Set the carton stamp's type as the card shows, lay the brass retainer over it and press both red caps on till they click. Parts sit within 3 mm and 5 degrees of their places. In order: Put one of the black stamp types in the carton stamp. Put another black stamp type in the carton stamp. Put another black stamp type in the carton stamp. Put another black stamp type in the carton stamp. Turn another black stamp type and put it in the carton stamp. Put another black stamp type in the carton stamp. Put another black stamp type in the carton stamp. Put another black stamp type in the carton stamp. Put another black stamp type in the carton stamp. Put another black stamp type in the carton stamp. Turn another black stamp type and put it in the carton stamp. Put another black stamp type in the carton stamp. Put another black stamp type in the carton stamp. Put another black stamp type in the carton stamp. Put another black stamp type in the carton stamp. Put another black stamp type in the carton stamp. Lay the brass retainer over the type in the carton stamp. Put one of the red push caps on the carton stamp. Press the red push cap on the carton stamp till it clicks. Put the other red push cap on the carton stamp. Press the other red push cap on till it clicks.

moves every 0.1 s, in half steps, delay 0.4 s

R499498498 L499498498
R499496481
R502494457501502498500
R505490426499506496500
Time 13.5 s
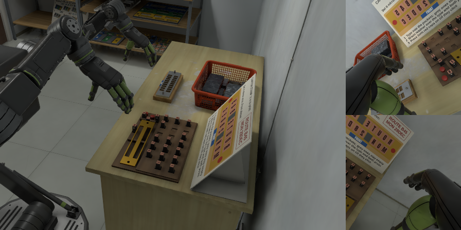C536 R465629434501600500597499477096t515488623i521606624m504606625r487607622l472604602e420598367 L474654546500600500403500523096t515512623i521394624m504394625r487393622l472396602e399654579

R507488400497508495500
R509486386497512495500
R509486384497512495500
R509486384496514493500
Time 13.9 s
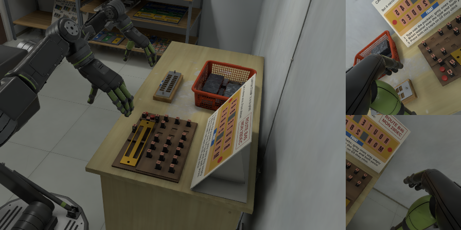C536 R465628428502600500597498475096t515488623i521606624m504606625r487607622l472604602e418599363 L474654546500600500403500523096t515512623i521394624m504394625r487393622l472396602e399654579

R511486384494516492500
R509486384494516492500
R507486383497516491500
R499486385497516491500
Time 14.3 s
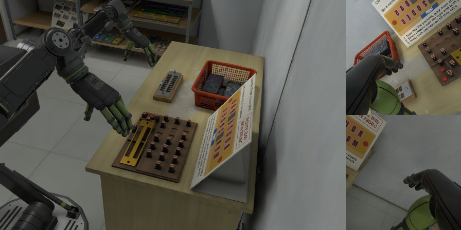C536 R468626403506600498594494467096t515488623i521606624m504606625r487607622l472604602e409602349 L474654546500600500403500523096t515512623i521394624m504394625r487393622l472396602e399654579

R486484385494516492500
R468482390494516492500
R450480393495514490500
R437478402497514491500
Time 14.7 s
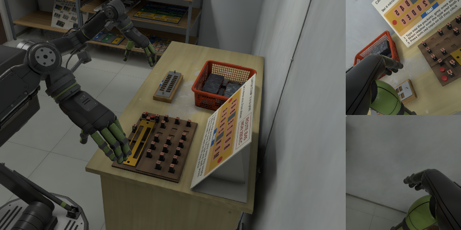C536 R470623378512599494589487456096t515488623i521606624m504606625r487607622l472604602e399606337 L474654546500600500403500523096t515512623i521394624m504394625r487393622l472396602e399654579

R427478408496514493500
R427482414495512494500
R433482422497510497500
R446484436499506498500
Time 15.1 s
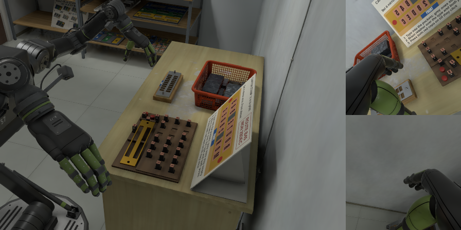C536 R463619354517598488582479447096t515488623i521606624m504606625r487607622l472604602e385611327 L474654546500600500403500523096t515512623i521394624m504394625r487393622l472396602e399654579

R458488450499504498500 L500498500
R474492469
R491496489500502500500
R501500498
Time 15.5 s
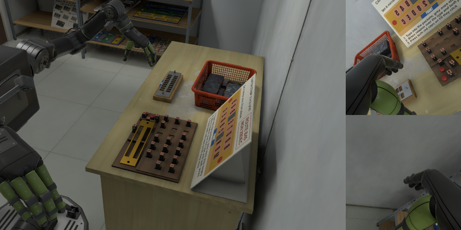C536 R448615336520597485577475441096t515488623i521606624m504606625r487607622l472604602e369617321 L474653546500600500403500523096t515512623i521394624m504394625r487393622l472396602e399654579

hold
hold
B500505500
B500517500
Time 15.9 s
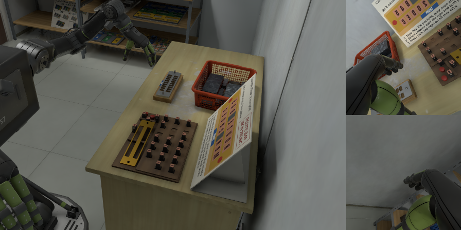C536 R443614331521597484575474440096t515488623i521606624m504606625r487607622l472604602e362619320 L474653546500600500403500523096t515512623i521394624m504394625r487393622l472396602e399654579

B500531500
B500543500
B500548500
B500545500
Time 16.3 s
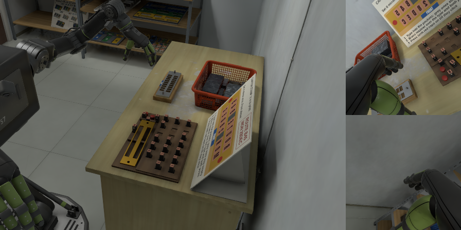C536 R443615331521597485575474440096t515488623i521606624m504606625r487607622l472604602e363619321 L474653546501600500403500523096t515512623i521394624m504394625r487393622l472396602e399654580

B500536500
B500522500
hold
hold
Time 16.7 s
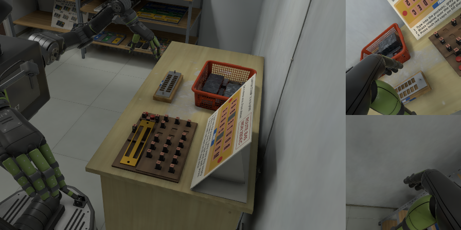C536 R448614351521596484576474440096t515488623i521606624m504606625r487607622l472604602e367619337 L479654566500600499403500523096t515512623i521394624m504394625r487393622l472396602e403654596

hold
hold
hold
hold
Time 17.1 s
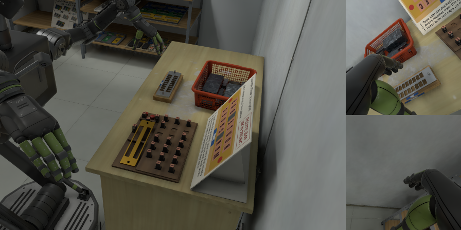C536 R450614358521597484575474440096t515488623i521606624m504606625r487607622l472604602e368620347 L481654573500600500403500523096t515512623i521394624m504394625r487393622l472396602e406653607

hold
hold
hold
Li499500500m500504500
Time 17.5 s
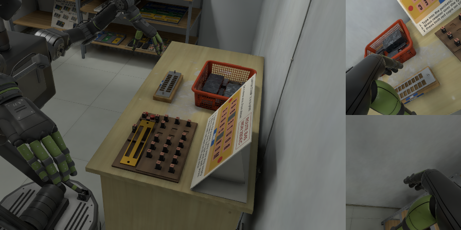C536 R450614357521597484575474440096t515488623i521606624m504606625r487607622l472604602e369619347 L481653573500600500403500523096t515512623i521394624m504394625r487393622l472396602e406654606

Li498500500m500524497r500516501l500505502
Li496500500m501550480r500543492l502529507
Li495500500m502555456r502562465l506558491
Lm502534457r503548448l507558463
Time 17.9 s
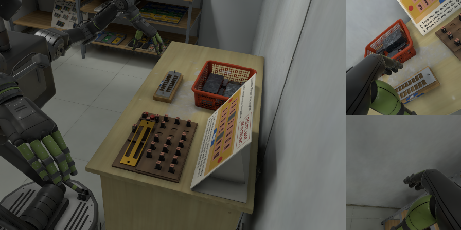C536 R450614357521597484575474440096t515488623i521606624m504606625r487607622l472604602e369619347 L481653573500600500403500523096t515512623i521394624m504394625r487393622l472396602e406654606

Lm501513473l505533455
Ll501507467
Lm500501495l500500489
Lr500499495l500500495
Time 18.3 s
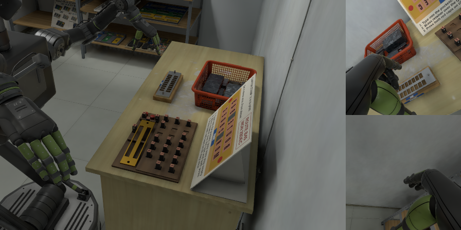C536 R450614357521597484575474440096t515488623i521606624m504606625r487607622l472604602e369619347 L481653573500600500403500523074t515512623i516395624m505451594r488450601l475442603e406654606

Le505508497
Le512516493
Le517520491
Le518524489
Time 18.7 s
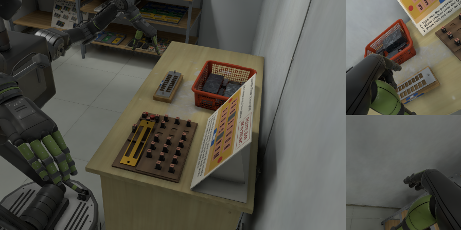C536 R450614357521597484575474440096t515488623i521606624m504606625r487607622l472604602e369619347 L481653573500600500403500523071t515512623i515396624m506456576r490461570l479461562e406654606

Le523522486
L501498498e524526484
Le526526483
L505502491t500490501i500511501
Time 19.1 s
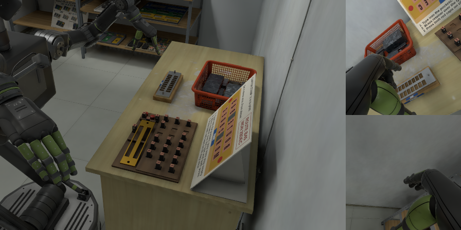C536 R450614357521597484575474440096t515488623i521606624m504606625r487607622l472604602e369619347 L481653573500600500403501523071t515512623i515396624m506456575r490459566l478461560e408657605

L512508474t500488501i500512501
L520510460t500486501i500513500
L527512450t500488500i500510500
L530516440t500487500i500512500
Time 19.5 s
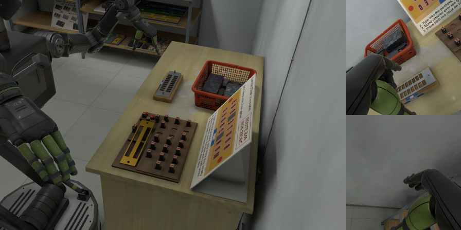C536 R450614357521597484575474440096t515488623i521606624m504606625r487607622l472604602e369619347 L481653573501600500403501523071t515512623i515397624m506456575r490459566l478461560e413662602

L531518436498502499500t500487500i500512500
L531518436t500488500i500511500e520458502
L531518436t500490500i500512500e542490483
L534518435t500491500i500505500e554516472
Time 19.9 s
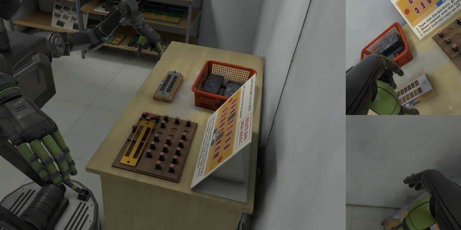C536 R450614357521597484575474440096t515488623i521606624m504606625r487607622l472604602e369619347 L486656564500600500403500523045t515495624i515413626m506456575r490459566l478461560e415658602

L537520432t500492500i500506500e567536455
L537520430501502498500t500497499i500507498m500500499e570542446
L537520425t500501500i500502500m500500499
L537520425t500494499i500506499
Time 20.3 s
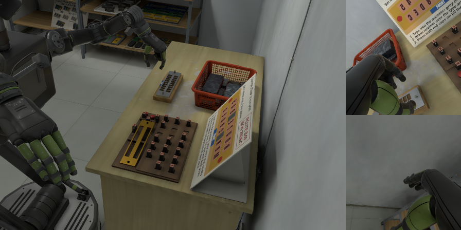C536 R450614357521597484575474440096t515488623i521606624m504606625r487607622l472604602e369619347 L492661550500600500403500523024t515481624i515428626m506456575r490459566l478461560e420651602

L537522425t500501501i500498501m500500501
L536522427t500495499i500505499m500500501
L536522427t500501500i500498500
L536522429i499498500
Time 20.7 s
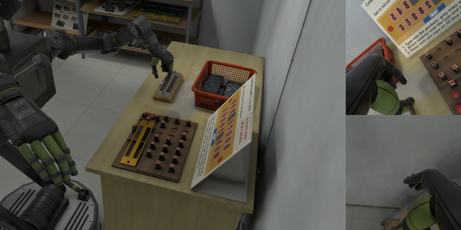C536 R450614357521597484575474440096t515488623i521606624m504606625r487607622l472604602e369619347 L501666535500600500403500524017t515477624i516433625m506456574r490459566l478461560e435659591

L536522429
L536522427
L534524429
L533528431
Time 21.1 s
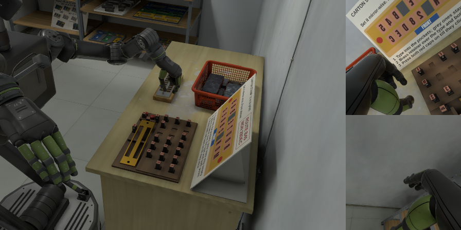C536 R450614357521597484575474440096t515488623i521606624m504606625r487607622l472604602e369619347 L510671519500600500403500524013t515473624i516435625m506456574r490459566l478461560e446664577

L531532438498502499500
L525538449
L520540462
L513540469e499522466
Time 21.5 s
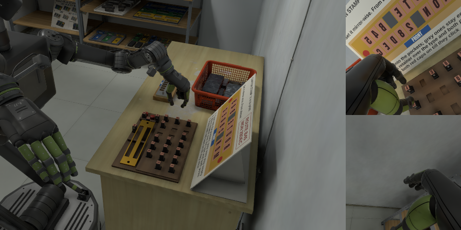C536 R450614357520597484575474440096t515488623i521606624m504606625r487607622l472604602e369619347 L518677503500600501403500524015t515474624i515432625m506456575r490459566l478461560e454667564

L510538480
L505534491
L501522498
hold
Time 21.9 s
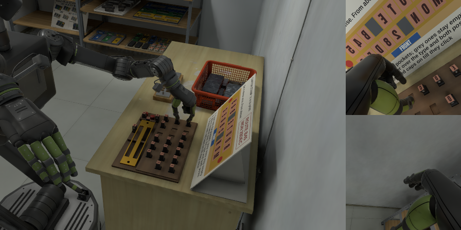C536 R450614357521597484575474440096t515488623i521606624m504606625r487607622l472604602e369619347 L524685492500600500403499525015t515474624i515432625m506456575r490459566l478461560e457669553

hold
hold
hold
hold
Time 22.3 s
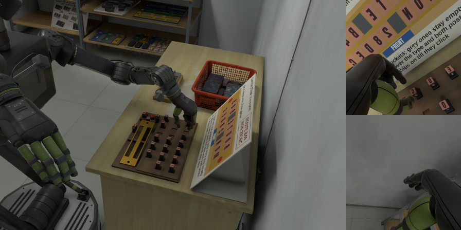C536 R450614357521597484575474440096t515488623i521606624m504606625r487607622l472604602e369619347 L525692490500600500403500525015t515474624i515432625m506456575r490459566l478461560e456673550

L499496504
L498496506
hold
L498498501
hold
L500502500500498500500
L502514499
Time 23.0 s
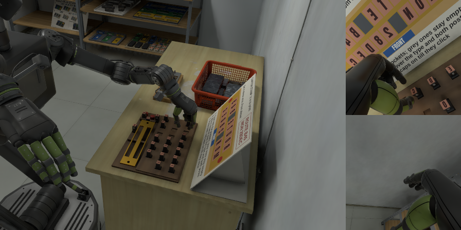C536 R450614357521597484575474440096t515488623i521606624m504606625r487607622l472604602e369619347 L525691490500600500403500525015t515474624i515432625m506456575r490459566l478461560e456673551

L504526499500498500500
L502534501500498500500
L500534500
L498526501
L498516501
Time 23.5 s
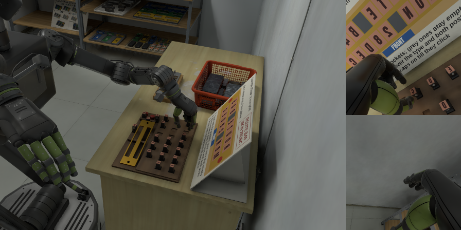C536 R450614357521597484575474440096t515488623i521606624m504606625r487607622l472604602e369619347 L525693490500600500403500524015t515474624i515432625m506456575r490459566l478461560e456674550

L499510502
L499504502
hold
hold
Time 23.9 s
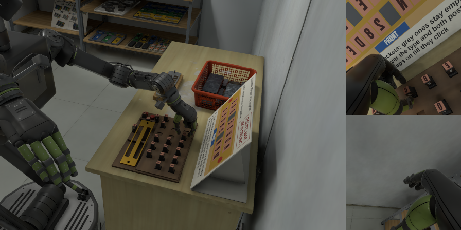C536 R450614357521597484575474440096t515488623i521606624m504606625r487607622l472604602e369619347 L526700490500600500403500523015t515474624i515432625m506456575r490459566l478461560e454676550

Lt500499500i500501500
Lt500495500i501505500
Lt500496499i501504499m500500499r500500499l501500499
Lt500497500i500504500r500501500l501500500
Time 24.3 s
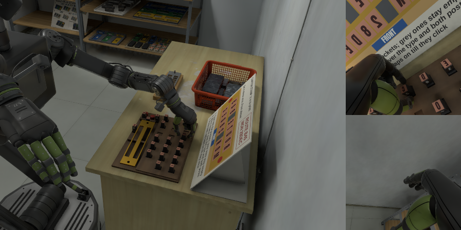C536 R450614357521597484575474440096t515488623i521606624m504606625r487607622l472604602e369619347 L526702490500600500403500523015t515474624i515432625m506456575r490459566l478461560e454677550

Lt500497501i500503501
Lt500499501r500500501
Lt500497500i500504500m500500501
Li500504499
Lt500493498i501508497m500500499r500500499l500500499
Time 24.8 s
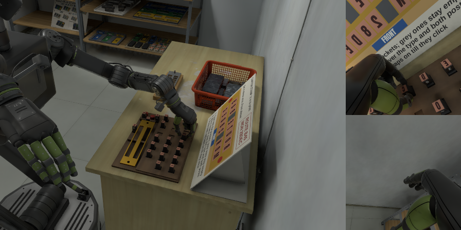C536 R450614357521597484575474440096t515488623i521606624m504606625r487607622l472604602e369619347 L526702490500600500403500523009t515470624i516437625m506456574r490460566l479461559e454677550

Lt501489497i502511496m500500497r500500497l500500497
Lt501487496i502512496
Lm500500497r500500497l501500497
Lm500500497r500500497l501499497
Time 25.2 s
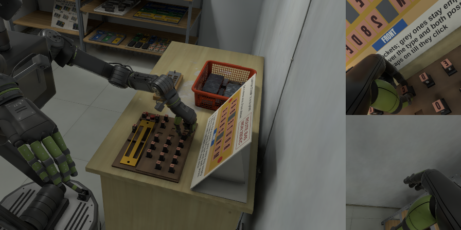C536 R450614357521597484575474440096t515488623i521606624m504606625r487607622l472604602e369619347 L526702490500600500403500523005t515468624i516440625m506456574r490460566l479461560e454677550

Lm500500497r500500497
Lm500500497r500500497l500500498
L499480502m500500497r500500497l500500498
L499454502
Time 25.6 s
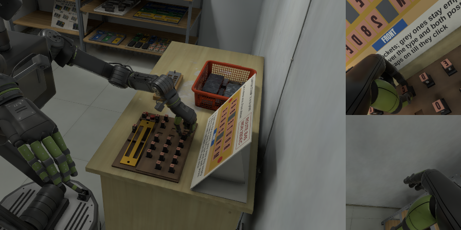C536 R450614357521597484575474440096t515488623i521606624m504606625r487607622l472604602e369619347 L526702490500600500403500523003t515467624i516442625m506456571r490460563l479461556e454677550

L495432515m500500497r499499498l500499498
L491428537
L483442570
L476466601m500499498r500499499l500499499
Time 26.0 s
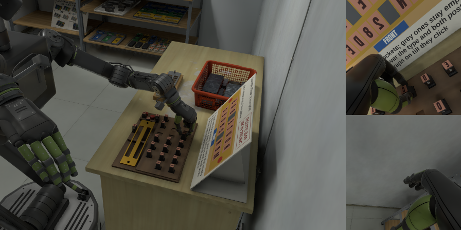C536 R450614357521597484575474440096t515488623i521606624m504606625r487607622l472604602e369619347 L526699490500600500403500523003t515467624i516442625m506456567r491460559l479460553e454677550

L472486623
L470496631498500499500e443490606
L470498629499502498500m500500499r500499499l500499499
L473498627
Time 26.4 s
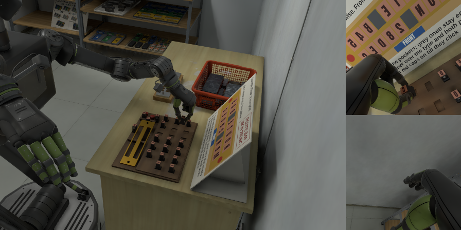C536 R450614357521597484575474440096t515488623i521606624m504606625r487607622l472604602e369619347 L523686500500600500403500523003t515467624i516442625m507456565r490459558l479460552e455672555

L475500626
L479500627
L482498630500500500500
L485500629
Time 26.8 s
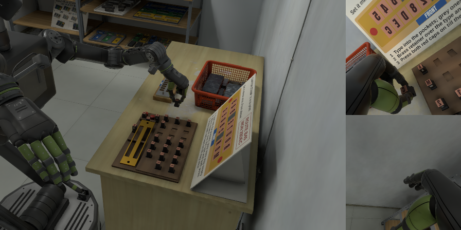C536 R450614357521597484575474440096t515488623i521606624m504606625r487607622l472604602e369619347 L517685528502600499403502524004t515467624i516442625m507455563r490458557l478458551e443670578

L487500628500502500500
L489500630
L494498627499500498500e451440531
L496498626e466480515
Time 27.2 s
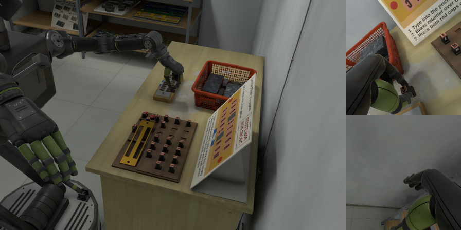C536 R450614357521597484575474440096t515488623i521606624m504606625r487607622l472604602e369619347 L512685556502600499403502524004t515467624i516442625m507455563r490458556l478458551e427662596

L496500620e487512502
L494502611e496514499
L495506588e502506499
L497516560e502502499
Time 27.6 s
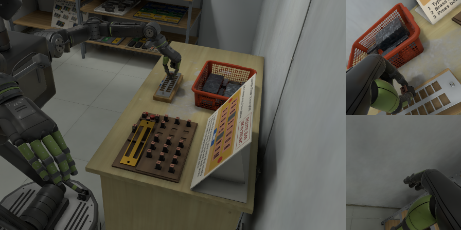C536 R450614357521597484575474440096t515488623i521606624m504606625r487607622l472604602e369619347 L511685584503600498403504525004t515466624i516442625m507455563r490458556l478458551e414648605

L499516533e502502499
hold
hold
hold
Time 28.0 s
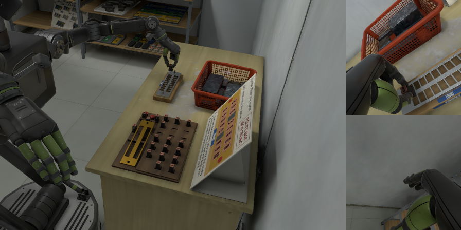C536 R450614358521597484575474440096t515488623i521606624m504606625r487607622l472604602e369619347 L510686605503600498403504525003t515466624i516442625m507455563r490458556l478458551e412650605

hold
hold
hold
L499498496
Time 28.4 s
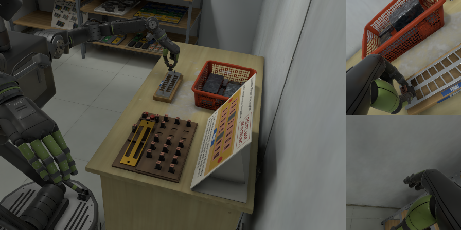C536 R450614358521597484575474440096t515488623i521606624m504606625r487607622l472604602e369619347 L510688608503600498403504525003t515466624i516442625m507455563r490458556l478458551e412651605

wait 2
L501498498
L501506496501496502500
L501514496503492505500
L501518496503492503500
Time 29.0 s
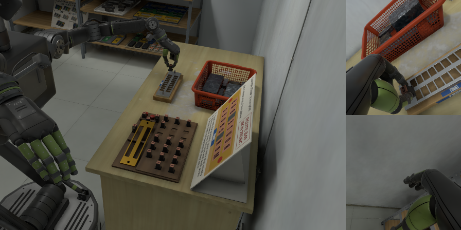C536 R450614358521597484575474440096t515488623i521606624m504606625r487607622l472604602e369619347 L510688608503600498403503525003t515466624i516442625m507455563r490458556l478458551e412651605

L501518496
L501516498500500500500
L500510500
L498504499
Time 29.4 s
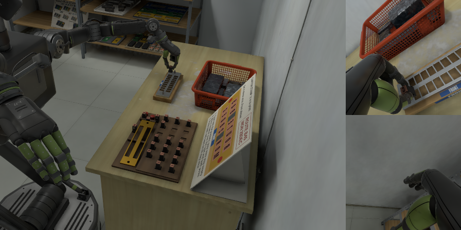C536 R450614358521597484575474440096t515488623i521606624m504606625r487607622l472604602e369619347 L510690608501600500402501522003t515466624i516442625m507455563r490458556l478458551e413650605

hold
Lt502488496r500499499
hold
hold
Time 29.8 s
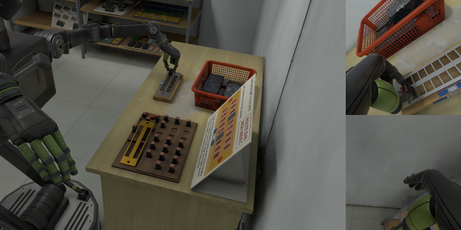C536 R450614358521597484575474440096t515488623i521606624m504606625r487607622l472604602e369619347 L510693607501600500402501521003t515466624i516442625m507455563r490458556l478458551e413652605

L501500498
L499502498
L498504499500498500500
L498506499
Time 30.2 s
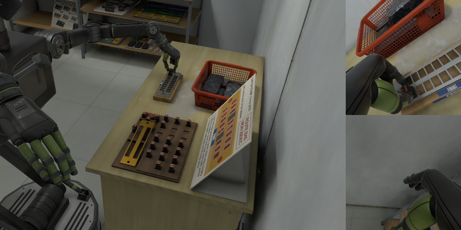C536 R450614358521597484575474440096t515488623i521606624m504606625r487607622l472604602e369619347 L510694607501600500402501521003t516466624i516441625m507455563r490457556l478458550e413652605

L501510498
L501510498
L500506500
hold
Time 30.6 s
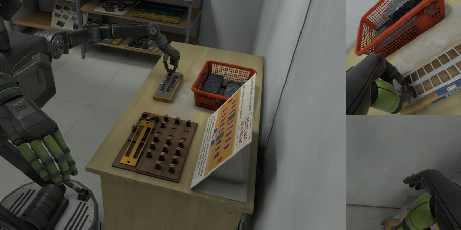C536 R450614358521597484575474440096t515488623i521606624m504606625r487607622l472604602e369619347 L510695607501600500402501520003t516466624i516441625m507455563r490457556l478458550e412652605

hold
hold
Lt501494498i501506498
Lt500499500i500501500
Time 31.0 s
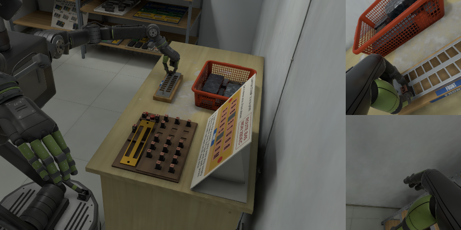C536 R450614358521597484575474440096t515488623i521606624m504606625r487607622l472604602e369619347 L510697608501600500402501520003t516466624i516441625m507455563r490457556l478458550e412654604

Lt500502500i500498500
Lt500503500i500497500
hold
hold
Li499498500m500501504r500501504l500502503
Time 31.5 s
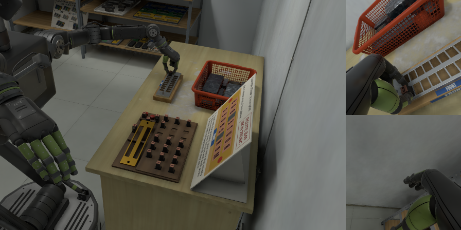C536 R450614358521597484575474440096t515488623i521606624m504606625r487607622l472604602e369619347 L510697607501600500402501520005t516467624i516440625m507455563r490457556l478458550e412654604

Li499498500l500501503
Lm500501508r500502507l501502506
Lt500501501m500500505r500501504l501501503
Lt499501501l500500502
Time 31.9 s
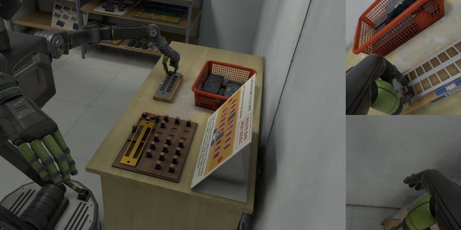C536 R450614358521597484575474440096t515488623i521606624m504606625r487607622l472604602e369619347 L510697607501600500402501520008t516470624i516438625m507455563r490457556l478458550e412654604

L499494498m500500502r500500502l500500502
L499490498m499500502
L499478498r500500502
L499462496m500500502r500500502l500500502
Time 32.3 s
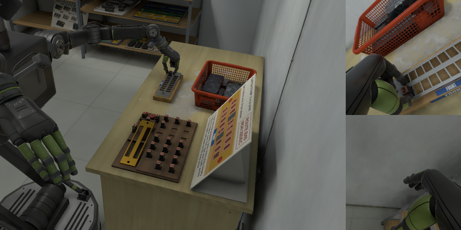C536 R450614358521597484575474440096t515488623i521606624m504606625r487607622l472604602e369619347 L510697607501600500402501520010t516470624i515436625m507456570r490459562l479460556e412654604

L499454477m500500502
L499462448m500500502
L498474416l501501501
L496488393499502502500
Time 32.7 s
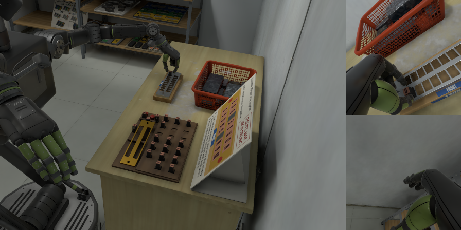C536 R450614358521597484575474440096t515488623i521606624m504606625r487607622l472604602e369619347 L510694607501600500402501520010t515471625i515436625m506456572r490459564l478460558e412653605

L496496378
L499496377
L499496377
L499496377499502498500
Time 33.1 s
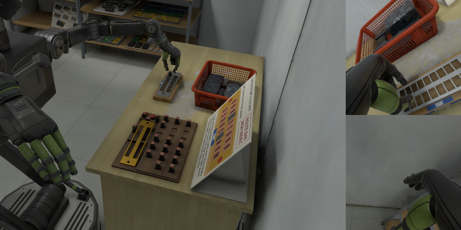C536 R450614358521597484575474440096t515488623i521606624m504606625r487607622l472604602e369619347 L510687594501600500402501520010t515471625i515436625m506457574r490459566l479461560e412649606

L501498377
L501498377500502500500
L503496376
L505496376
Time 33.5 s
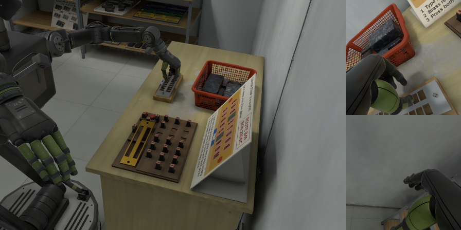C536 R450614357521597484575474440096t515488623i521606624m504606625r487607622l472604602e369619347 L510687567500600500402500521010t515471625i515436625m506457574r490459566l479461560e417652603

L507498379500502500500
L509498379
L510498380
L512498381
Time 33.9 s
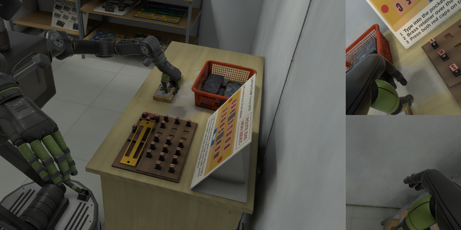C536 R450614357521597484575474440096t515488623i521606624m504606625r487607622l472604602e369619347 L510687540500600500402500522010t515471625i515436625m506457574r490459566l479461560e429665593

L514498381500502500500
L515498379
L517498380
L516498382
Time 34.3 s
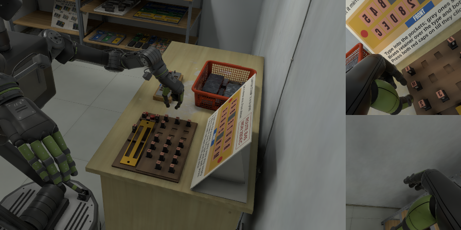C536 R450614357521597484575474440096t515488623i521606624m504606625r487607622l472604602e369619347 L513687514500600500403500523010t515471625i515436625m506457574r490459566l479461560e444672575

L514502389
L512512403498502499500
L510530430
L504552464
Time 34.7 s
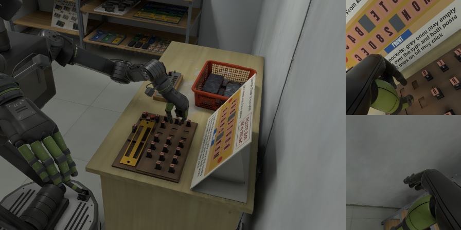C536 R450614357520597484575474440096t515488623i521606624m504606625r487607622l472604602e369619347 L517687487499600501403499523010t515471625i515436625m506457574r490459566l479461560e455673553

L500560487
L498552499
L499532502
hold
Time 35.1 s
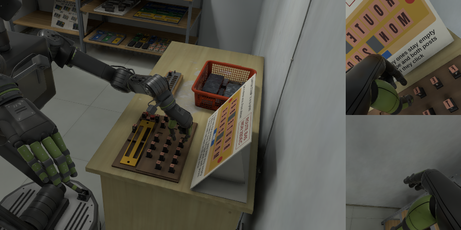C536 R450614357521597484575474440096t515488623i521606624m504606625r487607622l472604602e369619347 L520692468499600500403499524010t515471625i515436625m506457574r490459566l479461560e459673535

L499500502
hold
hold
hold
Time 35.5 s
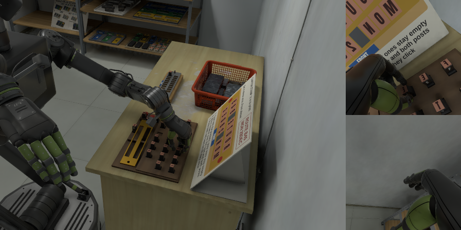C536 R450614357521597484575474440096t515488623i521606624m504606625r487607622l472604602e369619347 L520702467500600500403500524010t515471625i515436625m506457574r490459566l479461560e456677534

hold
L498498506
hold
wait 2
Lt500494500i500505500
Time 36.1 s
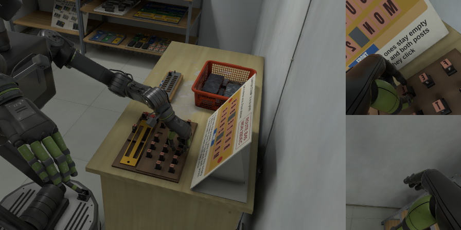C536 R450614357521597484575474440096t515488623i521606624m504606625r487607622l472604602e369619347 L520702467500600500403500524010t515471625i515436625m506457574r490459566l479461560e456677534

hold
Li500505500
Lt501495499i501504499
Lt501491497i501508497m500500497r500500498l500500498
Lt501490496i502510496r500500497
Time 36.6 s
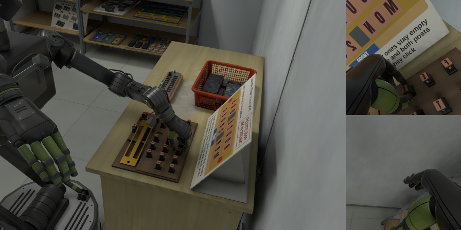C536 R450614357521597484575474440096t515488623i521606624m504606625r487607622l472604602e369619347 L520702468500600500403500524006t515468625i515438626m506457574r490459566l479461560e456678535

Lt500492497i501508497m500500497l501500497
Lt501490497i502510497m500500497r500500497
L498484501t501488496i501511496m500500497r500500497l501499497
L498458501m500500497
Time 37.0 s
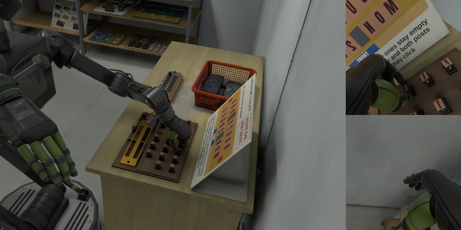C536 R450614357521597484575474440096t515488623i521606624m504606625r487607622l472604602e369619347 L520702468500600500403500524003t515466625i516440625m506456573r490459565l479461559e456678535

L499434512i502511496m500500497r499500497l500500498
L498420529m500500497l500500498e518464516
L497432560m500500497r500499497l500500498
L492456596501500498500
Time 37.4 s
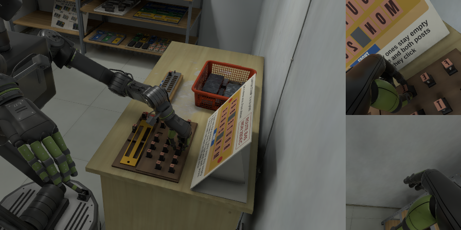C536 R450614357521597484575474440096t515488623i521606624m504606625r487607622l472604602e369619347 L520700468500600500403500524002t515466624i516441625m506456569r491459561l480461555e456677535

L491480622m500500497r500499498l500499498
L491492631
L491498631
L488498632500500500500m500499499r500499499l500499499
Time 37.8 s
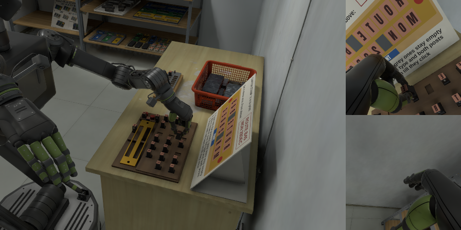C536 R450614357521597484575474440096t515488623i521606624m504606625r487607622l472604602e369619347 L519685477500600500403500524002t515465624i516441625m506456566r490459558l479460553e459671539

L489498630e447488603
L490500633500500500500
L490500633
L488498632499500498500
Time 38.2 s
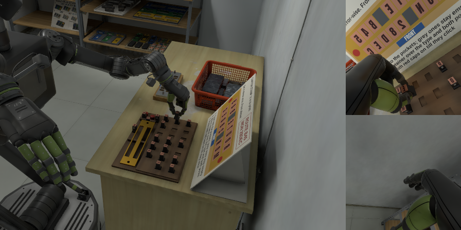C536 R450614357521597484575474440096t515488623i521606624m504606625r487607622l472604602e369619347 L517684505501600500403501524002t515465624i516441625m506456563r490459557l479459551e452673561

L488498632
L488500632
L489500630
L489500630
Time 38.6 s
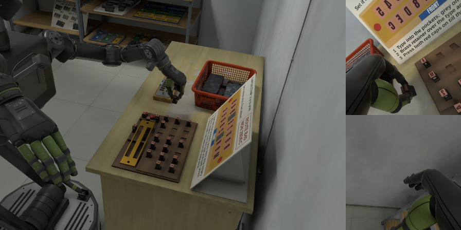C536 R450614357521597484575474440096t515488623i521606624m504606625r487607622l472604602e369619347 L515684533502600500403502524003t515465624i516440625m506455563r490458556l478459551e440669582

L489500628
L488498624t502488496r499499500
L490496618501500498500e464482516
L489498614e478518504
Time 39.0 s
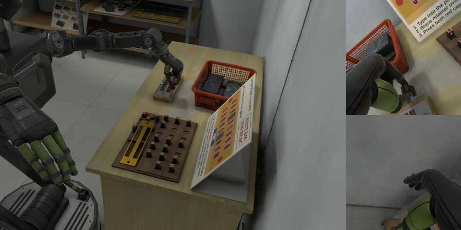C536 R450614357521597484575474440096t515488623i521606624m504606625r487607622l472604602e369619347 L512684562503600499403503524003t515465624i516440625m506455563r490458556l478459551e424660598

L488508605e485522500
L491514579
L496522549
L498530520
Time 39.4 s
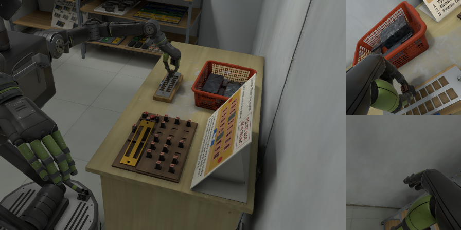C536 R450614357521597484575474440096t515488623i521606624m504606625r487607622l472604602e369619347 L510683588504600499403504525003t515465624i516440625m506455563r490457556l478459551e413650605

L499530504
L498526499
L498520499
L500514500
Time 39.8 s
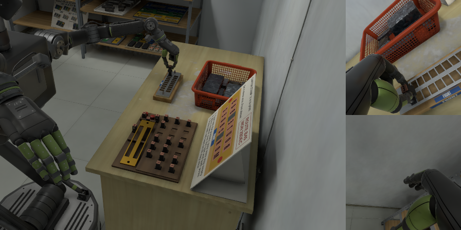C536 R450614358521597484575474440096t515488623i521606624m504606625r487607622l472604602e369619347 L509687603504600499403504525003t515465624i516440625m506455563r490457556l478459551e411654605

L500506500
hold
hold
L501498498
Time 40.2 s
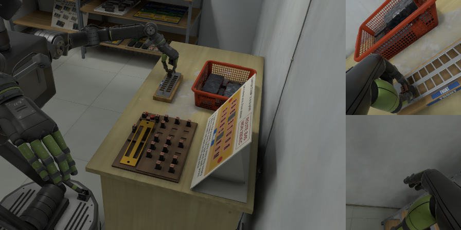C536 R450614358521597484575474440096t515488623i521606624m504606625r487607622l472604602e369619347 L509693604504600499403504525003t515465624i516440625m506455563r490457556l478459551e410657604

hold
hold
hold
hold
L499498496
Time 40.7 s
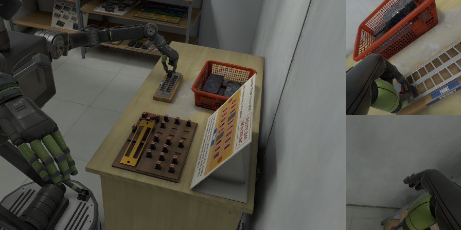C536 R450614358521597484575474440096t515488623i521606624m504606625r487607622l472604602e369619347 L509694604504600499403504525003t515465624i516440625m506455563r490457556l478459551e411658604

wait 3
L496498499500496500500
L496500499500494500500
L496504499500496500500
L498506499
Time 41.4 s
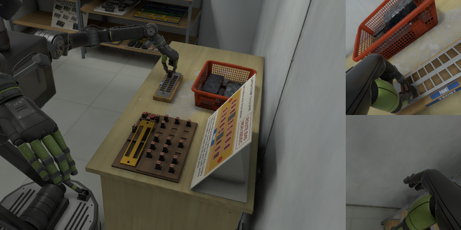C536 R450614358521597484575474440096t515488623i521606624m504606625r487607622l472604602e369619347 L509694603504600499403504525003t515465624i516440625m506455563r490457556l478459551e411658604

L501510498t503488496
L501512498499500502500
hold
hold
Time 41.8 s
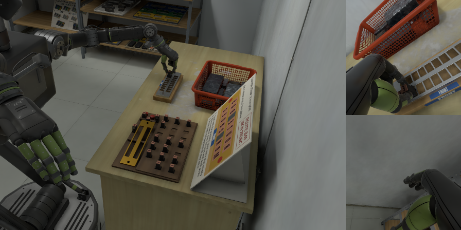C536 R450614358521597484575474440096t515488623i521606624m504606625r487607622l472604602e369619347 L509694603504600499403504522003t515465624i516440625m506455563r490457556l478459551e410658604

hold
Lt501494498i501506498
Lt499500500i500501500
Lt500502500i500498500
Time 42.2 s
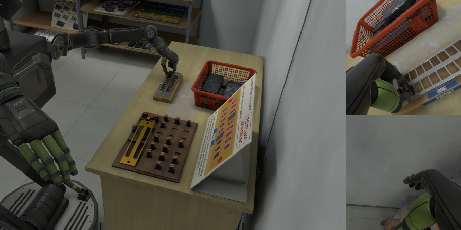C536 R450614358521597484575474440096t515488623i521606624m504606625r487607622l472604602e369619347 L509697603503600499402503522003t516465624i516440625m506455563r490457556l478459551e410659604

Lt500503500i500497500
hold
hold
Lt500502500i499500500m500500502r500500503l501502502
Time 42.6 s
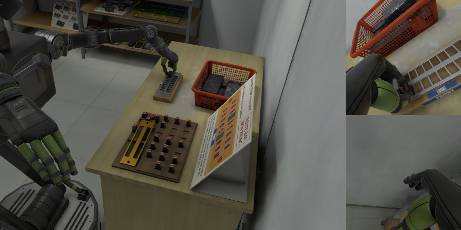C536 R450614358521597484575474440096t515488623i521606624m504606625r487607622l472604602e369619347 L509697603503600499402503522004t516466624i516440625m506455563r490457556l478459551e410659604

Li499499500m500502507r500500504l500502505
Lm500501508r500501503l500501504
Lm500500504r500502506l500500503
Lm500500502r500501504l500499503
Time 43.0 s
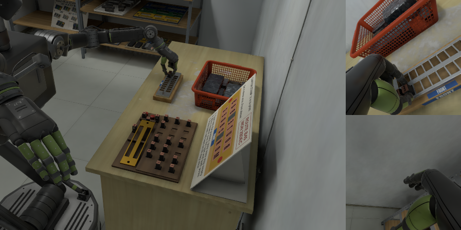C536 R450614358521597484575474440096t515488623i521606624m504606625r487607622l472604602e369619347 L509697603503600499402503522008t516469624i516437625m506455563r490457556l478459551e410659604

L500496500m500500502
L500492500r500500502l501500502
L499478498m500500502
L499460496m500500502l501500501
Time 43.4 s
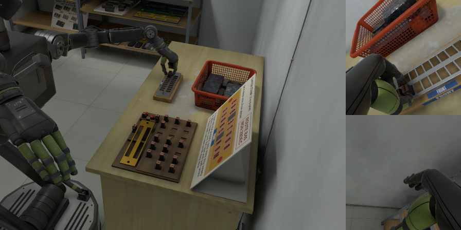C536 R450614358521597484575474440096t515488623i521606624m504606625r487607622l472604602e369619347 L509697603503600499402503522009t516470624i515436625m507456570r490458561l478460555e410659604

L500456477m500500502r500501501l500500501
L501460448m500500502
L500474416l500501501
L500488394e507476504
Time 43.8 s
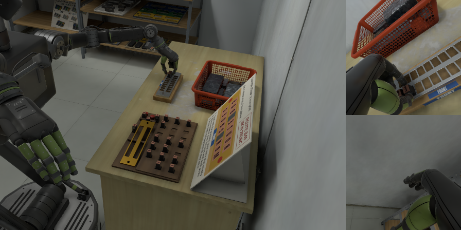C536 R450614358521597484575474440096t515488623i521606624m504606625r487607622l472604602e369619347 L509695603503600499402503522009t516470624i515436625m507457571r490459565l478460558e410658604

L502494380e516474501
L501496377500502500500e530498490
L503498376500502500500e545534476
L505500376e555558462
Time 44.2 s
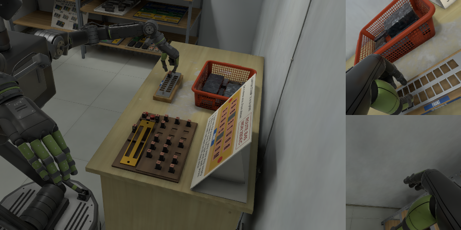C536 R450614358521597484575474440096t515488623i521606624m504606625r487607622l472604602e369619347 L509687593503600499402503522009t516470624i515436625m507457574r490460566l478460559e411655605

L507496377
L509496379500502500500
L511496378499502502500
L513496379
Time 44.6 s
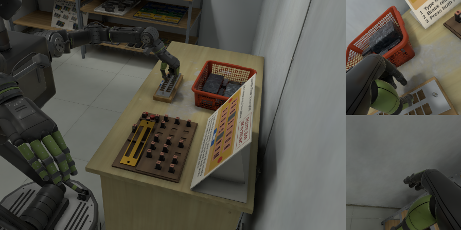C536 R450614357521597484575474440096t515488623i521606624m504606625r487607622l472604602e369619347 L509687567502600500403502522009t516470624i515436625m507457574r490460566l478461559e417655603

L515498379
L516498382
L518498382500502500500
L521498381
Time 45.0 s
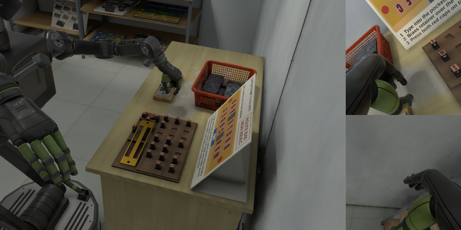C536 R450614357521597484575474440096t515488623i521606624m504606625r487607622l472604602e369619347 L511687540501600500403501523009t516470624i515436625m507457574r490460566l478461559e431667590

L522498383
L522498383500500500500
L520502391
L516510405
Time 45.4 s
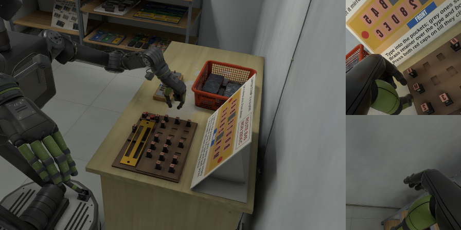C536 R450614357521597484575474440096t515488623i521606624m504606625r487607622l472604602e369619347 L515687514501600500403501523009t516470624i515436625m507457574r490460566l478461559e446673571

L512530431
L506550464
L501558488
L500550500
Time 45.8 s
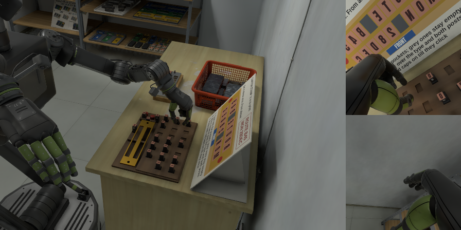C536 R450614357520597484575474440096t515488623i521606624m504606625r487607622l472604602e369619347 L521688489500600500403500524009t516470624i515436625m507457574r490460566l478461559e456673550

L498532501500502500500
L498512501
hold
L499498502
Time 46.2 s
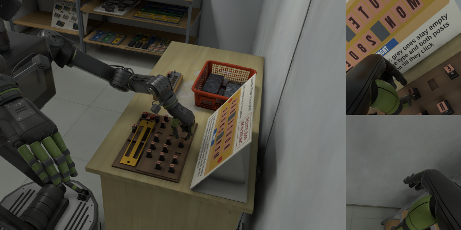C536 R450614357521597484575474440096t515488623i521606624m504606625r487607622l472604602e369619347 L523697478500600500403500523009t516470624i515436625m507457574r490460566l478461559e456676542

hold
Lt499497500i500504500
hold
Lt499497500i500504500
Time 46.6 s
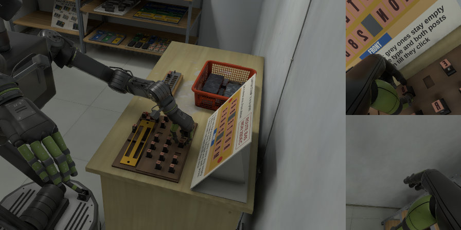C536 R450614357521597484575474440096t515488623i521606624m504606625r487607622l472604602e369619347 L523702478500600501403500524009t516470624i515436625m507457574r490460566l478461559e455678542

Lt500497500i500503500
Li501503499
Lt501493498i501508497m500500498r500500498l501500498
Lt501489496i502512496m500500497r500500497
Li501510496m500500497l501499497
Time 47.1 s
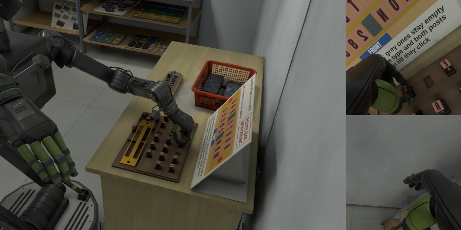C536 R450614357521597484575474440096t515488623i521606624m504606625r487607622l472604602e369619347 L523702478500600500403500524005t515468624i515439625m507457574r490460566l478461559e455678542

Lt501489497i502511497m500500497r500500497
Lm500500497r500500497l501499498
L499484502m500500497l500500498
L499458502m500500497r500500497l500500498
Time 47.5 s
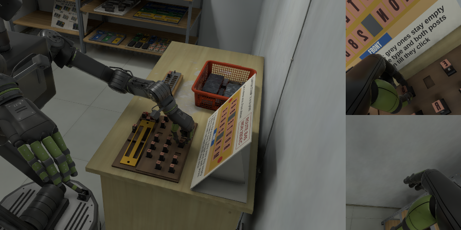C536 R450614357521597484575474440096t515488623i521606624m504606625r487607622l472604602e369619347 L523702478500600500403500524003t515467624i516441625m507457572r490460564l479461558e455678542

L497434510
L495422525m500500497r500499497l500499498
L492432556
L489454595m500500497r500499498l500499498e491484572
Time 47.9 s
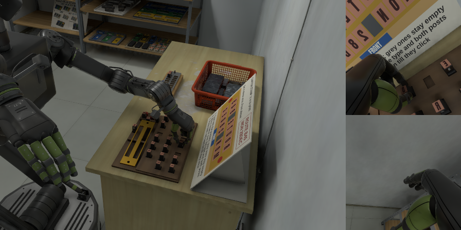C536 R450614357521597484575474440096t515488623i521606624m504606625r487607622l472604602e369619347 L523701478500600500403500524003t515466624i516441625m507456569r490460561l479460555e455678542

L486478619e474494596
L485492629498500499500e459500603
L483498628t502489496m500499499r500499499l500499499e452498600
L484498631501500498500
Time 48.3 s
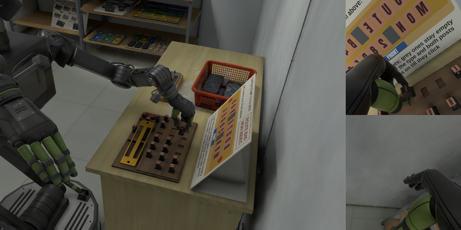C536 R450614357521597484575474440096t515488623i521606624m504606625r487607622l472604602e369619347 L522686484500600500403500524003t515466624i516441625m507456565r490459558l478459553e458673545

L485498629
L483500628r499499499
L482500630
L482500630
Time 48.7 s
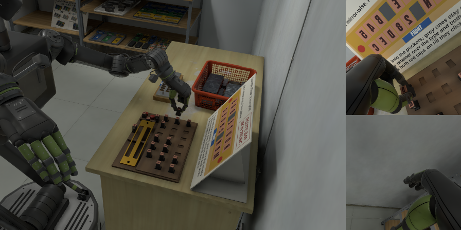C536 R450614357521597484575474440096t515488623i521606624m504606625r487607622l472604602e369619347 L518683511501600499403501524003t515466624i516441625m507456563r490459557l478459552e449672567

L482498630
L483498628
L483500626501500498500
L484500618
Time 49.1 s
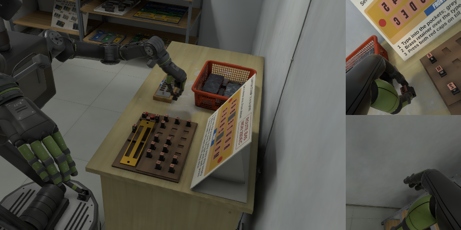C536 R450614357521597484575474440096t515488623i521606624m504606625r487607622l472604602e369619347 L515684539502600500403502524003t515466624i516441625m507455563r490458556l478458551e435668587

L484498612e450468527
L484498612500498500500e464508510
L484504602
L487514578
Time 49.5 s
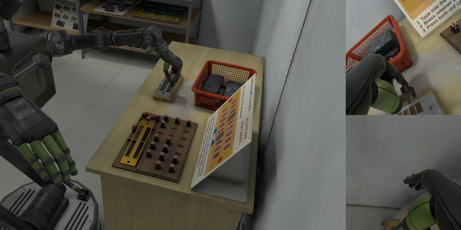C536 R450614357521597484575474440096t515488623i521606624m504606625r487607622l472604602e369619347 L511684567502600500403502525003t515466623i516441625m507455563r489457556l478458551e419657601

L493522552
L495530524
L498530506
L500528500
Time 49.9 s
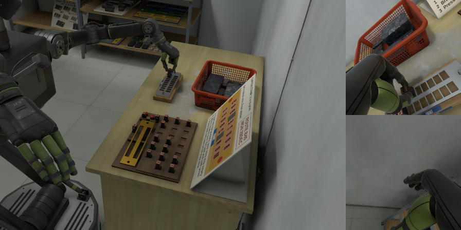C536 R450614357521597484575474440096t515488623i521606624m504606625r487607622l472604602e369619347 L508684590503600499403504524003t515466623i516441625m507455563r489457556l478458551e411655605

L500522500
L498514499
L499508498
hold
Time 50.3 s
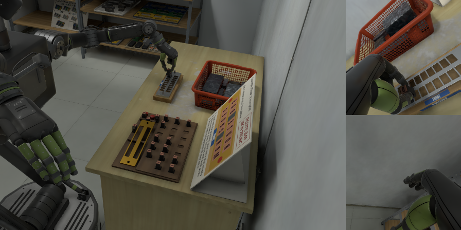C536 R450614358521597484575474440096t515488623i521606624m504606625r487607622l472604602e369619347 L507690598503600499403503524003t515466623i516441625m507455563r489457556l478458551e410659604

hold
L502500501501498498500
L502502501501496498500
L502504501500496500500
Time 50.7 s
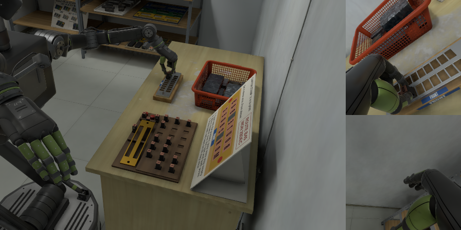C536 R450614358521597484575474440096t515488623i521606624m504606625r487607622l472604602e369619347 L507693598503600500403503524003t515466623i516441625m507455563r489457556l478458551e409661603

L500506500
L500510500
L498512499499500498500
L498512499
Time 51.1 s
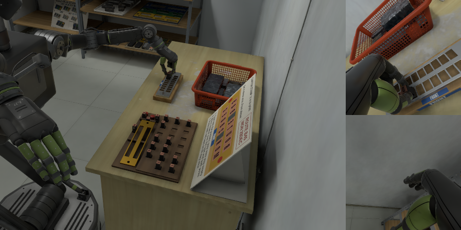C536 R450614358521597484575474440096t515488623i521606624m504606625r487607622l472604602e369619347 L508694598504600500403504523003t515466623i516441625m507455563r489457556l478458551e409661603

hold
hold
hold
Lt501494498i501505498
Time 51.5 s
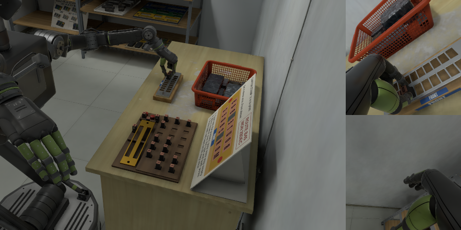C536 R450614357521597484575474440096t515488623i521606624m504606625r487607622l472604602e369619347 L508696598504600499403504522003t515466624i516441625m507455563r489457556l478458551e409662603

Lt501500500i500501500
Lt500502500i500498500
Lt500503500i500497500
hold
hold
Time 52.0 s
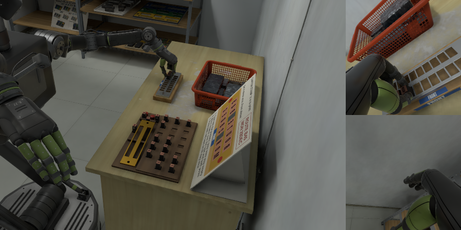C536 R450614357521597484575474440096t515488623i521606624m504606625r487607622l472604602e369619347 L508697598505600499403505522003t515466623i516441625m507455563r489457556l478458551e408663603

Li499498500m500501505r500502503l500500502
Lt500500501m500501506r500502506l501502505
Lt500501501r500501505l501503506
Ll501501503
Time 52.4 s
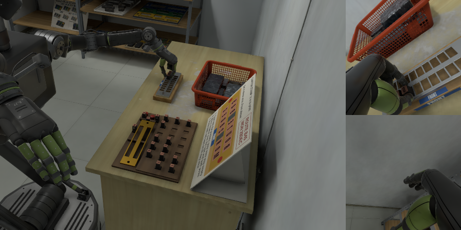C536 R450614358521597484575474440096t515488623i521606624m504606625r487607622l472604602e369619347 L508697598505600499403505522008t515469624i516438625m507455563r489457556l478458551e408663603

Li500499500m499500502r501500502l500500502
L500494500m499500502l500500502
L500490500r500500502
L499478498m500500502r500500502
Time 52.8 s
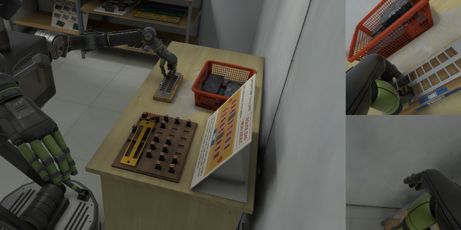C536 R450614357521597484575474440096t515488623i521606624m504606625r487607622l472604602e369619347 L508697598505600499403505522009t515470624i516436625m507457568r490459561l478460555e408663603

L499462496m500500502r500500502l501500501
L498456479m500500502r500500502
L496462449m500500502r500500502
L493474417m500500502l500501501
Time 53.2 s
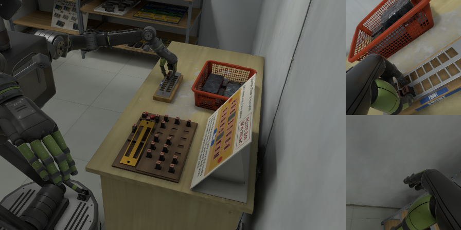C536 R450614358521597484575474440096t515488623i521606624m504606625r487607622l472604602e369619347 L508696598505600499403505522010t515471624i516435625m506457570r490459563l478460558e409663603

L490486393
L489494382499502502500e514480502
L490498378e525476499
L491498376e537498488
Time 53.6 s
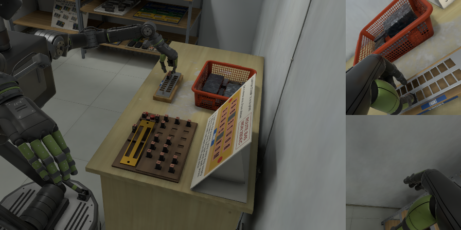C536 R450614358521597484575474440096t515488623i521606624m504606625r487607622l472604602e369619347 L507688593505600499403505522010t515471624i516435625m506457572r490459565l479460559e409660604

L491498376499502502500e550532471
L491498376e561554456
L490496378
L490496378
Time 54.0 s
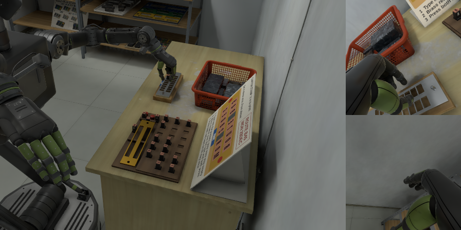C536 R450614357521597484575474440096t515488623i521606624m504606625r487607622l472604602e369619347 L505687568503600500403503523010t515471624i516435625m506457574r490460566l479461560e412656604

L490496378499502502500
L488498378
L488498380
L488498380
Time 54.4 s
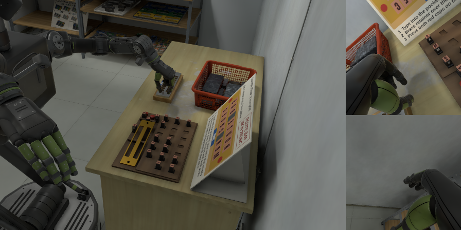C536 R450614357521597484575474440096t515488623i521606624m504606625r487607622l472604602e369619347 L503687542502600500403502523010t515471624i516435625m506457574r490460566l479461560e425665595

L490498380499500502500
L489502388
L490510401
L492528429500502500500
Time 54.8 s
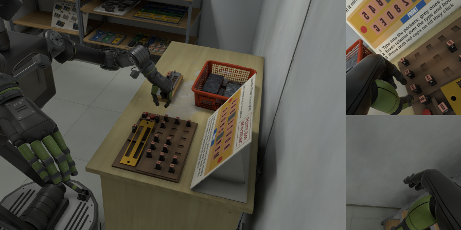C536 R450614357521597484575474440096t515488623i521606624m504606625r487607622l472604602e369619347 L501687515501600500403501524010t515471624i516435625m506457574r490460566l479461560e440675578

L493550460
L496558486
L498550499
L499532502
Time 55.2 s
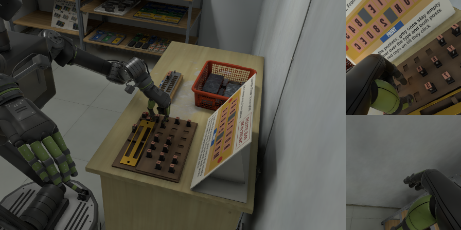C536 R450614357520597484575474440096t515488623i521606624m504606625r487607622l472604602e369619347 L499688491500600500403500524010t515471624i516435625m506457574r490460566l479461560e450679558

hold
hold
hold
hold
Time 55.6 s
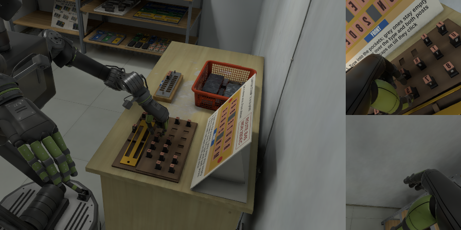C536 R450614357521597484575474440096t515488623i521606624m504606625r487607622l472604602e369619347 L499699485500600500403500524010t515471624i516435625m506457574r490460566l479461560e447684555

hold
L499498504
L498498506
hold
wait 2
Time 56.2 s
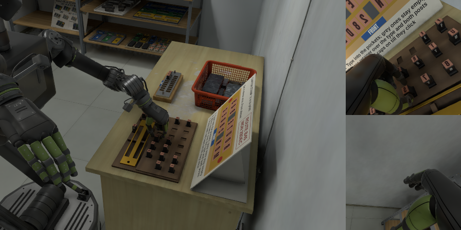C536 R450614357521597484575474440096t515488623i521606624m504606625r487607622l472604602e369619347 L499701485500600500403500524010t515471624i516435625m506457574r490460566l479461560e447684555

Lt500495500i500504500
hold
Lt500495500i500505500
Lt500498499i500502499
Lt500494498i501506498m500500499r500500499l500500499
Lt501489496i502511496m500500497r500500497l501500497
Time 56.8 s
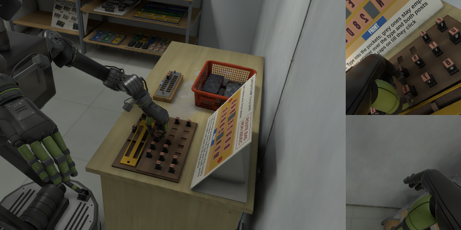C536 R450614357521597484575474440096t515488623i521606624m504606625r487607622l472604602e369619347 L499701485500600500403500524009t515470625i516436625m506457574r490460566l479461560e446684555

Lt501487496i502512496
Lm500500497r500500497l501499497
L499486502t501489497m500500497r500500497l501499497
L499464504m500500497
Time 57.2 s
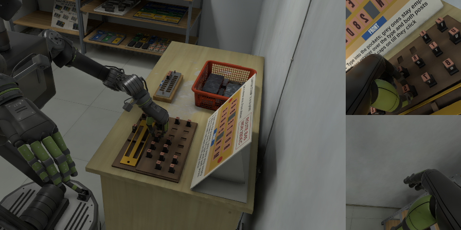C536 R450614357521597484575474440096t515488623i521606624m504606625r487607622l472604602e369619347 L499701485500600500403500524004t515466624i516439625m506457574r490460566l479461560e447684555

L500440508m500500497r500500497l500500498
L501426519
L506430543m500500497r500500497l500500498
L512450579
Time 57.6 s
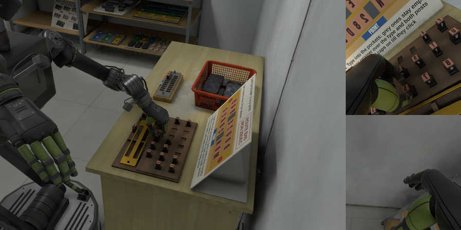C536 R450614357521597484575474440096t515488623i521606624m504606625r487607622l472604602e369619347 L499700485500600500403500524002t515465624i516440625m506457570r490460562l479460556e447684555

L517472605m500500497r500499498l500499498
L518490616
L519498620e452476592
L519500620501498498500m500499499r499499499l500499499
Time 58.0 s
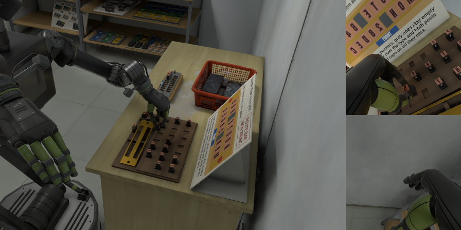C536 R450614357521597484575474440096t515488623i521606624m504606625r487607622l472604602e369619347 L499687490500600500403500524002t515465624i516440625m506456567r491460559l479460553e451678556

L519498620
L517500620
L517500620m500499499r500499499
L518498622501500498500
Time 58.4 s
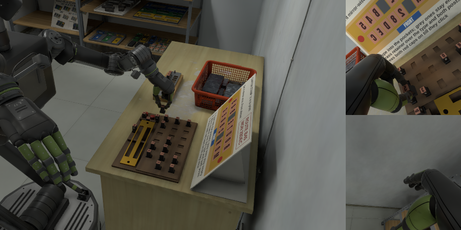C536 R450614357521597484575474440096t515488623i521606624m504606625r487607622l472604602e369619347 L503683514500600500403500524002t515465624i516440625m507456564r491459557l479459552e443674574

L519498620
L519500620
L519500618501498498500
L519498618
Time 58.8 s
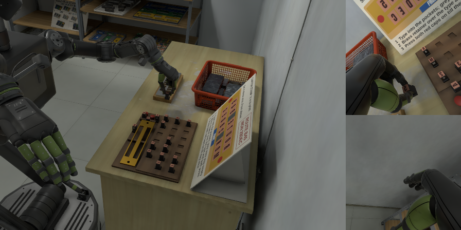C536 R450614357521597484575474440096t515488623i521606624m504606625r487607622l472604602e369619347 L507683540501600500403501524003t515465624i516440625m507455563r490458556l478459551e430667591

L517498618
L519500620
L518500614501500498500
L517498603
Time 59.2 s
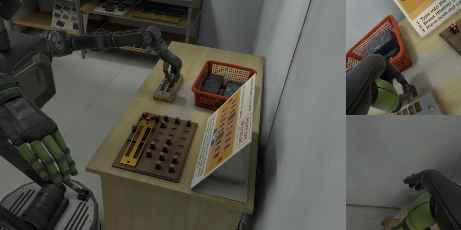C536 R450614357521597484575474440096t515488623i521606624m504606625r487607622l472604602e369619347 L512683566502600500403502523003t515465624i516440625m507455562r490458556l478459551e421659600

L513504583
L508514559
L504524535
L502528513
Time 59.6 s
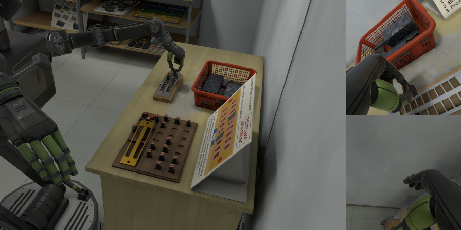C536 R450614357521597484575474440096t515488623i521606624m504606625r487607622l472604602e369619347 L516683592503600499403503523003t515465624i516440625m507455562r490458556l478459551e419656602

L499528502
L498526499
L499520498
L499512498t502489497i501511497r500499500
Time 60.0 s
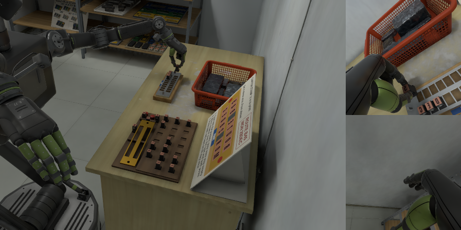C536 R450614358521597484575474440096t515488623i521606624m504606625r487607622l472604602e369619347 L518686606503600499403504523003t515465624i516440625m507455562r490458556l478459551e422657600

hold
L498500499
hold
hold
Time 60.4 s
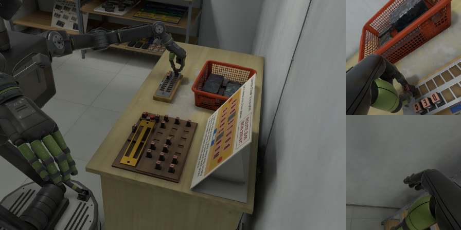C536 R450614358521597484575474440096t515488623i521606624m504606625r487607622l472604602e369619347 L518692607503600500403503523003t515465624i516440625m507455562r490458556l478459551e421659599

hold
hold
L501496498
L499496496
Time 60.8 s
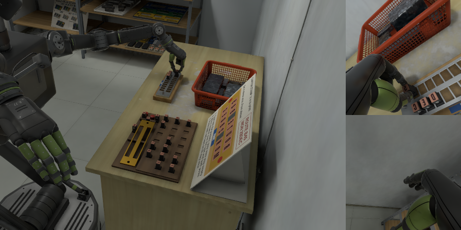C536 R450614358521597484575474440096t515488623i521606624m504606625r487607622l472604602e369619347 L518693607504600500403503523003t516465624i516440625m507455562r490457556l478458551e421659599

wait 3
L498498501500504500500
L495500503500508500500
L496504501
L498508499
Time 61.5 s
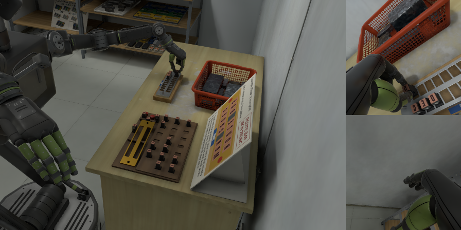C536 R450614358521597484575474440096t515488623i521606624m504606625r487607622l472604602e369619347 L518693606504600500403503523003t516465624i516440625m507455562r490457556l478458551e421659599

L500510500498500501500
L500510500
hold
L499502498
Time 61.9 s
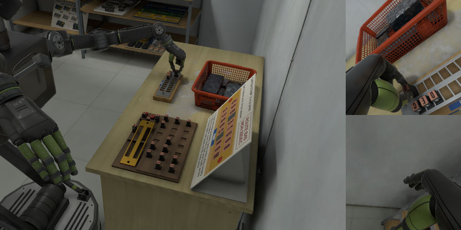C536 R450614358521597484575474440096t515488623i521606624m504606625r487607622l472604602e369619347 L517694607503600500404503527003t516465624i516440625m507455562r490457556l478458551e421659599

hold
hold
Lt500492497i501509497
Lt500497499i500503499
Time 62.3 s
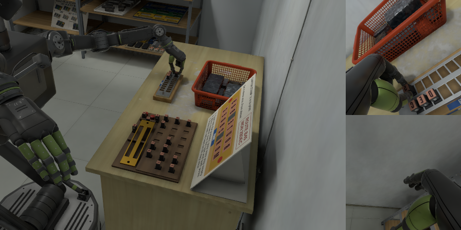C536 R450614358521597484575474440096t515488623i521606624m504606625r487607622l472604602e369619347 L517696607503600499404503527003t516465624i516440625m507455562r490457556l478458551e422660599

Lt500501500i500499500
Lt500503500i499497500
Lt501503500i500497500
Lt500502500
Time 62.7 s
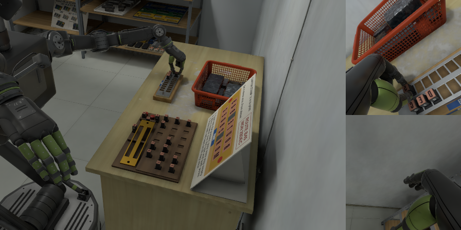C536 R450614358521597484575474440096t515488623i521606624m504606625r487607622l472604602e369619347 L517696607503600499404503527003t516465624i516440625m507455562r490457556l478458551e422660599

Li500499500
Lt500501500
hold
hold
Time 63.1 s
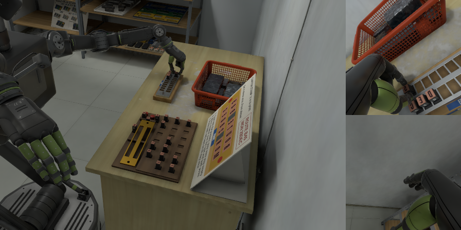C536 R450614358521597484575474440096t515488623i521606624m504606625r487607622l472604602e369619347 L517696607503600499404503527008t516468624i515437625m507455562r490457556l478458551e422660599

L501492498
L502484499
L501468496t500501500m500501504r500502503l500500502
L497454489499496502500r500503504l500501503
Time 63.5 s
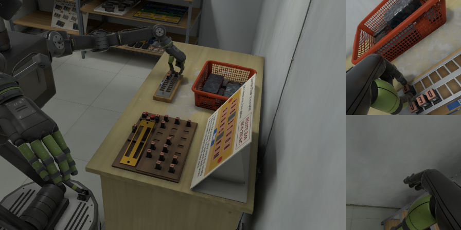C536 R450614358521597484575474440096t515488623i521606624m504606625r487607622l472604602e369619347 L517696607503600499404503527009t516469624i515436625m507455562r490457556l478458551e422660599

L489456461499484502500t499501500m500501508r500502507l501502506
L482468428500472500500t499501500m500500505l500501504
L475482401500458500500m500500503r500501503l500500503e461494518
L473492388499448502500m500500502r500500502l500500502e482506505
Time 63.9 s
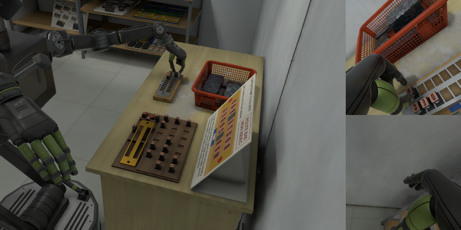C536 R450614358521597484575474440096t515488623i521606624m504606625r487607622l472604602e369619347 L518692606503600498404503526009t516469624i515436625m507456564r490458558l478459552e422659599

L471498379499438502500r500500502e512520489
L474498377499430502500m499500502e543542467
L474496376498424501500m499500502r500500502l500500501e575566437
L475496374498422501500m500500502
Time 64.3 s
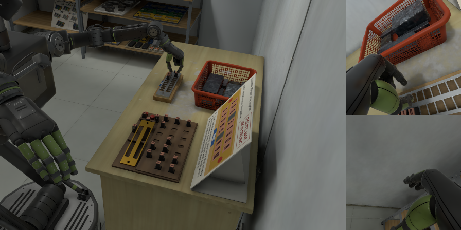C536 R450614358521597484575474440096t515488623i521606624m504606625r487607622l472604602e369619347 L514686589502600499400502502010t515470624i515436625m507456570r490460563l478460557e416656602

L479494396500436500500m500500502
L486494429502460501500l501501501e561514441
L488496449499474502500m500500501e544472478
L490496455499476504500e544430500
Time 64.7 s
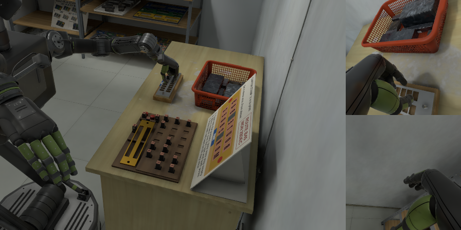C536 R450614357521597484575474440096t515488623i521606624m504606625r487607622l472604602e369619347 L508687563502600499413501451010t515470624i515436625m506456572r490460566l478460558e424665595

L489498459499476504500e542408506
L489498459499476502500e540408497
L489500453499474502500e542414483
L485500445499472502500e548414464
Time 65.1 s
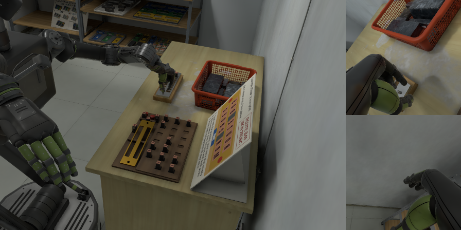C536 R450614357520597484575474440096t515488623i521606624m504606625r487607622l472604602e369619347 L505686548502600500432502427010t515471624i515436625m506457574r490460566l479461560e439669583

L484498441499470502500e547422453
L484498441499470502500e546432443
Re502500501 L482502434499470502500e543444431
L480504427500472500500e539456426
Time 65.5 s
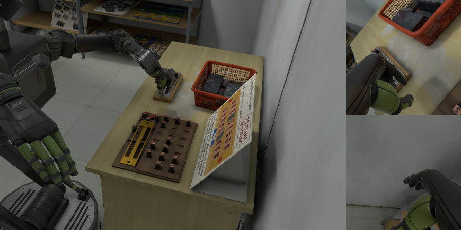C536 R450614357521597484575474440096t515488623i521606624m504606625r487607622l472604602e369619347 L503686538501600500448501415010t515471624i515436625m506457574r490460566l479461560e448650581

L484518443500480500500e529474438
L490536470500490500500e515490465
L497530491e507500483
Le501500496
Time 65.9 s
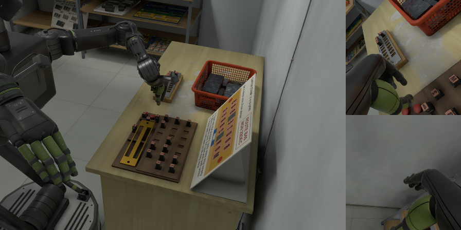C536 R450614357521597484575474440096t515488623i521606624m504606625r487607622l472604602e369620347 L499687523500600500468500405010t515471624i515436625m506457574r490460566l479461560e458635569

Re498496499 L499500502
hold
hold
hold
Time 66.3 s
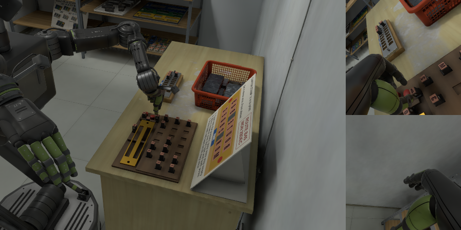C536 R450614357521597484575474440096t515488623i521606624m504606625r487607622l472604602e369620347 L498693517500600501475501403010t515471624i515436625m506457574r490460566l479461560e462632560

hold
hold
L499498504
hold
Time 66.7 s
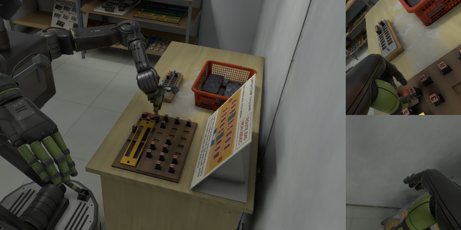C536 R450614357520597484575474440096t515488623i521606624m504606625r487607622l472604602e369619347 L498693517500600500475500403010t515471624i515436625m506457574r490460566l479461560e463630560

hold
L499512504500498500500
L498526506500496500500e502498494
L499526504500496500500e502492492
L499518502e502494492
L498516501e501494496
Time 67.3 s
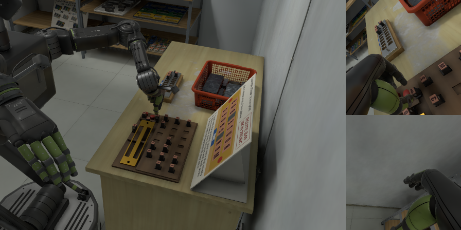C536 R450614357521597484575474440096t515488623i521606624m504606625r487607622l472604602e369619347 L498693517500600500475500403010t515471624i515436625m506457574r490460566l479461560e462630560

L498514501e502496494
L499508502e501496496
L499506502e500500500
hold
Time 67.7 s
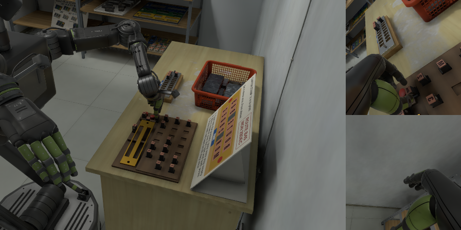C536 R450614357521597484575474440096t515488623i521606624m504606625r487607622l472604602e369619347 L498698518500600500477501403010t515471624i515436625m506457574r490460566l479461560e463630558

hold
hold
Lt500496500i500505500
hold
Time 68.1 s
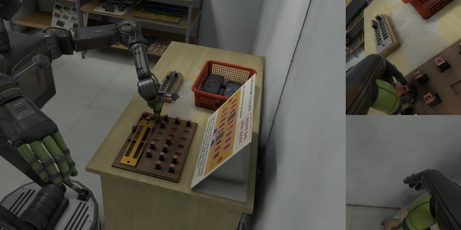C536 R450614357521597484575474440096t515488623i521606624m504606625r487607622l472604602e369619347 L498701518500600500477500403010t515471624i515436625m506457574r490460566l479461560e463629558

Lt500496500i500505500
Lt500499500
Lt500494498i501507498m500500499r500500498l500500499
Lt501489497i502511496m500500497r500500497l500500497
Lt501488496i502512495l501500497
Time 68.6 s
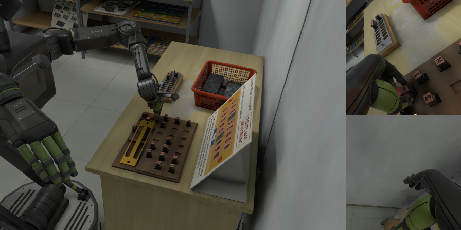C536 R450614357521597484575474440096t515488623i521606624m504606625r487607622l472604602e369619347 L498701518500600500477500403005t515468624i515439626m506457574r490460566l479461560e463629558

Lt501487496i502512496m500500497r500500497
L499486502m500500497r500500497l501499497
L499460502m500500497
L500438508500504500500m500500497r500500497l500500498e491454508
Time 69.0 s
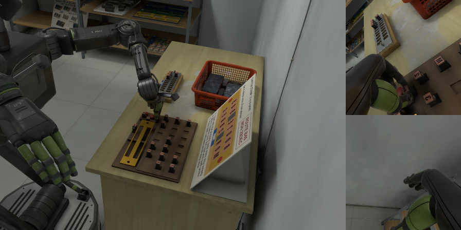C536 R450614357521597484575474440096t515488623i521606624m504606625r487607622l472604602e369619347 L498701518500600500477500403003t515467624i516441625m506456573r490460565l479461558e463629558

L502426521500510500500m500500497r500500497l500500498e484442518
L509432547500522500500e468452553
L517454582500538500500t502488496m500500497r499499497l500499498
L523476607500552500500
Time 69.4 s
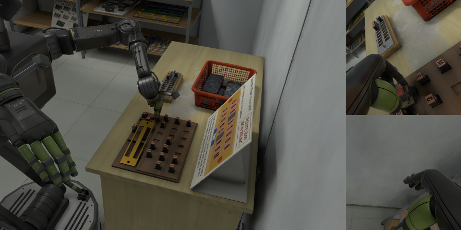C536 R450614357520597484575474440096t515488623i521606624m504606625r487607622l472604602e369619347 L498697518501600500477500403003t515466624i516441625m507456569r491460561l480460555e463628558

L525490620501564498500
L526496623501572498500m500499498r500499499l500499499
L526496623501576498500
L526496618501576498500
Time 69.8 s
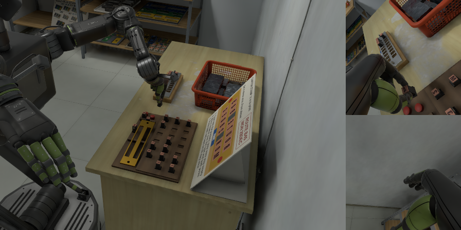C536 R450615357521597484575474440096t515488623i521606624m504606625r487607622l472604602e369620347 L500684528500600500461500408003t515466624i516441625m507456566r490460558l479460553e456618569

L523498611501572498500r500498499
L525496605499568498500
L524496601499562498500
L521498598501554496500
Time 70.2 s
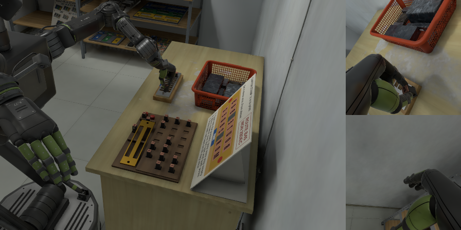C536 R450614357521597484575474440096t515488623i521606624m504606625r487607622l472604602e369619347 L506683554501600499420500440003t515466624i516441625m507455563r490459557l478459551e434625595

L522498594501548496500
L524498597499544498500
L520502581501534498500
L514514558501522498500
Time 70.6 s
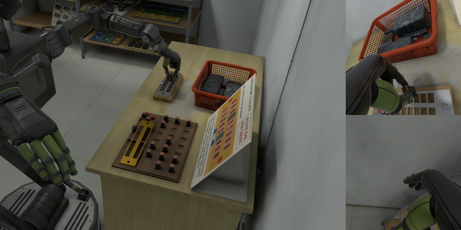C536 R450614357521597484575474440096t515488623i521606624m504606625r487607622l472604602e369619347 L511683577501600498401501487003t515466624i516441625m507455563r490457556l478459551e416634605

L507524531501512498500
L500530513
L499530502
L500524500
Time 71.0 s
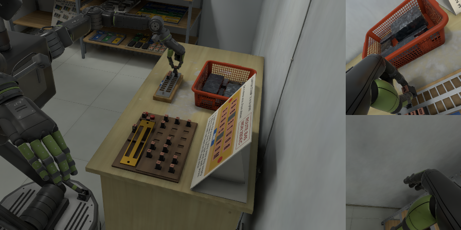C536 R450614358521597484575474440096t515488623i521606624m504606625r487607622l472604602e369619347 L515683597502600498402503518003t515466624i516441625m507455563r490457556l478459551e416634605

L500518500
L498512499
hold
hold
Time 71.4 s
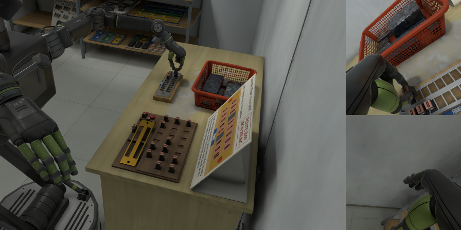C536 R450614358521597484575474440096t515488623i521606624m504606625r487607622l472604602e369619347 L516690602503600498403504523003t515466624i516441625m507455563r490457556l478459551e418634605

hold
hold
L499498498
L499498496
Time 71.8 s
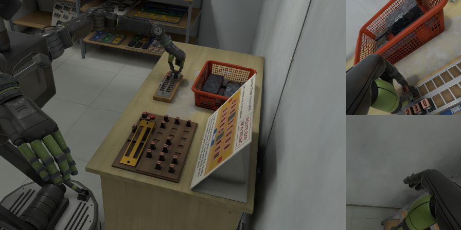C536 R450614358521597484575474440096t515488623i521606624m504606625r487607622l472604602e369619347 L516693602503600498403504523003t515466624i516441625m507455563r490457556l478459551e419635604

L499498496
hold
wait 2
L498500499500498500500
L496502501500494500500
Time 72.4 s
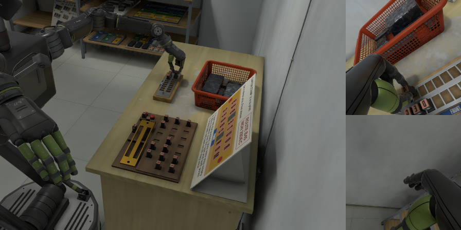C536 R450614358521597484575474440096t515488623i521606624m504606625r487607622l472604602e369619347 L516693602503600498403504523003t515466624i516441625m507455563r490457556l478459551e418635604

L496508501
L498512501
L498514499501500502500
L499512498
L501506498
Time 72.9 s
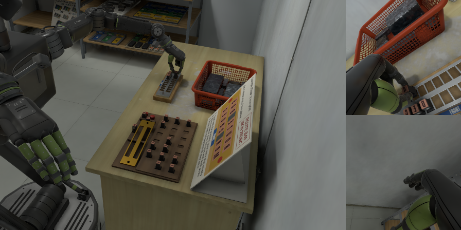C536 R450614358521597484575474440096t515488623i521606624m504606625r487607622l472604602e369619347 L516693602503600498402504521003t515466624i516441625m507455563r490457556l478459551e418635605

hold
hold
hold
Lt501494498i501506498
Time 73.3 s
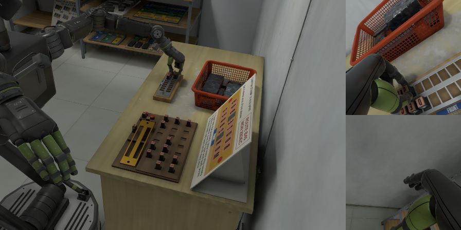C536 R450614358521597484575474440096t515488623i521606624m504606625r487607622l472604602e369619347 L516697602502600498402502520003t515466624i516441625m507455563r490457556l478459551e419635604

Lt500501500i500501500
L498498499t500502500i500498500
Lt500503500i500496500
hold
hold
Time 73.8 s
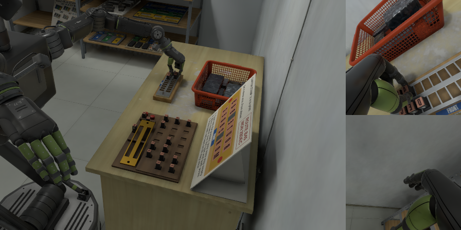C536 R450614358521597484575474440096t515488623i521606624m504606625r487607622l472604602e369619347 L516697602502600498402502520003t515466624i516441625m507455563r490457556l478459551e419635604

hold
hold
hold
hold
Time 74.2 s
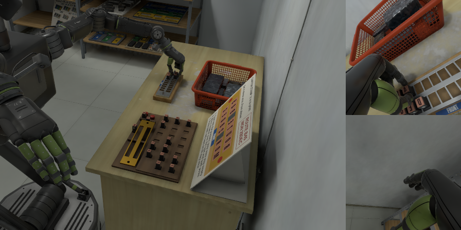C536 R450614358521597484575474440096t515488623i521606624m504606625r487607622l472604602e369619347 L516697602502600498402503520008t515469624i516438625m507455563r490457556l478459551e419635604

L501492498
L502486499
L501468496i499499500m500501503r500501502l500501501
L499454489m500502504r500501504l500501503
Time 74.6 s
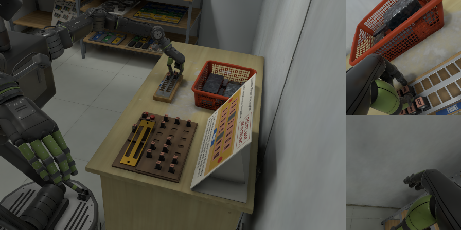C536 R450614358521597484575474440096t515488623i521606624m504606625r487607622l472604602e369619347 L516697602502600498402502520009t515470624i516437625m507455563r490457556l478459551e419635604

L492456462m500501507r500503505l501503504
L487468431t500501501m500499505r500501506l501501505
L482482405m500500504
L479492387r500499503l500500502
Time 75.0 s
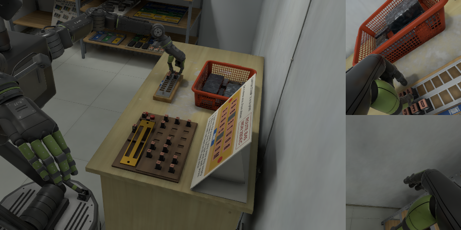C536 R450614358521597484575474440096t515488623i521606624m504606625r487607622l472604602e369619347 L516693601502600498402503521009t515470624i515436625m507456565r490458557l478459552e419635604

L478498379500502500500m499500502r500500502l500500502
L478500379m499500502
L478500379m500500502r500500502l500500502
L478498379499500502500m500500502r500501501
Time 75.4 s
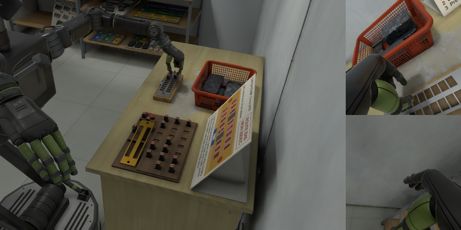C536 R450614358521597484575474440096t515488623i521606624m504606625r487607622l472604602e369619347 L513687585502600498402502520010t515471625i515436626m507457571r490459563l479461557e416635605

L477498381e547480476
L477500381499502502500e555476470
L479498381e561478464
L476500382e565482457
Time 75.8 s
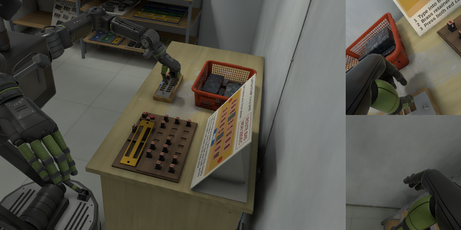C536 R450614357521597484575474440096t515488623i521606624m504606625r487607622l472604602e369619347 L509687559502600499402502521010t515471625i515436626m506457573r490459565l479461559e419634604

L477498381500502500500e570476446
L478500379
L478500383
L476500382499500502500
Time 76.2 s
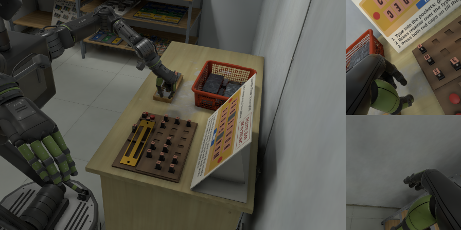C536 R450614357520597484575474440096t515488623i521606624m504606625r487607622l472604602e369619347 L505687533501600499403501522010t515471625i515436626m506457574r490460566l479461559e431630598

L477498381e569484408
L476498382e562486404
L476498382500502500500e554488395
L476500384e546492388
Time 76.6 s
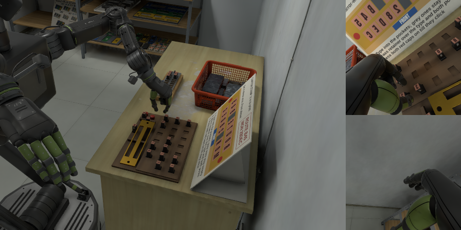C536 R450614357521597484575474440096t515488623i521606624m504606625r487607622l472604602e369620347 L500688506501600500403501523010t515471625i515436626m506457574r490460566l479461559e446626585

L477506393e536498394
L481516411
L488536442
L494554471
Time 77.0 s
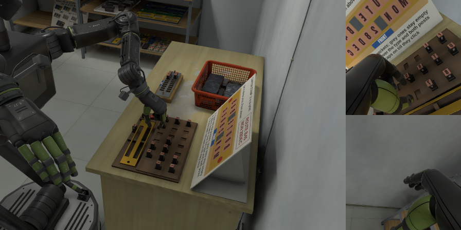C536 R450614357520597484575474440096t515488623i521606624m504606625r487607622l472604602e369619347 L496688480500600501403500524010t515471625i515436626m506457574r490460566l479461559e460623563

L497554491
L498542501
L497522503
hold
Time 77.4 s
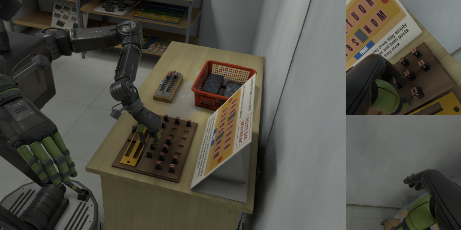C536 R450614357521597484575474440096t515488623i521606624m504606625r487607622l472604602e369619347 L493694463500600501403500524010t515471625i515436626m506457574r490460566l479461559e466625544

hold
hold
hold
hold
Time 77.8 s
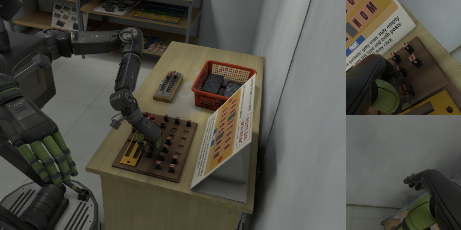C536 R450614357521597484575474440096t515488623i521606624m504606625r487607622l472604602e369619347 L493701462500600501403500524010t515471625i515436626m506457574r490460566l479461559e467631541

L501498504
L500498506
hold
hold
hold
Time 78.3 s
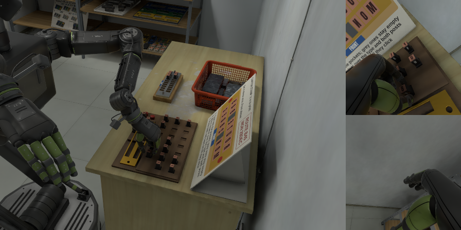C536 R450614357521597484575474440096t515488623i521606624m504606625r487607622l472604602e369619347 L493701462500600501403500524010t515471625i515436626m506457574r490460566l479461559e467631541

Lt500494500i501505500
hold
Lt500498500i500502500
Lt500494498i500506498
Lt501490497i501510497m500500497r500500497l501500498
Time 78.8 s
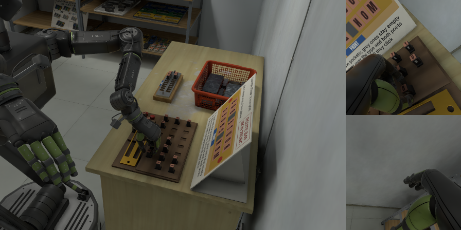C536 R450614357521597484575474440096t515488623i521606624m504606625r487607622l472604602e369619347 L493701463500600501403500524010t515471625i515436626m506457574r490460566l479461559e467631542

Lt501487496i502513496
Lm500500497r500500497l501499497
Lt501487496m500500497r500500497l501500497
L499486502m500500497r500500497
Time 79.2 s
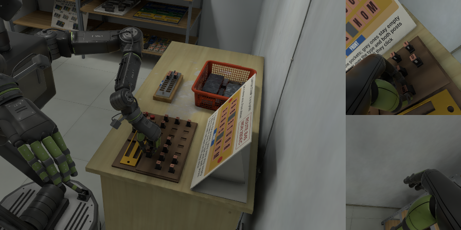C536 R450614357521597484575474440096t515488623i521606624m504606625r487607622l472604602e369619347 L493701463500600501403500524003t515466624i515439625m506457574r490460566l479461559e467631542

L499462502t501488496m500500497r500500497l500500498e498474501
L500440513e494460515
L502428530t501489497i502511497m500500497r500500497l500500498e489458538
L505436560t501490497m500500497r500499498l500499498e481466563
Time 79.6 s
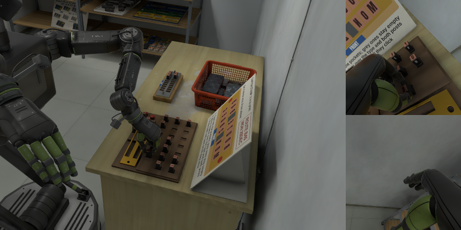C536 R450614357521597484575474440096t515488623i521606624m504606625r487607622l472604602e369619347 L493701463500600501403500524002t515465624i516440625m506456570r491460562l479461556e467631542

L510460595i502510497m500500497e471480590
L513480619t501491497i501509497m500500497r499499499l500499499e460498613
L513492625t501493498i501508497m500499498r499499499l500499499e449506614
L514496627500498500500i501507497e440512612
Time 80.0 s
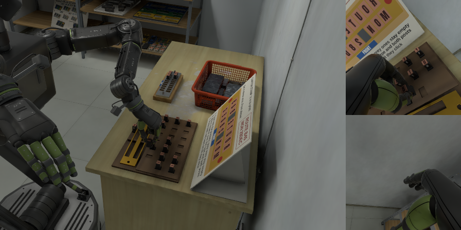C536 R450614357521597484575474440096t515488623i521606624m504606625r487607622l472604602e369619347 L493688467501600500403501524002t515465624i516440626m506456566r491460559l479461553e466624546

L513498627m500499500r500498499e432518603
L512496629t501491497i501509497e420516601
L512498629500498500500t501488496i502512496e415520591
L513498625i502513496e414524579
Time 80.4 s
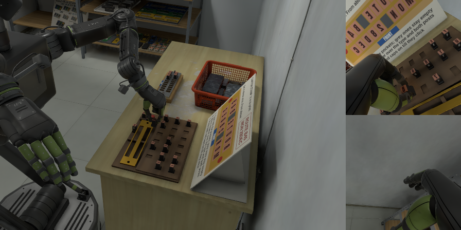C536 R450614357521597484575474440096t515488623i521606624m504606625r487607622l472604602e369619347 L496685492500600500403500524003t515466624i516440625m507456563r490459557l479459552e457622569

L513498627l500499499e414524566
L513498627501498498500
L513496625m500500499
L514496627
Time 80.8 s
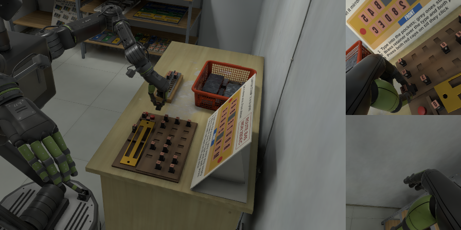C536 R450614357521597484575474440096t515488623i521606624m504606625r487607622l472604602e369620347 L498685520500600499403501522003t515465624i516440625m507455563r490458556l478459552e440626590

L514498627500498500500
L513498625
L513498625
L514496623
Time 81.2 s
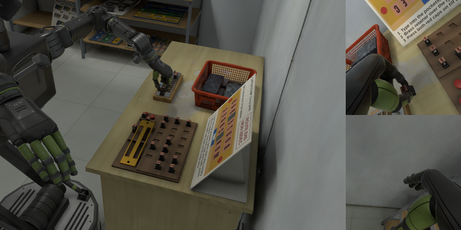C536 R450614357521597484575474440096t515488623i521606624m504606625r487607622l472604602e369620347 L501685547501600499402502521003t515465624i516440625m507455563r490457556l478458551e422632603

L512498614
L510502595
L506512571
L504522543
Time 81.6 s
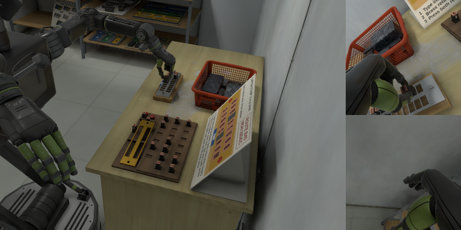C536 R450614357521597484575474440096t515488623i521606624m504606625r487607622l472604602e369620347 L504685575501600498402502521003t515465624i516440625m507455562r490457556l478458551e410637607

L503528518
L501530502
L499526498500498500500
L499520498
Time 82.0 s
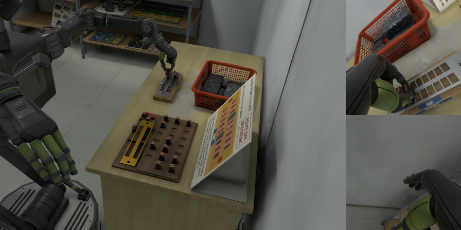C536 R450614358521597484575474440096t515488623i521606624m504606625r487607622l472604602e369620347 L505687594502600498402502521003t515465624i516440625m507455562r490457556l478458551e407638608

L498512499
L500506500
hold
hold
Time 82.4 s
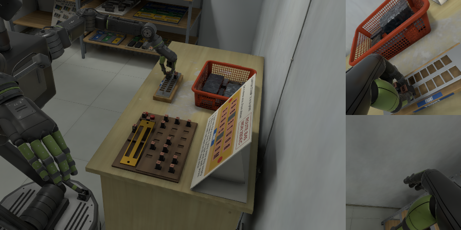C536 R450614357521597484575474440096t515488623i521606624m504606625r487607622l472604602e369620347 L506693595501600498402502520003t515465624i516440625m507455562r490457556l478458551e408638608

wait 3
L499498496
L500498494
hold
hold
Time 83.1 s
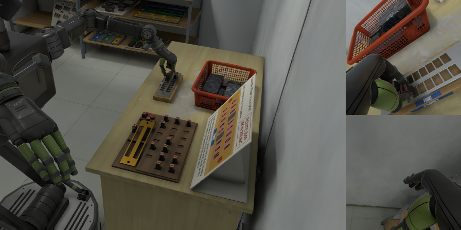C536 R450614358521597484575474440096t515488623i521606624m504606625r487607622l472604602e369620347 L506695595502600498402502520003t515465624i516440625m507455562r490457556l478458551e408638608

hold
L498500499
L496504499500502500500
L496506499
L498508499
L500510500499500502500t502488497r500499499
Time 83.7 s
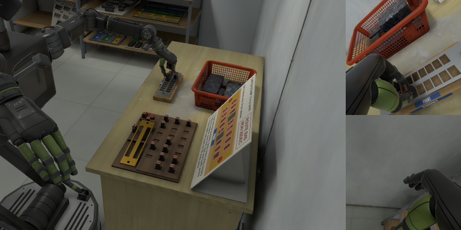C536 R450614358521597484575474440096t515488623i521606624m504606625r487607622l472604602e369620347 L506695594502600498402502520003t515465624i516440625m507455562r490457556l478458551e408638608

L502510499501500504500
L502506499
hold
L498498499t502489496i501511496
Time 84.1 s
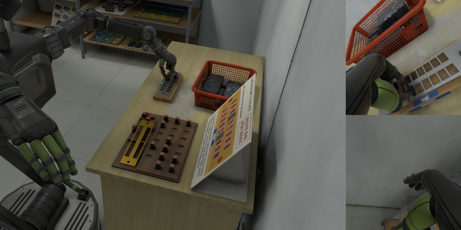C536 R450614358521597484575474440096t515488623i521606624m504606625r487607622l472604602e369620347 L505696594502600498402502521003t515465624i516440625m507455562r490457556l478458551e408638608

Lt502490497i501510497
Lt501493498i501507498
Lt500498499i501503499
Lt500501500i501499500
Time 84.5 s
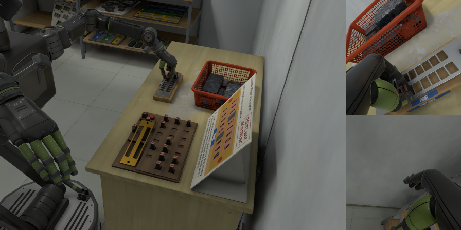C536 R450614357521597484575474440096t515488623i521606624m504606625r487607622l472604602e369620347 L506698595499600499402500521003t515465625i516440625m507455562r490457556l478458551e409637608

Lt500503500i500497500
Lt500504500i500496500
hold
Lt500503500i499499500m500501504r500501502l500501501
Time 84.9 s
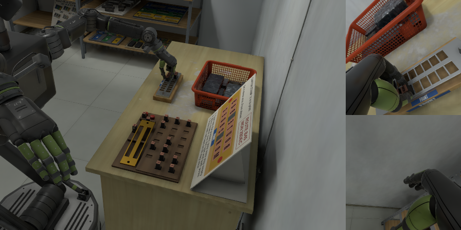C536 R450614358521597484575474440096t515488623i521606624m504606625r487607622l472604602e369620347 L505698595500600499402500521004t516466624i516440625m507455562r490457556l478458551e409637608

Lm500502507r500502506l501502505
Lm500502508r500502504l500502504
Lm500502504r500503504l501502506
Lm500499505r500502504
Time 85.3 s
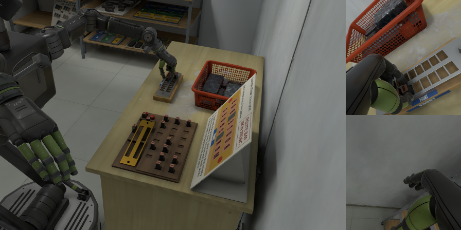C536 R450614358521597484575474440096t515488623i521606624m504606625r487607622l472604602e369620347 L505698595500600499402500521009t515470624i516436625m507455562r490457556l478458551e409637608

Ll501501504
Ll500500502
Lr500500502
L501494498
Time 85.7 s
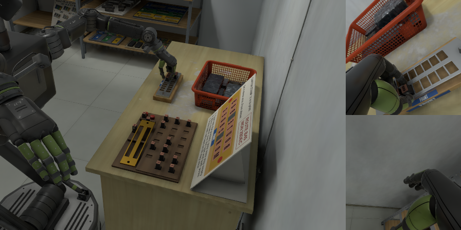C536 R450614358521597484575474440096t515488623i521606624m504606625r487607622l472604602e369620347 L505698595500600499402500521010t515471624i515436626m507458570r490459561l478460555e409637608

L501486498m499500501r500499501
L501468498r500499501
L498456491
L499458462
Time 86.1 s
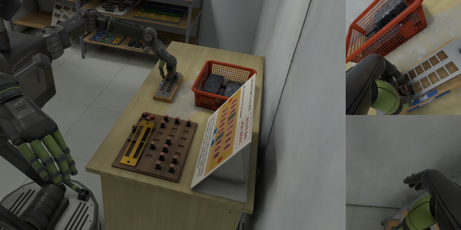C536 R450614358521597484575474440096t515488623i521606624m504606625r487607622l472604602e369620347 L505698595500600499402500521010t515471624i515436625m507456573r490461564l479461559e409637608

L501468432
L502482402
L501496385502502501500
L501500375
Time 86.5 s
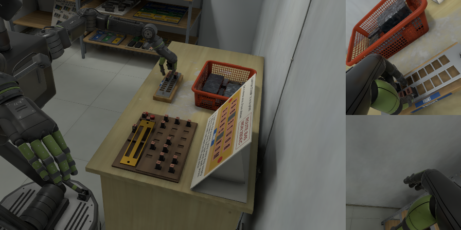C536 R450614358521597484575474440096t515488623i521606624m504606625r487607622l472604602e369620347 L505692594500600499402500521010t515471624i515436625m506456574r490460566l479461559e408637608

Re500502500 L502498373501502498500e551480482
L500500375e557474475
L501496377500502500500
L499502377
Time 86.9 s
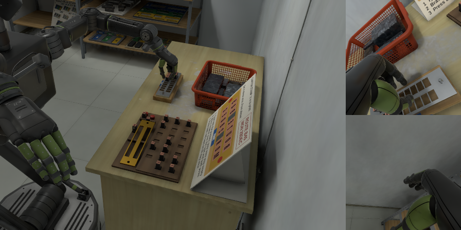C536 R450614357521597484575474440096t515488623i521606624m504606625r487607622l472604602e369620347 L506688575500600499402500521010t515471624i515436625m506456574r490460566l479461559e412636607

L501502377500502500500
L500506387e572480448
L499512404498502499500e564482446
L498532435
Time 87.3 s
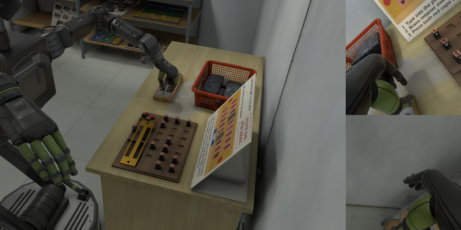C536 R450614357521597484575474440096t515488623i521606624m504606625r487607622l472604602e369620347 L507688547500600500403500523010t515471624i515436625m506456574r490460566l479461559e425631601

L498548464
L498550485
L499540498
L498522501
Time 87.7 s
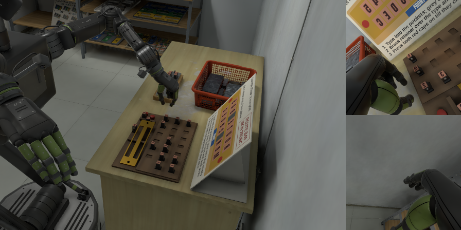C536 R450614357521597484575474440096t515488623i521606624m504606625r487607622l472604602e369620347 L507690523500600500403500524010t515471624i515436625m506456574r490460566l479461559e441627590

hold
hold
hold
hold
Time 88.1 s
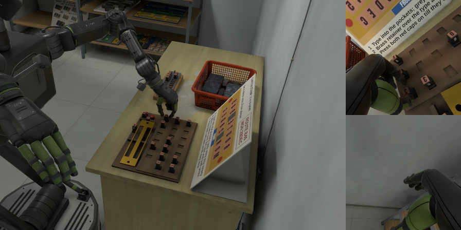C536 R450614357521597484575474440096t515488623i521606624m504606625r487607622l472604602e369620347 L507700518500600500403500524010t515471624i515436625m506456574r490460566l479461559e445630586

hold
L499496504
hold
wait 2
Lt499495500i500505500
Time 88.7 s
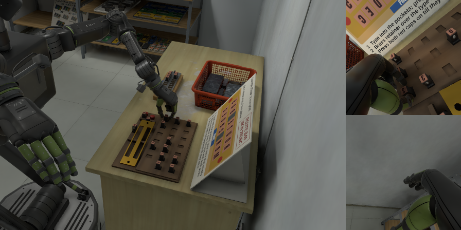C536 R450614357521597484575474440096t515488623i521606624m504606625r487607622l472604602e369620347 L507701518500600500403500524010t515471624i515436625m506456574r490460566l479461559e445631586

hold
Lt500495500
Lt501497499i501504499
Lt501493498i501508498m500500498r500500498l500500499
Lt501488496i502512496m500500497r500500497l501500497
Lt501488496i502512495
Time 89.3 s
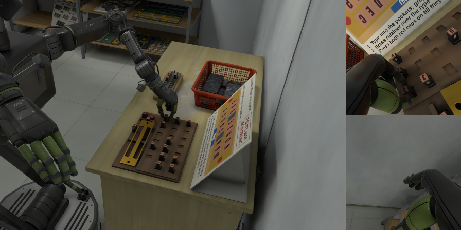C536 R450614357521597484575474440096t515488623i521606624m504606625r487607622l472604602e369620347 L507701518500600500403500524005t515468624i515439626m506456574r490460566l479461559e445631586

Lt501487496i502513496m500500497r500500497l501499497
L499486502m500500497r500500497l501500498
L499462502i502512496m500500497l500500498
L499440510m500500497r499500497l500500498
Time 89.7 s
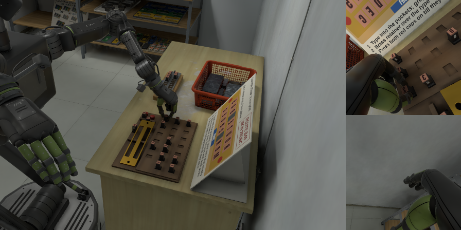C536 R450614357521597484575474440096t515488623i521606624m504606625r487607622l472604602e369620347 L507701518500600500403500524003t515467624i516441625m506456573r490460564l479461558e445631586

L498430522t501489497i502511496m500500497l500500498
L497438551i501510497m500500497r500499497l500499498
L496458584m500500497l500499498e440496549
L497476610t501490497i501509497m500500497r500499498
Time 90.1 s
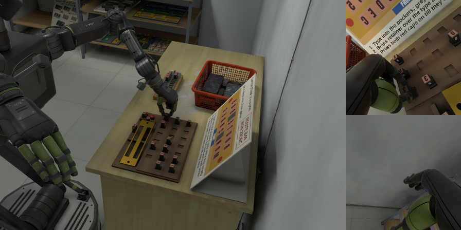C536 R450614357520597484575474440096t515488623i521606624m504606625r487607622l472604602e369620347 L507698518500600500403500524003t515466624i516442626m506456569r491460561l479461555e445630587

L495488622r499499499l500499499
L494496625500498500500t501492498i501508497m500499498r499499499
L495498624498498499500r500499499l500499499
L497498624r500498499
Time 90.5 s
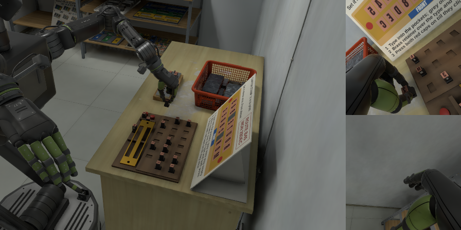C536 R450614357521597484575474440096t515488623i521606624m504606625r487607622l472604602e369620347 L507685529500600500403500524003t515466624i516441626m506456566r490459558l479460552e436627594

L497496624t501491497i501509497
L495498615t501489497
L496498605i502510497
L498504585500500500500t502489497i502511497
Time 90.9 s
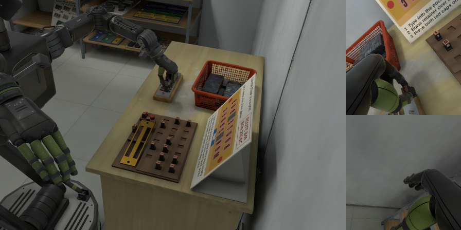C536 R450614357521597484575474440096t515488623i521606624m504606625r487607622l472604602e369620347 L506684556500600499403500523004t515467624i516441625m506455563r490458557l478459551e419633604

L497512560i502511496
L497522537
L500530515t501491498i501509497
L501530502
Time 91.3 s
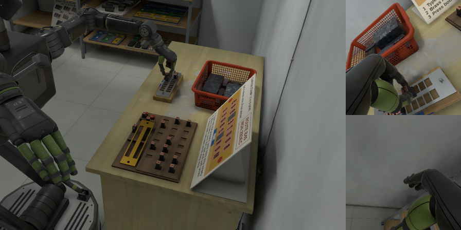C536 R450614357521597484575474440096t515488623i521606624m504606625r487607622l472604602e369620347 L504684581500600498403501523004t515466624i516441625m506455563r490457556l478458551e409637608

L501526498t501490497i501510497
L499520498i501509497
L498512499t501492497
L500504500i501508498
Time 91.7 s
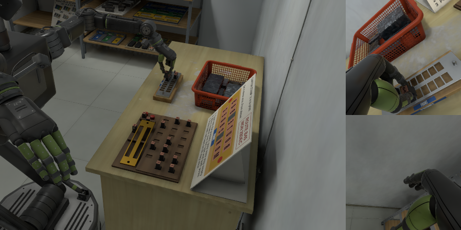C536 R450614358521597484575474440096t515488623i521606624m504606625r487607622l472604602e369620347 L504689590500600498403501523004t515466624i516441625m506455563r490457556l478458551e407638608

L500500500t500493498l500500501
Lt501490497i502509497
Li502510496
Lt501491498l501500500
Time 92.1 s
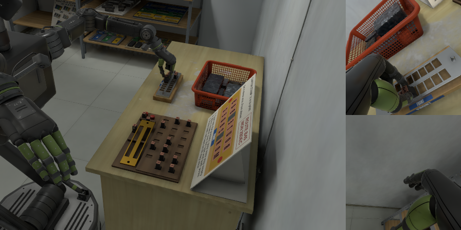C536 R450614357521597484575474440096t515488623i521606624m504606625r487607622l472604602e369620347 L504694590500600498403501523004t515466624i516441625m506455563r490457556l478458551e407638608

Lt501490497
Lt501488496i501511496
L499498496t501487496i501512496
hold
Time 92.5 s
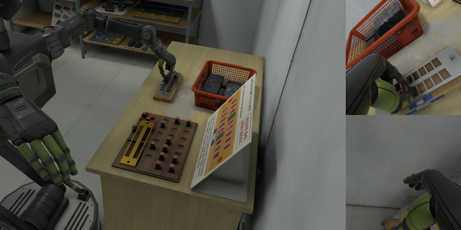C536 R450614358521597484575474440096t515488623i521606624m504606625r487607622l472604602e369620347 L504694590500600498403501523004t515466624i516441625m506455563r490457556l478458551e408638608

Lt502487496i502512496
hold
hold
L503500497500496500500
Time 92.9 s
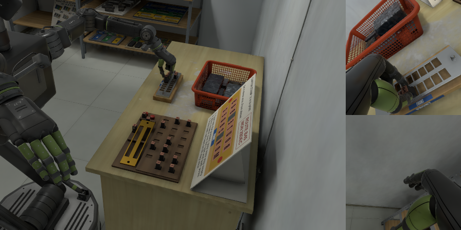C536 R450614358521597484575474440096t515488623i521606624m504606625r487607622l472604602e369620347 L504694590500600498403501523003t515466624i516441625m506455563r490457556l478458551e408638608

L504502495500494500500
L501506496
L500508500
L500510500501500498500
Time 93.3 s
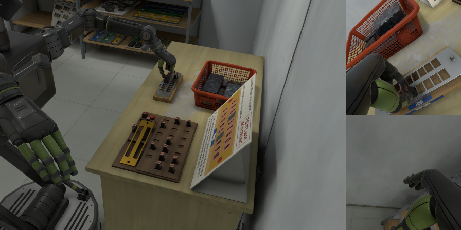C536 R450614358521597484575474440096t515488623i521606624m504606625r487607622l472604602e369620347 L504694590500600498403501523003t515466624i516441625m506455563r490457556l478458551e408638608

L498510499
L498506499501500498500
hold
hold
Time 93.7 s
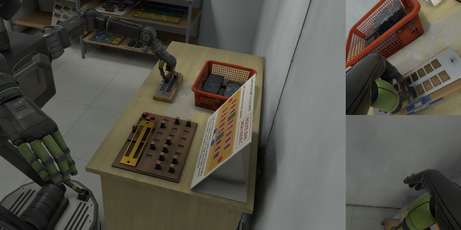C536 R450614357521597484575474440096t515488623i521606624m504606625r487607622l472604602e369620347 L505696590500600498402501521003t515466624i516441625m506455563r490457556l478458551e408638608

hold
Lt501494498i501506498
Lt500501500i500501500
Lt500502500i500498500
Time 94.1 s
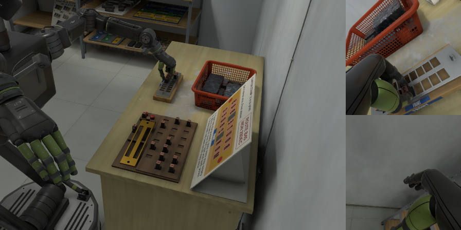C536 R450614357521597484575474440096t515488623i521606624m504606625r487607622l472604602e369620347 L505697590502600498402502521003t515466624i516441625m506455563r490457556l478458551e408638608

Lt500503500i499496500
hold
hold
Li500498500m500502503r500502503l501502502
Lt500501500m500501503r500501503l501503503
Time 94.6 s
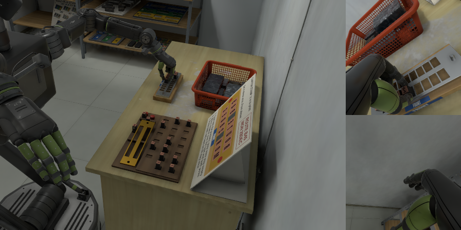C536 R450614357521597484575474440096t515488623i521606624m504606625r487607622l472604602e369620347 L505697590502600498402502521006t515468624i516440625m506455563r490457556l478458551e408638608

Lm500501507r500502506l501502506
Lm500500504r500501503l500501505
hold
Lm500500502r500500502l500500503
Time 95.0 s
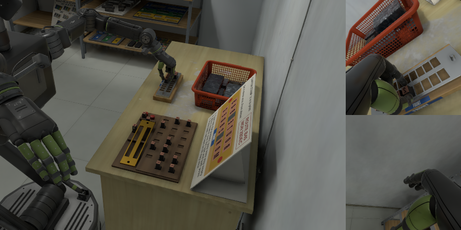C536 R450614357521597484575474440096t515488623i521606624m504606625r487607622l472604602e369620347 L505697590502600498402502521009t515470624i515436625m506456564r490458558l479459552e408638608

hold
L499496498m500500502r500500502
L499492498m500500502r500500502
L501478498m500500502
L499462498m500500502r500500502
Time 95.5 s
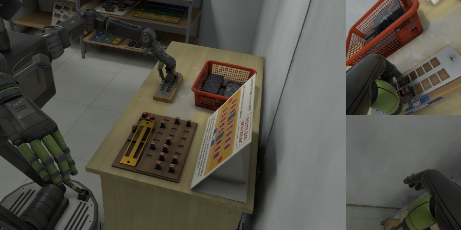C536 R450614357521597484575474440096t515488623i521606624m504606625r487607622l472604602e369620347 L505697590502600498402502521010t515471624i515435625m506457570r490459563l479461559e408638608

L492456479m500500502r500501501
L484462449m500500502
L476474420500502500500
L468488397
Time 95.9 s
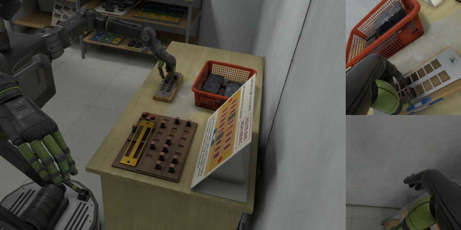C536 R450614358521597484575474440096t515488623i521606624m504606625r487607622l472604602e369620347 L505694589502600498402502521010t515471624i515435625m506457572r490459565l479461560e408638608

L463498385502504501500
L462500380502506501500
L462500382501504502500
L460498380501504502500
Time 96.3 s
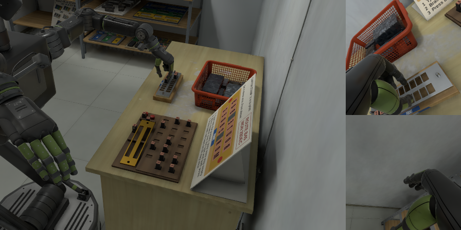C536 R450614358521597484575474440096t515488623i521606624m504606625r487607622l472604602e369620347 L501688577502600498402502521010t515471624i515435625m506457574r490460566l479461560e406638608

Re499500502 L462498382499504502500e558480480
L464500383499504502500e571474473
L467500394500504500500e570472469
L468510409e567476464
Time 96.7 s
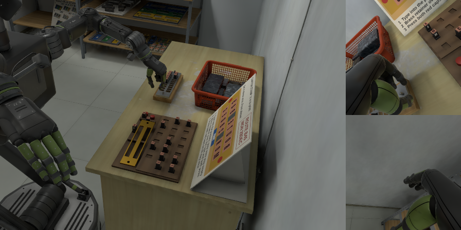C536 R450614357521597484575474440096t515488623i521606624m504606625r487607622l472604602e369620347 L493688551501600500403501524010t515471624i515435625m506457574r490460566l479461560e411636607

L480518440
L489530467
L493532488
hold
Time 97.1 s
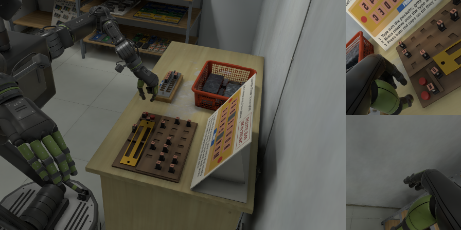C536 R450614357521597484575474440096t515488623i521606624m504606625r487607622l472604602e369619347 L485688527501600501404500527010t515471624i515435625m506457574r490460566l479461560e425632602

hold
hold
hold
hold
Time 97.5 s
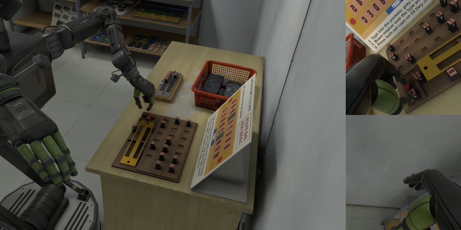C536 R450614357521597484575474440096t515488623i521606624m504606625r487607622l472604602e369620347 L483694520500600501404500527010t515471624i515435625m506457574r490460566l479461560e433630597

hold
L501498502
hold
L499498502
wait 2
L498510501500498500500
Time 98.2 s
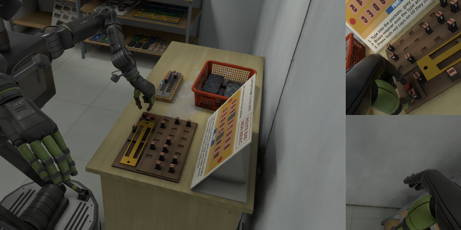C536 R450614357521597484575474440096t515488623i521606624m504606625r487607622l472604602e369620347 L484694520500600500404500527010t515471624i515435625m506457574r490460566l479461560e433631597

L496520499500496500500
L496526499500496500500
L498528499
L499522502
L499512502
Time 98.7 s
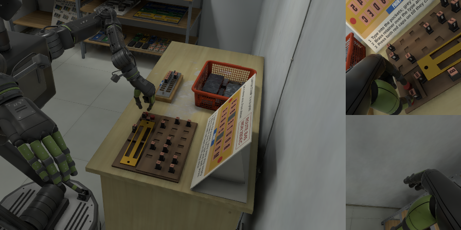C536 R450614357521597484575474440096t515488623i521606624m504606625r487607622l472604602e369620347 L483695520500600500404500527010t515471624i515435625m506457574r490460566l479461560e433631597

hold
L498500499
hold
hold
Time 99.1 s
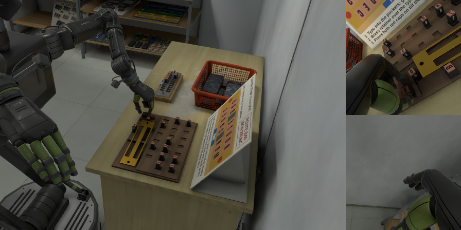C536 R450614357521597484575474440096t515488623i521606624m504606625r487607622l472604602e369620347 L483700520500600501403500525010t515471624i515435625m506457574r490460566l479461560e434633596

Lt500496500i500505500
hold
Lt500496500i500505500
Lt501500500i500502500
Lt501495499i501506498m500499499r500500499l500500499
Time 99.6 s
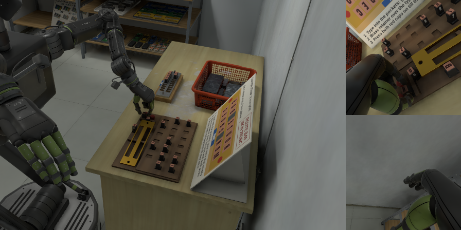C536 R450614357521597484575474440096t515488623i521606624m504606625r487607622l472604602e369620347 L483701520500600501403500525010t515471624i515435625m506457574r490460566l479461560e434633596

Lt501490497i502510496m500500497r500500497l500500497
Lt501488496i502512496l501500497
Lt501488496m500500497r500500497
L500494500t501488496m500500497r500500497l501499497
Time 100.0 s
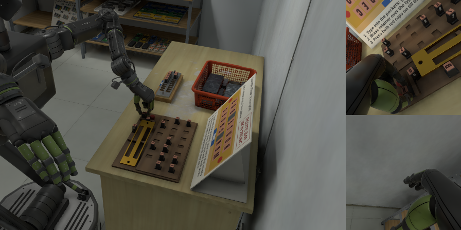C536 R450614357521597484575474440096t515488623i521606624m504606625r487607622l472604602e369620347 L483701520500600501403500525005t515468624i515440626m506457574r490460566l479461560e434633596

L500476500m500500497
L501456502m500500497r500500497
L503440511i502512496m500500497r500499497l500500498
L507434525
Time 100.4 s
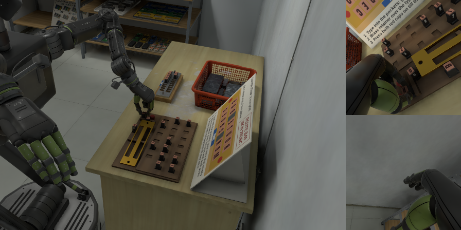C536 R450614357521597484575474440096t515488623i521606624m504606625r487607622l472604602e369620347 L483701520500600501403500525003t515466624i516441625m506457571r490460563l479461557e434633596

L516446553500498500500m500500497r500499498l500500498
L525464578
L532480597500498500500
L535492606m500499498r499499499l500499499
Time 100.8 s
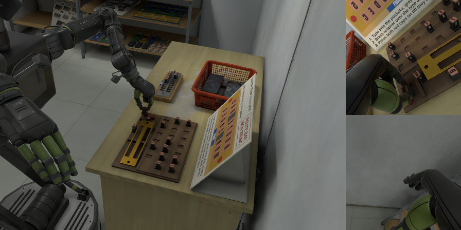C536 R450614357521597484575474440096t515488623i521606624m504606625r487607622l472604602e369620347 L484693521500600500403500525003t515466624i516441625m507456567r490460559l479460554e432631597

L536496611501498498500
L534498610501496498500
L535498608r500499499l500499499
L534500604501498498500
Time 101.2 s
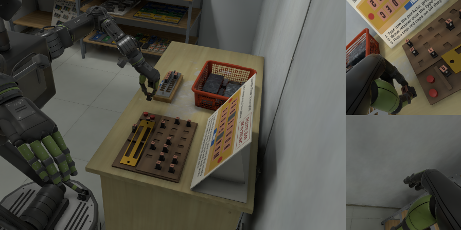C536 R450614357521597484575474440096t515488623i521606624m504606625r487607622l472604602e369620347 L488685536500600500403500524003t515466624i516441625m507456565r490459557l479460552e420633604

L530498595499498498500
L526500583
L519508562
L513518539e501506498
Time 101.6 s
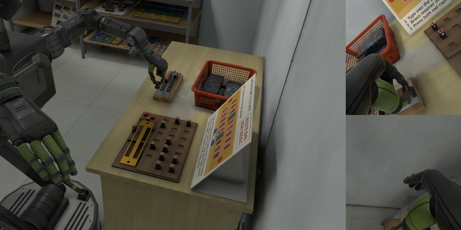C536 R450614357521597484575474440096t515488623i521606624m504606625r487607622l472604602e369620347 L496684560501600500402501522003t515466624i516441625m507455563r490458557l478459551e409637608

L507526519e503506497
L503530505e503502497
L499528498e502500499
L499524498e501500498
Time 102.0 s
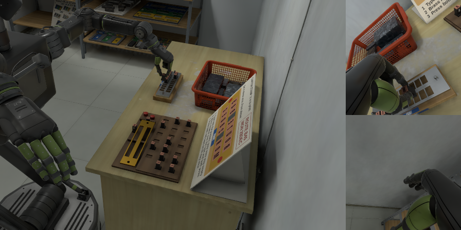C536 R450614358521597484575474440096t515488623i521606624m504606625r487607622l472604602e369620347 L501685579502600499402502521003t515466624i516441625m507455563r490458556l478458551e406638608

L499516498e500502500
L500508500
hold
hold
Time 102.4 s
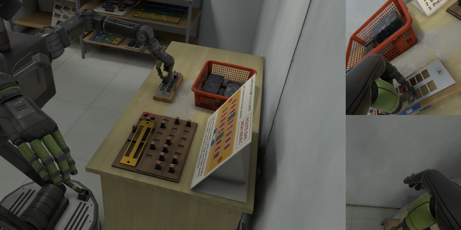C536 R450614358521597484575474440096t515488623i521606624m504606625r487607622l472604602e369620347 L502692581502600499402502521003t515466624i516441625m507455563r490458556l478458551e406638608

hold
hold
L499498498
hold
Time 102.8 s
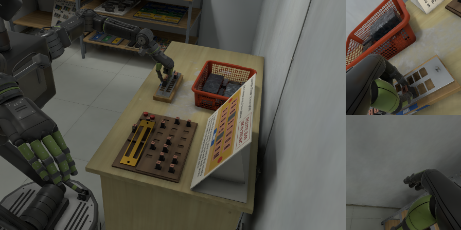C536 R450614357521597484575474440096t515488623i521606624m504606625r487607622l472604602e369620347 L502694581502600499402502521003t515466624i516441625m507455563r490458556l478458551e406639608

L499498498
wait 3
L501500498
L501502498
L499506498
L499508498
L498510499
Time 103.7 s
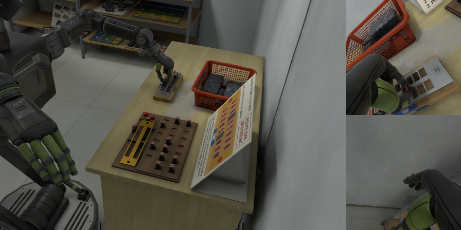C536 R450614357521597484575474440096t515488623i521606624m504606625r487607622l472604602e369620347 L502694581502600499402502521003t515466624i516441625m507455563r490458556l478458551e406639608

L500510500498498499500
L500506500
hold
hold
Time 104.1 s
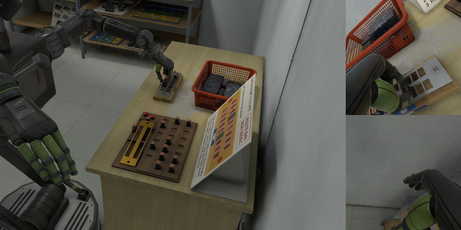C536 R450614357521597484575474440096t515488623i521606624m504606625r487607622l472604602e369620347 L502696580502600499402502521003t515466624i516441625m507455563r490458556l478458551e407638608

Lt500495499i501506498
Lt501500500i500501500
Lt500502500i500498500
Lt500503500i500497500
hold
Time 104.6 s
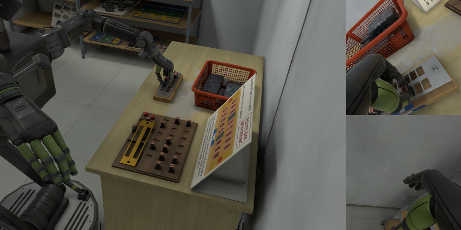C536 R450614357521597484575474440096t515488623i521606624m504606625r487607622l472604602e369620347 L502697580502600498402503520003t515466624i516441625m507455563r490458556l478458551e407639608

Lt500501500
Li499498500m500500502r500500503l500501503
Lt500501500i499498500m500501507r500501504
Lm500500506r500503504l501502506
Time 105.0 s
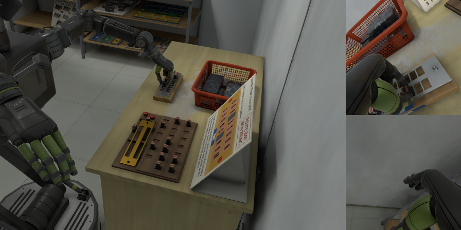C536 R450614357521597484575474440096t515488623i521606624m504606625r487607622l472604602e369620347 L502697580502600498402503520007t515469624i516439625m507455563r490458556l478458551e407639608

Lm500500503r500501505l500501504
Lm500501504l500500503
Lr500500504l500500502
Lm499501504r500500502
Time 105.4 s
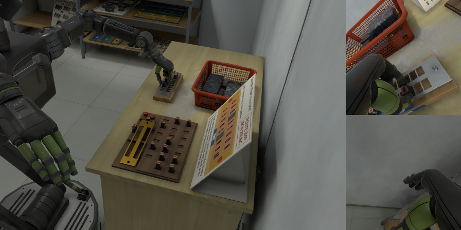C536 R450614357521597484575474440096t515488623i521606624m504606625r487607622l472604602e369620347 L502697580502600498402503520009t515470624i515436625m507456567r490458559l478459553e407639608

L498496499r500500502l501500501
L498490499m500499502r500500502l501500501
L501478498
L499464496m500499501
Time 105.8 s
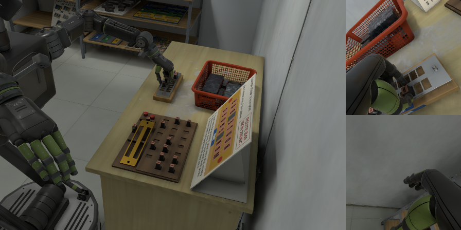C536 R450614357521597484575474440096t515488623i521606624m504606625r487607622l472604602e369620347 L502697580502600498402503520009t515470624i515436625m507457572r490460564l478460558e407639608

L496456480l500501501
L489462451
L484474420502496501500
L477490395502494501500
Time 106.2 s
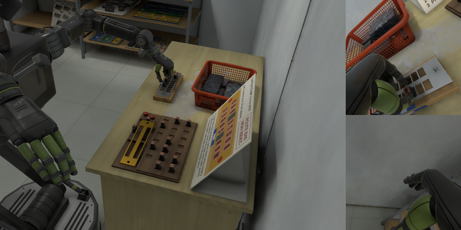C536 R450614357521597484575474440096t515488623i521606624m504606625r487607622l472604602e369620347 L502694580502600498402503520009t515470624i515436625m507457574r490460566l479460559e406639608

L474498384502494501500
L474500382499494502500
Re502500501 L473498379499494502500e568472476
L473498379499492502500
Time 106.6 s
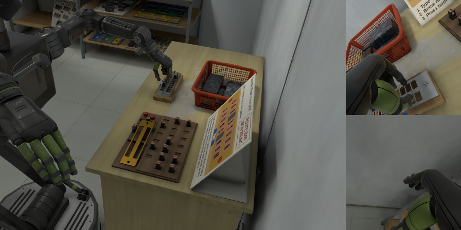C536 R450614358521597484575474440096t515488623i521606624m504606625r487607622l472604602e369620347 L500688568502600499402502518009t515470624i515436625m506456574r490460566l479461560e407638608

L476498382499492502500
L473504386501494502500
L477502395499496502500e585470438
L480506413499496502500e571472442
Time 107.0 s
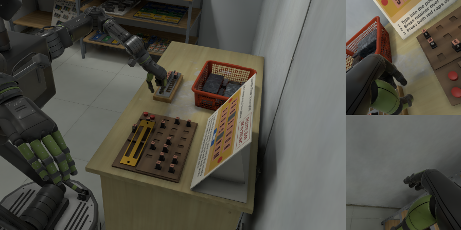C536 R450614357521597484575474440096t515488623i521606624m504606625r487607622l472604602e369620347 L494688542502600500401502514009t515470624i515436625m506456574r490460566l479461560e418634604

L485518439
L490534470
L496532493
L498514499498500499500
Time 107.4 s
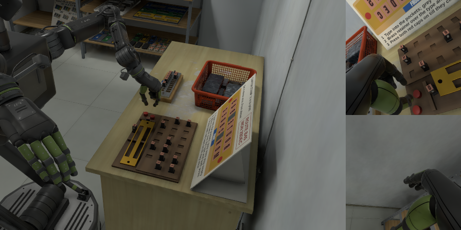C536 R450614357521597484575474440096t515488623i521606624m504606625r487607622l472604602e370620347 L489688518500600500400500510009t515470624i515436625m506456574r490460566l479461560e437627593

hold
hold
L499498502
hold
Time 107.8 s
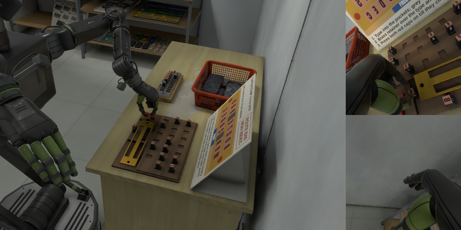C536 R450614357521597484575474440096t515488623i521606624m504606625r487607622l472604602e370620347 L488694512500600501400500509009t515470624i515436625m506456574r490460566l479461560e445627586

hold
L501498504
hold
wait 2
L499510502500498500500
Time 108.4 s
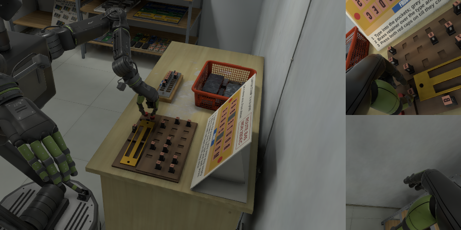C536 R450614357521597484575474440096t515488623i521606624m504606625r487607622l472604602e370620347 L488694512500600500400500509009t515470624i515436625m506456574r490460566l479461560e445627586

L499520502
L498526501500498500500
L498524499
L500518500
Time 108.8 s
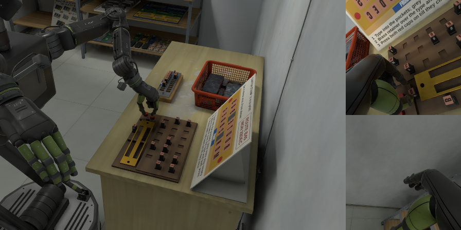C536 R450614357521597484575474440096t515488623i521606624m504606625r487607622l472604602e370620347 L488694512500600500400500509009t515470624i515436625m506456574r490460566l479461560e445627586

L500512500
hold
L498500501
L498498501
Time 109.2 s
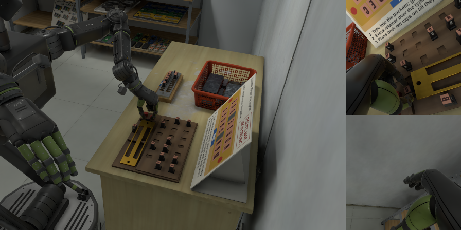C536 R450614357521597484575474440096t515488623i521606624m504606625r487607622l472604602e370620347 L488700512500600500400500507009t515470624i515436625m506456574r490460566l479461560e446630585

hold
hold
hold
hold
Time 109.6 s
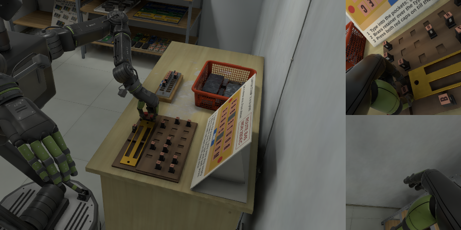C536 R450614357521597484575474440096t515488623i521606624m504606625r487607622l472604602e370620347 L488701512500600500400500507009t515470624i515436625m506456574r490460566l479461560e447631585

L498498499
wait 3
Lt500496500i501505500
hold
hold
Li500501500
Lt500497499i500505498m500500499r500500499l500500499
Lt501492498i501510497m500500497r500500497l501500498
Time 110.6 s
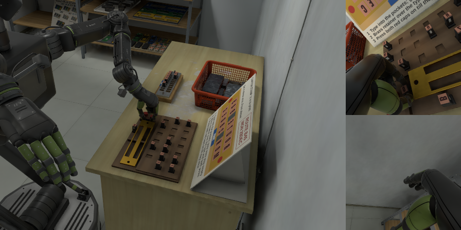C536 R450614357521597484575474440096t515488623i521606624m504606625r487607622l472604602e370620347 L488701512500600500400500507009t515470624i515437625m506456574r490460566l479461560e447631585

Lt501489497i502513496l501500497
Li502511496m500500497r500500497
Lt501488496i502511496m500500497r500500497l501499497
Lt501487496m500500497r500500497
L499486502m500500497r500500497l500500498
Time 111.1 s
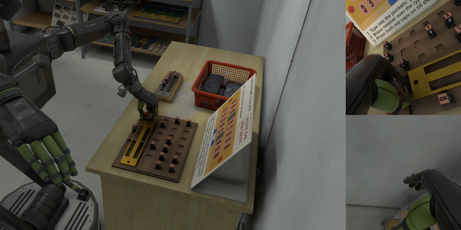C536 R450614357521597484575474440096t515488623i521606624m504606625r487607622l472604602e370620347 L488701512500600500400500507004t515467624i516441625m506456573r490460565l479461559e447631585

L499464502m500500497r500500497l500500498
L500444506e486474513
L503434518500502500500m500500497r500499497l500499498e475470522
L508440542
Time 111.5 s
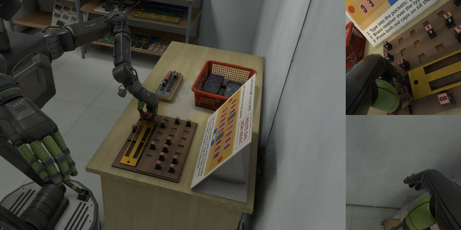C536 R450614357521597484575474440096t515488623i521606624m504606625r487607622l472604602e370620347 L488701512500600500400500507003t515467624i516442625m506456569r490460561l479460555e447631585

L514456571501504498500m500500497
L518474595501506498500m500499498r499499499l500499499
L522488609498506499500
L522496615498508499500
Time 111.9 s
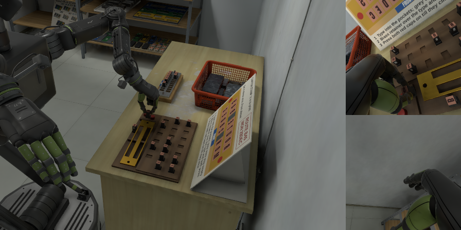C536 R450614357521597484575474440096t515488623i521606624m504606625r487607622l472604602e370620347 L489691513500600500400500508003t515467624i516442625m506456566r490460559l479460553e443626588

L524498616501508498500r500499499l500499499
L523498613501508498500
L523498613501508498500
L521498606501508498500
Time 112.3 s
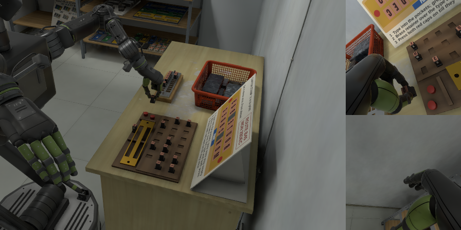C536 R450614357521597484575474440096t515488623i521606624m504606625r487607622l472604602e370620347 L492685532501600499401501511003t515467624i516442625m506455563r490459557l478459552e427630600

L518498595501506498500
L515504575
L512514551500502500500
L508522529
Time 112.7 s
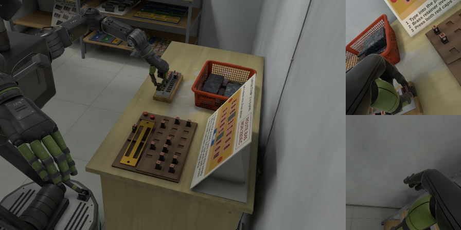C536 R450614357521597484575474440096t515488623i521606624m504606625r487607622l472604602e370620347 L497685557502600498402502517003t515467624i516442625m506455563r490458556l478458551e411636607

L502530513
L499530504
L500526500
L501520498
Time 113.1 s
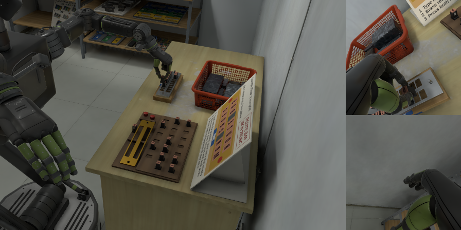C536 R450614358521597484575474440096t515488623i521606624m504606625r487607622l472604602e370620347 L500686574502600498402503521003t515467624i516442625m506455563r490458556l478458551e406638608

L498512499
L498504499
hold
hold
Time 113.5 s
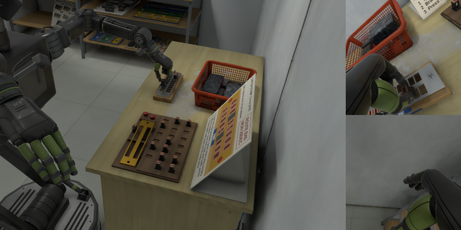C536 R450614357521597484575474440096t515488623i521606624m504606625r487607622l472604602e370620347 L501693576502600498402503521003t515467624i516442625m506455563r490458556l478458551e406638608

hold
L501500498
hold
L501500498
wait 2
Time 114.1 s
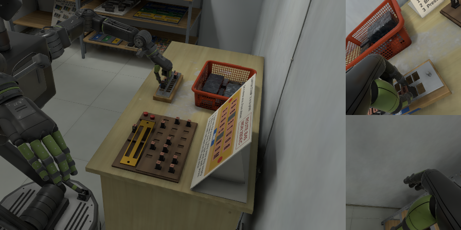C536 R450614357521597484575474440096t515488623i521606624m504606625r487607622l472604602e370620347 L501694576502600498402503521003t515467624i516442625m506455563r490458556l478458551e406638608

L500498500500498500500
hold
L500502500500498500500
L500506500
L501510498
L501510498501500502500
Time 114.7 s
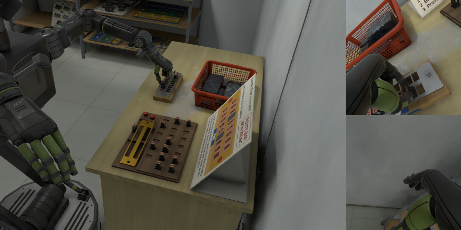C536 R450614357521597484575474440096t515488623i521606624m504606625r487607622l472604602e370620347 L501695576502600498402503520003t515467624i516442625m506455563r490458556l478458551e406638608

L501506498
hold
hold
hold
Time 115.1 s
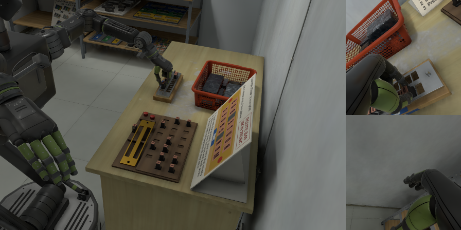C536 R450614357521597484575474440096t515488623i521606624m504606625r487607622l472604602e370620347 L501696576502600498402503519003t515467624i516442625m506455563r490458556l478458551e407638608

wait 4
Lt501494498i500505498
L500498500t499500500i500501500
Lt500502500i500498500
Lt500503500i500497500
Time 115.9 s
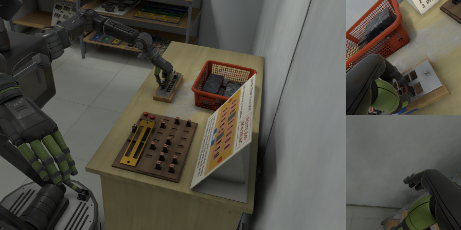C536 R450614357521597484575474440096t515488623i521606624m504606625r487607622l472604602e370620347 L501697576501600499402501519003t515467624i516442625m506455563r490458556l478458551e408638608

hold
Li500499500
Li500498500m500500503r500502503l500501501
Li499498500m500501507r500502506l501502505
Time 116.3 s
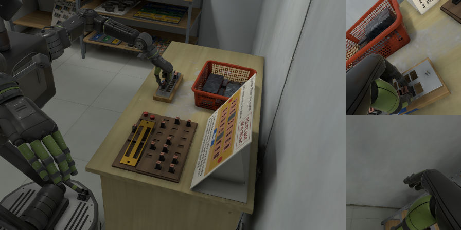C536 R450614357521597484575474440096t515488623i521606624m504606625r487607622l472604602e370620347 L501697576501600499402501519006t515468624i516440625m506455563r490458556l478458551e408638608

Lm500501504l500502504
Lt500501500m500502505l501502506
Lm500501504r500500502
L500494500m500501504r500500502l501500504
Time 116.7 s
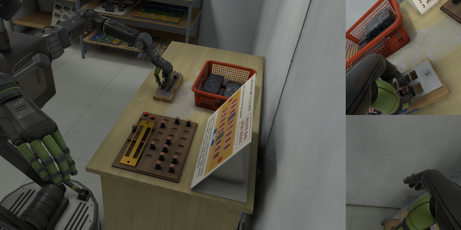C536 R450614357521597484575474440096t515488623i521606624m504606625r487607622l472604602e370620347 L501697576501600499402501519009t515470624i516437625m507455565r490459557l478459551e408638608

L500490500r500500502l500500502
L499478498m500500502r500500502
L499462496r500500502
L504456478m500499501r500500502
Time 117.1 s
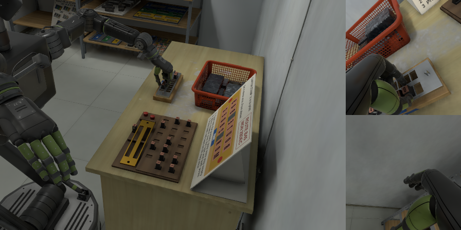C536 R450614357521597484575474440096t515488623i521606624m504606625r487607622l472604602e370620347 L501697576501600499402501519009t515470624i515436625m507457571r490460563l479461558e408638608

L515464448m499499501
L524476418502502501500
L529490394502504501500
L533500382502504501500
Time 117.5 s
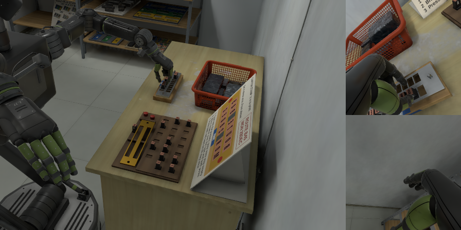C536 R450614357521597484575474440096t515488623i521606624m504606625r487607622l472604602e370620347 L501691575501600499402502519009t515471624i515436625m507458573r490460565l478461559e407638608

L533500376500504500500e588474455
L532500378500504500500e592470444
L533498381500504500500e590474435
L530502386500504500500e583488433
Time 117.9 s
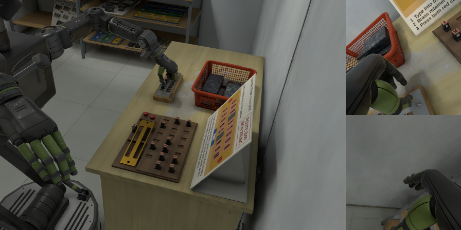C536 R450614357521597484575474440096t515488623i521606624m504606625r487607622l472604602e370620347 L507688556501600500402501521010t515471624i515436625m506457574r490460566l478461559e418635605

L526510399e572494432
L520526425500502500500
L511546455
L501554482
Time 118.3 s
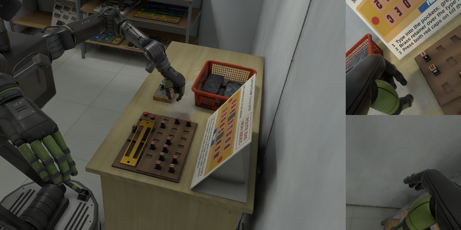C536 R450614357521597484575474440096t515488623i521606624m504606625r487607622l472604602e370620347 L515688530500600500403500524010t515471624i515436625m506457574r490460566l478461559e438629593

L499548496
L498532501
L498514501
hold
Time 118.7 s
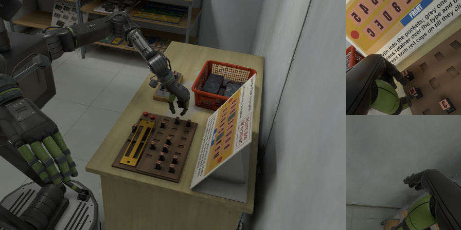C536 R450614357520597484575474440096t515488623i521606624m504606625r487607622l472604602e370620347 L519695515500600501403499525010t515471624i515436625m506457574r490460566l478461559e450630581

hold
hold
L499498502
hold
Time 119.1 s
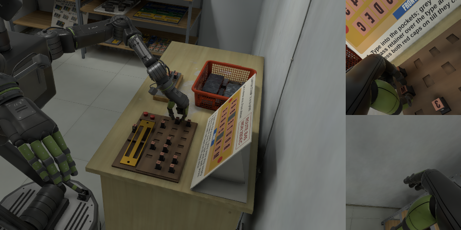C536 R450614357521597484575474440096t515488623i521606624m504606625r487607622l472604602e370620347 L519701515500600501403500525010t515471624i515436625m506457574r490460566l478461559e451633580

L499498504
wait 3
Lt500497500i500504500
hold
Li500504500
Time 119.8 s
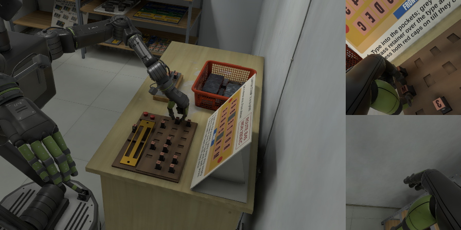C536 R450614357521597484575474440096t515488623i521606624m504606625r487607622l472604602e370620347 L519701516500600501403500525010t515471624i515436625m506457574r490460566l478461559e451633580

Lt500497500i500503500
hold
Lt500501500i500501500
Lt500496499i501506498m500500499r500500499
Lt501491497i502510496m500500497r500500497l501500497
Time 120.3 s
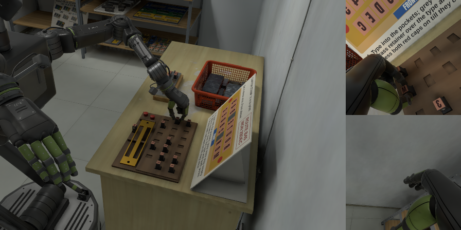C536 R450614357521597484575474440096t515488623i521606624m504606625r487607622l472604602e370620347 L519701516500600501403500525005t515468624i515439625m506457574r490460566l478461559e451633580

Lt501488497i502512496
Lm500500497r500500497
Lt501488497m500500497r500500497l501499497
Lm500500497
L498484501m500500497r500500497
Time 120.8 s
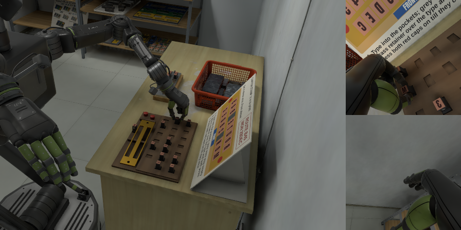C536 R450614357521597484575474440096t515488623i521606624m504606625r487607622l472604602e370620347 L519701516500600501403500525004t515468624i516442625m506456573r490460565l479461559e451633580

L499460502m500500497r500499497l500500498
L497440510
L491432522m500500497r500499497l500500498e479470521
L481438549
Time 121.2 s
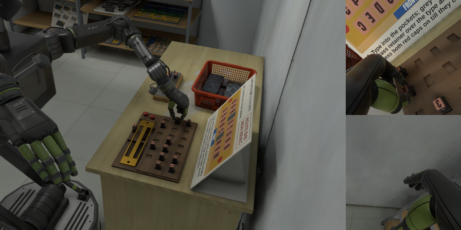C536 R450614357521597484575474440096t515488623i521606624m504606625r487607622l472604602e370620347 L519701516500600501403500525003t515467624i516441625m506456569r490460561l479460555e451633580

L471458583500498500500m500500497r500499498l500499499
L464478606498498499500
L462490616498498499500
L460496620m500499499r499499499l500499499
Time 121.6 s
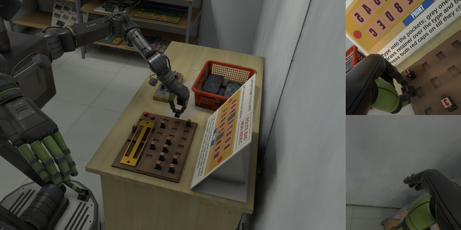C536 R450614357521597484575474440096t515488623i521606624m504606625r487607622l472604602e370620347 L518691518500600501403500525003t515466624i516441625m506456566r490459558l479460553e448629583

L460496620500498500500
L462496614
L466496602498500499500
L471504583
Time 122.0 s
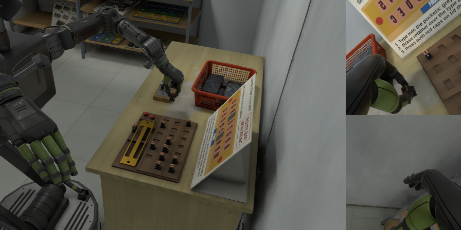C536 R450614357521597484575474440096t515488623i521606624m504606625r487607622l472604602e370620347 L511685539501600500403501524003t515466624i516441625m506456563r490458556l479459552e432630597

L480514559
L490524535502498501500
L496530513
L499530502
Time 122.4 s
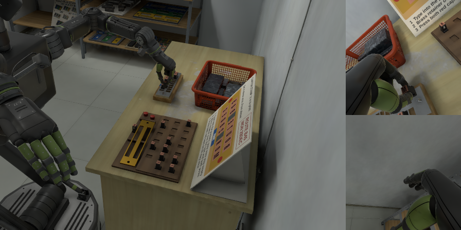C536 R450614357521597484575474440096t515488623i521606624m504606625r487607622l472604602e370620347 L503685563502600498403502523003t515466624i516441625m506455563r490458556l478458551e413636607

L500526500
L500520500
L500512500
L500506500
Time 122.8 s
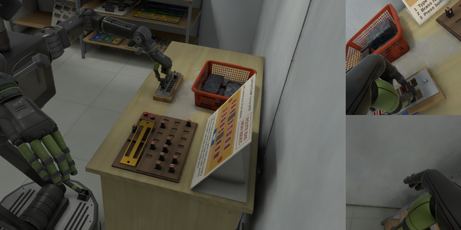C536 R450614357521597484575474440096t515488623i521606624m504606625r487607622l472604602e370620347 L500690572502600499403502522003t515466624i516441625m506455563r490458556l478458551e407638608

hold
hold
hold
hold
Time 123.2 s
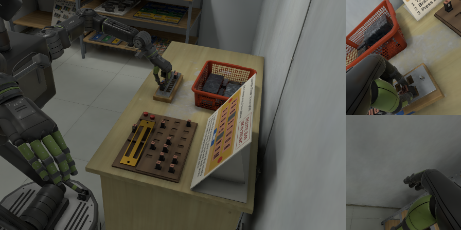C536 R450614357521597484575474440096t515488623i521606624m504606625r487607622l472604602e370620347 L500694572502600499403502522003t515466624i516441625m506455563r490458556l478458551e407638608

L499498498
L499498496
Lt502489496r500499500
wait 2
L498500499
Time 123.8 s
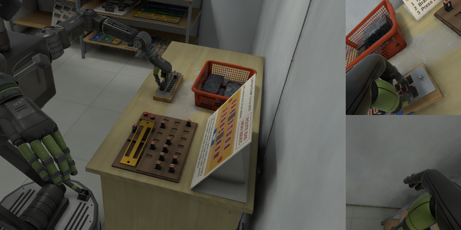C536 R450614357521597484575474440096t515488623i521606624m504606625r487607622l472604602e370620347 L500695572502600499403502522003t515466624i516441625m506455563r490458556l478458551e407638608

L500502500
L500506500
L500508500
L500510500499500502500
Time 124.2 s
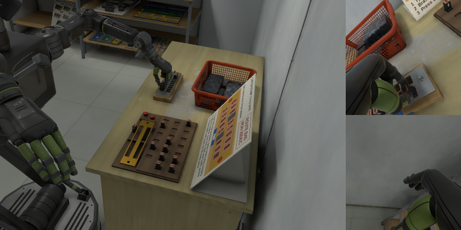C536 R450614357521597484575474440096t515488623i521606624m504606625r487607622l472604602e370620347 L500695572502600499403502522003t516466624i516441625m506455563r490457556l478458551e407638608

L501510498499500504500
L501506498
hold
hold
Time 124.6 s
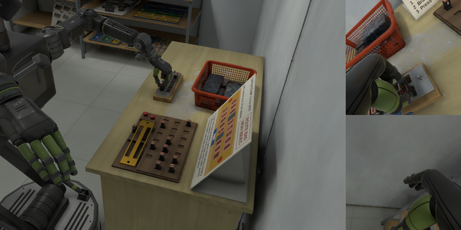C536 R450614357521597484575474440096t515488623i521606624m504606625r487607622l472604602e370620347 L500696572501600499403502522003t516466624i516441625m506455563r490457556l478458551e408638608

Lt501492498i501508498
Lt500497499i500503499
Lt500501500i500499500
Lt500503500i500497500
hold
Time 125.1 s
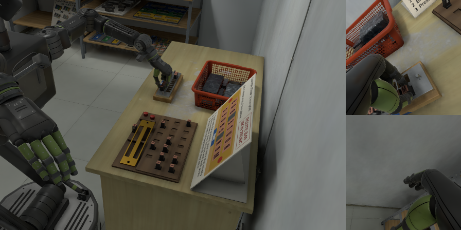C536 R450614357521597484575474440096t515488623i521606624m504606625r487607622l472604602e370620347 L500698572500600499403500522003t516466624i516441625m506455563r490457556l478458551e409637608

hold
Li500498500m500500502r500501502l500501501
Lm500503504r500503503l501502505
Lt500501501m500500505r500502506l500501504
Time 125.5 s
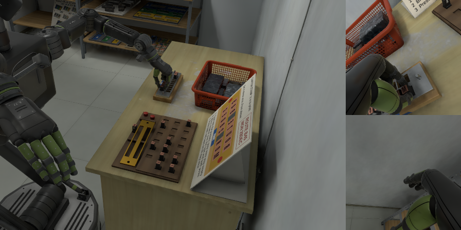C536 R450614357521597484575474440096t515488623i521606624m504606625r487607622l472604602e370620347 L500698571500600499403500522006t515468624i516439625m506455563r490457556l478458551e409637608

Li499499500m500502506r500501504l501502504
Lm500500507l501501504
L500498500r500500502l501501504
L500494500r500500502
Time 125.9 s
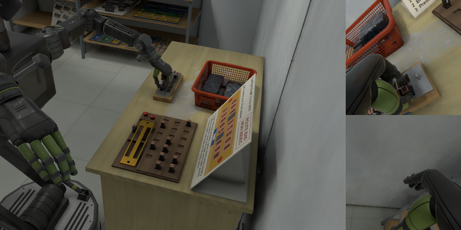C536 R450614357521597484575474440096t515488623i521606624m504606625r487607622l472604602e370620347 L500698572500600498403500522008t515469624i516437625m506456565r490458558l478460552e409637608

L500486500m500499502r500500502
L499472498r500500502
L496460493500502500500r500500502
L490458472500512500500r500500502
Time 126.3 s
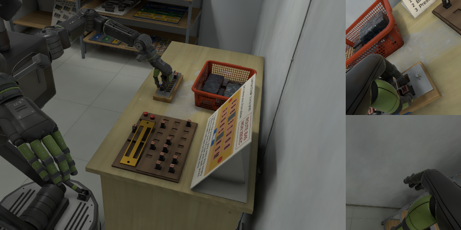C536 R450614357521597484575474440096t515488623i521606624m504606625r487607622l472604602e370620347 L500698572500600499403500522009t515470625i515436625m506457572r490459562l479461558e409637608

L480466446500526500500
L472482419502546501500
L465494400502560501500
L462498395500570500500
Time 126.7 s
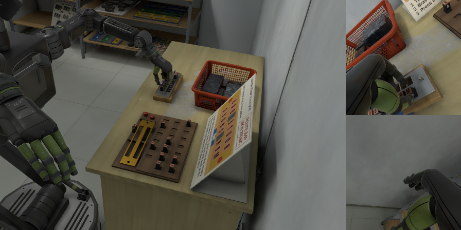C536 R450614357521597484575474440096t515488623i521606624m504606625r487607622l472604602e370620347 L500693571500600498403500523010t515470625i515436625m506456574r490460565l479461559e408637608

L465500400499572502500
Re500502500 L466500402499574502500e554482480
L468500405498574499500
L468498405498574499500
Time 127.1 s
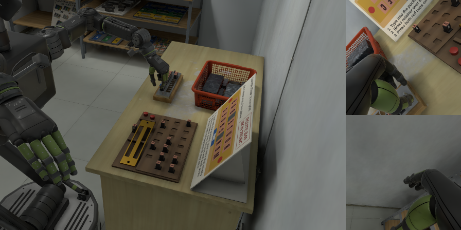C536 R450614357521597484575474440096t515488623i521606624m504606625r487607622l472604602e370620347 L494688555500600500415500552010t515470625i515436625m506456574r490460566l479461559e411637607

L464502404499574502500
L463500399499572502500
L464500397500568500500e583480437
L467502407498554499500
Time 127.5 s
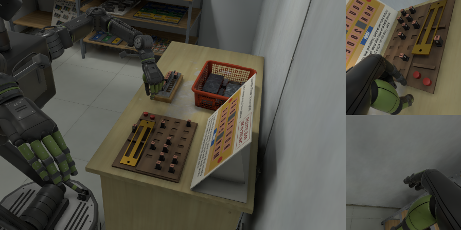C536 R450614357521597484575474440096t515488623i521606624m504606625r487607622l472604602e370620347 L487688533500600500455500589010t515470625i515436625m506456574r490460566l479461559e422633603

L471504421498538499500
L478516448500524500500
L488524471500510500500
L495518490498502501500
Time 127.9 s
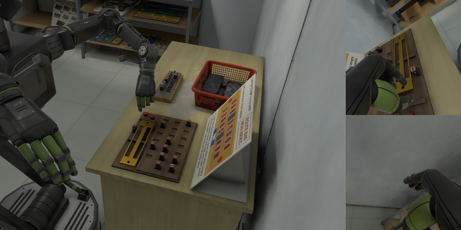C536 R450614357521597484575474440096t515488623i521606624m504606625r487607622l472604602e370620347 L480689511500600501507499600010t515470625i515436625m506456574r490460566l479461559e439630592

hold
hold
hold
hold
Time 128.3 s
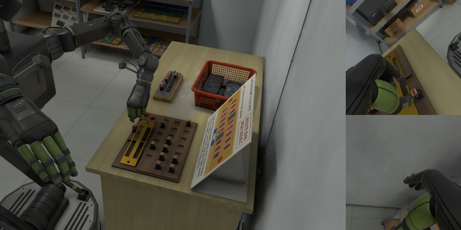C536 R450614357521597484575474440096t515488623i521606624m504606625r487607622l472604602e370620347 L476692499500600501527499596010t515470625i515436625m506456574r490460566l479461559e448630583

hold
hold
L499498504
hold
hold
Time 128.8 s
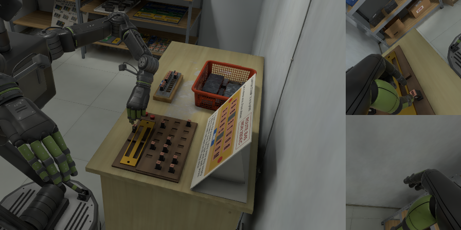C536 R450614357521597484575474440096t515488623i521606624m504606625r487607622l472604602e370620347 L475693498500600500527500596010t515470625i515436625m506456574r490460566l479461559e448631583

hold
L500512500501498498500
L502526501501496498500
L499526502
L498522501
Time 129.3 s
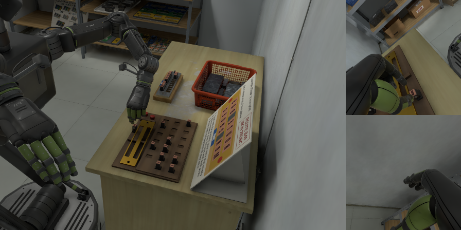C536 R450614357521597484575474440096t515488623i521606624m504606625r487607622l472604602e370620347 L475693499500600500527500596010t515470625i515436625m506456574r490460566l479461559e448631583

L498518501
L500516500
L500510500
L499506502
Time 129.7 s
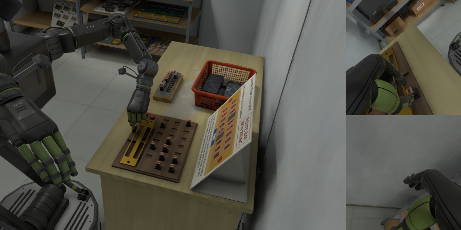C536 R450614357521597484575474440096t515488623i521606624m504606625r487607622l472604602e370620347 L476698499500600501525499597010t515470625i515436625m506456574r490460566l479461559e448632583

hold
hold
hold
Lt500494500i501505500
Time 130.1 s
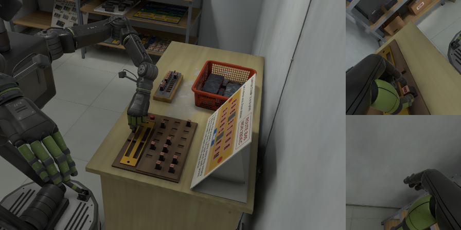C536 R450614357521597484575474440096t515488623i521606624m504606625r487607622l472604602e370620347 L476701499500600501525499597010t515470625i515436625m506456574r490460566l479461559e449634583

hold
Lt500498500i500502500
Lt500495498i500505498m500500499r500500499
Lt501490497i502510497m500500497r500500497l500499498
Lt501487496i502512496l501500497
Li502512496m500500497r500500497l501500497
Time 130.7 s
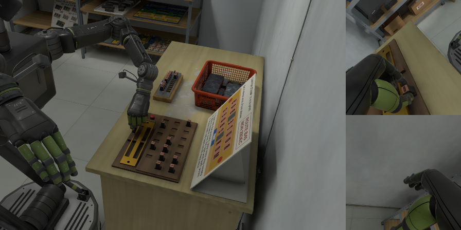C536 R450614357521597484575474440096t515488623i521606624m504606625r487607622l472604602e370620347 L476701499500600501525499597005t515467625i516439626m506456574r490460566l479461559e449634583

Lt501487496m500500497r500500497l501499498
L498484499m500500497l500500498e501486498
L498458499m500500497r500500497l500500498
L503438511500496500500t501488496m500500497l500500498
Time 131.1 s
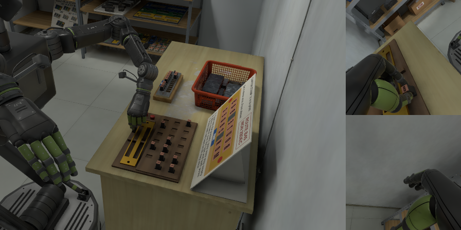C536 R450614357521597484575474440096t515488623i521606624m504606625r487607622l472604602e370620347 L476701499500600501525499597003t515466624i516440625m506456572r490460564l479461557e449634583

L510430530500488500500m500500497r500499497l500499498
L522438559500476500500
L536462590500464500500m500500497r500499498l500499498
L544482611499454502500e434504555
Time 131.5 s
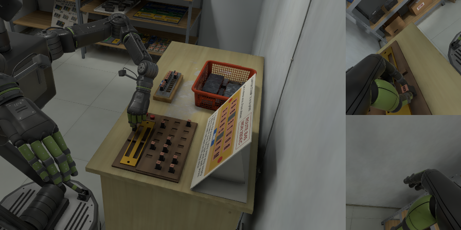C536 R450614357520597484575474440096t515488623i521606624m504606625r487607622l472604602e370620347 L476697498501600500525499597002t515465624i516440625m506456568r490460561l479461555e449632583

L546492620501446502500m500499498r500499498l500499499e428508554
L548496621502440501500e430514546
L548500621502434501500e432516538
L548498619501432498500
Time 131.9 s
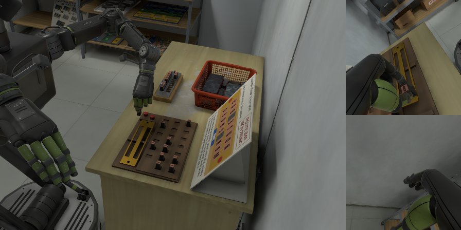C536 R450614357521597484575474440096t515488623i521606624m504606625r487607622l472604602e370620347 L481685510501600500508500600002t515465624i516440625m507456565r490459558l479460552e439630592

L546498618501432498500
L546496618502432501500
L549496617502434501500
L551498617502436499500
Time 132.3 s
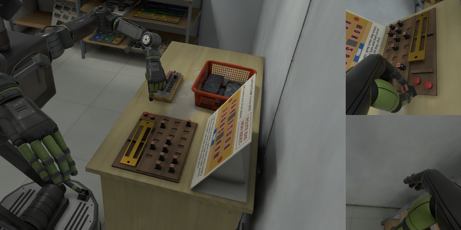C536 R450614357521597484575474440096t515488623i521606624m504606625r487607622l472604602e370620347 L491685537499600500464500593003t515465624i516440625m507455563r490458556l478459551e424632602

L548498619502440499500
L546496614502448499500
L544496605502456499500
L538502584500470500500
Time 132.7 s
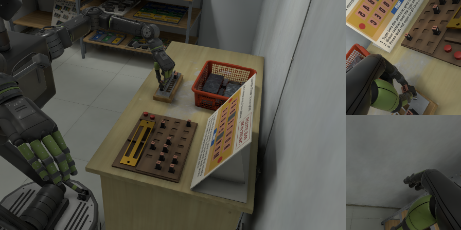C536 R450614357521597484575474440096t515488623i521606624m504606625r487607622l472604602e370620347 L501684563499600499423500564003t515465624i516440625m507455563r490458556l478459551e415635606

L528514560502482501500
L516524536502490499500
L506530514
L499528502
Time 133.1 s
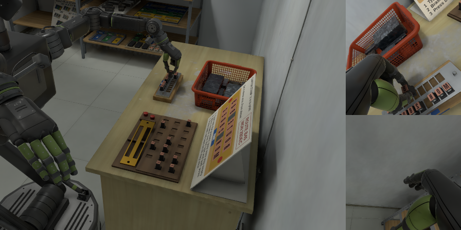C536 R450614358521597484575474440096t515488623i521606624m504606625r487607622l472604602e370620347 L510684588499600499404500528003t515465624i516440625m507455563r490458556l478459551e414635606

L499526498
L499518498
L501512498
hold
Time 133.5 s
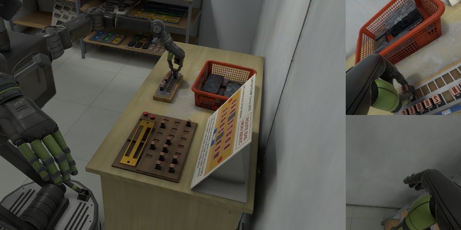C536 R450614358521597484575474440096t515488623i521606624m504606625r487607622l472604602e370620347 L514689598499600499402499519003t515465624i516440625m507455563r490458556l478459551e417635605

L498500499
hold
hold
hold
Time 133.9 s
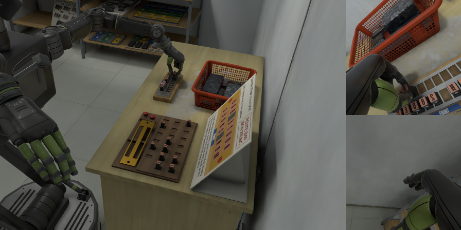C536 R450614358521597484575474440096t515488623i521606624m504606625r487607622l472604602e370620347 L514694598499600499402500519003t515465624i516440625m507455563r490458556l478459551e418636605

hold
hold
L499498498
L499498496
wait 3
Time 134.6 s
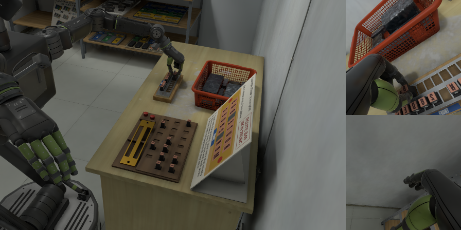C536 R450614358521597484575474440096t515488623i521606624m504606625r487607622l472604602e370620347 L514694598500600499402500519003t515465624i516440625m507455563r490458556l478459551e418636605

L500500500
L500502500
L500504500500502500500
L500506500
L498510499498500499500
L498510499497500497500
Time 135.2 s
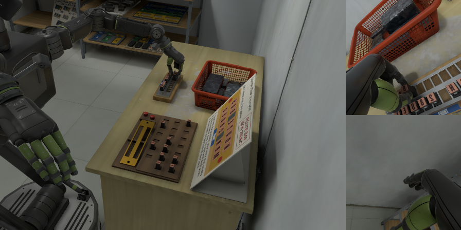C536 R450614358521597484575474440096t515488623i521606624m504606625r487607622l472604602e370620347 L515694597500600499402500519003t515465624i516440625m507455563r490458556l478459551e418636605

hold
L498500499
Lt502488496m500500499r499499500
hold
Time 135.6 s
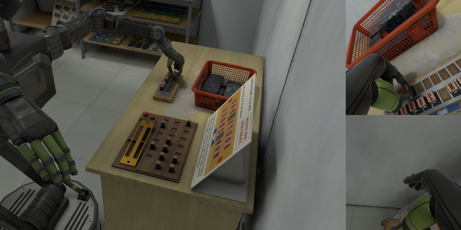C536 R450614357521597484575474440096t515488623i521606624m504606625r487607622l472604602e370620347 L515696597500600499402500520003t515465624i516440625m507455563r490458556l478459551e418636605

Lt502491497i501509497
Lt500497499i500503499m500500501r501500500
Lt500501500i500499500m500500501r501501500
Lt500503500i500497500
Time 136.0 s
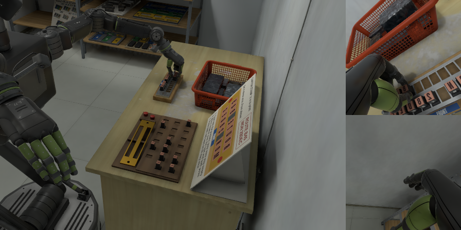C536 R450614358521597484575474440096t515488623i521606624m504606625r487607622l472604602e370620347 L515697598501600498402501520003t515465624i516440625m507455563r490458556l478459551e418636605

Lt500503500i500497500
hold
Li500499500
hold
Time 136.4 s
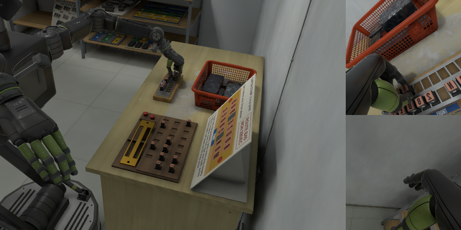C536 R450614358521597484575474440096t515488623i521606624m504606625r487607622l472604602e370620347 L515697598501600498402501520004t515466624i516439625m507455563r490458556l478459551e418636605

hold
L501494498
L502486499
L501468496t500502500m500500502r500501502l500501502
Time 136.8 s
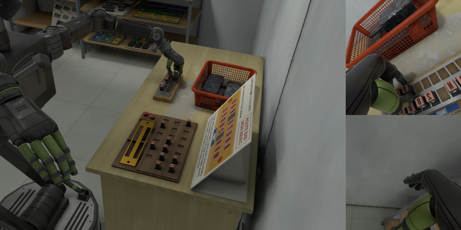C536 R450614357521597484575474440096t515488623i521606624m504606625r487607622l472604602e370620347 L515697598501600498402501520008t515469624i516436625m507455563r491458556l478459551e418636605

L498452485r500501504l500501504
L495456455m500503505l500501503
L492470421m500501504r499501506l501501505
L493484391i500499500m500501507
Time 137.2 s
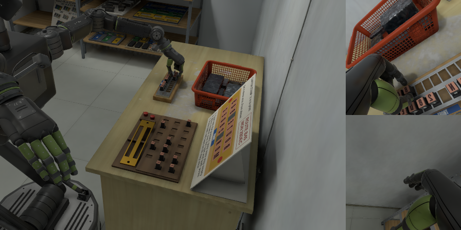C536 R450614358521597484575474440096t515488623i521606624m504606625r487607622l472604602e370620347 L515696597501600498402501520008t515469624i516436625m507455563r491458556l478459551e418636605

L489494376502500501500r500500504l501501504
L489498369m499500505r500500502l500500502
L489498369500502500500r500500502l500500501
L489500369e547488474
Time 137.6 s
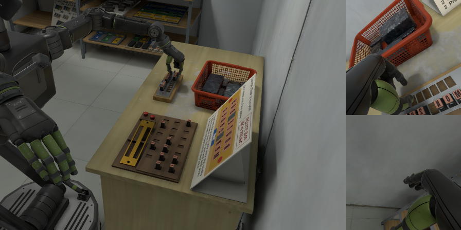C536 R450614358521597484575474440096t515488623i521606624m504606625r487607622l472604602e370620347 L514688585501600498402501520009t515471624i516436625m507457568r490460562l479460557e417636605

L489500367i499501500e557484469
L493498369500502500500e566482459
L494500371
L499500370
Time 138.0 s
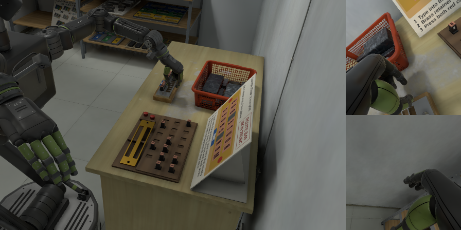C536 R450614357521597484575474440096t515488623i521606624m504606625r487607622l472604602e370620347 L512688557501600499402501521010t515471624i516435625m506457574r490460566l479461559e422635603

L501500371
L501500369500502500500
L503500370e572490411
L507498371500502500500e567486401
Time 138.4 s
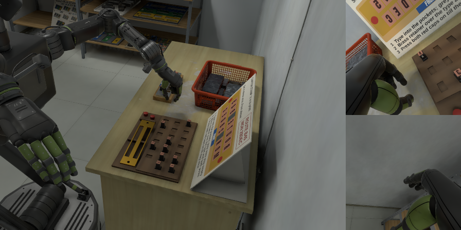C536 R450614357521597484575474440096t515488623i521606624m504606625r487607622l472604602e370620347 L511688528500600500402500522010t515471624i515436625m506457574r490460566l479461559e437631594

L508498373
L508500373
L508500373
L508502381500502500500e532504386
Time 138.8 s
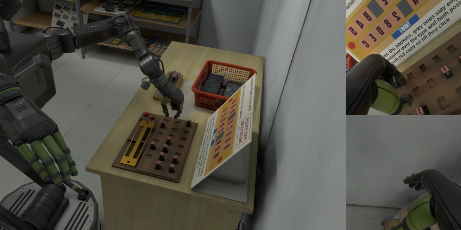C536 R450614357520597484575474440096t515488623i521606624m504606625r487607622l472604602e370620347 L513688500500600500403500523010t515471624i515436625m506457574r490460566l479461559e453630576

L507510392e521506394
L506532423e511520422
L503552455e505528447
L501554484
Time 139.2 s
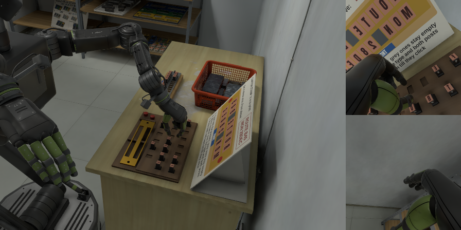C536 R450614357520597484575474440096t515488623i521606624m504606625r487607622l472604602e370620347 L515689472500600500403500524010t515471624i515436625m506457574r490460566l479461559e465630552

L500542500
L499526504
hold
hold
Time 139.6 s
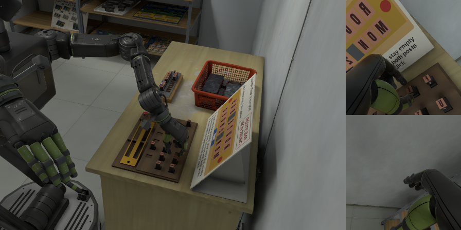C536 R450615357520597484575474440096t515488623i521606624m504606625r487607622l472604602e370620347 L517697456499600501403499524010t515471624i515436625m506457574r490460566l479461559e468633534

hold
hold
hold
L498498506
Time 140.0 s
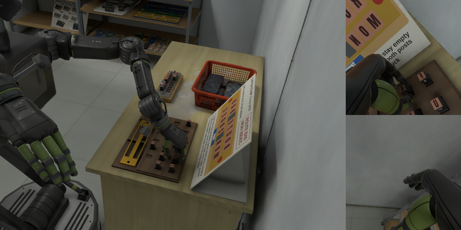C536 R450614357521597484575474440096t515488623i521606624m504606625r487607622l472604602e370620347 L517702456500600501403500524010t515471624i515436625m506457574r490460566l479461559e468637533

L500496506
hold
hold
L499498504
hold
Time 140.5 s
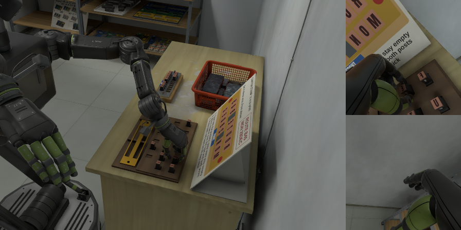C536 R450614357521597484575474440096t515488623i521606624m504606625r487607622l472604602e370620347 L517702457500600501403500524010t515471624i515436625m506457574r490460566l479461559e468637533

hold
L500496500
L502494501
hold
hold
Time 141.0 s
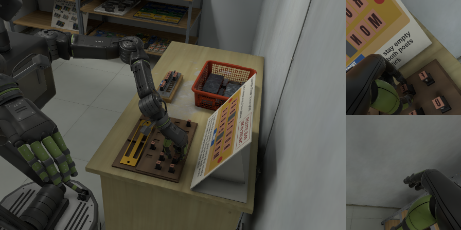C536 R450614357521597484575474440096t515488623i521606624m504606625r487607622l472604602e370620347 L517701457500600500403500524010t515471624i515436625m506457574r490460566l479461559e468637534

hold
Lt500496500i501505500
hold
Li501505500
Lt500501500i500501500
Lt500496499i500505498m500500499r500500499
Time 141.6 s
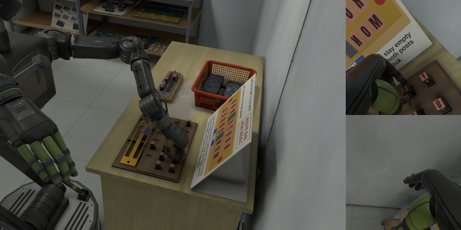C536 R450614357521597484575474440096t515488623i521606624m504606625r487607622l472604602e370620347 L517701457500600500403500524010t515471624i515436625m506457574r490460566l479461559e468636533

Lt500491497i501510496m500500497r500500497l500500497
Lt501488497i502512496l501500497
Li502510497m500500497r500500497
L498488501t501488497m500500497r500500497l501499498
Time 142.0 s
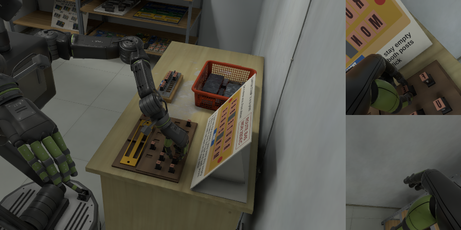C536 R450614357521597484575474440096t515488623i521606624m504606625r487607622l472604602e370620347 L517701457500600500403500524005t515468624i516440626m506457574r490460566l479461559e468636533

L498464501i501511496m500500497l500500498
L499442510m500500497r500500497l500500498
L497430530m500500497r500500497l500500498
L492434556e492460554
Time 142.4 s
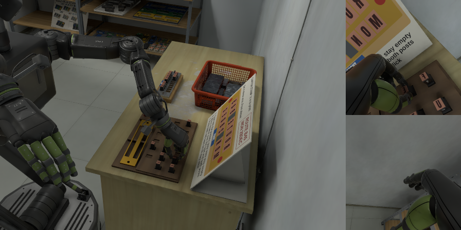C536 R450614357521597484575474440096t515488623i521606624m504606625r487607622l472604602e370620347 L517701457500600500403500524003t515467624i516441625m506457571r490460563l479461557e468636533

L488456590m500500497r500499498l500499498e485470585
L487478615500498500500e475484605
L485490627m500500497r500499498l500499498
L483498628
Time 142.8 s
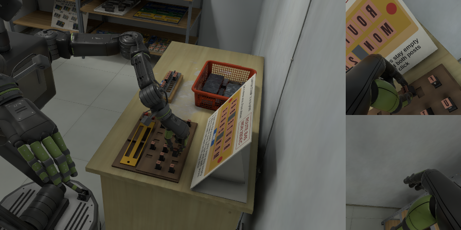C536 R450614357521597484575474440096t515488623i521606624m504606625r487607622l472604602e370620347 L517690459500600500403500524003t515466624i516441625m506456568r490460560l479460554e468632537

L485496627
L488498626500500500500m500499499r499498499l500499499e441504599
L490498626500498500500e432502597
L492498627e429510585
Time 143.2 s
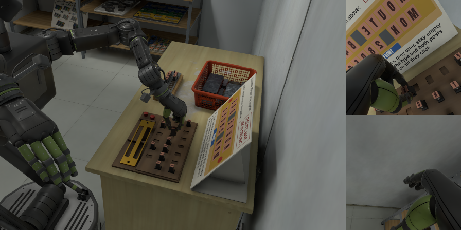C536 R450614357520597484575474440096t515488623i521606624m504606625r487607622l472604602e370621347 L514685482501600500403501523003t515466624i516441625m506456565r490459558l478459552e462627559

L493498629499498502500e422516581
L495496628e421514570
L499498625e425510557
L502496626500498500500
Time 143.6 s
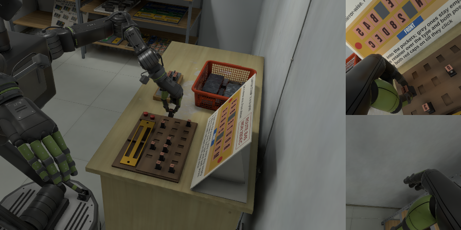C536 R450614357521597484575474440096t515488623i521606624m504606625r487607622l472604602e370620347 L511684509501600500403501523003t515466624i516441625m506455563r490458556l478458551e449628581

L504496626
L506496627500498500500
L509496626
L508498621
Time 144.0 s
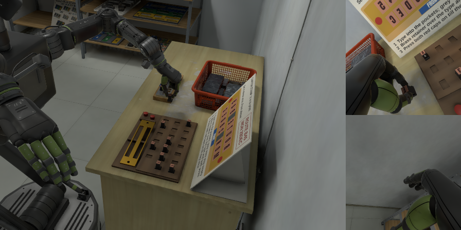C536 R450614357521597484575474440096t515488623i521606624m504606625r487607622l472604602e370620347 L510684537500600499402501522003t515466624i516441625m506455563r490458556l478458551e432632597

L508498615
L506502598
L504512572
L501520546500498500500
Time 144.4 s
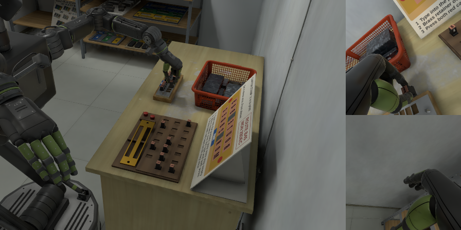C536 R450614357521597484575474440096t515488623i521606624m504606625r487607622l472604602e370620347 L511684565500600498402501521003t515466624i516441625m506455563r490458556l478458551e420635604

L501526519
L501530504
L499528498
L499520498
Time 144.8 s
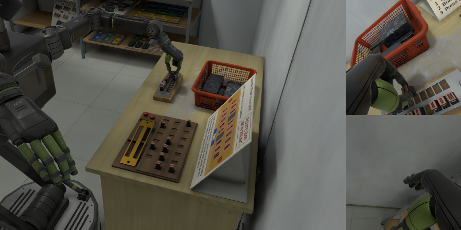C536 R450614358521597484575474440096t515488623i521606624m504606625r487607622l472604602e370620347 L512685586500600498402501521003t515466624i516441625m506455563r490458556l478458551e415636606

L499514498
L501506498
hold
L498498499
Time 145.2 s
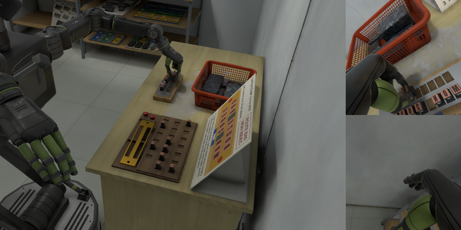C536 R450614357521597484575474440096t515488623i521606624m504606625r487607622l472604602e370620347 L513692589500600498402501520003t515466624i516441625m506455563r490458556l478458551e415636606

hold
hold
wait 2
L499498496
hold
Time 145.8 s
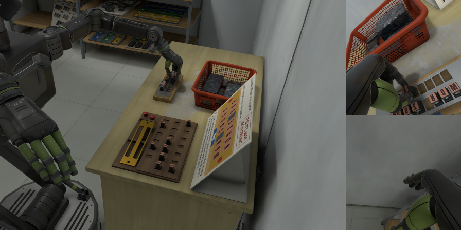C536 R450614357521597484575474440096t515488623i521606624m504606625r487607622l472604602e370620347 L512694589500600498402501520003t515466624i516441625m506455563r490458556l478458551e416636606

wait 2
L499500498500502500500
L497502497500504500500
L498506499t501489496i502510497
L498508499500502500500
L501510498
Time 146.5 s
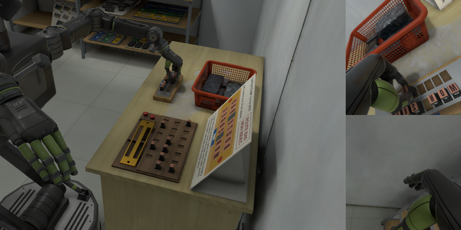C536 R450614357521597484575474440096t515488623i521606624m504606625r487607622l472604602e370620347 L512694588500600498402501520003t515466624i516441625m506455563r490458556l478458551e416636606

L501510498501500504500
L501506498
hold
hold
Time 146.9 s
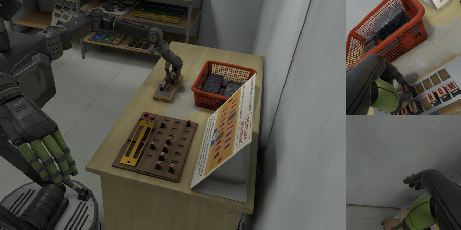C536 R450614357521597484575474440096t515488623i521606624m504606625r487607622l472604602e370620347 L512695588500600498402501522003t515466624i516441625m506455563r490458556l478458551e416637606

hold
Lt501495498i501506498
Lt500501500i500501500
Lt500502500i500498500
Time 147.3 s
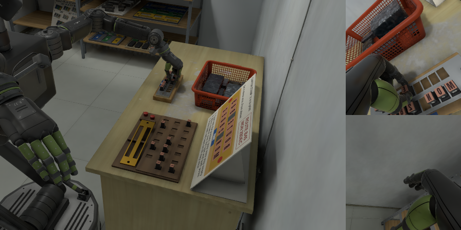C536 R450614357521597484575474440096t515488623i521606624m504606625r487607622l472604602e370620347 L512697588498600498402499522003t515466623i516441625m506455563r490458556l478458551e417637605

Lt500502500i500497500
hold
Lt500501500
hold
hold
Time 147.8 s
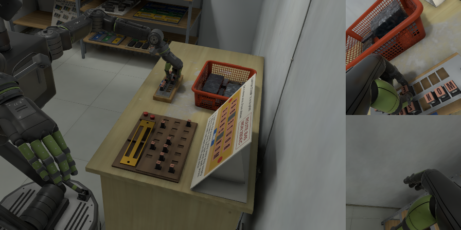C536 R450614357521597484575474440096t515488623i521606624m504606625r487607622l472604602e370620347 L512697588498600498402499522005t515468624i516440626m506455563r490458556l478458551e417637605

L500494500
L502486499
L501468496i499499500m500500502r500502502l500501501
L499456489t500501501i499498500m500501507r500502506l501502505
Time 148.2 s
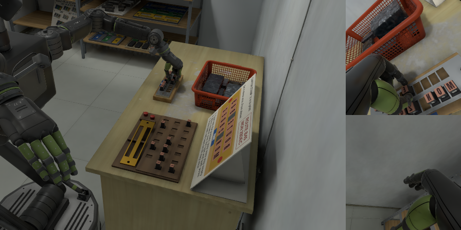C536 R450614357521597484575474440096t515488623i521606624m504606625r487607622l472604602e370620347 L512697588498600498402499522008t515469623i516437625m506455563r490458556l478458551e417637605

L496458463m500500505l500502504
L495468432t500501501m500500503l501502504
L493482404t500501500m500502504r500500502l501501504
Re502500501 L492494387502500501500m500502504r500500502l501500504e526488489
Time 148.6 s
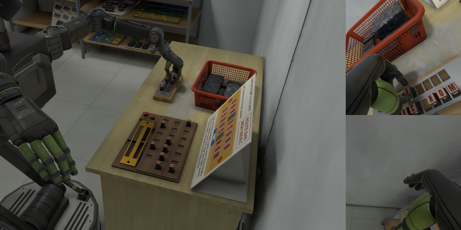C536 R450614358521597484575474440096t515488623i521606624m504606625r487607622l472604602e370620347 L513694588498600498402499522008t515469624i516437625m506455563r490458556l478458551e417636605

L490498378502502499500m500501504r500500502
L491498376501502498500r500500502l500500502
L488502378m500499502r500500502
L490500380r500500502
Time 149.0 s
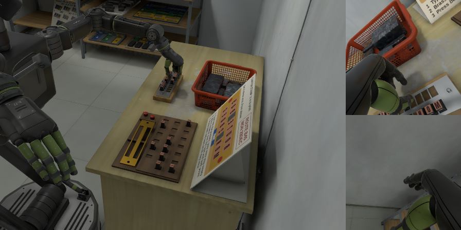C536 R450614358521597484575474440096t515488623i521606624m504606625r487607622l472604602e370620347 L512688575498600498402499522010t515470625i516435626m506457569r490460562l479461556e418636605

L490500380e562488460
L490500380500502500500m500499501e567486451
L490498378e570484441
L490498380e570486433
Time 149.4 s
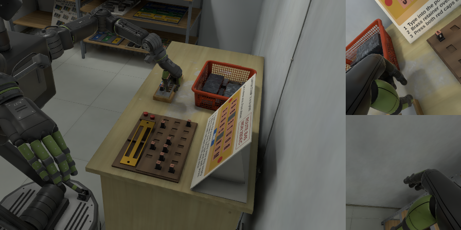C536 R450614357521597484575474440096t515488623i521606624m504606625r487607622l472604602e370620347 L510688548499600500403499523010t515471624i516435626m506458573r490460565l478461559e428633600

L490498380e567488428
L490498380499502498500e563492421
L490500380
L490500380
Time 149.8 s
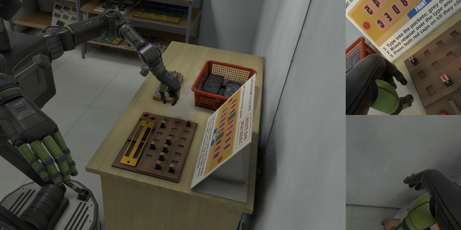C536 R450614357520597484575474440096t515488623i521606624m504606625r487607622l472604602e370620347 L509688522499600500403499524010t515471624i516435626m506457574r490460566l478461560e442631589

L489498382500500500500
L489498382e542494394
L490506393e532500399
L490514405e522508411
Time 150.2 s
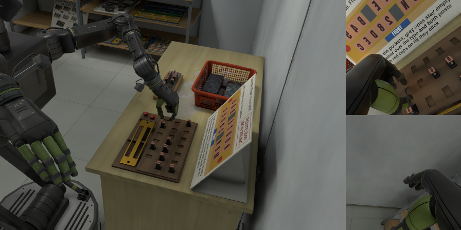C536 R450614357520597484575474440096t515488623i521606624m504606625r487607622l472604602e370621347 L507688495500600500403500525010t515471624i516435626m506456574r490460566l478461560e456629572

L492534435e514518433
L496548465
L497550489
L498540499
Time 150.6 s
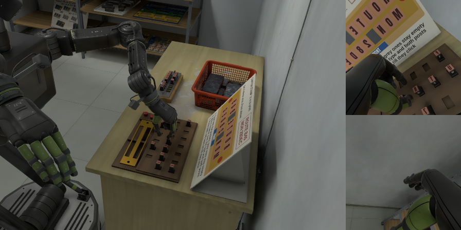C536 R450614357521597484575474440096t515488623i521606624m504606625r487607622l472604602e370620347 L506689469499600501403499524010t515471624i516435626m506456574r490460566l478461560e466628549

L499520504
hold
L499498502
hold
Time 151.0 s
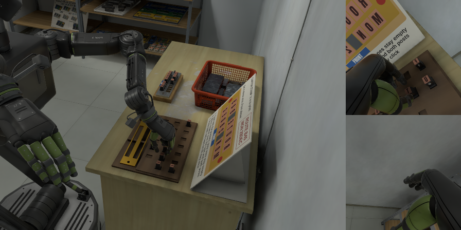C536 R450614357521597484575474440096t515488623i521606624m504606625r487607622l472604602e370620347 L505698459499600501403499525010t515471624i516435626m506456574r490460566l478461560e468634539

hold
hold
L499498504
L498496506
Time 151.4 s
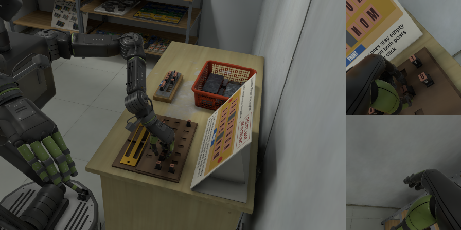C536 R450614357521597484575474440096t515488623i521606624m504606625r487607622l472604602e370620347 L505701459500600500403500524010t515471624i516435626m506456574r490460566l478461560e468635539

hold
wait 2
Lt500495500i500505500
hold
Li500505500
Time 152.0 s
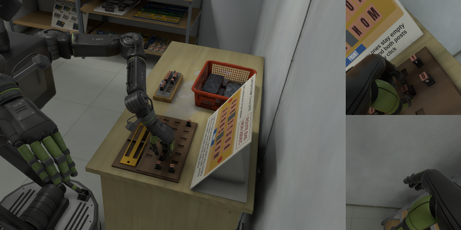C536 R450614357521597484575474440096t515488623i521606624m504606625r487607622l472604602e370620347 L505701460500600500403500525010t515471624i516435626m506456574r490460566l478461560e468635539

Li500504499
Lt501493498i501508497m500500498r500500498l500500498
Lt501488496i502512496m500500497r500500497l501500497
Lt502487496m500500497
Li502512496m500500497r500500497l501499497
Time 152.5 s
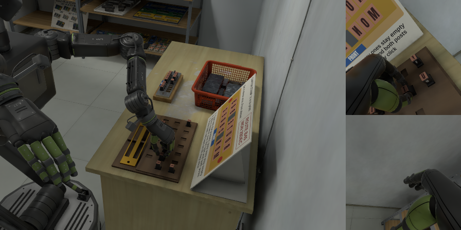C536 R450614357521597484575474440096t515488623i521606624m504606625r487607622l472604602e370620347 L505701460500600500403500525005t515467624i515439626m506456574r490460566l478461560e468635539

L499486502t501488496m500500497r500500497
L499464502m500500497l501500498
L499442510m500500497r500500497l500500498
L500430527e495462525
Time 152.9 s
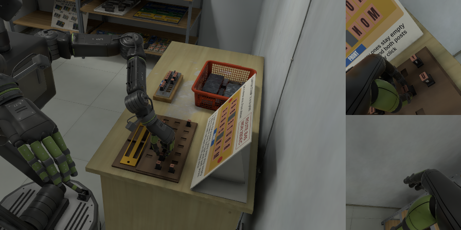C536 R450614357521597484575474440096t515488623i521606624m504606625r487607622l472604602e370620347 L505701460500600500403500525003t515466624i516440625m506456571r490460563l479461557e468635539

L502438555m500500497r500499497l500500498e489464553
L505458587e480478582
L507478611m500500497r500499498l500499498e471490598
L507490619e462496601
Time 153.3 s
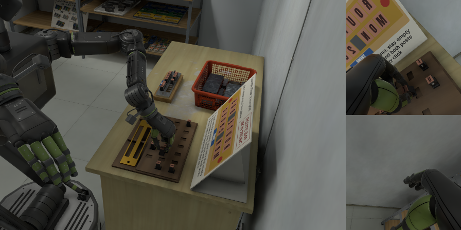C536 R450614357521597484575474440096t515488623i521606624m504606625r487607622l472604602e370620347 L505692461500600500403500525002t515465624i516441625m507456568r490460560l479460554e467632541

L506496621500500500500e453500603
L506498621m500499498r500499499l500499499
L508496621
L507498623500498500500
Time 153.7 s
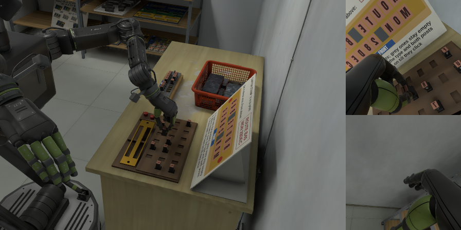C536 R450614357521597484575474440096t515488623i521606624m504606625r487607622l472604602e370620347 L506685480500600500403500524002t515465624i516441625m507456565r490459557l478460552e463627557

L505498623
L506496621
L507496619e430504559
L506498621499498502500
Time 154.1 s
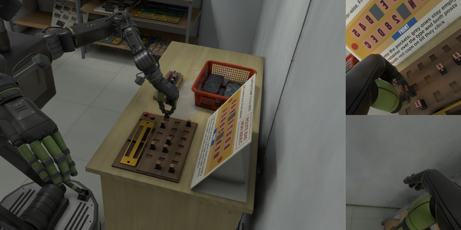C536 R450614357521597484575474440096t515488623i521606624m504606625r487607622l472604602e370620347 L508684507500600500403500524003t515465624i516441625m507455563r490458556l478459551e452628579

L506498621
L506498621
L508496621
L507496619
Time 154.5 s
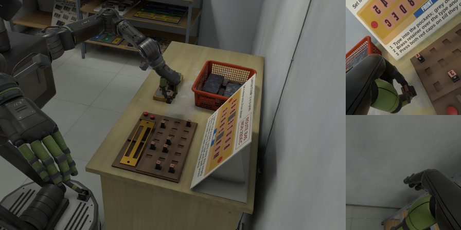C536 R450614357521597484575474440096t515488623i521606624m504606625r487607622l472604602e370620347 L509684533500600499403500524003t515465624i516441625m507455562r490458556l478458551e436631594

L506498612
L507498604
L504502585
L503514561502498501500
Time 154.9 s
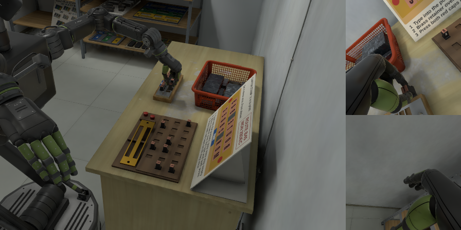C536 R450614357521597484575474440096t515488623i521606624m504606625r487607622l472604602e370620347 L510684560499600498403500523003t515465624i516441625m507455562r490458556l478458551e423634603

L502524536
L500530515
L499528504
L500526500
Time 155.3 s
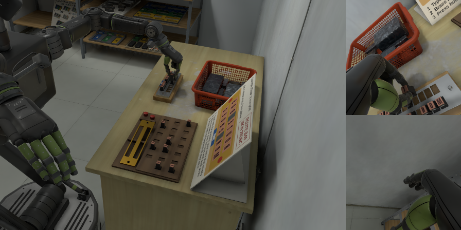C536 R450614358521597484575474440096t515488623i521606624m504606625r487607622l472604602e370620347 L511685580499600498403500523003t515465624i516441625m507455562r490458556l478458551e416635605

L500518500
L498512499
L498506499
hold
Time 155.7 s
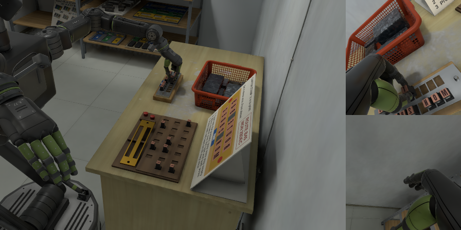C536 R450614357521597484575474440096t515488623i521606624m504606625r487607622l472604602e370620347 L511691584499600499402499522003t515465624i516441625m507455562r490458556l478458551e415636606

L501498498498500499500
hold
hold
L499498498
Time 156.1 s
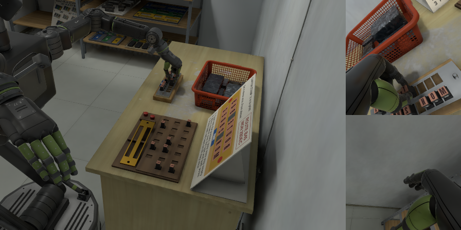C536 R450614357521597484575474440096t515488623i521606624m504606625r487607622l472604602e370620347 L511694584499600499402499522003t515465624i516441625m507455562r490458556l478458551e416636606

L497502495
L499506498
L498508499
L499510498
L498512499
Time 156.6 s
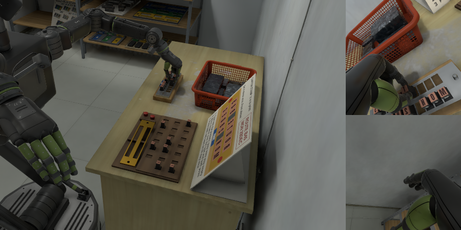C536 R450614357521597484575474440096t515488623i521606624m504606625r487607622l472604602e370620347 L511694584499600498402500522003t515465624i516441625m507455562r490458556l478458551e416636606

L500508500
L500502500
hold
hold
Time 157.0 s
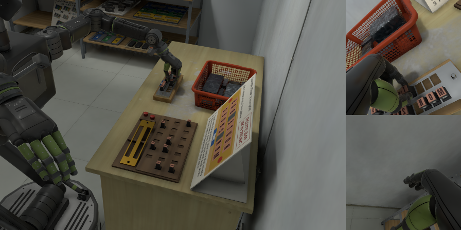C536 R450614357521597484575474440096t515488623i521606624m504606625r487607622l472604602e370620347 L511696583499600498402500522003t515466624i516441625m507455562r490458556l478458551e416636605

hold
hold
L501498498
L499498496
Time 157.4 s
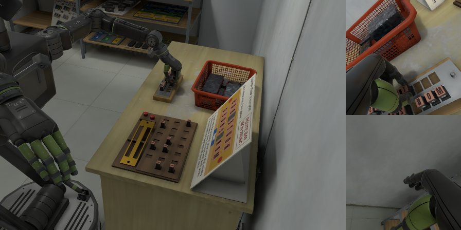C536 R450614357521597484575474440096t515488623i521606624m504606625r487607622l472604602e370620347 L511697584499600498402500522003t515466624i516441625m507455562r490458556l478458551e416637605

hold
hold
hold
L501490498
L501482498
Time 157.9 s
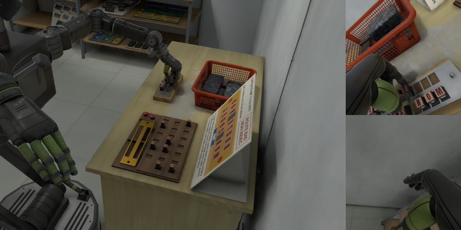C536 R450614357521597484575474440096t515488623i521606624m504606625r487607622l472604602e370620347 L511697583499600498402500522003t515466624i516441625m507455562r490458556l478458551e416637605

L501482498
L498486499
hold
hold
hold
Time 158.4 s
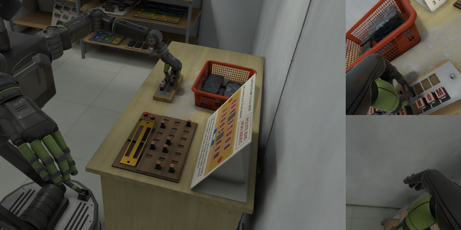C536 R450614358521597484575474440096t515488623i521606624m504606625r487607622l472604602e370620347 L511696583499600498402500522003t515466624i516441625m507455562r490458556l478458551e416636605

L500500500
L499500502
L499504502
L499508502
L498510499
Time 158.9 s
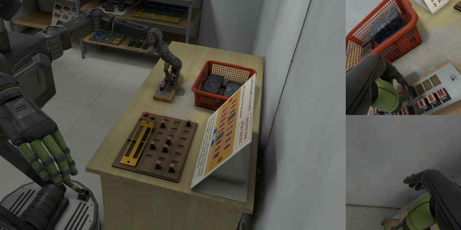C536 R450614357521597484575474440096t515488623i521606624m504606625r487607622l472604602e370620347 L511694583499600498402500522003t515466624i516441625m507455562r490458556l478458551e416636606

L499510498
L501506498
hold
hold
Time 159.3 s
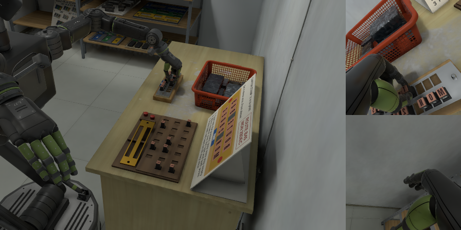C536 R450614357521597484575474440096t515488623i521606624m504606625r487607622l472604602e370620347 L511695584499600498402500522003t515466624i516441625m507455562r490458556l478458551e416636605

L498498499
Lt501491497i501509497r500499500
Lt500497499i500503499
Lt500501500i500499500r500501500
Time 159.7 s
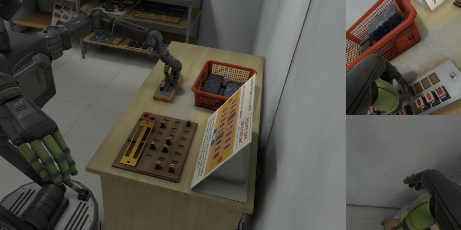C536 R450614357521597484575474440096t515488623i521606624m504606625r487607622l472604602e370620347 L511697583499600498402500522003t515466624i516441625m507455562r490458556l478458551e416637605

Lt500503500i500497500r500501500
Lt500503500i500497500
hold
Lm500501503r500501502l500501502
Lt501501500m500501504r500501503l500501503
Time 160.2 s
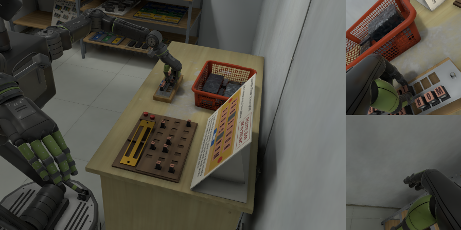C536 R450614357521597484575474440096t515488623i521606624m504606625r487607622l472604602e370620347 L511697583499600498402500522005t515467624i516440625m507455562r490458556l478458551e416637605

Li500499500m500501508r500501507l501503504
Ll501501505
Lm500500503
Lm499500502r500500502l500500503
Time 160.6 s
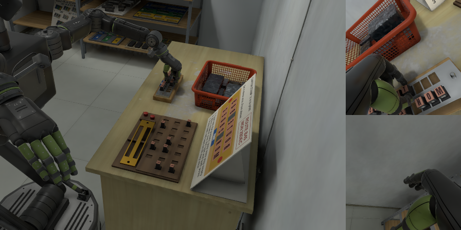C536 R450614357521597484575474440096t515488623i521606624m504606625r487607622l472604602e370620347 L511697583499600498402500522009t514469624i516437625m507455563r490459557l478459551e416637605

L500492500m499500502r500500502
L500486500l500500502
L499468496m500500502r500500502
L498454487m500500502
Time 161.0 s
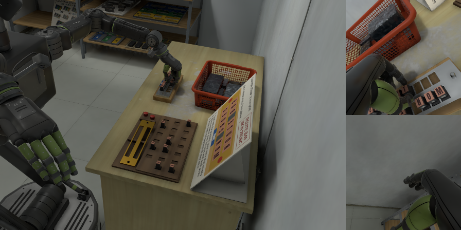C536 R450614357521597484575474440096t515488623i521606624m504606625r487607622l472604602e370620347 L511697583499600498402500522009t515470624i516436625m507456570r490460563l479461557e416637605

L495458459m500500502
L492470427
L493484398
Re502500501 L492494381e536488486
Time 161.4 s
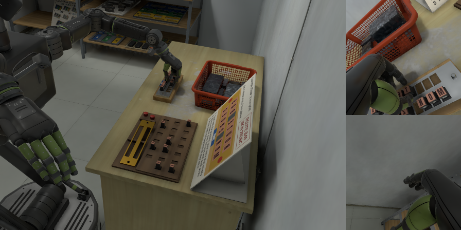C536 R450614358521597484575474440096t515488623i521606624m504606625r487607622l472604602e370620347 L511694583499600498402500522009t515470624i516436625m506456572r490460565l478461559e416636606

L489498374e546484478
L489498374e554488474
L487502373500502500500e563488464
L489500374
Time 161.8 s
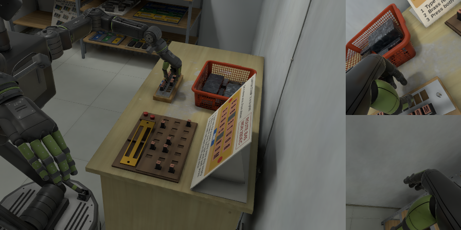C536 R450614358521597484575474440096t515488623i521606624m504606625r487607622l472604602e370620347 L510688569499600498402500522009t515470624i516436625m506457574r490460566l478461559e418636605

L489498374
L489500376500500500500
L489500376e575484428
L487498373
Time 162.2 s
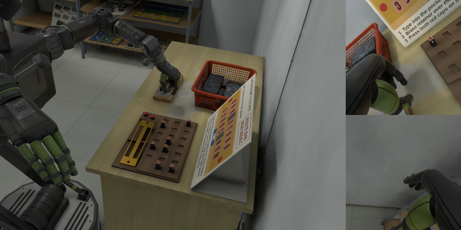C536 R450614357520597484575474440096t515488623i521606624m504606625r487607622l472604602e370620347 L508688541499600499403499523009t515470624i516436625m506457574r490460566l478461559e430633599

L488498378501500498500
L488498378
L489500376500502500500e558490396
L489498376
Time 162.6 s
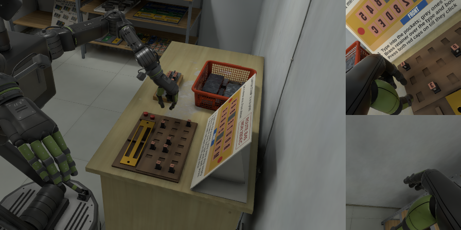C536 R450614357520597484575474440096t515488623i521606624m504606625r487607622l472604602e370621347 L507688514499600499403499523009t515470624i516436625m506457574r490460566l478461559e446630586

L488498378
L486500377
L488504386e522506390
L490510399e512502395
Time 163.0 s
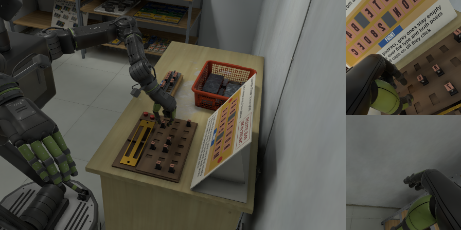C536 R450614357520597484575474440096t515488623i521606624m504606625r487607622l472604602e370621347 L505688486500600500403500524009t515470624i516436625m506457574r490460566l478461559e460628565

L492532429e506520425
L495550461e502534457
L498550485e501528475
L499542498e500522492
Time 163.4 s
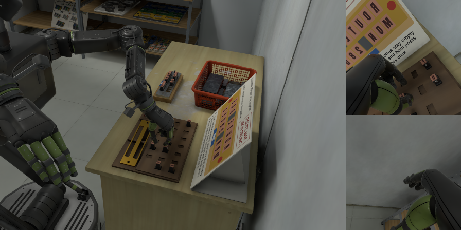C536 R450614357520597484575474440096t515488623i521606624m504606625r487607622l472604602e370620347 L503689459499600500403499524009t515470624i516436625m506457574r490460566l478461559e467629540

L497524503
hold
hold
hold
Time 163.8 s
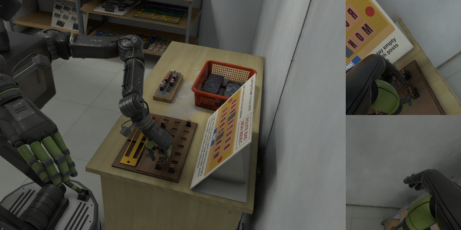C536 R450614357521597484575474440096t515488623i521606624m504606625r487607622l472604602e370620347 L502698448500600501403500524009t515470624i516436625m506457574r490460566l478461559e468634528

hold
hold
L501496504
hold
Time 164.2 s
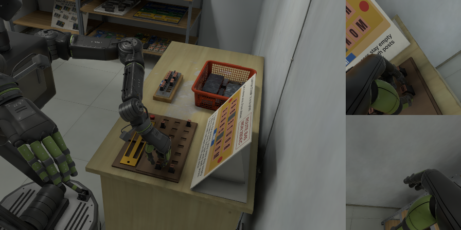C536 R450614357521597484575474440096t515488623i521606624m504606625r487607622l472604602e370620347 L502701448500600500403500524009t515470624i516436625m506457574r490460566l478461559e468636528

L499498504
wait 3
L499496502
L502494501
hold
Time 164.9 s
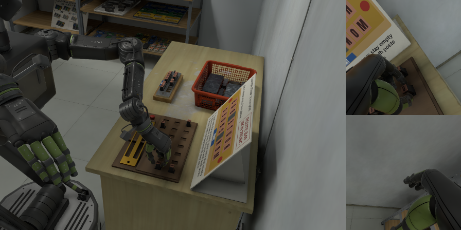C536 R450614357521597484575474440096t515488623i521606624m504606625r487607622l472604602e370620347 L502701449500600500403500524009t515470624i516436625m506457574r490460566l478461559e468636529

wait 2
Lt500497500i500504500
hold
Lt500497500i500505500
Lt500497500
Lt500498500i500503499
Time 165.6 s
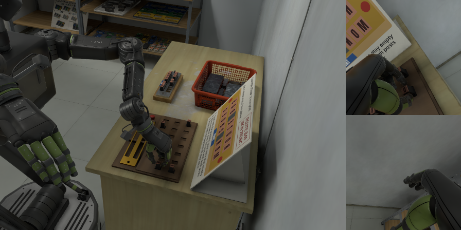C536 R450614357521597484575474440096t515488623i521606624m504606625r487607622l472604602e370620347 L503701448500600500403500524009t515470624i516436625m506457574r490460566l478461559e468635529

Lt500494498i501507497m500500498r500500498l501500498
Lt501489496i502512495m500500497r500500497
Li502511496m500500497l501500497
Lt501488497m500500497r500500497
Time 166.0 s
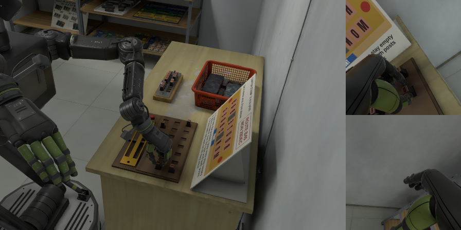C536 R450614357521597484575474440096t515488623i521606624m504606625r487607622l472604602e370620347 L503701448500600500403500524005t515468624i516439626m506457574r490460566l478461559e468635529

Lm500500497r500500497l500500498
L499484502i501510497m500500497l500500498
L499460502m500500497r500500497l500500498
L500440513
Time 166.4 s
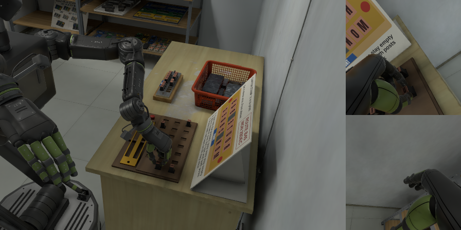C536 R450614357521597484575474440096t515488623i521606624m504606625r487607622l472604602e370620347 L503701448500600500403500524003t515467624i516442624m506456572r491460564l479461557e468635528

L501432534m500500497r499500497l500499498
L503440561
L505460595m500500497r500499498l500499498e489470586
L507480619
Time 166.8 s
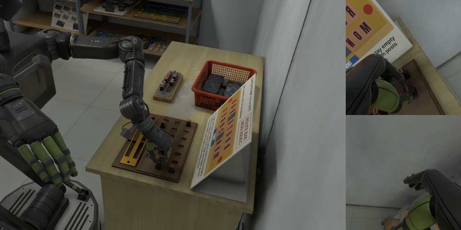C536 R450614357520597484575474440096t515488623i521606624m504606625r487607622l472604602e370620347 L503697448500600500403500524003t515466624i516441625m506456568r491460561l479461555e468634529

L507492625
L508496628m500499498r499499499l500499499
L509496624e454500607
L509498624500498500500e448502599
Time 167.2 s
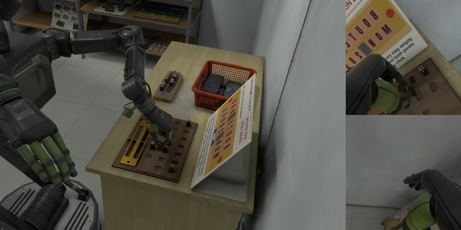C536 R450614357521597484575474440096t515488623i521606624m504606625r487607622l472604602e370620347 L503685461500600500403500524003t515466624i516441625m506456565r490460558l478460552e467627542

L507498625r500498499e441510595
L507498625e434512589
L508498628e428510583
L509496626
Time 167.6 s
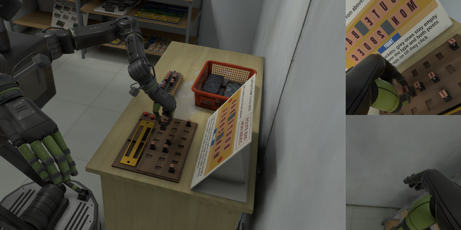C536 R450614357521597484575474440096t515488623i521606624m504606625r487607622l472604602e370621347 L505684488500600500403500524003t515466624i516441625m506455563r490459557l478459551e459627567

L509496626500498500500
L506498627
L507498625
L509498626
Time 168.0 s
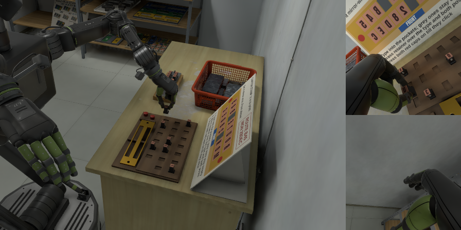C536 R450614357521597484575474440096t515488623i521606624m504606625r487607622l472604602e370621347 L507684515500600499403500523003t515466624i516441625m506455562r490457556l478458551e444629587

L509496624499498502500
L508496619
L506498612
L504504591
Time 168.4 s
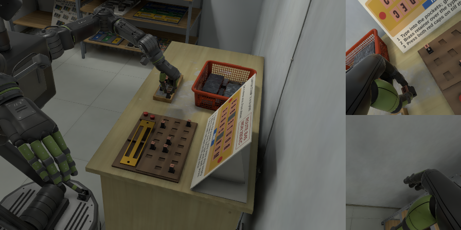C536 R450614357521597484575474440096t515488623i521606624m504606625r487607622l472604602e370620347 L508684543500600499403500522003t515466624i516441625m506455562r490457556l478458551e428633600

L503514566
L503522538
L501528517
L499530504
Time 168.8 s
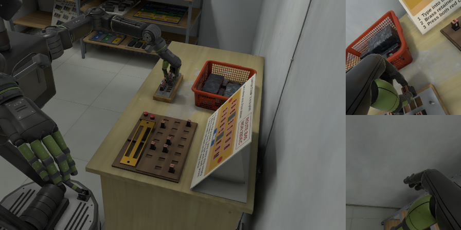C536 R450614357521597484575474440096t515488623i521606624m504606625r487607622l472604602e370620347 L510684569499600498402500521003t515466624i516441625m506455562r490457556l478458551e417635605

L498526499
L498520499
L500512500
hold
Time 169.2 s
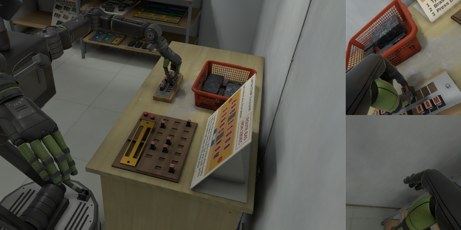C536 R450614357521597484575474440096t515488623i521606624m504606625r487607622l472604602e370620347 L510689579499600498402500521003t515466624i516441625m506455562r490457556l478458551e415636606

L501500498
hold
L498498499
L498498499
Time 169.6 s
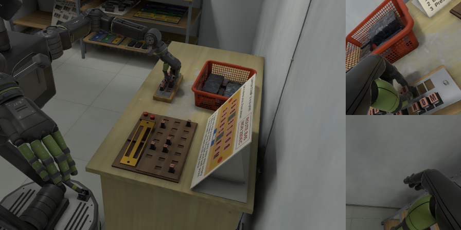C536 R450614357521597484575474440096t515488623i521606624m504606625r487607622l472604602e370620347 L510694579499600498402500521003t515466624i516441625m506455562r490457556l478458551e416636606

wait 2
L499498496
hold
L499498498
hold
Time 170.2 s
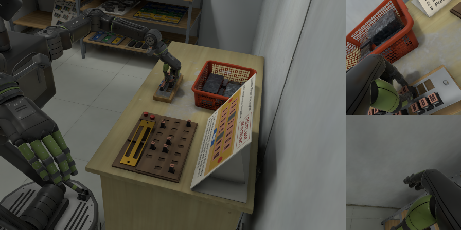C536 R450614357521597484575474440096t515488623i521606624m504606625r487607622l472604602e370620347 L510694579499600498402500521003t515466624i516441625m506455562r490457556l478458551e416636606

hold
L498500499
L498502501500502500500
L498506501
L498508499
L501510498
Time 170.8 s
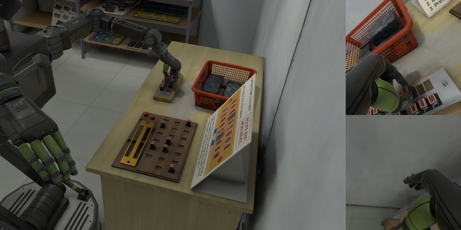C536 R450614357521597484575474440096t515488623i521606624m504606625r487607622l472604602e370620347 L510694579499600498402500521003t515466624i516441625m506455562r490457556l478458551e416636606

L501510498
L500506500
hold
hold
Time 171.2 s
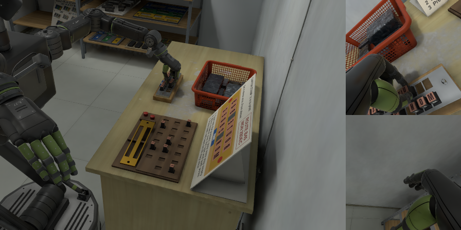C536 R450614357521597484575474440096t515488623i521606624m504606625r487607622l472604602e370620347 L510695579499600498403500522003t515466624i516441625m506455562r490457556l478458551e416636606

Lt501494498i501505498
Lt500501500i500501500
Lt500502500i500498500
Lt500503500i500497500
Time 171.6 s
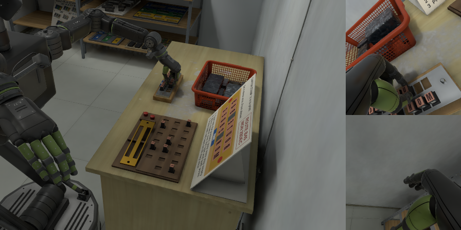C536 R450614357521597484575474440096t515488623i521606624m504606625r487607622l472604602e370620347 L510697579499600498403500522004t515467624i516440625m506455562r490457556l478458551e416637605

hold
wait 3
L501494498
L501486498
L501468496t500501500m500501503r500502502l500501502
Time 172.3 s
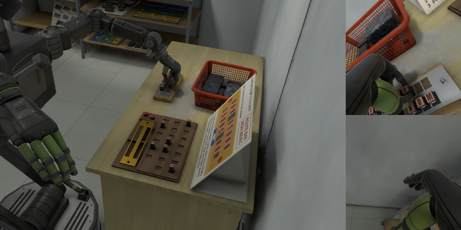C536 R450614357521597484575474440096t515488623i521606624m504606625r487607622l472604602e370620347 L510697579499600498403500522008t515469624i516438625m506455562r490457556l478458551e416637605

L500454487i499499500m500501504r500501504l500501503
L498456456m500501508r500503504l501503504
L498468422r500501506l501501505
Re500502500 L499484391i500499500m500500504r500501503e536488486
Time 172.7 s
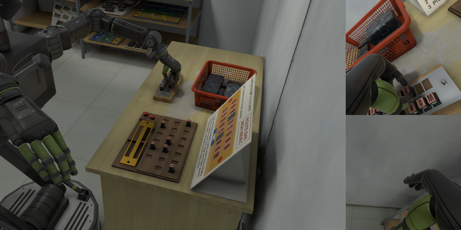C536 R450614357521597484575474440096t515488623i521606624m504606625r487607622l472604602e370620347 L510695579499600498403500522009t515469624i516437625m506455562r490457556l478458551e416636605

L500496375501502498500m500500502r500500502l500500503e550486477
L499498370m500500502r500500502e559484470
L497502370m500500502l500500502
L497498370500500500500m500500502r500500502
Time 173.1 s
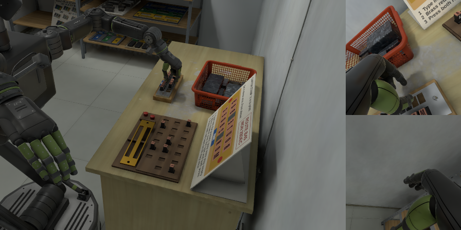C536 R450614358521597484575474440096t515488623i521606624m504606625r487607622l472604602e370620347 L510688567499600498403500522009t515470624i515436625m506457570r490460562l479461556e418636605

L497500370502500501500m500500502r500500502
L499498370e578486433
L496500372500502500500e577486423
L496500372e573490415
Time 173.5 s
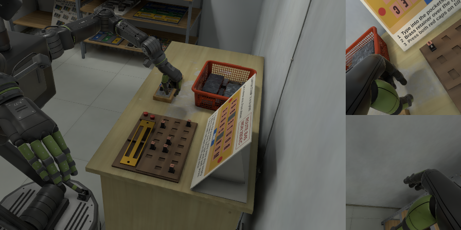C536 R450614357521597484575474440096t515488623i521606624m504606625r487607622l472604602e370620347 L511688538500600499403500523010t515470624i515435625m507457572r490460564l478461559e430632598

L496500372e570494406
L495504382e559498405
L496510393e546498414
L497532426
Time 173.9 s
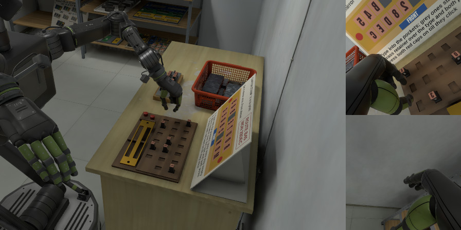C536 R450614357521597484575474440096t515488623i521606624m504606625r487607622l472604602e370621347 L511688510500600500403500524010t515470624i515435625m507457574r490460566l478461559e447630584

L497550460
L498554485
L499546498
L499524504
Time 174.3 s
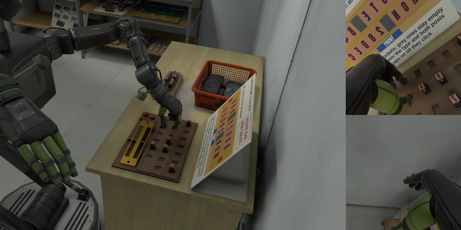C536 R450615357520597484575474440096t515488623i521606624m504606625r487607622l472604602e370621347 L511690485500600500403500524010t515470624i515435625m507457574r490460566l478461559e461629564

hold
hold
hold
hold
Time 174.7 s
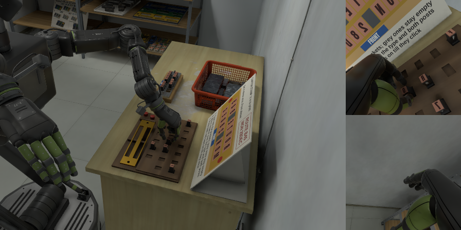C536 R450614357521597484575474440096t515488623i521606624m504606625r487607622l472604602e370621347 L511701481500600501403500524010t515470624i515435625m507457574r490460566l478461559e463634558

hold
L499498504
hold
L499498504
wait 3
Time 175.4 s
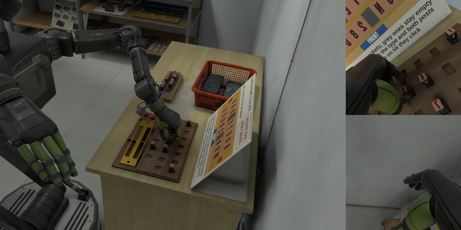C536 R450614357521597484575474440096t515488623i521606624m504606625r487607622l472604602e370621347 L511701482500600500403500524010t515470624i515435625m507457574r490460566l478461559e463635558

Lt500496500i500504500
hold
Li500504500
Lt500501500i500501500
Lt500496499i501505499r500500499
Lt501491497i502509497m500500497r500500497l501500498
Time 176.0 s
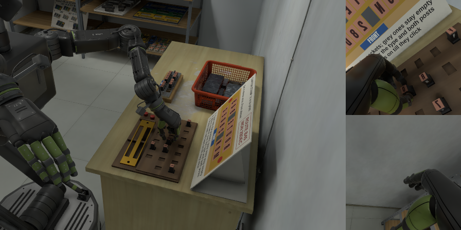C536 R450614357521597484575474440096t515488623i521606624m504606625r487607622l472604602e370621347 L511701482500600500403500524007t515469624i515437625m507457574r490460566l478461559e463635558

Lt501488496i502512496
Lt501489497m500500497r500500497l501500497
Lm500500497r500500497
Lm500500497l501500498
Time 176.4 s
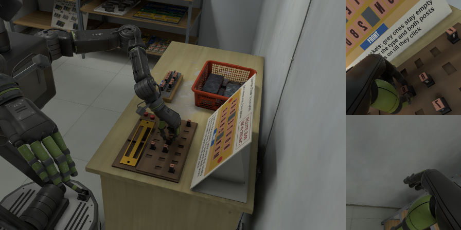C536 R450614357521597484575474440096t515488623i521606624m504606625r487607622l472604602e370621347 L511701482500600500403500524004t515467624i516440625m507457574r490460565l478461559e463635558

L499484502m500500497r500500497l500500498
L499458502m500500497l500500498
L500438515
L499428533m500500497r500499497l500499498e485460531
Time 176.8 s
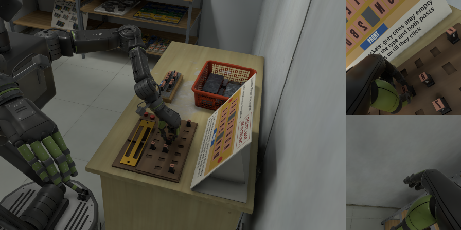C536 R450614357521597484575474440096t515488623i521606624m504606625r487607622l472604602e370621347 L511701482500600500403500524002t515466624i516440625m507456570r490460562l479460556e463635558

L498440564
L498462598
L499482623m500499498r499499499l500499498
L499492629e432502595
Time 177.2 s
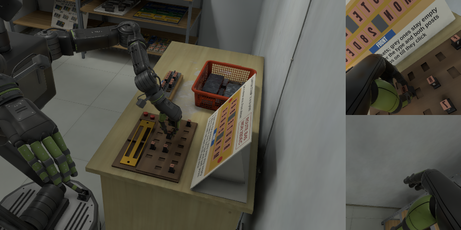C536 R450614357521597484575474440096t515488623i521606624m504606625r487607622l472604602e370621347 L511692484500600500403500524002t515466624i516440625m507456566r490460559l479460554e462632560

L497496630
L497496629500498500500r500498499
L497498629
L497498629
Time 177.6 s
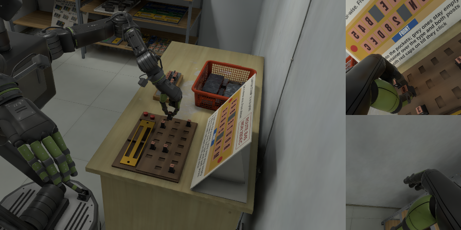C536 R450614357521597484575474440096t515488623i521606624m504606625r487607622l472604602e370621347 L510685506500600500403500524003t515466624i516440625m507456564r490459557l478459552e453628576

L499498631
L499496629498498501500
L499496625
L498498614
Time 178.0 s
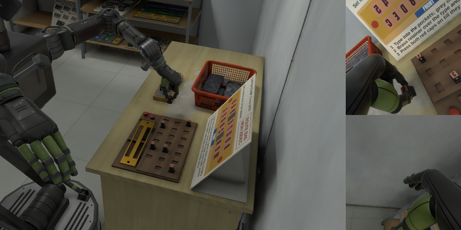C536 R450614357521597484575474440096t515488623i521606624m504606625r487607622l472604602e370621347 L510685534500600500403500523003t515466624i516440625m507455563r490457556l478459551e437631594

L498504591
L499514566
L499522539
L500528515
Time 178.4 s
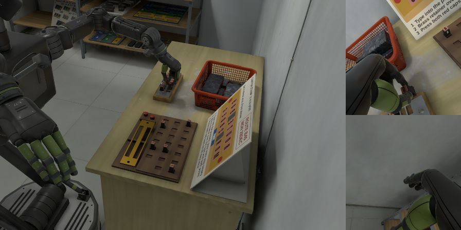C536 R450614357521597484575474440096t515488623i521606624m504606625r487607622l472604602e370621347 L509684561500600498403500522003t515466624i516440625m507455563r490457556l478459551e421634603

L499530504
L500526500
L500520500
L498512499
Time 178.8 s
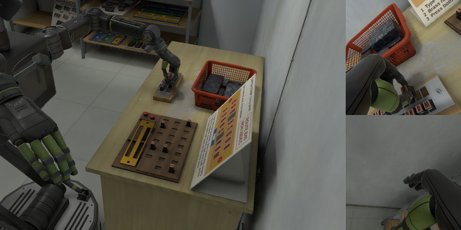C536 R450614357521597484575474440096t515488623i521606624m504606625r487607622l472604602e370621347 L509688574500600498403500522003t515466624i516440625m507455563r490457556l478459551e415636606

L500504500
hold
hold
L499498498
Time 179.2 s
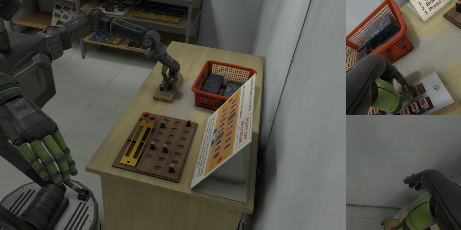C536 R450614357521597484575474440096t515488623i521606624m504606625r487607622l472604602e370621347 L509694574499600498403500522003t515466624i516440625m507455563r490457556l478459551e415636606

hold
hold
hold
hold
L499498498
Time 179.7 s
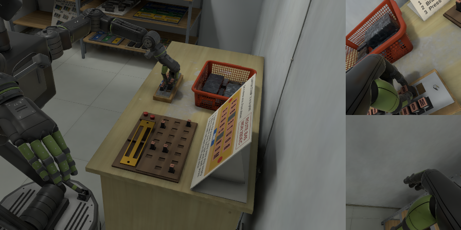C536 R450614357521597484575474440096t515488623i521606624m504606625r487607622l472604602e370621347 L509694574500600498403500522003t515466624i516440625m507455563r490457556l478459551e416636606

hold
L499498498
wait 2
L500500500
L499502502
L499504502
L498506501
L498510499
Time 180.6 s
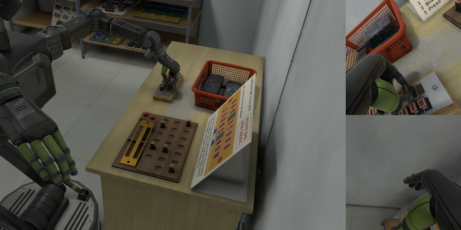C536 R450614357521597484575474440096t515488623i521606624m504606625r487607622l472604602e370621347 L509694574500600498403500522003t515466624i516440625m507455563r490457556l478459551e416636606

L498514499
L498512499500500500500
L500502500
hold
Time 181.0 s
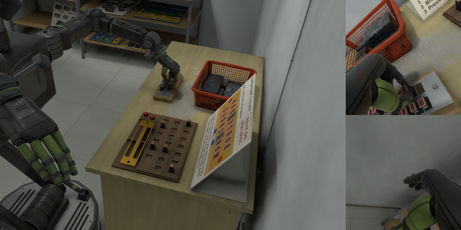C536 R450614357521597484575474440096t515488623i521606624m504606625r487607622l472604602e370621347 L509695574500600498403500522003t515466624i516441625m507455563r490457556l478459551e416636606

hold
Lt501492498i501507498
Lt500497499i500503499
Lt500501500i500499500
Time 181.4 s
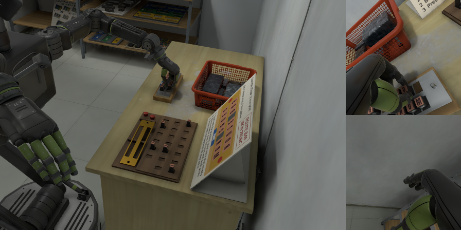C536 R450614357521597484575474440096t515488623i521606624m504606625r487607622l472604602e370621347 L509697574500600498403500522003t515466624i516441625m507455563r490457556l478459551e416637606

Lt500503500i500498500
Lt500502500
hold
Lt500501500m500500501
Lt500502500i500499500m500502504r500501502l501502503
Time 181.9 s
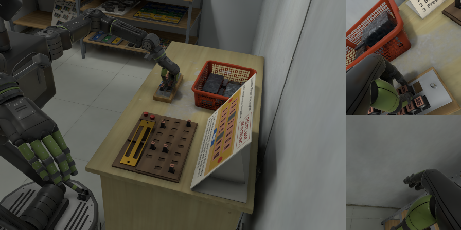C536 R450614357521597484575474440096t515488623i521606624m504606625r487607622l472604602e370621347 L509697574500600498403500522004t515467624i516439625m507455563r490457556l478459551e416637606

Li500498500m500501507r500502506l501502505
hold
Lr500501504l500500503
Lm500500502
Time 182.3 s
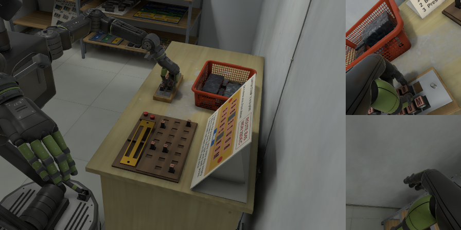C536 R450614357521597484575474440096t515488623i521606624m504606625r487607622l472604602e370621347 L509697574500600498403500522007t515468624i516438625m507455563r490457556l478459551e416637606

L501494498l500500501
L502486499
L501470496i499500500r500500501l500500501
L499456489m499500502r500500502l500500502
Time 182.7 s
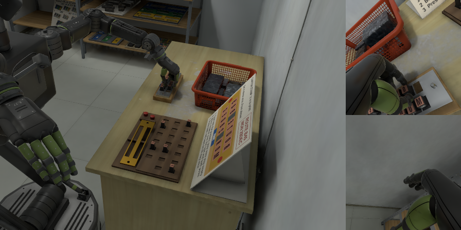C536 R450614357521597484575474440096t515488623i521606624m504606625r487607622l472604602e370621347 L509697574500600498403500522009t515470624i516436625m507457570r490459562l479461556e416637606

L499458462
L499468433m500500502r500500502
Re500502500 L498482401m500499502l501500501e537486486
L497494384r500500501
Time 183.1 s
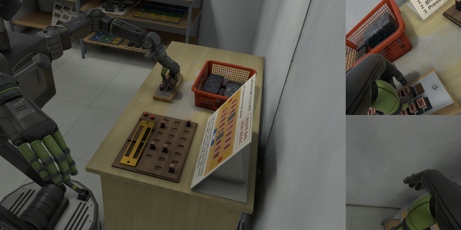C536 R450614357521597484575474440096t515488623i521606624m504606625r487607622l472604602e370621347 L509694574500600498403500522009t515470624i516436625m507457571r490459563l478461557e416636606

L496498378r500501501
L495502377502500501500
L497500376
L497498376500502500500e575482445
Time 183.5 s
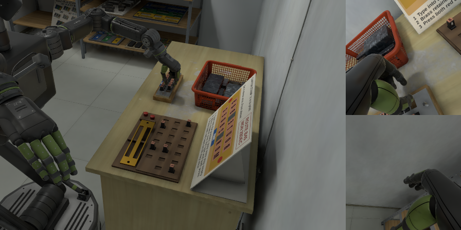C536 R450614357521597484575474440096t515488623i521606624m504606625r487607622l472604602e370621347 L509688560500600498403500522009t515470624i515436625m507457573r490459565l478461559e420635604

L495500377
L495498377
L495500377500502500500
L496498378e568492410
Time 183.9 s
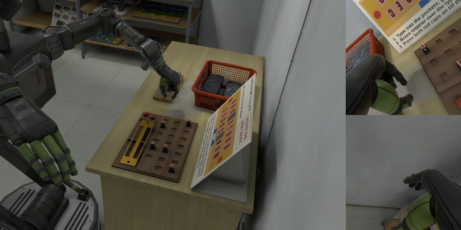C536 R450614357521597484575474440096t515488623i521606624m504606625r487607622l472604602e370621347 L509688533500600499403500522009t515470624i515436625m506456574r490460566l479461559e434632596

L495500377e561486406
Re492496500 L493500381501500498500
L495504390
L495512403
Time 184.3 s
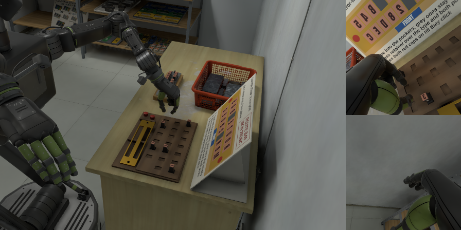C536 R450614357520597484575474440096t515488623i521606624m504606625r487607622l472604602e370621347 L508688507500600500403500524009t515470624i515436625m506456574r490460566l479461559e451630580

L497532434
L498550466
L498552487
L499540498498502499500
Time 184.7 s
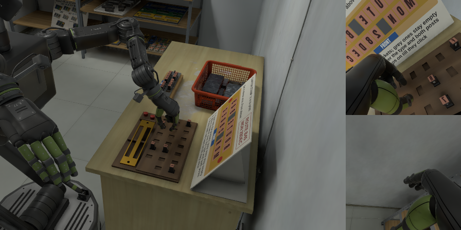C536 R450614357521597484575474440096t515488623i521606624m504606625r487607622l472604602e370620347 L508689480500600501403500524009t515470624i515436625m506456574r490460566l479461559e463628559

L499520504
L499506504500500500500
hold
hold
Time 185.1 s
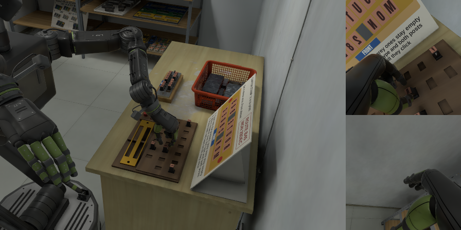C536 R450614357521597484575474440096t515488623i521606624m504606625r487607622l472604602e370620347 L508698470500600501403500524009t515470624i515436625m506456574r490460566l479461559e466634549

hold
hold
L499496504
L498496506
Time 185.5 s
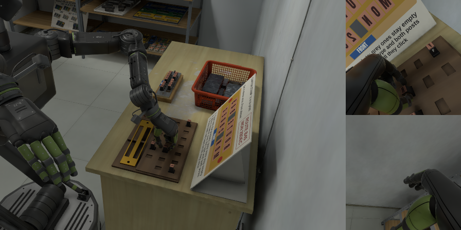C536 R450614357521597484575474440096t515488623i521606624m504606625r487607622l472604602e370620347 L508701470500600501403500524009t515470624i515436625m506456574r490460566l479461559e466636549

hold
hold
hold
Lt500497500i500504500
hold
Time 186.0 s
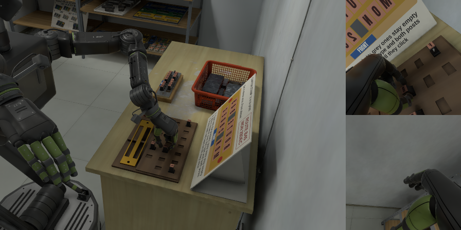C536 R450614357521597484575474440096t515488623i521606624m504606625r487607622l472604602e370620347 L508701471500600501403500524009t515470624i515436625m506456574r490460566l479461559e466635549

Lt500497500
Lt500497500i501503500
Lt500499500i500502500
Lt500495499i501506498m500500499r500499499l500500499
Lt501491497i502511496m500500497r500500497l500500497
Lt501489496i502511496
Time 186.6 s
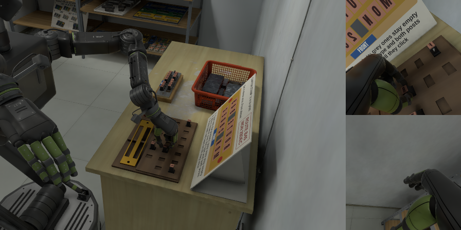C536 R450614357521597484575474440096t515488623i521606624m504606625r487607622l472604602e370620347 L508701471500600501403500524005t515468624i515439625m506456574r490460566l479461559e466635549

Lt501488496i501511496m500500497r500500497
Lm500500497r500500497l501499498
L499484502i502511497m500500497l501499498e499488502
L499462502m500500497r500500497l501499498e499476504
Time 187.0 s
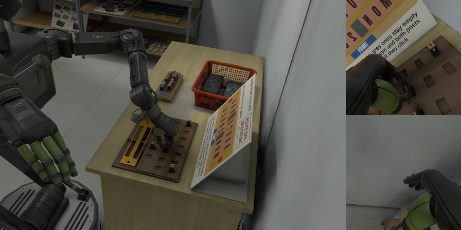C536 R450614357521597484575474440096t515488623i521606624m504606625r487607622l472604602e370620347 L508701471500600501403500524003t515467624i516441625m506456572r490460564l479461557e466635549

Re502502501 L499442512m500500497l500500498e497466512
L498432527m500500497r500499497l500500498
L500438556
L501458588m500500497r500499498l500499498
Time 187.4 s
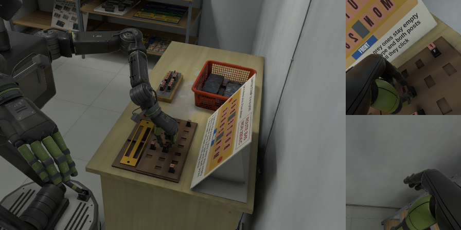C536 R450614357521597484575474440096t515488623i521606624m504606625r487607622l472604602e369620347 L508699471500600501403500524003t515466624i516441625m506456569r490460561l479460555e466635549

L502480613e460494594
L502490621e447496601
L501496623500498500500t502489497m500499499r499499499l500499499e439504599
L499500623e433510593
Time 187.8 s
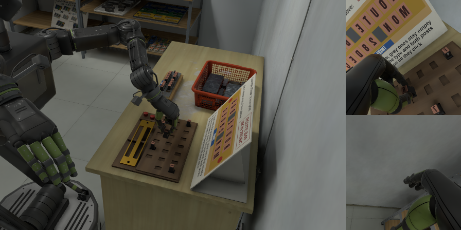C536 R450614357521597484575474440096t515488623i521606624m504606625r487607622l472604602e370620347 L508686479500600500403500524003t515466624i516441625m507456565r490459558l479460553e464628556

L500496621e429512585
L499498623499500502500i501511496r500498499e425512576
L501496623
L501498623500498500500
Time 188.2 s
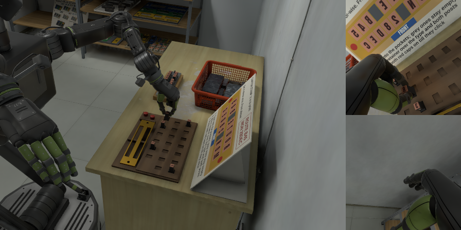C536 R450614357521597484575474440096t515488623i521606624m504606625r487607622l472604602e370620347 L508685505500600500403500523003t515466624i516441625m507455563r490458557l478458551e453628577

L500496621
L500498621
L501498617
L500496606
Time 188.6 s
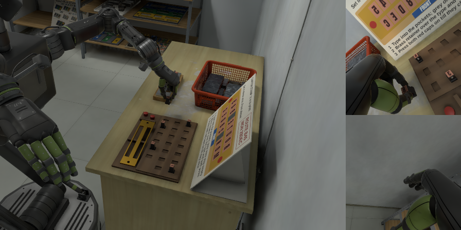C536 R450614357520597484575474440096t515488623i521606624m504606625r487607622l472604602e370620347 L508684532500600499403500523003t516466624i516441625m507455563r490457556l478458551e436630594

L500502585500498500500
L499514560
L500524535500500500500
L500530515
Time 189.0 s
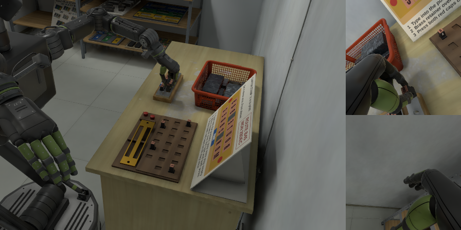C536 R450614357521597484575474440096t515488623i521606624m504606625r487607622l472604602e370620347 L508684558500600499403500523003t516466624i516441625m507455563r490457556l478458551e421634603

L501528502
L500526500
L498520499
L498512499
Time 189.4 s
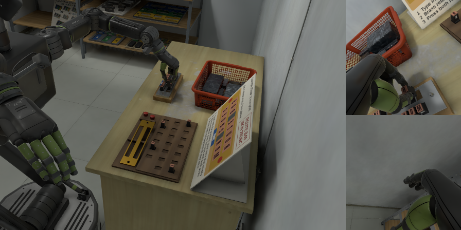C536 R450614357521597484575474440096t515488623i521606624m504606625r487607622l472604602e370620347 L508688570500600498403500522003t516466624i516441625m507455563r490457556l478458551e415636606

L500504500
L500500500
hold
hold
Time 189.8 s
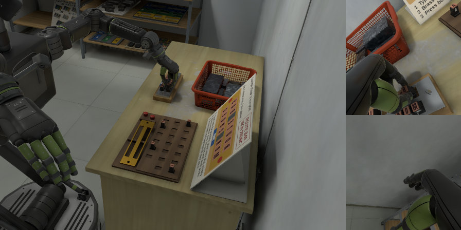C536 R450614357521597484575474440096t515488623i521606624m504606625r487607622l472604602e370620347 L508694570500600499402500522003t516466624i516441625m507455563r490457556l478458551e416636606

hold
hold
L499498498
L499498496
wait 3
L501500498500502500500
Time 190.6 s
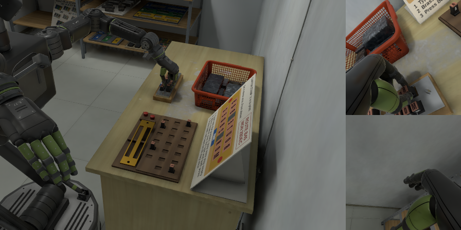C536 R450614357521597484575474440096t515488623i521606624m504606625r487607622l472604602e370620347 L508694570500600499402500522003t516466624i516441625m507455563r490457556l478458551e416636606

hold
L500504500
L500508500
L500510500498500499500
L498510499
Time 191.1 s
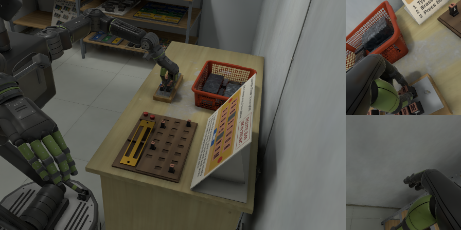C536 R450614357521597484575474440096t515488623i521606624m504606625r487607622l472604602e370620347 L508695569500600499403500523003t516466624i516441625m507455563r490457556l478458551e416636605

L498506501499500498500
hold
hold
hold
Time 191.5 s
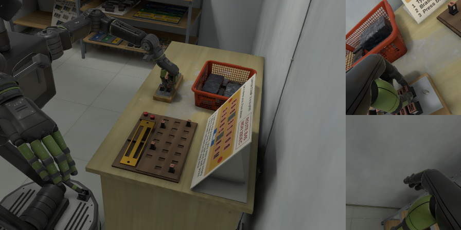C536 R450614357521597484575474440096t515488623i521606624m504606625r487607622l472604602e370620347 L508696569500600498403501523003t516466624i516441625m507455563r490457556l478458551e416637605

Lt501494498i501505498
Lt500499500i500501500
Lt500502500i500498500
Lt500503500i500497500
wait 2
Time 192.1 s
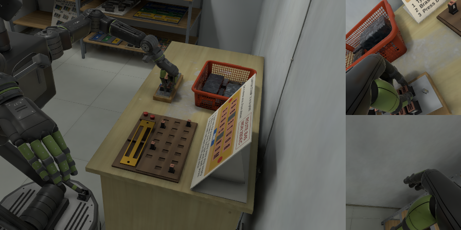C536 R450614357521597484575474440096t515488623i521606624m504606625r487607622l472604602e370620347 L508697570501600498403502523004t516466624i516441625m507455563r490457556l478458551e416637606

Li499499500m500500501
hold
hold
L501494498
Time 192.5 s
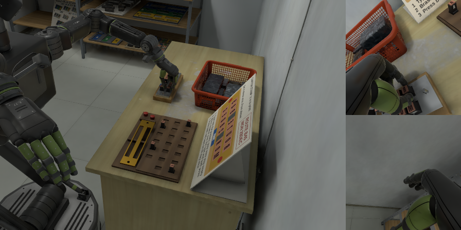C536 R450614357521597484575474440096t515488623i521606624m504606625r487607622l472604602e370620347 L508697570501600498403502523008t516469624i516438625m507455563r490457556l478458551e416637606

L502488499
L501472496m500500502r500501502l500501501
L498458491i500499500r500500503l500500503
L491458468t500501500m500503505r500502505l501502505
L482466442502500501500m500501504r500501503l501503504
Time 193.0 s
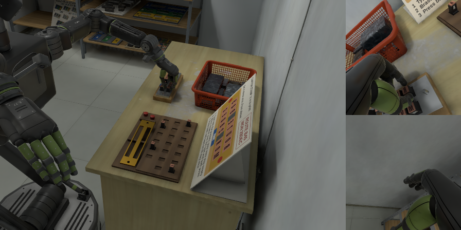C536 R450614357521597484575474440096t515488623i521606624m504606625r487607622l472604602e370620347 L508696569501600498403502523009t516469624i515437625m507455564r490457556l478458551e416637606

L473480415r500502506l501502504
L467494394502502499500t500501501m500500502l500500503e527490487
L463500385504502499500m500500502r500501505l500499503e539486482
L463498385r500500502l500500502e552484474
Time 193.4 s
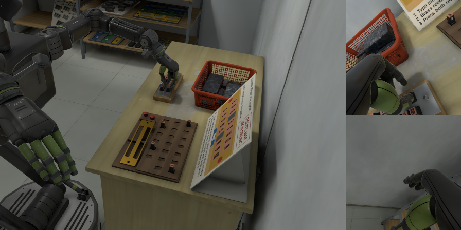C536 R450614358521597484575474440096t515488623i521606624m504606625r487607622l472604602e370620347 L507689565501600498403502523009t516470624i515436625m507457567r490458560l478459554e416636606

L465500387502500499500m499500502r500500501
L465500387502500499500m499500502
L463500385502502499500m500500502
L463500385504502499500m500500502e585482431
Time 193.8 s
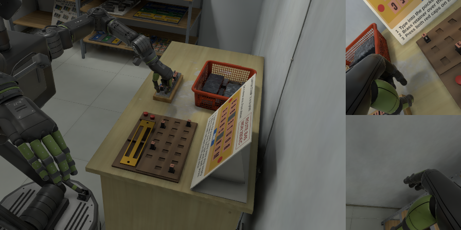C536 R450614357521597484575474440096t515488623i521606624m504606625r487607622l472604602e369620347 L500688542501600500403501524010t515471625i515436625m507457570r490460565l478460558e422634603

L464500389m500500502e583482422
L464498389502500499500e581484411
L464498389e576488397
L465500394502502501500e567488395
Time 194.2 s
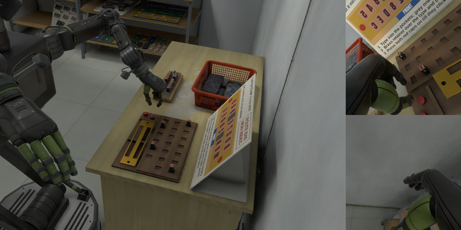C536 R450614357521597484575474440096t515488623i521606624m504606625r487607622l472604602e370620347 L493688517503600503403502525010t515471625i515436625m506457572r490460566l478461559e437632594

L469502407502502501500
L474508426
L483522453
L490530476
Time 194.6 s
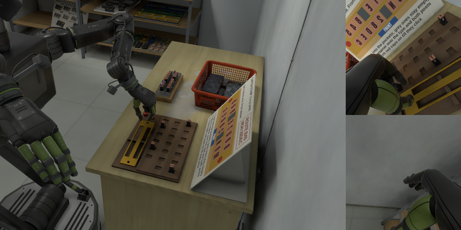C536 R450614357520597484575474440096t515488623i521606624m504606625r487607622l472604602e370620347 L486688493503600505403502525010t515471625i515436625m506457574r490460566l478461559e454628575

L495522494
hold
hold
hold
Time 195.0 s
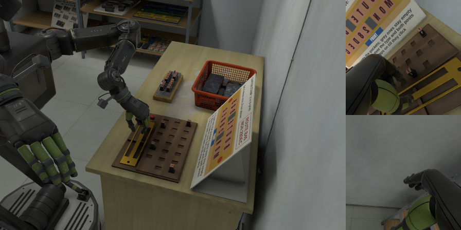C536 R450614357521597484575474440096t515488623i521606624m504606625r487607622l472604602e370620347 L481692478503600507403502525010t515471625i515436625m506457574r490460566l478461559e463629557

hold
hold
L499498504
L498498506
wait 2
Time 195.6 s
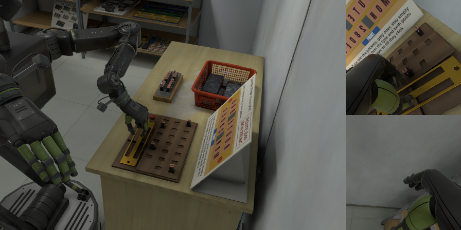C536 R450614357521597484575474440096t515488623i521606624m504606625r487607622l472604602e370620347 L481694478503600506403502525010t515471625i515436625m506457574r490460566l478461559e464631556

L499498502
hold
Lt500501500i500498501m500500501
Lt499510501i500488502m499499510
Lt499524502i502475502m498485535
Lt500533500i505467499m498463547
Lt501531497i507472497m499442538
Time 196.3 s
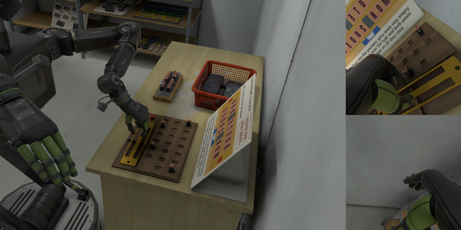C536 R450614357521597484575474440096t515488623i521606624m504606625r487607622l472604602e370620347 L481694478503600506403502525010t515471625i515436625m506457574r490460566l478461559e464631556

Li507483497m502456517
Li504493498m502474502
Lm502488499
hold
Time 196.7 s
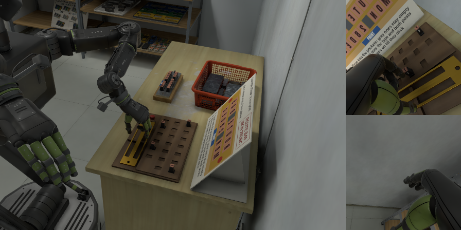C536 R450614357521597484575474440096t515488623i521606624m504606625r487607622l472604602e370620347 L481694478503600506403502525050t514493627i517411628m505444608r490460566l478461559e464631556

hold
hold
hold
L499500504500498500500t500488501i500508500m500509500
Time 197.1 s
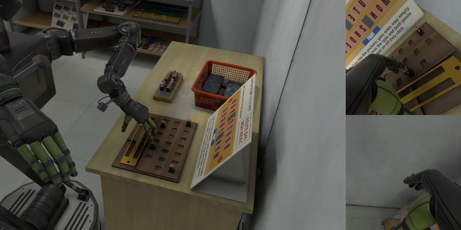C536 R450614357521597484575474440096t515488623i521606624m504606625r487607622l472604602e370620347 L481694478503600506403502525096t515511623i524396625m506397625r490460566l478461559e464631556

L501502504498496499500t500484501i500512500m500513500
L501504504498496499500i500512500m500513500
L499504504t500495500i500509500m500512501
L499504504t500495500i500503500m500504500
L499504502t499497500i500504500m500504500
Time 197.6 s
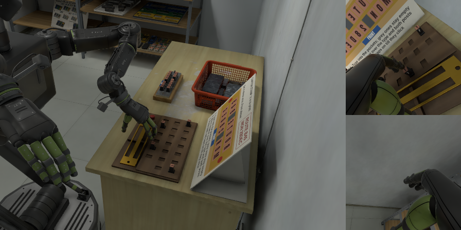C536 R450614357521597484575474440096t515488623i521606624m504606625r487607622l472604602e370620347 L481694478503600506403502524091t515505624i523401626m507398625r490460566l478461559e464631556

L499504502t500494500i500501500m500501500
L498506501t500490500i500504500m500504500r500500498l501500499
L498512501t500498500i500502500m500501500r500500501l501500500
L499518502t500503500i500501500m500501500r500500501l500500501
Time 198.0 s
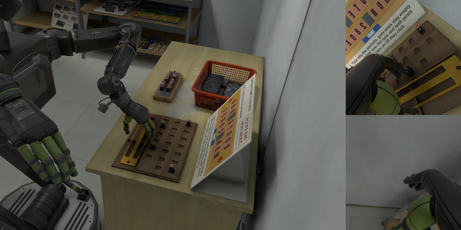C536 R450614357521597484575474440096t515488623i521606624m504606625r487607622l472604602e370620347 L481695479503600506403502523069t515495624i523411625m506411625r490460566l478461559e464632556

L499522504i500499500
L498522501
L498518501
L499514502e501502496
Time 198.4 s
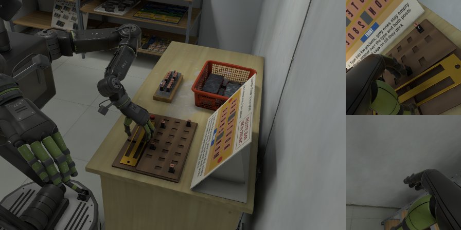C536 R450614357521597484575474440096t515488623i521606624m504606625r487607622l472604602e370620347 L481698478503600506403502523060t515488624i523415625m506413625r490460565l479461559e464633556

L499510502
L498508501
L497508503
L499506502
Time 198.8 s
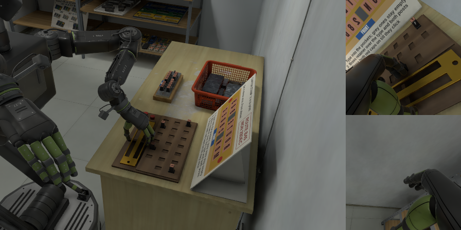C536 R450614357521597484575474440096t515488623i521606624m504606625r487607622l472604602e370620347 L481702479503600506403502523064t515493624i523414625m506413625r490460566l478461560e464636555

L499502502
hold
hold
Lt500499500i500501500m500501500
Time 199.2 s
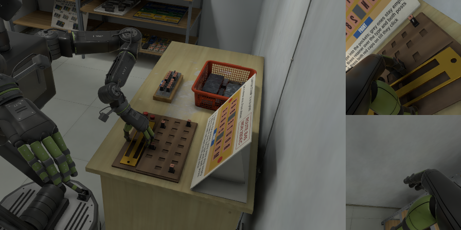C536 R450614357521597484575474440096t515488623i521606624m504606625r487607622l472604602e370620347 L481705479503600506403502523064t515493624i523414625m506413625r490460566l478461560e464637555

Lt500495500i500505500m500505500
hold
Lt500495500i500505500m500505500
Lt500496500i501500500m500501500
Lt500499500i500501500
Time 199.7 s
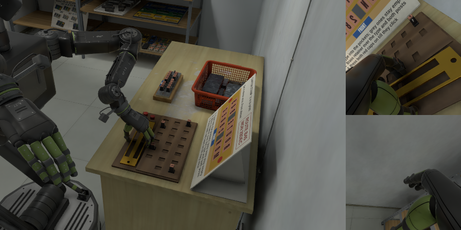C536 R450614357521597484575474440096t515488623i521606624m504606625r487607622l472604602e370620347 L481705479503600506403502523064t515493624i523414625m506413625r490460566l478461560e464637555

Lt501487499i500507500m500507499r500500498l501500498
Lt501475496i499513499m500513497r500500497
Lt502469493i499517498m499516496l501500497
Lr500500497
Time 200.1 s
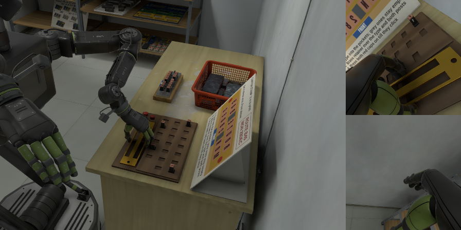C536 R450614357521597484575474440096t515488623i521606624m504606625r487607622l472604602e370620347 L482705479504600506403502523056t515488625i524418625m506417625r490460566l478461560e464637555

Lt502468492i498518497m499517496r500500497l501500497
Lr500500497
Lr500500497l500500498
Lr500500497l500500498
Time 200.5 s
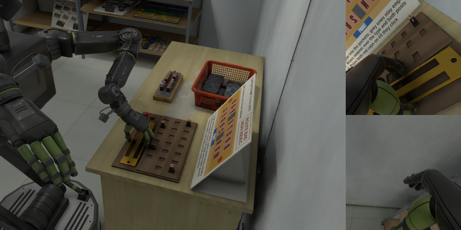C536 R450614357521597484575474440096t515488623i521606624m504606625r487607622l472604602e370620347 L482705479504600506403502523053t515486624i524419626m507419625r490460564l479461558e464637555

L499494504
L499490504r500499497l500499498
L499484502
L500480500
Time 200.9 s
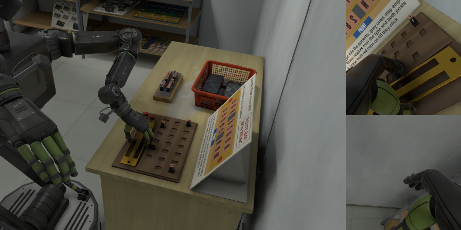C536 R450614357521597484575474440096t515488623i521606624m504606625r487607622l472604602e370620347 L482705478504600506403502523052t515486624i523419625m506419625r490460560l479461555e464637555

L500478500
L498480501r499499499l500499499
hold
L499494502
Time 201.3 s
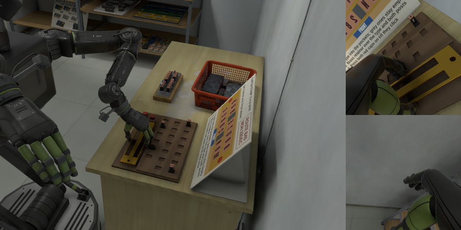C536 R450614357520597484575474440096t515488623i521606624m504606625r487607622l472604602e370620347 L481704479503600506403502523052t515486624i523419625m506419625r491459557l479460552e464636555

Lm500517496r500498499
hold
L498480506
L501458511
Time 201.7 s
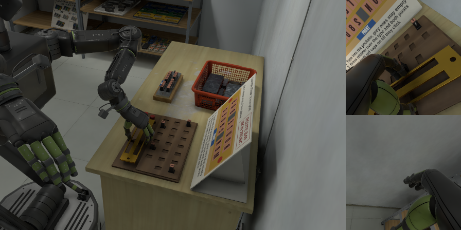C536 R450614357521597484575474440096t515488623i521606624m504606625r487607622l472604602e370620347 L481701479503600506403502523052t515486624i523419625m506419625r490458556l478459551e464635555

L506450529
L513456556e474472561
L518472578e461482582
L521484590e451494588
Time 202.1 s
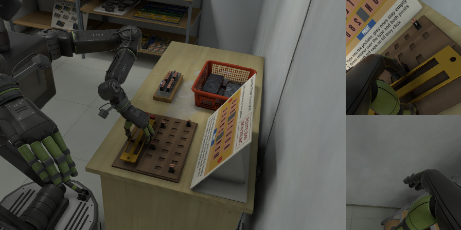C536 R450614357520597484575474440096t515488623i521606624m504606625r487607622l472604602e370620347 L481700479503600506403502523052t515486624i523419625m506419625r490457556l478459551e464634556

L523494592498500499500e443502585
L521496592e438506584
L521494590e432506580
L521494590e431506571
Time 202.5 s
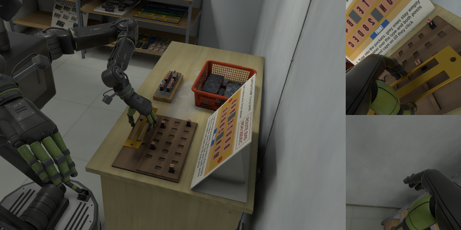C536 R450614357521597484575474440096t515488623i521606624m504606625r487607622l472604602e370620347 L484692489503600506403502523052t515486624i523419625m506419625r490457556l478459551e459630568

L523496592498500501500e426510566
L523492590e429510556
L521498592e433510545
L521496592
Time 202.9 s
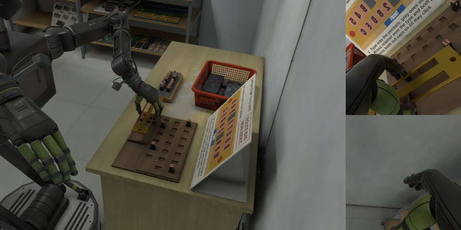C536 R450614357521597484575474440096t515488623i521606624m504606625r487607622l472604602e370620347 L489691509504600504403503523052t515486624i523419625m506419625r490457556l478459551e445631586

L521494590498500499500
L521492590
L523494590
L521496590500500500500
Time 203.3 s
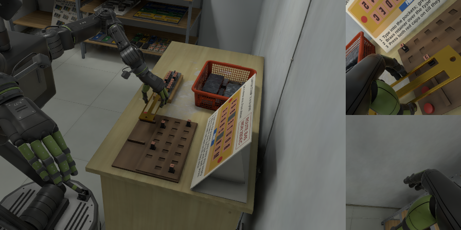C536 R450614357521597484575474440096t515488623i521606624m504606625r487607622l472604602e370620347 L494691529503600503403502523052t515486624i523419625m506419625r490457556l478459551e430633599

L521496590498500499500
L521494590
L521494590
L522494588500500500500
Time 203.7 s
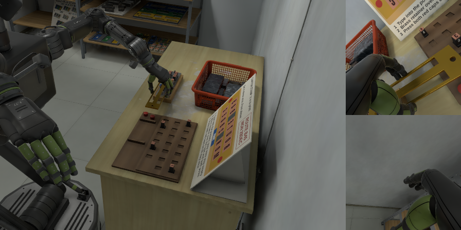C536 R450614357521597484575474440096t515488623i521606624m504606625r487607622l472604602e370620347 L499691549503600502403502524052t515486624i523419625m506419625r490457556l478459551e417635605

L523496586
L520498581500500500500
L515504561
L508514536
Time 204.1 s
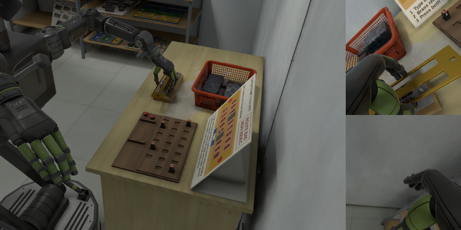C536 R450614358521597484575474440096t515488623i521606624m504606625r487607622l472604602e370620347 L503691569503600500403503524052t515486624i523419625m506419625r490457556l478459551e411637607

L504514516
hold
L498496499
Lt501468492
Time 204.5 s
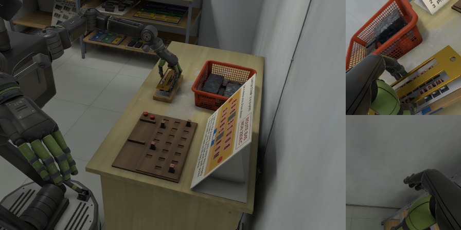C536 R450614358521597484575474440096t515488623i521606624m504606625r487607622l472604602e370620347 L507692586503600499403503524052t515486624i523419625m506419625r490457556l478459551e410637607

hold
hold
L499494498
L498494493
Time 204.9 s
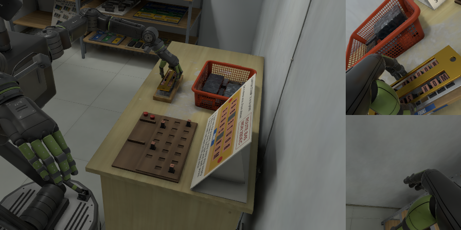C536 R450614358521597484575474440096t515488623i521606624m504606625r487607622l472604602e370620347 L508694588503600500403503524052t515486624i523419625m506419625r490457556l478459551e411637607

hold
hold
hold
L498494499498500499500
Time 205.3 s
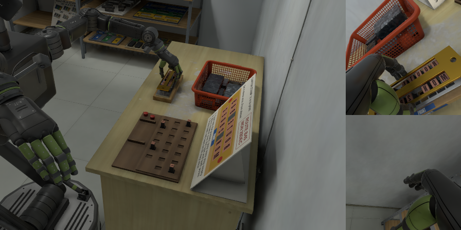C536 R450614358521597484575474440096t515488623i521606624m504606625r487607622l472604602e370620347 L508694589503600500403503524052t514486624i523419625m506419625r490457556l478459551e410637607

L498492499498498501500
L498494499
L501496498
L501500498
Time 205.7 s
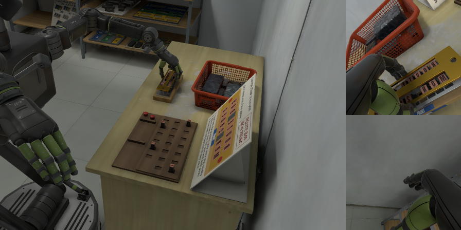C536 R450614358521597484575474440096t515488623i521606624m504606625r487607622l472604602e370620347 L508694588503600500403503524052t514486624i523419625m506419625r490457556l478459551e410637607

L499500498
L499502498
L498502499
L498500499
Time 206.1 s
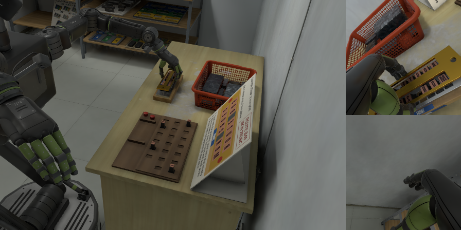C536 R450614358521597484575474440096t515488623i521606624m504606625r487607622l472604602e370620347 L508694588502600499403502523052t514486624i523419625m506419625r490457556l478459551e411637607

hold
hold
hold
L499498498
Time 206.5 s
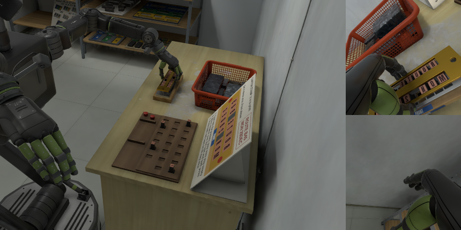C536 R450614358521597484575474440096t515488623i521606624m504606625r487607622l472604602e370620347 L508696588502600499403502523052t514486624i523419625m506419625r490457556l478459551e411637607

L499502498
L499504498
L498504499
L498506499
L499508498
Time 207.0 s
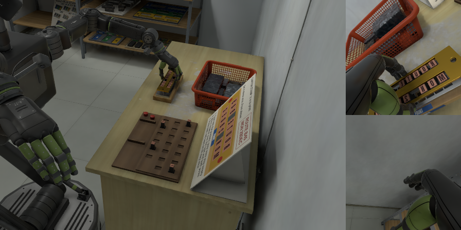C536 R450614358521597484575474440096t515488623i521606624m504606625r487607622l472604602e370620347 L508696588502600499403502523052t514486624i523419625m506419625r490457556l478459551e411637607

L499504498t503468492
L499500498
L499498498
hold
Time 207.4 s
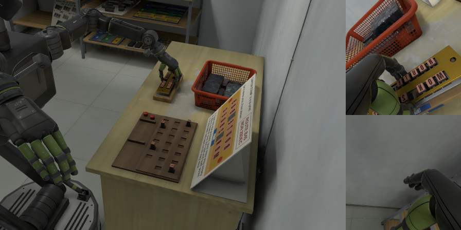C536 R450614358521597484575474440096t515488623i521606624m504606625r487607622l472604602e370620347 L508699588502600499403502523052t514486624i523419625m506419625r490457556l478459551e411637607

hold
L498500499t502483497i500509499m500509498
Lt500499500i500500501m500501500
Lt500502500i500498500m500498500
Lt500504500i500496500m500495500
Lt500510500i500491500m500490500r500501502l500501502
Li500491500r500504503l501503503
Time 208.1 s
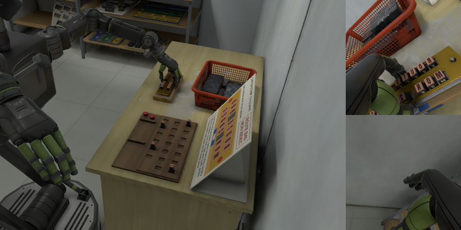C536 R450614358521597484575474440096t515488623i521606624m504606625r487607622l472604602e370620347 L508700588503600499403503523053t514486624i523419625m506419625r490457556l478459551e411637607

Lt500505500i500497500m500497500r500501505l500502505
Lt501500500m500502500r500501503
Lt501498500r500499505l500500502
Lr500501505l501500502
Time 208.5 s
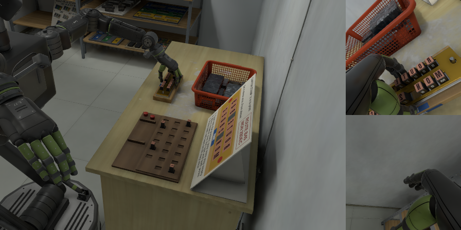C536 R450614357521597484575474440096t515488623i521606624m504606625r487607622l472604602e370620347 L508700588502600499403503523063t514492624i523414626m506414625r490457556l478459551e411637607

Lt500499500r500501505
Lr500500502l501500502
L501494498r500500501l500500502
L501490498
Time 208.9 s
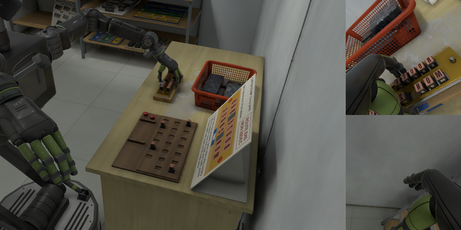C536 R450614357521597484575474440096t515488623i521606624m504606625r487607622l472604602e370620347 L508700588502600499403502523071t515496624i523411626m506411625r490459561l478461556e411637607

L500484500
L498474499
L498468499
L500470500
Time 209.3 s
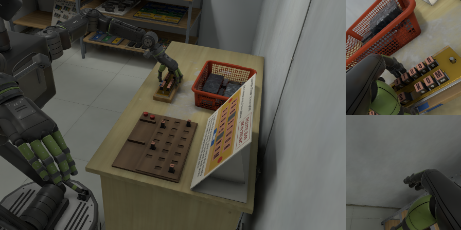C536 R450614357521597484575474440096t515488623i521606624m504606625r487607622l472604602e370620347 L508700588502600499403502523070t515495624i523411626m506411625r490460566l479461558e411637607

L500476500
hold
hold
hold
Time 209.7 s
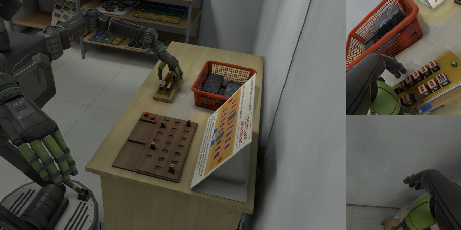C536 R450614357521597484575474440096t515488623i521606624m504606625r487607622l472604602e370620347 L508695588502600499403502523070t515495624i523411626m506411625r490460566l478461559e411637607

hold
hold
L501500498
hold
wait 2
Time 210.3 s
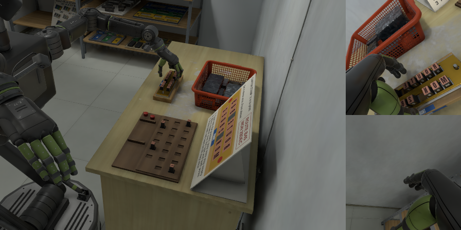C536 R450614357521597484575474440096t515488623i521606624m504606625r487607622l472604602e370620347 L508692588502600499403502523070t515495624i523411626m506411625r490460566l478461559e410637607

L494490479500498500500t500488500i500510500m500512500
L489484453500496500500
L480486421500492500500t500489500i500510500m500512500
L473494394502486501500t500490500i500512500m500507500
L467498378502482501500t500491500i500505500m500506500
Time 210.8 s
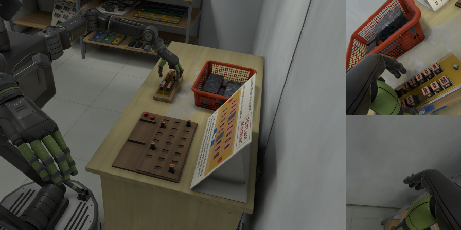C536 R450614357521597484575474440096t515488623i521606624m504606625r487607622l472604602e370620347 L508693588502600499403502523070t515495624i523411626m506411625r490460566l478461559e411637607

L469498374500480500500t500497500i500506500m500505500
Re500502500 L469500374499478502500t500497500i500503500e561486478
L468500376499478502500t500495499i500506499m500503499e577480466
L473496381499480502500t500499500i500502500m500501500e586480457
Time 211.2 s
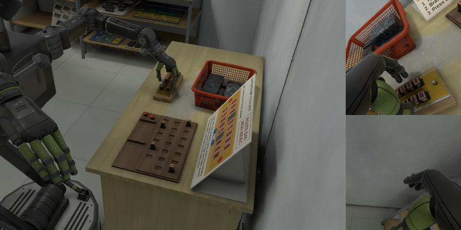C536 R450614358521597484575474440096t515488623i521606624m504606625r487607622l472604602e370620347 L504691572502600500401502516043t515482625i523424626m506425626r490460566l478461559e411637607

L471504387499482502500t500499500e588482449
L474508405499488502500t500501500i500499500
L481516430499492502500
L489532461
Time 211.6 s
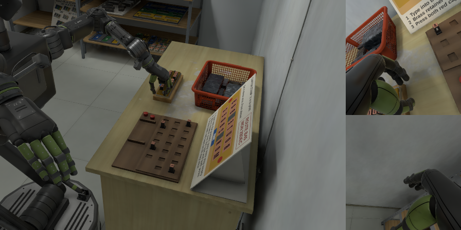C536 R450614357521597484575474440096t515488623i521606624m504606625r487607622l472604602e370620347 L497691544502600501400502501031t515476624i523431626m506430625r490460566l478461559e423634602

L495542488
L498528499
L498508501
hold
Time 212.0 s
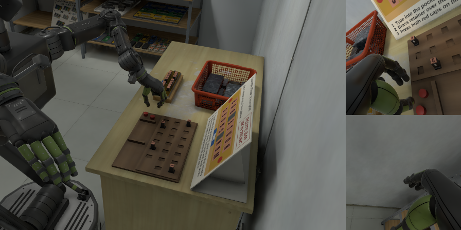C536 R450614357520597484575474440096t515488623i521606624m504606625r487607622l472604602e370620347 L492693524500600501400500491030t515475624i523431625m506431626r490460566l478461559e440632591

hold
hold
hold
L499498502
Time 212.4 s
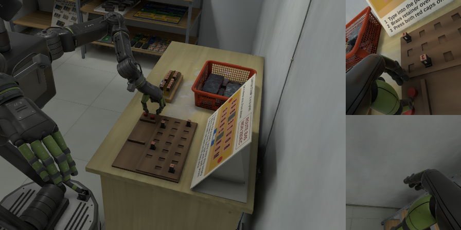C536 R450614357521597484575474440096t515488623i521606624m504606625r487607622l472604602e370620347 L492699522500600501400500491030t515476624i523431625m506431626r490460566l478461559e442634590

hold
L499498502
hold
L499498502
hold
L499504502
L499514502
L498522501
L498526501
L500522500
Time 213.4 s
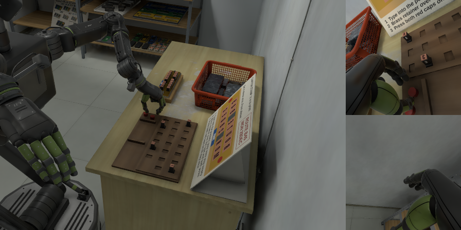C536 R450614357521597484575474440096t515488623i521606624m504606625r487607622l472604602e370620347 L492699522500600501400500491030t515476624i523431625m506431626r490460566l478461559e442634590

L500516500
hold
L498502501
hold
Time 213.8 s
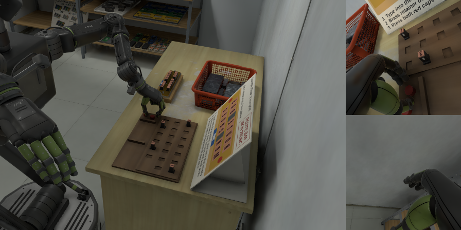C536 R450614357521597484575474440096t515488623i521606624m504606625r487607622l472604602e370620347 L492703523500600501400500491030t515476624i523431625m506431626r490460566l478461559e442635590

hold
hold
Lt500489500i500511500m500511500
Lt500495499i500502500m500503499
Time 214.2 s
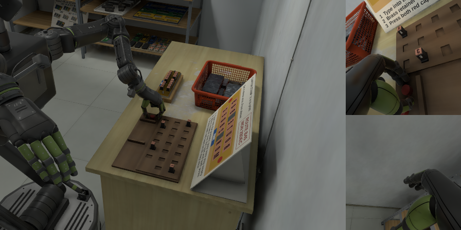C536 R450614357521597484575474440096t515488623i521606624m504606625r487607622l472604602e370620347 L492706523500600501400500491030t515476624i523431625m506431626r490460566l478461559e442636589

Lt500497500i500503500m500504500
Lt500497500i500505500m500504500
Lt500498501i500505500m500505500
L500498500t500497501i500505500m500505500
Lt500495499i500502499m500503499
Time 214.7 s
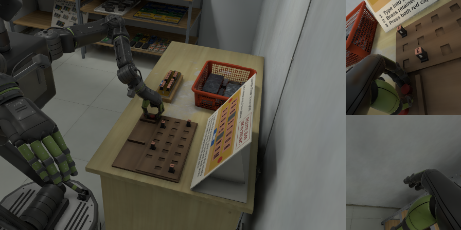C536 R450614357521597484575474440096t515488623i521606624m504606625r487607622l472604602e370620347 L492706523500600501400500491017t515469624i524437626m506437626r490460566l478461559e442636589

Lt501487495i499506498m500505497r500500498l500499498
Lt502482493i498508497m500507496r500500497l501500497
Lt501486495i499506498l501499497
Lt501484495i498509497m499509497r500500497l501499498
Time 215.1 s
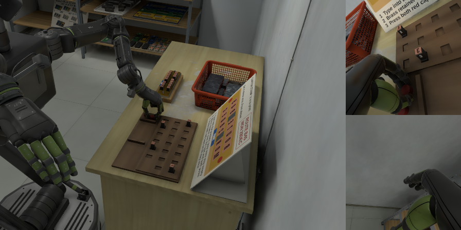C536 R450614357521597484575474440096t515488623i521606624m504606625r487607622l472604602e370620347 L492706523500600501400500491015t515469625i524440626m506439626r490460566l478461559e442636589

Lt502483494m499510496r500500497l501499498
L498486501t502481493i498511496l500500498
L499462502r500500497l500500498
L503444511500502500500l500500498
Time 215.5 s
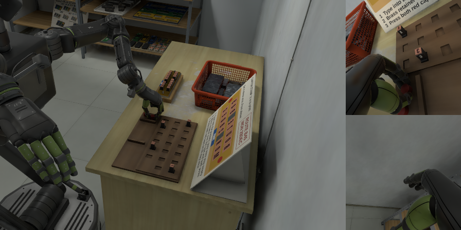C536 R450614357521597484575474440096t515488623i521606624m504606625r487607622l472604602e370620347 L492706523500600501400500491011t515466624i524440625m507440625r490460563l479461556e443636589

L505438526500506500500e470474523
L511446553500514500500t501483494i498510497r500499498l500499498
L519464583500522500500
L525484605500528500500
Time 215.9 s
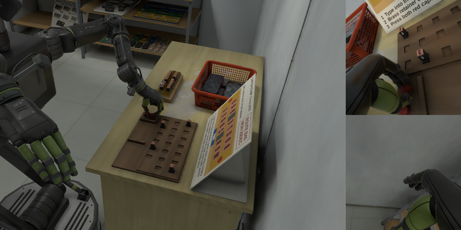C536 R450614357521597484575474440096t515488623i521606624m504606625r487607622l472604602e370620347 L492702523500600501400500491010t515466623i524441625m506441625r490460560l479460554e442635590

L527492612499530498500t502484495i498509497m500509496r499499499l500499499
L525496607499528498500t502485495i498508497m500508496r499499499
L522500596500524500500
L516506572502516501500t501486495m500507497r500499499
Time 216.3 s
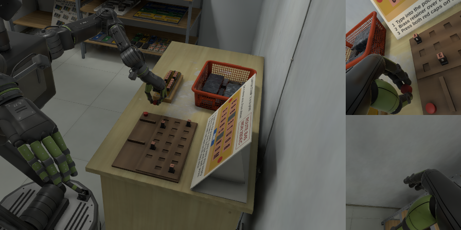C536 R450614357521597484575474440096t515488623i521606624m504606625r487607622l472604602e370620347 L495692533500600501400500501010t515466624i524441625m506441625r491459558l479459552e430633598

L512516545502508499500i499507497
L505516525501504498500t501485495i499508497r500499499
Lt501484495m500508497
Lt502482494i498509497m499509496
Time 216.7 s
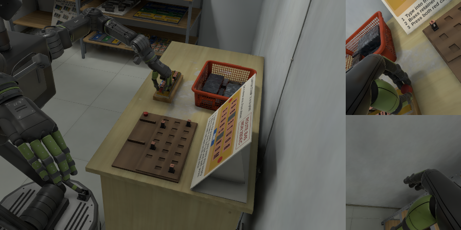C536 R450614358521597484575474440096t515488623i521606624m504606625r487607622l472604602e370620347 L500691556500600499402501521011t515467624i523441625m506441625r490458557l478458551e415636606

hold
hold
Lt502483494m500509496
hold
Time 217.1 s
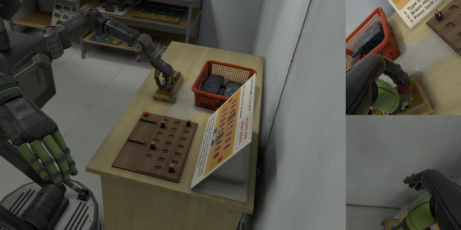C536 R450614357521597484575474440096t515488623i521606624m504606625r487607622l472604602e370620347 L501694563501600500403501525011t515467624i524441625m506440625r490457556l478458551e412636607

L499500498
hold
hold
hold
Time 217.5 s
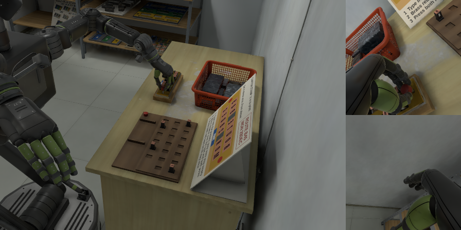C536 R450614357521597484575474440096t515488623i521606624m504606625r487607622l472604602e370620347 L501694563501600500403501525011t515466624i524441625m506441625r490457556l478458551e412636607

L500502500500500494500
L498504499500500487500
L496504499499500489500
L498502499
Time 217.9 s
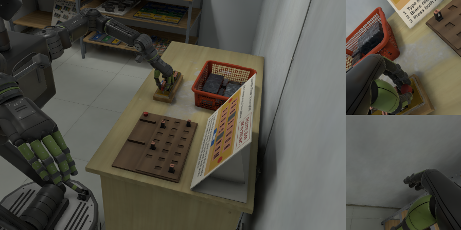C536 R450614357521597484575474440096t515488623i521606624m504606625r487607622l472604602e370620347 L501694563501600500403501525011t515466624i524441625m506441625r490457556l478458551e413636607

L500504500
L500504500
L501504498
L501504498
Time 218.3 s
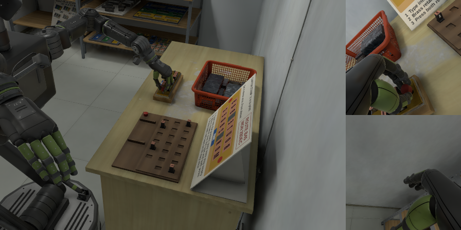C536 R450614357521597484575474440096t515488623i521606624m504606625r487607622l472604602e370620347 L501695563508600500403507525011t515466624i524441625m506441625r490457556l478458551e410637607

L500506500
hold
L498502499
hold
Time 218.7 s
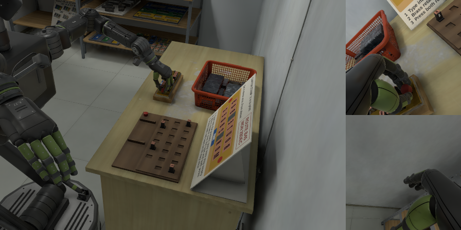C536 R450614357521597484575474440096t515488623i521606624m504606625r487607622l472604602e370620347 L501696563508600500403507525011t515466624i524441625m506441625r490457556l478458551e410637607

hold
hold
Lt501492498i499505499m500504499
L500500500t500501500i500501500m500501500
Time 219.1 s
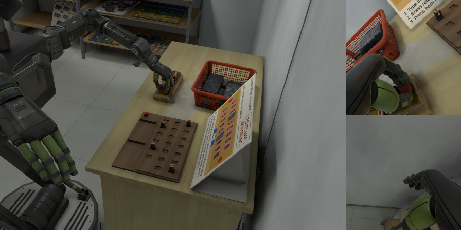C536 R450614357521597484575474440096t515488623i521606624m504606625r487607622l472604602e370620347 L501697563508600500403507525011t515466624i524441625m506441625r490457556l478458551e411637607

Lt500502500i500498500m500498500
Lt500504500i500496500m500496500
L498492499t500507500i500491500m500491500r500501502l500501501
L498486499t500507500i500491499m500492499r500503503l501503503
L500478500t500504501i500495500m500495500r500502506l500501504
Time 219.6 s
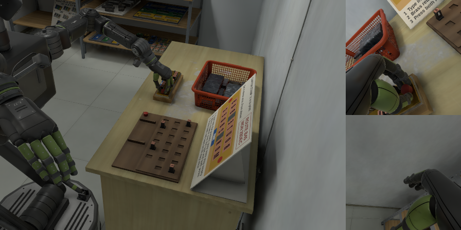C536 R450614357521597484575474440096t515488623i521606624m504606625r487607622l472604602e370620347 L501697563508600500403507525013t515468624i524440626m506440626r490457556l478458551e411637607

L500476500t500501500r500501504l500501503
L500478500l500501506
L500484500r500500502
L501490498r500500502
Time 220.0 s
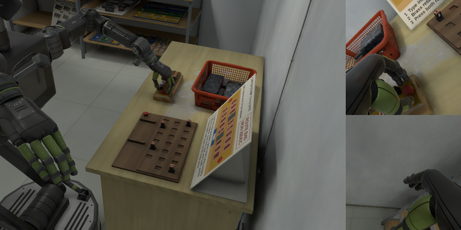C536 R450614357521597484575474440096t515488623i521606624m504606625r487607622l472604602e370620347 L501696563508600500403507525029t515475624i524432625m506431625r490459558l478460553e410637607

Lr500500502
Lr500500502
Lr500500502
L502498501r500500502
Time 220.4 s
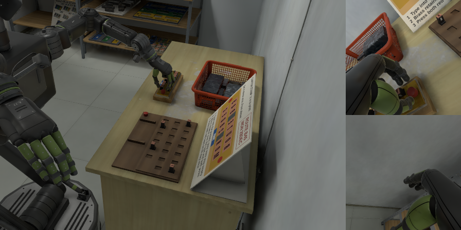C536 R450614357521597484575474440096t515488623i521606624m504606625r487607622l472604602e370620347 L501692563507600500403507525029t515475624i524431626m506431626r490460562l478461559e410637607

L513498500
L524500497
L529502494
L525502495
L513504498
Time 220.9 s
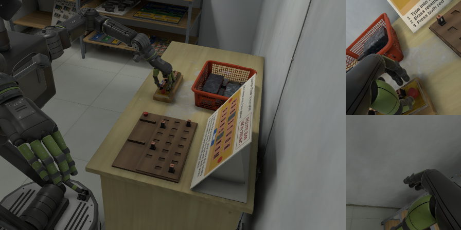C536 R450614357521597484575474440096t515488623i521606624m504606625r487607622l472604602e370620347 L502692563508600500403507525029t515475624i524431626m506431626r490460565l478461559e410637607

L504508499
L499510502
L498510499
L498510499
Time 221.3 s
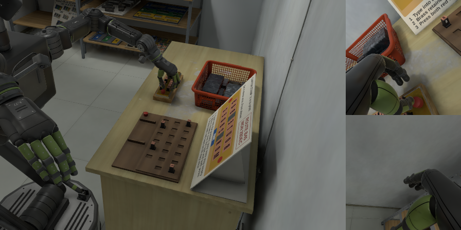C536 R450614357521597484575474440096t515488623i521606624m504606625r487607622l472604602e370620347 L508692562507600499403507525029t515475624i524431626m506431626r490460566l478461559e415636606

L498514499
L499516502t501501501
L499516502
Lt502501501
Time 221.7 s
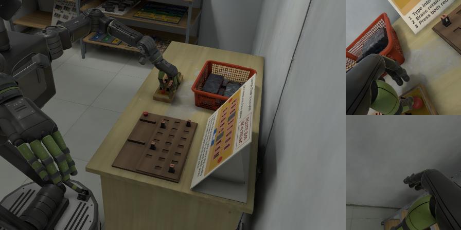C536 R450614357521597484575474440096t515488623i521606624m504606625r487607622l472604602e370620347 L508694562508600500403508525029t514475624i524431626m506431626r490460566l478461559e416636605

Lt502502501
hold
hold
L499506502
L498496501t503502502
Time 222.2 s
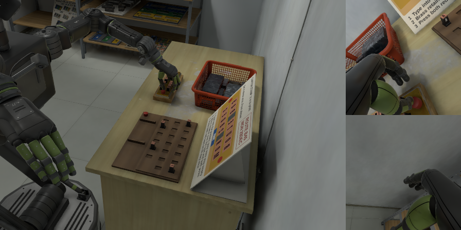C536 R449614357521597484575474440096t515488623i521606624m504606625r487607622l472604602e370620347 L508694562508600500403508525029t514474624i524431626m506431626r490460566l478461559e416636605

L491488502t503503501
L483484501
L472486504t499499499
L465492504
L476496503
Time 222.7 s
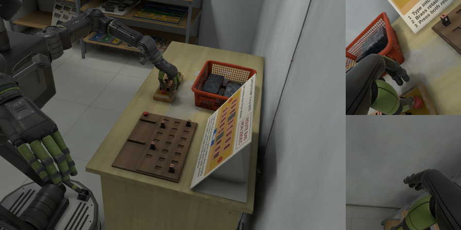C536 R450614357521597484575474440096t515488623i521606624m504606625r487607622l472604602e370620347 L507694562507600500403507525030t516476625i524431626m506431626r490460566l478461559e416636605

hold
hold
hold
hold
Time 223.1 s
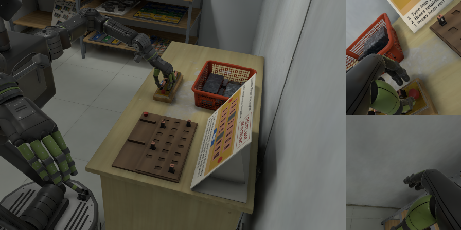C536 R450614357521597484575474440096t515488623i521606624m504606625r487607622l472604602e370620347 L502692563508600500403508525030t516476625i524431626m506431626r490460566l478461559e411637607

L492490485
L483484466
L471488441501500502500
L461496422500500506500
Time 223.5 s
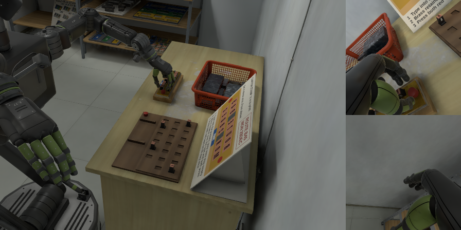C536 R450614357521597484575474440096t515488623i521606624m504606625r487607622l472604602e370620347 L501692563508600500403507525030t516475624i524431626m506431626r490460566l478461559e410637607

L456498410500500506500
L455498405502500507500
Re500502500 L457500412502500507500e552486480
L462504424500502506500
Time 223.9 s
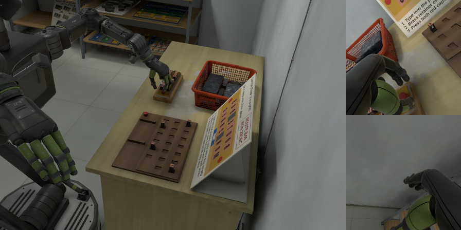C536 R450614357521597484575474440096t515488623i521606624m504606625r487607622l472604602e370620347 L497690553506600500403506525030t516475624i524431626m506431626r490460566l478461559e411636607

L473514444
L481528465499500502500
L491536483
L495538494
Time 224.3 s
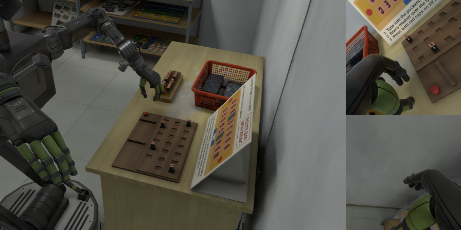C536 R450614357521597484575474440096t515488623i521606624m504606625r487607622l472604602e370620347 L488690534502600501403501525030t516475624i524431626m506431626r490460566l478461559e420635604

L498526501
hold
hold
hold
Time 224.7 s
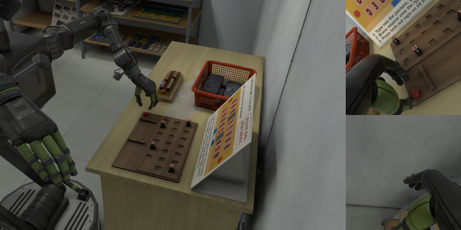C536 R450614357521597484575474440096t515488623i521606624m504606625r487607622l472604602e370620347 L484696527500600501403500525030t516475624i524431626m506431626r490460566l478461559e427635601

hold
hold
L501498502
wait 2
L500498500
hold
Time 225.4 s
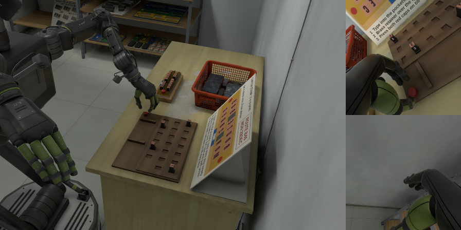C536 R450614357521597484575474440096t515488623i521606624m504606625r487607622l472604602e370620347 L484699527500600501403500525030t516475624i524431626m506431626r490460566l478461559e427635600

L500500500
L500510500
L498520499
L498526499
L500526500
L500520500
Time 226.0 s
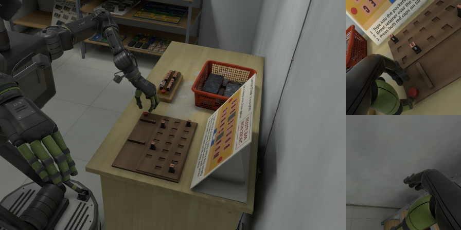C536 R450614357521597484575474440096t515488623i521606624m504606625r487607622l472604602e370620347 L484699527501600501403500525030t516475624i524431626m506431626r490460566l478461559e427635601

L498512499
hold
hold
hold
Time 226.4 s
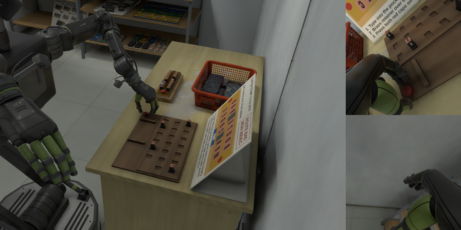C536 R450614357521597484575474440096t515488623i521606624m504606625r487607622l472604602e370620347 L485705527500600501403500525030t516475624i524431626m506431626r490460566l478461559e428637600

Lt499490500i500506500m500511500
hold
Lt500495500i500506500m500506500
Li500506500m500502499
Lt501492498i499504499m500505498r500500499
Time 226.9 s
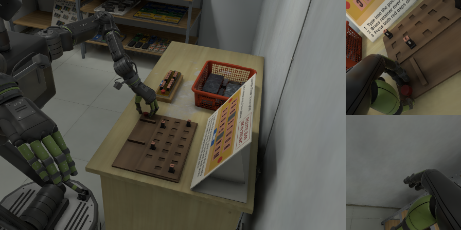C536 R450614357521597484575474440096t515488623i521606624m504606625r487607622l472604602e370620347 L484706527500600501403500525029t516475624i524431626m506431626r490460566l478461559e428637600

Lt501484494i499506497m500509496r500500497l501499498
Lt502478492i498508496m500511495l501499497
Lt500486496i499505498m500507497r500500497
Lm499508496r500500497l501500498
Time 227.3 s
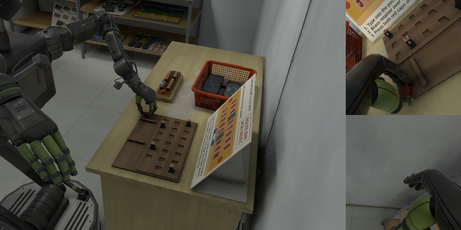C536 R450614357521597484575474440096t515488623i521606624m504606625r487607622l472604602e370620347 L484706527500600501403500525016t515469625i524439626m506439626r490460566l478461559e428637600

Lr500500497l501500498
Lr500500497l500500498
hold
L500486500t500487495m500507497r500499497l500500498
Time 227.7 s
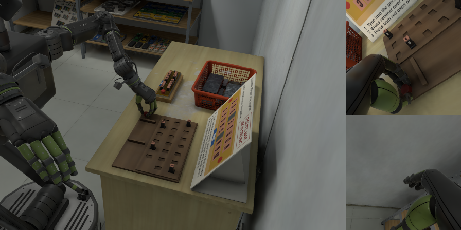C536 R450614357521597484575474440096t515488623i521606624m504606625r487607622l472604602e370620347 L484706527500600501403500525012t516467624i523440625m507439626r490460562l479460556e428637600

L500462500
L502442509l500499498
L507428519
L516436544t499487496r499499499l500499499
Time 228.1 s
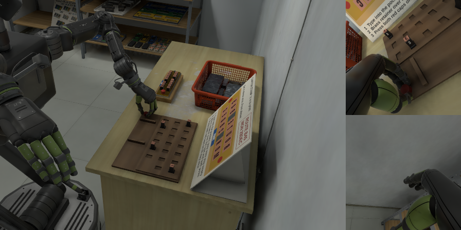C536 R450614357521597484575474440096t515488623i521606624m504606625r487607622l472604602e370620347 L484706527500600501403500525012t516467624i523440625m505440625r490460559l479460554e428637600

L527458577
L535478600r500499499l500499499
L540490610m500508497r500499499
L541498614502500501500t499484495i499507498m500509497
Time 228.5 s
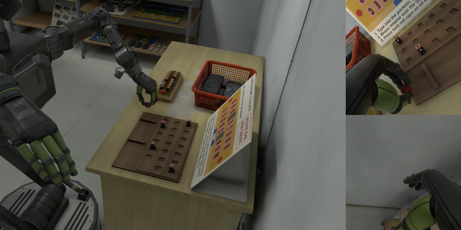C536 R450614357521597484575474440096t515488623i521606624m504606625r487607622l472604602e370620347 L485693530501600501403501525012t516466624i523439625m505440625r490459557l478459552e425635602

L541500616t500482494m500510496r500499499
L541498614t500481493i499508497m500511495
L541496614
L541498614
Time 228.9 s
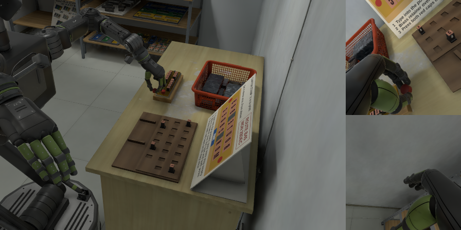C536 R450614357521597484575474440096t515488623i521606624m504606625r487607622l472604602e370620347 L493689552500600500403500525012t515466624i523440625m506440625r490458556l478458551e413636607

L541498614
L542498612502500499500
L540498610
L537498601
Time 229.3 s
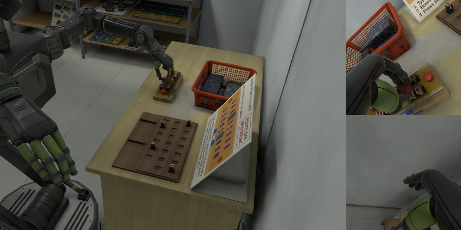C536 R450614357521597484575474440096t515488623i521606624m504606625r487607622l472604602e370620347 L502689578500600500403500525011t515466624i524440624m506440625r490457556l478458551e408637608

Re499500502 L532500589e542490485
L522508567
L513516539
L505524518
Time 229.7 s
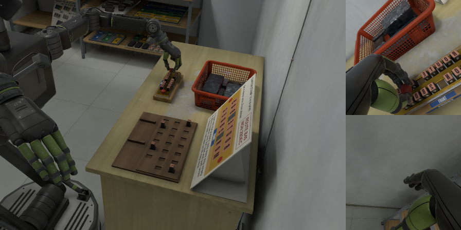C536 R450614358521597484575474440096t515488623i521606624m504606625r487607622l472604602e370620347 L511689602500600501403500525011t515466624i524440624m506440625r490457556l478458551e412636607

Lt500485495i499505499m500510496
Lt499488496i499504499m500508496
hold
hold
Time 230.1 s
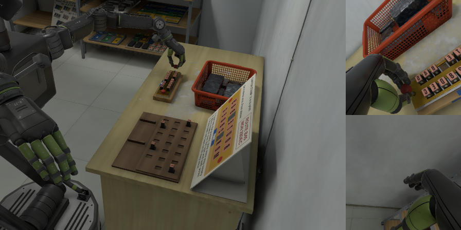C536 R450614358521597484575474440096t515488623i521606624m504606625r487607622l472604602e370620347 L515692615500600501403500525011t515466624i524440624m506440625r490457556l478458551e420635604

L498498499
hold
L496500499496500501500
L492504498492500500500
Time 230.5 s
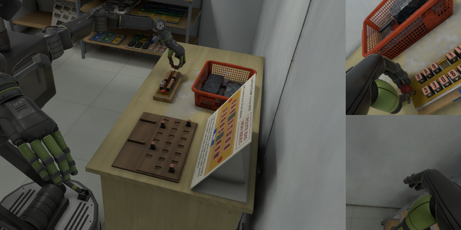C536 R450614358521597484575474440096t515488623i521606624m504606625r487607622l472604602e370620347 L515693615501600501403500525012t515466624i524440625m506439625r490457556l478458551e421635603

L494508498
L498508499
L498506499
L498504499
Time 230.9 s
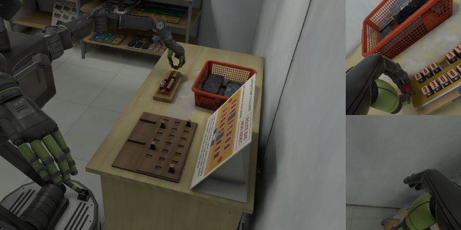C536 R450614358521597484575474440096t515488623i521606624m504606625r487607622l472604602e370620347 L515693615500600499403501525012t515466624i524440625m506439625r490457556l478458551e421635603

L498504499
L501504498
L501502498
L499502498
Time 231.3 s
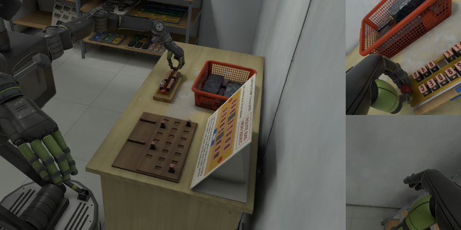C536 R450614358521597484575474440096t515488623i521606624m504606625r487607622l472604602e370620347 L514695615501600498403501525012t515466624i524440625m506439625r490457556l478458551e421636603

hold
hold
L498498499
hold
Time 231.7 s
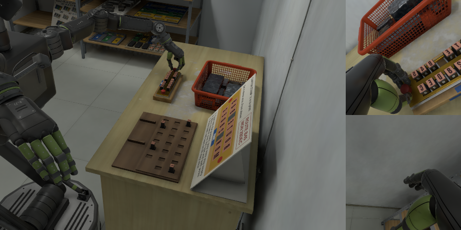C536 R450614358521597484575474440096t515488623i521606624m504606625r487607622l472604602e370620347 L514696615501600498403501525012t515466624i524440625m506439625r490457556l478458551e421636603

Lt500491498i499504499m500507498
Lt500497499i500501499m500502499
L498500499t500501500i500499500m500499500
Lt500503500i500497500m500497500
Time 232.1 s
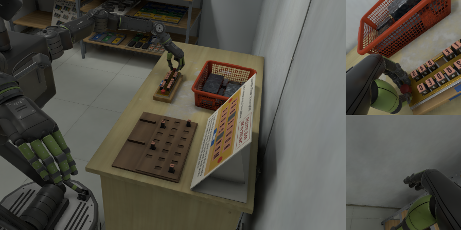C536 R450614358521597484575474440096t515488623i521606624m504606625r487607622l472604602e370620347 L514697615501600498403501525012t514466624i524440625m506439625r490457556l478458551e421636603

Lt500505500i500495500m500495500
Lt500507500i500492500m500493499r500502504l501502502
Lt501506500i500495500r500501503l501503503
Lm500498500r500502507l500501504
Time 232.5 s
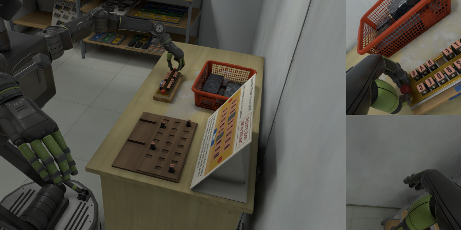C536 R450614358521597484575474440096t515488623i521606624m504606625r487607622l472604602e370620347 L514697615501600498403501525015t514468624i524439625m506437626r490457556l478458551e421636603

Lr500501504l500501503
hold
L501496498r500500502l500500502
L501490498l501500502
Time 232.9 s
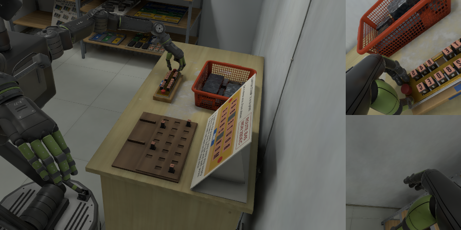C536 R450614358521597484575474440096t515488623i521606624m504606625r487607622l472604602e370620347 L514697615501600498403501525029t514474624i524431625m506431625r490459559l479461553e421636603

L499484498r500500502
L498478499r500500502l500500502
L498474499r500500502l500500502
L498478499
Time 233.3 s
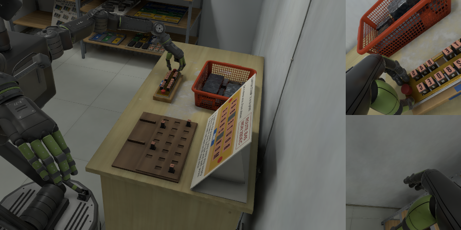C536 R450614358521597484575474440096t515488623i521606624m504606625r487607622l472604602e370620347 L514697615501600498403501525029t515475624i524431625m506431625r490460563l478461556e421636603

L501484498
L501488498
hold
hold
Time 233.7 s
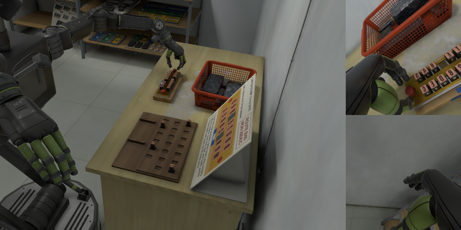C536 R450614358521597484575474440096t515488623i521606624m504606625r487607622l472604602e370620347 L514693615501600498403501525029t515475624i524431625m506431625r490460565l479461559e420636604

L498498499
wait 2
L499498498
hold
L497498497
hold
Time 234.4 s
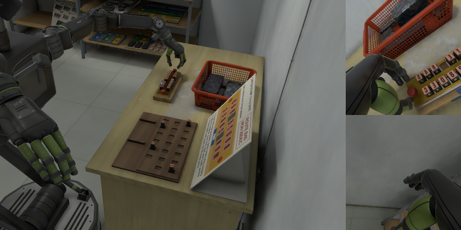C536 R450614358521597484575474440096t515488623i521606624m504606625r487607622l472604602e370620347 L514691615501600498403501525029t515475624i524431625m506431625r490460566l479461559e420635604

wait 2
L513498498
L528498496
L533502495
L526508495
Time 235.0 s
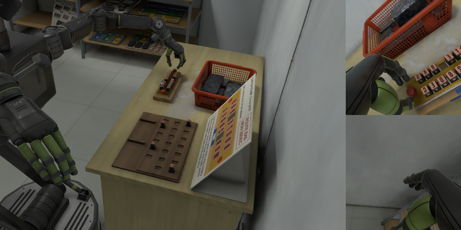C536 R450614358521597484575474440096t515488623i521606624m504606625r487607622l472604602e370620347 L514691615501600498403501525029t515475624i524431625m506431625r490460566l479461559e420635604

L513510498500500500500
L502508499
L498508499
L498508499
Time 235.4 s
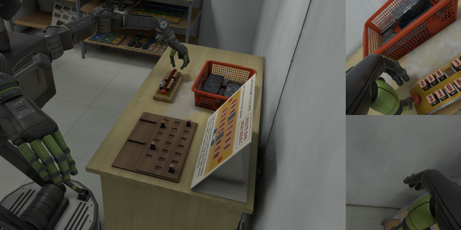C536 R450614358521597484575474440096t515488623i521606624m504606625r487607622l472604602e370620347 L519692614501600498403501525029t515475624i524431625m506431625r490460566l479461559e426635601

L498508499
L498512499
L498516499t500500501
hold
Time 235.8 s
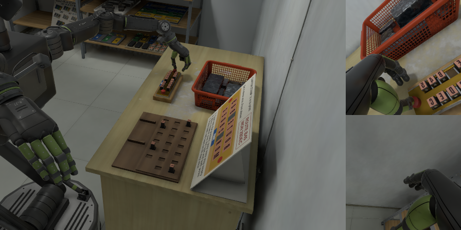C536 R450614358521597484575474440096t515488623i521606624m504606625r487607622l472604602e370620347 L521694614501600498403502525029t515475624i524431625m506431625r490460566l479461559e428636600

hold
L499516502
Lt502501501
hold
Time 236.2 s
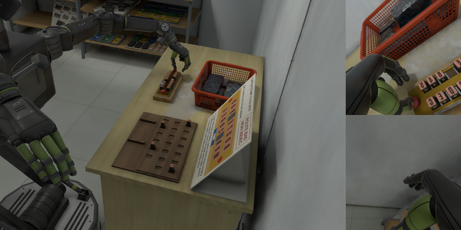C536 R449614357521597484575474440096t515488623i521606624m504606625r487607622l472604602e370620347 L521694614501600498403502525029t514475624i524431625m506431625r490460566l479461559e429636600

L498514501
L498506501
L498494501t502501500
L491484502
L483478501
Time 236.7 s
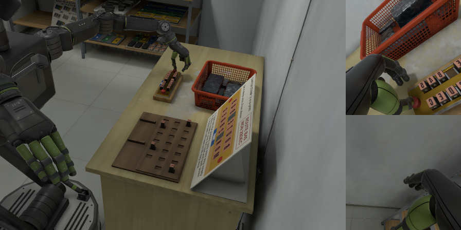C536 R449614357521597484575474440096t515488623i521606624m504606625r487607622l472604602e370620347 L521694614501600498403501525029t514475625i524431625m506431625r490460566l479461559e429636599

L468482501t499500500
L462488501
L475494501
hold
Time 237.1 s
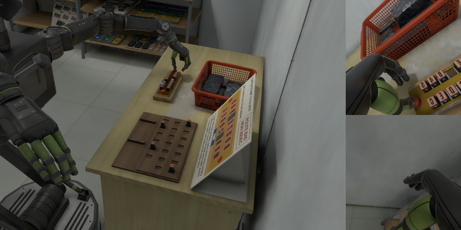C536 R450614358520597484575474440096t515488623i521606624m504606625r487607622l472604602e370620347 L520693614500600498403501525029t516475625i524431625m506431625r490460566l479461559e427636600

hold
hold
hold
L498478499t500506500i500493501m500494500
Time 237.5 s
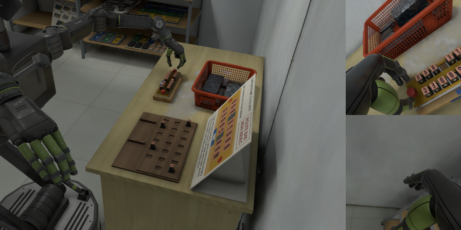C536 R450614358521597484575474440096t515488623i521606624m504606625r487607622l472604602e370620347 L514691615501600498403501525029t515476625i524431625m506431625r490460566l479461559e420636604

L498454499
L505428497
L514410494e519476491
L533408489e540468478
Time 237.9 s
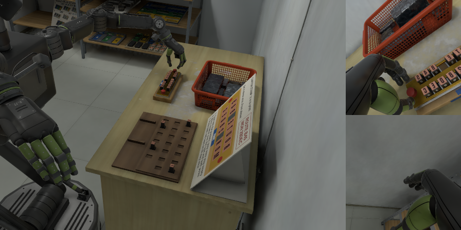C536 R450614358521597484575474440096t515488623i521606624m504606625r487607622l472604602e370620347 L514691615501600498403501525029t515476625i524431625m506431625r490460566l479461559e420636604

L549414483e560462466
L556432481
L555446483502500501500
L543462488
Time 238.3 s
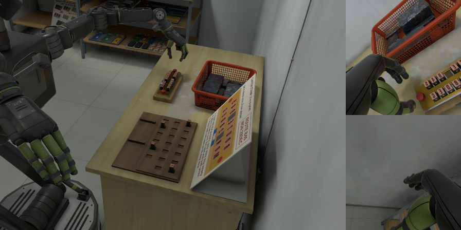C536 R450614358521597484575474440096t515488623i521606624m504606625r487607622l472604602e370620347 L515678614501600497403502525041t515481625i524425626m506425625r490460566l479461559e421633603

L530470490
L514482494
hold
hold
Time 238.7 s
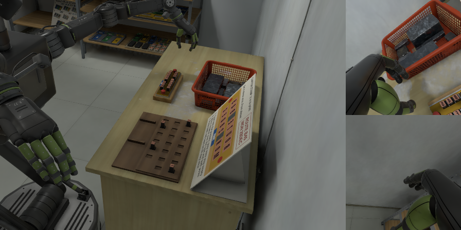C536 R450614357521597484575474440096t515488623i521606624m504606625r487607622l472604602e370620347 L527662611500600497403501525042t515481625i524425626m506425625r490460566l479461559e436625594

hold
hold
hold
L482516505t500495500i500506500m500505500
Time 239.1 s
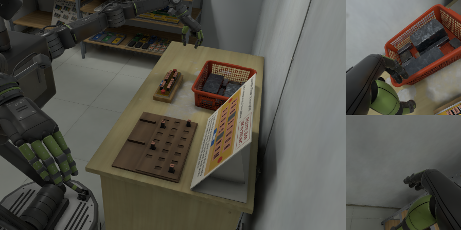C536 R450614357521597484575474440096t515488623i521606624m504606625r487607622l472604602e370620347 L531659610500600498403501525042t515481625i524425626m506425625r490460566l479461559e442623588

L464538510
L447562518t500497500i500502500m501500500
L440580520t500492498i499503499m500502499r500500499
L443590516t500499500i500501500m500501500r500500501
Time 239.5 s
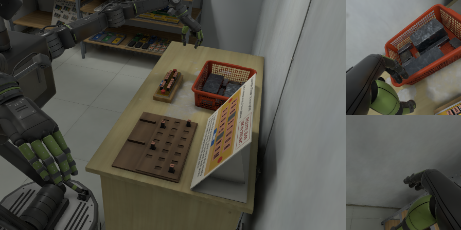C536 R450614357520597484575474440096t515488623i521606624m504606625r487607622l472604602e370620347 L531659610501600498403501525041t515481625i524425626m506425625r490460566l479461559e442623588

L450592512i500501500
L469586507r500500501
L485576502t500501500
L496558499
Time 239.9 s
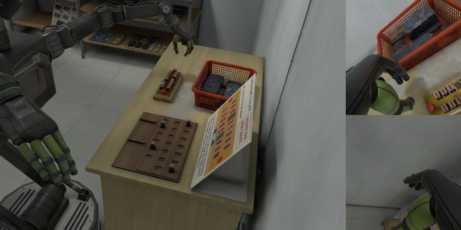C536 R450614358521597484575474440096t515488623i521606624m504606625r487607622l472604602e370620347 L520675614500600498403501525030t515474624i524430625m506429625r490460565l479461559e428630599

L498540499
L498520499
hold
hold
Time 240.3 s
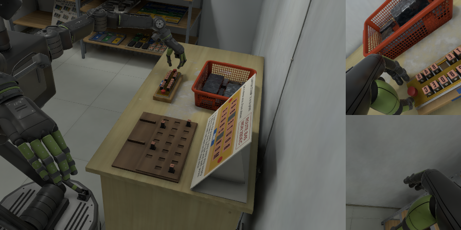C536 R450614358521597484575474440096t515488623i521606624m504606625r487607622l472604602e370620347 L514693615500600498403501525031t515476625i524430626m506430625r490460566l479461559e421635604

hold
hold
hold
L501498496
hold
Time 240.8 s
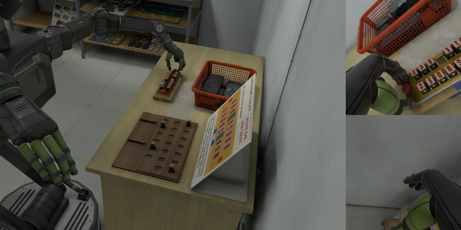C536 R450614358521597484575474440096t515488623i521606624m504606625r487607622l472604602e370620347 L514697616500600498403501525031t515476624i524430626m506430625r490460566l479461559e421636603

hold
L498496499
hold
Lt500494500i500507500m500506500
Lt500498500i500502500m500501500
Lt500494499i500504499m500503499r500500498l500500499
Lt500495500i500506500m500505500r500500499l500500501
Lt500496500i500505500m500505500
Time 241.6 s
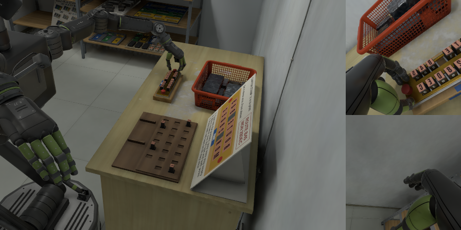C536 R450614358521597484575474440096t515488623i521606624m504606625r487607622l472604602e370620347 L514697615500600498403501525031t515476624i524430626m506430625r490460566l479461559e421636603

Lt500497500i500505500m500504500r500500501l500500501
Lt500496500i500501500m500499500
Lt500498499i499503499m500502499r499500500l501500499
Lt500496499i499504499m500503499r500500497l501500497
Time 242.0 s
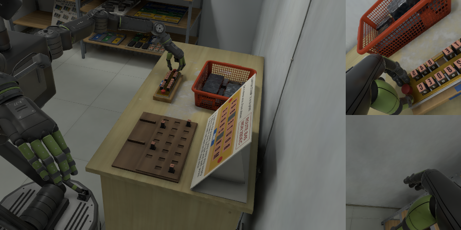C536 R450614358521597484575474440096t515488623i521606624m504606625r487607622l472604602e370620347 L514697615501600498403501525020t515470624i524436625m506434625r490460565l478461559e421636603

Lt500498499
Lt500497499m500504499r500500497
Lr500500497l500500498
Lt500496499
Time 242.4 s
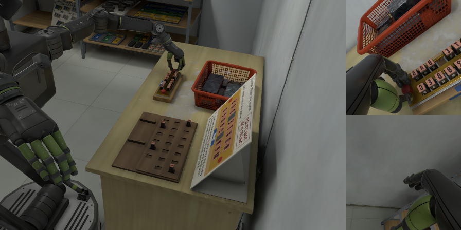C536 R450614358521597484575474440096t515488623i521606624m504606625r487607622l472604602e370620347 L514697615501600498403501525015t515467624i524439626m506436625r490460566l479461560e421636603

Li500504499r500499498l500499498
L498496499r500499498l500499498
hold
L498494499i499504499r500499499l500499499
hold
L498494499
hold
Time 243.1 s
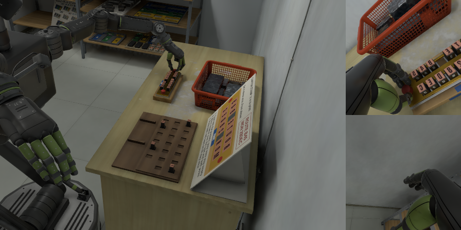C536 R450614358521597484575474440096t515488623i521606624m504606625r487607622l472604602e370620347 L514697615500600498403501525014t515467624i524440626m506437625r490459560l479460554e421636603

hold
Lt500498499i500502499m500502499
Lt500501500i500501500m500500499
Lt500502500i500498500m500498500
Lt500504500i500496500m500496500
Lt500507500i500490499m500493500r500500502l500500501
Li499491499m500495500r500502503l500500502
Li499495500r500502503
Lt500502500r500501503l500500502
Li500501500
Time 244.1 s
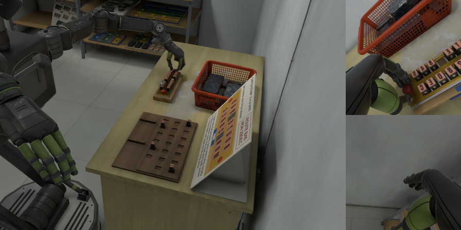C536 R450614358521597484575474440096t515488623i521606624m504606625r487607622l472604602e370620347 L514696615500600498403501525018t515469624i525437626m506435625r490458559l478459554e421636603

Lt500501501i500501500r500500502l500500502
Lr500500502
Ll501502503
hold
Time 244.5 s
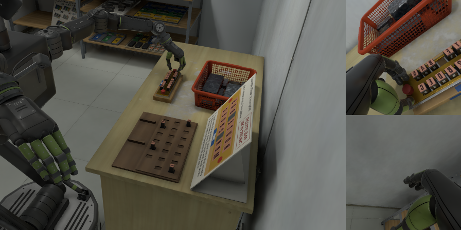C536 R450614358521597484575474440096t515488623i521606624m504606625r487607622l472604602e370620347 L514696615501600498403501525030t515475624i524430626m506430625r490460563l478459556e421636603

L499484498t500506500i500495500m500495500
L499458498
L499426504
L496400513
L492394527
L491402539
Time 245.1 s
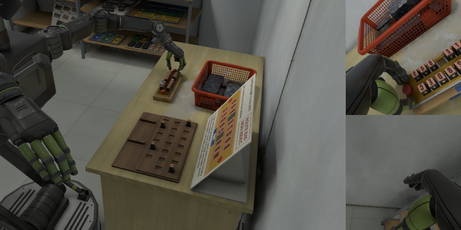C536 R450614358521597484575474440096t515488623i521606624m504606625r487607622l472604602e370620347 L514695615500600498403501525032t515477625i524429626m506429625r490460566l479461560e421636603

L490422541
L492442533
L494464521
L498484508
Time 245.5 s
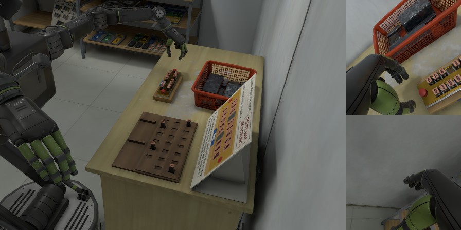C536 R450614357521597484575474440096t515488623i521606624m504606625r487607622l472604602e370620347 L513677618501600498403501525041t515482625i524425626m506425625r490460566l479461560e421633604

hold
hold
hold
hold
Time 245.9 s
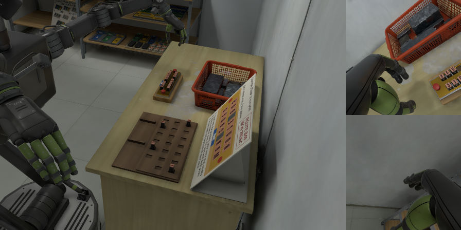C536 R450614358521597484575474440096t515488623i521606624m504606625r487607622l472604602e370620347 L512664626501600497403501525042t515482625i524425626m506425625r490460566l479461560e425630601

hold
hold
hold
hold
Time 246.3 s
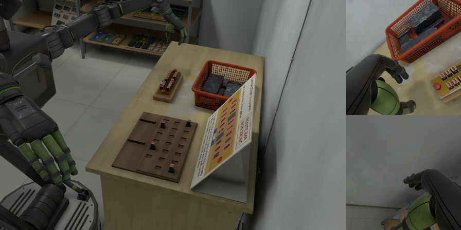C536 R450614358521597484575474440096t515488623i521606624m504606625r487607622l472604602e370620347 L512664626500600498403501525042t515482625i524425626m506425625r490460566l479461560e425630601

hold
hold
hold
hold
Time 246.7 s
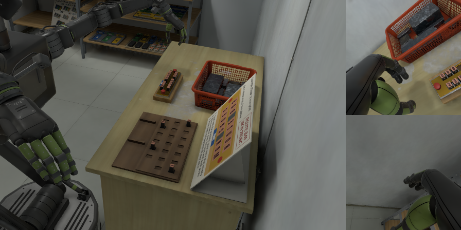C536 R450614358521597484575474440096t515488623i521606624m504606625r487607622l472604602e370620347 L512664626500600498403501525042t515482625i524425626m506425625r490460566l479461560e425630601

done
